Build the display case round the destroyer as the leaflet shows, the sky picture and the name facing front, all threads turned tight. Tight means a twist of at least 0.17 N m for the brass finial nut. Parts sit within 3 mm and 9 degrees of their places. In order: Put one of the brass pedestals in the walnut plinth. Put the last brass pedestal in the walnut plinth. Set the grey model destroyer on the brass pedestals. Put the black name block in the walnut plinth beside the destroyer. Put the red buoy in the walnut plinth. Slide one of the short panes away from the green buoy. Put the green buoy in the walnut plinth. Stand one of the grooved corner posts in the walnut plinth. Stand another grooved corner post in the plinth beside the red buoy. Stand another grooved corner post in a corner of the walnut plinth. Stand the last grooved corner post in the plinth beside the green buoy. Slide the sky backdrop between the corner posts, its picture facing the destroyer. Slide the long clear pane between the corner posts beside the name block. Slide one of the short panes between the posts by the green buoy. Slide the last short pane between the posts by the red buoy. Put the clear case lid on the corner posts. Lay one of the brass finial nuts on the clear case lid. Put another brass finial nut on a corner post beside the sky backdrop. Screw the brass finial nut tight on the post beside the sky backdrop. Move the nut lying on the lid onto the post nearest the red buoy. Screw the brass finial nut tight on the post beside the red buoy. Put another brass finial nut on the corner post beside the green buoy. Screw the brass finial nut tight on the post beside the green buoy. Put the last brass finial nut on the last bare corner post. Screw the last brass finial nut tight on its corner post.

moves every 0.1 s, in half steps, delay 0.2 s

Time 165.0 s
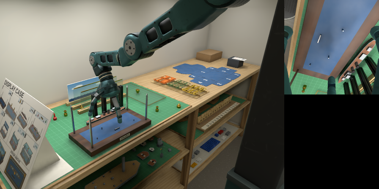C525 R467627470500600500436500577148t500416653i573542653m427542653e500544441

hold
R500498506500510500500t500506500i495497500m505497500
R501492516502524500500t500512500i490494500m510494500
R505486528504540500500t500511500i490494500m510494500
R508482540506556502500t500509500i491495500m509495500
R509476549504568502500t500506500i491495500m509495500
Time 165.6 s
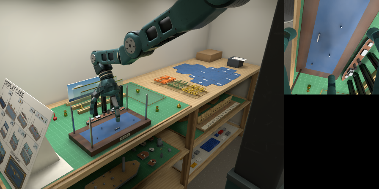C525 R467625473500600502450499587130t500426653i564537653m436537653e501543444

R513472553504574500500t500505500i491495500m509495500
R517464557502576498500t500505500i491495500m509495500
R525458559500578498500t500507500i491495500m509495500
R535450568498578498500t500508500i491495500m509495500
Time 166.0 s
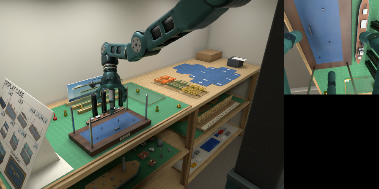C525 R469619484502600504501496600110t500434653i553531653m447531653e507543449

R548444571496578498500t500508500i490494500m510494500
R566442574496576500500t500508500i490494500m510494500
R584450570496574502500t500508500i490494500m510494500
R597462567496572502500t500508500i490494500m510494500
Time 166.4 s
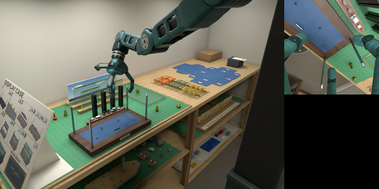C525 R479607499505600500556498583086t500443653i542524653m458524653e517542456

R607476566498570502500t500508500i489494500m511494500
R613490560502568502500t500511500i489494500m511494500
R613500556504568502500t500512500i489493500m511493500
R606506550504562502500t500513500i489494500m511494500
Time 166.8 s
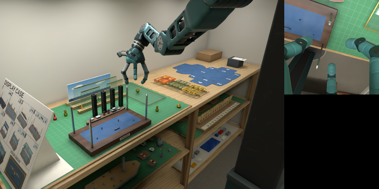C525 R504602515501600497593500538056t500456653i528516653m472516653e533546460

R594508543504556500500t500513499i494497499m506497499
R576508532504546498500t500513499i496497499m504498499
R555506523504534498500t500502499i497498499m503498499
R531504514502520498500t500506498i489494496m511494496
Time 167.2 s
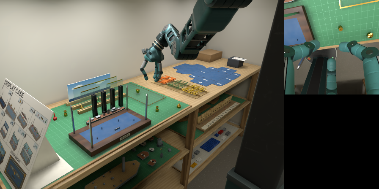C525 R523603524499600499600501500033t500472652i520512652m480512652e545549459

R512502507502508498500t500502500i499500500m501500500
Rt500503501
Rt500502501
R498500500500500500500t500501500i500500501m500500501
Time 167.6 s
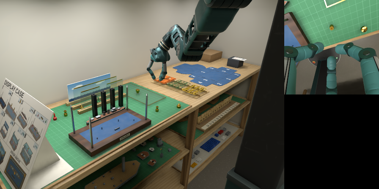C525 R525604526500600500600500493026t500475652i517510651m483510651e547550459

Rt500509497i489493495m511493495
R500500500t500502500i501500500m499500500
R500508500e500508500
R500520498e500522500
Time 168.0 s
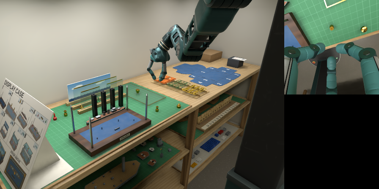C525 R525604526500600500600500493016t500480651i513507650m487507650e547550459

R500534498e500536500
R500544500e500542500
R500554502e500544500
R500552500e500544500
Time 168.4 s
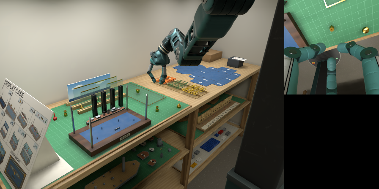C525 R525611525500600500600500493027t500478652i519511652m481511652e547557459

R500542500e500542500
R500540500e500542500
R500542500e500542500
R500542498e500542500
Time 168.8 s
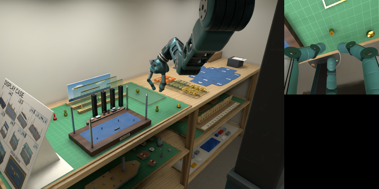C525 R525621526500600500600500493027t500478652i519511652m481511652e547566459

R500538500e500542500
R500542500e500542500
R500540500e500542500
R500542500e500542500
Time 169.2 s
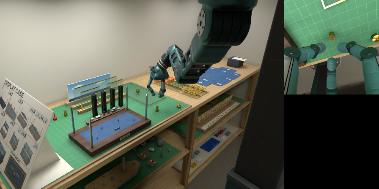C525 R525630526500600500600500493027t500478652i519511652m481511652e547575459

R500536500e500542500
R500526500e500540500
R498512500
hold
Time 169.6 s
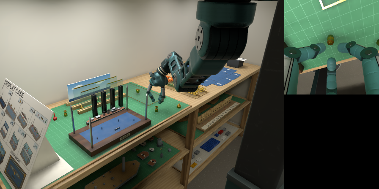C525 R525638526500600500600500493027t500478652i519511652m481511652e547584459

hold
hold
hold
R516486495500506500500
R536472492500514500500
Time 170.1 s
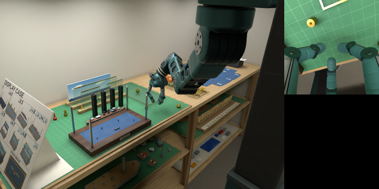C525 R525638526500600500600500493027t500478652i519511652m481511652e547584459

R567474485500528500500
R591482481500538500500
R612490474500546500500
R621492474500550500500
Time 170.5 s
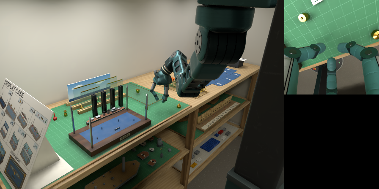C525 R535633524500600500598500479027t500478652i519511652m481511652e553590454

R624496472498552500500
R624496472498552500500
R624498472500552498500
R626498472500552498500
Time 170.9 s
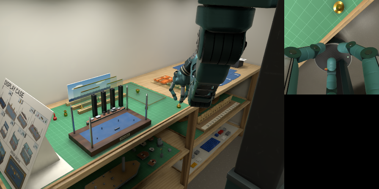C525 R561632519499600500583500445027t500478652i519511652m481511652e564595447

R624498472500552500500
R626498472500552500500
R623500474500550498500
R623500474498550498500
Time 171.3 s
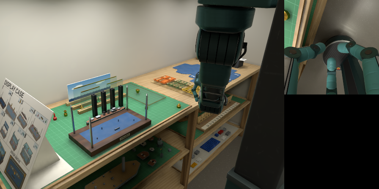C525 R588631513499600500556501417027t500478652i519511652m481511652e575596442

R624498472498552498500
R622498472500552498500
R609498476500546498500
R595500479500540498500
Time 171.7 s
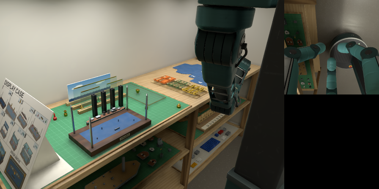C525 R615631508499600500520500402027t500478652i519511652m481511652e585594439

R573500484500530498500
R549500489500520500500
R524498495500510498500
R506500498500504498500
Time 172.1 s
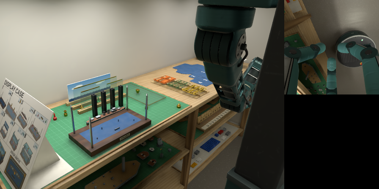C525 R634631504500600500494500400027t500478652i519511652m481511652e592590439

hold
hold
hold
R500500500
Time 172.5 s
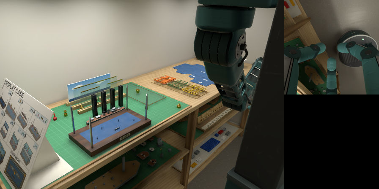C525 R636631504500600500490500400027t500478652i519511652m481511652e592590439

B498500503
B493500512
B486500527
R500498498 B478499541
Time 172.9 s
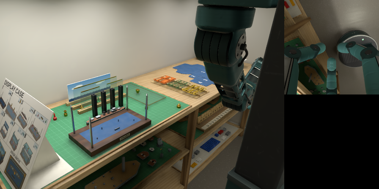C525 R634631505500600500493500400027t500478652i519511652m481511652e592590438

R500498498 B471499553
B466498561
R500500498 B462498569
B459497574
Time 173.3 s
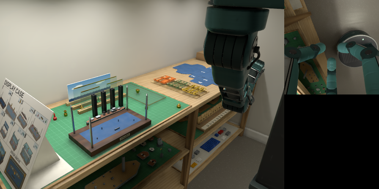C525 R623631505500600500506500400027t500478652i519511652m481511652e590590433

R500500500500498500500 B458497576
R500500500 B459497574
B461497570
B464498564
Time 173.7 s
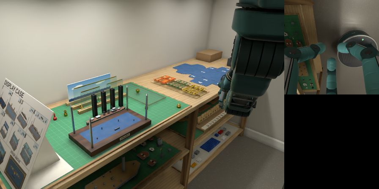C525 R606631502500600500529500404027t500478652i519511652m481511652e590590425

B469498555
B475498546
R500500502 B481499534
B489499518
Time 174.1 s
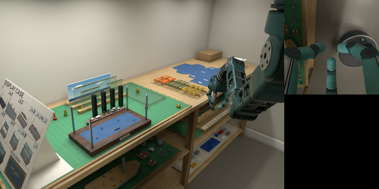C525 R593631498500600500546500411027t500478652i519511652m481511652e590590419

R502500502500502500500
B507499501
B517499500
B528500501
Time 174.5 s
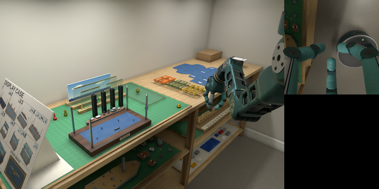C525 R591631497500600500547500412027t500478652i519511652m481511652e591590419

B537500502
B546500501
B554500500
B560500500
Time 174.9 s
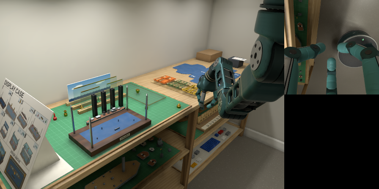C525 R577631502500600500547500412027t500478652i519511652m481511652e577590423

B564500499
B567500498
B569500497
B568500497
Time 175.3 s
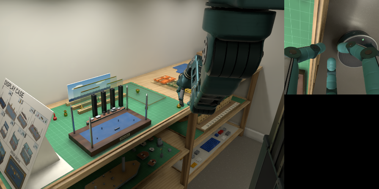C525 R548631511500600500547500412027t500478652i519511652m481511652e551590431

B567500497
B562500497
B558500497
B551500497
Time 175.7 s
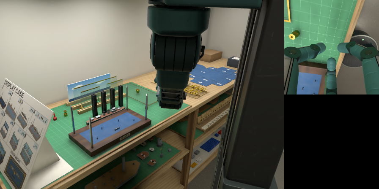C525 R522631519500600500546500411027t500478652i519511652m481511652e524590439

B543500498
B533500499
B523500499
B513500499
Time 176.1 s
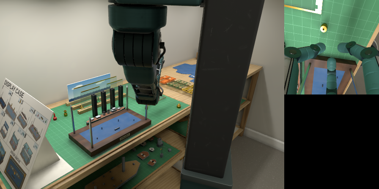C525 R507631524501600500546500411027t500478652i519511652m481511652e506590445

hold
hold
hold
hold
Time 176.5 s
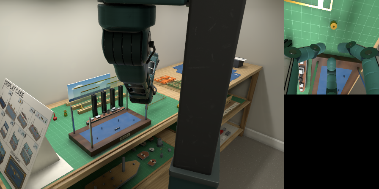C525 R505631525500600500546500411027t500478652i519511652m481511652e503590446

hold
hold
R509506513
R519512523500502500500
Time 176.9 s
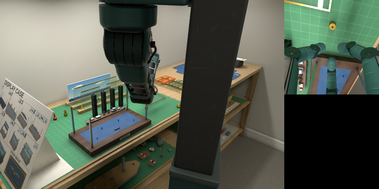C525 R505631525500600500546500411027t500478652i519511652m481511652e503590446

R525518529
R523524529500502500500
R515526521
R505524510
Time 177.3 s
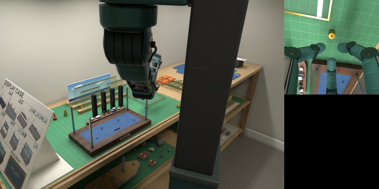C525 R509635531500600499544499410027t500478652i519511652m481511652e505584451

R500516502
hold
hold
hold
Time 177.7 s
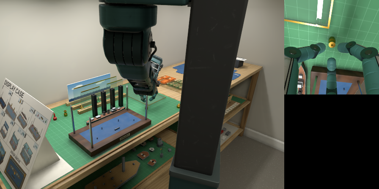C525 R510638532500600500544500410027t500478652i519511652m481511652e506583452

R500512500
R500526500
R502532500
R502530500
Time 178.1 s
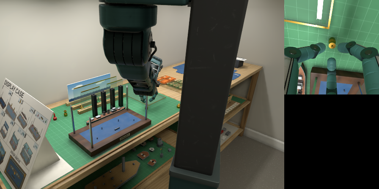C525 R510641532500600500544500410027t500478652i519511652m481511652e506583452

R500526500
R500524500
R500518500
R500510500
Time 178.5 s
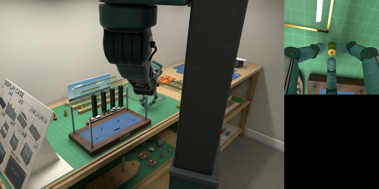C525 R510647532500600500544500410027t500478652i519511652m481511652e506583452

hold
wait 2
Rt500502500i498499500m502499500
Rt500504500i497498500m503498500
Rt500504500i496498500m504498500
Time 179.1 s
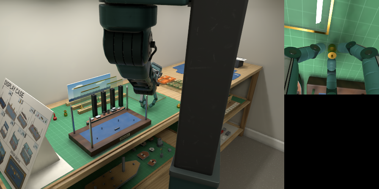C525 R510648532500600500544500410026t500479652i518511652m482511652e506583452

Rt500504500i496498500m504498500
Rt500504500i496498500m504498500
Rt500504500i496498500m504498500
Rt500504500i496498500m504498500
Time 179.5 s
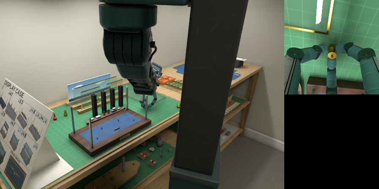C525 R510648532500600500544500410015t500484652i514508652m486508652e506583452

Rt500504500i496498500m504498500
Rt500504500i496498500m504498500
Rt500504500i498499500m500500501
R500502500t500502499i497498498m503498498
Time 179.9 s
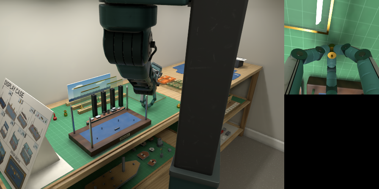C525 R510648532500600500544500410008t500488653i511506653m489506653e506583452

Rt500507496i489494493m511493493
Rt500513492i482490488m519489487
Rt500515492i480489487m520489487
R500496498t500514492
R498474492502498500500
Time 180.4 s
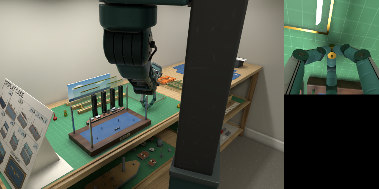C525 R510648532500600500544500410004t500490651i509505652m490506652e506583452

R495450484502496500500
R488432461502490502500
R479424437502484502500
R470424414502480502500
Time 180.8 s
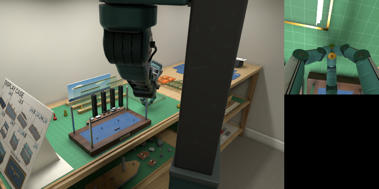C525 R509641530500600501546501411004t500490651i509505652m490506652e505588447

R461426404500478504500
R449434399498474504500
R439448399498472502500
R425466400498472500500
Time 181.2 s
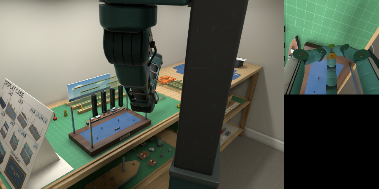C525 R501624509497600503561504421004t500490651i509505652m490506652e503598436

R413482403496474500500
R402502411496476500500
R398518417496478498500
R398534423496482498500
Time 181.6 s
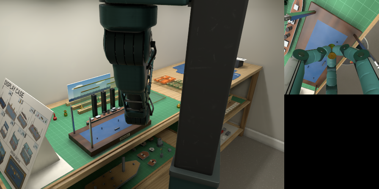C525 R484619488498600502575503434004t500490651i509505652m490506652e496606426

R400544427496484498500
R411552437498490500500
R426554450500494500500
R454550468500496500500
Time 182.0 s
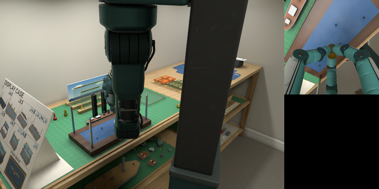C525 R466627473500600500582500442004t500490651i509505652m490506652e489612411

R477542485t500513493i481490488m520489487
R492526496
R498510498i481491488
Ri481491488
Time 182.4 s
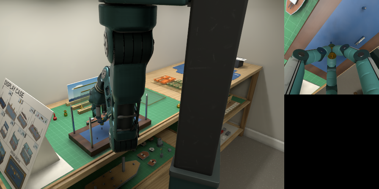C525 R457637467500600500583500444004t500490651i509505652m490506652e488614403

Ri481491488
Ri481491488
R500500502498500498500i481491488
R500502504496500496500i481491488
R500506504496500496500i481491488
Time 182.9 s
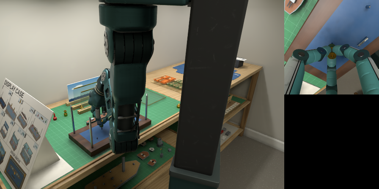C525 R457637467500600500583500444004t500490651i509505652m490506652e488614403

R500510500i481491488
R500510500i481491488m520489486
R500510500i481491488m520489486
R500512500i481491488m520489486
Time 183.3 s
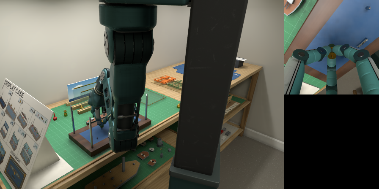C525 R457639467503600498583497444004t500490651i509505652m490506652e488614404

R500514500i481491488m520489486
R500510500i481491488m520489486
Ri481491488m520489486
Ri481491488m520489486
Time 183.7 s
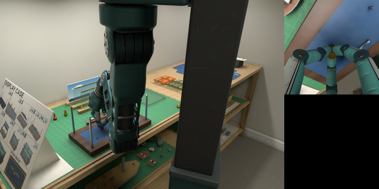C525 R457641467503600498583497444004t500490651i509505652m490506652e488614403

Ri481491488m520489486
Ri481491488m520489486
Rt500507497i490495495m511494494
Rt500501500i499500500m501500500
Rt500499500i501500500m499500500
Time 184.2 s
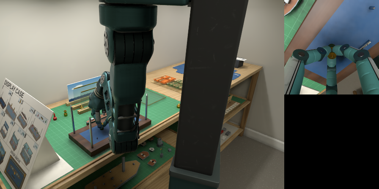C525 R457641467502600498583497444004t500490651i509505652m490506652e488614403

Rt500499500i501501500m499501500
Rt500498499i501501499m498501499
Rt500497499i502501499m498501499
Rt500492500i506504500m494504500
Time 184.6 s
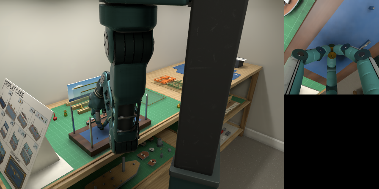C525 R457641467502600498583497444009t500488652i511507652m488507652e488614403

hold
Rt500495501
hold
hold
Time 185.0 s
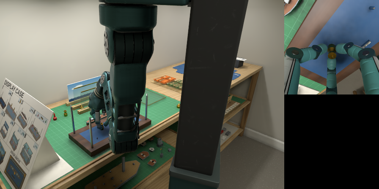C525 R457641467502600498583497444023t500480652i517510652m483510652e488614403

hold
R500478500t500498500i502501500m498501500
R498456504500498500500
R485452513500496500500
R473460527500492500500
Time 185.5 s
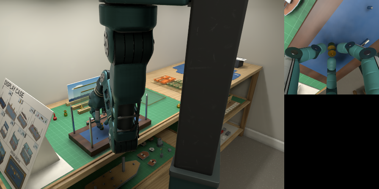C525 R457635468502600499583497445027t500479652i519511652m481511652e487613405

R452470546500486500500
R433478563502480500500
R416484576502478500500
R408488583502480500500
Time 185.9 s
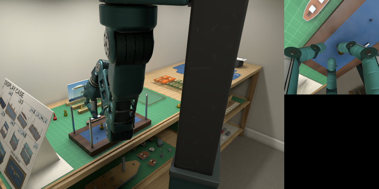C525 R445630478503600500589497455028t500478652i519511652m480511652e481609418

R402494581502488500500
R398500577506496500500
R394508571510506501500
R393518561514516499500
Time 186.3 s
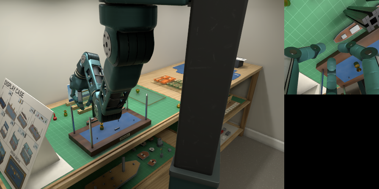C525 R423629495504600502592497461028t500478652i519511652m480511652e469597433

R399526549514522497500
R414532538514524497500
R445536525512518497500
R471536515508510498500
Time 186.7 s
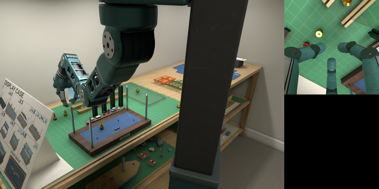C525 R405633504507599508586498449028t500478652i519511652m480511652e455586438

R490522507
R498508502502502502500
hold
hold
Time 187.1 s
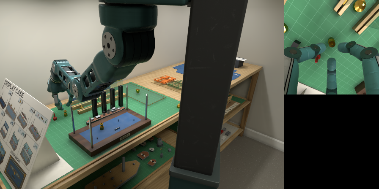C525 R401638506508599511584499445028t500478652i519511652m480511652e452583438

R502514502
R504528504502502500500
R504532506
R504532504
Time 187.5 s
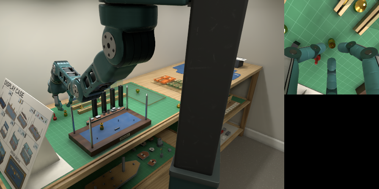C525 R401641506508599512583500444028t500478652i519511652m480511652e452584438

R502528504
R502524502
R500516500
R500510500
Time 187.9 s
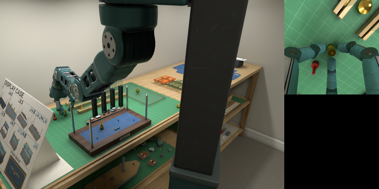C525 R402648507508599512583500444028t500478652i519511652m480511652e452583439

R498504500
hold
hold
hold
Rt500504500i496498500m504498500
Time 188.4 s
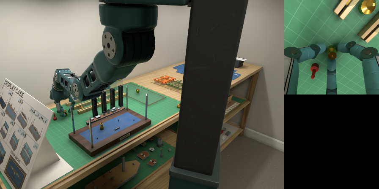C525 R402649507508599512583500444027t500478652i519511652m481511652e452583439

hold
Rt500504500i496498500m504498500
Rt500504500i496498500m504498500
Rt500504500i496498500m504498500
Rt500504500i496498500m504498500
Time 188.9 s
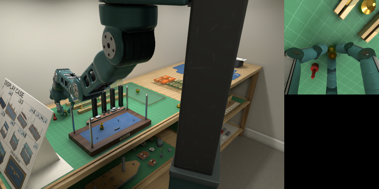C525 R402649507508599512583500444018t500483652i515509652m485509652e452583439

Rt500504500i496497500m505497500
Rt500504500i496497500
Rt500501500i499499499m501499499
Rt500505497i492496495m508496495
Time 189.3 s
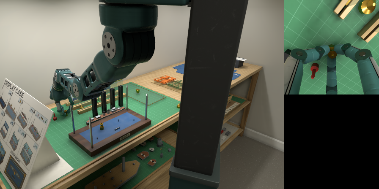C525 R402649507508599512583500444010t500487653i512507653m488507653e452583439

R502490500
R506470498498500500500t500506497i492495496
R520450493496502502500m506497498
R541440482492502502500t500506497i491495496m507496497
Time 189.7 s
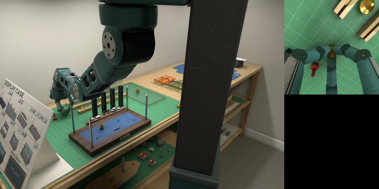C525 R403644507508599511583500444006t500488652i510506652m490506651e453584438

R563438473490504501500t500507497i490494495m508495496
R582436468488506501500
R594442463486506503500t500509496i489493493m510494494
R600452459488508501500t500510495i488492492m511494494
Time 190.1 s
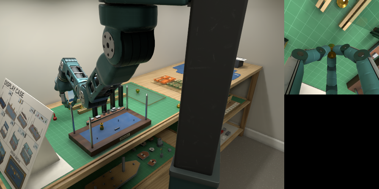C525 R417631501506600504581498442005t500489652i510506652m491505652e461591436

R604466459492510502500i486491492m512493493
R608478460494512502500t500511494i486491491m513493492
R614492462498512502500t500512494i485490490m514492492
R614506466500510502500t500512493i484490489m515491491
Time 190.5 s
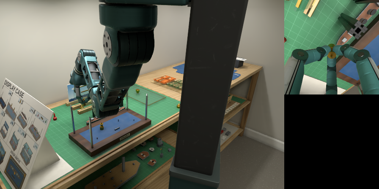C525 R440624493503600499577497436005t500489652i510506652m491505652e472599431

R614518472500508502500t500513493i483489488m516491490
R612524474500506502500t500514492i482488487m516490489
R601530477500504502500i481488487m517490488
R585536480500504502500
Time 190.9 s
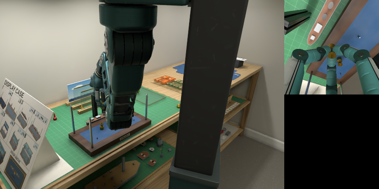C525 R464628487501600500573499432004t500490651i509505652m491505652e485607423

R559538487
R532538494
R512530499500500500500
Rt500514492i481488486
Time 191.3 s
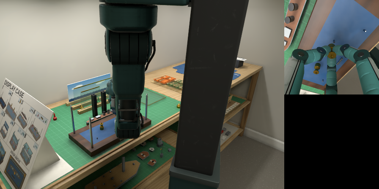C525 R475636485500600500572500431004t500490651i509505652m491505652e491610416

Ri481488486
Ri481488486
Ri481487486
R500500500500500498500i481487486
R498502500498500494500i481487486
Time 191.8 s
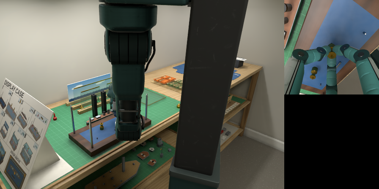C525 R475637485500600500572500431004t500490651i509505652m491505652e492611415

R496506500496500494500i481487486
R498508500i481487486
R500510500i481487486
R500512498i481487486
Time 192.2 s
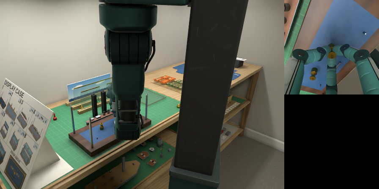C525 R475638485503600498572497431004t500490651i509505652m491505652e491610416

R500512498i481487486
R500512500i481487486
R500510500i481487486
R500506500i481487486
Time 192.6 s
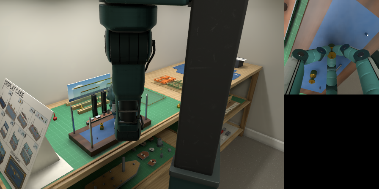C525 R475641485503600498572497431004t500490651i509505652m491505652e491611414

Ri481487486
Ri481487486
Ri481487486
Rt500510495i487490491m512493492
Rt500503499i496497498m504498498
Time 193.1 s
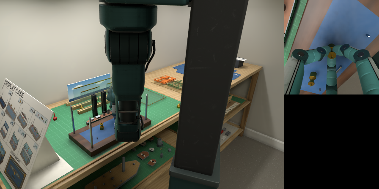C525 R475641485503600498572497431004t500490651i509505652m491505652e491611414

Rt500499500i501500500m499500500
Rt500498500i501501500m499501500
Rt500498500i501501500m498501500
Rt500498500i502501500m498501500
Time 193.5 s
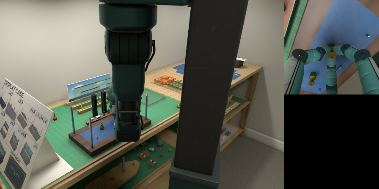C525 R475641485503600498572497431008t500488652i511506652m490506652e491611414

Rt500493500i506503500m494504500
Rt500492500i507504499
Rt500495500i505503500
Rt500498501
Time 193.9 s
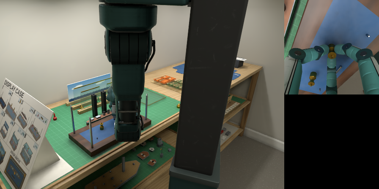C525 R475641485503600498572497431019t500482652i515509652m485509652e491611414

Ri500500501
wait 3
R500498500
R500488500e500488500
R500472500e500472500
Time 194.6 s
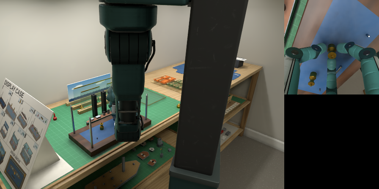C525 R475641485503600498572497431023t500480653i517510653m483510652e491611414

R500458500e500460500
R500456500e500458500
R500462500e500458498
R500476500e500470498
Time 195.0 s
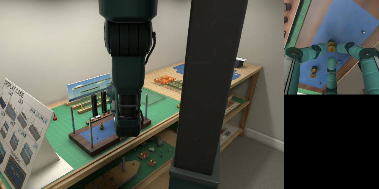C525 R475633485503600498572497431023t500480653i517510653m483510652e491603414

hold
hold
hold
hold
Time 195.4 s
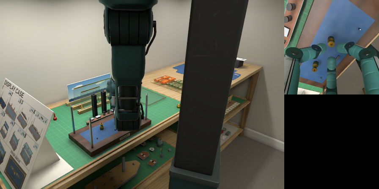C525 R475631485503600498572497431023t500480653i517510653m483510652e491600414

R482496497500484502500t500498500i502501500m498501501
R460494496498466502500t500492500i507504500m493504501
R438492495496450502500m493504500
R424492494494438504500
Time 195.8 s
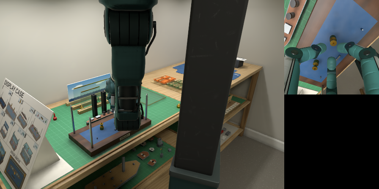C525 R469630484503600498583497444031t500475653i521512653m480512653e490599415

R414494494494428504500
R408496493494424502500
R406500495492422500500
R410504499492424500500
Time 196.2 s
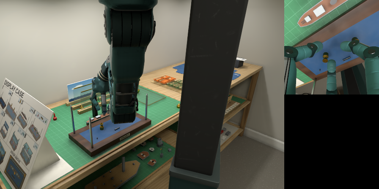C525 R451629482504600495600496494039t500472653i524514653m476514652e484595424

R425512508492432502500
R447520517492442502500
R473526525490450501500
R491528528490458501500
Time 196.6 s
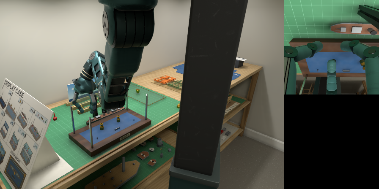C525 R437631484507599491593496537039t500472653i524514653m476514652e474586435

R501532522492470502500
R503534512496482502500
R504522504498492500500
hold
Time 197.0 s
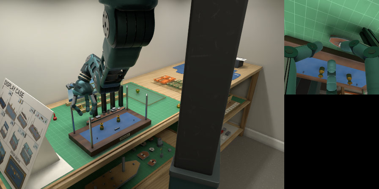C525 R436638488509599487581500559039t500472653i524514653m476514652e470576445

R500500500
hold
R500502500
R500512500
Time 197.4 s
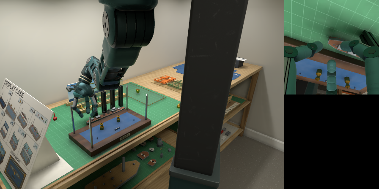C525 R436639488510599487580500559039t500472653i524514653m476514652e470576445

R502524498
R502530498
R500532498
R500528500
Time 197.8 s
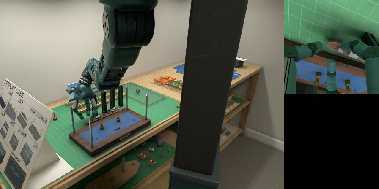C525 R437644488510599487581500559039t500472653i524514653m476514652e470575446

R500524500
R500520502
R500516500
R500510500
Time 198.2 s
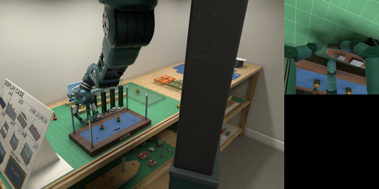C525 R437649488510599487581500559039t500472653i524514653m476514652e469573447

R500506500
Rm499501501
hold
hold
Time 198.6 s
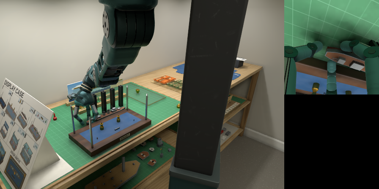C525 R437650488510599487581500559039t500472653i524514653m476514652e468572448

Ri496498501m504498501
hold
hold
R500504498500500502500i496498501
hold
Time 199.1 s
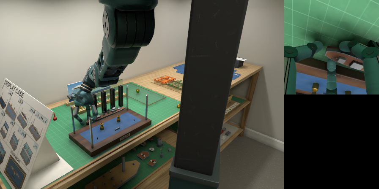C525 R436650488510599488581500559035t500472653i522513654m479512654e469572448

Ri496498501m502499500
Ri496497500
Rm503498500
Ri497499500
Rm504498500
hold
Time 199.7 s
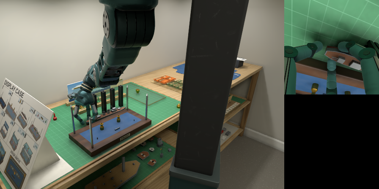C525 R436650489509599488581500559034t500472653i520512655m479512654e469572448

hold
R491506489
R481506483i498499500
R471506476498502500500m504498500
R465506472498504500500i499499500
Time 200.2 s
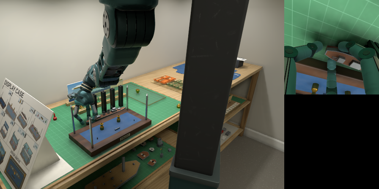C525 R435650488509599488581500559033t500472652i520512655m479512655e468573447

R458506466498504500500
R454508464498504500500
R448508463498506500500
R444508463498508500500i500499500
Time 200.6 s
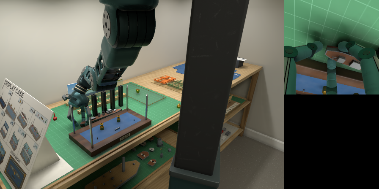C525 R428650482509599488582500557033t500472652i520512655m480512656e465577442

R442506463498508500500m504498500
R440506463498508500500i500499500
R442508465498508502500i499499500
R446506469498506502500i499499500
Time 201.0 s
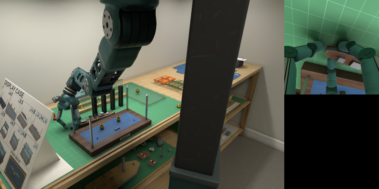C525 R415650475509599488586499552033t500472652i521512655m480511657e460579437

R449506473498506500500i500499500
R455506478498506500500i500499500
R463506480498506502500i500498500m504498500
R471506484498504502500i500498500
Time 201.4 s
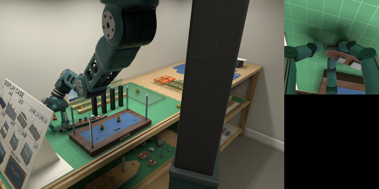C525 R405650469508599487588499547033t500472653i521512655m480511657e455578435

R485506489i500498500
Ri501498500m503499499
Ri501498501m503499500
Ri501497501m503499500
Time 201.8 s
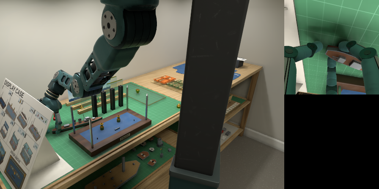C525 R402650468507599487589500545033t500472653i521512655m481511658e454577434

Ri501498500m502499500
Ri500499500m501500499
Ri501500500m500500499
Rt500498500i501501500m499501499
Rt500497500i502501500m498501500
Rt500496500i503502500m498501500
Rt500494500i507504500m496503499
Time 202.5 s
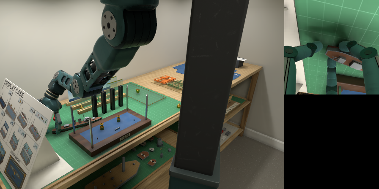C525 R402650468507599487589500545036t500470653i522513654m479512658e454578434

Rt500493500i510506499m493504496
R498504498t500496500i509505499m492505496
Rt500499500i508505499m495503497
R500502502t500503500m498501498
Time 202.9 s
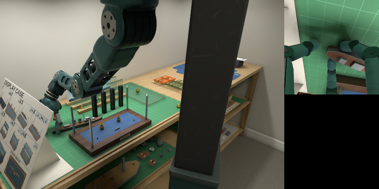C525 R401650467507599486589500546049t500463653i527515652m473516654e454577434

Rt500504500
Rt500504500i504502501
Rm501500500
Ri503502502
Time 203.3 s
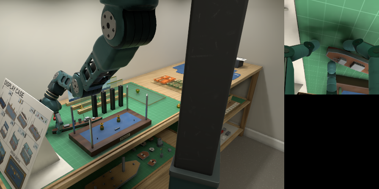C525 R401650467507599486589500546049t500467653i529517651m472516653e454577434

R500498500t500496500i507504502m497502500
R500480500t500495500i509505502m495503500
R500462498502498498500t500495500
R498462498506484494500i501500500
R498476496510468493500i497498500
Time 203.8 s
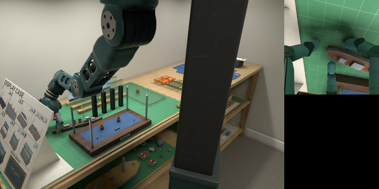C525 R401646468507599487589500546060t500464653i536521653m469518653e454579433

R498488496517452489500
R498494496521440489500i497498500
R496498496525432489500
R494502494526428491500
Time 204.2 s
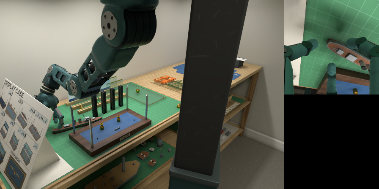C525 R402643467515599499573489568059t500463653i534519653m468519653e450577431

R492504492528426495500
R490502491528424499500
R490504493528424501500
R486504495526424503500
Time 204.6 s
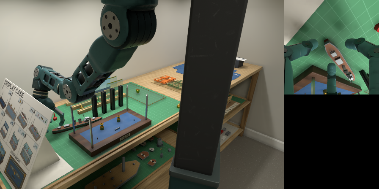C525 R400643467511596527528471591058t500463653i533519653m467519653e449582423

R484504493522424507500
R482502493518422509500
R482502495514422509500
R482500495510422509500
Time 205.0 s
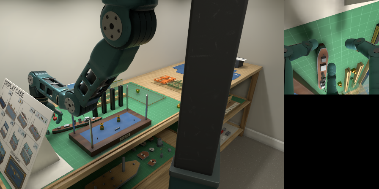C525 R396644466482588544472453584058t500462653i533519653m467519653e454589416

R484498495506420508500
R484496495502420506500
R486494497498420504500
R490492497496420500500
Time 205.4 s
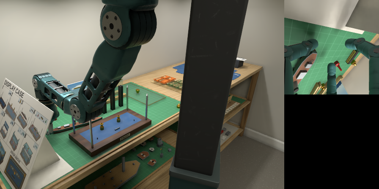C525 R392643464455585529434447553058t500462653i533519653m467519653e457590416

R494490496494418496500
R498488496494420492500
R502484496495420488500
R508482494495420484500
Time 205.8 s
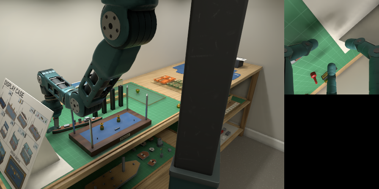C525 R390642463449586500415449514058t500462653i533519653m467519653e453585422

R514480493497422480500
R521480489501422478500
R531478488505422476500
R539476486509424476500
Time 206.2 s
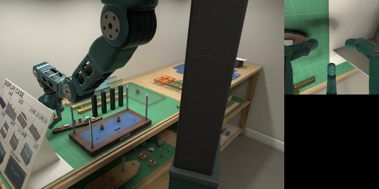C525 R394637461473591470418462458058t500462653i533519653m467519653e445576427

R553474481513428477500
R565476477517434479500
R583480476523442483500
R595482479525452489500
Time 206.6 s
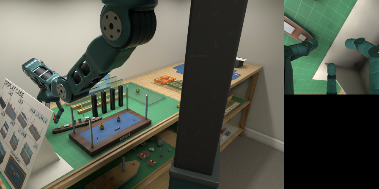C525 R404633458501596472442477422058t500462653i533519653m467519653e447582420

R595486489522470495500
R584492504520486501500
R563500525516498505500
R542504546512504507500
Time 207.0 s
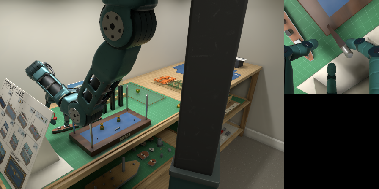C525 R423629456513599491467496406058t500462653i533519653m467519653e462595408

R516510569508510508500
R500514584505514510500
R485520587505514510500
R478524581504514508500
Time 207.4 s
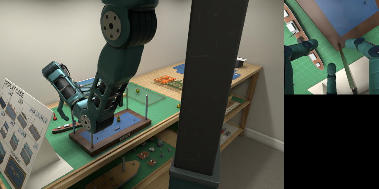C525 R430631470506600498462501408058t500462653i533519653m467519653e465595412

R481528557502512506500
R486528533502508504500
R493520514
hold
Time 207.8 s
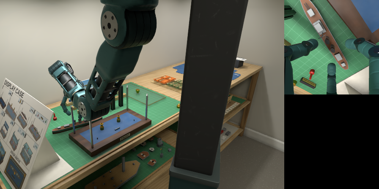C525 R426637483501600499454500411058t500462653i533519653m467519653e461590420

hold
R500518500502500502500
R500536502
R500542502500498502500
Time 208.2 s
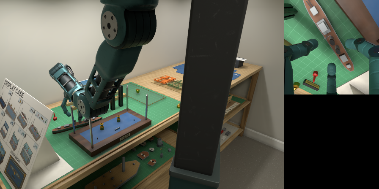C525 R425638484501600500454500411058t500462653i533519653m467519653e461590420

R500540502
R500536500
R500530500
R500522500
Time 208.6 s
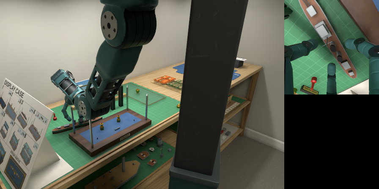C525 R425647484500600500455500411058t500462653i533519653m467519653e462591420

R500514500
R500508500
hold
hold
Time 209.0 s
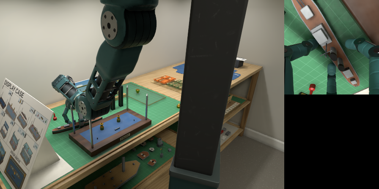C525 R425651484499600500455500411058t500462653i533519653m467519653e462591420

Rt500503500i497498500m503498500
Rt500509500i492495500m508496500
Rt500512500i489493500m511494500
Rt500503499i495497499m504498499
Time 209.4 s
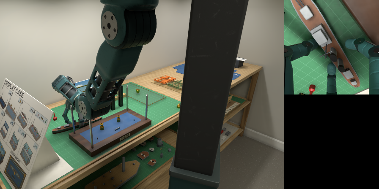C525 R425651484500600500455500411048t500468653i529517653m472516653e462591420

Rt500508497i488493496m511494496
Rt500513495i482489491m517490492
R500496500t500516494i478487490m520489491
R504476498
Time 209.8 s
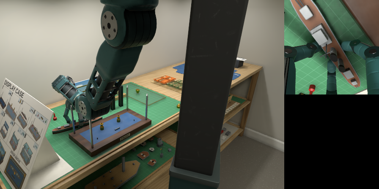C525 R425651484499600500455500411036t500474651i525515653m479512651e462591420

R512452499
R536440496i478487489
R562436495502498500500
R590440497502496500500
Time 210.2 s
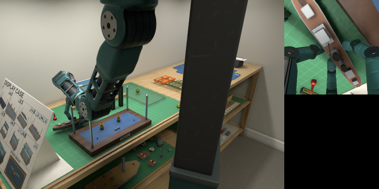C525 R430641484499600501455500411032t500479650i526515653m482511650e464592419

R606444496500492500500
R611456490498486500500
R605468479498480498500
R588486473500476498500
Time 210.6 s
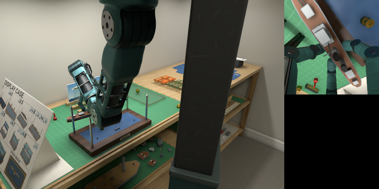C525 R450631483499600501460500408032t500479650i526515653m482511650e476598414

R566502469500476498500
R537520478500482498500
R517530489
R504522496498498500500
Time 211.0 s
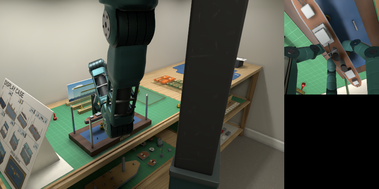C525 R465632478499600501476501403032t500479650i526515653m482511650e485602406

R500510500
hold
hold
R498498502496500496500
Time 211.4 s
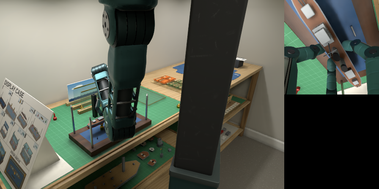C525 R465634477499600500477500403032t500479650i526515653m482511650e485602405

R496498504492500494500
R496500504492500494500
R498500502494500496500
hold
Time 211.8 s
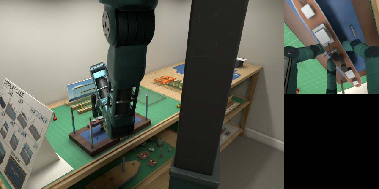C525 R465634478503600496476497403032t500479650i526515653m482511650e484601408

hold
hold
hold
hold
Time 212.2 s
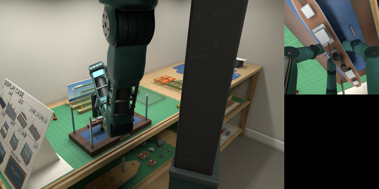C525 R465634478504600495476496403032t500479650i526515653m482511650e483601408

R498502500498502500500
R498506500
R500508500
R500510500
R500510500
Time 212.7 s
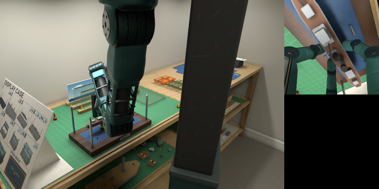C525 R465635478504600494476495403032t500479650i526515653m482511650e483601408

R500510500
R500508500
hold
hold
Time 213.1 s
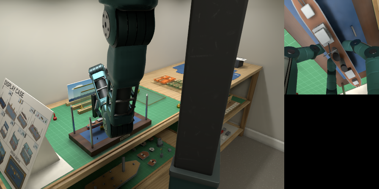C525 R464637478504600494476495403032t500479650i526515653m482511650e483601408

hold
Rt500503499i484490493m508496496
Rt500494501i495497497m497502500
Rt500488502i502501499m490506502
Rt500487503i503502500m489507503
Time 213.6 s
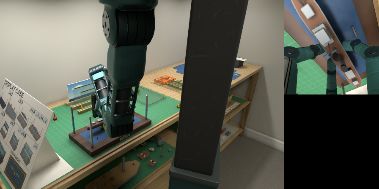C525 R464637478504600494476495403034t500477650i527515653m481511650e483601408

Rt500489502i503502500m489506502
Rt500496501m495503501
Rt500501500m499501500
Rt500502500
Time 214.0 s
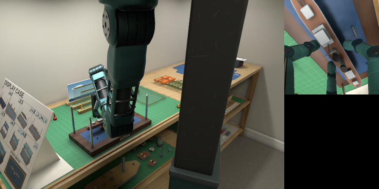C525 R464637478504600494476495403053t500464653i529517652m470517653e484601408

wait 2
R500478500
R498458500
R496448502
R490448503
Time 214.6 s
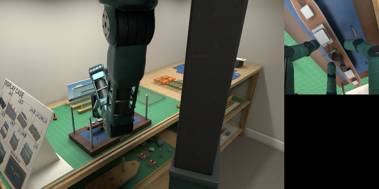C525 R464634478504600494476495403052t500466653i530517652m470518653e483601409

R472450507502498500500
R451452511504498502500
R429454518504498504500
R411452523504496506500
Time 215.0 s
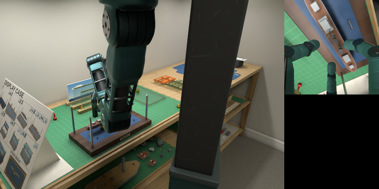C525 R459622479503600496476497403052t500466653i530517652m470517653e478598415

R398452527506496506500
R392454528508498506500
R390458530508498506500
R390458532508498508500
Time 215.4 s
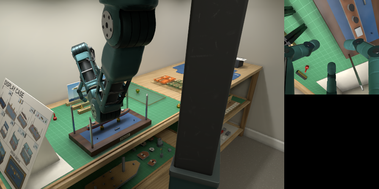C525 R437612484499600500479500402052t500466653i530517652m470517653e466591423

R392460532508498508500
R392460532508498508500
R390460532508498508500
R390460532508500508500
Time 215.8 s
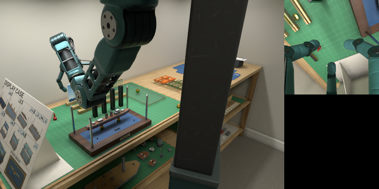C525 R417604490494600504480503402052t500466653i530517652m470517653e452580430

R392462532508500506500
R392462530510498509500
R404466527508498508500
R419472526508498506500
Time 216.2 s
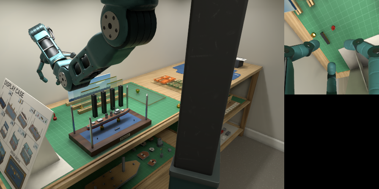C525 R393596497490599509480507402052t500466653i530517652m470517653e439564434

R439478521506500504500
R457484514504500504500
R478492507
hold
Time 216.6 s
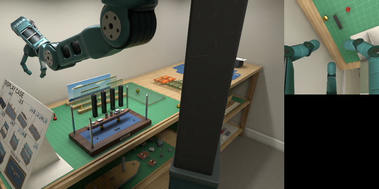C525 R376590501486598513481510402052t500466653i530517652m470517653e431548436

hold
hold
hold
hold
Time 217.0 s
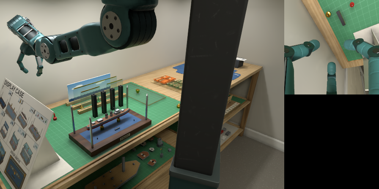C525 R374590502485598513481510402052t500466653i530517652m470517653e430547436

R500506500
R500516500e502520500
R502528500e502532500
R500536500e502540500
R500542500e500544500
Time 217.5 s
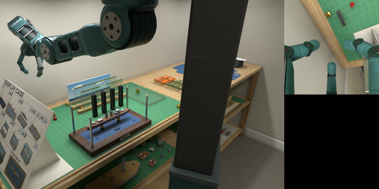C525 R375593502485598513481510402052t500466653i530517652m470517653e431551436

R500554500e502550498
R500554500e502550498
R500550500e500548500
R500548500e500548500
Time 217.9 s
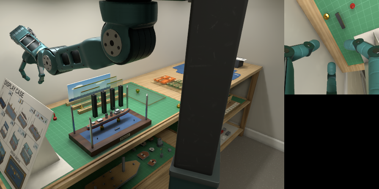C525 R375604502485598513481510402052t500466653i530517652m470517653e431561436

R500546500e500546500
R500544500e500546500
R500546500e500546500
R500546500e500546500
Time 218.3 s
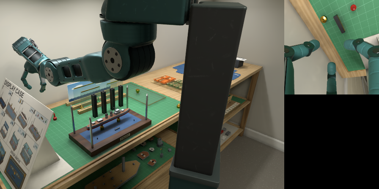C525 R375613502485598513481510402052t500466653i530517652m470517653e431571436

R500544500e500546500
R500544500e500546500
R500546500e500548500
R500546500e500548500
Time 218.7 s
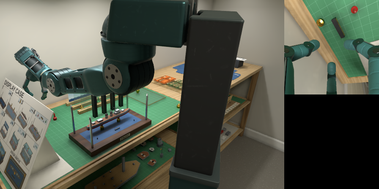C525 R375624502485598513481510402052t500466653i530517652m470517653e431581436

R500546500e500548500
R500546500e500546500
R500544500e500546500
R500538500e500544500
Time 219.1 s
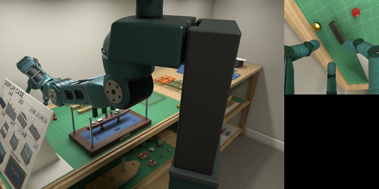C525 R375634502485598513481510402052t500466653i530517652m470517653e431591436

R500528500e500540500
R500518500
hold
hold
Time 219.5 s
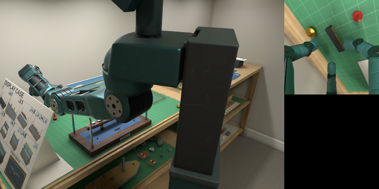C525 R375641502485598513481510402052t500466653i530517652m470517653e431599436

hold
hold
hold
R498514500t500505500i496498500m505497500
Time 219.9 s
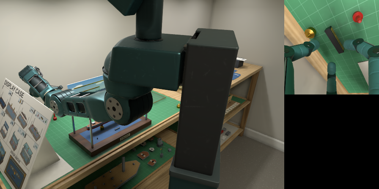C525 R375641502485598513481510402052t500466653i530517652m470517653e431598436

R498524500
R500528502500498502500t500505500i496498500
R500528502t500503500i496498500m503498500
R500524502t500504499i495497499m505497499
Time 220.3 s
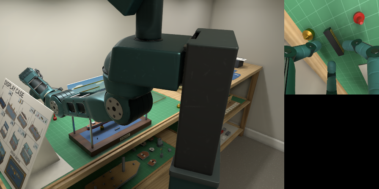C525 R374645502484598513481510402043t500471653i527515652m474515653e431600436

R498520502t500501500i499499500m502499500
R498514502t500504499i496498499m505497499
R498510500t500499500i500500501m499500500
hold
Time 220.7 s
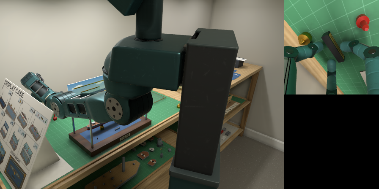C525 R374649502484598513482510402036t500474652i523513652m478513652e431600436

R500502500
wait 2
Rt500504500i495497500m504498500
hold
Rt500504500m504498500
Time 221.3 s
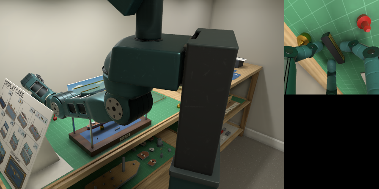C525 R374650502484598513482510402036t500473652i523513653m477513652e431600436

Rt500504500i495497499m504498500
Rt500504500i495497500m504498500
Rt500504500m504498500
Rt500504500i501500500m504498500
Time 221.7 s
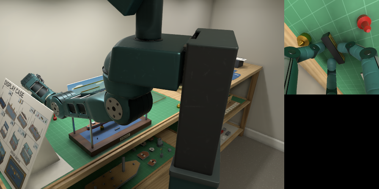C525 R374650502484598513482510402025t500478652i517510652m481511652e431600436

Rt500505500m499500500
Rt500505500
Rt500505500
Rt500505500
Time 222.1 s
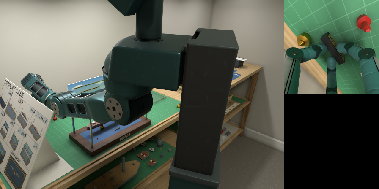C525 R374650502484598513482510402022t500483653i518510653m483510653e431600436

Rt500503498i495497498m505497498
Rt500505497i489494495m510494496
Rt500507495i486492493m512493494
hold
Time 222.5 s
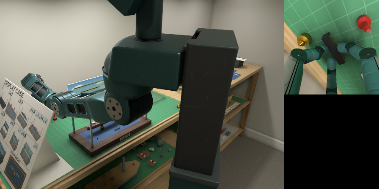C525 R374650502484598513482510402017t500486652i517510652m485509651e431600436

Rt500507497i487492493m507496497
Ri486492493m505497498
Rm505498498
Rm505498498
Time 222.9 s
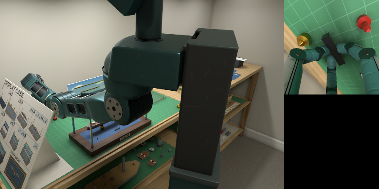C525 R374650502484598513482510402013t500488651i517510652m488507650e431600436

R500496500
R500488500e500490500
R500474500i486491493m506498498e500476500
R500462500i486491492m506498497e500464500
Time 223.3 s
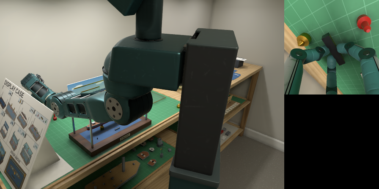C525 R374649502484598513482510402014t500488651i517510652m488507651e431599436

R500454500i486491492m506499497e500458500
R500448500t501505497i486491492m506499497e500458500
R500454500t501505498i486490493m506499498e500460500
R500460500t501506498i486490493m506499498e500462500
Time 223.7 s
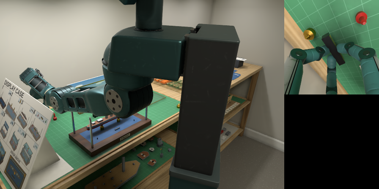C525 R374639503484598513482510402013t500488651i517510652m488507650e431591436

R500464500t501506497i486490492m506499498e500464498
R500464500t501506497i486490492m506499498e500464498
R500466498t501506497i486490492m506500498e500464498
R500462498t501505497i485489491m506500497e500460498
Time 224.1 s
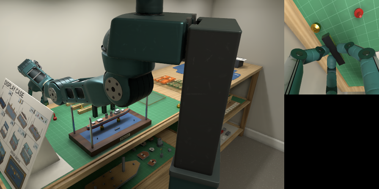C525 R374631503484598513482510402013t500488651i517510652m488507651e431583436

R500458500t501505497i485489491m506500497e500458500
R500460500t501505497i485489491m505500498e500460500
R500460500t501506497i486489491m505500498e500460500
R500462500t501506498i486489492m505500499e500460500
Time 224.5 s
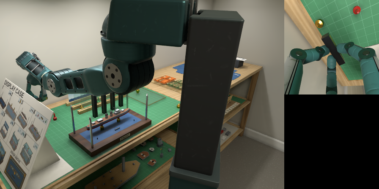C525 R374622502484598513482510402014t500487651i516510652m488507650e431574436

R500460500t501505498i486489492m505501499e500460500
R502462500t501505498i486489492m505501499e500462500
R500462500t501506498i486489492m506501498e500460500
R500472500t501506497i486489491m506501497e500462498
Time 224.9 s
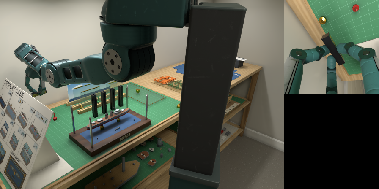C525 R374614502484598513482510402014t500487651i516509652m487507651e431566436

R500484500t501506497i486489491m506501498e500474498
Rt501506497i486489491m505501498
Rt501505498i487489492m505501499
Rt501505498i487489492m506501499
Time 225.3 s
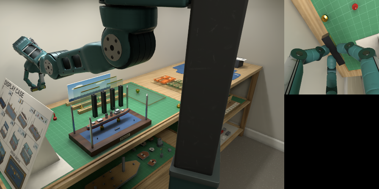C525 R374610502484598513482510402014t500488651i516510652m488507651e431560436

Rt501505497i486488491m506502498
Rt501506497i486488491m506502498
R512496499500496500500t501506497i486488491m506502498
R534496494498486502500t501505497i487488491m505502498
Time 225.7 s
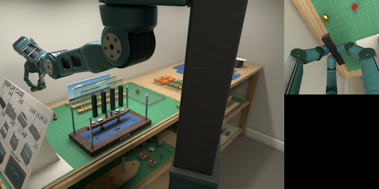C525 R374610502484598513482510402014t500487651i516509652m488507651e431560436

R561496491496478502500t501505497i487488491m506502498
R583494486494470502500t501506497i486488491m507502498
R599492483494464504500t501508497i484486490m509501497
R611492480492460504500t501509496i483485489m511500496
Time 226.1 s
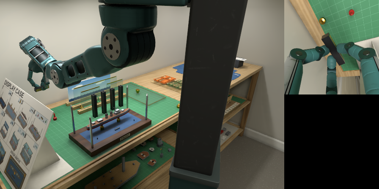C525 R386609501481598508496508400014t500487651i516509652m488507651e441576436

R619494476492462502500t501509496i483486489m510500496
R624498470492466502500t501509495i484486489m510500496
R622500466492472502500t501509495i484486489m510501496
R618504462494480500500t501508496i484486490m509501497
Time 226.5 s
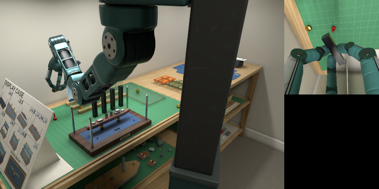C525 R407608497479598499520504402013t500488651i516509652m488507650e458590436

R618508456t501508496i484485489m509501497
R615514448500502498500t501508496i484485489m509501497
R611520444502512498500t501508496i484485489m509502497
R609528440504522498500t501508496i484485489m509502497
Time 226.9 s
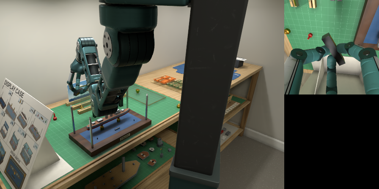C525 R436610487479598495531502405013t500488651i516510652m488507650e473600430

R605532439504532498500t501508496i484485489m509502497
R601540437504542496500t501508496i484485489m509502497
R593548441506548494500t501508496i484485489m509502497
R579556452504548494500t501508496i484485489m509502497
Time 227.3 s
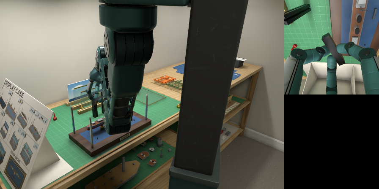C525 R459617474480598504510506401013t500488651i516510652m488507650e485611413

R562562467502540494500t501508496i484485489m509503497
R543570484500530494500t501507496i484485489m509503497
R526570497498520494500t501504498i488489493m505504499
R512560503498512496500t501505498i488488493m506503499
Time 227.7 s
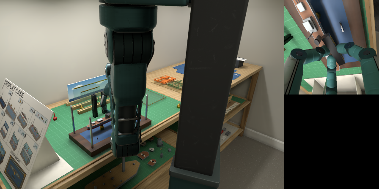C525 R473630467485598511481508402013t500488651i516510652m488507650e491616394

R504544502t501505498i488488493m505503499
R500522502t501505498i485487491m506503499
R500506500t501505497i485486490m506503498
Rt501505497i485487490m506503498
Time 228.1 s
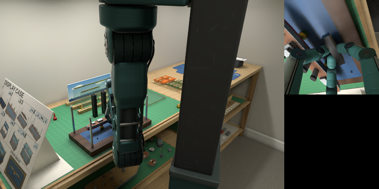C525 R475640468488599511476508403014t500488651i517510652m488507651e493616389

Rt501505497i487487491m506503498
Rt501505498i487488492m506503499
R500502502500496500500t501505498i487488492m506503499
R500506502t501505498i487488492m506503499
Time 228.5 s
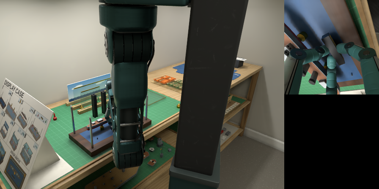C525 R475640468488599511476508403014t500487651i516509652m487507651e493616388

R502510502t501505497i487487491m506503498
R500510500t501505497i487487491m506503498
R500510500t501505498i487488492m506503498
R500512500500498500500t501505498i487488492m506503499
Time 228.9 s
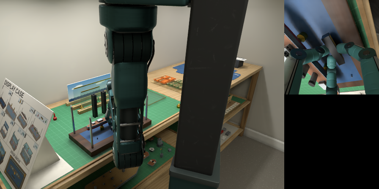C525 R475642468488599511478508403014t500487651i516509652m488507651e493616388

R500510500t501505498i487488492m506503499
Rt501505498i487488492m506503499
Rt501505498i487487492m506503499
Rt501506497i486487491m507502498
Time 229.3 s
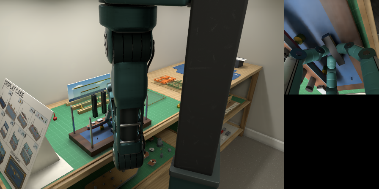C525 R475643468487599511479508403014t500487651i516509652m487507651e493616387

Rt501506497i486487491m507502498
Rt501503499i492493496m504501499
Rt500501500i499499500m501500500
Rt500499500i501500500m499501500
Rt500498500i501501500m498501500
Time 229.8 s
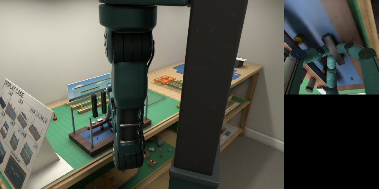C525 R475643468487599511479508403015t500487651i517510652m487507651e493616387

Rt500497500i501501499m497501500
Rt500497500i502501499m497502500
Rt500497500
Ri501500500m498501500
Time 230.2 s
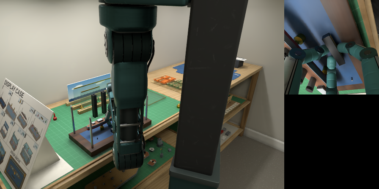C525 R475643468488599511479508403019t500485651i519511652m486508651e493616387

Ri499499500
Ri498499500
Ri498499500
Rt500501500
hold
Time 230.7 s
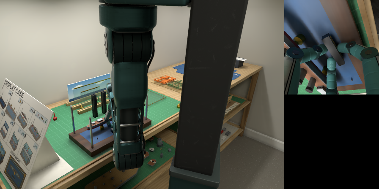C525 R475643468488599511479508403022t500483651i518511652m483510651e493616387

R500490500
R502468498
R500446498498502502500m501499500
R496432498
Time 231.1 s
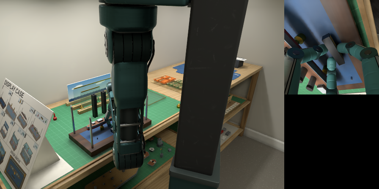C525 R475640468488599511479508403021t500483651i518511652m483510651e493616388

R488430503498500504500
R477438513496494504500
R461448526494486504500i499499500
R440456543492476504500
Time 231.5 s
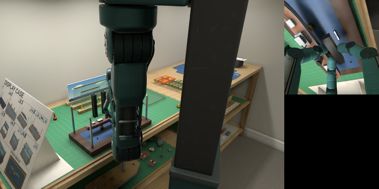C525 R471625469485598508480505402021t500483651i518511652m484509651e490615399

R421466556488468503500
R406478565486464503500
R400488567488464503500i498499500
R397496565490466503500
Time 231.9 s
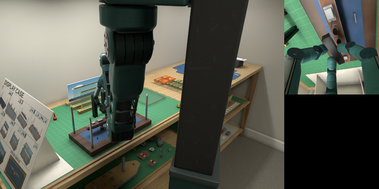C525 R456619479482598497501497400020t500483651i518510652m484509651e482608419

R393504559492472502500
R389512552494478500500
R387520546498486500500
R386528536504494500500i498499499
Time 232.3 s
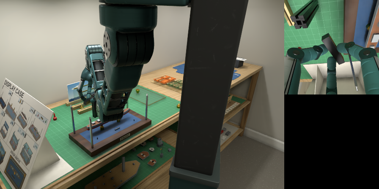C525 R430620492485598485524489403020t500483651i518510653m484509651e470598433

R386536526508504500500
R387542516512512499500
R395544511514516499500i499499499
R410546505514516499500
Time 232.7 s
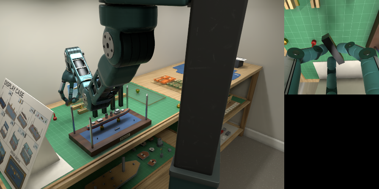C525 R406627497486598490520493402020t500483651i517510652m484509651e457590435

R430544502510514499500i499499498
R456542500508512500500
R478532501t500499500
hold
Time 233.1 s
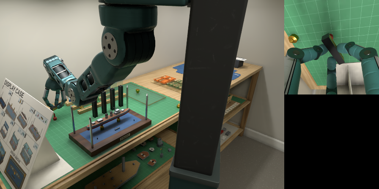C525 R393636497486599497511499401020t500483651i518510651m484509651e449585434

hold
Rt500500499i499499500m501499500
hold
hold
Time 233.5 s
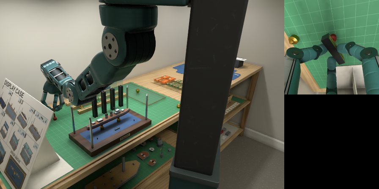C525 R392637497486599498511500401021t500483651i517510651m484509651e448585433

Rt500501500i498499500
R500502500t500497502i501500501m499500501
R500510500500500498500t500499501i498499500m502499500
R498524500t500504498i492495496m508495496
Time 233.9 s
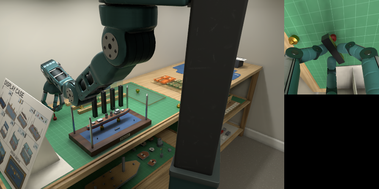C525 R392637497485599498511500401021t500482651i518510652m484509652e448585433

R498530498t500511495i485491492m515491492
R498532498502500500500t500511495i485491492m514492492
R498530500
R500534496m509495495
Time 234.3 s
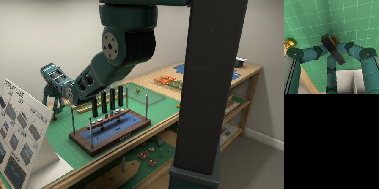C525 R392642497486599499511501401012t500487649i517510651m490506649e448585433

R500536496t500504498i485491493
R500532498i485491493m504497499
R502532498t500502499
hold
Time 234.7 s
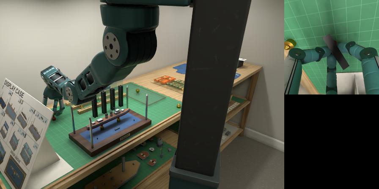C525 R391644497485599500511502401009t500490648i518511652m494504645e447584433

hold
R504530500
hold
Rt500501500i485491492
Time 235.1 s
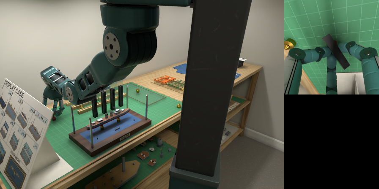C525 R391644497485599500511502401009t500490648i519511652m494503645e447584433

R506516496498504496500m502499502
R511496491500508494500
R523476473506522492500i486492493
R537460452517538489500
R555450435521546487500i486492493m504498498
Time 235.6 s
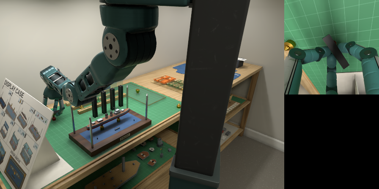C525 R393643496487599501506502400010t500489648i518511652m493504647e449588430

R572448428519550487500
R586454434511542491500
R595460443502532494500
R603464451496520500500
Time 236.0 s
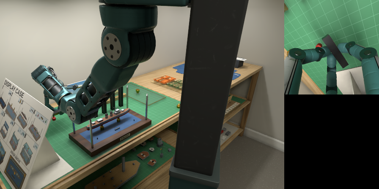C525 R409631482499598518472517406010t500489648i518511652m493504648e453599417

R607468453492510504500
R609474452490502505500
R609478446488498507500
R603490439486494507500
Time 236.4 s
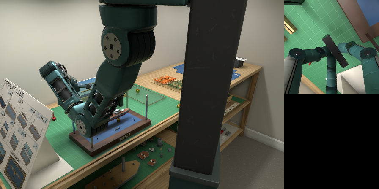C525 R428625474498599515463513408010t500489648i518511652m493504648e466607411

R594502431488488505500
R576518428490486501500
R556530431490486497500
R535544442490488493500
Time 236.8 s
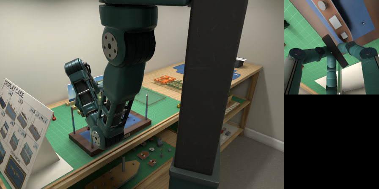C525 R449624461492599507468504405010t500489648i518511652m493504648e480613402

R518556453492492494500
R508558468494496494500
R505548484
R502530494
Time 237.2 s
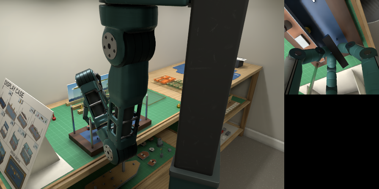C525 R456634449496600500475499403010t500489648i518511652m493504648e489616391

hold
R500500500500498500500
hold
hold
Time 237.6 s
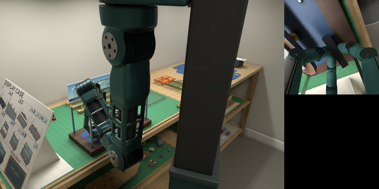C525 R456639447497600500476499403010t500489648i518511652m493504648e491616388

R510500507500502496500
R521500511499504490500
R533504518499506482500
R541508522499506478500
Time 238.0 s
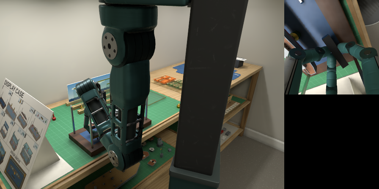C525 R458639448499600500475500403010t500489648i518511652m493504648e490616389

R543512522497506478500
R537514520497506482500
R525514515499504486500
R514514509500502492500
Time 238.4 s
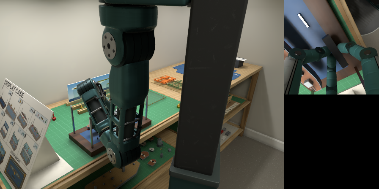C525 R467641453514599498471502404010t500489648i518511652m493504648e489616392

R506512502
R502510500
R500508500
R500506500
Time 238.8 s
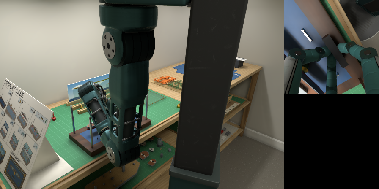C525 R470644455519598497470503405010t500489648i518511652m493504648e489616391

hold
hold
R500500500t500499500i488493494m502499499
R500496500t500493502i495497497m495503502
R500494500t500486503i502501499m486508504
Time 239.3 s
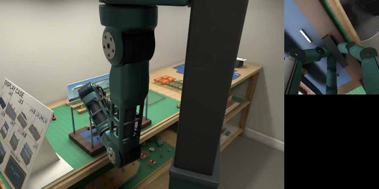C525 R470645455519598498470504405010t500489648i518511652m493504648e489616391

R500492500502498504500t500485503i505503500m484509504
R500492498503498510500t500487503i506504501m485509504
R502496496505496514500t500495501
R504500496507494518500i502501501m496502501
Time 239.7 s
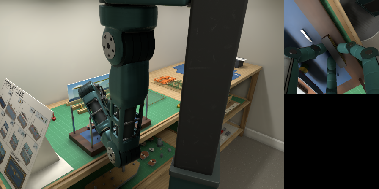C525 R470643455516599499470504405034t500473652i522513652m478512652e490616390

R504500496509494520500t500501500m499500500
R504502496507496520500m501499500
R502502496505496518500
R502502498505498512500
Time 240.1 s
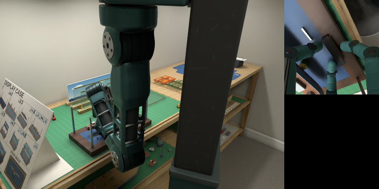C525 R470643454503600504473504404039t500472652i524514653m475515653e495616384

R500500500504498508500
R500500500
hold
hold
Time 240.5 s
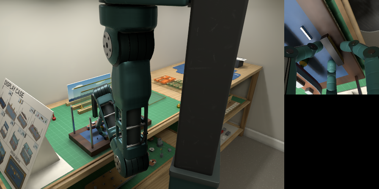C525 R470643454494600506475504403038t500473653i524514653m476514653e496616381

Rt500505500i495497500m505497500
hold
Rt500505500i495497500m505497500
Rt500505500i495497500m505497500
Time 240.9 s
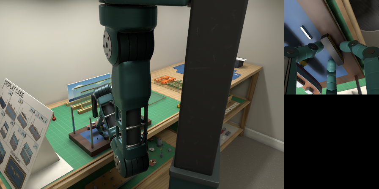C525 R470644454494600506475504403030t500477653i520511653m480512653e496616381

Rt500505500i495497500m505497500
Rt500505500i495497500m505497500
Rt500505500i499499500m506497500
Rt500500499m506496499
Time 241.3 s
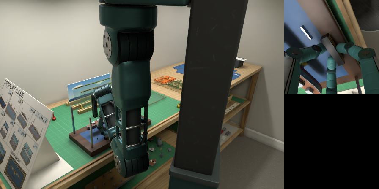C525 R470644454494600506475504403021t500481653i516510653m484509653e496616381

Rm507496499
Ri499499499m507496499
Rt500506498i492495496m508496496
Rt500511496i486492492m513492491
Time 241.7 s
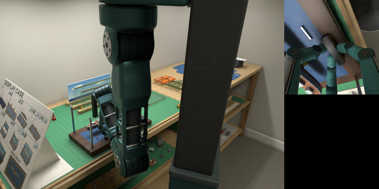C525 R470643454494600506475504403019t500481652i517510653m487507654e496616381

Rt500515494i480489489m517490488
Rt500511495
R500490500
R502472502
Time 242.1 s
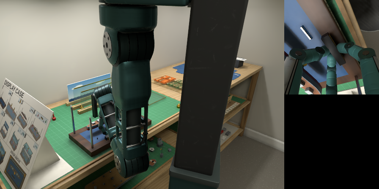C525 R470644454494600506475504403010t500489650i517510653m491505651e496616381

R505462514502500502500
R512464533504498504500
R520476547504498504500
R521488553506498504500
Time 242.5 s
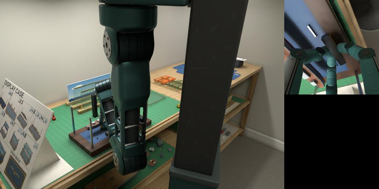C525 R471637457493599507475505403010t500489650i517510653m491505651e494616385

R518500547
R512508533504498502500
R507518518
R504524508502498500500
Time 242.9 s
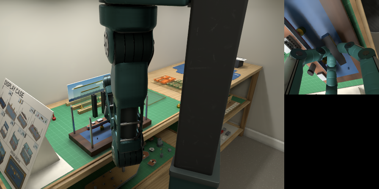C525 R475637467490599510477508403010t500489650i517510653m491505651e492616391

R502520502
R500510500
hold
hold
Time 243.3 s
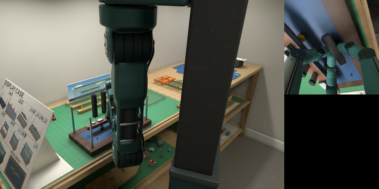C525 R475640468490599511477508403010t500489650i517510653m491505651e493616389

hold
R500502500500502502500
R498504500498506504500
R498508502496506504500
R498510502498504502500
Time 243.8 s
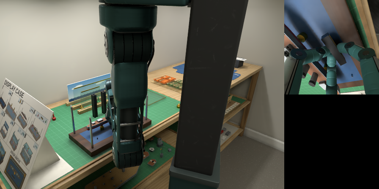C525 R475641468489599510475507403010t500489650i517510653m491505651e493616389

R500510500
R500510498
R500512500
hold
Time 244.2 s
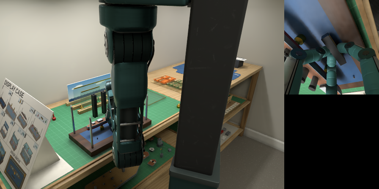C525 R475643468488599509474506404010t500489650i517510653m491505651e493616389

R500500500
hold
hold
hold
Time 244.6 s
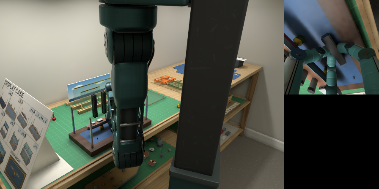C525 R475643468488599509474506404010t500489650i517510653m491505651e493616388

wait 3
Rt500504498i484491491m510494493
Rt500495501i493496496m499501498
Rt500487503i503502499m489506501
R500498498502500502500t500486503i505503500m486508502
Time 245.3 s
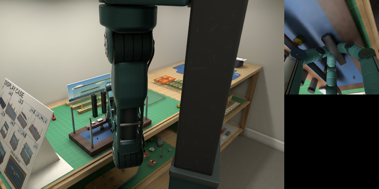C525 R475643468488599509474506404012t500488650i518510653m491505651e493616388

R500496500506500504500t500487502i505503500m486508502
R502498500506500506500t500495500m492504501
R502498500506500506500t500499500i501501500m498501500
hold
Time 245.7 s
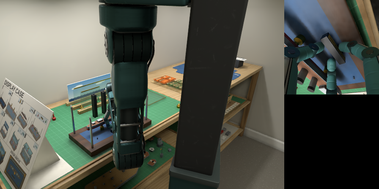C525 R475643468485598512473508404036t500473652i522513652m476514653e493616387

hold
hold
R500478496
R502452494
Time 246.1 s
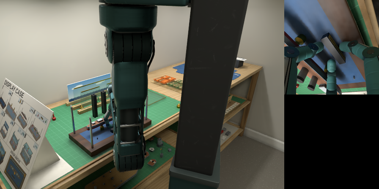C525 R475643468484598513473509404036t500474653i522513653m477513652e494616385

R498434494
R490430493498500502500
R476438503496494502500
R461448516496484502500
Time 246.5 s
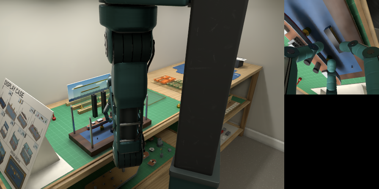C525 R474629467483598513473508404036t500474653i522513653m477513652e492616391

R442460535492472504500
R425470552490464503500
R413480564488460503500
R402490567486458503500
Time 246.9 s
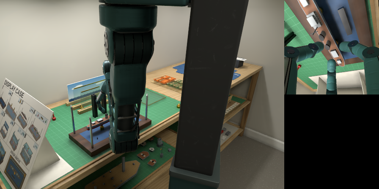C525 R462621473480598505491503400035t500474653i522513653m477513652e486613409

R398498567488460501500
R395504565490464501500
R393510559492472502500
R389514552494480500500
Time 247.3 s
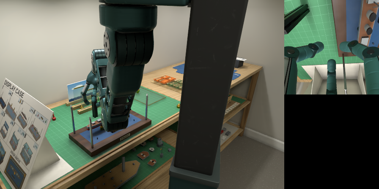C525 R438621488481597487523492403035t500474653i522513653m477513652e476603427

R386522544498490498500
R386528534504500498500
R387534522510510497500
R389538512514518495500
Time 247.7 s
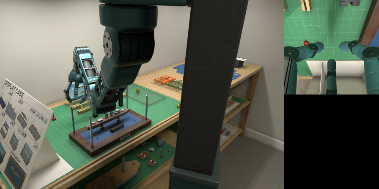C525 R413625496484598485528490405035t500474653i522513653m477513652e463593436

R402542505514522495500
R418542502514522497500
R444540501510516499500
R468536500506510498500
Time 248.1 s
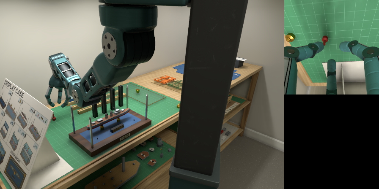C525 R395633496486599495516497401035t500474653i522513653m477513652e450586434

R488522501504506500500
hold
hold
hold
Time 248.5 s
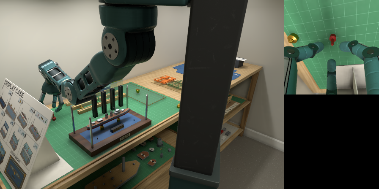C525 R391637497486599498511500401035t500474653i522513653m477513652e447584433

R500514500t500506500i495497500m504498500
R500528500
R498532500t500506500m504498500
R498530500502500500500i496498500m504497500
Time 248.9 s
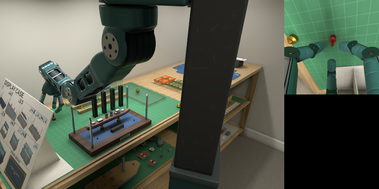C525 R391640497486599498511500401028t500478653i519511653m479512652e447584433

R498526500t500503499i497498499m503498499
R500524498t500507497i491495496m508495496
R498518500t500501499i498499499m501499499
R500512500t500498501i501501501m500500501
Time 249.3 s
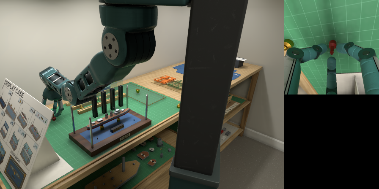C525 R391646497486599499511500401018t500483652i515508652m484509651e447584433

hold
hold
R500500500
hold
Rt500503500i498499500m502499500
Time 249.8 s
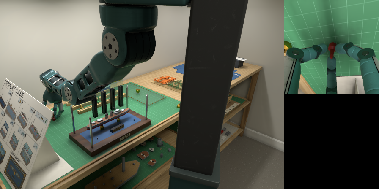C525 R391648497486599499511501401020t500482653i515509652m484509652e447584433

Rt500505500i496498500m504498500
Rt500505500
Rt500505500i496497500m504498500
Rt500505500i496497500m504498500
Rt500505500i496497500m504498500
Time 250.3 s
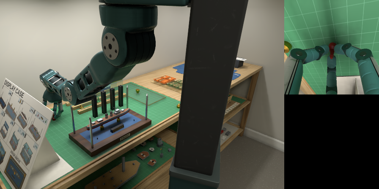C525 R391648497486599499511501401010t500487653i512507652m488507652e447584433

Rt500505500i495497500m504497500
Rt500502499i497498499m502499499
Rt500506496i492496495m508496495
Rt500509494i487493491m513493492
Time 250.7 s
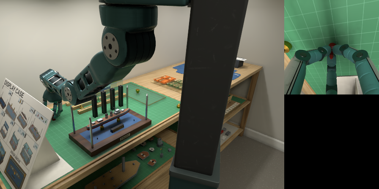C525 R391648497486599499511501401004t500490653i509505653m490506653e447584433

R500498500t500511494i486492491m514492491
R502478496502504500500
R509458488504512498500t500510495i487493492
R522448469512528493500
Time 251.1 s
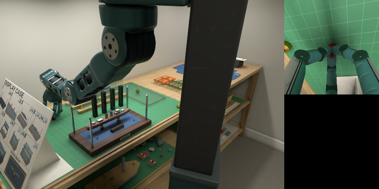C525 R391645496486599500509502400002t500491652i508505652m491505652e447585432

R535444452521544489500
R555444439523552487500
R573444436521552485500
R591450441515540489500
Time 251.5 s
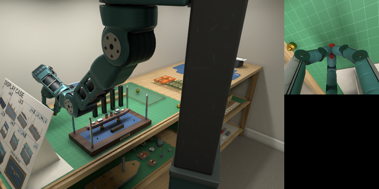C525 R401633486496598518478516404002t500491652i508505652m491505652e449594422

R601456449506526494500
R610464456496514500500
R612468458490506503500
R613476454488498505500
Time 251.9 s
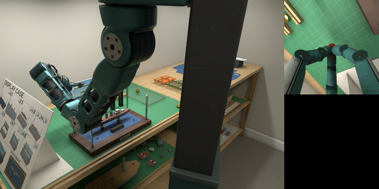C525 R420624477501598522463521410002t500491652i508505652m491505652e458603413

R609484450486494505500
R603494439486490503500
R594506431486488503500
R572522428486486501500
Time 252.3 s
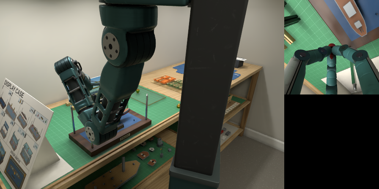C525 R445621464495599512466510406002t500491652i508505652m491505652e472610408

R552536433488486499500
R531550442490488497500
R516560455490492497500
R505556472
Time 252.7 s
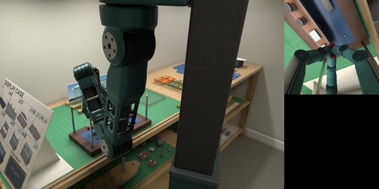C525 R456629451495600503475502403002t500491652i508505652m491505652e485615395

R503544486498498500500
R500524496
hold
hold
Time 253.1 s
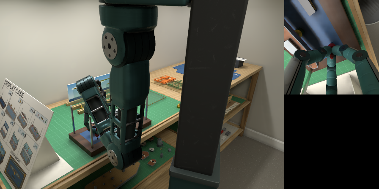C525 R456637448495600501476500403002t500491652i508505652m491505652e491616389

hold
R500500500498500502500
R502504502498500506500
R504506502498500506500
R502510502
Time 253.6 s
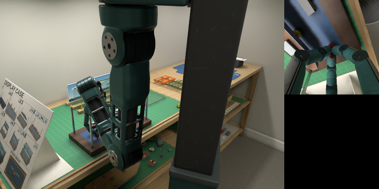C525 R456638448493600500476498403002t500491652i508505652m491505652e491616388

R500512500
R500512500
R500512500
R500510500
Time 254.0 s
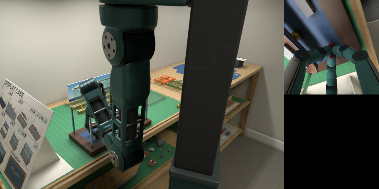C525 R456640448492600500476498403002t500491652i508505652m491505652e492616387

hold
hold
Rt500506497i492495495m508495496
Rt500501499i499499499m501499499
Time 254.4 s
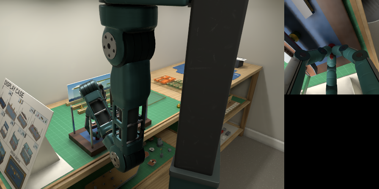C525 R456641448492600500476498403002t500491652i508505652m491505652e492616387

Rt500499500i501500500m499500500
Rt500498500i501501500m499501500
Rt500498500i502501500m498501500
Rt500497500i502501500m498501500
Rt500495500i504502500m496502500
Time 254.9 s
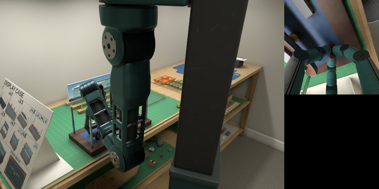C525 R456641448492600500476498403008t500488652i511506652m488507652e493616387

Rm497502500
Rm499501500
hold
hold
hold
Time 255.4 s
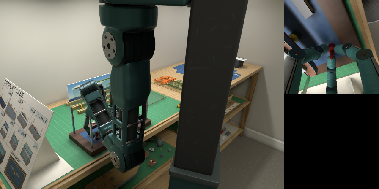C525 R456641448492600500476498403015t500484652i514508652m486508652e493616387

R500476500t500497500i503502500m497502500
R502454504
R499444518500498500500
R496444536500494500500
R491442564500492500500
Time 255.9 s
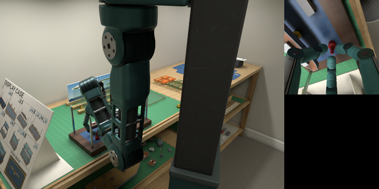C525 R457633450492600500477498403021t500481652i516509652m483510652e489616391

R487444589500490500500
R482450607500488500500
R478456617500488500500
R474462621500492500500
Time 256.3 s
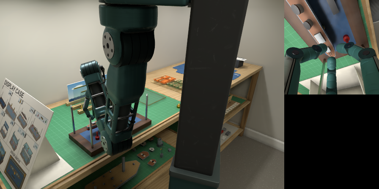C525 R454623464492600499483498402022t500481652i517510653m483510652e479611411

R472466621502494500500
R468468620502498500500
R464470618504504500500
R458472618504508496500
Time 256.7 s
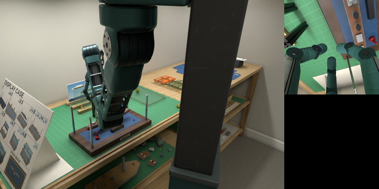C525 R447614493493600498489497401022t500481652i517510653m483510652e471599432

R456474616504510494500
R455478604504512496500
R459482590506512496500
R468486568504510496500
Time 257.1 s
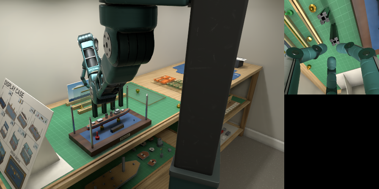C525 R439609515495600499483499401022t500481652i517510653m483510652e463581448

R478490547504508498500
R487496523
hold
hold
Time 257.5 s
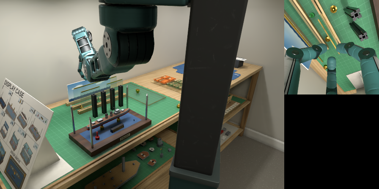C525 R433606528498600501477501403022t500481652i517510653m483510652e459568454

hold
hold
R500502500
R500510500e500510500
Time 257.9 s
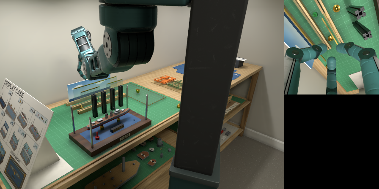C525 R432606528497600502477501403022t500481652i517510653m483510652e459569454

R500526500e500526500
R500540498e500540500
R500544500e500542500
R500538500e498538502
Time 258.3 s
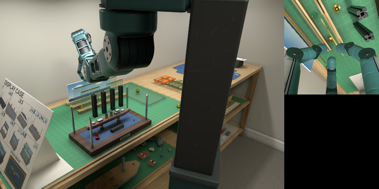C525 R432611528497600502477501403022t500481652i517510653m483510652e459574454

R500520500e498524502
hold
hold
hold
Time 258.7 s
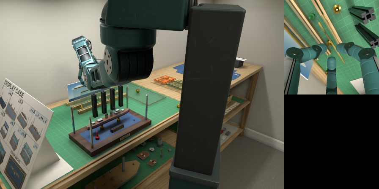C525 R432616528497600502477501403022t500481652i517510653m483510652e459579454

hold
R500506500
R500524500500502500500
R498542500500502498500
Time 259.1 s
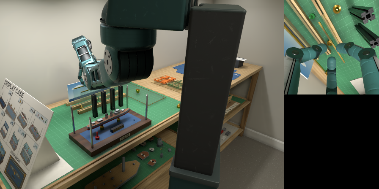C525 R432616528497600502477501403022t500481652i517510653m483510652e459579454

R498552500
R498552500500500500500
R500550500
R500546502
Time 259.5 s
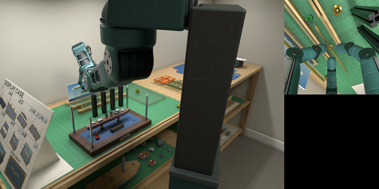C525 R432626528498600502476501403022t500481652i517510653m483510652e459582452

R500540502
R500532500
R500522500
R500514500
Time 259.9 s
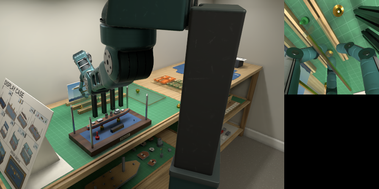C525 R432635528498600502476501403022t500481652i517510653m483510652e459583452

R500508500
hold
hold
hold
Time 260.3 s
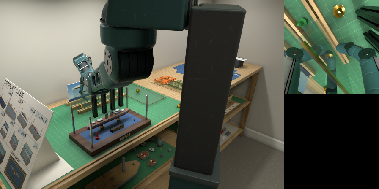C525 R432637528498600502476502403022t500481652i517510653m483510652e459583451

Rt500504500i496497500m504498500
hold
Rt500504500i495497500m504498500
Rt500504500i495497500m504498500
Rt500504500i495497500m504498500
Rt500504500i495497500m504498500
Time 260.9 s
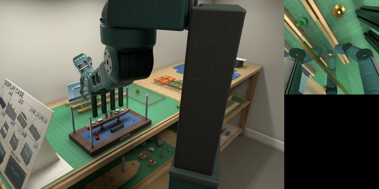C525 R432637528498600502476501403011t500486652i512507653m487507652e459583451

Rt500505500i499499500m505497500
Rt500505500m505497500
Rt500500499m506497500
Rt500502499i494497497m504498498
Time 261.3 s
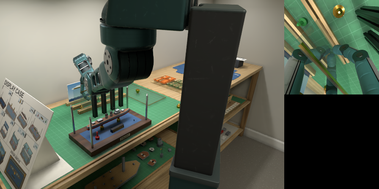C525 R432637528498600502476502403006t500489653i510506654m490506653e459583451

Rt500507496i488493493m509495493
Rt500512494i482490489m514492489
R496498498t500513493i481489488m516491489
R490496491
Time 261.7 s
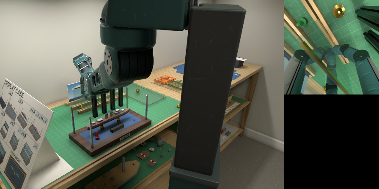C525 R432637528498600502476501403001t500492652i510506653m493504652e459583451

R483498483
R473500475
R466498466
R462498462
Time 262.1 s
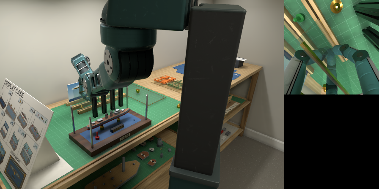C525 R429637525498600502476502403000t500493651i509505653m494504652e458585449

R464500462
R466500466
R469500472
R479500481
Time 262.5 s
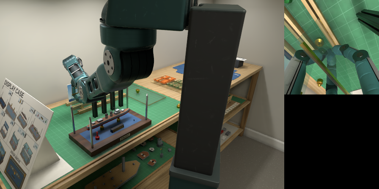C525 R421637517498600502476502403000t500493651i509505653m494504652e454589444

R487502487
hold
hold
hold
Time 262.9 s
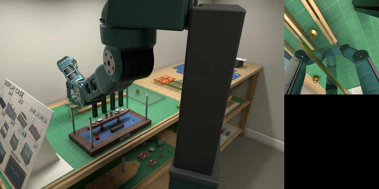C525 R418637514498600502476502403000t500493651i509505653m494504652e453590442

Rt500509495i484491490m513493491
Rt500501498i493496495m504498496
Rt500492501i503502499m494503500
Rt500490501i506504500m491505501
Rt500489502i507504500m490506502
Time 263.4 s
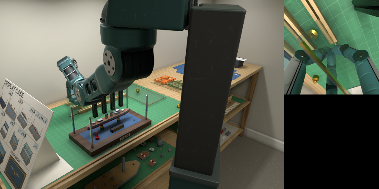C525 R418637514498600502476501403002t500492651i510506653m493504651e453590443

Rt500494500m493504501
Rt500498500i502501500m497502500
Rt500501500m500500499
Rm501500500
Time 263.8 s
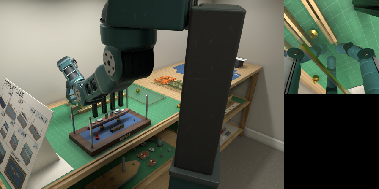C525 R418637514498600502476502403022t500481652i517510652m483510652e453590443

hold
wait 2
R500474500
R502448498
R502434498
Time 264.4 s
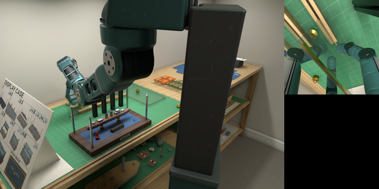C525 R418636514498600502476501403020t500482653i516509652m484509652e453590443

R502434498
R502442502
R506452506502500500500
R515464519506500500500
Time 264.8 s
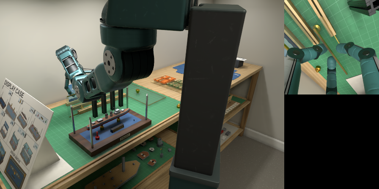C525 R419621514498600503476502403020t500482653i516509652m484509652e452586445

R528474536510500501500
R543486556516500503500
R554502573520498503500
R562526581522498503500
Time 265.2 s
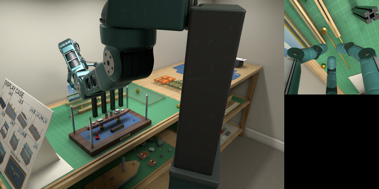C525 R424616521497599510476509403020t500482653i516509652m484509652e454585447

R562544583524498505500
R552556573522498505500
R541560558520500503500
R524556537514500501500
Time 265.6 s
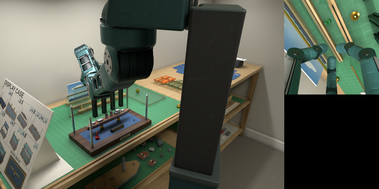C525 R436624539493597525477523405020t500482653i516509652m484509652e463588450

R511548521
R504526508
R500508502502500502500
hold
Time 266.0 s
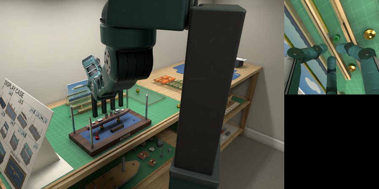C525 R439633545493595531477528407020t500482653i516509652m484509652e466589451

hold
R500512500t500502500i498499500m502499500
R500526502t500503499i497498499m503498499
R500534504500498502500t500507497i492495496m509495496
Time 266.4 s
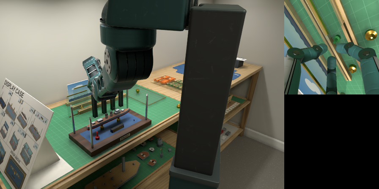C525 R439634545492595531476528407019t500482653i516509652m484509652e466589451

R500534504t500501499i499499499m501499499
R500532504t500504499i495497498m505497498
R500528504t500497502i503502503m497502503
R498524504t500501500i499500500m501499500
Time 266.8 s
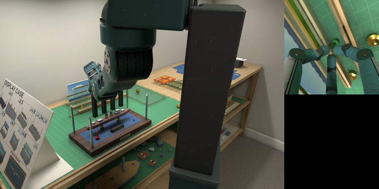C525 R439641546491595531477528407009t500486651i511507650m489506650e466588451

R498518502t500497501i503502502m496502502
R498510502
R500508502t500498501
hold
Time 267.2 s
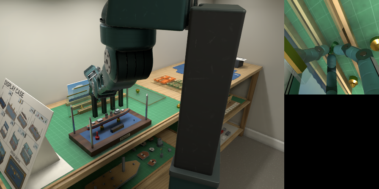C525 R439646547491595531477528407014t500485652i513508652m487508652e466587452

hold
hold
Rt500505500i496498500m504498500
hold
Rt500505500i496497500m505497500
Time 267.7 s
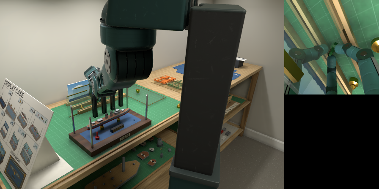C525 R439646547491595531477528407014t500485653i513508652m487508653e466586453

Rt500505500i495497500m505497500
Rt500505500m505497500
Rt500502499i498499499m502499499
Rt500505497i494496496m508496495
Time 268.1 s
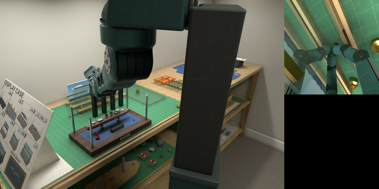C525 R439646547491595531477528407004t500490654i509505654m490506654e466586453

Rt500509494i489493492m513493491
Rt500511493i486492491m515491490
Rt500510494m514492491
R500496498
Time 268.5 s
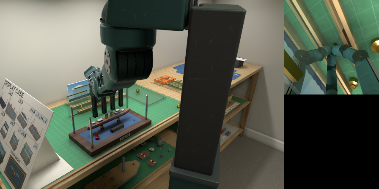C525 R439646547491595531477528407001t500492652i508505652m492505652e466586453

R500490498
R500480496
R502468496
R502456492
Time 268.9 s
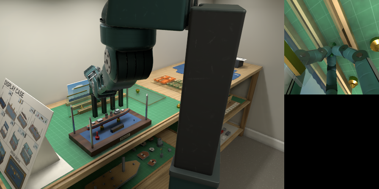C525 R439643546491595531477528407001t500492651i508505652m492505652e466587452

R505446488
R507436484
R511430483
R513432479
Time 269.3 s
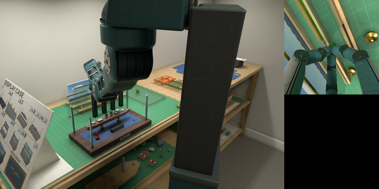C525 R440631544491595531477528407001t500492651i508505652m492505652e467591449

R515438479
R513450481
R511466485
R509482488
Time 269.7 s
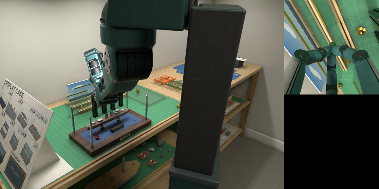C525 R443618539490595531477528407001t500492651i508504652m492505652e468593448

hold
R500498500
hold
hold
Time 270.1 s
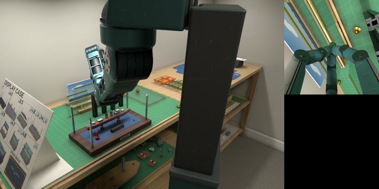C525 R444617539491595531477528407001t500492651i508504652m492505652e468593448

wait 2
R500494500
R500484500e500484500
R500472500t500508496i487493492e500470500
R500464500e500462498
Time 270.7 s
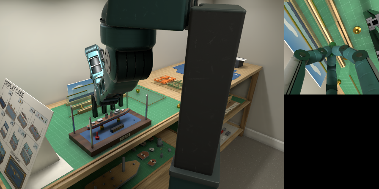C525 R444615539491595531477528407001t500492651i508504652m492505652e468592448

R500456498e500458500
R500446500e498452502
R500446500e498452502
R500454500e500456500
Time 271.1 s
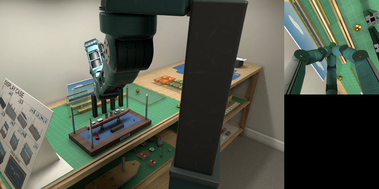C525 R444606539491595531477528407001t500491652i508504652m492505652e468583449

R500458500e500458500
R500458500e500458500
R500460498e500460498
R500460498e500460498
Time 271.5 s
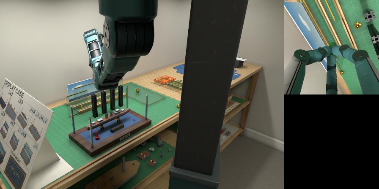C525 R444597539491595531477528407001t500491652i508504652m492505652e468573449

R500458500e500458500
R500456500e500456500
R500458500e500456500
R500458500e500458500
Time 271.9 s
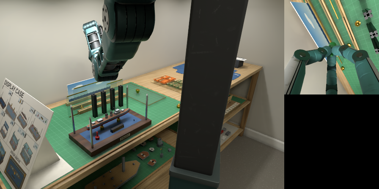C525 R444587539491595531477528407001t500491652i508504652m492505652e468564449

R500460500e500460500
R500460500e500460500
R500460500e500460500
R500460500e500460500
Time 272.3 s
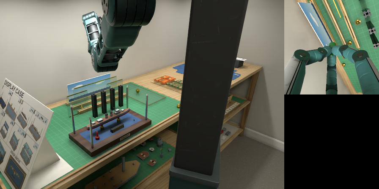C525 R444579539491595531477528407001t500491652i508504652m492505652e468555449

R500460500i486494492m514492491e500460500
R500464500i486494492e500462498
R500472498i486494492e500466496
R500484498i486494492e500476496
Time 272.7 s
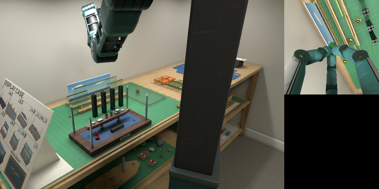C525 R444570539491595531477528407001t500491652i508504652m492505652e468547449

Ri486494492
Ri486494492
Ri486494492
Ri486494492
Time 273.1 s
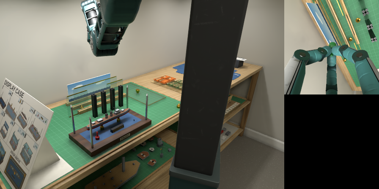C525 R444568538491595531477528407001t500491652i508504652m492505652e468544448

Ri486494492
R506504494500506500500i486494492
R517518481498518500500i486494492
R530536466494532500500i486494492
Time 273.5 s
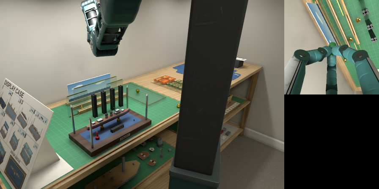C525 R444568538491595531475528407001t500491652i508504652m492505652e468544448

R545552450492546502500i486494491
R555562441490558501500i486494491
R562572433490566503500i486494492
R564574431490568503500i487494492
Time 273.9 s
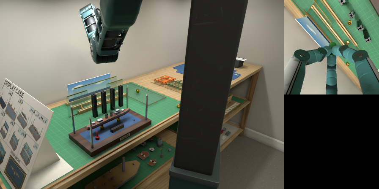C525 R454579529500596527447523418001t500491652i508504652m492505652e469551442

R568578429490568505500i487494492
R568578431492568506500i486494492
R568580431492568506500i486494492
R566580433492566508500i486494492
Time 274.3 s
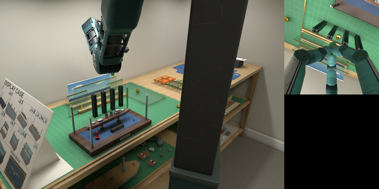C525 R470597512508598518410515459001t500491652i508504652m492505652e473558435

R564584431493566510500i486494492
R564584433495566510500i486494491
R561586435495564510500i486494491
R555584441497560510500i486494491
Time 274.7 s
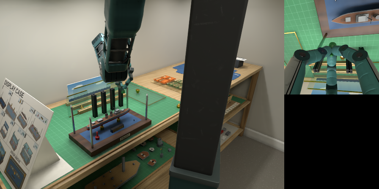C525 R485615498508599510400507506001t500491652i508504652m492505652e480563430

R547580450500550508500i487494492m515492491
R534570464500538506500i487494492
R519556479500522504500i487494492
R509540490500510502500i486494492
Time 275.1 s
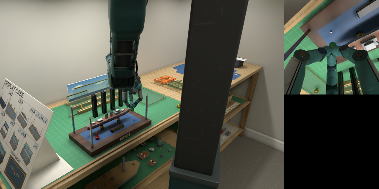C525 R494632488505600507408502539001t500491652i508504652m492505652e486566427

Ri486494492
Ri486494492
R500500500i486494492
R500500500i486494492
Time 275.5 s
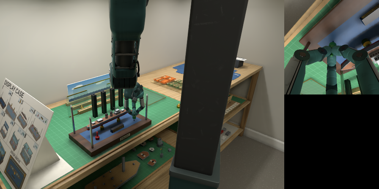C525 R494635487505600507409501541001t500491652i508504652m492505652e487566427

Ri486494491
Ri486494491
Ri486494491
R498498502492500500500i487494492
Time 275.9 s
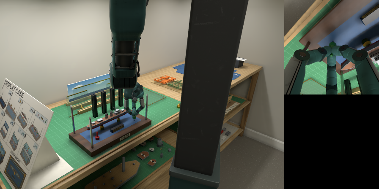C525 R495635487505600507409501541001t500491652i508504652m492505652e487566427

R498498502486500499500i487494492m515492490
R498496504484500499500t500508496i486494492
R500498502488500499500i486494492
R500498500494500500500i486494492
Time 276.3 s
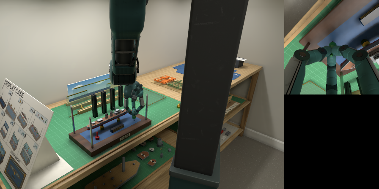C525 R494635488505600498409506540001t500491652i508504652m492505652e486562432

R500500498i486494492
Ri486494492
Ri486494492
Ri486494492
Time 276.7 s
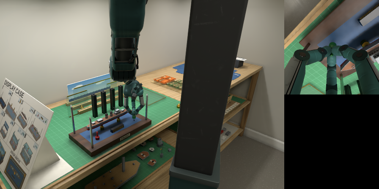C525 R494635487506600496409507540001t500491652i508504652m492505652e486561434

R500502502500500498500i486494492
R498506502500500496500i486494492
R498508500500500496500i486494492
R500510500i486494492
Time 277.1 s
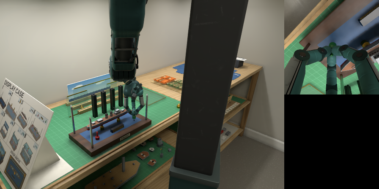C525 R494636488507600496409508540001t500491652i508504652m492505652e485561435

R500510500i486494492
R500510500i486494492
R500512500i486494492
Ri486494492
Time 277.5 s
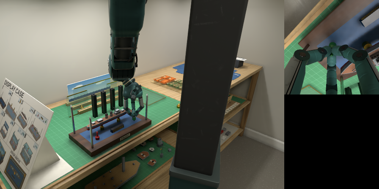C525 R494638488508600496409509540001t500491652i508504652m492505652e485560436

R500504500i486494492
Ri486494492
Ri486494492
Rt500507496i487494492m514492491
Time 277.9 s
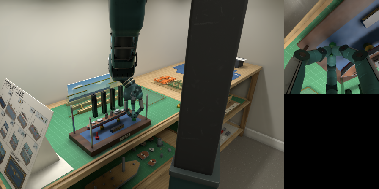C525 R494639488508600496409509540001t500491652i508504652m492505652e484559436

Rt500504498i494497496m507496496
Rt500499500i500500501m500500501
Ri501500500m499500500
Rt500498500i501501500m499501500
R500500498t500498500i502501499m499501499
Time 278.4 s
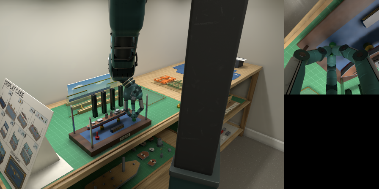C525 R494639488508600496409509540005t500490652i509505652m490506653e484559436

Rt500497499i503502499m498501499
Rt500496500i504502500m496502499
Rm497502500
Rt500497501
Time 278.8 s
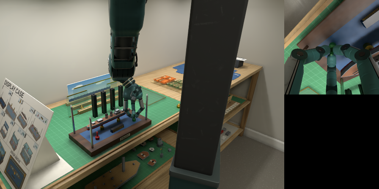C525 R494639488508600496409509540011t500486652i512507652m488507652e485560436

hold
hold
R498476502t500496500i504502500m496502500
R496454504500498500500t500491500i509505500m492505500
R486448505500486500500t500490500i510506500m490506500
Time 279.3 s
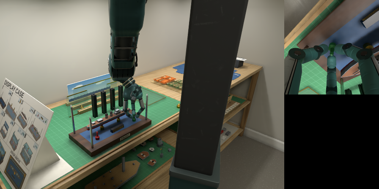C525 R494636488508600497409509540018t500482652i515509652m485509652e485560435

R474452509500472502500
R459458516500454502500
R449462521500442502500
R439466527500432502500t500499500
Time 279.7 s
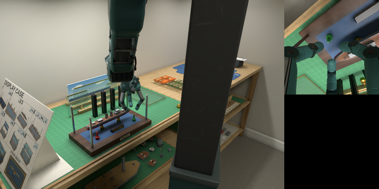C525 R487626490507600498402507516037t500473652i524514652m476514652e483563431

R435470527500428504500
R433472525500426504500
R433474525500426504500
R433476525500426504500
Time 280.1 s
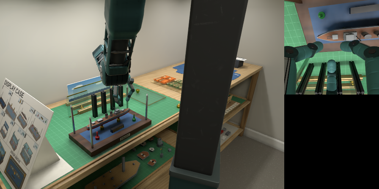C525 R473619496505600501407505463038t500473652i524514652m476514652e478564428

R435478525500426504500
R435480525498424502500
R435482525498424502500
R435484525498426502500
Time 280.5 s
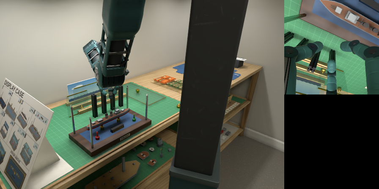C525 R460615500503600502435503424038t500473652i524514652m476514652e475564426

R437486525498428504500
R445494521498438502500
R455502518498448502500
R467512512500462502500
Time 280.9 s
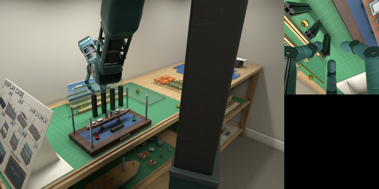C525 R447613505501600500482501402038t500473652i524514652m476514652e472562429

R482520507500476502500
R492516502
hold
R500502500500500500500
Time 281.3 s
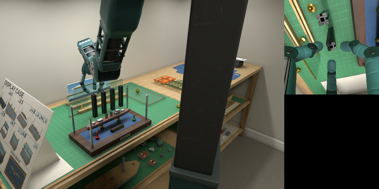C525 R442616507500600500502500400038t500473652i524514652m476514652e471561430

R500500500
hold
R500504498
R500524498
R500544498500500502500
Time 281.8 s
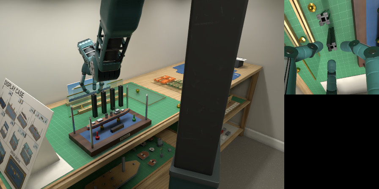C525 R442616507500600500502500400038t500473652i524514652m476514652e471561430

R500552500
R502554500
R500550502502500500500
R500546500
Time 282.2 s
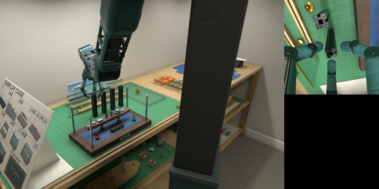C525 R442626507500600499502499400038t500473652i524514652m476514652e471560431

R500540500
R500534500
R500524500
R500516500
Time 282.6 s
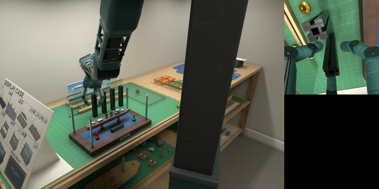C525 R442635507500600500502500400038t500473652i524514652m476514652e470559433

hold
hold
hold
R500500498t500505500i497498500m503498500
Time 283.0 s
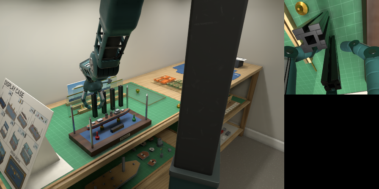C525 R442637507500600500502500400038t500473652i524514652m476514652e470558433

hold
Rt500505500i497498500m503498500
Rt500505500i496498500m504498500
Rt500505500
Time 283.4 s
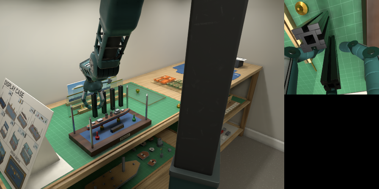C525 R442637507500600500502500400030t500478652i521512652m479512652e470558433

Rt500505500i496498500m504498500
Rt500505500i496498500m504498500
Rt500501500i496498500m504498500
Rt500503499i497498499m503498499
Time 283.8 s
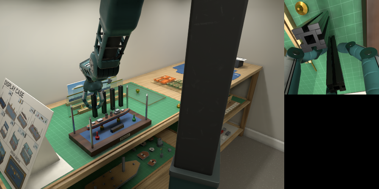C525 R442637507500600500502500400022t500482653i517510653m482510653e470558433

Rt500509495i490494494m510494494
Rt500516492i483490490m517490490
Rt500517491i481489488m519489488
R500486500
R500462500i483490490m518490490
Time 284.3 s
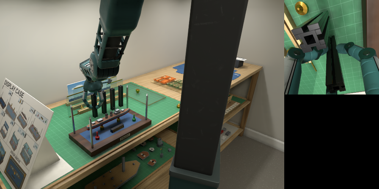C525 R442637507500600500502500400018t500484652i516509651m484509651e470558433

R498440492t500516492i483490490
R493428478
R486424455
R480422431
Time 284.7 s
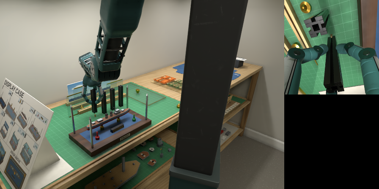C525 R441626505500600501502501400018t500484652i516509651m484509651e472562428

R476420415
R473420406
R471422404
R471424404
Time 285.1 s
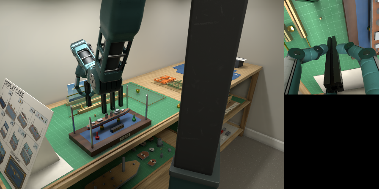C525 R437609488499600501502501400018t500484652i516509651m484509651e473568416

R471428406
R473436410
R478450423
R481466435
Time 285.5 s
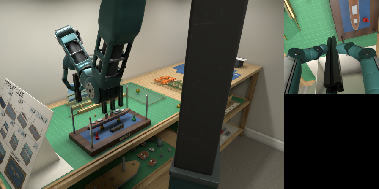C525 R431593465499600501502501400018t500484652i516509651m484509651e471571409

R486488455
R491512476i484489490m517489490
R497520490i484489490m517489490
Ri484489490m517489490
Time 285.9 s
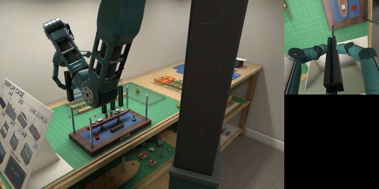C525 R429591457500600501502501400018t500484652i516509651m484509651e471571405

Ri484489490m517489490
Ri484489490m517489490
Ri484489490m517489490
R500502502498500500500i484489490m516488490
R500504506496502502500i484489490m516488490
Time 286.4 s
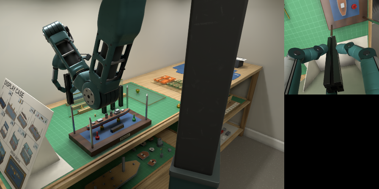C525 R429593457500600500502500400018t500484652i516509651m484509651e471572404

R500506508i484489490m516488490
R500508504i484489490m516488490
R502510500i484489490m516488490
R502512498i484489490m516488490
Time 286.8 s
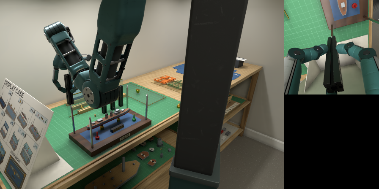C525 R429594458499600498501498400018t500484652i516509651m484509651e471572405

R500512500i484489490m516488490
R500512500i484488490m516488490
R500510500i484488490m516488490
R500510500i484488490m516488490
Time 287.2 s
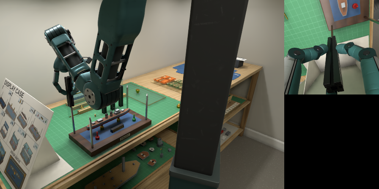C525 R429597458499600498501498400018t500484652i516509651m484509651e472572404

R500512500i484488490m516488490
R500510500i484488490m516488490
R500506500i485488490m516488490
Ri485488490m516488490
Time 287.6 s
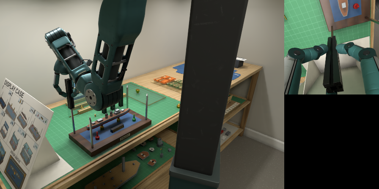C525 R429599458499600498501498400018t500484652i516509651m484509651e473572403

Rt500517491i485488490m516488490
Ri485488491m516487490
R500504500i485488491m516487490
R500520498i485488491m516487490
R500540498502502500500i485488491m516487490
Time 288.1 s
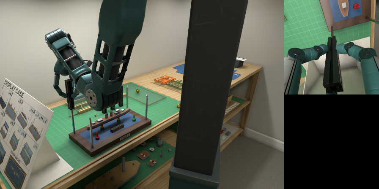C525 R429599458499600498501498400018t500484652i516509651m484509651e473573403

R500560498i485488491m516487490
R502574500i485488490m516487490
R502582500i485488490m516487490
R500578500i485488491m516487490
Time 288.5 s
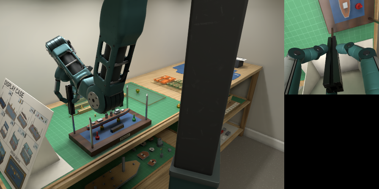C525 R429609458499600499500499400018t500484652i516509651m484509651e477574400

R500568500i485488491m516487490
R500554500i485488491m516487490
R502540500i485488491m515487490
R502526500i485487491m515487490
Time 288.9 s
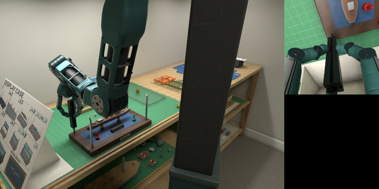C525 R429626458499600499500499400018t500484652i516509651m484509651e479575398

R500516500i485487491m515487490
R500508500i485487491m515487490
Ri485487491m515487490
Ri485487490m515487490
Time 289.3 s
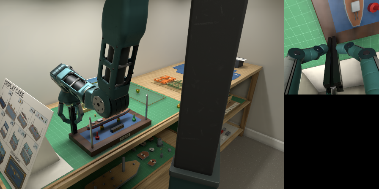C525 R429631458499600499500499400018t500484652i516509651m484509651e480575398

R500500500i485487491m515486490
Ri485487491m515486490
Rt500511494i490491494m510491494
Rt500503499i498498499m502498499
Rt500499500i501500500m499500500
Rt500499500i501501500m499501500
Rt500498500i501501500m499501500
Rt500498500i502501500m498501500
Rt500494500i504502500m496502500
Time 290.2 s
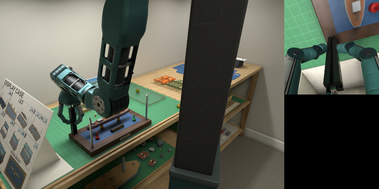C525 R429631458499600499500499400024t500481653i518510652m482511652e480575398

Rm496502500
Rm498501501
Ri501501501
hold
hold
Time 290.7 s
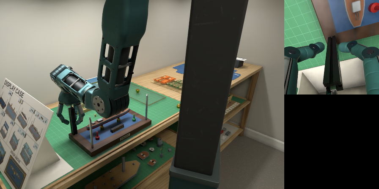C525 R429631458499600499500499400033t500475653i522513653m478512653e480575398

hold
R500474500t500498500i502501500m498501500
R500448500
R500428500t500498500
R500420498500498500500
R494414494500494500500
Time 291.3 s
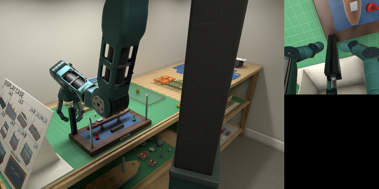C525 R429621458499600500500500400037t500473653i523513653m477513653e479575398

R489414483498488500500
R478406465498478502500
R467400446498468502500
R460408428498464500500
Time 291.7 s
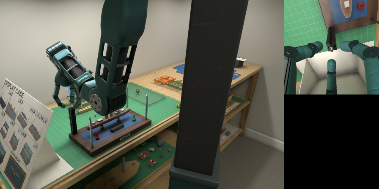C525 R427605455498600499507499400037t500473653i523514653m477513653e476574400

R454420414498462500500
R449438401498460500500
R445458393498458500500
R442480387498460500500
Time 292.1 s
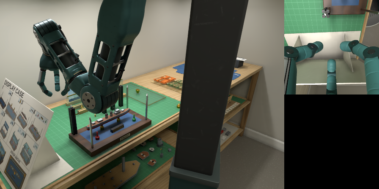C525 R418585436498600498537499407037t500473653i524514653m477513653e468572398

R440500385498460500500
R442518385498460498500
R442532387500460500500
R442542389500462500500
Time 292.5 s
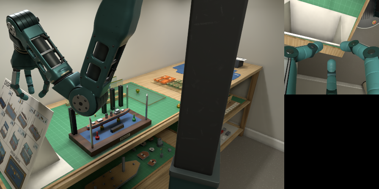C525 R406583411500600498563499422037t500473653i524514653m477513653e464571391

R445550393500464500500
R445556395500464502500
R447560399500464502500
R455556410500468502500
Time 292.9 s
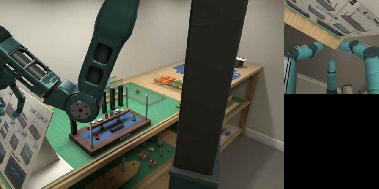C525 R395593388500600499582499442037t500473653i524514653m477513653e464571383

R460550422500474502500
R469540440500480502500
R478528459500486502500
R489516479500492502500
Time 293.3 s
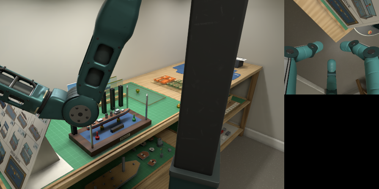C525 R387603372501600500591500459037t500473653i524514653m477513653e462570378

hold
hold
hold
hold
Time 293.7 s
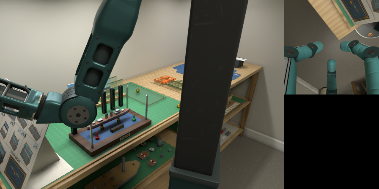C525 R385606368500600500593500464037t500473653i524514653m477513653e462570377

B496500506
B490500516
B483500528
R506496496 B476499538
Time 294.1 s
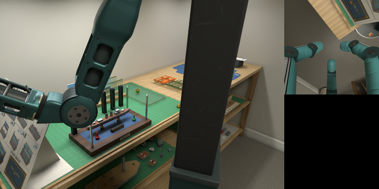C525 R387606365500600500594500465037t500473653i524514653m477513653e464570376

R506496494 B469499549
B464498557
B460498564
B455497570
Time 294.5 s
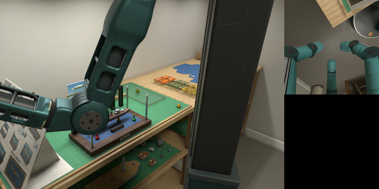C525 R402606345500600500598500478037t500473653i524514653m477513653e477570366

B452497575
R502498500 B451496578
R502498500500498500500 B450496580
R502500500 B449496578
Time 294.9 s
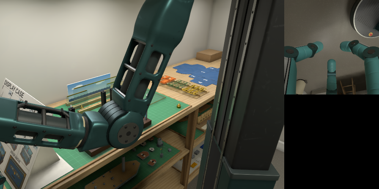C525 R432606317500600500600500500037t500473653i524514653m477513653e500570354

B450496576
B452496574
B456497568
B460497561
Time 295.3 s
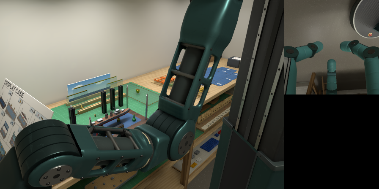C525 R471606296500600500597500525037t500473653i524514653m477513653e527570348

R496500502 B466498554
B471498545
B477499534
B484499524
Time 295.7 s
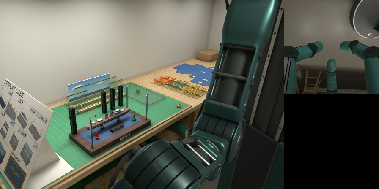C525 R498605287500600500592500539037t500473653i524514653m477513653e547570347

R496502502 B492499514
R494502502500502500500 B496499503
B493499490
B484499477
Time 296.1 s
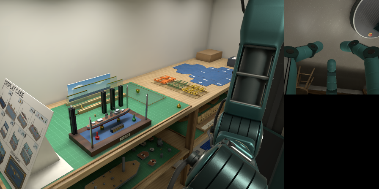C525 R509605285499600500590501544037t500473653i524514653m477513653e553570348

R502498502 B475500462
R508494506 B466501447
B459502436
R504498504 B454503428
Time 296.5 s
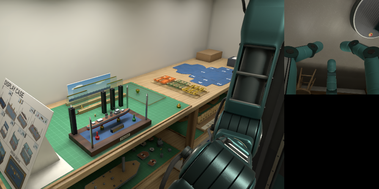C525 R507606297500600500594500535037t500473653i524514653m477513653e558570356

B451503423
B449504420
R500500498 B448504418
B448504420
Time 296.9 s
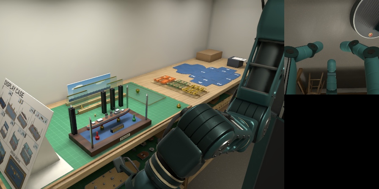C525 R509606321500600500598500518037t500473653i524514653m477513653e571570371

B451504426
B456504433
B462503442
B468502454
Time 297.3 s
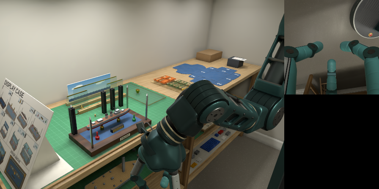C525 R516605349499600500600501495037t500473653i524514653m477513653e587570383

B476502467
R496502498 B485502480
R498502498 B495501492
R496502498 B504501494
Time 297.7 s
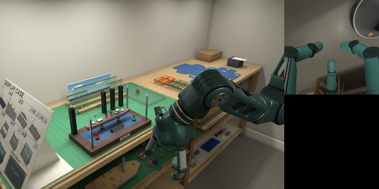C525 R524605364499600500598501482037t500473653i524514653m477513653e597570388

B513501485
B520501472
B527500459
B534500448
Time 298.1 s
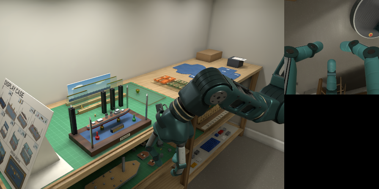C525 R518605369499600500598501478037t500473653i524514653m477513653e592570390

R498500506 B540499439
B545498431
B550497424
B553496420
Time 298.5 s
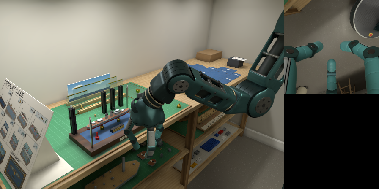C525 R501605389499600501594501465037t500473653i524514653m477513653e575570402

B555496417
B557496416
B557495417
B556495417
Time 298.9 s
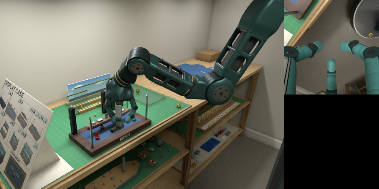C525 R480606428500600500583500445037t500473653i524514653m477513653e555570424

B553495422
B550496429
B545496436
B540497444
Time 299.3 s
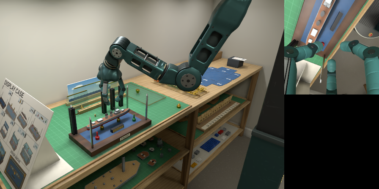C525 R468606477500600500566500425037t500473653i524514653m477513653e540570449

B534497453
R502498496 B528498464
B521498474
R500498496500500500500 B512499486
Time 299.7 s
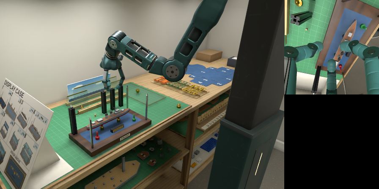C525 R467606503500600500555500416037t500473653i524514653m477513653e534570468

R500498494
hold
hold
hold
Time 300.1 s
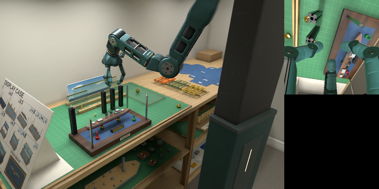C525 R466606510500600500552500414037t500473653i524514653m477513653e533570471

hold
hold
hold
hold
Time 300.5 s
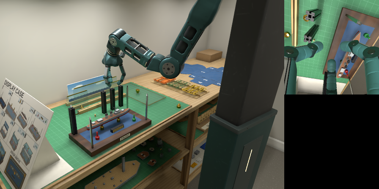C525 R466606510500600500552500414037t500473653i524514653m477513653e533570471

hold
R479506511 B500500500
R455514526
R438522535
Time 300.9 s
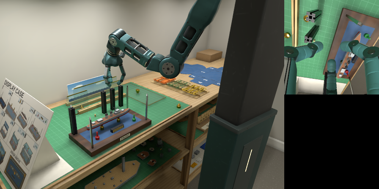C525 R465606511500600500552500414037t500473653i524514653m477513653e532570472

R436530533
R457538522
R482538509
R496524502
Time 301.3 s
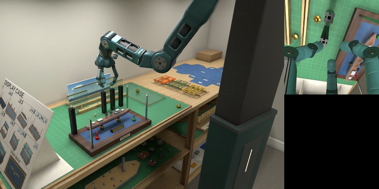C525 R454611517501600500552499414037t500473653i524514653m477513653e522564476

hold
hold
hold
R498520502
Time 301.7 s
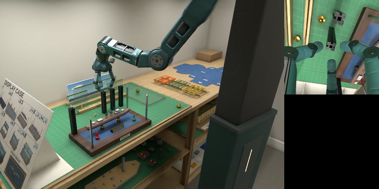C525 R453615517500600500552500414037t500473653i524514653m477513653e522564476

R498540502
R500548502
R500546502
R500544502
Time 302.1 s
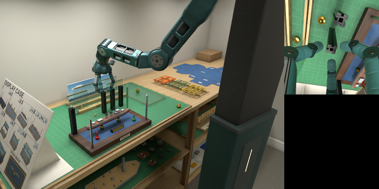C525 R452622518500600500552500414037t500473653i524514653m477513653e522564476

R500544500
R500540500
R500536500
R500530500
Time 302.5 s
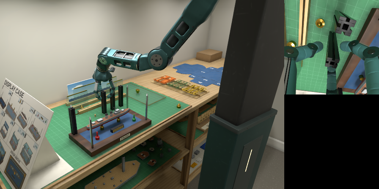C525 R452632518500600500552500414037t500473653i524514653m477513653e521563477

R500526500
R500518500
R500510500
R500504500
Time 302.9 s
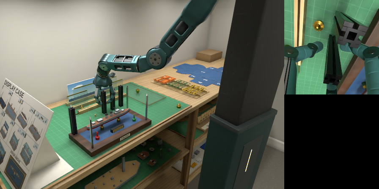C525 R452637518500600500552500414037t500473653i524514653m477513653e520562477

hold
hold
Rt500505500i495497500m505497500
hold
Rt500505500i495497500m505497500
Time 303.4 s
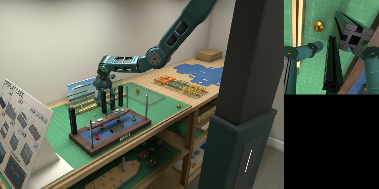C525 R452638518500600500552500414036t500474653i523513653m477513653e519562477

Rt500505500i495497500m505497500
Rt500505500i495497500m505497500
Rt500505500i495497500m505497500
Rt500505500i499500499m501499499
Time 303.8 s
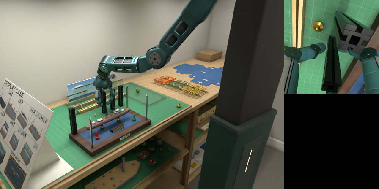C525 R452638518500600500552500414022t500481653i517510653m483510653e519562477

Rt500503498i494496497m506497497
Rt500509495i486492492m514492492
Rt500514492i478488488m521488488
R500486500t500515492i477487486m522488487
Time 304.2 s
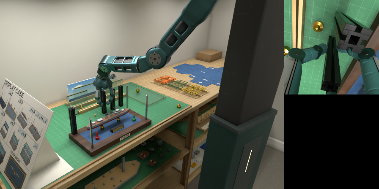C525 R452638518500600500552500414019t500483652i517510653m485509653e520562477

R500462500
R500444492
R501438476
R501438448500498500500m521489487
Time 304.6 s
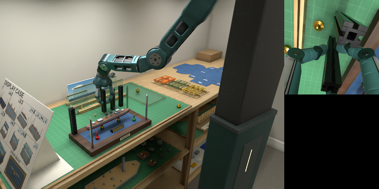C525 R452631517500600500552500414017t500484651i516509653m485508652e521564476

R498440420
R499442400500498500500
R500444390498498500500
R500444386498498498500
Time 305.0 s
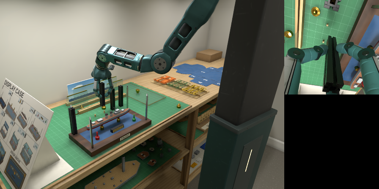C525 R452619505499600501552501415017t500484651i516509653m485508652e525567469

R500446386498498498500
R500448384t500513494i478488487m521489488
R498448384500498500500i478488487m521489488
R498448382500498500500i477488487m521489488
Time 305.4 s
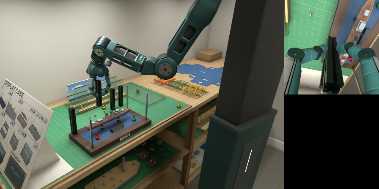C525 R453606477499600500554500416017t500484651i516509653m485508652e526568460

R498448382i477488486m521490487
R500452386i477488486m521490487
R500456390498502498500i477488486m522490487
R499464402498504498500i477488487m521490488
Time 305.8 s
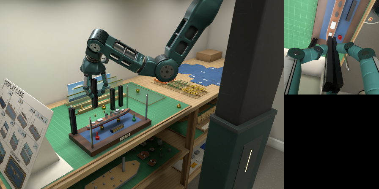C525 R454595452499600501555501416017t500484651i516509653m485508652e522566450

R500476420498504500500i477488487m521490488
R501494442500504500500i477488487m521490488
R502514466i477488487m522490488
R501518486498502498500i477488487m522490488
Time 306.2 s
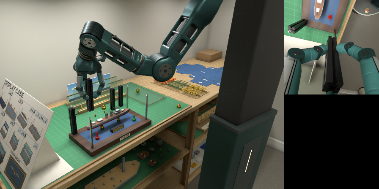C525 R454590436499600500553501415017t500484651i516509653m485508652e519562441

R500512496i477488486m522490487
Ri477488486m522490487
Ri477488486m522491487
Ri477488486m522491487
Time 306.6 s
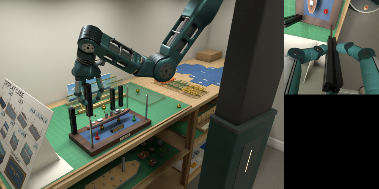C525 R454593432500600500551500414017t500484651i516509653m485508652e519562440

R502500502500498500500i477488486m522491487
R502502502500494500500i477488486m522491487
R500506502498494500500i477488486m522491487
R500510502i477488486m522491487
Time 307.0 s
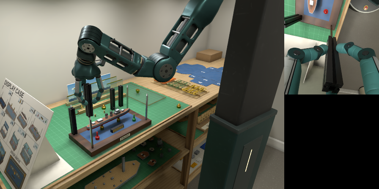C525 R454593433500600500553500415017t500484651i516509653m485508652e519563441

R500512502i477488486m522491487
R500512500i477488486m522491487
R500510500i477488486m522491487
R500510500i477488486m522492487
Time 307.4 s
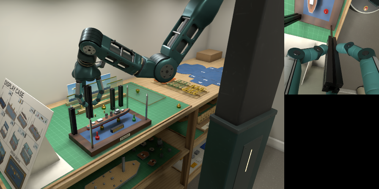C525 R454596433500600499554499416017t500484651i516509653m485508652e520563441

R500510500i477488486m522492487
R502512500i477488486m522492487
R502512500i477488486m522492487
R500510500i477488486m522492487
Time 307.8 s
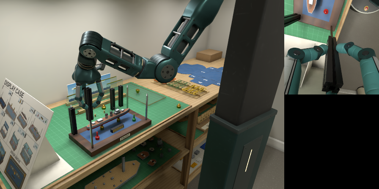C525 R454598433500600499554499416017t500484651i516509653m486508652e521564441

Ri477488486m522492488
Ri476488486m522492488
Ri476488486m522492488
Ri476488486m523492488
R500504500i476488486m523493488
R500520500502500500500i476489486m523493488
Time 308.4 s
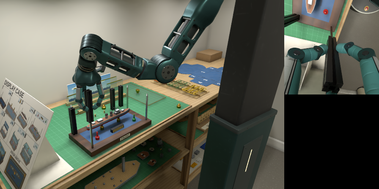C525 R454599433500600499554499416017t500484651i516509653m486508652e521564442

R500540500t501513494i476489486m523493487
R500562500t501513494i476489486m523493487
R500576500t501513494i476489486m523493487
R500582500t501513494i476489486m523493488
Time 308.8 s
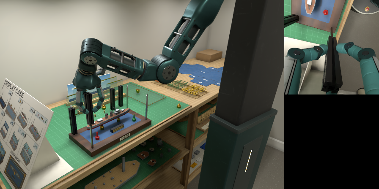C525 R454607433500600500554500416017t500484652i516509653m485508652e523565442

R500578500500498500500t501513494i476489486m523493488
R500568500t501513494i476489486m523493488
R500556500500500500500t501513494i476489486m523493488
R500540500t501513494i476489486m523493488
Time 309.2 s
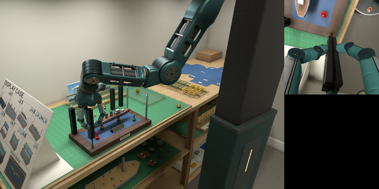C525 R454622433501600500555499416017t500484652i516509653m485508652e524566443

R500524502t501513494i476489486m523493488
R500514502t501513494i476489486m523493488
R500510500t501512494i476489486m523493488
R500504500t501512494i476489486m523493488
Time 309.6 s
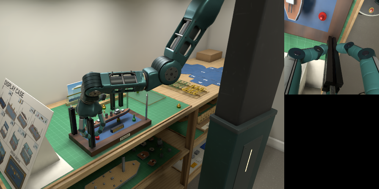C525 R454630433501600500554499416017t500484652i516509653m485508652e524566443

Rt501512494i476489486m523493488
Rt501512494i476489486m523493488
Rt501512494i476489486m523493488
Rt500508496i484492491m515495492
Rt500502499i496498498m504499498
Rt500499500i501500500m499500500
Rt500499500i501501500m499501500
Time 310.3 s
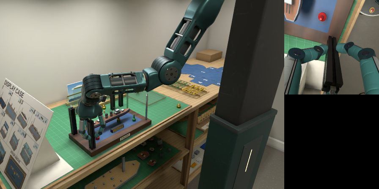C525 R454631433501600500555499416019t500483652i517510653m485509653e524566443

Rt500498500i501501500m499501500
Rt500498500i502501500m498501500
Rt500493500i505503500m494503500
Ri504502499
Ri502501499
hold
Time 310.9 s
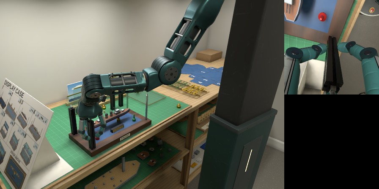C525 R454631433501600500555499416031t500477652i522513653m479512653e524566443

hold
hold
R500474500t500498500i502501500m499501499
R500448500
R500430500m499501500
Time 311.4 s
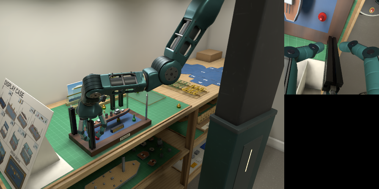C525 R454629433501600500554499416034t500475652i522513652m477513653e524566443

R502426502
R500426502
R498430506498500500500
R499446520
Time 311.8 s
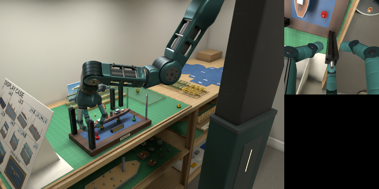C525 R454614433501600500555500416038t500473652i524514652m476514653e524566443

R500464538498498502500
R503480564
R507492589500496500500
R512500609
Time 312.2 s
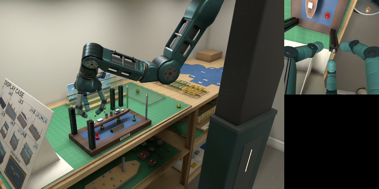C525 R454605441500600498555499417038t500473652i524514652m476514653e524566446

R516504621
R518506625502500500500
R518508625
R518510625
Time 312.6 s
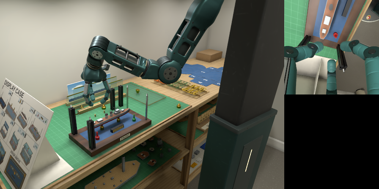C525 R456605466500600498556499417038t500473652i524514652m476514653e528569456

R518510625502502500500
R518510625502504500500
R515510627502504500500
R516512625502504500500
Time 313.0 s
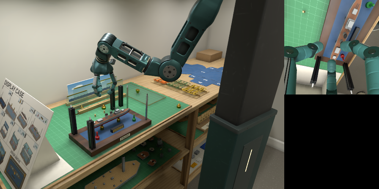C525 R459607490500600499556499417038t500473652i524514652m476514653e530570466

R516514623502504500500
R512518609502504500500
R509520593502504502500
R507526562
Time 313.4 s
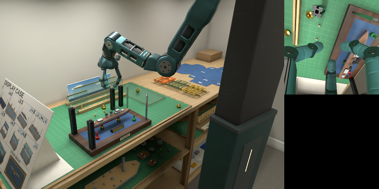C525 R462611519501600499553499415038t500473652i524514652m476514653e529568476

R506528536502502500500
R501518514
hold
hold
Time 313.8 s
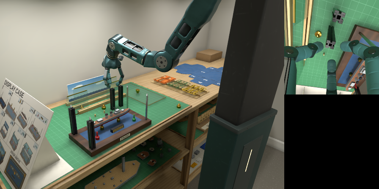C525 R463616529500600499552499414038t500473652i524514652m476514653e528566480

hold
R500524498
R498546498
R498556500
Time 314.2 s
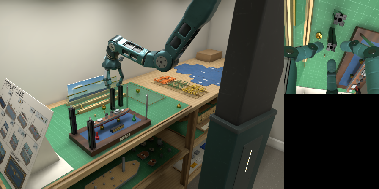C525 R463618528500600500552500414038t500473652i524514652m476514653e528566480

R498554500
R500550500
R500546500
R502540500
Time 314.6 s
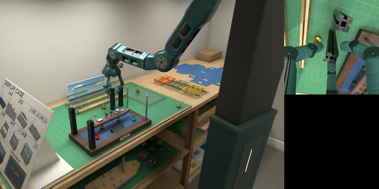C525 R462629528500600500552500414038t500473652i524514652m476514653e528566479

R502534500
R500524500
R500516500
R500508500
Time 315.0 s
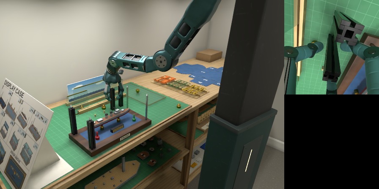C525 R463636528500600500552500414038t500473652i524514652m476514653e527566480

hold
hold
Rt500502500i498499500m503498500
Rt500504500i496498500m505497500
Rt500504500
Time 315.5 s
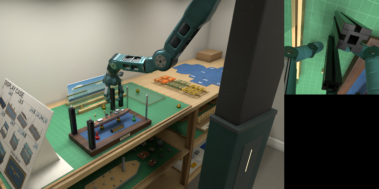C525 R463638528500600500552500414036t500474652i523513652m477513653e527566480

Rt500504500i496498500m505497500
Rt500504500i496498500m505497500
Rt500504500i496498500m505497500
Rt500504500i496498500m505497500
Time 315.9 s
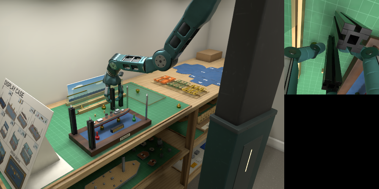C525 R463638528500600500552500414024t500479652i519511652m483510653e527566480

Rt500504500i498499500m505497499
Rt500502499i496498498m504498498
Rt500507496i488493494m512493493
Rt500513493i481489489m518490488
Rt500515492i479488488m520489487
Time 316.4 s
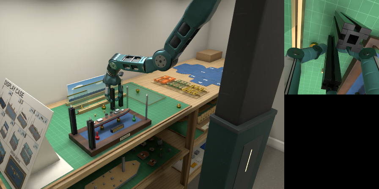C525 R463638528500600500552500414020t500481652i518510653m485508653e527566480

R500496500m518490489
R500476500t500513494i485491491m513493493
R502450500t500512495i487492493m510494495
R510424495i488492494m509495496
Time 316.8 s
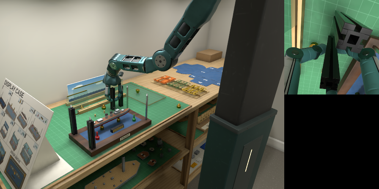C525 R462636528500600500552500414015t500481652i515509651m489506651e527566480

R521410487i489492494
R531400478t500514493i487491492m511493493
R542396470t500515493i485489491m513492492
R550396467t500517491i483488489m514491490
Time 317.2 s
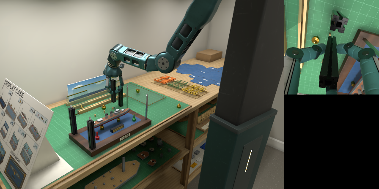C525 R465620527500600500552500414016t500481652i515509652m489506651e532569477

R552400465i483488489m514491491
R550414467500500498500i484488490m513491492
R546432470t500516492i484488490m512491492
R537452474i484487490m512491492
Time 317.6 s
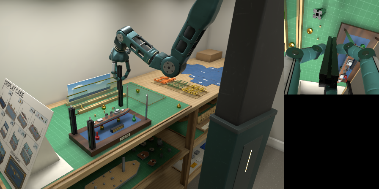C525 R477597519499600501552501414015t500482652i515509651m490506651e537571474

R529474479i484487490m512491492
R519502487i484487489m512491492
R508520494i484487489m512491492
R502516498i485486490m512491493
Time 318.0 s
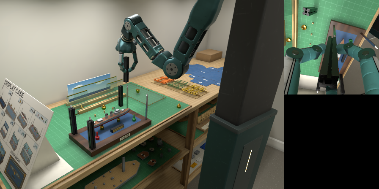C525 R484590515500600501552501414015t500482652i515509651m490506651e539572472

Rt500514493i488488492m509492495
Rt500512495i491489494m505494497
Rt500513494i491489494m506494496
R500500500500502500500i491489494m506494496
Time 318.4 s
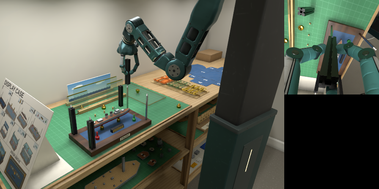C525 R484593514500600500552500414015t500481652i515509651m489506651e540573472

R498500498504512500500i491489494m506494496
R496500494508522500500i491489493m506494496
R498500494508522500500i491488493m505494496
R498498496506516500500t500514493i491488493m505494496
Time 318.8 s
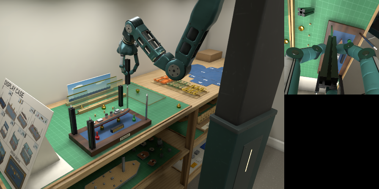C525 R484593514500600503544503410016t500481652i515509651m489506651e540573471

Ri491488494m505494497
Ri491488494m505494497
Ri491488494m505494497
Ri491488494m505494497
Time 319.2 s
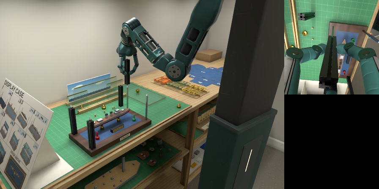C525 R484593514500600506538505408016t500482652i515509651m489507651e540573470

Rt501515492i490487493m505493496
R502502500i490487493m506493496
R502506500498500502500i490486492m506493496
R502508500i489486492m506493496
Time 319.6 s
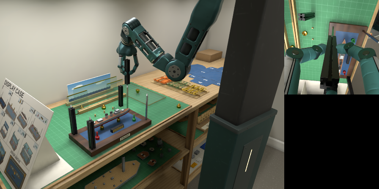C525 R484593514500600506538505408016t500482652i515509651m489507651e540573470

R500510500i489486492m506492496
R500512500t501515492i488485491m507492495
R500512500t501516492i488485491m507492495
R500512500t501516492i488485491m507492495
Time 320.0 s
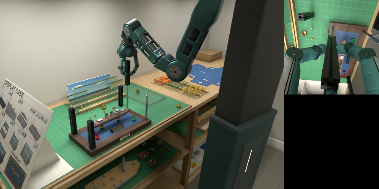C525 R484595514499600505538505408016t500482651i515509651m489506651e541573469

R500512500t501516492i488484491m507492495
R500512500i488484490m507492495
R500510500t501515492i488484490m507492495
R500510500t501515492i488484491m506492496
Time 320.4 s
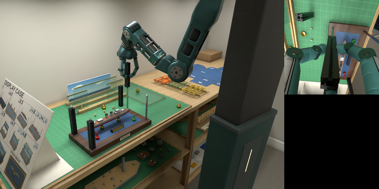C525 R484598514499600505538505408015t500482651i515509651m489506651e542574469

R500508500t501515492i488484491m506492496
Rt501516492i488484491m506492496
Rt501516492i488484491m506492496
Rt501516492i488484491m506491496
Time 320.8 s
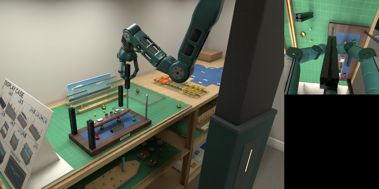C525 R484599514499600505538505408015t500482651i515509651m489506651e543574468

Rt501517491i487483490m507491495
R500512500500502500500t501517491i487483490m507491495
R500528500t501517491i487482490m507491495
R500550500500502498500t501517491i487482490m507491495
R500570500t501517491i487482490m507491495
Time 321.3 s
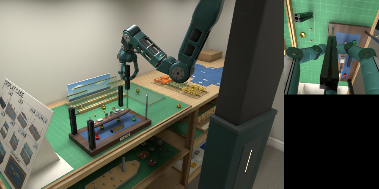C525 R484602514499600505537505407015t500482651i515509651m489506651e544574468

R500580500t501517491i487482490m507491495
R500582498t501517491i487482490m507491495
R500574498t501517491i487482490m507490495
R502562500t501517491i487482489m507490495
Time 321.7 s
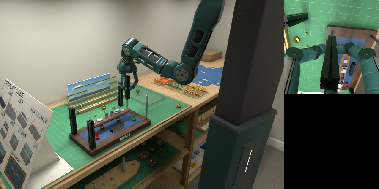C525 R484620514501600505537504407015t500482651i515509651m489506651e548575466

R502546500t501517491i487482489m506490495
R500532500t501517491i487482490m506490496
R500520500t501517491i487483490m506490496
R500510500t501517491i487483490m506490496
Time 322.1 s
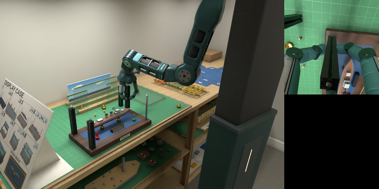C525 R484629514500600505537504407015t500482651i515509651m489506651e549575465

R500504500t501517491i487483490m506490495
Rt501517491i487483490m506490495
Rt501518491i487483490m506490495
Rt501518491i487483490m506490495
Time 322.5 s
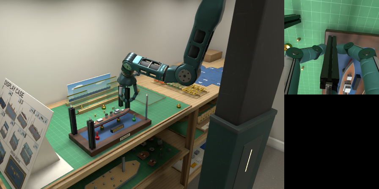C525 R484631514500600505537504407016t500481652i516509652m489507652e549575465

Rt501516492i486488491m506493496
Rt500507497i494493497m502496499
Rt500499500i500500501m499500500
Rt500499500i501500500
Rt500499499i501501499m499501499
Rt500499500i502501499m498501500
Rt500497500i503502500m496502500
Rt500494500i505503500m492505500
Rt500496501i504502501m492504501
Ri502501501
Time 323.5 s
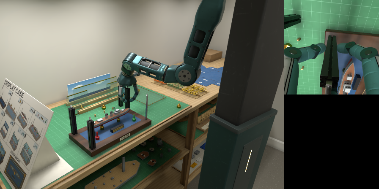C525 R484631514500600505537505407026t500476652i520511652m484509652e549575465

hold
hold
hold
R502474500t500498500i502501500m497502500
R502448500
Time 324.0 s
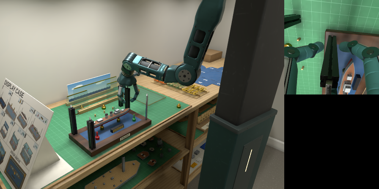C525 R484631514500600505537505407033t500474653i522513653m479512653e549575465

R500430500m498501500
R500424500498500500500
R500428504498498500500
R499438512498496500500
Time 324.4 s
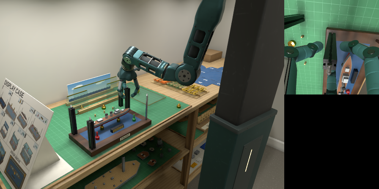C525 R484619514500600505537505407038t500473653i523514653m476514653e548575466

R493456526496494500500
R484472543496490500500
R473492565496488500500
R466508580496486500500
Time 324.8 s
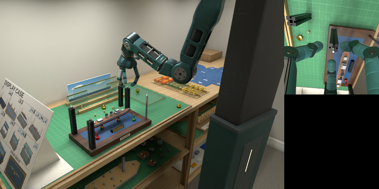C525 R483607517500600503540503408038t500472653i524514653m476514653e543574470

R463522586496486500500
R468530580498488500500
R479536555500492500500
R491538526500496502500
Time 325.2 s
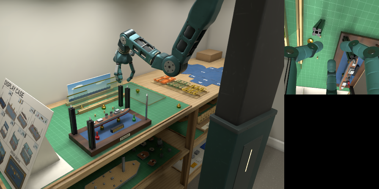C525 R475611536500600499550499413038t500472653i524514653m476514653e534568481

R498524508502498502500
R500508500
hold
R498502500500500500500
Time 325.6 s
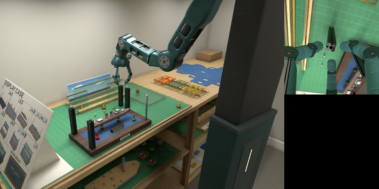C525 R473616539500600500552500414038t500472653i524514653m476514653e533567483

hold
R500500500
R502502498
R500522498
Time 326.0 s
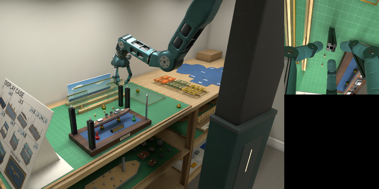C525 R473616539500600500552500414038t500472653i524514653m476514653e533567483

R498544500
R498554500
R498554500
R500550500
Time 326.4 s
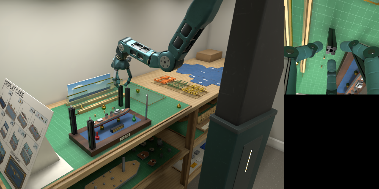C525 R473622539500600499552499414038t500472653i524514653m476514653e533568483

R500546500
R500540500
R500534500
R500524500
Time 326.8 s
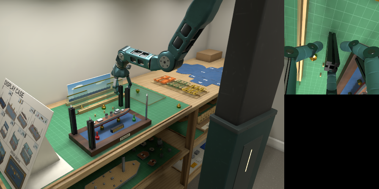C525 R473634539500600499552499414038t500472653i524514653m476514653e533567483

R500516500
hold
hold
hold
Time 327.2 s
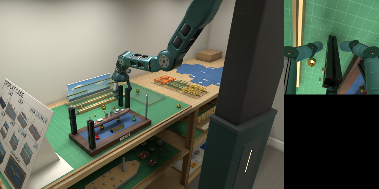C525 R473638539500600499552500414038t500472653i524514653m476514653e532567484

Rt500506500i495497500m505497500
hold
Rt500506500
Rt500506500i495497500m505497500
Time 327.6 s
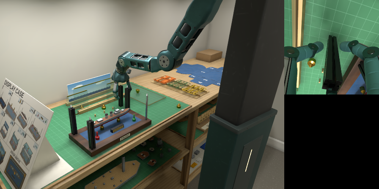C525 R473638539500600500552500414029t500478653i520511653m480511653e532567483

Rt500506500i495497500m505497500
Rt500506500i495497500m505497500
Rt500502499i498499499m501499499
Rt500507496i491495495m508495495
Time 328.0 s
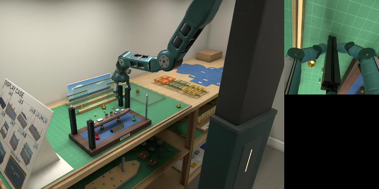C525 R473637539500600500552500414021t500482654i517510654m484509653e532567483

Rt500513493i483490490m516491491
Rt500517491i478487486m521488487
R500488500i479488487
R500464500t500513494i481489490m517491491
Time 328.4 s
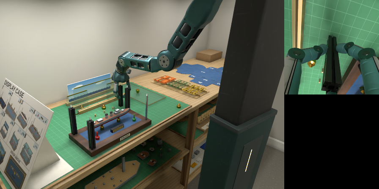C525 R473638539500600500552500414018t500484652i516509652m485509652e532567483

R504438494t500510496i484491492m514492493
R513420487
R525408473t500512494i482490490m516491491
R538404458500498498500t500513493i480489488m518490489
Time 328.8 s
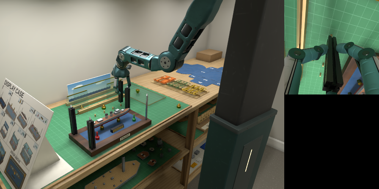C525 R474626538500600500552500414018t500484652i516509653m485509652e535569481

R547404448t500515492i478488487m520489488
R551408443m520489488
R549418440t500514493m520489488
R541432444m520490488
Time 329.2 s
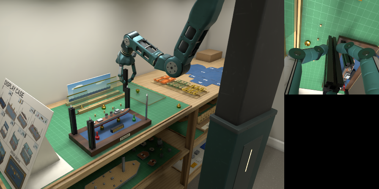C525 R483605528500600501552501415017t500485652i516509652m485509652e541572475

R533448452
R524466461498502500500
R513480475m520490488
R505492488m520490488
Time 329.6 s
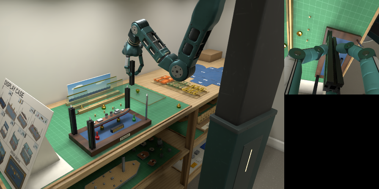C525 R491594517499600500552501415017t500485652i516509652m485509652e545574471

Rm520490488
Rm520490488
R500500502m520490488
Ri478488486m520490488
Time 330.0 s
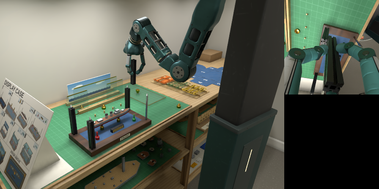C525 R492593516500600500552500414017t500485652i516509652m485509652e545574471

Ri478488486m520491488 B499500500
Ri478488486m520491488 B491500500
Ri478489487m521491488 B476500500
Ri478489487m521491488 B460500499
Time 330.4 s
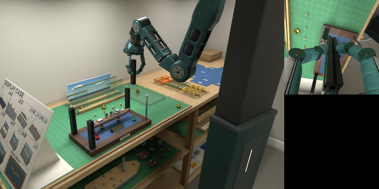C525 R493593515500600499552499414017t500485652i516509652m485509652e546574470

Rt500511495i481490490m518493491 B450500499
Rt500509496i484492492m515494493 B447500499
Ri483492491m515495493 B451500499
Ri483492491m515495493 B461500499
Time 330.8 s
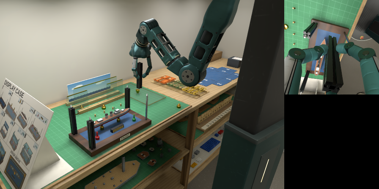C525 R504593499500600500551500414018t500484652i516509652m485509652e557574454

Ri483492491m515495493 B477500499
Ri483492491m516495493
Ri483492491m516495493
Ri483492491m516495492
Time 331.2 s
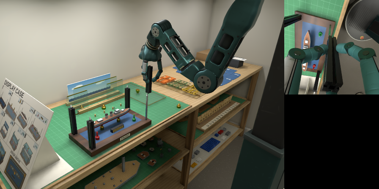C525 R511592490499600500551500414018t500484652i516509652m485509652e563574445

Ri483492491m516495492
Ri483492491m516495492
Ri483492491m516495492
Ri483492491m516495492
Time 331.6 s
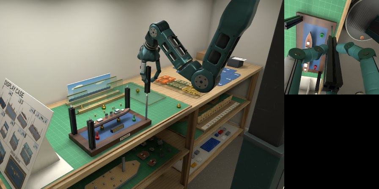C525 R510593491500600500551500414018t500484652i516509652m485509652e563574445

Ri483492491m516495493
Ri483492491m516495493
Ri482492491m516495493
R500500498500498500500i482492491m516495492
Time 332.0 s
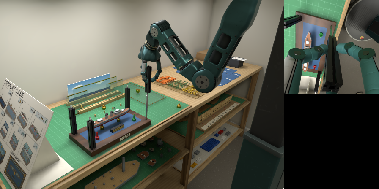C525 R510593491500600500551500414018t500484652i516509652m485509652e563574445

R498502500498494500500i482492491m516495492
R496504502496492500500i482492491m516495492
R498508502498494500500i482492491m516495492
R498512502t500509496i482492490m516495492
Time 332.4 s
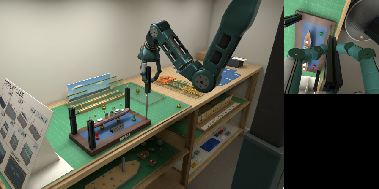C525 R510593491500600498555498416018t500484652i516509652m485509652e563574446

R500512500i482492490m516495492
R500512498i482492490m516495492
R500510498i482492490m516495492
R500510500i482492490m516496492
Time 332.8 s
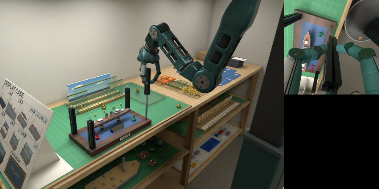C525 R509596491500600498555498417018t500484652i516509652m485509652e564574445

R500512500i482492490m516496492
R500512500i482492490m516496492
R500510500i482492490m516496492
Ri482492490m516496492
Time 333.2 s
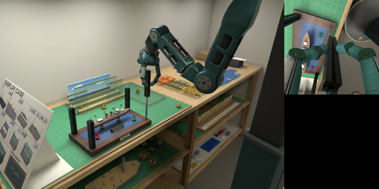C525 R509599491500600498555499417018t500484652i516509652m485509652e565574444

Ri482492490m516496492
R500500500i482492490m516496492
Ri482492490m516496492
R500504500i482492490m516496492
R502518500502500502500i482492490m516496492
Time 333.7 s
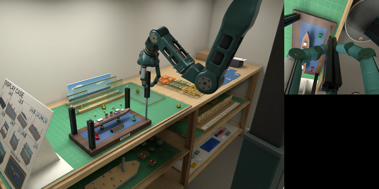C525 R509599491500600498555499417018t500484652i516509652m485509652e565575444

R502538498i482492490m516496492
R502560498i482492490m516496493
R500574498i482492490m516496493
R500580500i481492490m517495492
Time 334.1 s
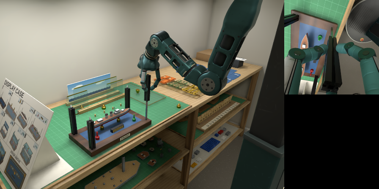C525 R510607490499600499555500417018t500484652i516509652m485509652e569575441

R500580500t500511494i479491488m520494490
R500570500t500513494i477490487m522493489
R500556500t500514493i476490486m522493488
R500540500i476490486m522493488
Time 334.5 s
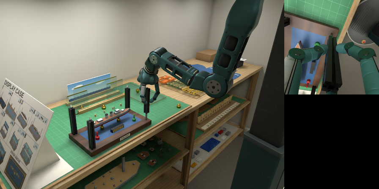C525 R510624490499600499555499417018t500484652i516509652m485509652e573576438

R500526500i477490486m522493488
R500516500t500510495i479491489m520495491
R500510500t500508497i482493491m517496493
Ri482493490m517496492
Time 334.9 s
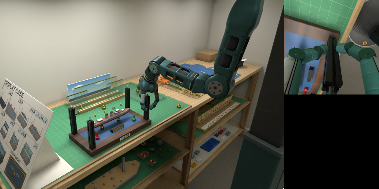C525 R510631490499600499555500417018t500485652i516509652m485509652e573576438

Ri481492490m517496492
Ri481492490m517496492
Ri481492490m517496492
Rt500506497i486494493m512497495
Rt500502499i496498498m504499498
Rt500499500i501500500m499500500
Rt500499500i501501500m499501500
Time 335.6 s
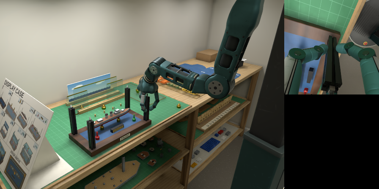C525 R510631490499600499555500417019t500484653i517510652m484509652e573576438

Rt500498500i501501500m498501500
R500502500t500497500i502501500m498501500
Rt500492500i505503500m495503500
hold
Ri502501500m497502500
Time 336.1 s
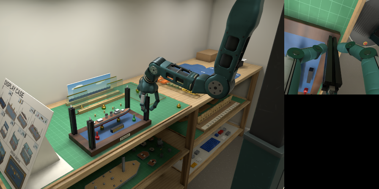C525 R510631490499600499555500417027t500479653i520511653m481511652e573576438

Rt500499500
hold
hold
R500474500
R500448500
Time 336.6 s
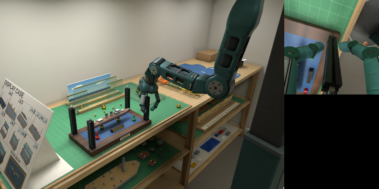C525 R510631490499600499555500417034t500475653i522513653m478513652e573576438

R500434500
R500430500
R498424502
R494420506502500498500
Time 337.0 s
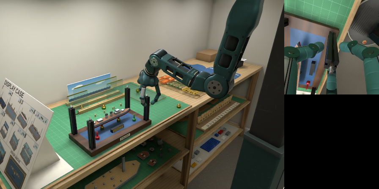C525 R510616490499600499555500416034t500475653i522513653m478513652e572576439

R481408515504500496500
R469396524508500494500
R452396538510498495500
R435404547510498497500
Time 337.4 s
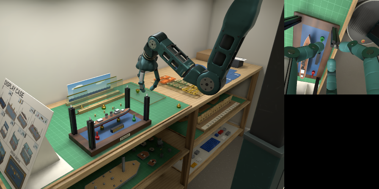C525 R505596494501600504555503417034t500475653i522513653m478513652e563574445

R423416554510500499500
R415426560512500499500
R409438563514496501500
R404448565516494501500
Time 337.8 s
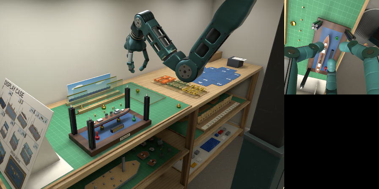C525 R490580505502599511556508417034t500475653i522513653m478513652e543564456

R404458567518494503500
R402466571518490503500
R400476573518488505500
R402482573518486505500
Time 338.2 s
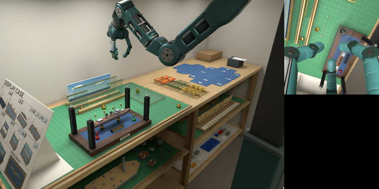C525 R466569521500597524561519423034t500475653i522513653m478513652e528551464

R410488567516486505500
R423492560514486507500
R444496545512488507500
R460500532508492504500
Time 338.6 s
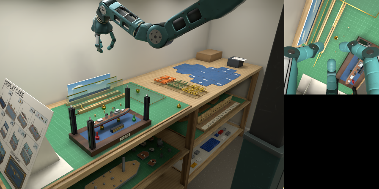C525 R449567533496594533567527430034t500475653i522513653m478513652e518535470

R479502517
hold
hold
hold
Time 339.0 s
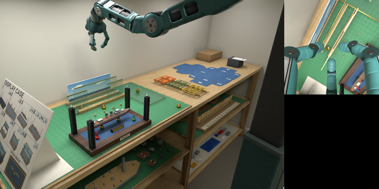C525 R444566537493593536568530434034t500475653i522513653m478513652e515529472

hold
B501500500
B509500500
B524500500
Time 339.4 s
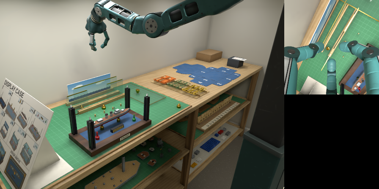C525 R444566537493593536568531434034t500475653i522513653m478513652e516530472

B539500499
B550500499
B553500499
R496506508500500500500 B548500499
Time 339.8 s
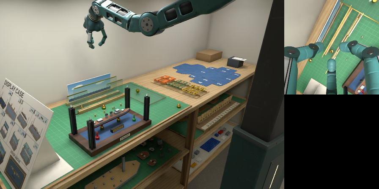C525 R436566549493593536568531434034t500475653i522513653m478513652e507530484

B537500499
B520500500
hold
hold
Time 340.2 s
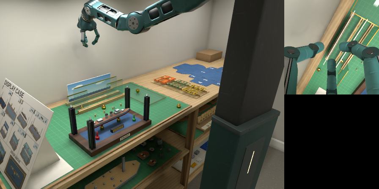C525 R426568565493593536568531433034t500475653i522513653m478513652e498530498

hold
hold
hold
hold
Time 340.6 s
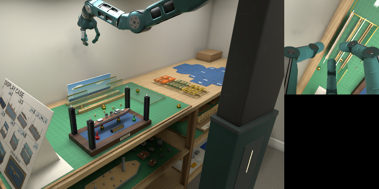C525 R427566562492593536568531434034t500475653i522513653m478513652e499530497

hold
hold
hold
hold
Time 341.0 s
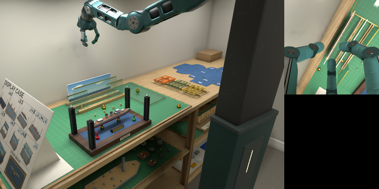C525 R427567563493593536568531434034t500475653i522513653m478513652e499530497

R498504502
R498514504e500510500
R500524502e500522500
R502532498e500534500
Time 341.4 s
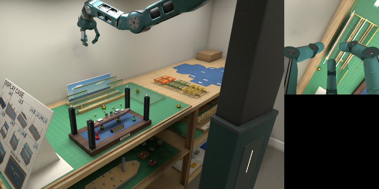C525 R427568563493593536568531434034t500475653i522513653m478513652e499531497

R502538498e500540500
R500550500e500544500
R500554502e500546500
R500546500e500544500
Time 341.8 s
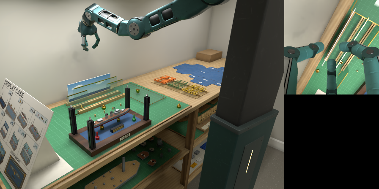C525 R427578563493593536568531434034t500475653i522513653m478513652e499539497

R500540500e500540500
R500536500e500538500
R500536500e500540500
R500542500e500542500
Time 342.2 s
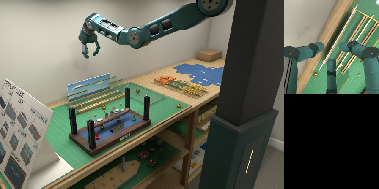C525 R427586563493593536568531434034t500475653i522513653m478513652e499548497

R500542500e500542500
R500542500e500542500
R500542500e500542500
R500538500e500540500
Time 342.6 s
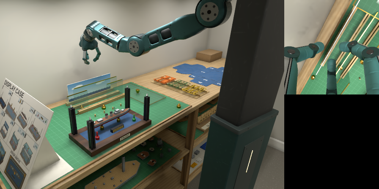C525 R427596563493593536568531434034t500475653i522513653m478513652e499557497

R500538500e500540500
R500540500e500542500
R500542500e500544500
R500542500e500544500
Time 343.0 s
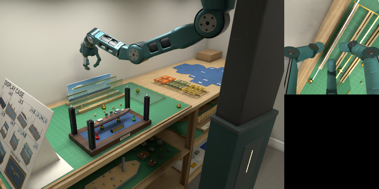C525 R427604563493593536568531434034t500475653i522513653m478513652e499566497

R500542500e500542500
R500540500e500540500
R500534500e500540500
R500522500e498532500
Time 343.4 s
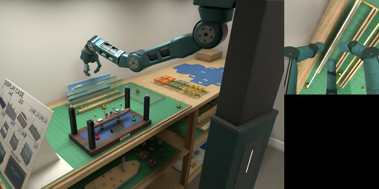C525 R427613563493593536568531434034t500475653i522513653m478513652e499575497

R500510500
hold
hold
hold
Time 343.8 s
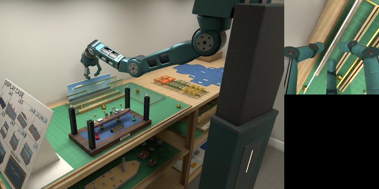C525 R427615563493593536568531434034t500475653i522513653m478513652e499579497

hold
R498516502t500502500i499499500m501500500
R496530504t500506500i495497500m504498500
R494536504500498500500
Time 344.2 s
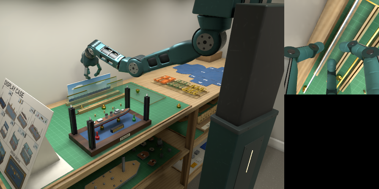C525 R426618563493593536568531434032t500476653i521512653m478512652e499579497

R496532504m504498500
R498530502t500504498i495497498m505497498
R500526500t500501500i499500500m502499500
R500520500
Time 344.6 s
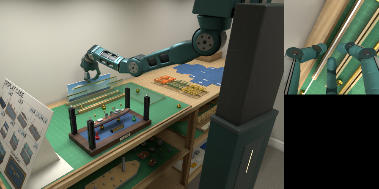C525 R426624564492593536569531434022t500481652i517510652m483510652e498579497

R500514500t500498501
Rt500499500
hold
hold
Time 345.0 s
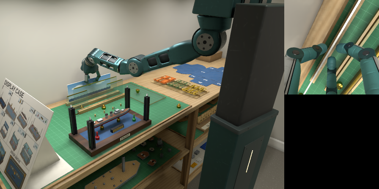C525 R425627564492593536569531434021t500481652i516509653m483510652e499579497

Rt500505500i496497500m504498500
hold
Rt500505500i495497500m504498500
Rt500505500i495497500m504497500
Rt500505500i495497500m504498500
Rt500505500i495497500m505497500
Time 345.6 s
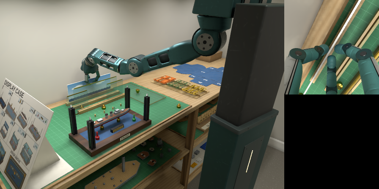C525 R425627564492593536569531434010t500487652i511507653m488507653e499579497

Rt500500499m505497500
Ri499500499m506497499
Rt500500499m507496499
Rt500509497i491495495m508495495
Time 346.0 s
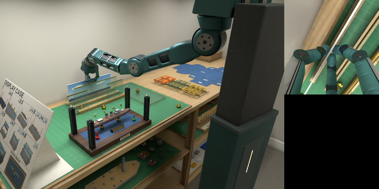C525 R425627564492593536569531434006t500487653i508505653m490506654e499579497

Rt500516493i484491490m515491489
Rt500520490i479488486m520488484
hold
hold
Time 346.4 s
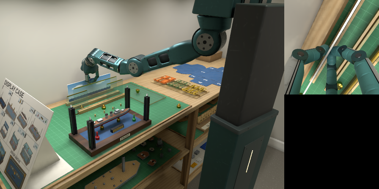C525 R426627564492593536569531434001t500487653i505503651m493504653e499579497

Rm519489486
hold
R498496500
R498486500e498486500
R498470502e500470500
R500456502e500460500
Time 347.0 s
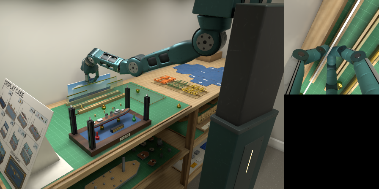C525 R425625564493593536569531434001t500487653i505503651m493504652e498578497

R502448500e500458500
R500442500e500456500
R502452498e500458500
R500454500e500456500
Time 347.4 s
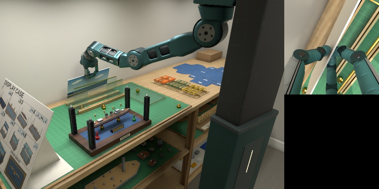C525 R425615564492593536569531434000t500489653i505503651m494504652e498568498

R500454500e500456500
R500454500e500456500
R502456498e500456500
R502456498e500454500
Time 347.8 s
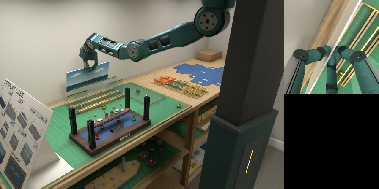C525 R425604564492593536569531434000t500489653i505503651m494504652e498559498

R500460500e500454500
R500470500e498458500
R500484500
hold
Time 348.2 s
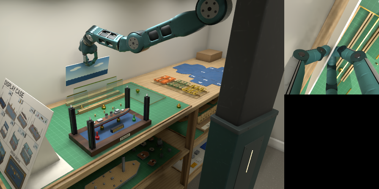C525 R425597564492593536569531434000t500489653i505503651m494504652e498549497

hold
hold
hold
R509490476498502498500
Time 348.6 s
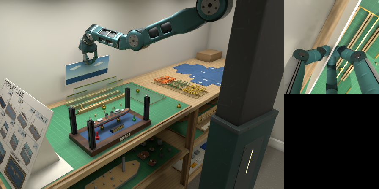C525 R425597564492593536569531434000t500489653i505503651m494504652e498549497

R519484451
R528478423496502496500
R535474406496504494500
R538470392494504494500
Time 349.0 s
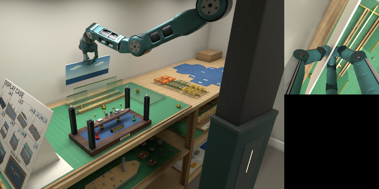C525 R430593552495594534568528433000t500489653i505503651m494504652e501558492

R542470386494504494500
R544470384492504494500
R544472382492504494500
R544474382492504494500
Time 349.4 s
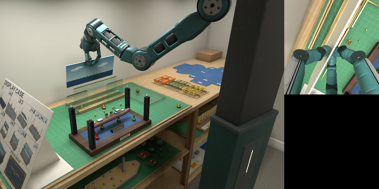C525 R438588531498595531568524430000t500489653i505503651m494504652e505569480

R544474382494504494500
R544476382494502494500
R542480384492500492500
R539484398492498492500
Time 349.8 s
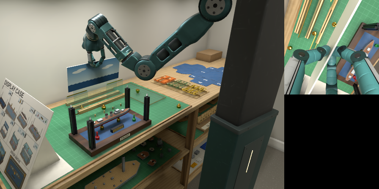C525 R448583506502596527567519428000t500489653i505503651m494504652e508574469

R532490416494494494500
R525500437496494496500
R518508457496494496500
R509516476
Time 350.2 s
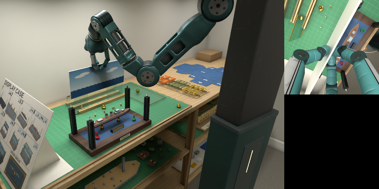C525 R457581487505597524570513430000t500489653i505503651m494504652e510577460

R505522488
R502516496
hold
hold
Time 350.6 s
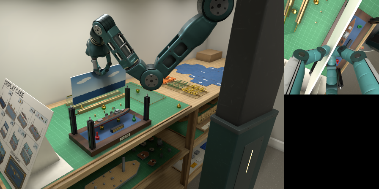C525 R458585485506597523571512431000t500489653i505503651m494504652e512579458

R498496502498502496500
R496494502494504494500
R496498502494504494500
R498504502498504496500
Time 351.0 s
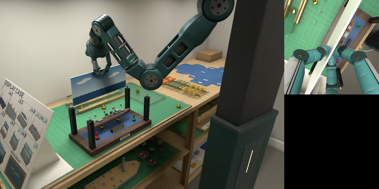C525 R457584485509597520570508429000t500489653i505503651m494504652e511577459

R500504500
R500500498500500500500
hold
hold
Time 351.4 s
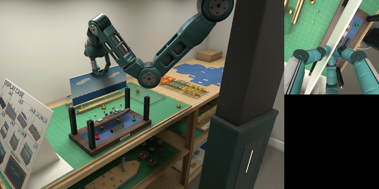C525 R457585485511597520570507429000t500489653i505503651m494504652e510577459

hold
R502502502
R502504500498500502500
R500506500
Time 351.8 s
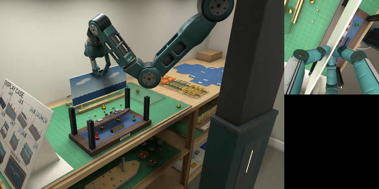C525 R457586485511597520570507429000t500489653i505503651m494504652e510577459

R500506502
R502506500
R504504496
R500502498
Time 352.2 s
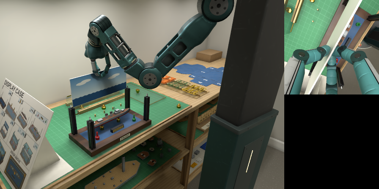C525 R457587485510598519570507429000t500489653i505503651m494504652e511578460

R496502504
R500502502
R504502496
R504502498
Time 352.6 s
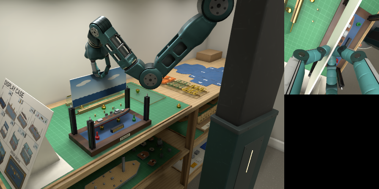C525 R457588485510598519570507428000t500489653i505503651m494504652e511578460

R498502502
R498504502
R500506500
hold
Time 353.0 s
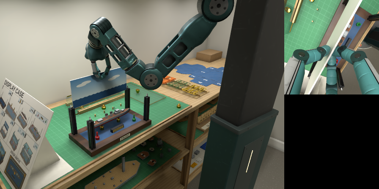C525 R457589485510598519570507428000t500489653i505503651m494504652e512578460

hold
hold
R500516500
R500536498502500500500
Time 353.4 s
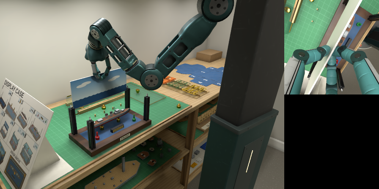C525 R457589485510598519570507429000t500489653i505503651m494504652e512579460

R500556498
R500568500
R502578500
R502576500
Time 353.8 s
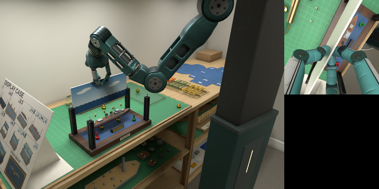C525 R457600485510597520570507429000t500489653i505503651m494504652e518583459

R502568500
R500554500
R500540500
R500526500
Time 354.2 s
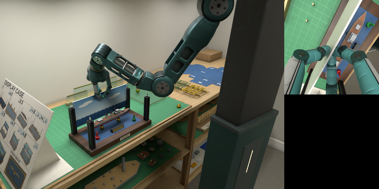C525 R457616485510597520570507429000t500489653i505503651m494504652e524586459

R500516500
R500508500
hold
hold
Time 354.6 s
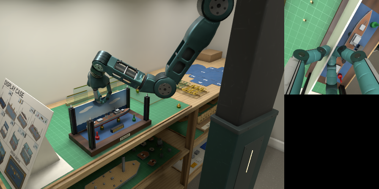C525 R457619485510597520570507429000t500489653i505503651m494504652e526587459

R500502500t500509496i490494494m510494494
Rt500499500i499500500m501500500
Ri501500500m499500500
Rt500499500i501501500m499501500
Rt500499499i502501499m499501499
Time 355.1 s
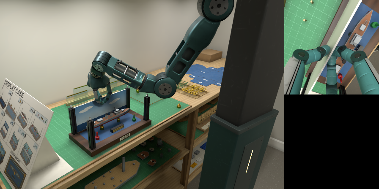C525 R457619485510597520570508429002t500487653i506503652m492504653e526587459

Rt500498499i502501499m498501499
Rt500493499i509505500m493504499
Ri510506501m493504500
Rt500497500i507504501
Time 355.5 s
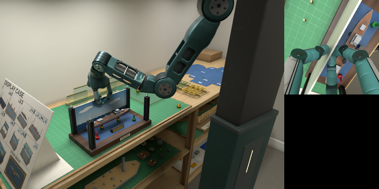C525 R457620485510597520570507429009t500484652i509505651m490506652e526587459

Rt500501500
hold
hold
hold
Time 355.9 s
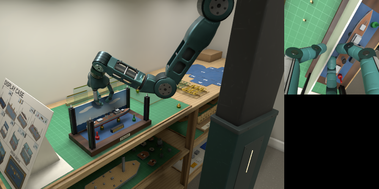C525 R457620485510597520570507429020t500481652i516509652m484509652e526587459

R500478500t500499500i501501500m499501500
R500458502500502500500
R500458504498508500500
R500470508496514498500
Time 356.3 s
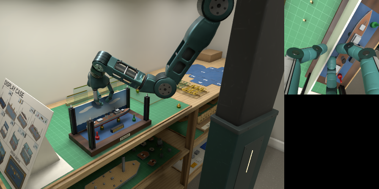C525 R457617485510597520570508429020t500481652i516509652m484509652e524586459

R497478512496524498500
R495488518494532498500
R491494526492544498500
R488500531490552499500
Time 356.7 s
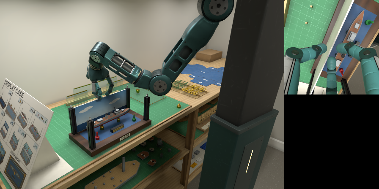C525 R457610487514598515557504418022t500481652i517510652m483510652e518583461

R486506537490560499500
R484512543488566499500
R482518547486570503500
R481520549486574505500
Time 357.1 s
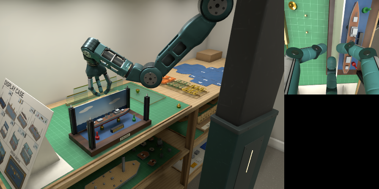C525 R454612494518598499516497401022t500481652i517510652m483510652e508575467

R481522549488576507500
R481522549488576507500
R484520547487576509500
R484518547489576511500
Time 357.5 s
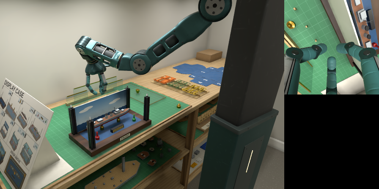C525 R449617504508598481462486409022t500481652i517510652m483510652e500563479

R486518545491576514500
R486516543493576514500
R486512541495576512500
R488510539497576512500
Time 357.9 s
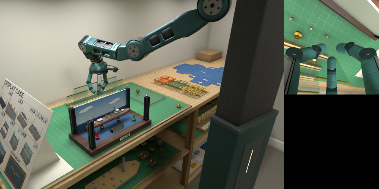C525 R446620512490596475425476439022t500481652i517510652m483510652e498555490

R490508538497576512500
R490504536497576510500
R490500534498576506500
R490496532498576504500
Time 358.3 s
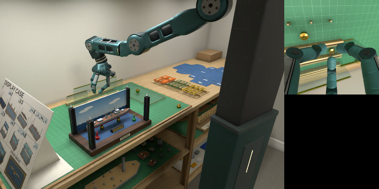C525 R442622522468594486406467495022t500481652i517510652m483510652e500553496

R492492532498576504500
R494488532496576502500
R494484530494576500500
R495480528494574500500
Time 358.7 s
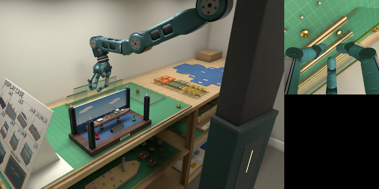C525 R440620529463593504419466547022t500481652i517510652m483510652e501552499

R497476526492574498500
R499472526490576497500
R499466526488576497500
R499464526486576499500
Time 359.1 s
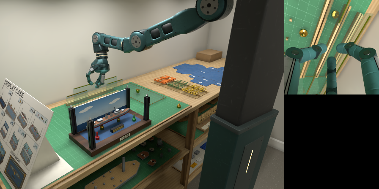C525 R439615535471594518456470585022t500481652i517510652m483510652e502549502

R499462526484576499500
R499460528484574499500
R498456530484574501500
R496456530484576503500
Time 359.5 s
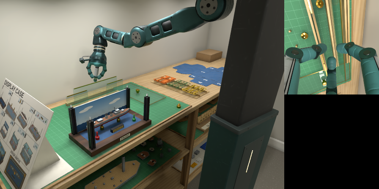C525 R439607541483597520509481598022t500481652i517510652m483510652e502544506

R496454530482576505500
R496452530484574507500
R494448530486574509500
R494450530486574509500
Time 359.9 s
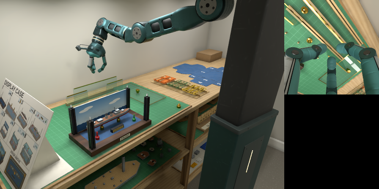C525 R438599546490598516555492583022t500481652i517510652m483510652e504543509

R495454528488568507500
R495460524490556507500
R497468518494544506500
R497478512496530504500
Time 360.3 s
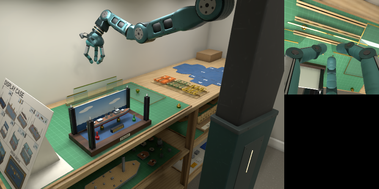C525 R436587553491599510591504542022t500481652i517510652m483510652e506544511

R500490506498516502500
R500496502
hold
hold
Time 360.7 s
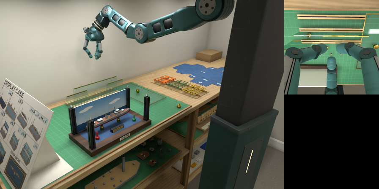C525 R436584554491599509596507528022t500481652i517510652m483510652e506544511

R500504500
R500514500e502518500
R500528500e502534500
R500542500e502546500
R500550502e502548498
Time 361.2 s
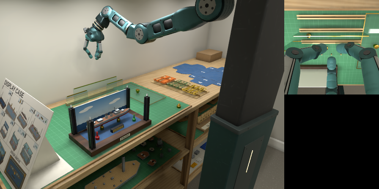C525 R436588554491599509596507528022t500481652i517510652m483510652e506548511

R500560500e502552498
R500556500e502552498
R500548500e502548498
R500546500e502548500
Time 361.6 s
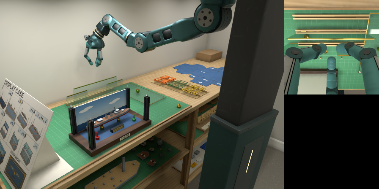C525 R436599554491599509596506528022t500481652i517510652m483510652e506558511

R500544500e500546500
R500542500e500546500
R500540500e500546500
R500534500e500542500
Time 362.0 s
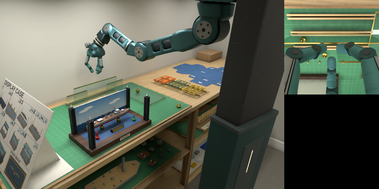C525 R436608554491599509596506528022t500481652i517510652m483510652e506568511

R500522500e500528500
hold
R500500500
hold
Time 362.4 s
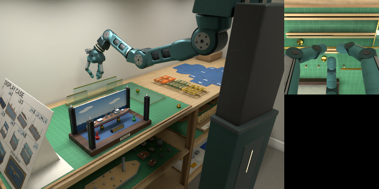C525 R436614554490599509596507528022t500481652i517510652m483510652e506574511

hold
hold
R500524500500500502500
R500544498502500502500
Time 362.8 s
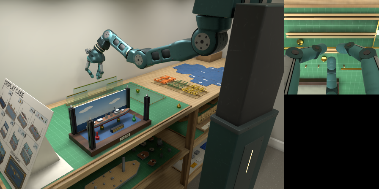C525 R436614554491599509596506528022t500481652i517510652m483510652e506574511

R498554498
R498552500
R498550502
R498548502
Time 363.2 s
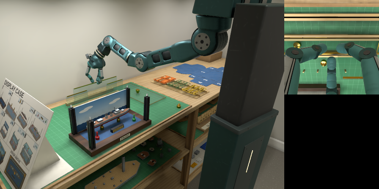C525 R436624554490599510596507528022t500481652i517510652m483510652e507578510

R498540500
R500534500
R500524500
R500516502
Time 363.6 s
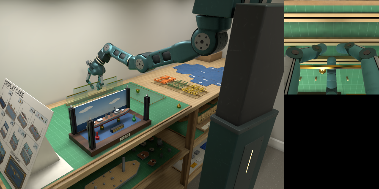C525 R435633554490599510596507528022t500481652i517510652m483510652e507578509

hold
hold
hold
Rt500504500i497498500m504498500
hold
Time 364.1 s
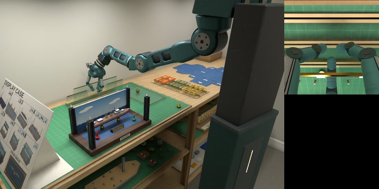C525 R435635555490599510596507528022t500481652i517510652m483510652e507578509

Rt500504500m504498500
Rt500504500i497498500m504498500
Rt500504500i497498500m504498500
Rt500504500i497498500m504498500
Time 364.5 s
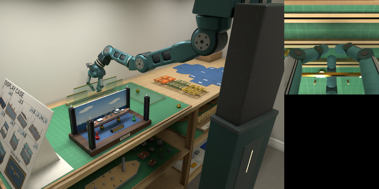C525 R435635555490599510596507528013t500486652i514508652m487507652e507578509

Rt500504500i496498500m504497500
Rt500505500m501500500
Rt500505500i496498500
Rt500506499i496498500
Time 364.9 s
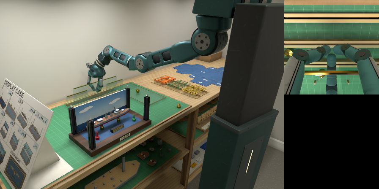C525 R435635554490599510596507528006t500489653i510506652m490506653e507578509

Rt500505499i496498500
Ri495497500
Rt500506497i493496496m509495496
Rt500515491i483490487m520489487
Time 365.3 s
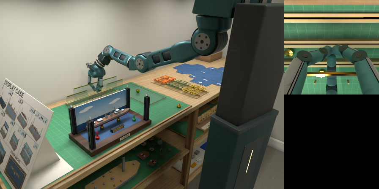C525 R435635554490599510596507528002t500493653i507504654m489506653e507578509

Rt500523484i473485476m529483477
R500500500t500524483i472484475m530483475
R500488500t500524484
R502468498i473484477m529483477
R506448496
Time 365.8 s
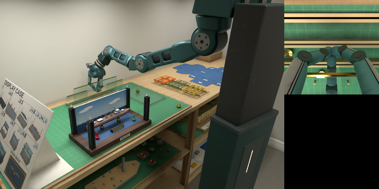C525 R435635554490599510596507528000t500494652i506503652m491505652e507578509

R513436491
R519438485
R523452481
R519472485
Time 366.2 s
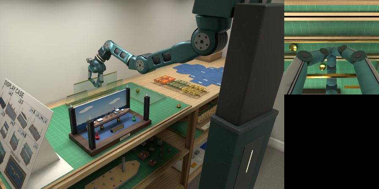C525 R438623553489599510596507528000t500494652i506503652m491505652e508581508

R508486494
hold
R500500500
hold
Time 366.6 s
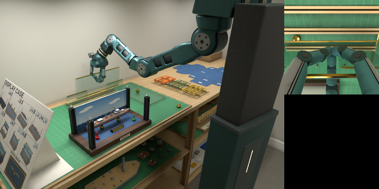C525 R440619551490599510596507528000t500494652i506503652m491505652e509584508

hold
R500496500
R500486500e500488502
R500474500e500474500
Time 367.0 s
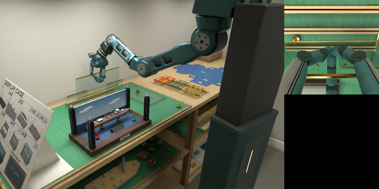C525 R440619551490599510596507528000t500494652i506503652m491505652e509584508

R500462500e502462500
R502454500e500456500
R502444500e500452502
R500448500e500454502
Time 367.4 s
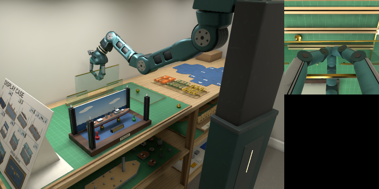C525 R440613551490599510596507528000t500494652i506503652m491505652e509576508

R500456500e500458500
R500460498e500460500
R500458498e500458500
R500458500e500456500
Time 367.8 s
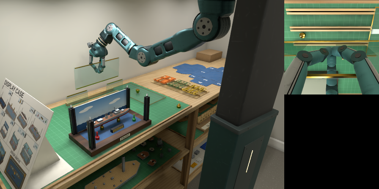C525 R440602551490599510596507528000t500494652i506503652m491505652e509567508

R500458500e500458500
R502458500e500460500
R502456500e500458500
R500456500e500456500
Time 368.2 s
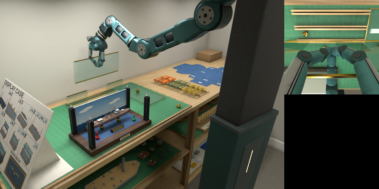C525 R440592551490599510596507528000t500494652i506503652m491505652e509558508

R500456500e500456500
R500456498e500458500
R500460500e502460500
R500472500e502464498
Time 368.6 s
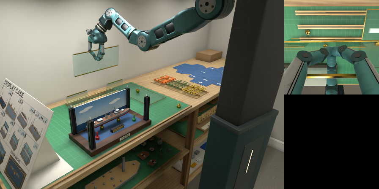C525 R440583551490599510596507528000t500494652i506503652m491505652e509548508

R500484500e502476498
hold
hold
hold
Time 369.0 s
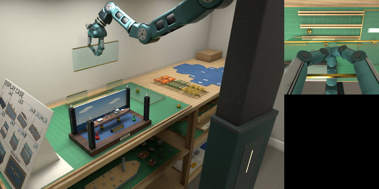C525 R440579551490599510596507528000t500494652i506503652m491505652e509543508

hold
hold
R511498479
R522500453498498500500
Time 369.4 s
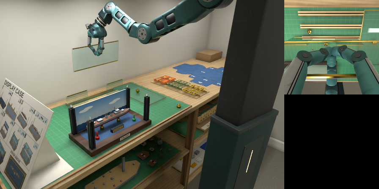C525 R440579551490599510596507528000t500494652i506503652m491505652e509543508

R532504428498498498500
R539504412498498498500
R545506398496498496500
R548506392496498496500
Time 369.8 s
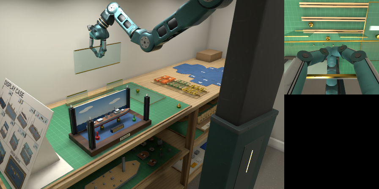C525 R447580537490599509595507529000t500494652i506503652m491505652e514555500

R548508388496498496500
R550508388496498496500
R550508386496498496500
R550508386496500496500
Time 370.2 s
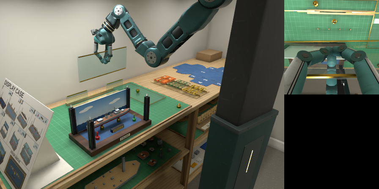C525 R459582511492599507595505530000t500494652i506503652m491505652e520568487

R548510388496500496500
R548512388496500496500
R548514388496500496500
R546516388496502496500
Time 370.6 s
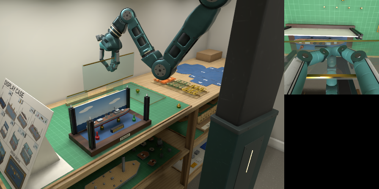C525 R470584488494600506595504530000t500494652i506503652m491505652e528576474

R543518398
R537520412496502498500
R528522431
R518526453498502498500
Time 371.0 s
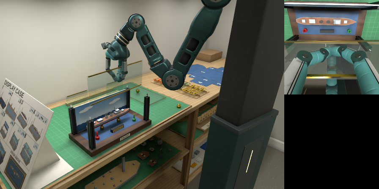C525 R478588469496600504596503529000t500494652i506503652m491505652e538582463

R511528475
R505526490
R500514496
R500504500
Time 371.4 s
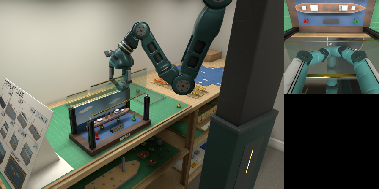C525 R481593462497600504596502528000t500494652i506503652m491505652e545584460

hold
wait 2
R498500500498504502500
R496504500
R496506500500504502500
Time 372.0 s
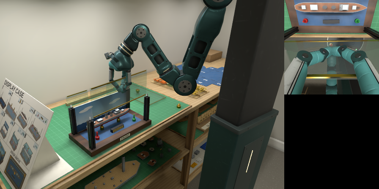C525 R481594462496600503596503527000t500494652i506503652m491505652e546584460

R498506500
R502506498500500500500
R504504496
R502502500
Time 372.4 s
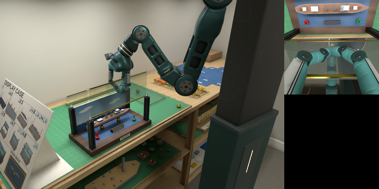C525 R481596462496600503597503526000t500494652i506503652m491505652e547584460

R498502504
R498502502
R502502496
R502502498
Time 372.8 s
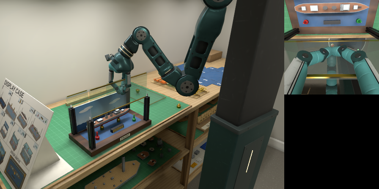C525 R481596462496600503597503526000t500494652i506503652m491505652e548584460

R500502502
R498504504
R500506500
hold
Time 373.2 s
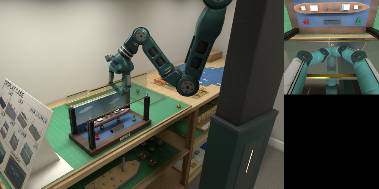C525 R481597462496600503597503526000t500494652i506503652m491505652e549584459

hold
R500500500
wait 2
R500512500
R500530500
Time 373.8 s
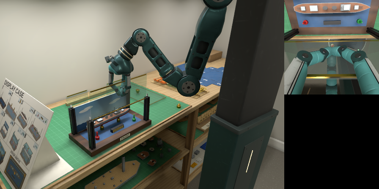C525 R481598462496600503597503526000t500494652i506503652m491505652e549585459

R502550500
R500568500
R500578500
R500578500500500500500
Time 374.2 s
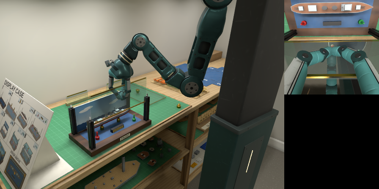C525 R481606462496600503597503526000t500494652i506503652m491505652e556585459

R500568500
R500558500
R502542500
R500528500
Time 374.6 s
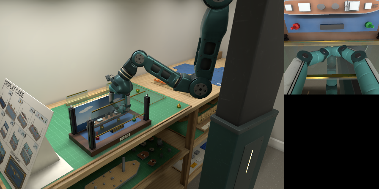C525 R481623462497600503597503526000t500494652i506503652m491505652e562586458

R500518500
R500512500
hold
hold
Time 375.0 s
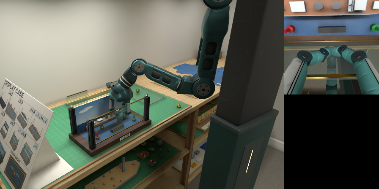C525 R481628462496600503597503526000t500494652i506503652m491505652e564586458

hold
Rt500515491i482490487m519489487
R500500500t500503498i497498498m504498498
Rt500499500i501500500m499500500
Rt500499500i501501500m499500500
Rt500498500i501501500m499500500
Rt500498499i502501499m499501499
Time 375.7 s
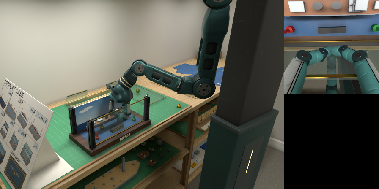C525 R481628462496600503597503526004t500492653i508505652m488507653e564586458

Rt500492500i506503500m494503499
Rt500489500i508505500m492505499
Rt500492500m494503500
Ri504502501m499501501
Rm502499501
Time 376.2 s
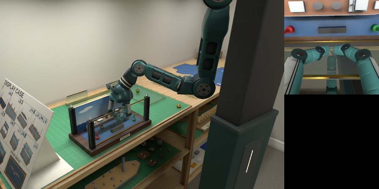C525 R481628462496600503597503526020t500482652i515508652m482510652e564586458

hold
Rm502499500
hold
hold
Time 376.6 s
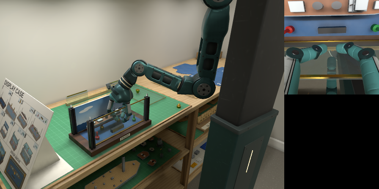C525 R481628462496600503597503526020t500481652i516509653m484509653e564586458

R502476500i501500500m499500500
R500452500
R500436500
R500434500
R496440504
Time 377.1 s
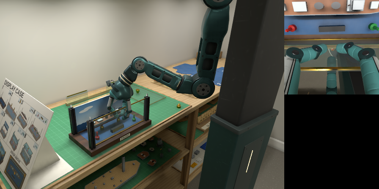C525 R481620462496600503597503526021t500481652i517510653m483510653e562586458

R489448509
R473452523
R458456536
R439456553500498498500
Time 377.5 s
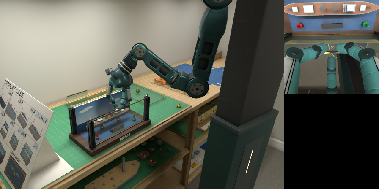C525 R478608464496600503597503526021t500481652i517510653m483510653e553585459

R427454564
R418452572
R416454574
R416454574500498500500
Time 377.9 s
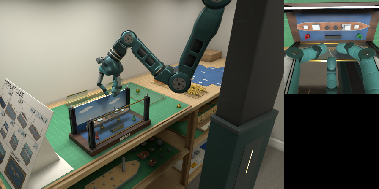C525 R463598477497600502596502527021t500481652i517510653m483510653e533580466

R416454574
R416454574500498500500
R416456574
R416458574
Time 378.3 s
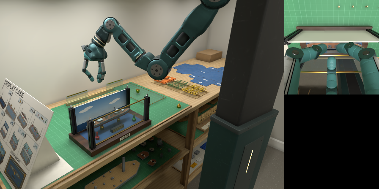C525 R444588492498600502596501528021t500481652i517510653m483510653e514567477

R416458572500500500500
R427462564
R437468555
R452478542
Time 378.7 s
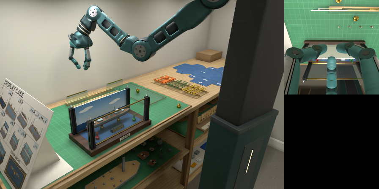C525 R427580507499600501596501528021t500481652i517510653m483510653e499549487

R466484528502498502500
R483492515
hold
hold
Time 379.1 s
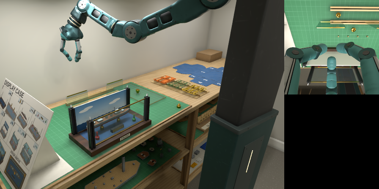C525 R419576514499600502596501529021t500481652i517510653m483510653e494537491

hold
hold
R500506500e500506500
R500518500e500516500
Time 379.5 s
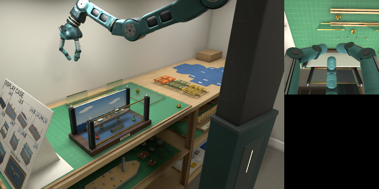C525 R419576514498600502596501529021t500481652i517510653m483510653e494537491

R500530500e500530500
R500542500e500540500
R500550500e500544500
R500548500e500542500
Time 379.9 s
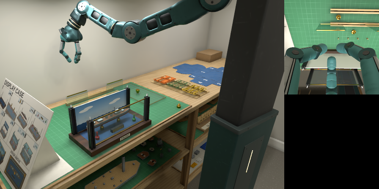C525 R419581514498600502596501529021t500481652i517510653m483510653e494543491

R500540500e500540500
R500538500e500540500
R500540500e500542500
R500542500e500542500
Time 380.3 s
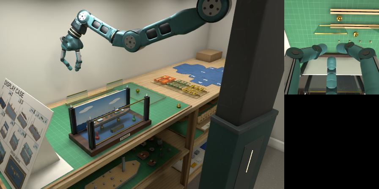C525 R419591514498600502596501529021t500481652i517510653m483510653e494552491

R500542500e500542500
R500542500e500542500
R500540500e500542500
R500540500e500542500
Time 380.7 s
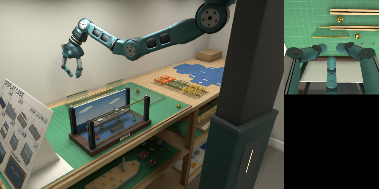C525 R419601514498600502596501529021t500481652i517510653m483510653e494561491

R500542500e500542500
R500540500e500542500
R502540500e500542500
R502536500e500540500
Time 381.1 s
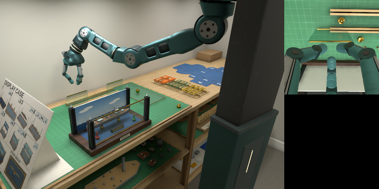C525 R419610514498600502596501529021t500481652i517510653m483510653e494570491

R500528500e498534502
R500514500e498520502
hold
hold
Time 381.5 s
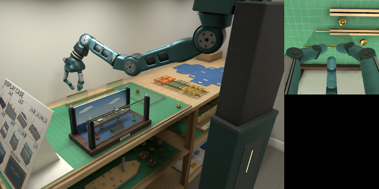C525 R419616514498600502596501529021t500481652i517510653m483510653e494577491

hold
hold
R500506500
R498524500
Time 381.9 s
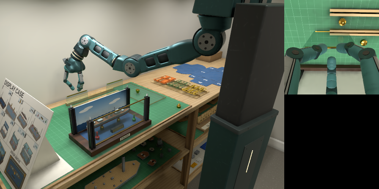C525 R419616514498600502596501529021t500481652i517510653m483510653e494577491

R498542500498500500500
R500552500
R500554500
R500552500
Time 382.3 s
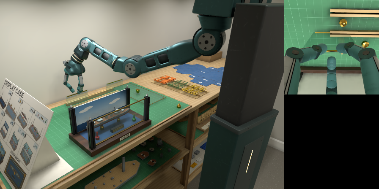C525 R419623514498600501596501529021t500481652i517510653m483510653e495579491

R498546500
R500540500
R500534500
R500524500
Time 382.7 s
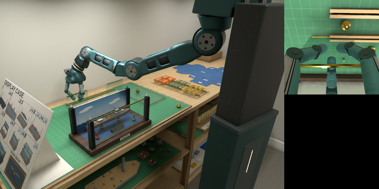C525 R418633514498600501596501529021t500481652i517510653m483510653e496581490

R500514502
R500508500
hold
R500500500
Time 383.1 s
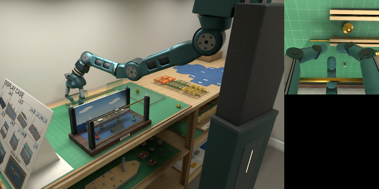C525 R418637514498600501596501529021t500481652i517510653m483510653e496581490

hold
Rt500502501i497498500m503498500
Rt500504501i495497500m505497500
Rt500505500
Rt500506500i495497500m505497500
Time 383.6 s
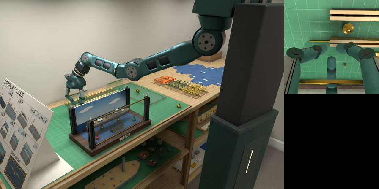C525 R418637514498600501596501529017t500483653i515509653m485509653e496581490

Rt500506500i495497500m505497500
Rt500505500i495497500m505497500
Rt500506499i494497499m501499499
Rt500503499i497499499m503498499
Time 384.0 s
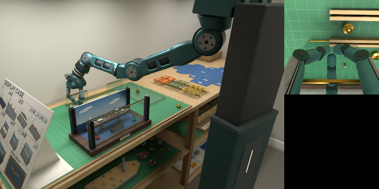C525 R418637514498600501596501529005t500490653i509505654m490506654e496581490

Rt500510494i487493491m514492491
Rt500518489i478487483m525486483
R500496500t500523484i471484475m531482474
R500478500i473484477
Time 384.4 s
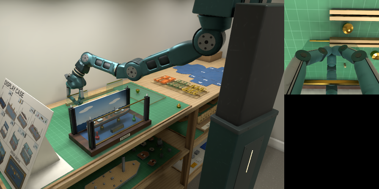C525 R418637514498600501596501529000t500493652i506503651m491505653e496581490

R502460500m530483475
R508448496500492500500t500521486m530483476
R516446493500482500500
R529456487500466500500
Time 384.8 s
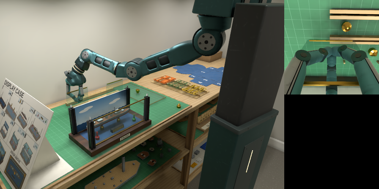C525 R419630513498600501595501531000t500494651i506503651m491505652e496581490

R543470482500450498500
R549478481500442498500
R547484482500442500500
R537490486498454500500
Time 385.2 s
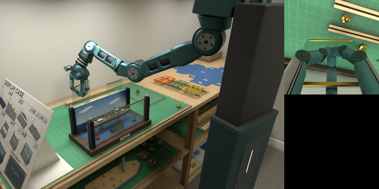C525 R428622510498600501577501564000t500494651i506503651m491505652e499584491

R527494489498468498500
R514496493498482498500
hold
R500500500
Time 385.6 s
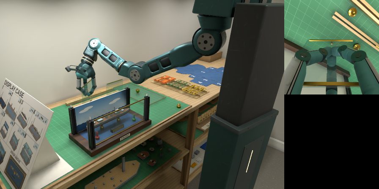C525 R433621508497600500562502579000t500494651i506503651m491505652e500586492

hold
hold
R500492500
R500482500e500484500
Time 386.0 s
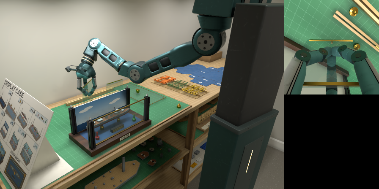C525 R433621508498600500562501578000t500494651i506503651m491505652e500585492

R500468500e500468498
R500458500e500458498
R502450498e498456500
R502450500e498456500
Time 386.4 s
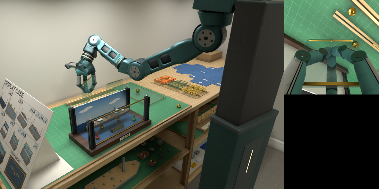C525 R433613508498600500562501578000t500494651i506503651m491505652e500580493

R500454500e500458500
R500460500e500460500
R500458500e500460500
R500460500e500460500
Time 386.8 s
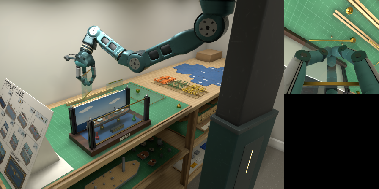C525 R433604508498600500562502578000t500494651i506503651m491505652e500570493

R500460500e500460500
R500460500e500460500
R500462500e500460498
R500460500e500460498
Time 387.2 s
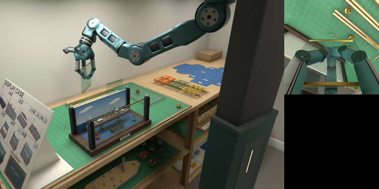C525 R433595508498600500562502578000t500494651i506503651m491505652e500562493

R500460500e500460500
R500460500e500460500
R500460500e500460500
R500462500e500462498
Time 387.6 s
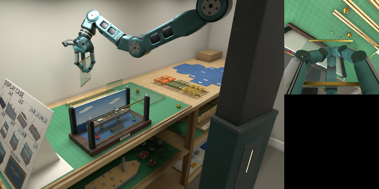C525 R433587508498600500562502578000t500494651i506503651m491505652e500553493

R500470500e502466498
R502484500e502476498
hold
hold
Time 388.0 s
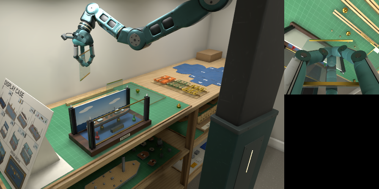C525 R433581508498600500562501578000t500494651i506503651m491505652e500546492

hold
hold
R498514504504486498500
R498532506510468497500
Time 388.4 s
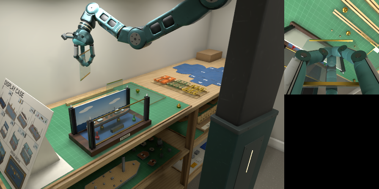C525 R433582508498600500561501579000t500494651i506503651m491505652e500546492

R497548510514452497500
R495558514518442497500
R497562516520434497500
R499558516520428499500
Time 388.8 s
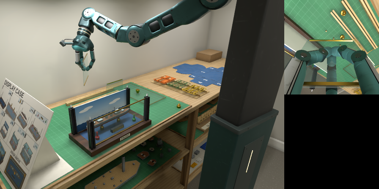C525 R432593511499599511528490595000t500494651i506503651m491505652e497542492

R501552514520426501500
R503546514520424505500
R505542514516424505500
R505536514514424505500
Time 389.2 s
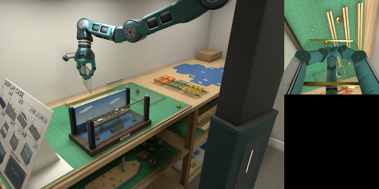C525 R433604515487597522475476594000t500494651i506503651m491505652e495539491

R505528514512422507500
R507524512508422506500
R511518513506424504500
R513514513504424504500
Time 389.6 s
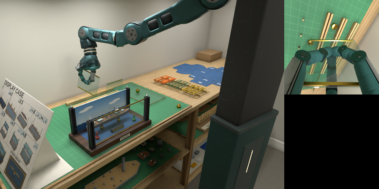C525 R433610517472594516430468563000t500494651i506503651m491505652e496542491

R513508511502424502500
R515502511502424500500
R518496507502424498500
R520494505502422498500
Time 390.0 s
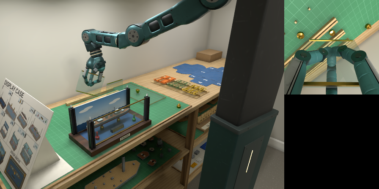C525 R436612519466594502409466522000t500494651i506503651m491505652e498543492

R524488505502422496500
R528486503504424494500
R530480502506424494500
R532478498506424494500
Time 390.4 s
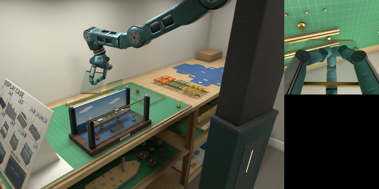C525 R441610520472595485410469469000t500494651i506503651m491505652e500546492

R536474494506424494500
R542472492508424496500
R547470490510424497500
R553468487512424497500
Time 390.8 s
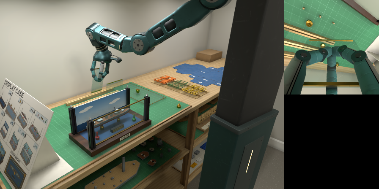C525 R449604520486597478441474424000t500494651i506503651m491505652e505555489

R561468483514424499500
R569468480514426501500
R579470474518426503500
R592474469520428505500
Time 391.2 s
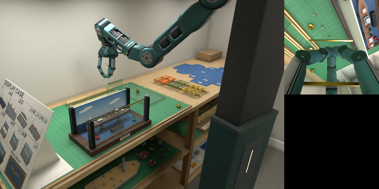C525 R465597516498599485497485401000t500494651i506503651m491505652e515567482

R602480459520442505500
R604484455518460505500
R590488459512482503500
R574492464506500498500
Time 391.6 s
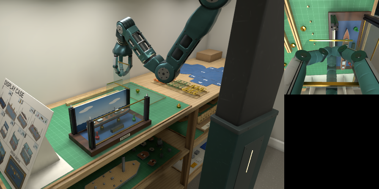C525 R486593509497600499534500406000t500494651i506503651m491505652e535580472

R549500473502508496500
R531506482500510496500
R517514489498508496500
R508520494
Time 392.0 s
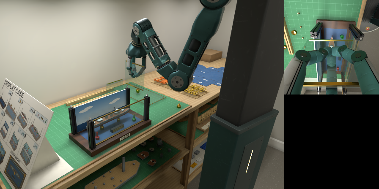C525 R496593504498600501529501404000t500494651i506503651m491505652e544583467

R504514498
hold
hold
hold
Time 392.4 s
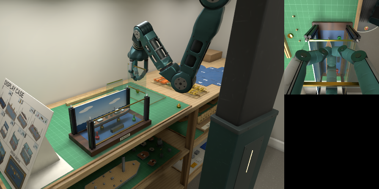C525 R497596503499600500529501404000t500494651i506503651m491505652e546584466

R500502500498500500500
R500506502496502504500
R500508502494502504500
R500508500
R500506500
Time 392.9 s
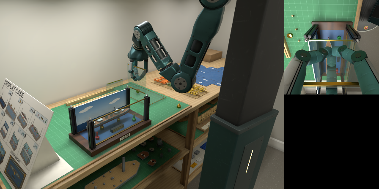C525 R497597503498600498528499404000t500494651i506503651m491505652e547584466

R504504502
R502502502
R498502498
R496504496
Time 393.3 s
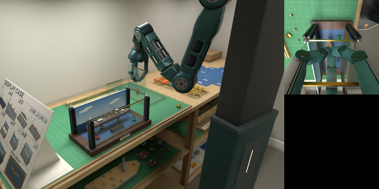C525 R498598504498600497528498404000t500494651i506503651m491505652e547584466

R502504500
R504504504
R500504502
R496504498
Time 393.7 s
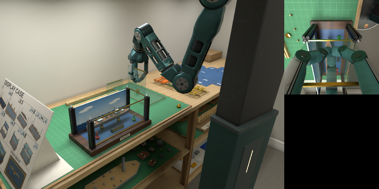C525 R498599503498600497528498404000t500494651i506503651m491505652e548584466

R496508500
R498508502
R498498502
R496498502
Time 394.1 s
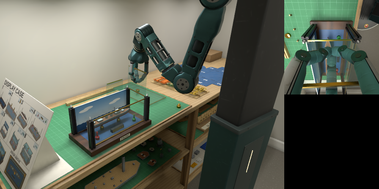C525 R498599503498600497528498404000t500494651i506503651m491505652e548584465

hold
hold
hold
hold
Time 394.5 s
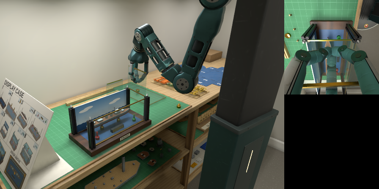C525 R497599503498600497528498404000t500494651i506503651m491505652e548584466

R498500502
R498496502
R498492502
R498490502
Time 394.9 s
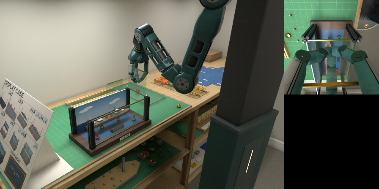C525 R497598503498600497528498404000t500494651i506503651m491505652e548584466

R500490502498500500500
R500496502494498498500
R502502504494498496500
R502506504
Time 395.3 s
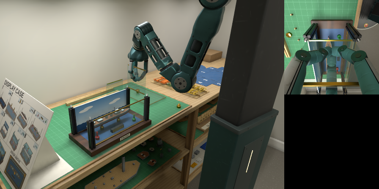C525 R497597503499600495529495404000t500494651i506503651m491505652e546584467

R500506502
R496504498
R496502496
R500502500
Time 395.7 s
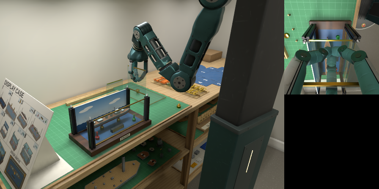C525 R497598503500600494529495404000t500494651i506503651m491505652e546584467

R504504504
hold
R500502500
R494502496
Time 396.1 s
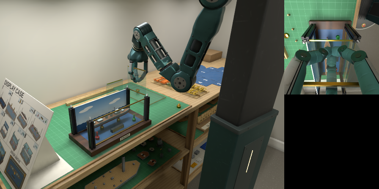C525 R497599504500600494529495404000t500494651i506503651m491505652e546584467

R496502496
R502502502
R504504504
R502506502
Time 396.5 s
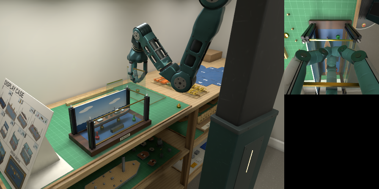C525 R497599503500600494529495404000t500494651i506503651m491505652e546584467

R500506500
hold
R498502500
hold
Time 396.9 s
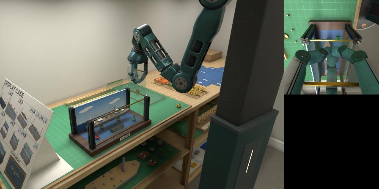C525 R497600504500600494529495404000t500494651i506503651m491505652e547584467

R500500500
R500498500
R500494500
R500488500
R500488500
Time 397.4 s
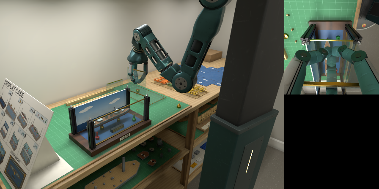C525 R497600504500600494529494404000t500494651i506503651m491505652e547584467

R500488500
R500488500
R500488500
R502494498504500504500
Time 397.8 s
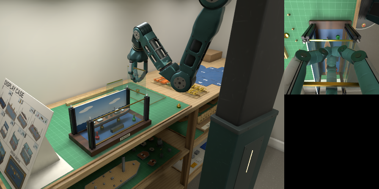C525 R497597504500600494529495404000t500494651i506503651m491505652e545584468

R504500496508500506500
R502506496506500506500
R498506496
R500506500
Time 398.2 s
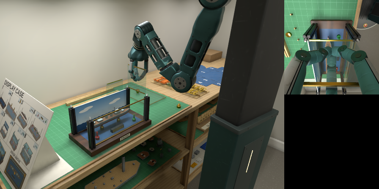C525 R497597503497600498529499404000t500494651i506503651m491505652e548584466

R504504506
R504504504
R498502498
R494502494
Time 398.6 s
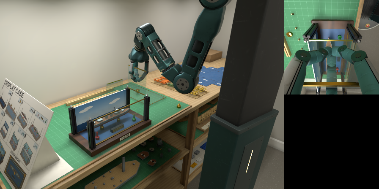C525 R498598504496600498529499404000t500494651i506503651m491505652e549584466

R498502498
R504502504
R506502506
R500504500
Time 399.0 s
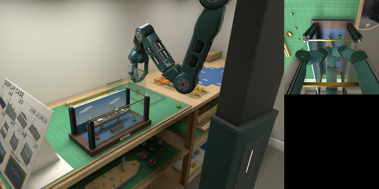C525 R497599503496600498529499404000t500494651i506503651m491505652e549585465

R494504496
R496506498
R498508502
R500508504
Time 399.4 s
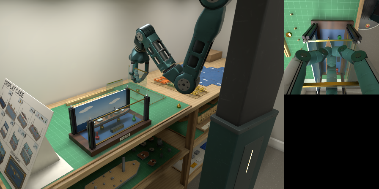C525 R498599503496600498529499404000t500494651i506503651m491505652e549585465

R498500502
R494498502
hold
R498502502
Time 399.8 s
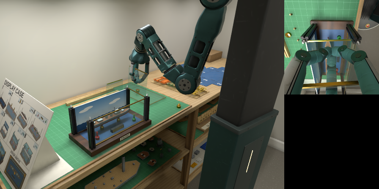C525 R498599503496600498529499404000t500494651i506503651m491505652e549585465

hold
hold
R496502502
R496496502
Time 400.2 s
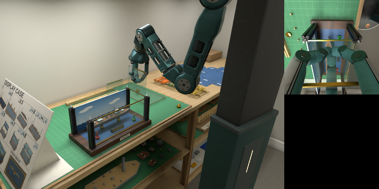C525 R498599503496600498529499404000t500494651i506503651m491505652e549585465

R498492502
R498490502
R500490500
R500494502496500496500
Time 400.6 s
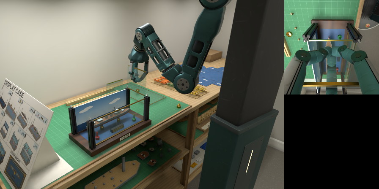C525 R497598503496600498529499404000t500494651i506503651m491505652e548584466

R500500506492498492500
R500506506
R502508504498500498500
R500504500
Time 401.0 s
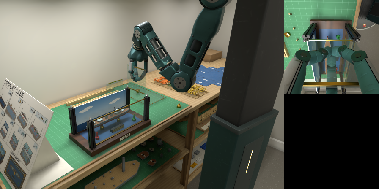C525 R497598504500600494529495405000t500494651i506503651m491505652e545584467

R494502494
hold
R500502502
R506502506
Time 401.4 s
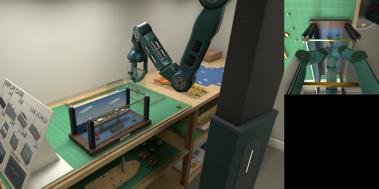C525 R497598503500600494529495404000t500494651i506503651m491505652e546584467

R506504508
R500504502
R494502496
R494502492
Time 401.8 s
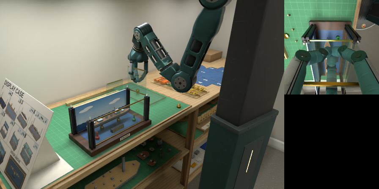C525 R497599504500600494529495404000t500494651i505503651m491505652e546584467

R498502498
R504502504
R506504506
R502506502
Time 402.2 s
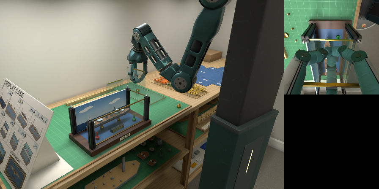C525 R497600504500600494529495404000t500494651i506503651m491505652e546584467

R498506498
hold
hold
R504506498504500504500
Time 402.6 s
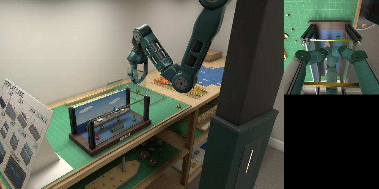C525 R497601504500600494529495404000t500494651i505503651m491505652e547584466

R506512494508500508500
R504522496506500508500
R502534498
R500552500
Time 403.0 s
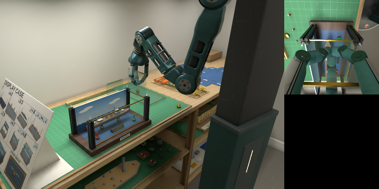C525 R498604503495600498529499404000t500494651i505503651m491505652e552585464

R500566500
R500572500
R500572500
R500564500
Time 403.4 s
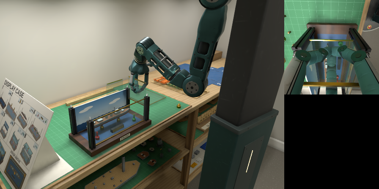C525 R498616503495600497529499404000t500494651i505503651m491505652e559586460

R500554500
R500540500
R500526500
R500514500
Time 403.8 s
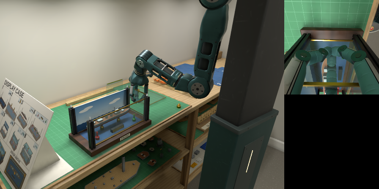C525 R498628503495600497529499404000t500494651i505503651m491505652e563586458

R500508500
R500504500
hold
hold
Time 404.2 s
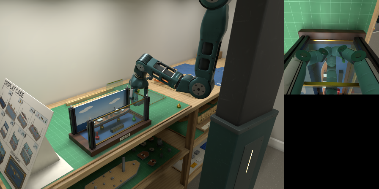C525 R498631503495600498529499404000t500494651i505503651m491505652e563586458

Rt500518488i476486481m527484479
Rt500507495i489494491m515492490
Rt500493500i504503499m499501498
Rt500489501i510506501m493504500
Rt500488502i511507502m493504500
Ri510506503m493504501
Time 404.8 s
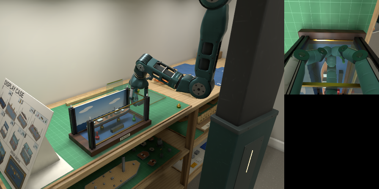C525 R498631503495600498529499404007t500488651i509505650m489507652e563586458

Rt500498501i504502501m498501501
hold
Rt500501500i499499500
hold
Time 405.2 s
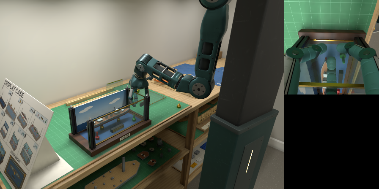C525 R498631503495600498529499404021t500481653i517510653m484509653e563586458

hold
R500478500t500499500m499500500
R500454500
R500440500i501500500
R500436500
R498442502
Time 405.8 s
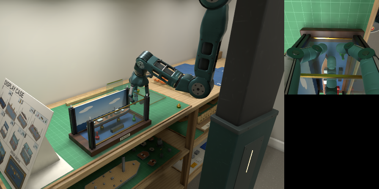C525 R498623503495600498529499404021t500481653i516509653m483510653e561586459

R496452506500502498500
R489458517500506498500
R480462531500508500500
R467464552500514500500
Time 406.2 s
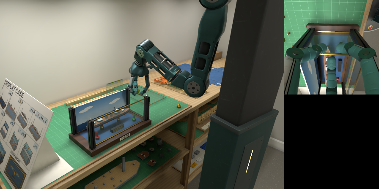C525 R497613504495600498528499404022t500481653i517510653m483510653e555586462

R456464572500520498500
R447464587502524498500
R441468595502526498500
R439472599502528498500
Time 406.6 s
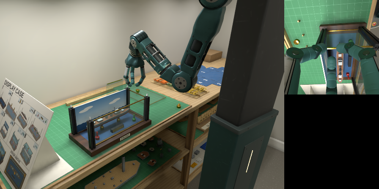C525 R489605516496600498517499401022t500481653i517510653m483510653e540581472

R441476599502528500500
R441480599504526500500
R441486597504526500500
R445490587502524500500
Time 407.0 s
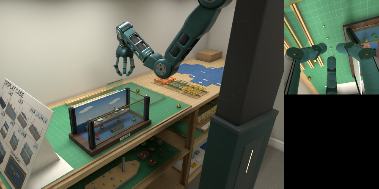C525 R474599540497600500494500400022t500481653i517510653m483510653e523570487

R454494576502522500500
R465496556504516500500
R476498537502510500500
R487500517502506500500
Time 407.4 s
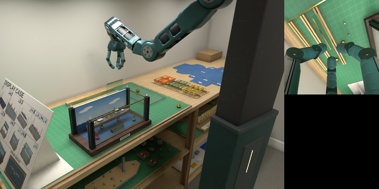C525 R465597555498600501479501402022t500481653i517510653m483510653e512555498

R496500506
hold
hold
hold
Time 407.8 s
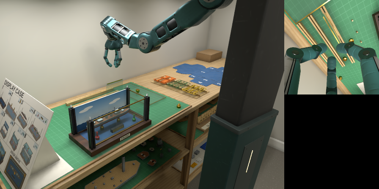C525 R462597558498600503476502403022t500481653i517510653m483510653e510552500

R500510500e502512500
R500526500e502526500
R502540498e502540500
R500550500e502544498
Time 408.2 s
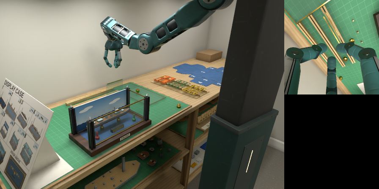C525 R462601558498600503476502403022t500481653i517510653m483510653e510555500

R500552500e502544500
R500546500e502542500
R500540500e500542500
R500538500e500544500
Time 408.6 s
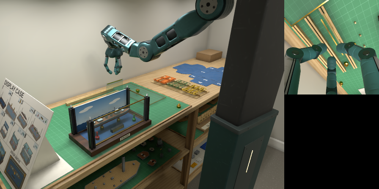C525 R462610558498600503476502403022t500481653i517510653m483510653e510564500

R500530500e500542502
R500516500e500526502
hold
hold
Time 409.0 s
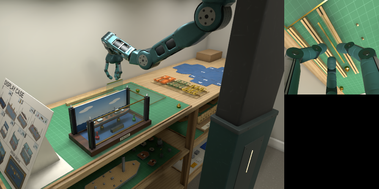C525 R462617558498600503476502403022t500481653i517510653m483510653e510572500

hold
hold
R500524500
R498544502498498500500
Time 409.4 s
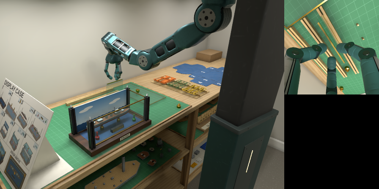C525 R462616558498600503476502403022t500481653i517510653m483510653e510572500

R498554502
R498550502500500502500
R500548500
R500544500
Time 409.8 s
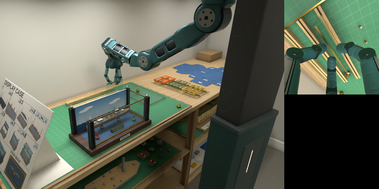C525 R462627559498600502476501403022t500481653i517510653m483510653e511573500

R500538500
R500532502
R500524502
R500514502
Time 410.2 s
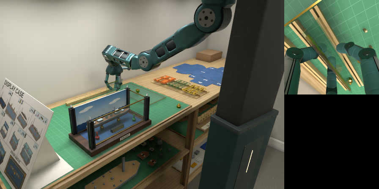C525 R462635559498600502476501403022t500481653i517510653m483510653e511573500

R500506500
hold
hold
Rt500506500i495497500m505497500
hold
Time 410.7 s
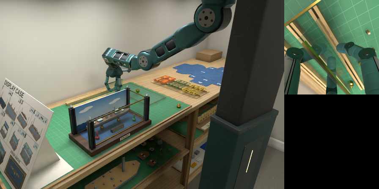C525 R462637559497600502476501403022t500481653i517510653m483510653e511572500

Rt500506500i495497500m505497500
Rt500506500i495497500m506497500
Rt500506500i495497500m505497500
Rt500506500i495497500m506497500
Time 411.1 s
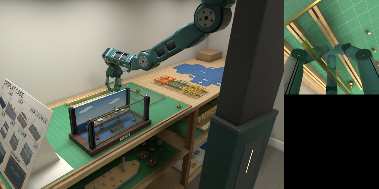C525 R462637559497600502476501403007t500489653i511506653m490506653e511572500

Rt500501499i499499499m506496499
Rt500509495i487492492m512493492
R500502500t500518489i476486482m522487483
Rt500524484i468482473m528484474
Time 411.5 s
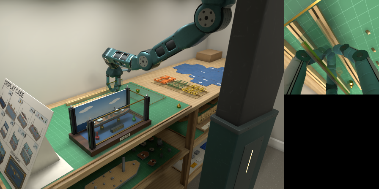C525 R462637559497600502476501403002t500491653i510506653m493504653e511572500

R500494500t500522485i469482474m527485476
R500482498m527485477
R500466498t500522486i470483476m527484477
R502454498m527484476
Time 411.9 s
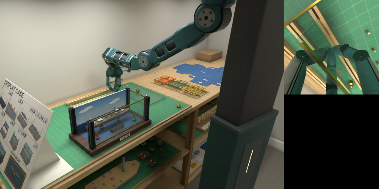C525 R462635559497600502476501403000t500494651i509505652m494503652e511573500

R502458500
R502478500
R500494500
hold
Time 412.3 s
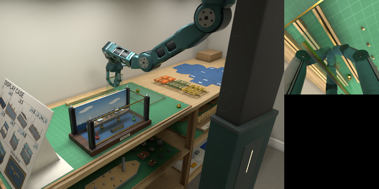C525 R462628558497600502476501403000t500494651i509505652m494503652e511573499

hold
R497478488500496500500
R493458472500490500500
R489448445500482500500
R486444421498474500500
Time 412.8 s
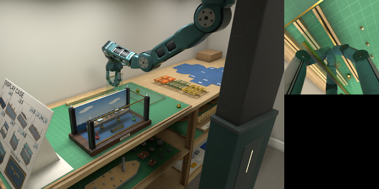C525 R461625557497600502478501402000t500494651i509505652m494503652e511575498

R481440405498468498500
R477440397498464498500
R476444393498460500500
R476448391496460500500
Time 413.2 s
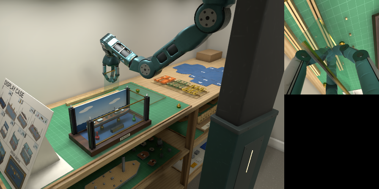C525 R458611537497600501502501400000t500494651i509505652m494503652e512581488

R476450389496458498500
R476452387498458498500
R476456385498456498500
R476462385498454498500
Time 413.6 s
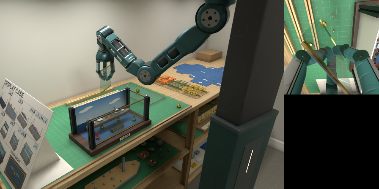C525 R453600513498600499532500405000t500494651i509505652m494503652e509583478

R474466382498454498500
R474472382498452498500
R474478380500450500500
R476484381500450500500
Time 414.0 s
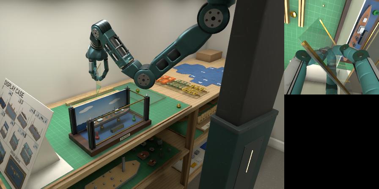C525 R449593487500600498562499422000t500494651i509505652m494503652e505582467

R476490381500448500500
R474494380500448500500
R476500393500452500500
R479504407500458500500
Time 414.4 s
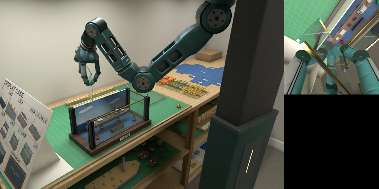C525 R444591465500600499585500447000t500494651i509505652m494503652e504581455

R486510431500470500500
R491516451500478500500
R495522474498488500500
R499522488498494500500
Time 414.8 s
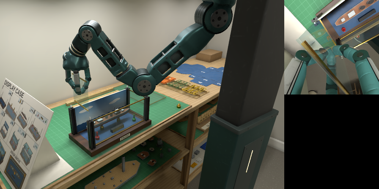C525 R441593445501600501597499474000t500494651i509505652m494503652e504581448

R500514498
hold
hold
hold
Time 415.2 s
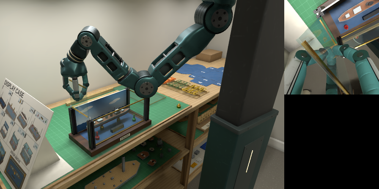C525 R440596444501600500597499477000t500494651i509505652m494503652e505582448

R502502500502500500500
R502504502504502500500
R502506500504502498500
R500506498
R500506500
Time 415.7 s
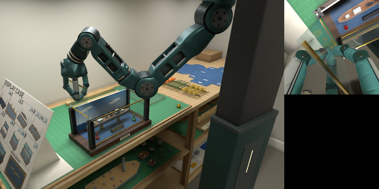C525 R441597444501600502597499476000t500494651i509505652m494503652e506582447

R502504504
R502502504
R498502498
hold
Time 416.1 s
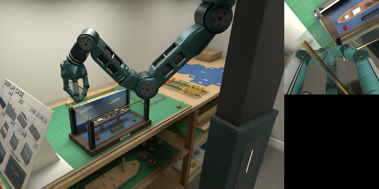C525 R441598444502600502597499476000t500494651i509505652m494503652e506583448

R502504500
hold
R500504500
R498504498
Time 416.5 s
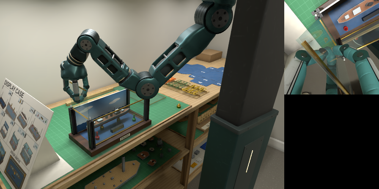C525 R441599444502600502597499476000t500494651i509505652m494503652e507583448

R500506500
hold
R500502502
hold
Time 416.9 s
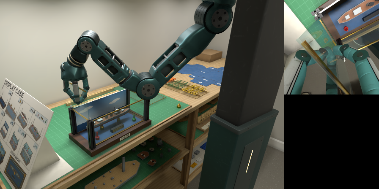C525 R441600444502600502597499476000t500494651i509505652m494503652e507584448

hold
R502516500502500500500
R500536498
R500558498
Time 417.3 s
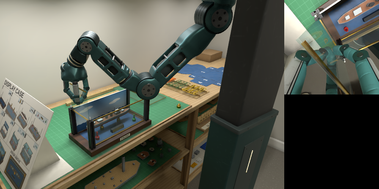C525 R441601444502600503597499476000t500494651i509505652m494503652e508584448

R500572500
R502578502
R500576500
R500568500
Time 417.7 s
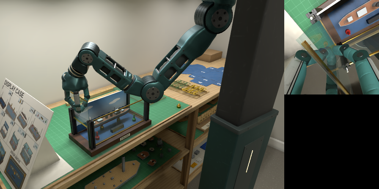C525 R441615444502600503597499476000t500494651i509505652m494503652e514589449

R500556500
R500540500
R500526500
R500516500
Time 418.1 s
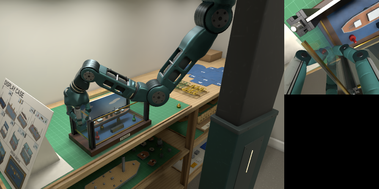C525 R441628444502600503597499476000t500494651i509505652m494503652e518592449

R502512500
hold
hold
Rt500517489i476486483m521488483
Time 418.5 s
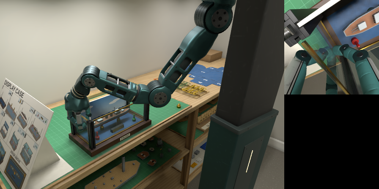C525 R441631444502600503597499476000t500494651i509505652m494503652e519593449

Rt500506497i491495495m508495495
Rt500499500i501500500m499500500
Rt500499500
Rt500498500i501501500m499501500
Rt500498499i501501499m498501499
Rt500494500i504502500m494503500
Rt500490500i506504499m491505500
Rt500492501
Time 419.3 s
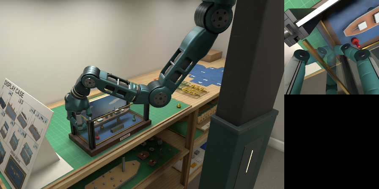C525 R441631444502600503597499476007t500489651i512507652m491505652e519593449

Ri502501500m496502501
hold
hold
R500476500t500493500i505503500m494503500
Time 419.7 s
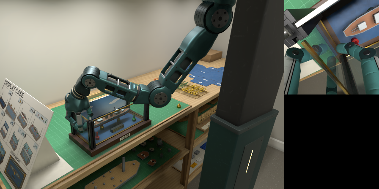C525 R441631444502600503597499476021t500481652i517510652m484509653e519593449

R500452500t500490500i508505500m491505500
R500438500
R500438502
R500444504
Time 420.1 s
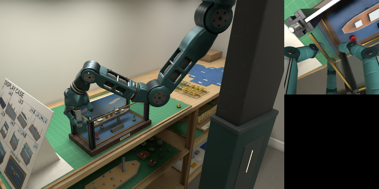C525 R441621444501600503597500476038t500472652i524514652m476514653e517591449

R502456506500502500500
R505466516500506500500
R509474528500512500500
R515476551500520500500
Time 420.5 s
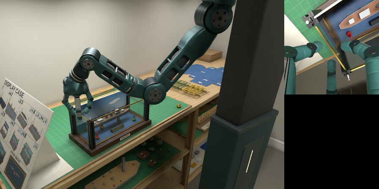C525 R441612446501600503597500474040t500472652i525514652m475514653e513589449

R524478571500530500500
R535484594500538500500
R542490610500544500500
R546496619500546500500
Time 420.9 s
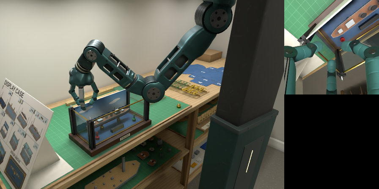C525 R447608463501600502587500451040t500472652i525514652m475514653e514589454

R548500619500546500500
R550506619500546500500
R550508619500546500500
R550510617500546500500
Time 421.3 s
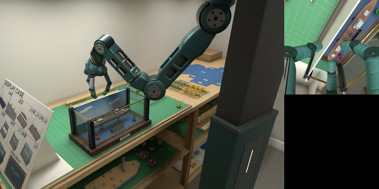C525 R457608489501600501565500424040t500472652i525514652m475514653e517592465

R552512617500546500500
R552514617500546498500
R550514619502546498500
R550512619502546500500
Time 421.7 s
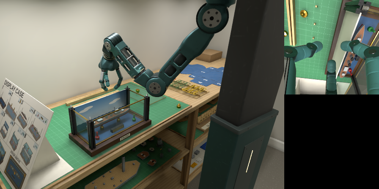C525 R467611515502600499535499406040t500472652i525514652m475514653e521592476

R550512617502546500500
R550514615502546500500
R552516617502546500500
R552516617502546502500
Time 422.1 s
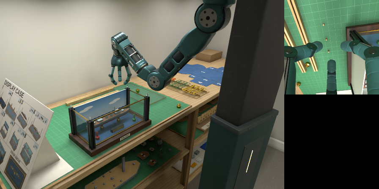C525 R476613537501600499506499400040t500472652i525514652m475514653e522589487

R552514617502546500500
R550514615502544500500
R548514613502544500500
R547514605502540500500
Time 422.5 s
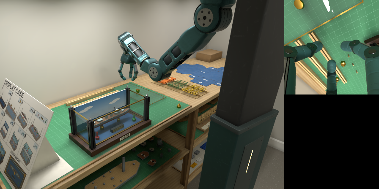C525 R487617563501600499472499404040t500472652i525514652m475514653e523582501

R539512590502534500500
R529508568502526500500
R520504545502520500500
R509502522
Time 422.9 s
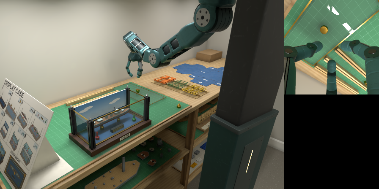C525 R495620583500600499447499415040t500472652i525514652m475514653e524570514

hold
R500500500502500500500
hold
R500502498
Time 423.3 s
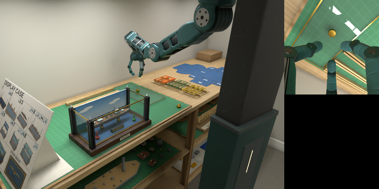C525 R496620585500600500444500417040t500472652i525514652m475514653e523567517

R498510498e500510500
R498524500e500524500
R500540500e500538500
R500550500e502542500
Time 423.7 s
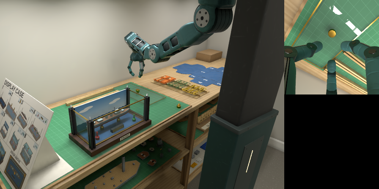C525 R496623585500600500444500417040t500472652i525514652m475514653e523570516

R500550500e502542500
R500542500e500542500
R500540500e500542500
R500540500e500542500
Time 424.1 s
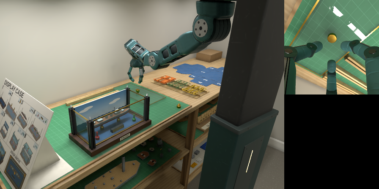C525 R496634585500600500444500417040t500472652i525514652m475514653e524579516

R500536500e500542500
R500522500e500534502
hold
hold
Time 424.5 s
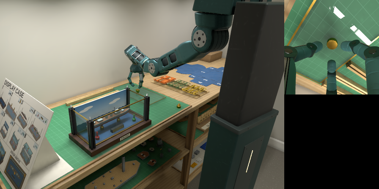C525 R496640585500600500444500417040t500472652i525514652m475514653e523588516

hold
hold
hold
R502514500
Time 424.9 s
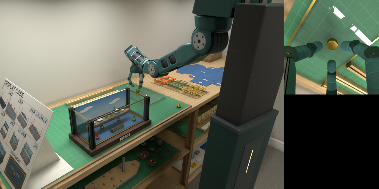C525 R496640585500600500444500417040t500472652i525514652m475514653e523588516

R502526498
R502532498
R502530498
R502526500
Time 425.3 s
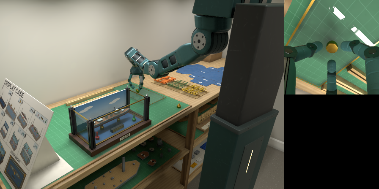C525 R496645585500600500444500417040t500472652i525514652m475514653e524589516

R500524500500500502500
R500516500
R500510500
R500504500
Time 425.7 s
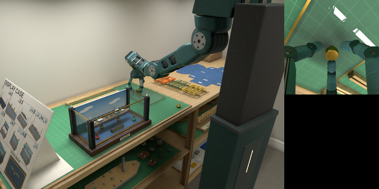C525 R497649585500600500444500417040t500472652i525514652m475514653e524589516

R500502500
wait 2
Rt500504500i496498500m505497500
hold
Rt500504500i496498500
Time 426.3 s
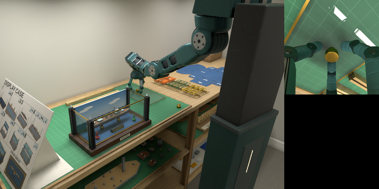C525 R497650585499600500444500417036t500473652i523513652m477513653e524589516

Rt500504500i496498500m505497500
Rt500504500i496498500m505497500
Rt500504500i496498500
Rt500504500i496498500m505497500
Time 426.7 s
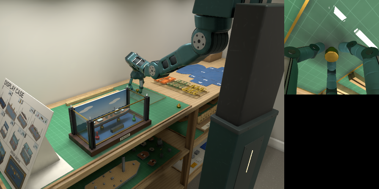C525 R497650585499600500444500417027t500478652i519511652m482510653e524589516

Rt500504500i496498500m505497500
Rt500504498i495497497m506497497
Rt500513494i483490491m517490490
Rt500521488i473485482m526485481
Rt500523487i471483480m528484479
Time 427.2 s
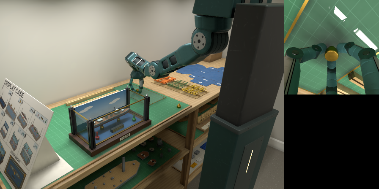C525 R497650585499600500444500417020t500481652i516509652m485508652e524589516

Ri472484480
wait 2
R498496500
R500486500e498484500
R500468500e500468502
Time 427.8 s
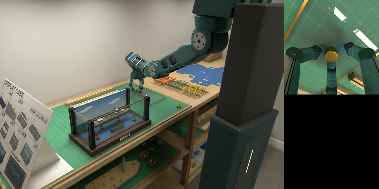C525 R497650585500600500444500417018t500482651i515509652m486508652e524589516

R500452502e500456502
R500440500e500456502
R500438500e500456500
R500448500e500456500
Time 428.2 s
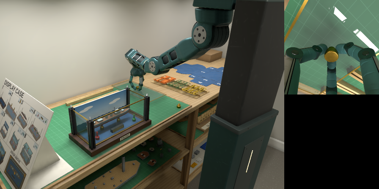C525 R496640585499600500444500417018t500482651i515509652m486508652e524581516

R500454500e500456500
R500454500e500456500
R500454498e500456500
R500454498e500456500
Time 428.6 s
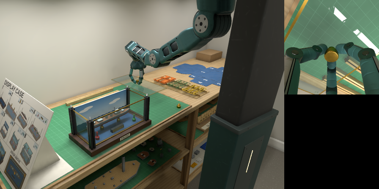C525 R496630585500600500444500417018t500482651i515509652m486508652e524572516

R500452498e500456500
R500456500e500454502
R500466500e498454502
R502480500e500472502
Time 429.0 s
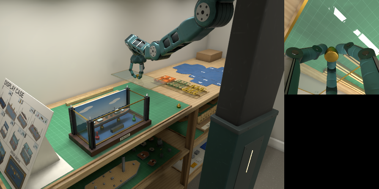C525 R496622585500600500444500417018t500482651i515509652m486508652e524562516

hold
hold
hold
hold
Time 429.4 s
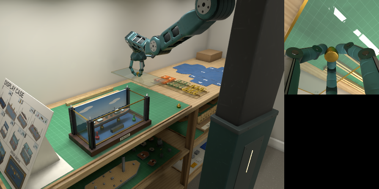C525 R497620585500600500444500417018t500482651i515509652m486508652e524559516

R498494496
R493486478500494500500
R486476455500486500500
R477468433498478500500
R472462414498472502500
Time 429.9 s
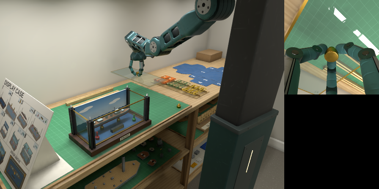C525 R496619582500600500447500415018t500482651i515509652m486508651e525564512

R467458400498466502500
R465458394498462500500
R464458390498460500500
R466462388498458500500
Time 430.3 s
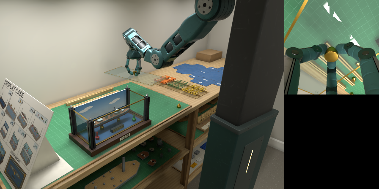C525 R489610560499600499470498405018t500482651i515509652m486508651e526575499

R466468384498456500500
R466474382498454500500
R466478382498452500500
R468482382500450500500i473483481m526484481
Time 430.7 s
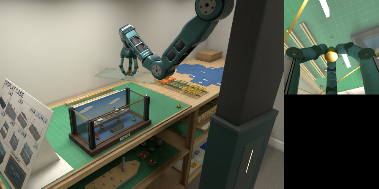C525 R482603536500600498502498400018t500482651i515509652m486508651e526582486

R468484382500450500500i473483481m526484481
R470488380500448500500i473483481m526484481
R472490380500446500500i473483481m526484481
R472492380500446502500i473483481m526484481
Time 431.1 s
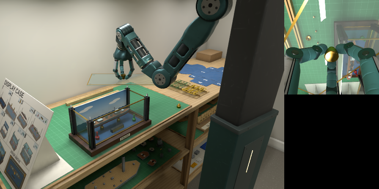C525 R476600511501600499538499408018t500482651i515509652m486508651e528586474

R472494382500446502500i473483481m526484481
R474498388500448500500i473483481m526484481
R479504403500454500500i473483481m526484481
R484510423498464500500i473483480m526484481
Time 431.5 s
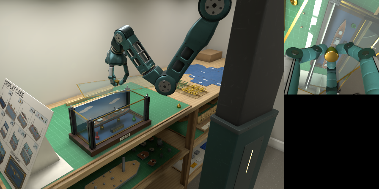C525 R471600486501600500571500429018t500482651i515509652m486508651e529588464

R489520451498478500500i473483480m526484481
R493524476498488502500i473483480m526484481
R499516490i474483480m526484481
R500504498i474483480m526484481
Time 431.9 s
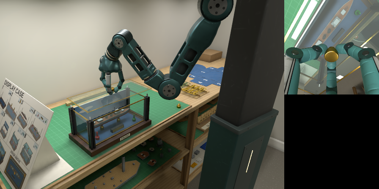C525 R469603474501600500582499443018t500482651i515509651m486508651e533590460

Ri474483480m526484481
Ri474483480m526484481
Ri474483480m526484481
R502500500i474483480m526484481
R502502498502500500500i474483480m526484481
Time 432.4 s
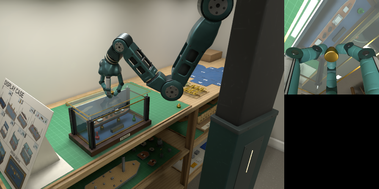C525 R469605473500600499583500444018t500482651i515509651m486508651e533590460

R502506498i474483480m526484481
R502508498i474483480m526484481
R502508500i474483480m526483481
R502508500i474483480m526483481
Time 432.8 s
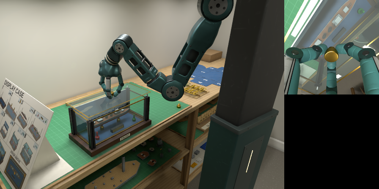C525 R469606473500600500583500444018t500482651i515509651m486508651e535591460

R500508500i474483480m526483481
R500508500i474483480m526483481
R500508500i474483480m526483481
R502508500i474483480m526483481
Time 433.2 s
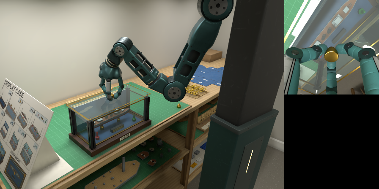C525 R469609473500600500583500444018t500482651i515509651m486508651e536591460

Ri474483480m526483481
Ri474482480m526483481
R500498500i474482480m526483481
Ri474482480m526483481
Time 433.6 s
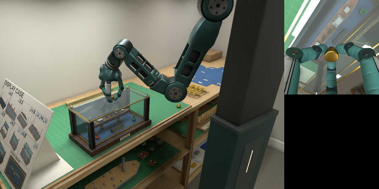C525 R469610473500600500583500444018t500482651i515509651m486508651e537592460

R500502500t500518490i479485485m521486486
Rt500507497i491494496m509494496
Rt500499500i500500501m500500501
Rt500499500i501501500m499501500
Rt500499500i501501500m498501500
Rt500499499i502501499m498501499
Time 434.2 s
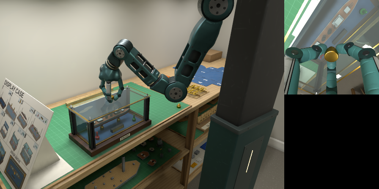C525 R469610473500600500583500444021t500479652i517510652m485509652e537591460

Rt500495500i504503500m495503500
Rt500493500i506503500m492504500
Rt500492501i507504501m491505501
Rt500493501i506504501m492504501
Rt500497501
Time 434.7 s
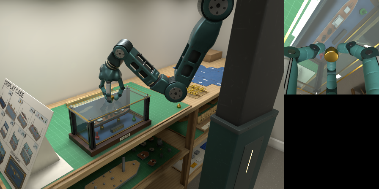C525 R469610473500600500583500444033t500474651i521512651m479512651e537591460

Rt500503499i497498499m503498499
Rt500511497i487492495m514492495
Rt500519493i477487489m524486489
Rt500519492i477487487m524486487
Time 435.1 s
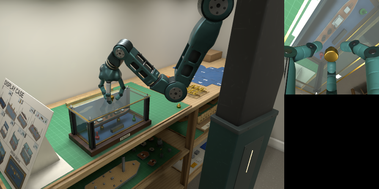C525 R469611473500600500583500444030t500475651i520511650m480512650e537592460

R500498500t500509496i487492493m513493493
R500490500t500504498i493496497m506496497
R500472500t500501500i499499500m501499500
R496458504500502500500t500499500i501500500m499500500
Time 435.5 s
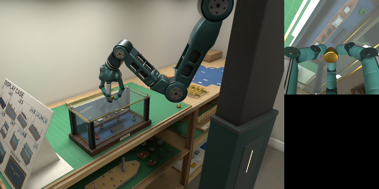C525 R469611473500600500583500444020t500480650i516509649m485509649e537592460

R491458512t500499499i501501499m499501499
R481466523500504502500t500498500
R468478538502506502500t500497501i504502501m496502501
R453488554502510502500t500496502i506503502m494503502
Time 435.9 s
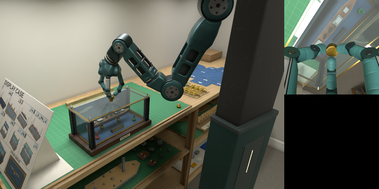C525 R467603476499600500582501443023t500479649i517510649m484509649e531589461

R438492569502514502500t500495502i506503503m494504503
R428494580504514504500i504503502m495503502
R421496588506514506500t500497501m497502502
R419500592506516506500i502501501m498501501
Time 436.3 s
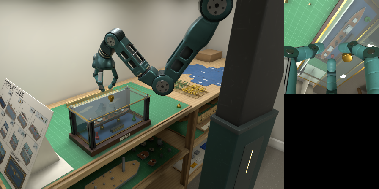C525 R454600489498600502577503436035t500474652i523513652m478513651e520583467

R421500590504518504500
R421500590504516504500
R419500590506516506500
R424502584506516506500
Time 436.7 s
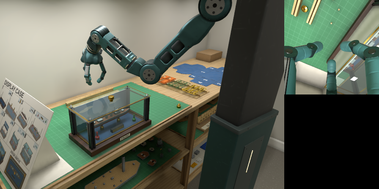C525 R439600506496600504569506428039t500472652i524514652m476514652e508572475

R432502577506514506500
R445502561504510504500
R458500546504508504500
R472500531504506504500
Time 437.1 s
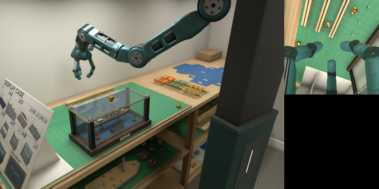C525 R422601525494600508561510421039t500472652i524514652m476514652e497557483

R487502513
R496500502
hold
hold
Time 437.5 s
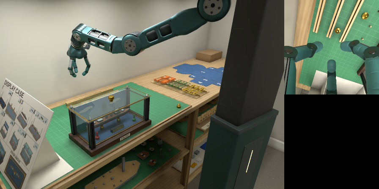C525 R418601529493599509558512420039t500472652i524514652m476514652e494551485

R500502500
R500510500e500510500
R500522500e500522500
R500534500e500534500
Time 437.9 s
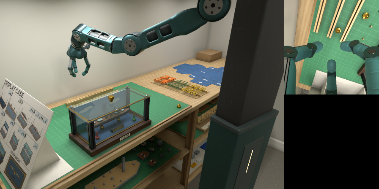C525 R418601528493599510558512420039t500472652i524514652m476514652e494552485

R500544500e500540500
R500550500e500542500
R500546500e500542500
R500544500e500542500
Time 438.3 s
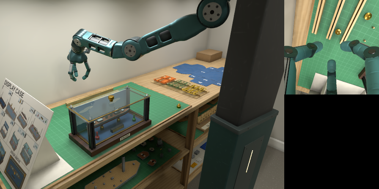C525 R418611528493599510558512420039t500472652i524514652m476514652e494560485

R500540500e500542500
R502540500e500542500
R500540500e500540500
R500542500e500540500
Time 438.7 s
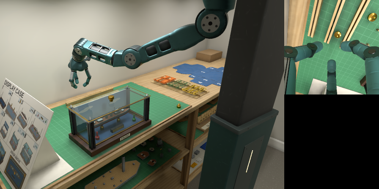C525 R418620528493599510558512420039t500472652i524514652m476514652e494569485

R500540500e500540500
R500536500e500538500
R500534500e500538500
R500538500e500540500
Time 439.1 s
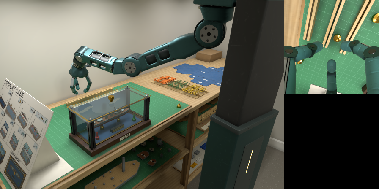C525 R418629528493599510558512420039t500472652i524514652m476514652e494577485

R500540500e500540500
R500540500e500540500
R500536500e500540500
R500528500e498538500
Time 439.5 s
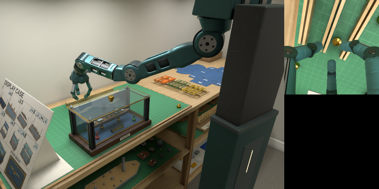C525 R418637528493599510558512420039t500472652i524514652m476514652e494586485

R500514500e498526500
hold
hold
R502502500
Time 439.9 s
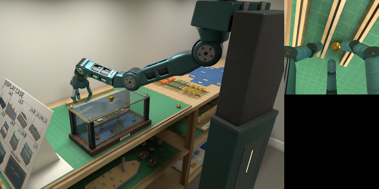C525 R418641528493599510558512420039t500472652i524514652m476514652e494592485

hold
hold
Rt500482501i501501500m499501500
hold
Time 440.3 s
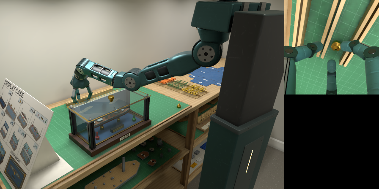C525 R418641528493599510558512420039t500472652i524514652m476514652e494592485

Rt500482500
Rt500487499
hold
hold
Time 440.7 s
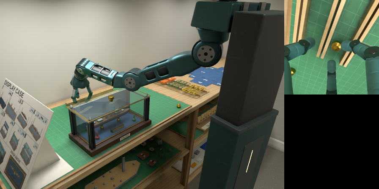C525 R418641529493599510558512420053t500453653i525515653m475514652e494592485

hold
hold
hold
R498512500
R498524500
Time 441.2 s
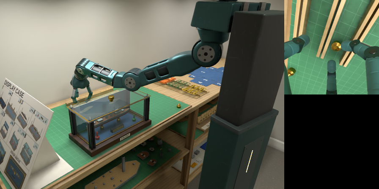C525 R418641528493599510558512420058t500446652i525515653m475514652e494592485

R498530500
R498530500
R498526500
R500522500
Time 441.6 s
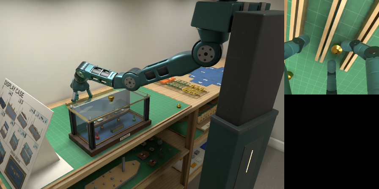C525 R417647528493599510558512420058t500446652i525515653m475514652e494591485

R500516502
R500510502
R500504500
hold
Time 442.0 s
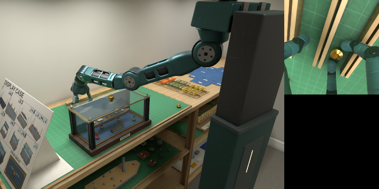C525 R417650529493599510558512420058t500446652i525514652m475514652e493590485

hold
Ri494497500m505497501
Ri495497501
R500502500500500500500i496498501m505497501
Rm506496499
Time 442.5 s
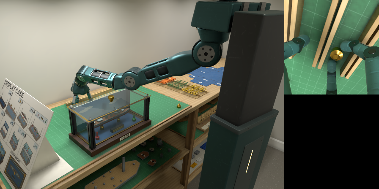C525 R417651529493599510558512420053t500446652i522512653m478513653e493591485

Rm506496499
Ri499499500m507496499
Ri498499500m507496499
Rm508496498
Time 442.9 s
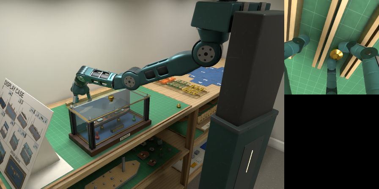C525 R417651529493599510559512420049t500446652i521512653m482510653e493591485

Rm509495496
hold
Rm506497497
Rm504498497
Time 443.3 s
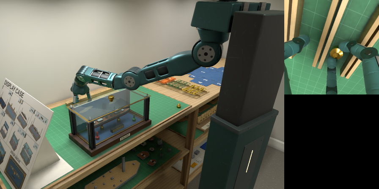C525 R417650529493599510558512420047t500446652i522513654m485509653e493590485

Rm502499498
R500494500m501499498e500490500
R500480500e500476500
R500464500m502499498e500462500
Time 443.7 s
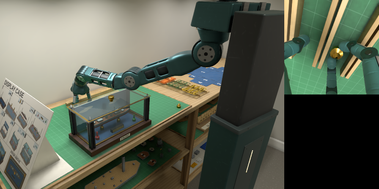C525 R417650529493599510559512420048t500446652i522513654m484509652e493590485

R500452500e500456500
R500442500i496498500m503498499e500456500
R500444500m504498500e500458500
R500454500m505497500e500458500
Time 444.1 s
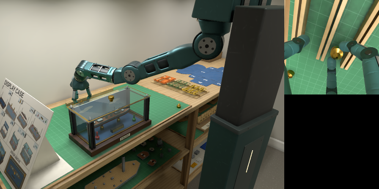C525 R417639529493599510558512420048t500446652i522513655m484509652e493581485

R500458500m505497500e500456500
R500456500e500456500
R500456500e500456500
R502458500e500456500
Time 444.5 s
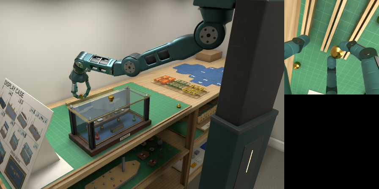C525 R417629529493599510558512420048t500446652i522513656m485509654e493572485

R500456500e500456500
R500462500e498456500
R500476500e498460500
R500490500
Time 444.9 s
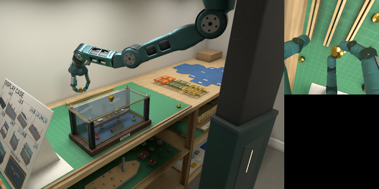C525 R417621529493599510558512420048t500446652i522513656m485509654e493562485

hold
hold
hold
hold
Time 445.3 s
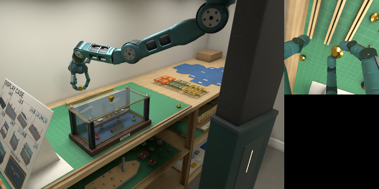C525 R417620529493599510559512420048t500446652i522513656m485509654e493560485

R509490478500496500500
R520480455500490500500
R532474430500484500500
R537466414500482500500
R541462400500480498500
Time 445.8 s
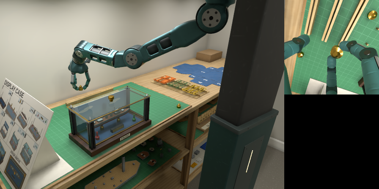C525 R420618523492599510562512423048t500446652i522513656m485509654e499571480

R544460392500476498500
R546460390500476498500
R546460390498476498500
R546458388498476498500
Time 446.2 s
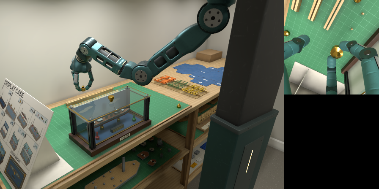C525 R431609498490599509575513435048t500446652i522513656m485509654e507583470

R546460390498476498500
R546464392498478498500
R543470398498478498500
R535478412500482498500
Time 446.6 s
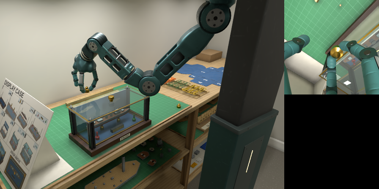C525 R440601478489599507584513448048t500446652i522513656m485509654e513589460

R528492429500486498500
R518510455498490498500
R509522476498494500500
R502518492
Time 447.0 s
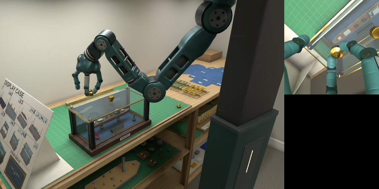C525 R448599460489599506590512459048t500446652i522513656m485509654e516591454

hold
hold
hold
R500516500
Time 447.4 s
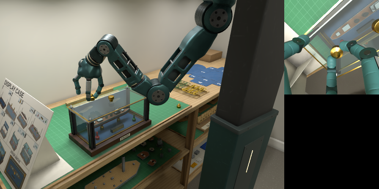C525 R448601459489599505591512460048t500446652i522513656m485509654e518592453

R500532500500500498500
R500532500
R500520500
R500510500
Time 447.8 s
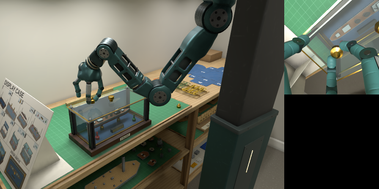C525 R448607459490599505591512460048t500446652i522513656m485509654e520594454

hold
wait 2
R502502500
R502504502500500502500
R500508502
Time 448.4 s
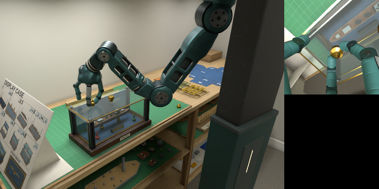C525 R448608459490599505591512460048t500446652i522513656m485509654e521594454

R500508500
R502510500
R502510500
R500500500m499501499
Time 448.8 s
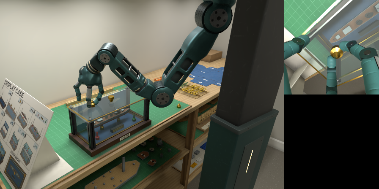C525 R448609459488599505591513460047t500446652i522513655m485509654e522595454

Rm496502499
Ri497498499m495503499
Rm497502499
Rm502499498
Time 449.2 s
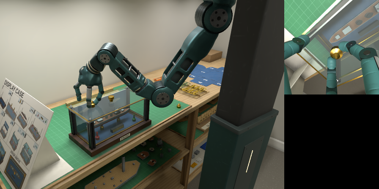C525 R448609459489599505591512460050t500446652i520512655m480511653e522595454

Rm505497498
Rt500502501i495497498m501500500
Rt500507500
Rt500512500
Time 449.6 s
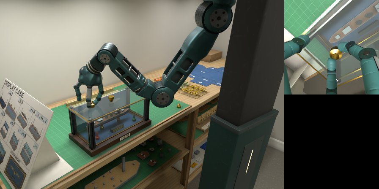C525 R448609459489599505591512460049t500446652i520511655m481511652e522595454

Rt500512499
Rt500512500
Rt500512500
Rt500511500
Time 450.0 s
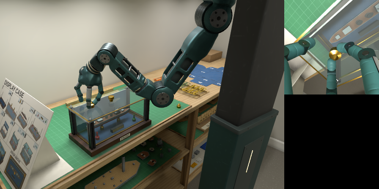C525 R448609459489599505591512460039t500460652i518510654m479512653e522595454

Rt500508500i508504498m496502499
R502486500i509505498m495503499
R502466500i510506498
R502460508498504500500i504502500m498501500
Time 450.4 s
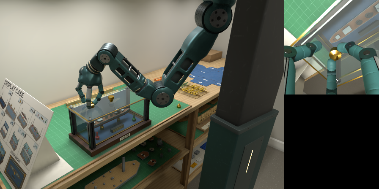C525 R449607459489599505591512460039t500472652i523514652m476514652e522595454

R499466520498512500500i500500501
R498480540498520498500m501499500
R495488558496530498500
R496502578494540498500
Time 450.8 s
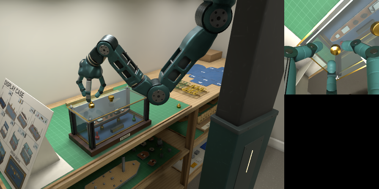C525 R448601464489599505587512452041t500472652i526515653m475515652e517592455

R495514596494548498500
R496530608494552498500
R498540610496554500500
R502548608496556500500
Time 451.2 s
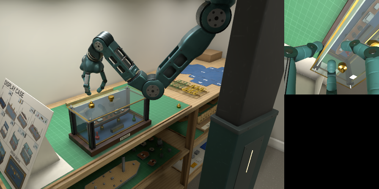C525 R447605486493600503563507423040t500472652i525514653m476514652e514589463

R507556602496558500500
R507562600496558502500
R509568597496558504500
R511572591496556504500
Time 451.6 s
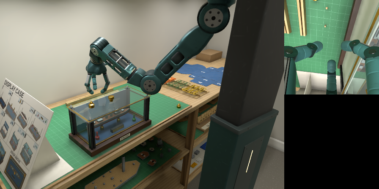C525 R447618508494600501525503403040t500472652i525514653m476514652e513588472

R514576585498556504500
R512572575498550504500
R509566559498540502500
R506556540500526502500
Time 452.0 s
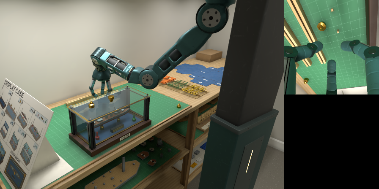C525 R450633525492600501486500401040t500472652i525514653m476514652e512585480

R503544522500514502500
R502528508500508502500
hold
hold
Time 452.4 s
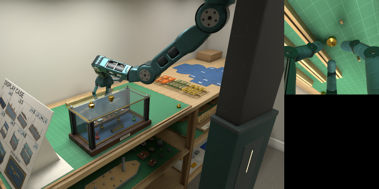C525 R450641530491600501476499403040t500472652i525514653m476514652e510582483

hold
R498512500t500501500i498499500m501500500
R498524500502498498500t500502499i496498498m503498499
R498528500t500507498i491495496m508495497
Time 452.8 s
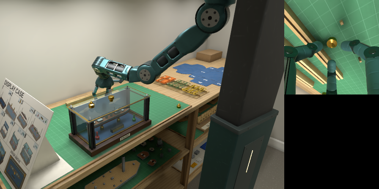C525 R450643530491600502476499403039t500472652i525514653m476514652e510582483

R498528500t500501499i498499499m502499499
R498524502t500504499i494497498m505497498
R498520502t500497501i504502502m496502502
R500514500
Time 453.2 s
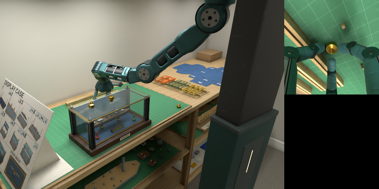C525 R450649530492600502477500403028t500476651i518511650m481511650e509581484

R500510500
R500506500t500499501
hold
hold
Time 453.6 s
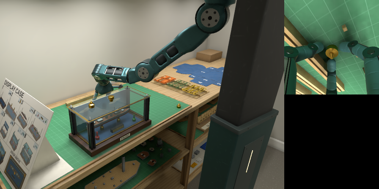C525 R449651530492600502477500403035t500474652i522513652m477513652e509580484

Rt500505500i497498500m504498500
hold
Rt500505500m504497500
Rt500505500i496498500m504497500
Rt500505500m504497500
Rt500505500i497498500m504497500
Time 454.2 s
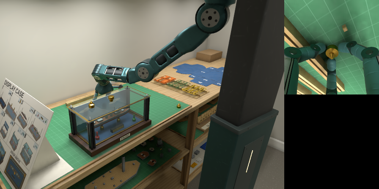C525 R450651530492600502477500403026t500480652i519511652m482511653e509580484

Rt500501500i496498500m501500500
Rt500504498i496497498m505497497
Rt500508496i491495495m510494494
Rt500511495i487493493m515492492
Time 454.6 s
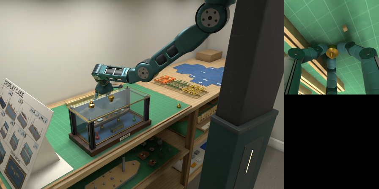C525 R450651530492600502477500403022t500482653i517510653m483510653e509580484

hold
Rt500510495
hold
hold
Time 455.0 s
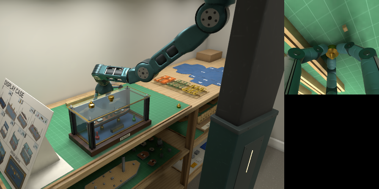C525 R450651530492600502477500403019t500483652i516510652m485509652e509580484

R500494500
R500482500e500484500
R500466500e500466500
R500456500e500456500
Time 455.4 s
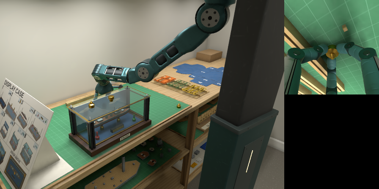C525 R450650530492600502477500403019t500484652i517510652m485509652e509579484

R502460500e500458500
R500472500e500468500
Re500484500
hold
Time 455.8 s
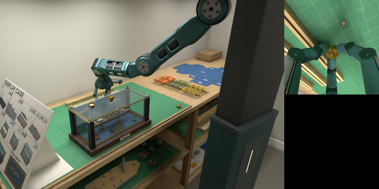C525 R450642530492600502477500403019t500484652i517510652m485509652e509570484

hold
hold
hold
R495486480500490500500
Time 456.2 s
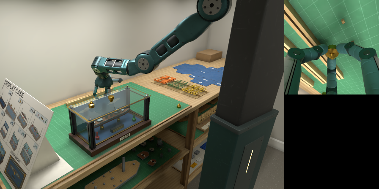C525 R449641530492600502477500403019t500484652i517510652m485509652e509570484

R488474459500478500500
R483460439500468500500
R478450427500460500500
R475444413500452500500
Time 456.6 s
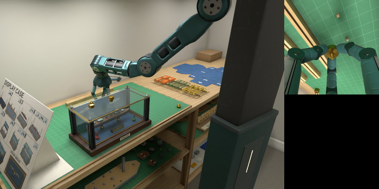C525 R447635520492600501494501400019t500484652i517510652m485509652e512575479

R473440406500448500500
R471438404498446500500i487493493m513493494
R469436404498446500500
R469438404500446500500
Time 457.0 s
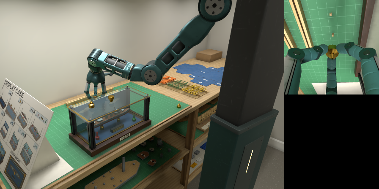C525 R441622500492600498533501406019t500484652i516509652m485509652e514579470

R469438402500446500500
R469438402498446500500
R469440402498446500500
R471444406498448500500
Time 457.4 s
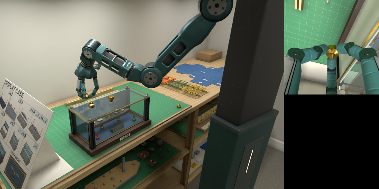C525 R435608479493600495567501426019t500484652i516509652m485509652e512578464

R473452412498452500500
R478464427498460500500
R483480443500468500500
R488502463500478500500
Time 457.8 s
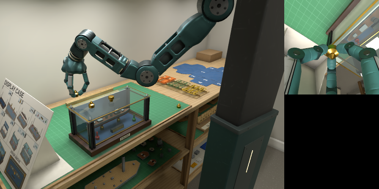C525 R431600462496600493586500450019t500484652i516509651m485509652e506574458

R493516480498488500500
R498516492
hold
hold
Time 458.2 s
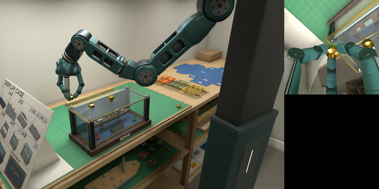C525 R429602457497600492591500459019t500484652i516509651m485509652e506573456

hold
R500500502498500498500
R498502504496500496500
R496506504496500494500
R498508504
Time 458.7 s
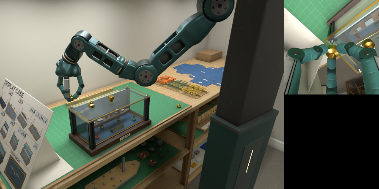C525 R429602457498600491591498459019t500484652i516509651m485509652e505573457

R500510502
R500512500
R500512498
R500510500
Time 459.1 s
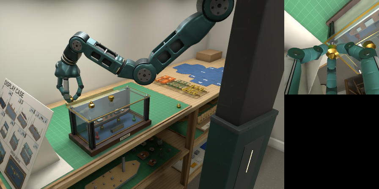C525 R428605457500599490591496459019t500484652i516509651m485509652e505572457

R500510500
R500512500
R500512500
R500510500
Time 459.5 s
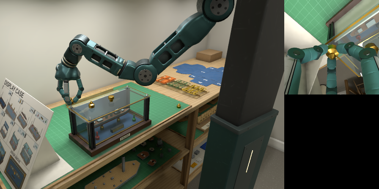C525 R428607457500599490591496459019t500484652i516509651m485509652e506573457

R502510500
R502512500
R500500500
hold
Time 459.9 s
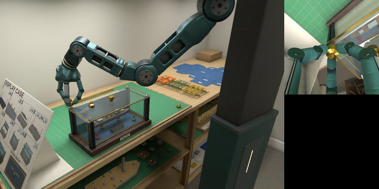C525 R429609457500599490591496459019t500484652i516509651m484509652e506574457

hold
hold
hold
hold
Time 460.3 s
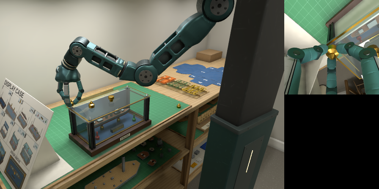C525 R428608457500599490591496459019t500484652i516509651m484509652e506574457

R500480502
R502462502
R500466500
R502482500
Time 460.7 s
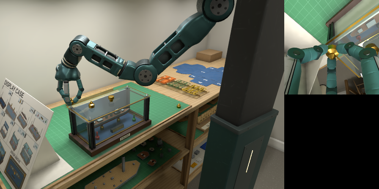C525 R428604457500599490591496459019t500484652i516509651m484509652e505573457

R502492500
Rt500509496i488493494m514493493
hold
hold
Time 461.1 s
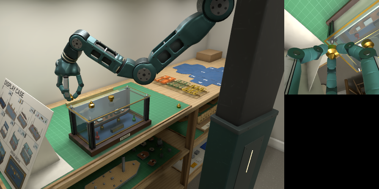C525 R429602457500599490591496459019t500483652i516509651m485509652e504572457

R500502498
R500504496498500500500
R500506496
R500510498498500500500
R500512500
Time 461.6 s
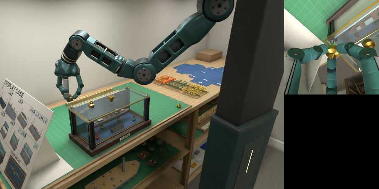C525 R428603457500599489591496459019t500483652i516509651m485509652e504572457

R500512502
R500510500
R500510500
R500510500
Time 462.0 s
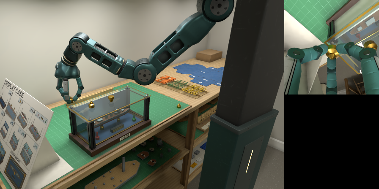C525 R428605457500599488591495459019t500483652i516509651m485509652e505573457

R502510500
R502510500
R500510500
R500512500
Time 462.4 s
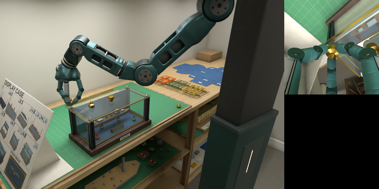C525 R429607457500599489591495459019t500483652i516509651m485509652e506573457

R500512500
R500510500
hold
R500500500
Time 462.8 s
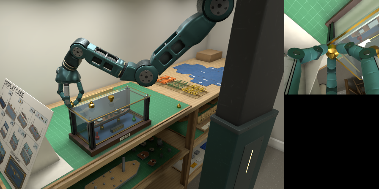C525 R429610457500599489591495459019t500484652i516509651m485509652e507574457

hold
hold
hold
hold
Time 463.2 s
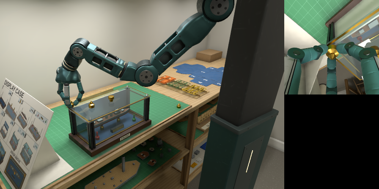C525 R429609457500599489591495459020t500483652i517510652m484509652e507574457

hold
Rt500506497i492495496m509496495
Rt500501499i498499499m502499499
Rt500499500i501500500m499500500
Rt500499500i501501500m499501500
Rt500498500i502501500m499501500
Rt500498500i502501500m498501500
Rt500497500i502501500m498501500
Rt500497500m498501500
Rm498501500
Rt500498500
R500500498504500500500
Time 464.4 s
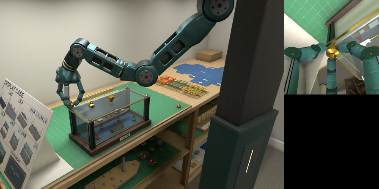C525 R428610457500599489591495459028t500478652i520512652m481511652e507574457

R500500498516498499500i500500501
R500500498522498499500
hold
R500500498506500500500
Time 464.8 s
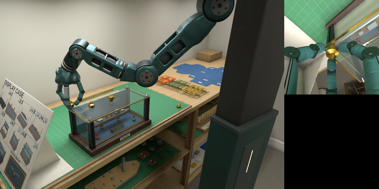C525 R428610457500600499592499460030t500477652i520512653m480512652e507574455

hold
R500500500500500500500
R496500504
R477500513
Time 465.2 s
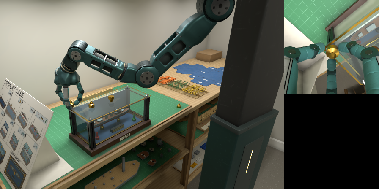C525 R428610457500600500592500460030t500477652i520512653m480512652e507574454

R469500514
R488500495
R515500473
R528500457
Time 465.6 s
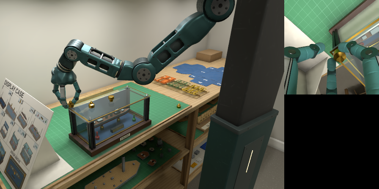C525 R425610457500600500592500460031t500477652i522512653m480512652e504571454

R530498460
R526500493i495497498
R523502529i498499499
R521502549
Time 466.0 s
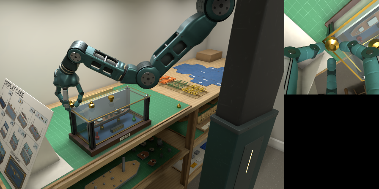C525 R430609452500600500592500460030t500476652i521512653m480512652e508575452

R519502551
R495500528t500505499
R466498502
R446498493
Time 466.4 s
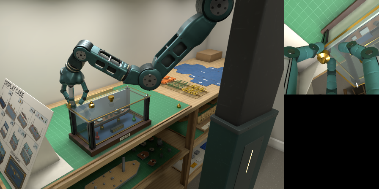C525 R432610461500600500592499460031t500476652i520512652m479512653e509576456

R446500491t500499500
R479502483t500499500m506497498
R516500469
R534498458m501500500
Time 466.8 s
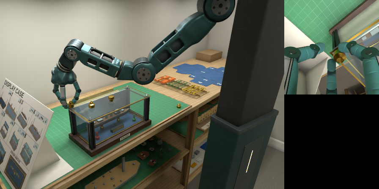C525 R424610458501600500592499460031t500476652i520512652m479512653e503571454

R536498456
R527498489
R519502529
R521504551
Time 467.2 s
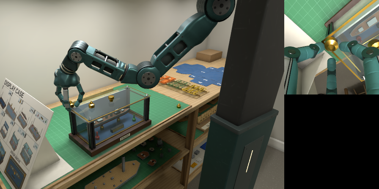C525 R431609453499600500592501460032t500474653i521512653m480512653e508575452

R521504551t500504499
R497500528t500505499
R466496504
R444498493
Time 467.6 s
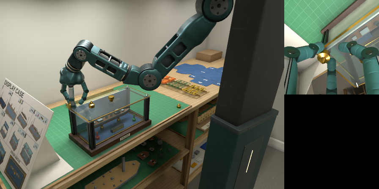C525 R432610461501600500592499460032t500477652i520512652m478513653e509576456

R444500489t500499500
R479502481t500499500m506496498
R516500469m503499499
R534498458m501500500
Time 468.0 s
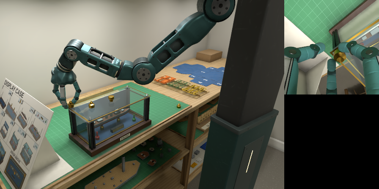C525 R424610457501600501592500460031t500476652i521512653m480512653e503571454

R536498458
R527498489i495497498
R519502527i498499499
R521504551
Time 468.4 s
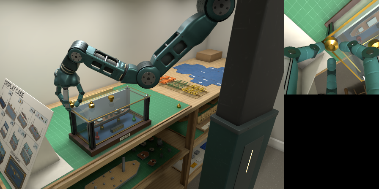C525 R431609453499600500592501460032t500474653i520512652m480512653e508575452

R521504553t500504499
R496500530t500505499
R466498504
R446498491t500501500
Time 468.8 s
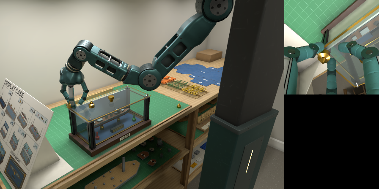C525 R432610461500600500592499460031t500476653i520512652m479512653e509576456

R444500489t500499500m504497498
R477502483t500499500m506496497
R516500469m502499499
R536498458
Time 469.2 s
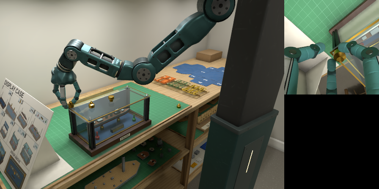C525 R424610458501600500592499460031t500476653i521512652m479512652e503571454

R536498456i498499500
R527498489i496497499
R519502529
R521504551
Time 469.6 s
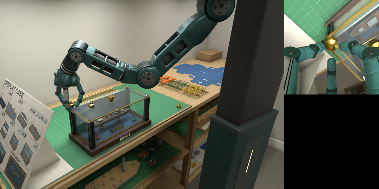C525 R431609453499600500592501460032t500474653i521512652m480512652e508575452

R521504553t500504499
R496500530t500505498
R466496504t500502499
R446498491
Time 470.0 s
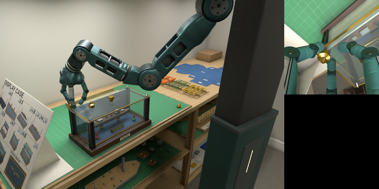C525 R432610461500600500592500460031t500476652i520512652m479512653e509576456

R444500489
R477502481m507496498
R516500469m503498499
R536496458m501500500
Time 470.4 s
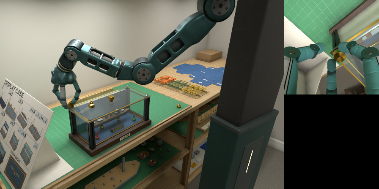C525 R424610458501600501592500460030t500477652i521512653m480512652e503571454

R538498456
R527500489
R517502527
R514504547t500501500
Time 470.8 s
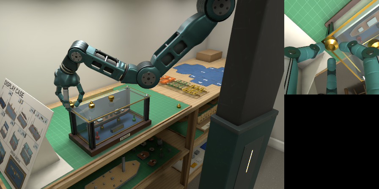C525 R430609452499600500592501460031t500475653i521512653m480511652e508575452

R512504543t500504499
R497500516
R483496489
R483498483t500500501
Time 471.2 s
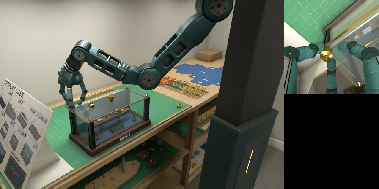C525 R431610459500600500592500460030t500477652i520512652m479512653e509576455

R488500491500500500500t500499500
hold
hold
hold
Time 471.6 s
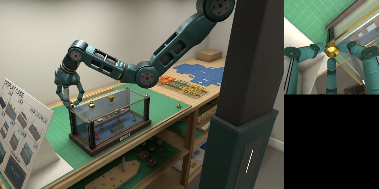C525 R428610457500600500592500460030t500476652i520512652m480512653e507574454

hold
R502500498
hold
hold
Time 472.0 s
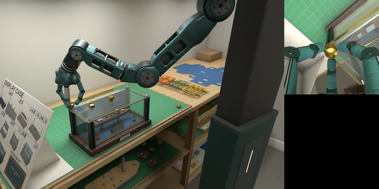C525 R429609457500600500592500460030t500476652i520512652m480512653e507574454

hold
hold
R482500509
R465500512
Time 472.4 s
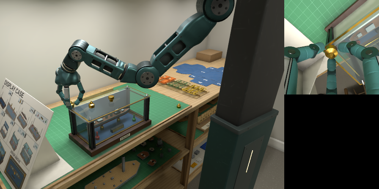C525 R429610457500600500592500460030t500476652i520512652m480512653e507574454

R482500497
R509500476
R526498461
R528498457
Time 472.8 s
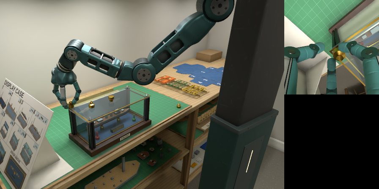C525 R426610457500600500592500460032t500476652i522513653m480512653e505572454

R523498487
R519500523
R520502545
R523504549t500503500
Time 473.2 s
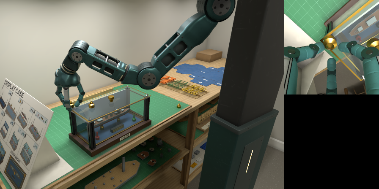C525 R431609455499600500592501460033t500472653i520512652m480512653e508575453

R502502530t500506499
R472496505t500503500
R452498494t500501500
R446500493t500499500
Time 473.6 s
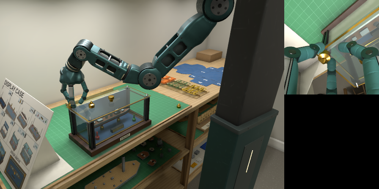C525 R430610460501600499592499460032t500477653i520512652m476514654e508575456

R475500487m505497498
R511500473
R532498462m501500500
R532498456
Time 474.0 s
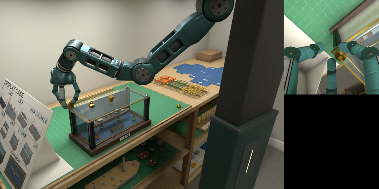C525 R426610456500600500592500460032t500476653i523513653m480511652e505572454

R525498483
R517502521
R518504547
R523504551t500503499
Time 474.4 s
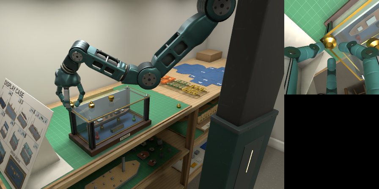C525 R430609453499600500592501460032t500474653i520512652m480512653e508575453

R504502530
R472496505
R452496494
R446500493m503498498
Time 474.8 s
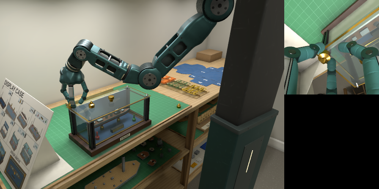C525 R431610460500600499592499460032t500477652i520512652m477513654e508575455

R475502487m505497498
R513500475
R532498462m501500500
R532496458i498499499
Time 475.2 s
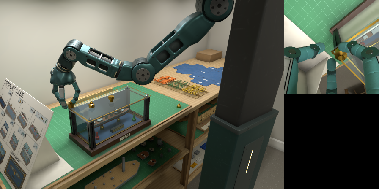C525 R426610457500600500592500460032t500477652i523513653m480511652e505572454

R525498483i496498499
R517502521
R518504545
R523504551
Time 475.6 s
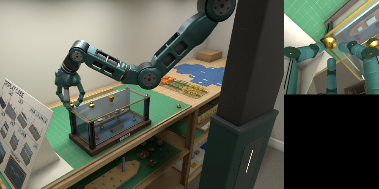C525 R430609453499600500592501460031t500474653i520512652m480511652e508575453

R504502532
R474496505i501500500
R452498494
R446498493
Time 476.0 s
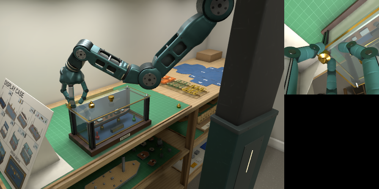C525 R430610460501600499592499460033t500477652i520512652m476514654e508575456

R473500487m505497498
R511502475
R532498470m501500500
R530496469
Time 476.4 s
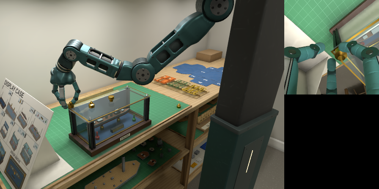C525 R425610457501600500592499460031t500477652i523513653m480512652e505572454

R514498493i496498499
R501502518i498499499
R497504524
hold
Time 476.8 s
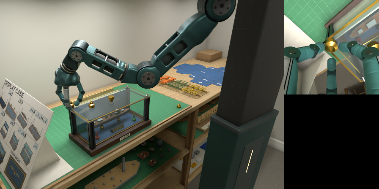C525 R429610456500600500592500460030t500477652i520512652m480512653e507574453

hold
hold
hold
hold
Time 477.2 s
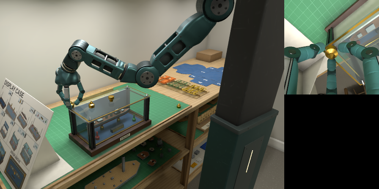C525 R429610457500600500592500460029t500477652i520511652m480512653e507574454

R496502500
R496502500
R498500500
hold
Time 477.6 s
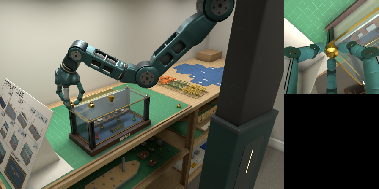C525 R428610457500600500592500460029t500477652i520511652m480512653e507574454

hold
hold
R502500502500504500500t500505500i497498501m505497500
R502500502500508500500t500510500i492495501m509495500
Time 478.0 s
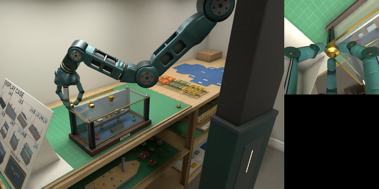C525 R428610457500600500592500460029t500477652i520511652m480512653e507574454

R502500500500512500500t500502499i497498499m504498498
R502500500500520500500t500506496i490494494m510494494
R502502500500550500500t500511494i485491490m516491490
R500500500500582500500i486492492m515491492
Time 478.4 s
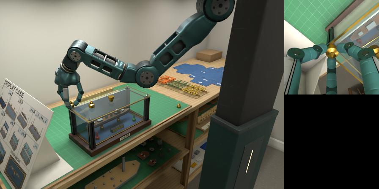C525 R429610457500600500587500451021t500481652i516509652m484509652e506574453

R500498500500600500500t500512495m515491492
R500498498500602500500
R500498498500602498500t500513494i484491491m517490490
R498498498500602498500t500511495i486492492m515491491
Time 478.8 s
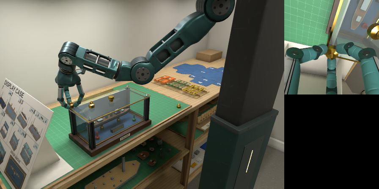C525 R429610457500600499538500408018t500483651i515509651m485509652e500566449

R498496498500598500500t500512494i484491491m517489490
R498496498500592500500t500515492i482489488m520488487
R500496502500564500500
R502496502500530500500t500517491i482489489m517489489
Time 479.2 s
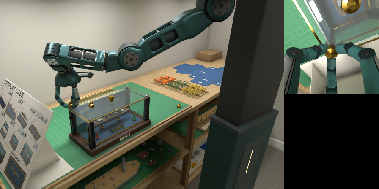C525 R428610457500600500469500405018t500481652i515509651m486508651e489550448

Ri482489489m517489490
hold
Rt500515493i483489490m515490491
Rt500507497i492495496m507495496
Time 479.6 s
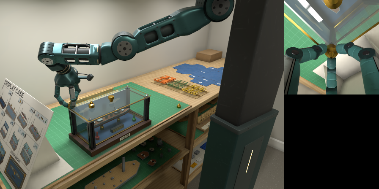C525 R428610457500600500457500410018t500482651i515509651m486508651e486546449

Rt500499500i500500501m500500499
Ri501500500m499500500
Rt500498500i501501500m499501500
Rt500498500i502501499m499500500
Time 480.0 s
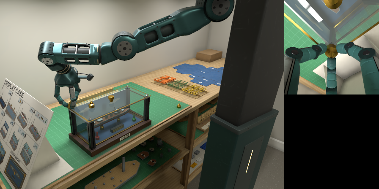C525 R429610457500600500457500410021t500480652i517510652m484509651e486546449

Rm499500499
hold
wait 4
R502500502
hold
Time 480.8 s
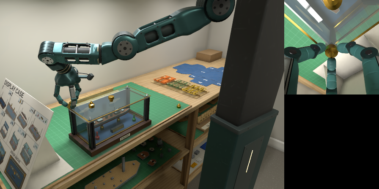C525 R429610457500600500457500410025t500478652i518511651m483510651e486546449

hold
R500478500500498496500
R500458500500494492500t500497500i503502501m496502501
R494460500500484494500m495503501
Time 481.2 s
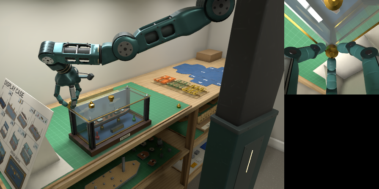C525 R429608457501600500457500410026t500478652i519511651m483510651e486545449

R494478502500474496500t500497500i503502500
R500486500500464498500i502501500
R512488501500456498500t500499500
R526486499500454500500
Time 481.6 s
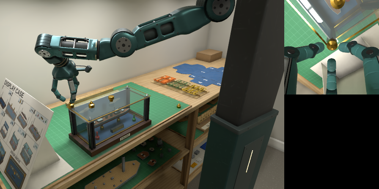C525 R428602457504600501474502403034t500475652i522512652m478513652e486546448

R538482498498454502500
R546480498498452504500
R550482501498440504500
R552484503498428504500
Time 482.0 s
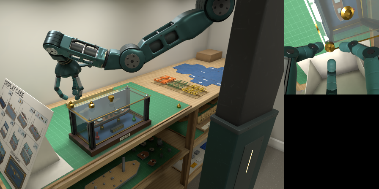C525 R435599457503600501508501400034t500474652i522513652m478513652e497563448

R548488502498424502500
R544492504498424500500
R538498504500430500500
R532506504500440502500
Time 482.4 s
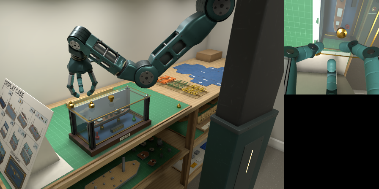C525 R444596457501600500553500415034t500474652i522513652m478513652e509576451

R522518501500458500500
R514526501500474500500
R506520500
hold
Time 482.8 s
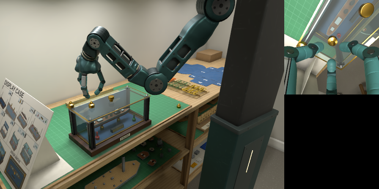C525 R450599458500600500581500442034t500474652i522513652m478513652e517582453

hold
hold
R498512500
R496524498
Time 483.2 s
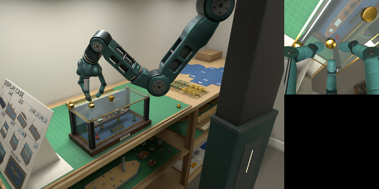C525 R451601458500600500583500444034t500474652i522513652m478513652e518582453

R498530498498498498500
R498528500
R498526500500500500500
R500524500
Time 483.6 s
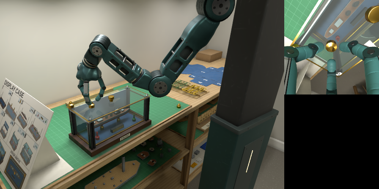C525 R450607458501600500583499445034t500474652i522513652m478513652e520584454

R500516500
R500510500
hold
R500502500
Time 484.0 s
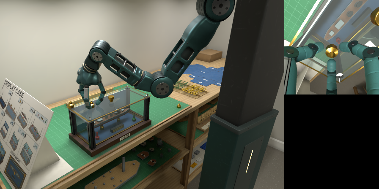C525 R450610458501600500583499445034t500474652i522513652m478513652e521585454

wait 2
Rt500502501i499499501m501499501
Rt500504501i497498501m503498501
Rt500504500i496498500m504498500
Rt500506500i495497500m505497500
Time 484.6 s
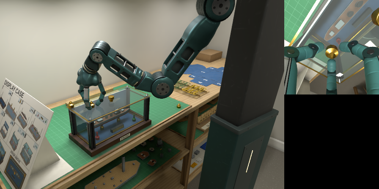C525 R450610458501600500583499445031t500477653i521512653m479512653e522585454

Rt500506500i495497500m505497500
Rt500505500i495497500m505497500
Rt500501500i497499500m505497500
Rt500504498i495497497m505497497
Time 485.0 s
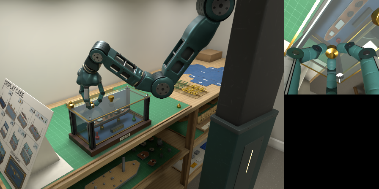C525 R450610458501600500583499445021t500482653i517510653m483510653e522585454

Rt500508496i490494494m509495494
Rt500512494i485492492m514492492
hold
hold
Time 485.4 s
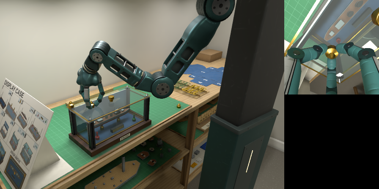C525 R450610458501600500583499445018t500483652i515509652m484509652e522585454

R500494500
R500482500e500484500
R500466500e500466500
R500454500e500456500
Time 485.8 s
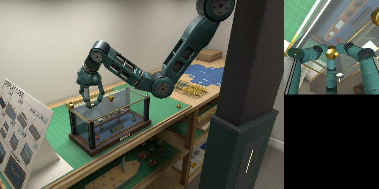C525 R450608458501600500583499445018t500483652i515509652m484509652e521583454

R502446500e496454500
R500450500e498456500
R500456500e500458500
R500460500e500458500
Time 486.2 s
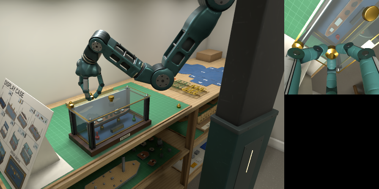C525 R450597458500600500583500445018t500483652i515509652m484509652e521574454

R500466500e504460500
R500482500e506472500
hold
hold
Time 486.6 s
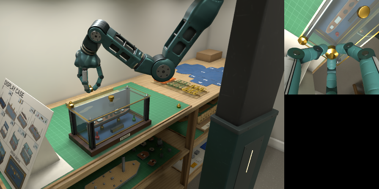C525 R450591458501600500583499445018t500483652i515509652m484509652e521566454

hold
hold
R503500476500490500500
R507504448500480502500
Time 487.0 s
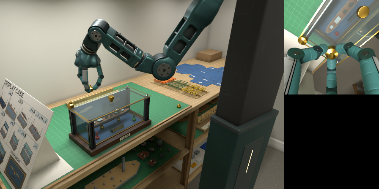C525 R450591458501600500583499445018t500483652i515509652m484509652e522566454

R512510421500470502500
R515514407500464500500
R513522413500466500500
R510530430500472500500
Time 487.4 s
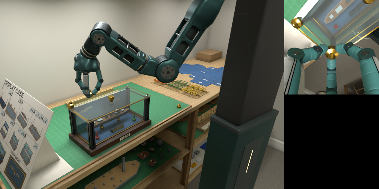C525 R453594440500600500594500466018t500483652i515509652m484509652e525567449

R504536458500484500500
R501536482498492500500
R500524496
hold
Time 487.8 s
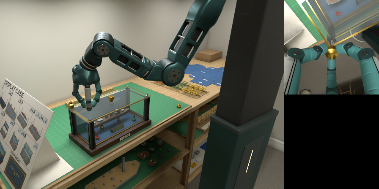C525 R454601433500600500597500476018t500483652i515509652m484509652e529569447

hold
hold
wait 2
R502502502
R502506502502500500500
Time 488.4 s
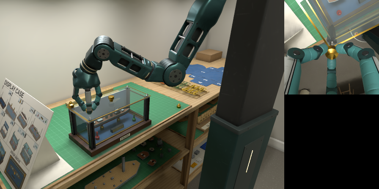C525 R454602433500600500597500476018t500483652i515509652m484509652e529569447

R500508502
R500510500
R500512500
R500512500
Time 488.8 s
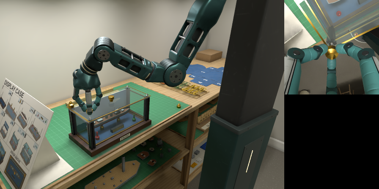C525 R454603433500600501597500476018t500483652i515509652m484509652e530569447

R500510500i487492493m513491493
R502510500
R502512500
R500512500
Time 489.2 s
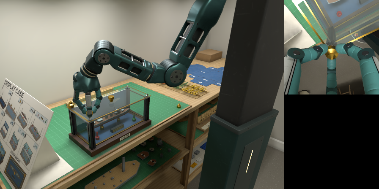C525 R454606433500600501597500476018t500483652i515509652m484509652e531570447

R500510500
R500510500
R500512500
R500510500m513491493
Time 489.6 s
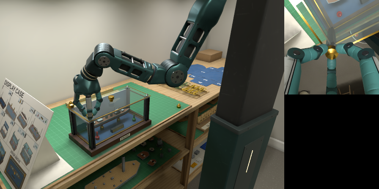C525 R454609433500600501597500476018t500483652i515509652m484509652e531570447

Rm513491492
R500502502
hold
Rt500510496m513491493
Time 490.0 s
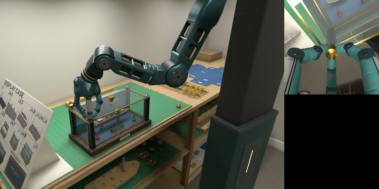C525 R454610433500600501597500476019t500483652i516509652m484509652e532570448

Rt500508497i490494495m510493495
Rt500503499i497498499m504498499
Rt500499500i501500500m499500500
Rt500499500i501501500
Rt500498500i501501500m499501500
Rt500498500i502501500m498501500
Rt500497500i503502500m497501500
Rm498501499
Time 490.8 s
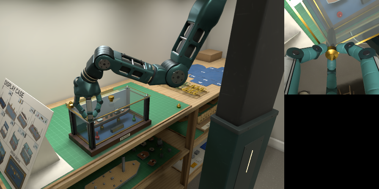C525 R454610433500600501597500476024t500480652i518510652m481511653e532570448

Rt500498500
Rt500498500
R500500500500498500500m500500501
R500500500500484500500
R500500500498470500500
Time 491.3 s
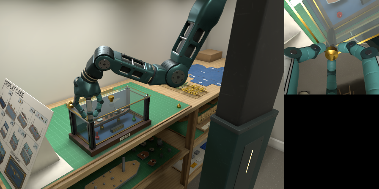C525 R454610433500600501597500476029t500478652i520511652m480512652e532570448

R500500500498464500500i501500500
R500500500500464500500
R500500500500476500500
hold
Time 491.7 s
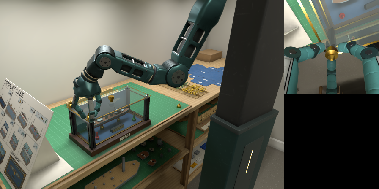C525 R454610433500600500600500501029t500477652i520512652m480512653e533571449

hold
R478498497
R462498494
R485498487500500502500
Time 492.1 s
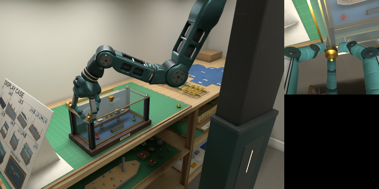C525 R452610433500600500600500505030t500477652i520512652m480512653e531570449

R521500481
R543500474
R549500475
R530500500i494497498
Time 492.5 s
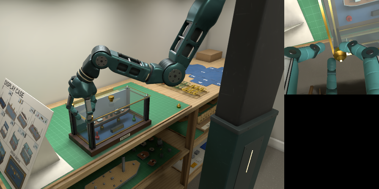C525 R452610431500600500600500505033t500477652i524514654m480512653e532571448

R508500532
R497502550i499499500
R497502556
R486502529
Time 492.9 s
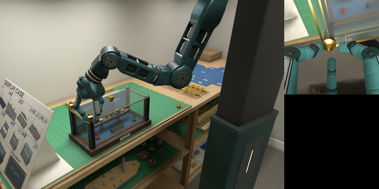C525 R457609431499600500600501505032t500473654i520511652m480512653e536572450

R470498494t500503499
R457498474t500501500
R452498467
R479500471t500499500m505497498
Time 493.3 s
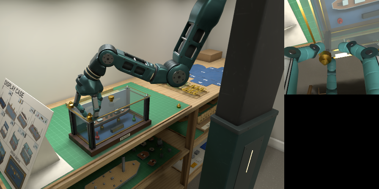C525 R453610435500600500600500505033t500477652i520512653m475514654e531570450

R521502477
R547500478m501500499
R555500475
R536500496i495497498
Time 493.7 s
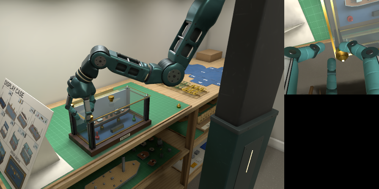C525 R453610430500600500600500505033t500476652i525514654m480511652e532570448

R511502529
R495502550t500501500
R493504558t500504499
R486502531t500506498
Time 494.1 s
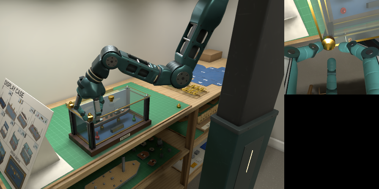C525 R457610432499600500600501505033t500472654i520512652m480512652e536572450

R472498495
R457496474t500501500
R452498467t500499500
R479500471i500500501m506497499
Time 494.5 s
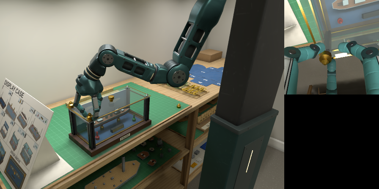C525 R454610436500600500600500505032t500478652i520512652m475514654e531570450

R521502477t500499500
R547500478m501500500
R557500475i497498499
R538500496i495497498
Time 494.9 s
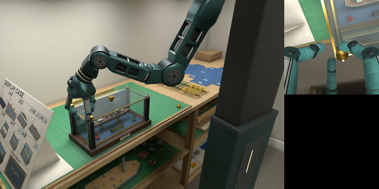C525 R451610431500600501600500505033t500477652i524514654m480511653e532570448

R509502528
R495504550
R495504558t500504499
R486500533t500506499
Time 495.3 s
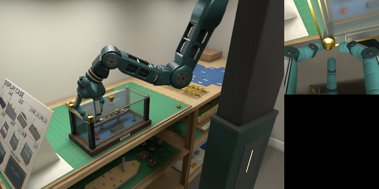C525 R457610431499600500600501505032t500472653i520512652m480512653e536572450

R472496497
R457496474t500501500i501500500
R452498467t500499500
R479500471m506497498
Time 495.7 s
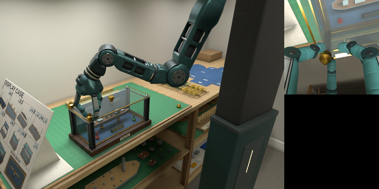C525 R453610435500600500600500505032t500478652i520511652m475514654e531570450

R521502477
R547500478m501500500
R555500477
R534498496i494497499
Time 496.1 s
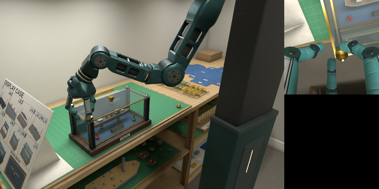C525 R453610430500600500600500505033t500477652i525514653m480511652e532570448

R509500528
R495504550i499499500
R495504558
R486500531t500506498
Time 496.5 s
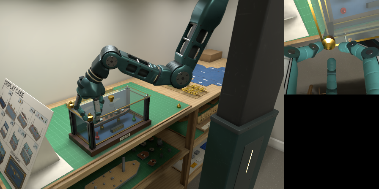C525 R457610432499600500600501505032t500472654i520511652m480512653e536572450

R472496497
R457498474t500501500
R452498467t500499500m504498498
R479500471m506497497
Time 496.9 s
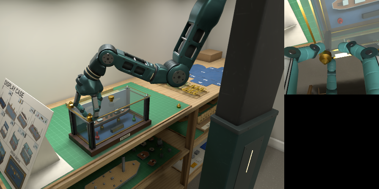C525 R454610436500600500600500505032t500478652i520511652m475514654e531570450

R521502477
R547500478m501500500
R555500475
R536500496i495497498
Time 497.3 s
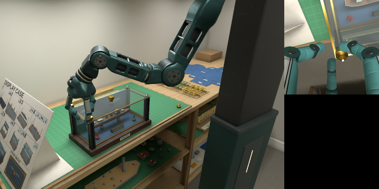C525 R453610430500600500600500505033t500476652i525514654m480511652e532570448

R509500526
R492502544t500501500
R490504546t500504499i500500501
R491502520t500505499
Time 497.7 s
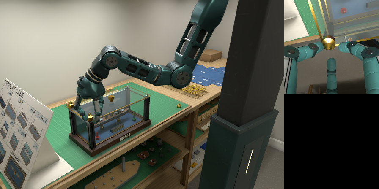C525 R457609431499600500600501505032t500473653i520512652m480512652e535572450

R489498487
R491496478t500501500
Rt500499500
Ri500500499
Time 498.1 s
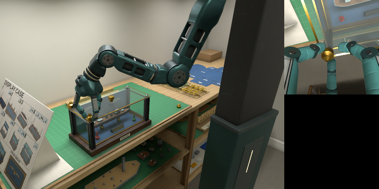C525 R454609433499600500600501505029t500477652i520512653m480512652e533571450

hold
hold
hold
R504500502
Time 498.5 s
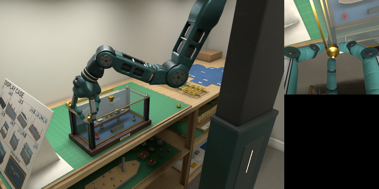C525 R454610432500600500600500505030t500476652i520512652m480512652e533571449

hold
R500500500
hold
hold
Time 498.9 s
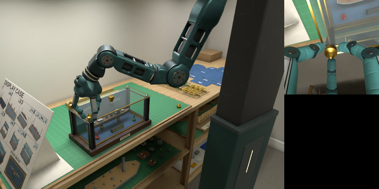C525 R454610433500600500600500505030t500476652i520512652m480512652e533571450

hold
R478500499
R462500498
R484500491
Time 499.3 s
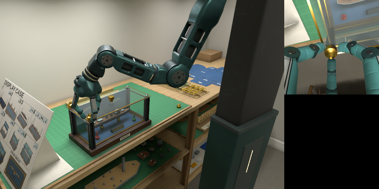C525 R453610433500600500600500505030t500476652i520512652m480512652e532570449

R519500483
R539500476
R543500476
R528498499i496498499
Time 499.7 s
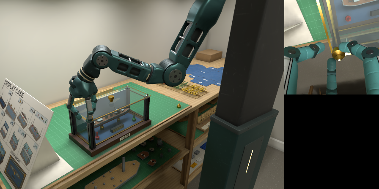C525 R452610431500600500600500505033t500476652i524514653m480512652e533571449

R506500530
R498502548
R497502552t500504499
R489500525t500505499
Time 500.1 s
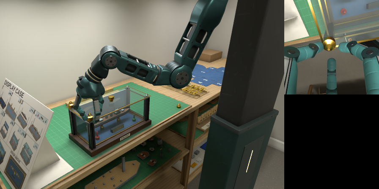C525 R457609432499600500600501505033t500472653i520512652m480512652e536572450

R472498493
R459498474500500500500
R455498472t500499500
R481500477t500499500
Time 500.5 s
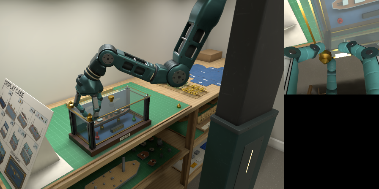C525 R454610436500600500600500505032t500477652i520512652m476514654e531570450

R521502481
R545498480
R549498477
R530498498
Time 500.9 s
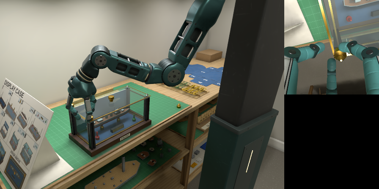C525 R453610431500600500600500505033t500476652i523514653m480512652e532571449

R507502526
R496504548
R497504554t500504499
R489500527t500506498
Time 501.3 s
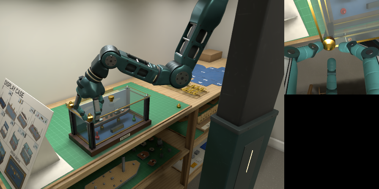C525 R457609432499600500600501505033t500472654i520512652m480512652e535572450

R474496493
R461496474t500501500
R454498470t500499500
R481500475m505497498
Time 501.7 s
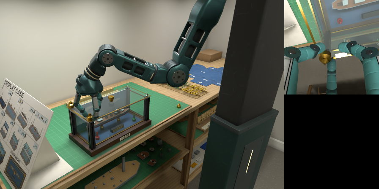C525 R453610435500600499600500505032t500478652i520512652m475514654e531570450

R521502481t500499500
R545500480m501500500
R551500477
R530498498
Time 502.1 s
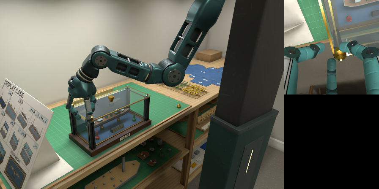C525 R453610431500600500600500505032t500477652i523513653m480512652e532571449

R507500526
R496502548
R497504556t500504499
R488502529t500506499
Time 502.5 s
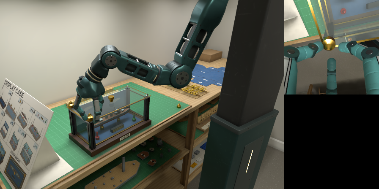C525 R456609433499600500600501505033t500472653i520512652m480512652e535572450

R474498495
R461496474t500501500
R452496467t500499500
R477500473m505497498
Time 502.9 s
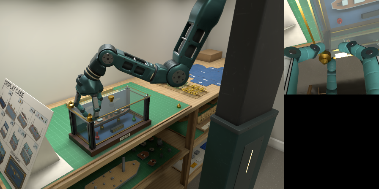C525 R453610435500600499600500505032t500478652i520512652m475514654e531570450

R517502481
R541500486
R545498488
R522498501m499500500
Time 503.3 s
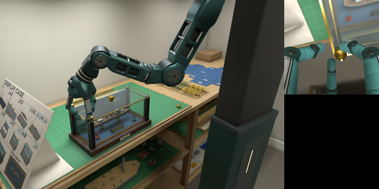C525 R452610431500600500600500505032t500477652i524514653m480512652e532570449

R495500516
R485502517
hold
hold
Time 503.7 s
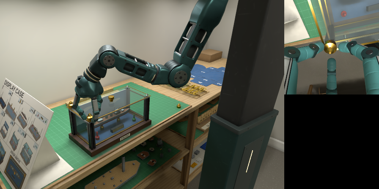C525 R455609432500600500600500505031t500476653i520512652m480512652e533571450

hold
hold
R500500498
R496502498500502500500t500506500i496497500m504498500
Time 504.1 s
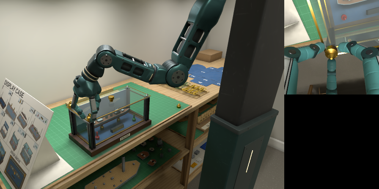C525 R455609433500600500600500505030t500476652i520512652m479512652e533571450

R496504498500506500500t500511500i491495500m509495500
R498502498500510500500t500502499i497498499m503498499
R502500500500512500500t500506496i490494495m510494495
R502500500500532500500t500512492i482489488m517490489
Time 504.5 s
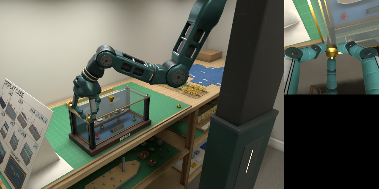C525 R454610432500600500600500502021t500483653i517510653m483510653e533571449

R500500498500566498500t500517491i478487486m521488487
R500498498500590498500t500514493i482489489m517490490
R500498500500598500500t500515493i480488488m518489489
R502498498500600500500
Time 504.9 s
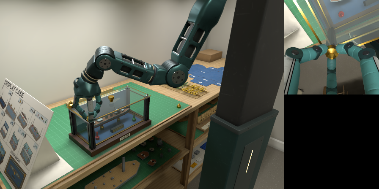C525 R454610433501600500592499460018t500483651i515509651m485509651e530569446

R500496496502600500500m520488488
R498496496502600500500i482489489
R496498498502600500500
R500498502500578500500i481488488m517489489
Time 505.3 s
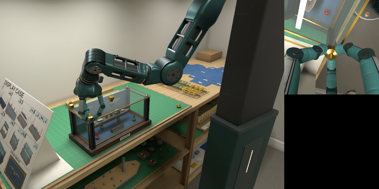C525 R454610432500600499551499414017t500482652i514508651m485508651e522564441

R504498500500540500500
R504498498i479486487m516490490
Rt500515492i479487487m518489489
Ri481487487m519488488
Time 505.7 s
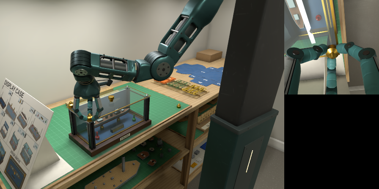C525 R454610433500600500509500400018t500483651i515509652m485509651e517560439

Rt500508497i490493495m510494495
Rt500500501i499500500m501500500
Rt500499500i501500500m499500500
Rt500499500i501501500m499501500
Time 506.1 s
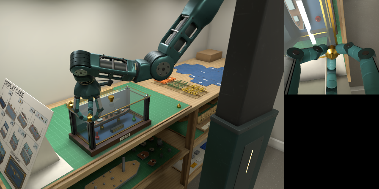C525 R454610433500600501508501400019t500482652i515509652m485509651e516560439

Rt500499499i501501499m499501499
Rt500498499i502501499m498501499
Rt500498499i502501500m498501500
hold
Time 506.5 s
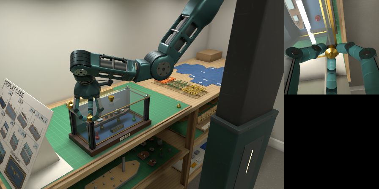C525 R454610432500600500508500400024t500479652i518510652m483510651e516560439

hold
Rt500499500i502501500m498501500
Rt500498501m498501501
hold
Ri501501501
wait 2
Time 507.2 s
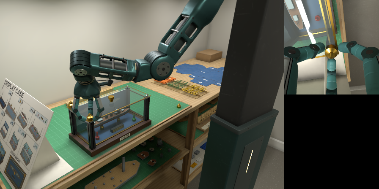C525 R454610432500600500508500400031t500476652i521512653m479512652e516560439

R498500498
hold
R498500498
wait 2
R502498502500484500500
R504496506500466500500
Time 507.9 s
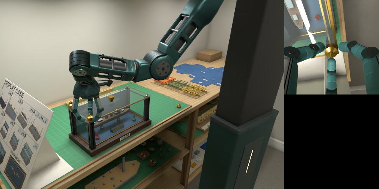C525 R454610432500600500508500400031t500476652i521512653m479512652e516560439

R504498504500440500500
R502498502500418500500
R502500500500408500500
R502500502500408500500
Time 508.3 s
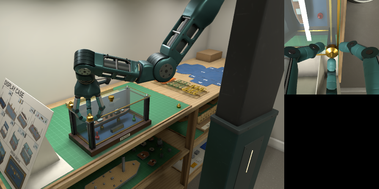C525 R454610433500600500548500412031t500476652i521512653m479512652e523565441

R500500502500406500500
R500500502500406500500
R500500502500406502500
R500500502500412502500
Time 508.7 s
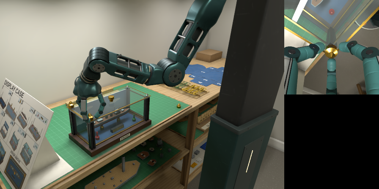C525 R454610433501600500593499464031t500476652i521512653m479512652e530569446

R500500502500446502500
R500498500498480500500
hold
hold
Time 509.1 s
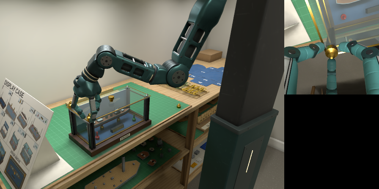C525 R454610433500600500600500505031t500476652i521512653m479512652e533571450

R500504500500504500500t500503500i497498500m502499500
R500506500500508500500t500508500i492495500m507496500
R502504500500512500500t500505500i496498499m503498500
R502500500500520500500t500506498i492495497m508495497
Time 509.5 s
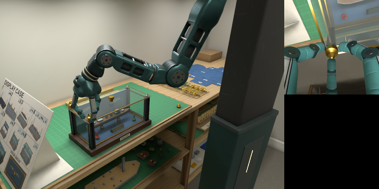C525 R454610433500600500600500502026t500479652i519511653m481511653e533571450

R502502500500550498500t500511495i485492492m515491492
R500500500500580498500t500515492i481489488m520489488
R500500498502594500500i482490489
R498500500502598500500t500516491i481489488m519489487
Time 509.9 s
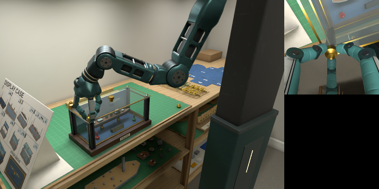C525 R454610433501600499595499468018t500482652i514508652m485509652e531570447

R500500502500600500500t500516492i479488487m519489488
R502498500500600500500
R498498498500600500500i481489488m521487487
R496498500500594498500
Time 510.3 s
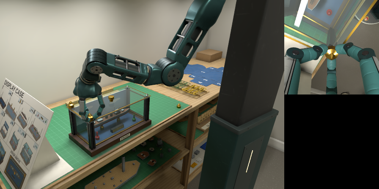C525 R455611433500600499558500419017t500483651i514508651m484509651e523565442

R498498502500560498500
R502498500500524500500i479488487m519488488
hold
hold
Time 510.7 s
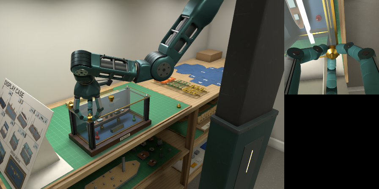C525 R454610433500600500509500400017t500484651i515509651m484509651e517561439

hold
hold
Rt500508497i490494495m511493495
Rt500499500i499500500m501500500
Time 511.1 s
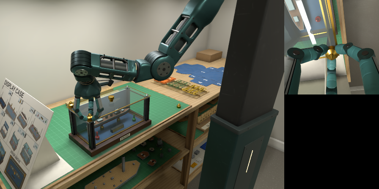C525 R454610433500600500508500400017t500484651i514508651m484509652e517561439

Ri501500500m499500500
Rt500499500i501501500m499501500
Rt500499499i501501499m499501499
Rt500498499i501501499m498501499
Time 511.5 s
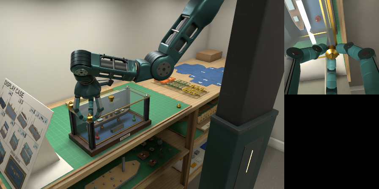C525 R454610433500600500508500400022t500481652i517510652m482510652e517560439

Rt500497499i502501499m498501500
Rt500498500
hold
Rt500499500i501501500
Rt500498501i502501501m499501500
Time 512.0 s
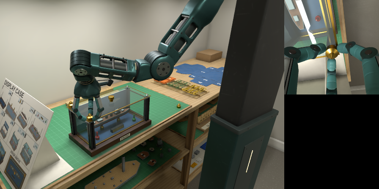C525 R454610433500600500508500400029t500477652i520511652m480512652e517560439

hold
Rt500498501
R500490500500498500500t500497501i503502501m497501501
R502468502500496502500
R503456510500490502500t500498500m498501500
R507460522498482504500
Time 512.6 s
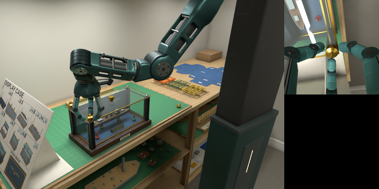C525 R454607433499600500509500400034t500475653i522513653m478513653e517560439

R518468541498472506500
R533474560498466508500
R552482577498470508500
R570490588500482504500
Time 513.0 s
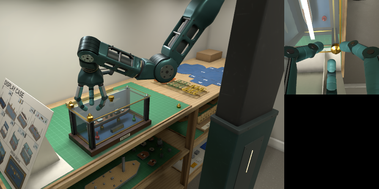C525 R457600441495600498528499404035t500474652i523513653m477513652e524566445

R581496590500496502500
R588502589500508500500
R588506585502518498500
R590510583502524498500
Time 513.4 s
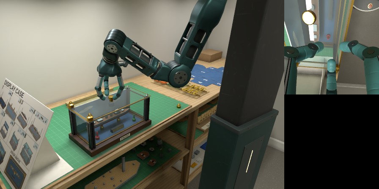C525 R476599463493600497531499405036t500474652i523513653m477513652e540574454

R590512583502528496500
R590516585502534494500
R588518585500540494500
R588522583500544494500
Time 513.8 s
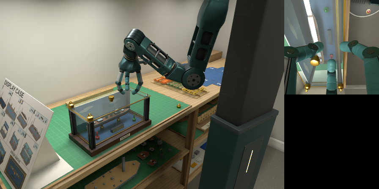C525 R495602481495600498509499400036t500474652i523513653m477513652e555577458

R588526583500546494500
R588530583500548494500
R586534581500550494500
R586538581500552494500
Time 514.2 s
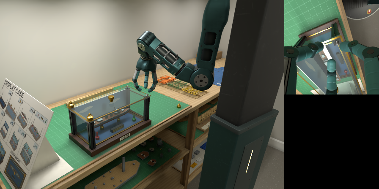C525 R511606497498600498480498402036t500474652i523513653m477513652e564577458

R586544581500552494500
R584548578500550494500
R582554578500550496500
R582558576502548498500
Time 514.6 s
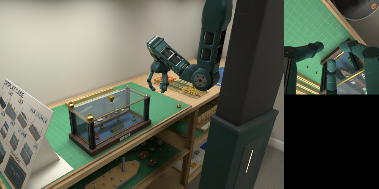C525 R532617516501600497441498419036t500474652i523513653m477513652e565577457

R580560574504544498500
R580564570504542498500
R573564566504538498500
R561560555504532498500
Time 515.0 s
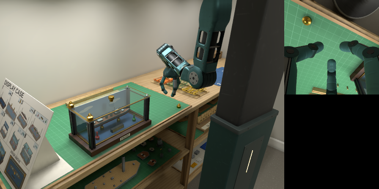C525 R549630531500600498419499442036t500474652i523513653m477513652e562577461

R546552542504524498500
R531544528504516498500
R515530515
R504514506502502500500
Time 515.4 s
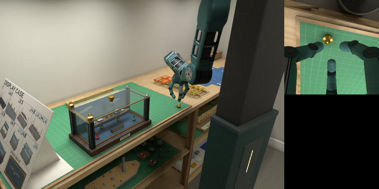C525 R558641539500600499411500455036t500474652i523513653m477513652e561576468

hold
hold
hold
R500500500
R500502500
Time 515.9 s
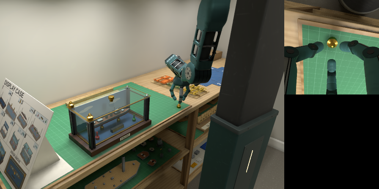C525 R558642540500600500410500456036t500474652i523513653m477513652e561576469

R500512498
R502524498
R502528498
R500526498
R500524498
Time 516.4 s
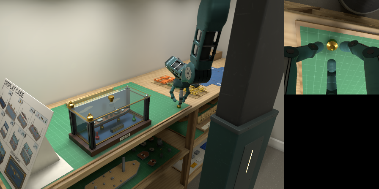C525 R558646539500600500410500456036t500474652i523513653m477513652e561576469

R500522500
R500516500
R500510500
hold
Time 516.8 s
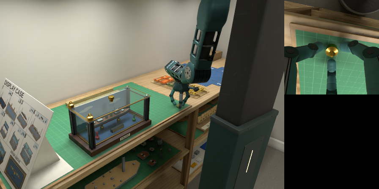C525 R558651539500600500410500456036t500474652i523513653m477513652e560576470

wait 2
Rt500505500i495497500m504498500
hold
Rt500505500
Rt500505500i495497499m504498500
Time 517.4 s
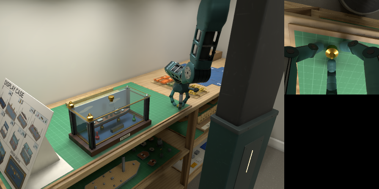C525 R558651539500600500410500456031t500476652i521512653m479512652e560576470

Rt500505500i495497500m504498500
Rt500505500m504498500
Rt500501500i499499500m501500500
Rt500504498i494496496m506497497
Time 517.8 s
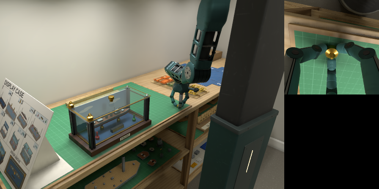C525 R558651539500600500410500456021t500482653i516509653m482510653e560576470

Rt500508496i489493493m511494494
Rt500511495i486492492m514492493
R504486500t500510495
R508462500
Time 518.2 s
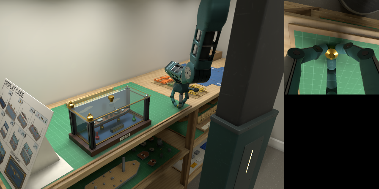C525 R558651539500600500410500456018t500483652i515508652m484509652e560576470

R524442499500498500500
R550426499500494500500
R576420498500492500500
R590416501500492500500
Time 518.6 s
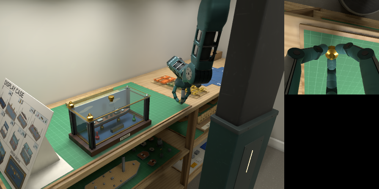C525 R566637539500600500412500453018t500483652i515508652m484509652e562577467

R596416499498490500500
R598418499498490498500
R598420501500490498500
R598418499500490498500
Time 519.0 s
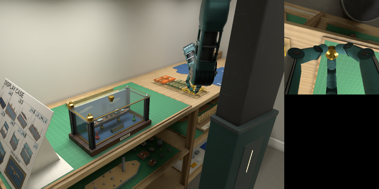C525 R584622540500600500415499448018t500483652i515508652m484509652e564577466

R594422499500490498500
R584432498500490498500
R568446500500492498500
R550460501498494500500
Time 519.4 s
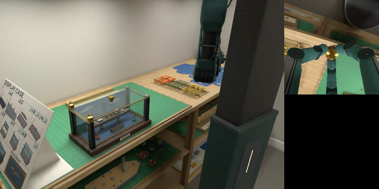C525 R604605540500600500419500442018t500483652i515508652m484509652e569575473

R530476500
R512490499
R500498500500500498500
R498500500
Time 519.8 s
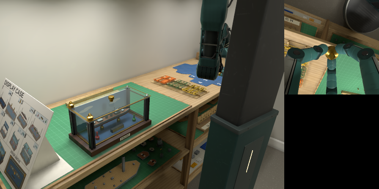C525 R611600540500600500420500440018t500483652i515508652m484509652e573574478

hold
hold
hold
B499500496
B497500489
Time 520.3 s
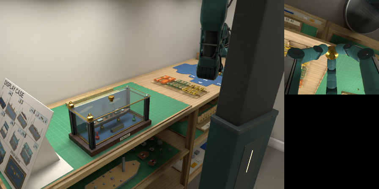C525 R611600540501600500420500440018t500483652i515508652m484509652e573574477

B494500480
B491500473
B489500465
B487500458
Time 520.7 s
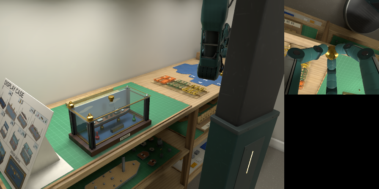C525 R617600536501600499417500444018t500483652i515508652m484509652e576574475

R502498498t500507497i490495495m511494495 B485501451
Ri489495495 B483501445
Rt500506497i492496496m509495495 B481501439
Ri492496496 B480501435
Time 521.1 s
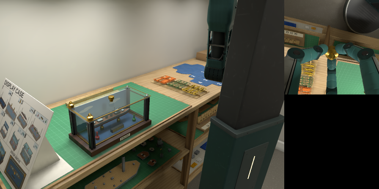C525 R634600524501600499410500456018t500483652i515508652m484510652e584574470

Rt500507496i490495495m510494494 B478502429
R500500498t500508496i489495494m512493494 B477502425
Rt500506497i491496496m509495496 B475502422
R500500498t500506498i491496496 B475502421
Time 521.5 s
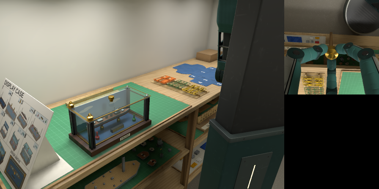C525 R652600505500600499404500473019t500483652i515509652m484509651e594574459

Ri492496496 B474502418
Ri491496496 B474502416
B474502416
Rt500508496i489495495m511493495 B474502416
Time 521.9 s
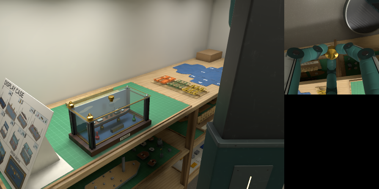C525 R672600470500600499400500500019t500483652i515509652m483510652e603574444

Rt500509496i488494494m512493494 B474502418
Rt500510495i487494493m513492493 B475502420
Rt500508497i489495495m511493495 B476502422
Rt500506497i492496496m509495496 B477502425
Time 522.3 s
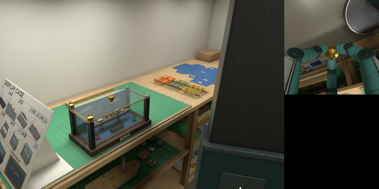C525 R681600440500600499402500522018t500483652i515508652m484509652e608574427

B478502429
Ri491496496 B479502434
Rt500507497i491496496m510494495 B481502440
Rt500508497i489495495m511493495 B483502446
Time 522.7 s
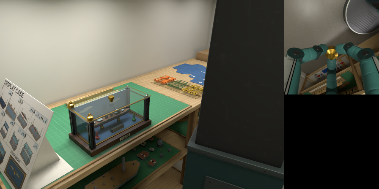C525 R682600404500600500411500545019t500483652i515509652m483510652e609574412

Rt500506497i491496496m509494495 B485502452
R500500504t500507497i491496496 B487501459
Rt500508497i489495495m511493495 B489501465
Rt500509496i488494494m512493494 B492501472
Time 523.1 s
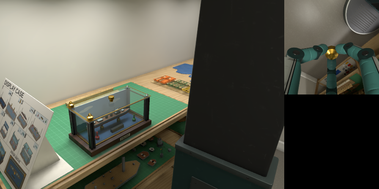C525 R679600385500600500418500557019t500483652i515509652m484509652e607574401

Rt500506497i491496496m509494496 B494501480
Ri491496496 B496501487
Rt500507497i490496495m510494495 B498501495
R500498502t500508497i489495495m512493494 B496501504
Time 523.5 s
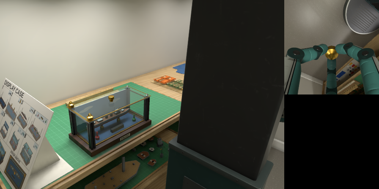C525 R676600374500600500422500563019t500483652i515509652m483510652e606574397

Rt500509496i487494494m513492493 B489501515
Ri487494494m513492493 B480500528
R496498498i487494494m513492493 B473500542
Ri487494494 B466499553
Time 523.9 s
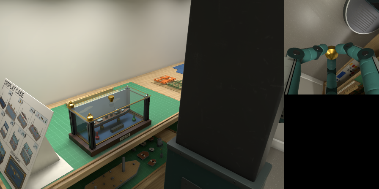C525 R675600375500600499421500562018t500483652i515508652m484509652e603574394

R496498498i487494494m513492493 B460498562
Ri487494493m513492493 B454497570
R500500500t500506498i492497496m509494496 B449496576
Ri492497496m509494496 B445496580
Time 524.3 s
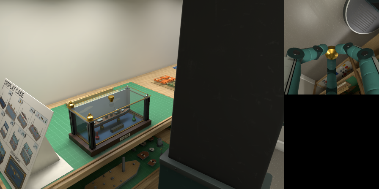C525 R664600378500600499412500547018t500483652i515508652m484509652e591574386

Ri491497496m509494496 B443495583
Rt500506497i491497496 B441494586
Rt500507496i490496495m510493494 B440494585
Rt500509496i488495494m512492494 B440494582
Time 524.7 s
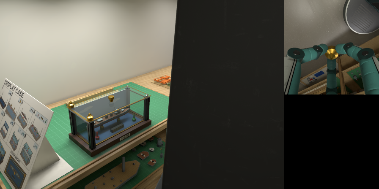C525 R651600380500600499404500528019t500483652i515509652m483510652e576574371

Rt500507497i490496495m510493495 B442494579
Rt500506498i491497496m509494496 B445495574
Ri491497496 B448495568
Ri491497496m509494495 B453496562
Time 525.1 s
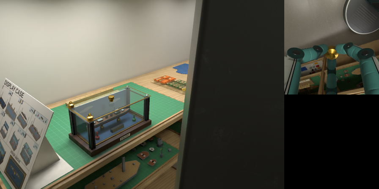C525 R633599378500600499400500502019t500483652i515509652m484510652e564574353

Rt500508496i490496495m510493494 B459496554
Rt500509496i489495495m512492494 B464497545
Rt500510495i487494493m513492493 B471498535
R502500502t500508497i489495495m511493495 B479498525
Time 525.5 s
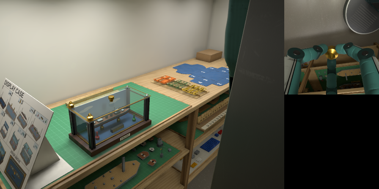C525 R622599375500600500401500484018t500483652i515509652m484509652e559574337

Rt500506497i491497496m509494496 B487498517
Ri491497496 B494498508
R500502504i491497496m509494495 B503498507
Ri491497496m509494495 B511499516
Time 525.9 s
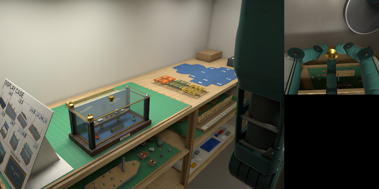C525 R620599372500600500402500479019t500483652i515508652m483510652e558574331

Ri491497496m509494495 B519499532
R498500506i491497496m509494495 B527500547
Ri491497496 B534501559
Rt500507497i490496495m510493495 B540502569
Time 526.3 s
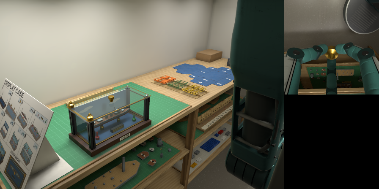C525 R616600380500600500403500475019t500483652i515509652m484510652e555574339

Rt500508496i488495494m511492494 B545503575
Rt500510496i487495494m513492494 B550503581
R496500502i487495494 B553504585
Rt500508497i489496495m511493495 B555505588
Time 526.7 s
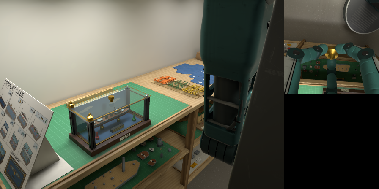C525 R595600409500600500409500458018t500483652i515508652m484509652e543574359

Rt500506497i492497496m509494495 B556505588
Ri491497496m510493495 B555505584
R498498498t500508496i489496495m511493494 B553505581
Rt500509496i488495494m512492493 B549505576
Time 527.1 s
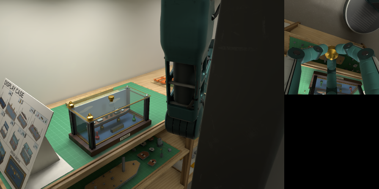C525 R556600444501600499424500435019t500483652i515509652m484509652e522574379

Ri487495494m513492493 B545505567
Rt500506497i491497496m509494495 B540504557
Ri491497496 B533503545
Ri491497496m509494495 B525503534
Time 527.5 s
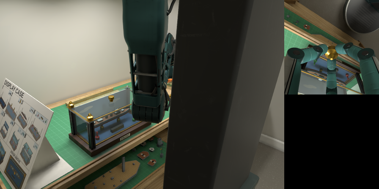C525 R525600461501600500437500422018t500483652i515508652m484509652e501574392

R506498496i491497496m510493495 B518503524
R506498496502500502500t500508497i489496495m511493495 B510502511
R506498496t500507497i491497496m510493495
Rt500506497i492497496m509494495
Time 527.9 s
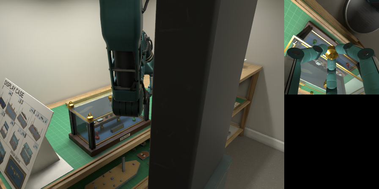C525 R506600468501600500445500416019t500483652i515509652m484509652e492574396

Ri492497496m509494495
Ri491497496m509494495
R498500502i491497497m509494496
Ri491497497m509494496
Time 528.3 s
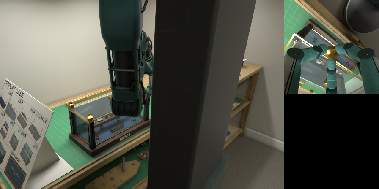C525 R507599468500600500445500416019t500483652i515509652m484509652e492574396

Ri491497497m509494496
Ri491497496m509494495
Ri491497496m509494495
Ri491497496m509494496
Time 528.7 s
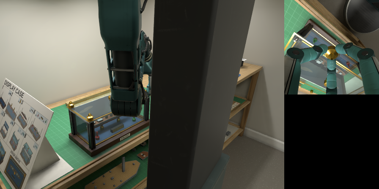C525 R507600468500600500445500416019t500483652i515509652m483510652e492574396

R501496512i491497496m509494496 B500500500
R504492534i491497496m509494496
R507488558i491497496m509493495
R512484579500502500500i491497496m509493495
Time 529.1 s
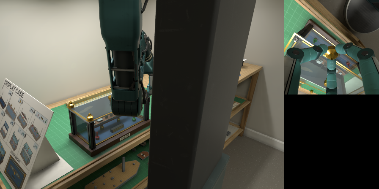C525 R507599470500600500445500416019t500483652i515509652m483510652e492573399

R512490583i490497495m510493495
R510500571t499508497i489496494m511492494
R505514548t499509496i487495493m512492493
R503528522i487495493m513491493
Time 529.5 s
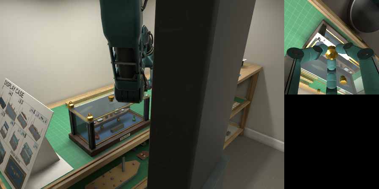C525 R509597487500600500445500417019t500483652i515508652m484510652e494568413

R500528506i487495494m513491493
Rt499507497i490496495m511492494
Rt499506498i492497497m509493496
R500500500i492497497m509493496
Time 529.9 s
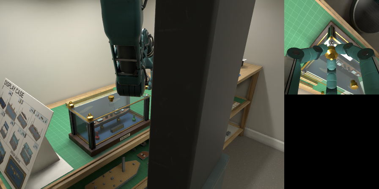C525 R509602490500600500445500417018t500483652i514508652m484509652e494567414

Ri492497496m509493495
Ri491497496m509493495
R502504498i491497496m509493495
R502506498i491497496m509493495
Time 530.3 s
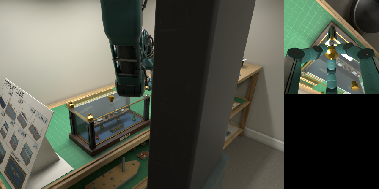C525 R509602491500600500445500417019t500483652i515509652m484509652e494567414

R500510498i491497496m509493495
R500510500i491497496m509493495
R500512500i491497496m509493495
R500512500i491497496m509493495
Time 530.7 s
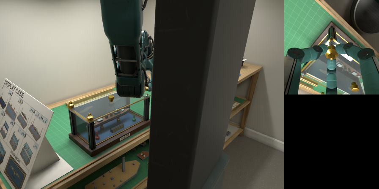C525 R510604490500600500445500417019t500483652i515509652m484509652e494568413

R500512500i491497496m509493495
R500510500i491497496m509493495
R500510498i491497496m509493495
R500510500i491497496m509493495
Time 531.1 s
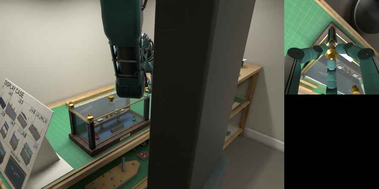C525 R510606490500600500445500417019t500483652i515509652m484509652e494568413

R500510500i492497496m509493495
R500510500i492497496m509493495
R500512500i492497496m509493495
R500508500i492497496m509493495
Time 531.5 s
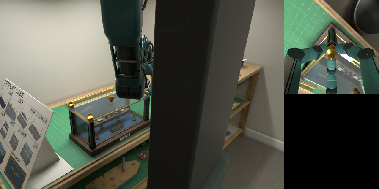C525 R510609490500600500445500417019t500483652i515509652m484509652e494568412

Ri491497496m510493495
R500500500t499507497i489496496m511492494
Ri489496496m511492494
Ri489496496m511492494
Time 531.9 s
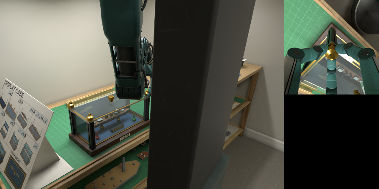C525 R510610490500600500445500417018t500483652i515509652m483510652e494568412

Ri489496495m511492494
Ri489496495m511492494
Ri489496495m511492494
Rt500504498i495498497m506496497
Rt500499500i500500501m501500500
Ri501500500m499500500
Rt500498500i501501500m499501500
Rt500498500i502501500m498501500
Rt500497500i502501500m498501500
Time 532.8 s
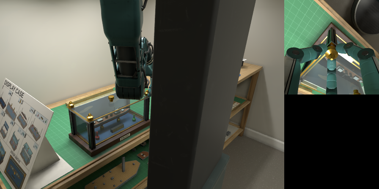C525 R510610490500600500445500417023t500481652i516509652m481511652e494568412

Ri503501500m498501500
Rt500497500i503502500
hold
hold
R500500500500494500500
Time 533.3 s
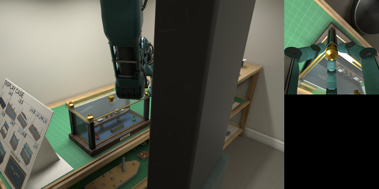C525 R510610490500600500445500417029t500477652i519511653m480512652e494568412

R500500500500480500500
R500500500500470500500
R500500500500466500500
R500500500500474500500
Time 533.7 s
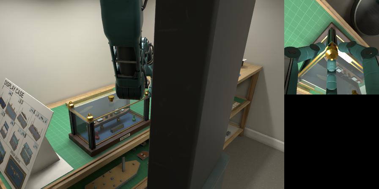C525 R510610490500600500456500410030t500477652i520512653m480512652e494569411

R500500500500488500500
hold
hold
R505500520
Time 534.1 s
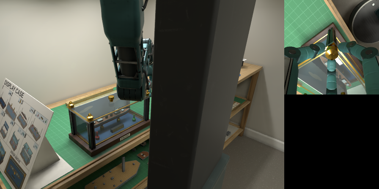C525 R510610491500600500466500406030t500477652i520512653m480512652e495569411

R508500536
R495500518500498500500
R475500487
R462500470500500500500
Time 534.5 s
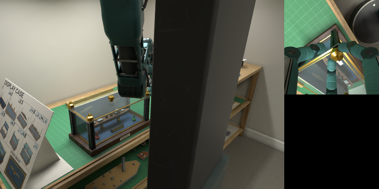C525 R510610495500600500467500406030t500477652i520512653m480512652e495567414

R458500466
R485498473i495497498
R525500479
R549502483
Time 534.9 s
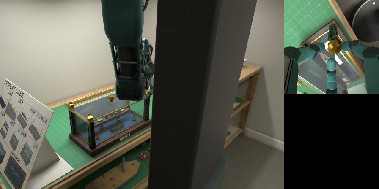C525 R504610489500600500467500406031t500477652i522513653m480512652e493570409

R555502483i501500500
R532502502
R504498530
R489498550
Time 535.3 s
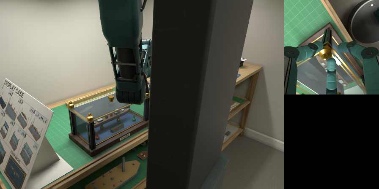C525 R513610487500600500467500406031t500476652i520512652m480512652e496570408

R487498555
R481500527m506497498
R471502488m503498499
R462500464
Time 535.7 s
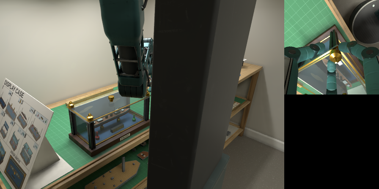C525 R510610496500600500467500406031t500477652i521512652m479512652e496567415

R456500458i497498499
R486498469i494497499m500500501
R525500481
R549504485i499499500
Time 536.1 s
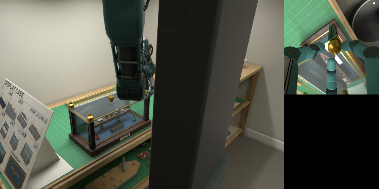C525 R504609488500600500467501406031t500476652i521512652m480512652e493570409

R557504483
R534502500t500505499
R505498528
R489498550m500500499
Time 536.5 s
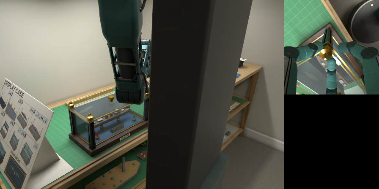C525 R513610487500600500467499406030t500476652i520512652m479512653e496570408

R487498557t500499500m503498498
R480502529t500499500
R472502491
R462500464m501500500
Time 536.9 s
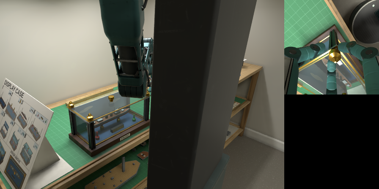C525 R510610495500600500467500406031t500476652i521512653m479512652e496567415

R456500458
R482498467
R523500481i497498499
R549504485i499500500
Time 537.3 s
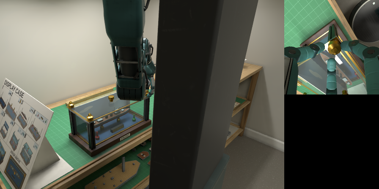C525 R505609488500600501467501406032t500475653i521512653m480512652e493570409

R557504483t500504499
R534502502t500506498
R505496528
R489496550t500501500
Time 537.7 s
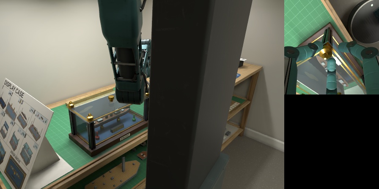C525 R513610487500600499467499406031t500476653i520512653m479512652e496570408

R487498557t500499500
R480502529m506497499
R471502488m503498499
R462500464
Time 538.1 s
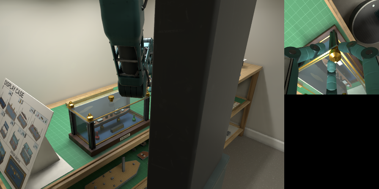C525 R510610496500600500467500406031t500476652i521512653m479512653e496567415

R456500458
R484498469i494497498m499500500
R523500481
R549504485t500501500i499499499
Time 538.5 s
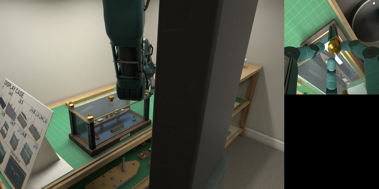C525 R504610489500600500467500406031t500476652i522513653m480511652e493570409

R557504483t500504499
R534500502t500506499i501500500
R505496528
R489496550t500501500
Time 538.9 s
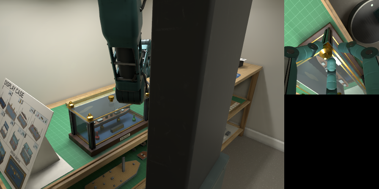C525 R513610487500600499467499406031t500476652i520511652m479512653e496570408

R487498557t500499500m504498499
R480502529m506496498
R471502488m503498499
R462500464
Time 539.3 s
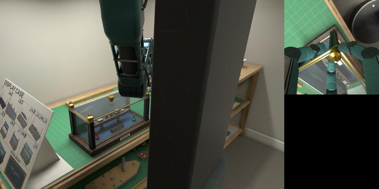C525 R510610495500600500467500406031t500477652i520512652m478513653e496567415

R456500458
R484498467i494497499
R521500481m499500500
R544504492i499499500
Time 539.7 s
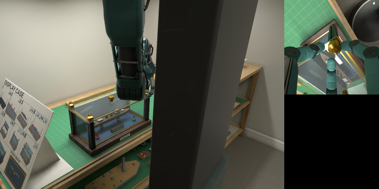C525 R504610489500600500467500406031t500476652i522513653m480512652e493570409

R548504493t500504499
R522500503t500505498
R491496516t500503499
R481496517t500501500
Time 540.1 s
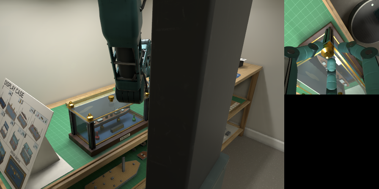C525 R511610488500600500467500406030t500476652i520511653m479512652e495570409

hold
Rt500499500
Rt500499500
hold
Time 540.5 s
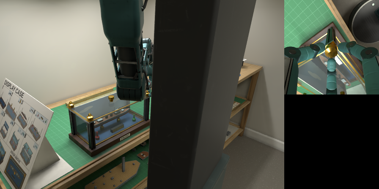C525 R509610491500600500467500406030t500477652i520511653m479512652e495569411

hold
R498500496
R498500496
hold
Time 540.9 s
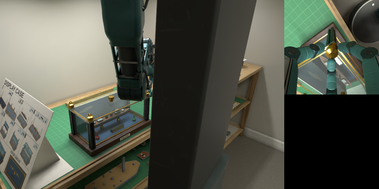C525 R509610490500600500467500406030t500476652i520511653m479512652e495569410

hold
R511500523
R514498537
R497498518
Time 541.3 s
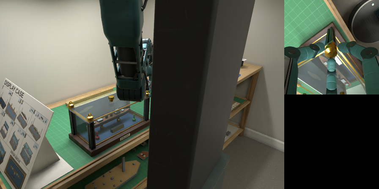C525 R509610490500600500467500406030t500476652i520512653m479512652e495568412

R477500489
R463502474
R462500470
R489498475
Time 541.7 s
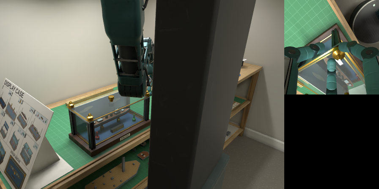C525 R507610492501600500467500406033t500476652i524514654m479512652e494568411

R525500483
R545502484
R547502482t500503499
R526500501t500504499
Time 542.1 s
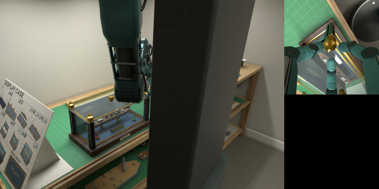C525 R509610488500600500467500406033t500473653i520512653m479512652e495570408

R503498528
R492498548
R491500554m504498499
R485500525m506496499
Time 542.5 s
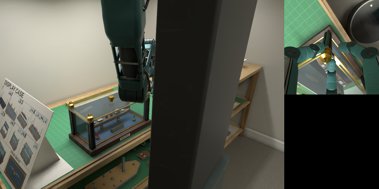C525 R512610491500600500467500406034t500477652i520512653m475514654e496568412

R473502487m504498499
R464500466m501499500
R460498462
R485498473
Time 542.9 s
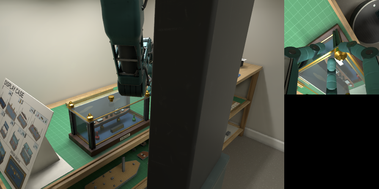C525 R508610492500600500467500406032t500477652i524514654m480511652e494568411

R523500485m499500500
R547504484t500501500
R551504483t500503499
R528502499t500504499
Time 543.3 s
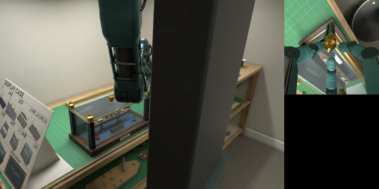C525 R509609488500600500467501406032t500473653i520512653m480512652e495570408

R503496528
R492496546
R489498554m504498499
R485500527t500499500m506496498
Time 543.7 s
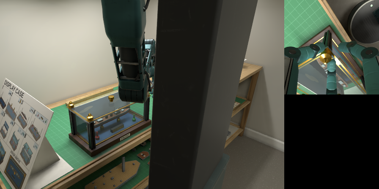C525 R512610490500600500467499406033t500477652i520512653m475514654e496568412

R475502489
R466500466m501499500
R460498462
R483498471
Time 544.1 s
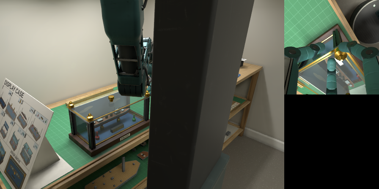C525 R509610493501600500467500406032t500476652i523513654m480511652e494568412

R521500483m499500500
R547504486
R551504485t500504499
R528500501t500505499
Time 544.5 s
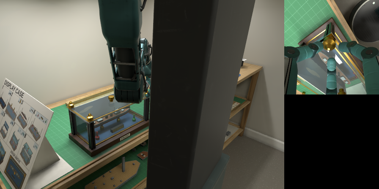C525 R507609488500600501467501406033t500472654i520512653m480512653e495570408

R503496528
R490496546t500501500
R487496555t500499500m503498499
R484502531t500499500m506497498
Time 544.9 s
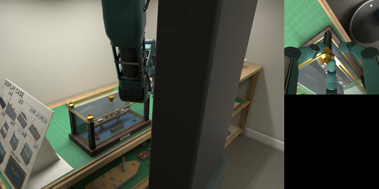C525 R512609490500600500467500406033t500477653i520512653m475514654e496568412

R476504493
R466500468m501500500
R458498460
R482498469
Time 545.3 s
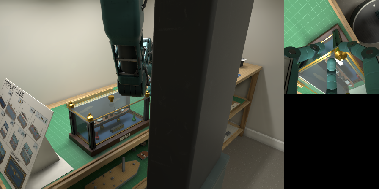C525 R508610493501600500467500406033t500476653i524514654m480511652e494568412

R521500481i497498499
R545504486
R553506485t500504499
R530502502t500506498
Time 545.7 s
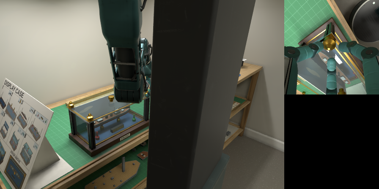C525 R509609488501600501467501406033t500472654i520512653m480512653e495570408

R503496526t500502499i501500500
R488496539
R486498541
R489502515m506497498
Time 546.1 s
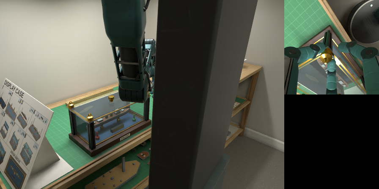C525 R512610490500600500467500406033t500477652i520512653m475514654e496568412

R493502486
R495498476m501500500
R497496486
hold
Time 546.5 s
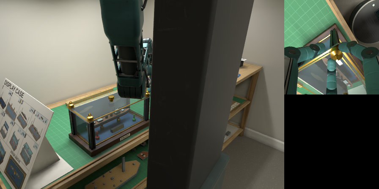C525 R510610491500600500467500406030t500477652i521512653m480511653e495569411

hold
hold
hold
R500500500
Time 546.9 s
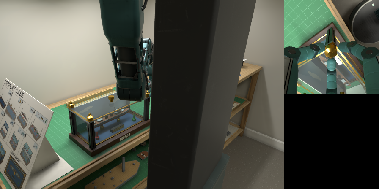C525 R509610491500600500467500406030t500477652i521512653m480512653e495569411

R500500502
hold
hold
R498502500500504500500t500501501i498499500m503499500
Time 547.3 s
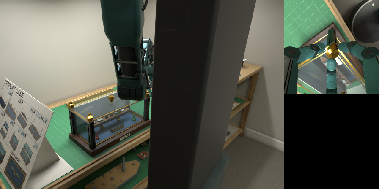C525 R510610491500600500467500406030t500477652i521512653m480512653e495569411

R498502498500508500500t500507501i493496500m507496500
R498500498500512500500t500507500i494497499m502499499
R498500498500520500500t500506498i492495497m508495497
R498502498500550500500t500509495i486492492m515492492
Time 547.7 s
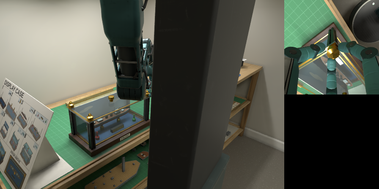C525 R509610491500600500463500407023t500481653i518510653m483510653e495569411

R498500500500582500500t500515491i478488486m522487486
R498500500500600500500
R498498502500604500500m521488487
R498498504500604500500
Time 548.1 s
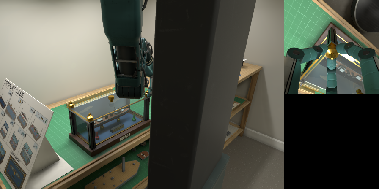C525 R509610490500600500421500439018t500483651i516509651m485509651e492567415

R502498504500604500500t500516491i481489488m519489488
R502498502500604500500t500516492m518489489
R502498498498598500500t500517491i479487488m516490490
R498496498498562500500
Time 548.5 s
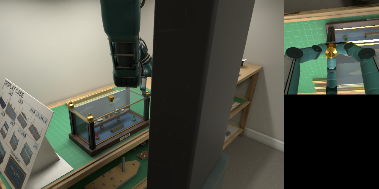C525 R509611491500600501400500500017t500482651i516509651m487507651e491559427

R496496500500524500500t500515492i479487487m518489488
R498498504i480487488m520487487
Ri481488488m521487487
Rt500511495i485490492m516490491
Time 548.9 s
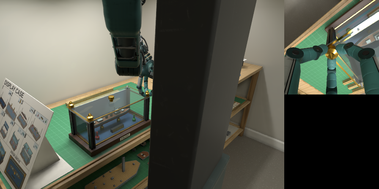C525 R509610490500600500407500536018t500483651i515509651m485509652e491556431

Rt500504498i495497497m506497497
Rt500499500i501500500m499500500
Rt500499500m499501500
Rt500499500i501500500m498501500
Rt500499499i501501499m498501500
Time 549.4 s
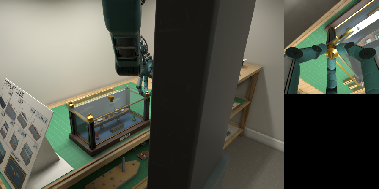C525 R509610491500600500407500536022t500480652i518510652m484509652e491555431

Rt500498499m498501500
Ri501501499m498501500
hold
Rm498501500
Rt500499501i501501501m498501500
hold
Rt500498501i501501501
Rm499501501
hold
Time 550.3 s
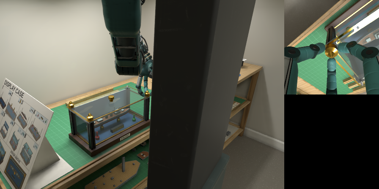C525 R509610491500600500407500536031t500476652i520512652m479512653e491555431

R498500498
Ri501500500
hold
R500500498
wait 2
R500478500t500496500i503502500m496502499
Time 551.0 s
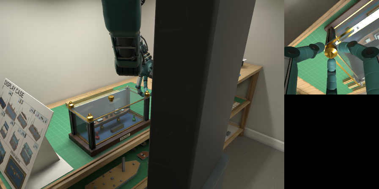C525 R509610490500600500407500536031t500476652i521512652m479512653e491556431

R500456504500496500500m495503499
R503450514500482500500m497502499
R507456524500468500500m499501500
R512452539502454500500
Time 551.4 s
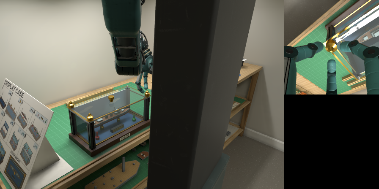C525 R509602492500600500404500528039t500472652i524514652m475514652e491555432

R515442553502446500500
R515426561500452500500
R515410567500462500500
R513402567500474500500
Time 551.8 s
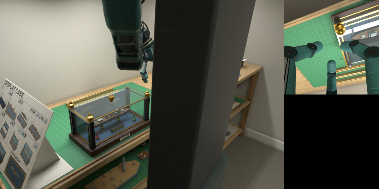C525 R512588504499600500400499493039t500472652i524514652m475514652e492549437

R511398565500482498500
R509398561500488498500
R507400558500490500500
R507412550
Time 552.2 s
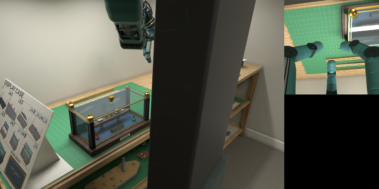C525 R514566518500600499402500480039t500472652i524514652m475514652e494531450

R506426542502496500500
R504442532
R503458522500498500500
R501478512
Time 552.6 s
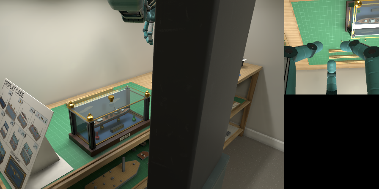C525 R515552526500600500403500477039t500472652i524514652m475514652e495511458

hold
hold
hold
B503500500
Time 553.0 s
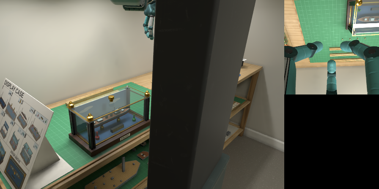C525 R515550527500600500403500477039t500472652i524514652m475514652e495506459

B511500500
B518500500
B515500500
hold
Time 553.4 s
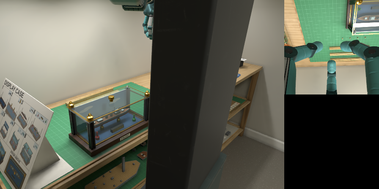C525 R513550529500600500403500477039t500472652i524514652m475514652e491506461

hold
hold
hold
hold
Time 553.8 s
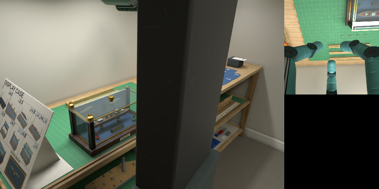C525 R511550530500600500403500477039t500472652i524514652m475514652e490506462

hold
hold
hold
hold
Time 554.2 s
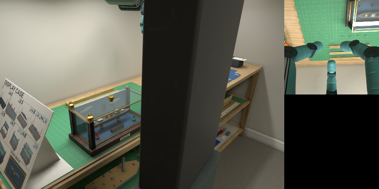C525 R510550531500600500403500477039t500472652i524514652m475514652e490506462

hold
R502500498
R498508500e500508500
R496516502e500516500
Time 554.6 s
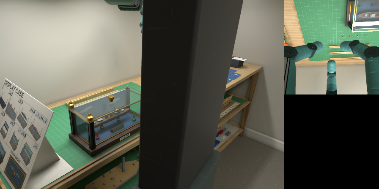C525 R511550530500600500403500477039t500472652i524514652m475514652e490506462

R498524502e500524500
R500530500e500532500
R502536498e500540500
R502544498e500544500
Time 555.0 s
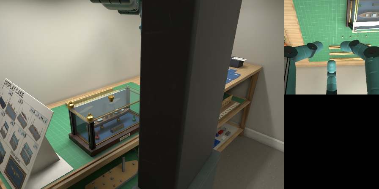C525 R510555531500600500403500477039t500472652i524514652m475514652e490511462

R500550500e500546500
R498554500e500548498
R498546500e500544500
R500542500e500542500
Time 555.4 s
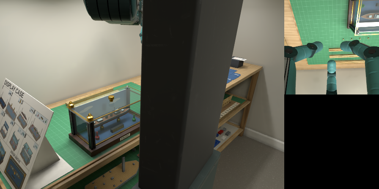C525 R510567530500600499403500477039t500472652i524514652m475514652e490521462

R500542500e500542500
R500542498e500544500
R500538500e500540500
R500542500e500540500
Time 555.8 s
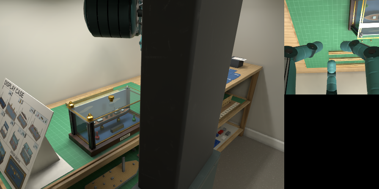C525 R511575530500600500403500477039t500472652i524514652m475514652e490530462

R500538500e500538500
R500538500e500540500
R500542500e500544500
R500546498e500546500
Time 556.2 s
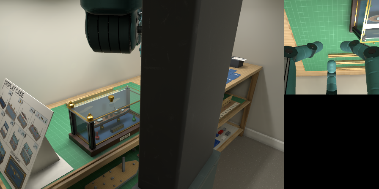C525 R511585530500600500403500477039t500472652i524514652m475514652e490538462

R500540500e500540500
R500540500e500540500
R500540500e500540500
R500540500e500540500
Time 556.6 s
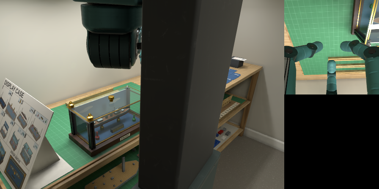C525 R511594530500600500403500477039t500472652i524514652m475514652e490548462

R500540500e500542500
R500544500e500546500
R498544500e500546500
R498546500e500546500
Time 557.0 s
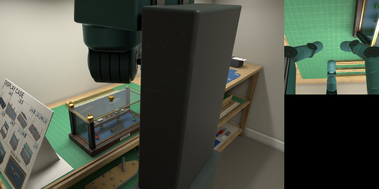C525 R511602530500600500403500477039t500472652i524514652m475514652e490557462

R500546500e500546500
R500546498e500546500
R500538498e500540500
R500534500e500536500
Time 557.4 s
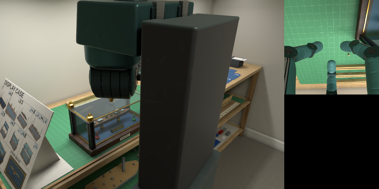C525 R510612530500600500403500477039t500472652i524514652m475514652e490567462

R500540500e500540500
R500542500e500542500
R500542500e500542500
R500540500e500542500
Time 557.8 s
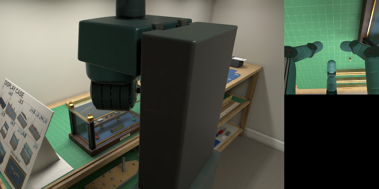C525 R510621530500600500403500477039t500472652i524514652m475514652e490575462

R500534500e500540500
R500526500e500532502
R500518500
R500510498
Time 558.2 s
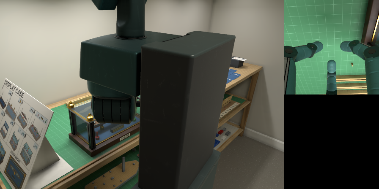C525 R511628530500600500403500477039t500472652i524514652m475514652e490583462

hold
hold
hold
R477504513500486496500
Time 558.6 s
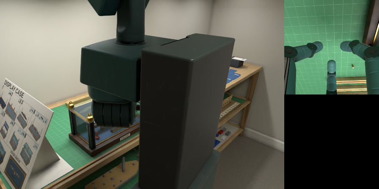C525 R511629530500600500403500477039t500472652i524514652m475514652e490585462

R451508525502472492500
R420510536505462486500
R400512539507456484500
R384510534507454482500
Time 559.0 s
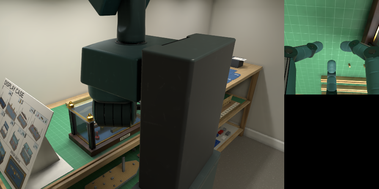C525 R498630536507600502410507456039t500472652i524514652m475514652e484585462

R377506526509458482500
R371502513511464485500
R370500501509468488500
R370496493509474490500
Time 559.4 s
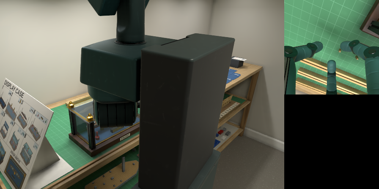C525 R472631540517598512429521433039t500472652i524514652m475514652e468591459

R370496487509478490500
R371498483509480490500
R373498481508480492500
R373498477508478494500
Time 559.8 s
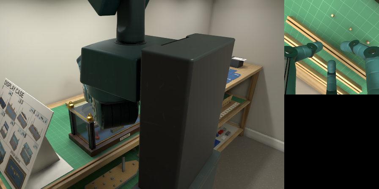C525 R444631537521595521443530424039t500472652i524514652m475514652e452593453

R371500475508476496500
R373504473510474499500
R375506473512472499500
R375512469512468497500
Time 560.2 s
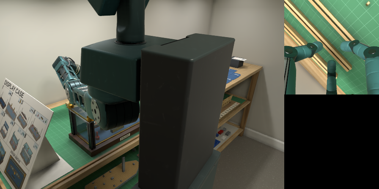C525 R420631532519593530456536418039t500472652i524514652m475514652e439592446

R376516466514466497500
R380522462518462497500
R384522460522458497500
R400522459524456497500
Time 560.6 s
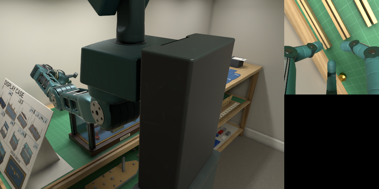C525 R390634523510588547482548414039t500472652i524514652m475514652e429596436

R418520462524456499500
R445524473518464501500
R467526486512476503500
R484518497
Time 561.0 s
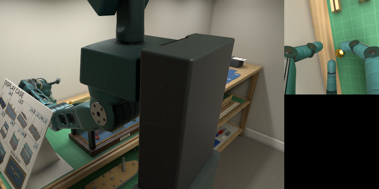C525 R375639516496580560506560421039t500472652i524514652m475514652e428611426

R494506500502496500500
R500500500
hold
Rt500499500i501501500m499500500
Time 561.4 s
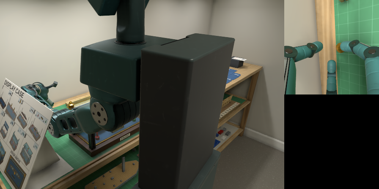C525 R373641516493579561509562422039t500472652i524514652m475514652e429614425

hold
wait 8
R500512504
R500522508
R501528510498500500500
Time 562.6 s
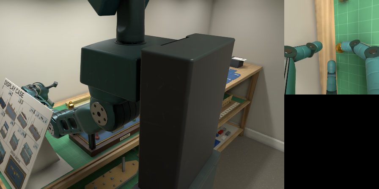C525 R373641516493579561509562422041t500471652i525514652m475515652e429614425

R501526510
R500524508
R500520508
R500514506
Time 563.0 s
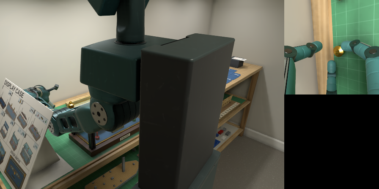C525 R373647518493579561509561421041t500471652i525514652m475515652e429612426

R500510504
hold
hold
Rm500500501
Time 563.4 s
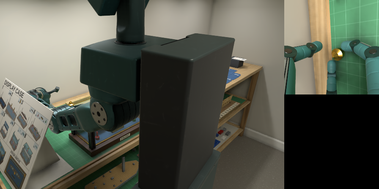C525 R373649519493579561509561421041t500471652i525514652m475514652e428610427

hold
Ri496497501m502499501
Rm505497501
Ri495497501
Ri494496500m505497501
Ri494497499m505497501
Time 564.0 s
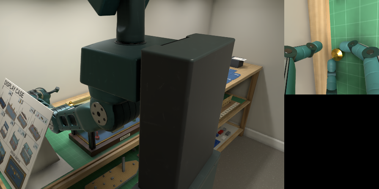C525 R373649519493579561509561421034t500471652i521512653m479512653e429610427

Rm506497500
Ri494496498m507496499
Ri491495497m510494496
hold
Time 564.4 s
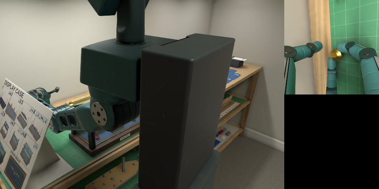C525 R373649519493579561509561421031t500471652i518511653m482511655e429610427

Ri490494496
Ri490494495
hold
Rm508495496
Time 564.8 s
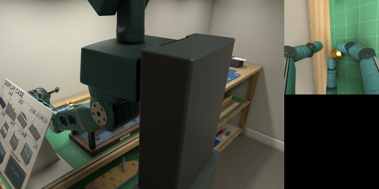C525 R373649519493579561509561421030t500471652i518510654m482510655e429610427

R502496500i490494495
R502482500496502502500
R504466502490504501500
R512464507480510505500
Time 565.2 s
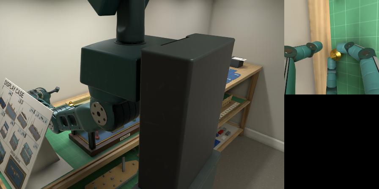C525 R373648519493580560508560421030t500471652i517510653m481511655e429610427

R524472509470516506500
R545472512464520508500
R567468514462524506500
R589468513468534502500
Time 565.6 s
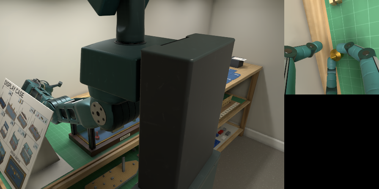C525 R379642520495590543497543410030t500471652i517510653m481511655e428600434

R604468509476542499500
R610474508482546497500
R612478506484546497500
R614486504482542501500
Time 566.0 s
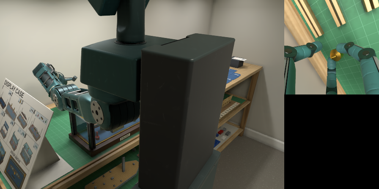C525 R400636523505597525470525408030t500471652i517510653m481511655e434593441

R614490502480538507500
R604494501480530509500
R586498500481522511500
R564500499483516511500
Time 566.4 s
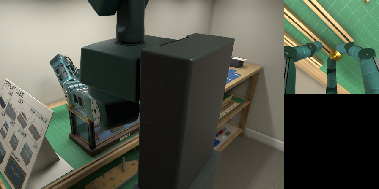C525 R426633524505600508444509418030t500471652i517510653m481511655e443594448

R544500500487512509500
R522498501
hold
hold
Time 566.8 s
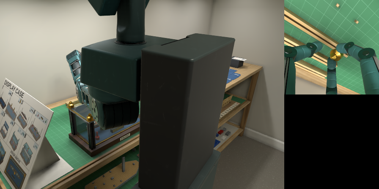C525 R434634524499600500438500422030t500471652i517510653m481511655e450593452

hold
R500496500
R502488500e500490502
R500478500e500478500
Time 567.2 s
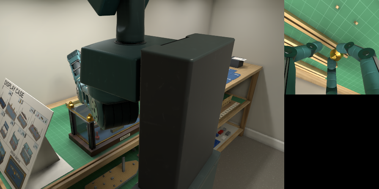C525 R434633524500600500438500422030t500471652i517510653m481511655e450593452

R500466500e500466500
R500458498e500458500
R500450498e500452502
R500442500e500446502
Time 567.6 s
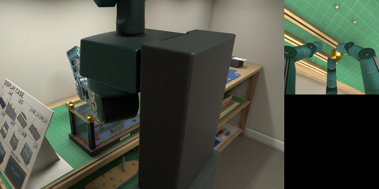C525 R434626524500600500438500422030t500471652i517510653m481511655e450586452

R500444500e500448502
R500448500e500450502
R500454500e500454500
R500454500e500454500
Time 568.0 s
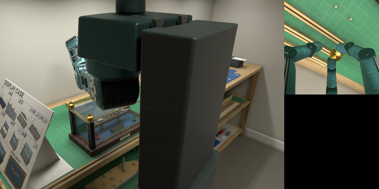C525 R434613524500600500438500422030t500471652i517510653m481511655e450575452

R500456500e500456500
R500456500e500456500
R500458498e500456500
R500454498e500454500
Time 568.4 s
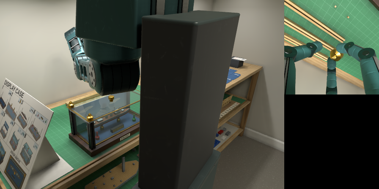C525 R434605524500600500438500422030t500471652i517510653m481511655e450566452

R500454500e500454500
R500454500e500454502
R500456500e500454500
R500456500e500454500
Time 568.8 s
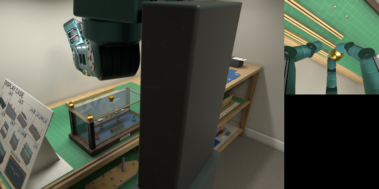C525 R434595524500600500438500422030t500471652i517510653m481511655e450556452

R500456500e500454500
R500460498e500458500
R500470498e500466500
R500482500e500478500
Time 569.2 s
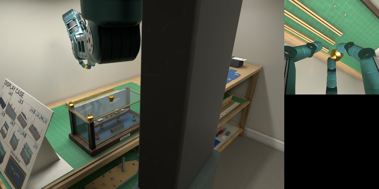C525 R434585524500600500438500422030t500471652i517510653m481511655e450546452

hold
hold
R500498500
hold
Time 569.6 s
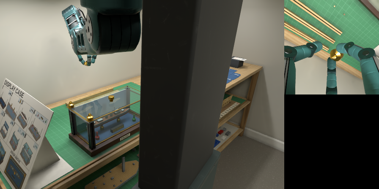C525 R434584524500600500438500422030t500471652i517510653m481511655e450544452

hold
R517500489506496496500
R537504476513492491500
R554510461517486487500
R564512455519484485500
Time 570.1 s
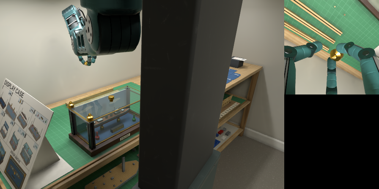C525 R436584522502600503439504421030t500471652i517510653m481511655e452553449

R577514448523482483500
R585514442527478481500
R591516439529476481500
R595516439531478484500
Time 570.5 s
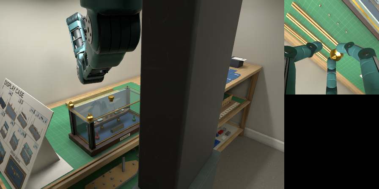C525 R454588512512596523454526415030t500471652i517510653m481511655e460578436

R593518439531478486500
R591522441531478488500
R579526448529480489500
R562530457524486491500
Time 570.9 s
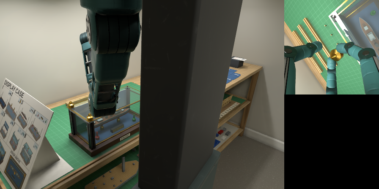C525 R472591501516588544470547417030t500471652i517510653m481511655e474597414

R540532472516490495500
R519534487508496496500
R506526498
hold
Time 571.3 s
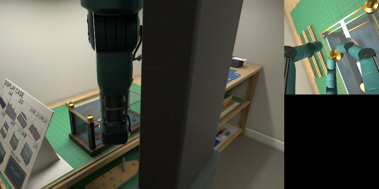C525 R484597494514579559481561423029t500471652i517510653m481511655e482604395

hold
hold
R498516498
R498532500
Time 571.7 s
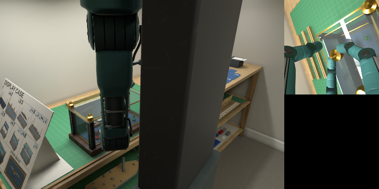C525 R484600494515579559481561423030t500471652i517510653m481511655e482605394

R500532500
R500522500
R500510500
R500504500
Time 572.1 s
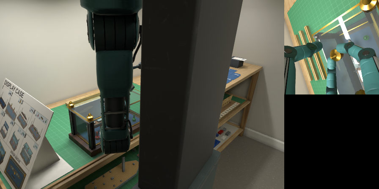C525 R484606494515579559481561423030t500471652i517510653m481511655e483605391

hold
hold
hold
R500502500502498500500
R500506502
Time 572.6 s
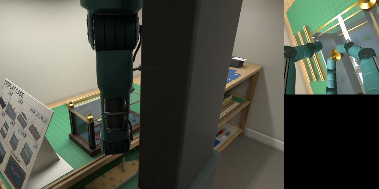C525 R484606494515579559481561423030t500471652i517510653m481511655e483605391

R500508500
R500508500
R500508500
R500508500
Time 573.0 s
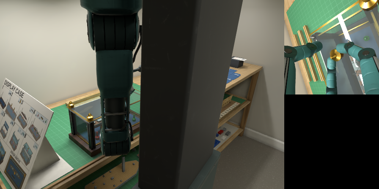C525 R484608494515578560481562424029t500471652i517510653m481511655e483606389

R500506500
hold
hold
Ri495497498m504498498
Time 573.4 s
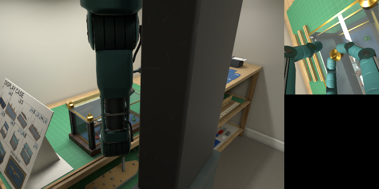C525 R484609494514578561481562424029t500471652i517510653m482510654e483606389

Ri499500500m500500501
Rt500499500i501500500m499501500
Rt500498500i501500499m498501500
Rt500497500i501501499m497502500
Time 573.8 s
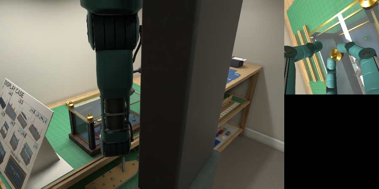C525 R484609494514578561481562424031t500471652i519511654m482511654e483606389

Rt500497500
R500502498498500500500t500499500i502501500m496502501
R498486494t500501500m495503501
R497470490494502502500t500503500
R498468494484504505500t500504500i503502500m496502500
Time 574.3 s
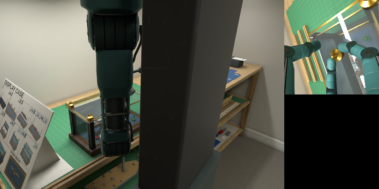C525 R484608494515579560481562424036t500468652i521512653m479512654e483606389

R500476500470508508500i504502500m497502499
R502482506455512514500
R502484508445514517500m499500499
R502484508443514519500
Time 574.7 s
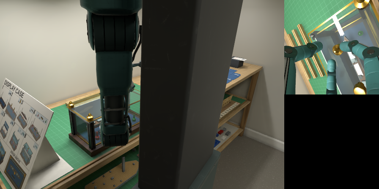C525 R484602493511592537471539412040t500472652i524514653m475515653e481602405

R502486504449514519500
R502494500461512516500
R502502500473508513500
R502504500486504507500
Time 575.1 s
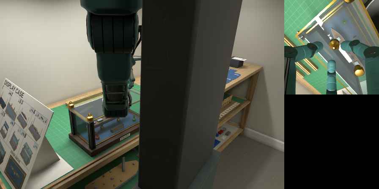C525 R484601493503600506461506408040t500472652i525514653m475514653e480590427

Rt500499501
hold
hold
R498512500t500502499i497498499m503498499
R500524500502500498500t500506498i492495497m508495497
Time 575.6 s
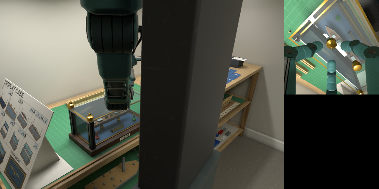C525 R484601493500600499460499409041t500471653i525514653m475514653e481589430

R500528500t500503499i497498499m503498499
R500526500t500505499i494497498m506497498
R500524500t500498501i503502501m497502501
R500522500502500500500
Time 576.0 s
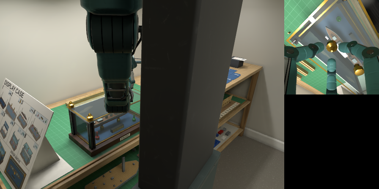C525 R484606493500600500460500409030t500475651i520511651m480511651e481591427

R500516500
R500510500i502501501m498501501
hold
hold
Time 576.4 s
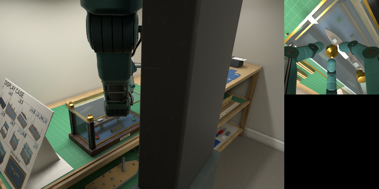C525 R484610493500600501460501409035t500474652i522513652m478513652e481592425

hold
Rt500505500i496497500m504498500
hold
Rt500505500i495497500m504497500
Rt500505500i495497500m504497500
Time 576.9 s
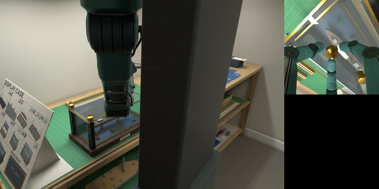C525 R484610493500600501460501409030t500477652i520512653m479512653e481592424

Rt500505500i495497500m504497500
Rt500505500i495497500m505497500
Rt500501499i498499499m501499499
Rt500504498i493496497m506496497
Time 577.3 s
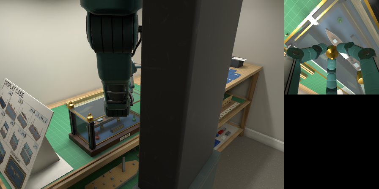C525 R484610493500600501460501409021t500482653i516509653m483510653e481592424

Rt500508495i488493493m511493493
Rt500511495i486492492m514492492
R500488500
R500468502
R499452516m513493494
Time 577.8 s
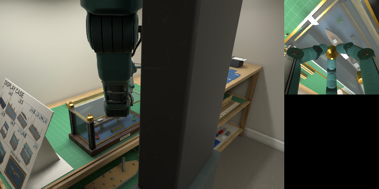C525 R484609493500600501460501409018t500483652i515509652m484509652e481592425

R500450540
R503458560
R502466576498500500500
R502480576
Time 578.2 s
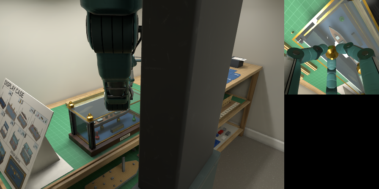C525 R484600501500600500460501409018t500483652i515509652m484509652e481585434

R503496562
R502512540
R501526520
R500526506
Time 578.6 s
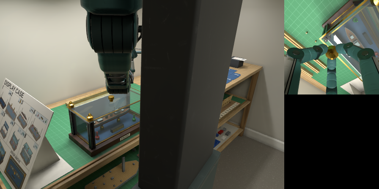C525 R484598513500600499460499409018t500483652i515509652m484509652e481576443

R500514500
hold
hold
R500500498
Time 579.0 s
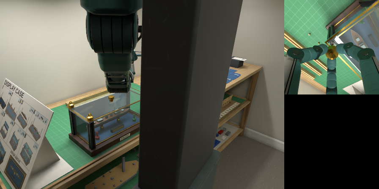C525 R484602515500600500460500409018t500483652i515509652m484509652e481577442

R500504498500500502500
R502506498
R502508498502500502500
R502510500
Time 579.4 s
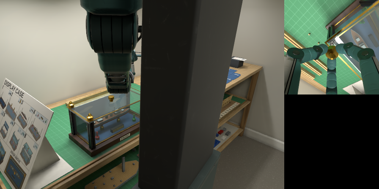C525 R484603515499600500460500409018t500483652i515509652m484509652e481577442

R500510500
R500510500
R498512500
R500512500
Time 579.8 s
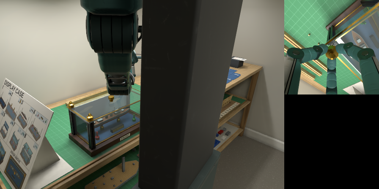C525 R484605515499600501460500409018t500483652i515509652m484509652e482579441

R500512498
R500510498
R500510500
R500510500
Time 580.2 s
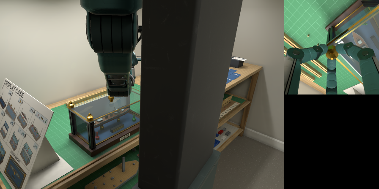C525 R484608515499600501460500408018t500483652i515509652m484509652e482580440

R500512500
R500510500
R500506500
hold
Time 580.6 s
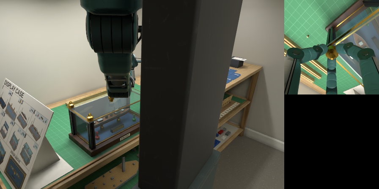C525 R484610515499600501460500408018t500483652i515509652m484509652e482580439

hold
R500500500
hold
hold
hold
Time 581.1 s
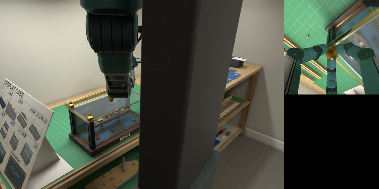C525 R484610515499600501460500409021t500482652i516509653m483510653e482580439

hold
R500500500
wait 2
Rt500506497i491494495m509494495
Rt500502499i497498499m503498499
Rt500499500i501500500m499500500
Rt500499500i501501500m499501500
Rt500498500i501501500m498501500
Rt500498500i502501500m498501500
Rt500497500i503501500m498501500
hold
Rt500498500i502501500
hold
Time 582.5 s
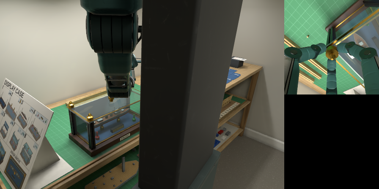C525 R484610515499600500460500409028t500478652i519511653m480511653e482580439

R500500500500494500500t500499501
R500502500498474498500
R498504500498458498500t500499500m499500500
R498504498498470500500
R500502498500488500500
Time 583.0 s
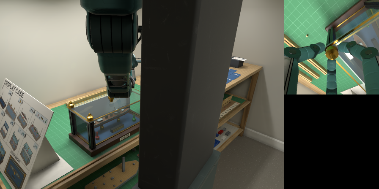C525 R484610515500600499476499403029t500477653i520511653m480511653e483581439

hold
R500500500
R502500506
R507498524500502500500
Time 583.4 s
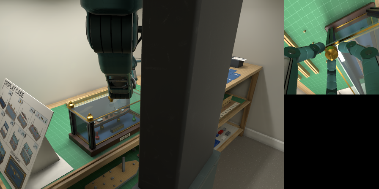C525 R484610515500600499481499402029t500476652i520511652m480512652e483581438

R506496534
R491498514
R475500483
R464500464
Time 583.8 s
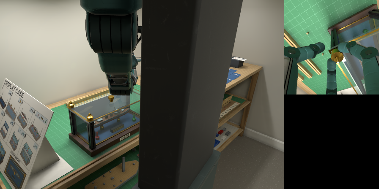C525 R485610519500600499480499402030t500476652i520511652m480512653e483578441

R464498462
R495500472
R533502484
R553502489
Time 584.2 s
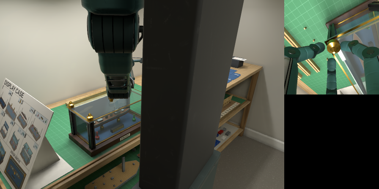C525 R479610513500600500480500402031t500476652i521512653m480512653e481582437

R555502491
R528500509t500505499
R496496534
R481498549
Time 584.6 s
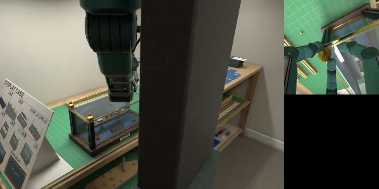C525 R489610512500600499480499402031t500476652i520512653m479512653e485583437

R481500553
R479502519t500499500m506496498
R473500481m503498499
R466498458m501500500
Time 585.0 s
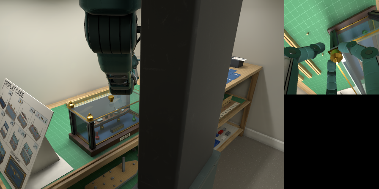C525 R484610520500600499480499402030t500477652i520512653m479512653e483577442

R462498456
R492500470
R531502486
R555502491t500501500
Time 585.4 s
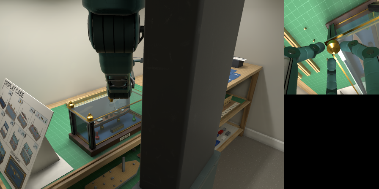C525 R480609512500600500480500402031t500476652i521512653m480512653e481582437

R557502491
R530500508t500505499
R496498532
R481498551
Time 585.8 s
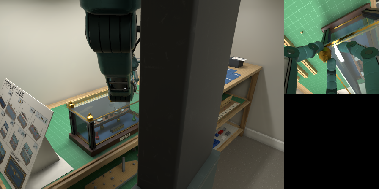C525 R489610512500600499480499402031t500476653i520512653m479512653e485583437

R479500555t500499500
R479502521t500499500m506497498
R473500479
R466498458m501500500
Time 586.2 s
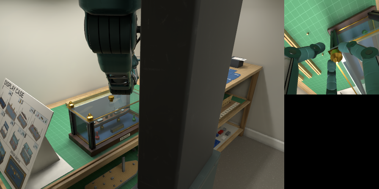C525 R484610520500600499480499402031t500476653i520512653m479512653e483577442

R462498456
R492500470
R531502486
R555502491
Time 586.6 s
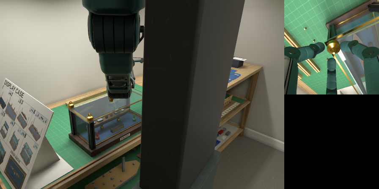C525 R479609512500600500480500402031t500476653i521512653m480512653e481582437

R557502491t500504499
R530500508
R496498532
R481498551
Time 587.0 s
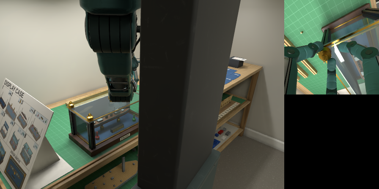C525 R488610512500600499480499402031t500476653i520512653m480512653e485583437

R479500555m504498498
R479502521m506497497
R473500481m503498499
R466498458m501500500
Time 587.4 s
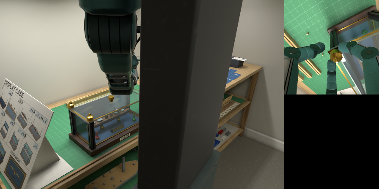C525 R484610520500600499480499402030t500477652i520512653m479512652e483577442

R462498454
R492500470m499500500
R531502488t500499500
R555502491
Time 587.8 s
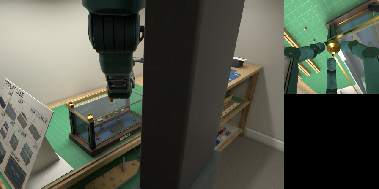C525 R479609512500600500480500402030t500477652i521512653m480511652e481582437

R559502489t500503499
R530500508
R496496532
R479498551
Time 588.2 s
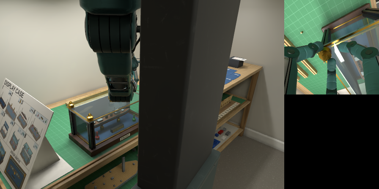C525 R489610512500600499480499402031t500476653i520512653m480512652e485583437

R479500555m504498499
R479502521m506496498
R473500479m503498499
R466498456m501500500
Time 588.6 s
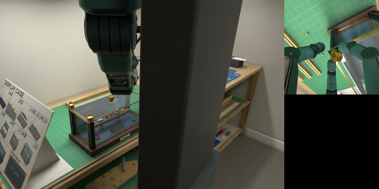C525 R484610520500600499480499402030t500477652i520512653m479512652e483577442

R464498456
R491498472
R529502487
R548504496t500501500
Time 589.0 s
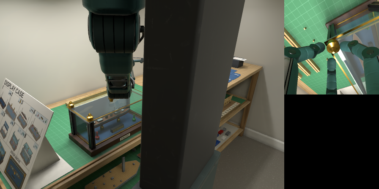C525 R480609512500600500480500402031t500476652i521512653m480512652e481582437

R546502496t500503499
R516498505t500504499
R485498515
R479500515t500501500
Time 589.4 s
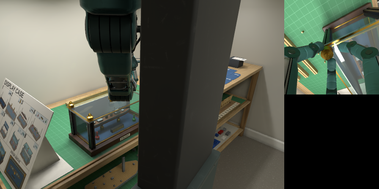C525 R487610512500600499480499402031t500476653i520512653m479512653e484582437

Rt500499500
Rt500499500
hold
R502498498
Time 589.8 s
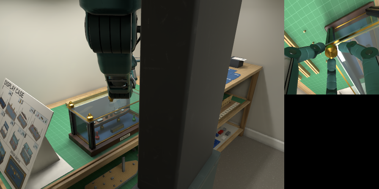C525 R484610515500600499480499402030t500477652i520512653m480512653e483581438

hold
R499500514502500500500
R504500532
R501498524
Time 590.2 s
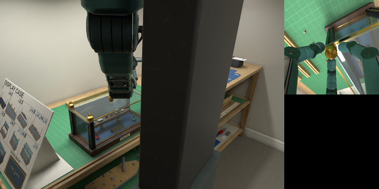C525 R484610516500600500480500402030t500476652i520512653m480512653e483581439

R486496495
R471500472
R462500464
R478498469
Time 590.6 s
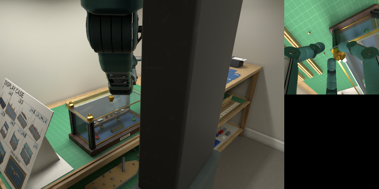C525 R483610516500600500480500402033t500476652i523513654m480512653e482580439

R515500483i496498498
R543502490i499499499
R555502487
R538500496t500504499
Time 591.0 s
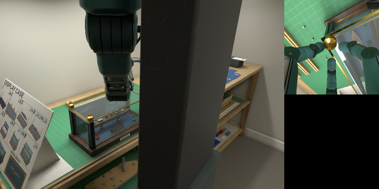C525 R481609512500600501480501402032t500474653i520512652m480512653e483583436

R507498520t500504499
R486498541t500501500
R483498551
R484500535
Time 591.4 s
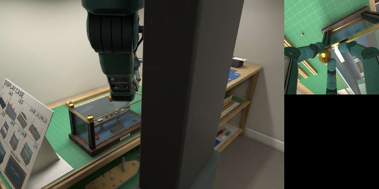C525 R487610514500600500480500402032t500477652i520511652m477514654e484581439

R480502495m504498499
R472500466m501499500
R460498458
R476498467i497498500
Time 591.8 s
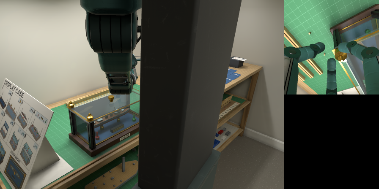C525 R484610518500600500480500402031t500477653i522513653m480512653e482580439

R513500483
R542502492
R557504489
R540502496
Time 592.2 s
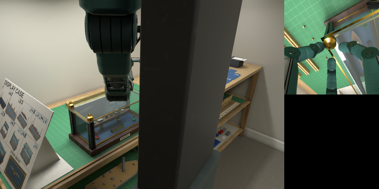C525 R483609513500600501480501402032t500473654i520512653m480512653e483583436

R507498518t500503499i501500500
R486496539
R483498553
R484500535m504497498
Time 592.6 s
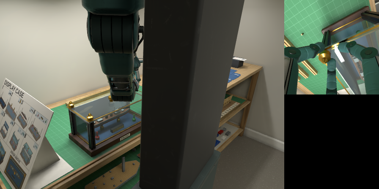C525 R487610513500600500480500402032t500476653i520512653m477513654e484581439

R480502497m504498498
R472500466m501499499
R462498458
R476498467i496498498m499500500
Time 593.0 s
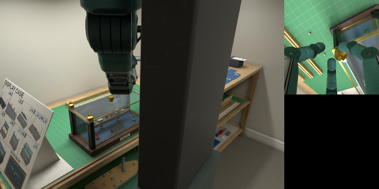C525 R483610517500600500480500402032t500477653i523514654m480511652e482580439

R513500485
R542502492
R557504489
R542502496i500500501
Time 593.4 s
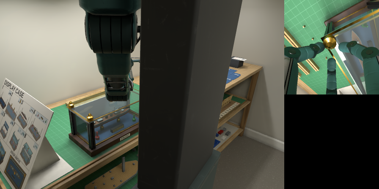C525 R481609512500600501480501402031t500474653i520512652m480512652e483583436

R509496518
R486496539
R481498553
R484502535m505497499
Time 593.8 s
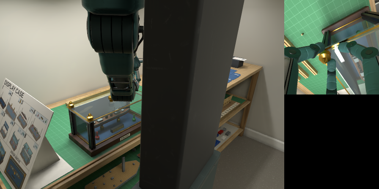C525 R487610513500600500480499402033t500477653i520512653m476514653e484581439

R480502497
R472500466
R460498456i500500499m500500499
R476498467m499500500
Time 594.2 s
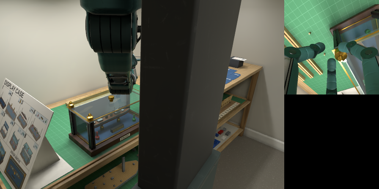C525 R483610517500600500480500402032t500477652i523513654m480511652e482580439

R513500483i497498498
R542502492i499499500
R557504489
R540502496
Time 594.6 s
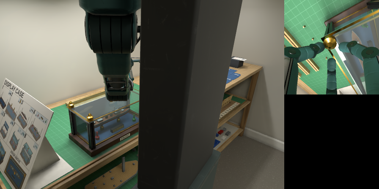C525 R483609513500600501480501402032t500473654i520512652m480512652e483583436

R507496518t500503499
R484496535
R480498541t500499500m503498499
R487502523t500499500
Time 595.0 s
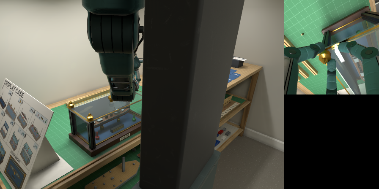C525 R487610513500600500480500402032t500477652i520512653m476514654e484581439

R493502490m504498499
R495500474m501499500
hold
R496498494
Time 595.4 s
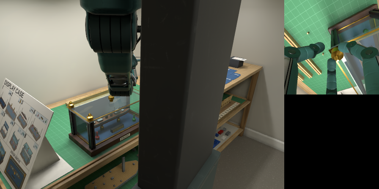C525 R484610515500600500480500402030t500476652i520512653m480512653e483581438

hold
hold
hold
hold
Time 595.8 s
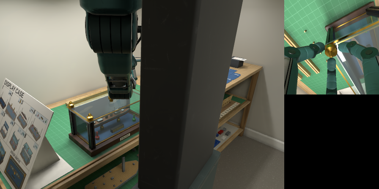C525 R484610515500600500480500402030t500476652i520512653m480512653e483581438

R500498498
hold
hold
R502500502i499500500m501499500
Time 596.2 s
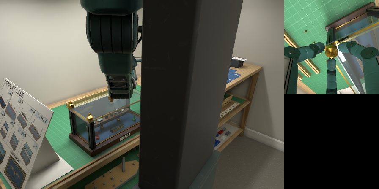C525 R484609514500600500480500402030t500476652i520512653m480512653e483581438

R502502502500504500500t500506500i494497500m506497500
R502504500500508500500t500512500i491495500m509495500
R500504500500510500500t500504498i495497497m506497497
R500502500500518500500t500506496i489494493m512493493
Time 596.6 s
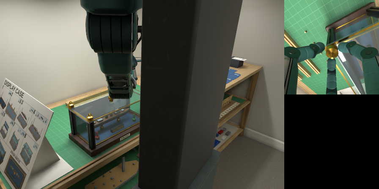C525 R484610515500600500478500402025t500479653i518510653m482510653e483581438

R500502500500548500500t500511492i481489487m520488486
R500500502500578500500t500514492i480489487m521488486
R500498502500592500500t500512493i482489488
R500496502500598500500i482490489m520489488
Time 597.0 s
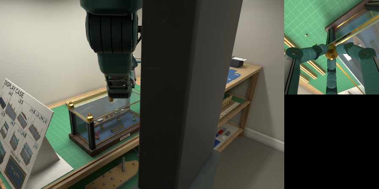C525 R484611515499600500447500415018t500483651i515509651m484509651e480580440

R502496504500598500500
R502496504500596498500t500513494m519489489
R500496502500596498500
R498496502500590500500
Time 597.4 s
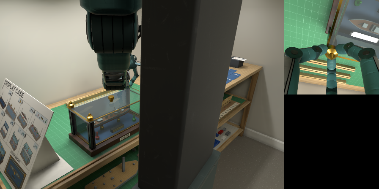C525 R485611515499600500405499470018t500484650i515509651m485509651e477571447

R500496504500558500500
R502496504500524498500
hold
R504496500t500514493i482489489m516490490
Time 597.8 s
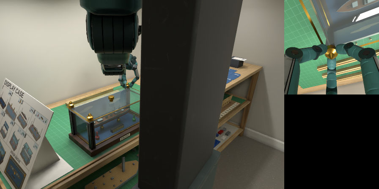C525 R484611515500600500401500512017t500482651i515509651m486508651e475562452

Rt500511495i486491493m512492493
Rt500504499i495497498m504497498
Rt500499500i501500500m499500500
Rt500499500
Rt500498499i501501499m499501499
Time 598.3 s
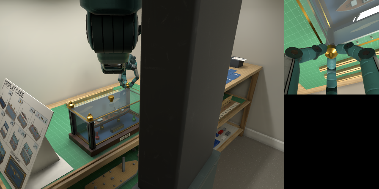C525 R484610515500600500401500512019t500481652i516509652m485508651e475562452

hold
Ri500500499m499500499
hold
hold
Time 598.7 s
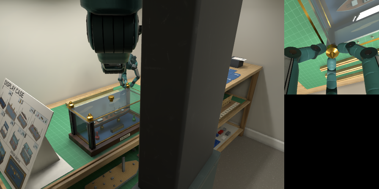C525 R484610515500600500401500513025t500479651i519511651m483510651e476562452

Ri499499499
hold
hold
Ri498499499
hold
R498500500
hold
Ri498499500
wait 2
R500498500500486500500
R500496498500466500500
R498498498500442500500
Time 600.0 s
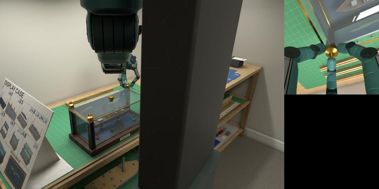C525 R484610515500600500400500509024t500479651i518510651m483510651e475562452

R500498498500426500500
R500500500500418500500
R500500500500416500500
R502500500500414500500
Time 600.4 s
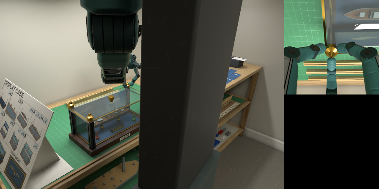C525 R484610515500600500408500460024t500479651i517510651m483510651e476572445

R502500500502420500500
R502500500502450500500
hold
R500502500500498500500
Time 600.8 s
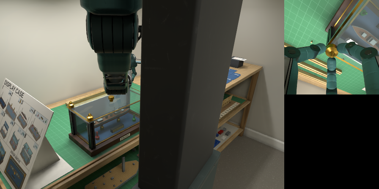C525 R484609515500600501442500419024t500479651i518510651m483510651e480579440

Ri499500499
R498500500t500499502i502501501m497502502
R498502500500504500500t500504502
R498504500500508500500t500509501i502501501
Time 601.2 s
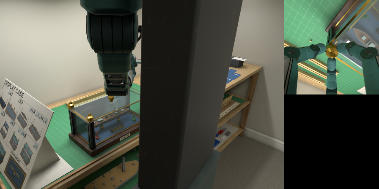C525 R484610515500600501442501419026t500478652i519511651m481511652e480579440

R498502498500512500500t500502499i496498499m504497499
R498500498498518500500t500506496i487493495m514492494
R498502498498544500500t500513492i479488489m522487488
R498500500500572500500t500516492i479488488m520488488
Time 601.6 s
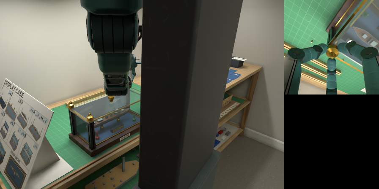C525 R484610515500600500432500427020t500482652i516509651m485509651e479578441

R498498500500588500500t500515492i481489489m518489489
R500498500500590500500t500517491i480488487m519489488
R502498498500590500500t500519490i478487486m519488488
R500496496500586500500i477486485m518489488
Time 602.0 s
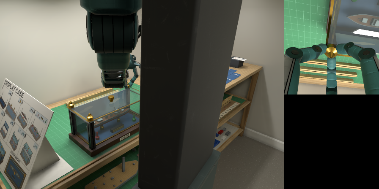C525 R484611515500600501402500480018t500482651i516509651m487508650e476571447

R496496496500556500500t500517491i477486485m520488486
R498496502500522500500i479487486m522486485
Ri480487487m522486485
R500496500i481487487m520487486
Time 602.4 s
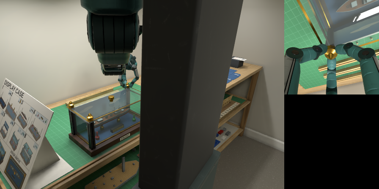C525 R484611515500600500401500512017t500482651i514508651m486508651e475562452

Rt500513494i485490491m515490491
Rt500505498i495496497m506496497
Rt500499500i501500500m499500500
Rt500499500
Rt500499500i501501500m498501500
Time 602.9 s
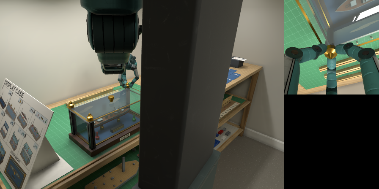C525 R483610515500600500401500512020t500480652i515509651m485508651e475562452

Rt500499499i501501499
R500500498t500499499m499501499
hold
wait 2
R500480500500498500500t500497501i504502501m496502501
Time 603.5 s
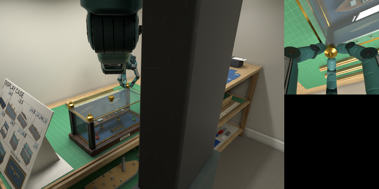C525 R484610515500600500401500513024t500478651i517510650m483510651e475562452

R500458502498496500500t500491501i510506501m490506501
R500450506498490500500t500485501i515508502m485508502
R501456512500482500500
R503460522500468500500
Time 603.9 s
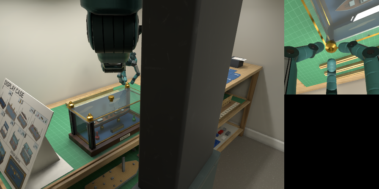C525 R484602516500600500400500507048t500467652i528516652m472516652e475560453

R505460528500460498500t500497500i504502500m496502500
R502444530500462500500i502501500
R499424528500466502500
R499420520502476502500
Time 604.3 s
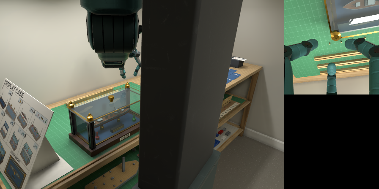C525 R484591522500600500402500481059t500462652i533519652m467519652e475555455

R499426514502486500500
R497442510500492500500
R498458506
R498480502500498500500
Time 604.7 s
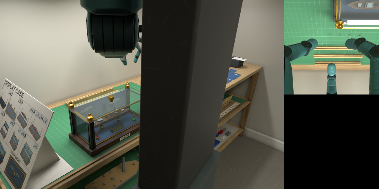C525 R484578524500600500404500471060t500462652i533519652m467519652e475546459

hold
hold
hold
hold
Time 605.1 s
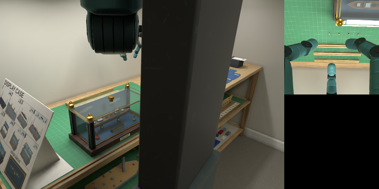C525 R484575525500600500405500470060t500462652i533519652m467519652e475544459

hold
hold
hold
hold
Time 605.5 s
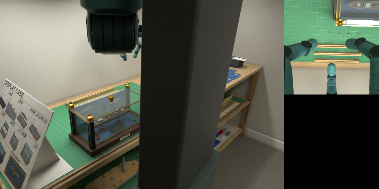C525 R484575525500600500405500470060t500462652i533519652m467519652e475544459

hold
hold
hold
hold
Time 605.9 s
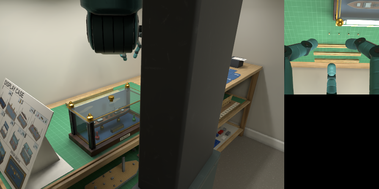C525 R484575525500600500405500470060t500462652i533519652m467519652e475544459

done
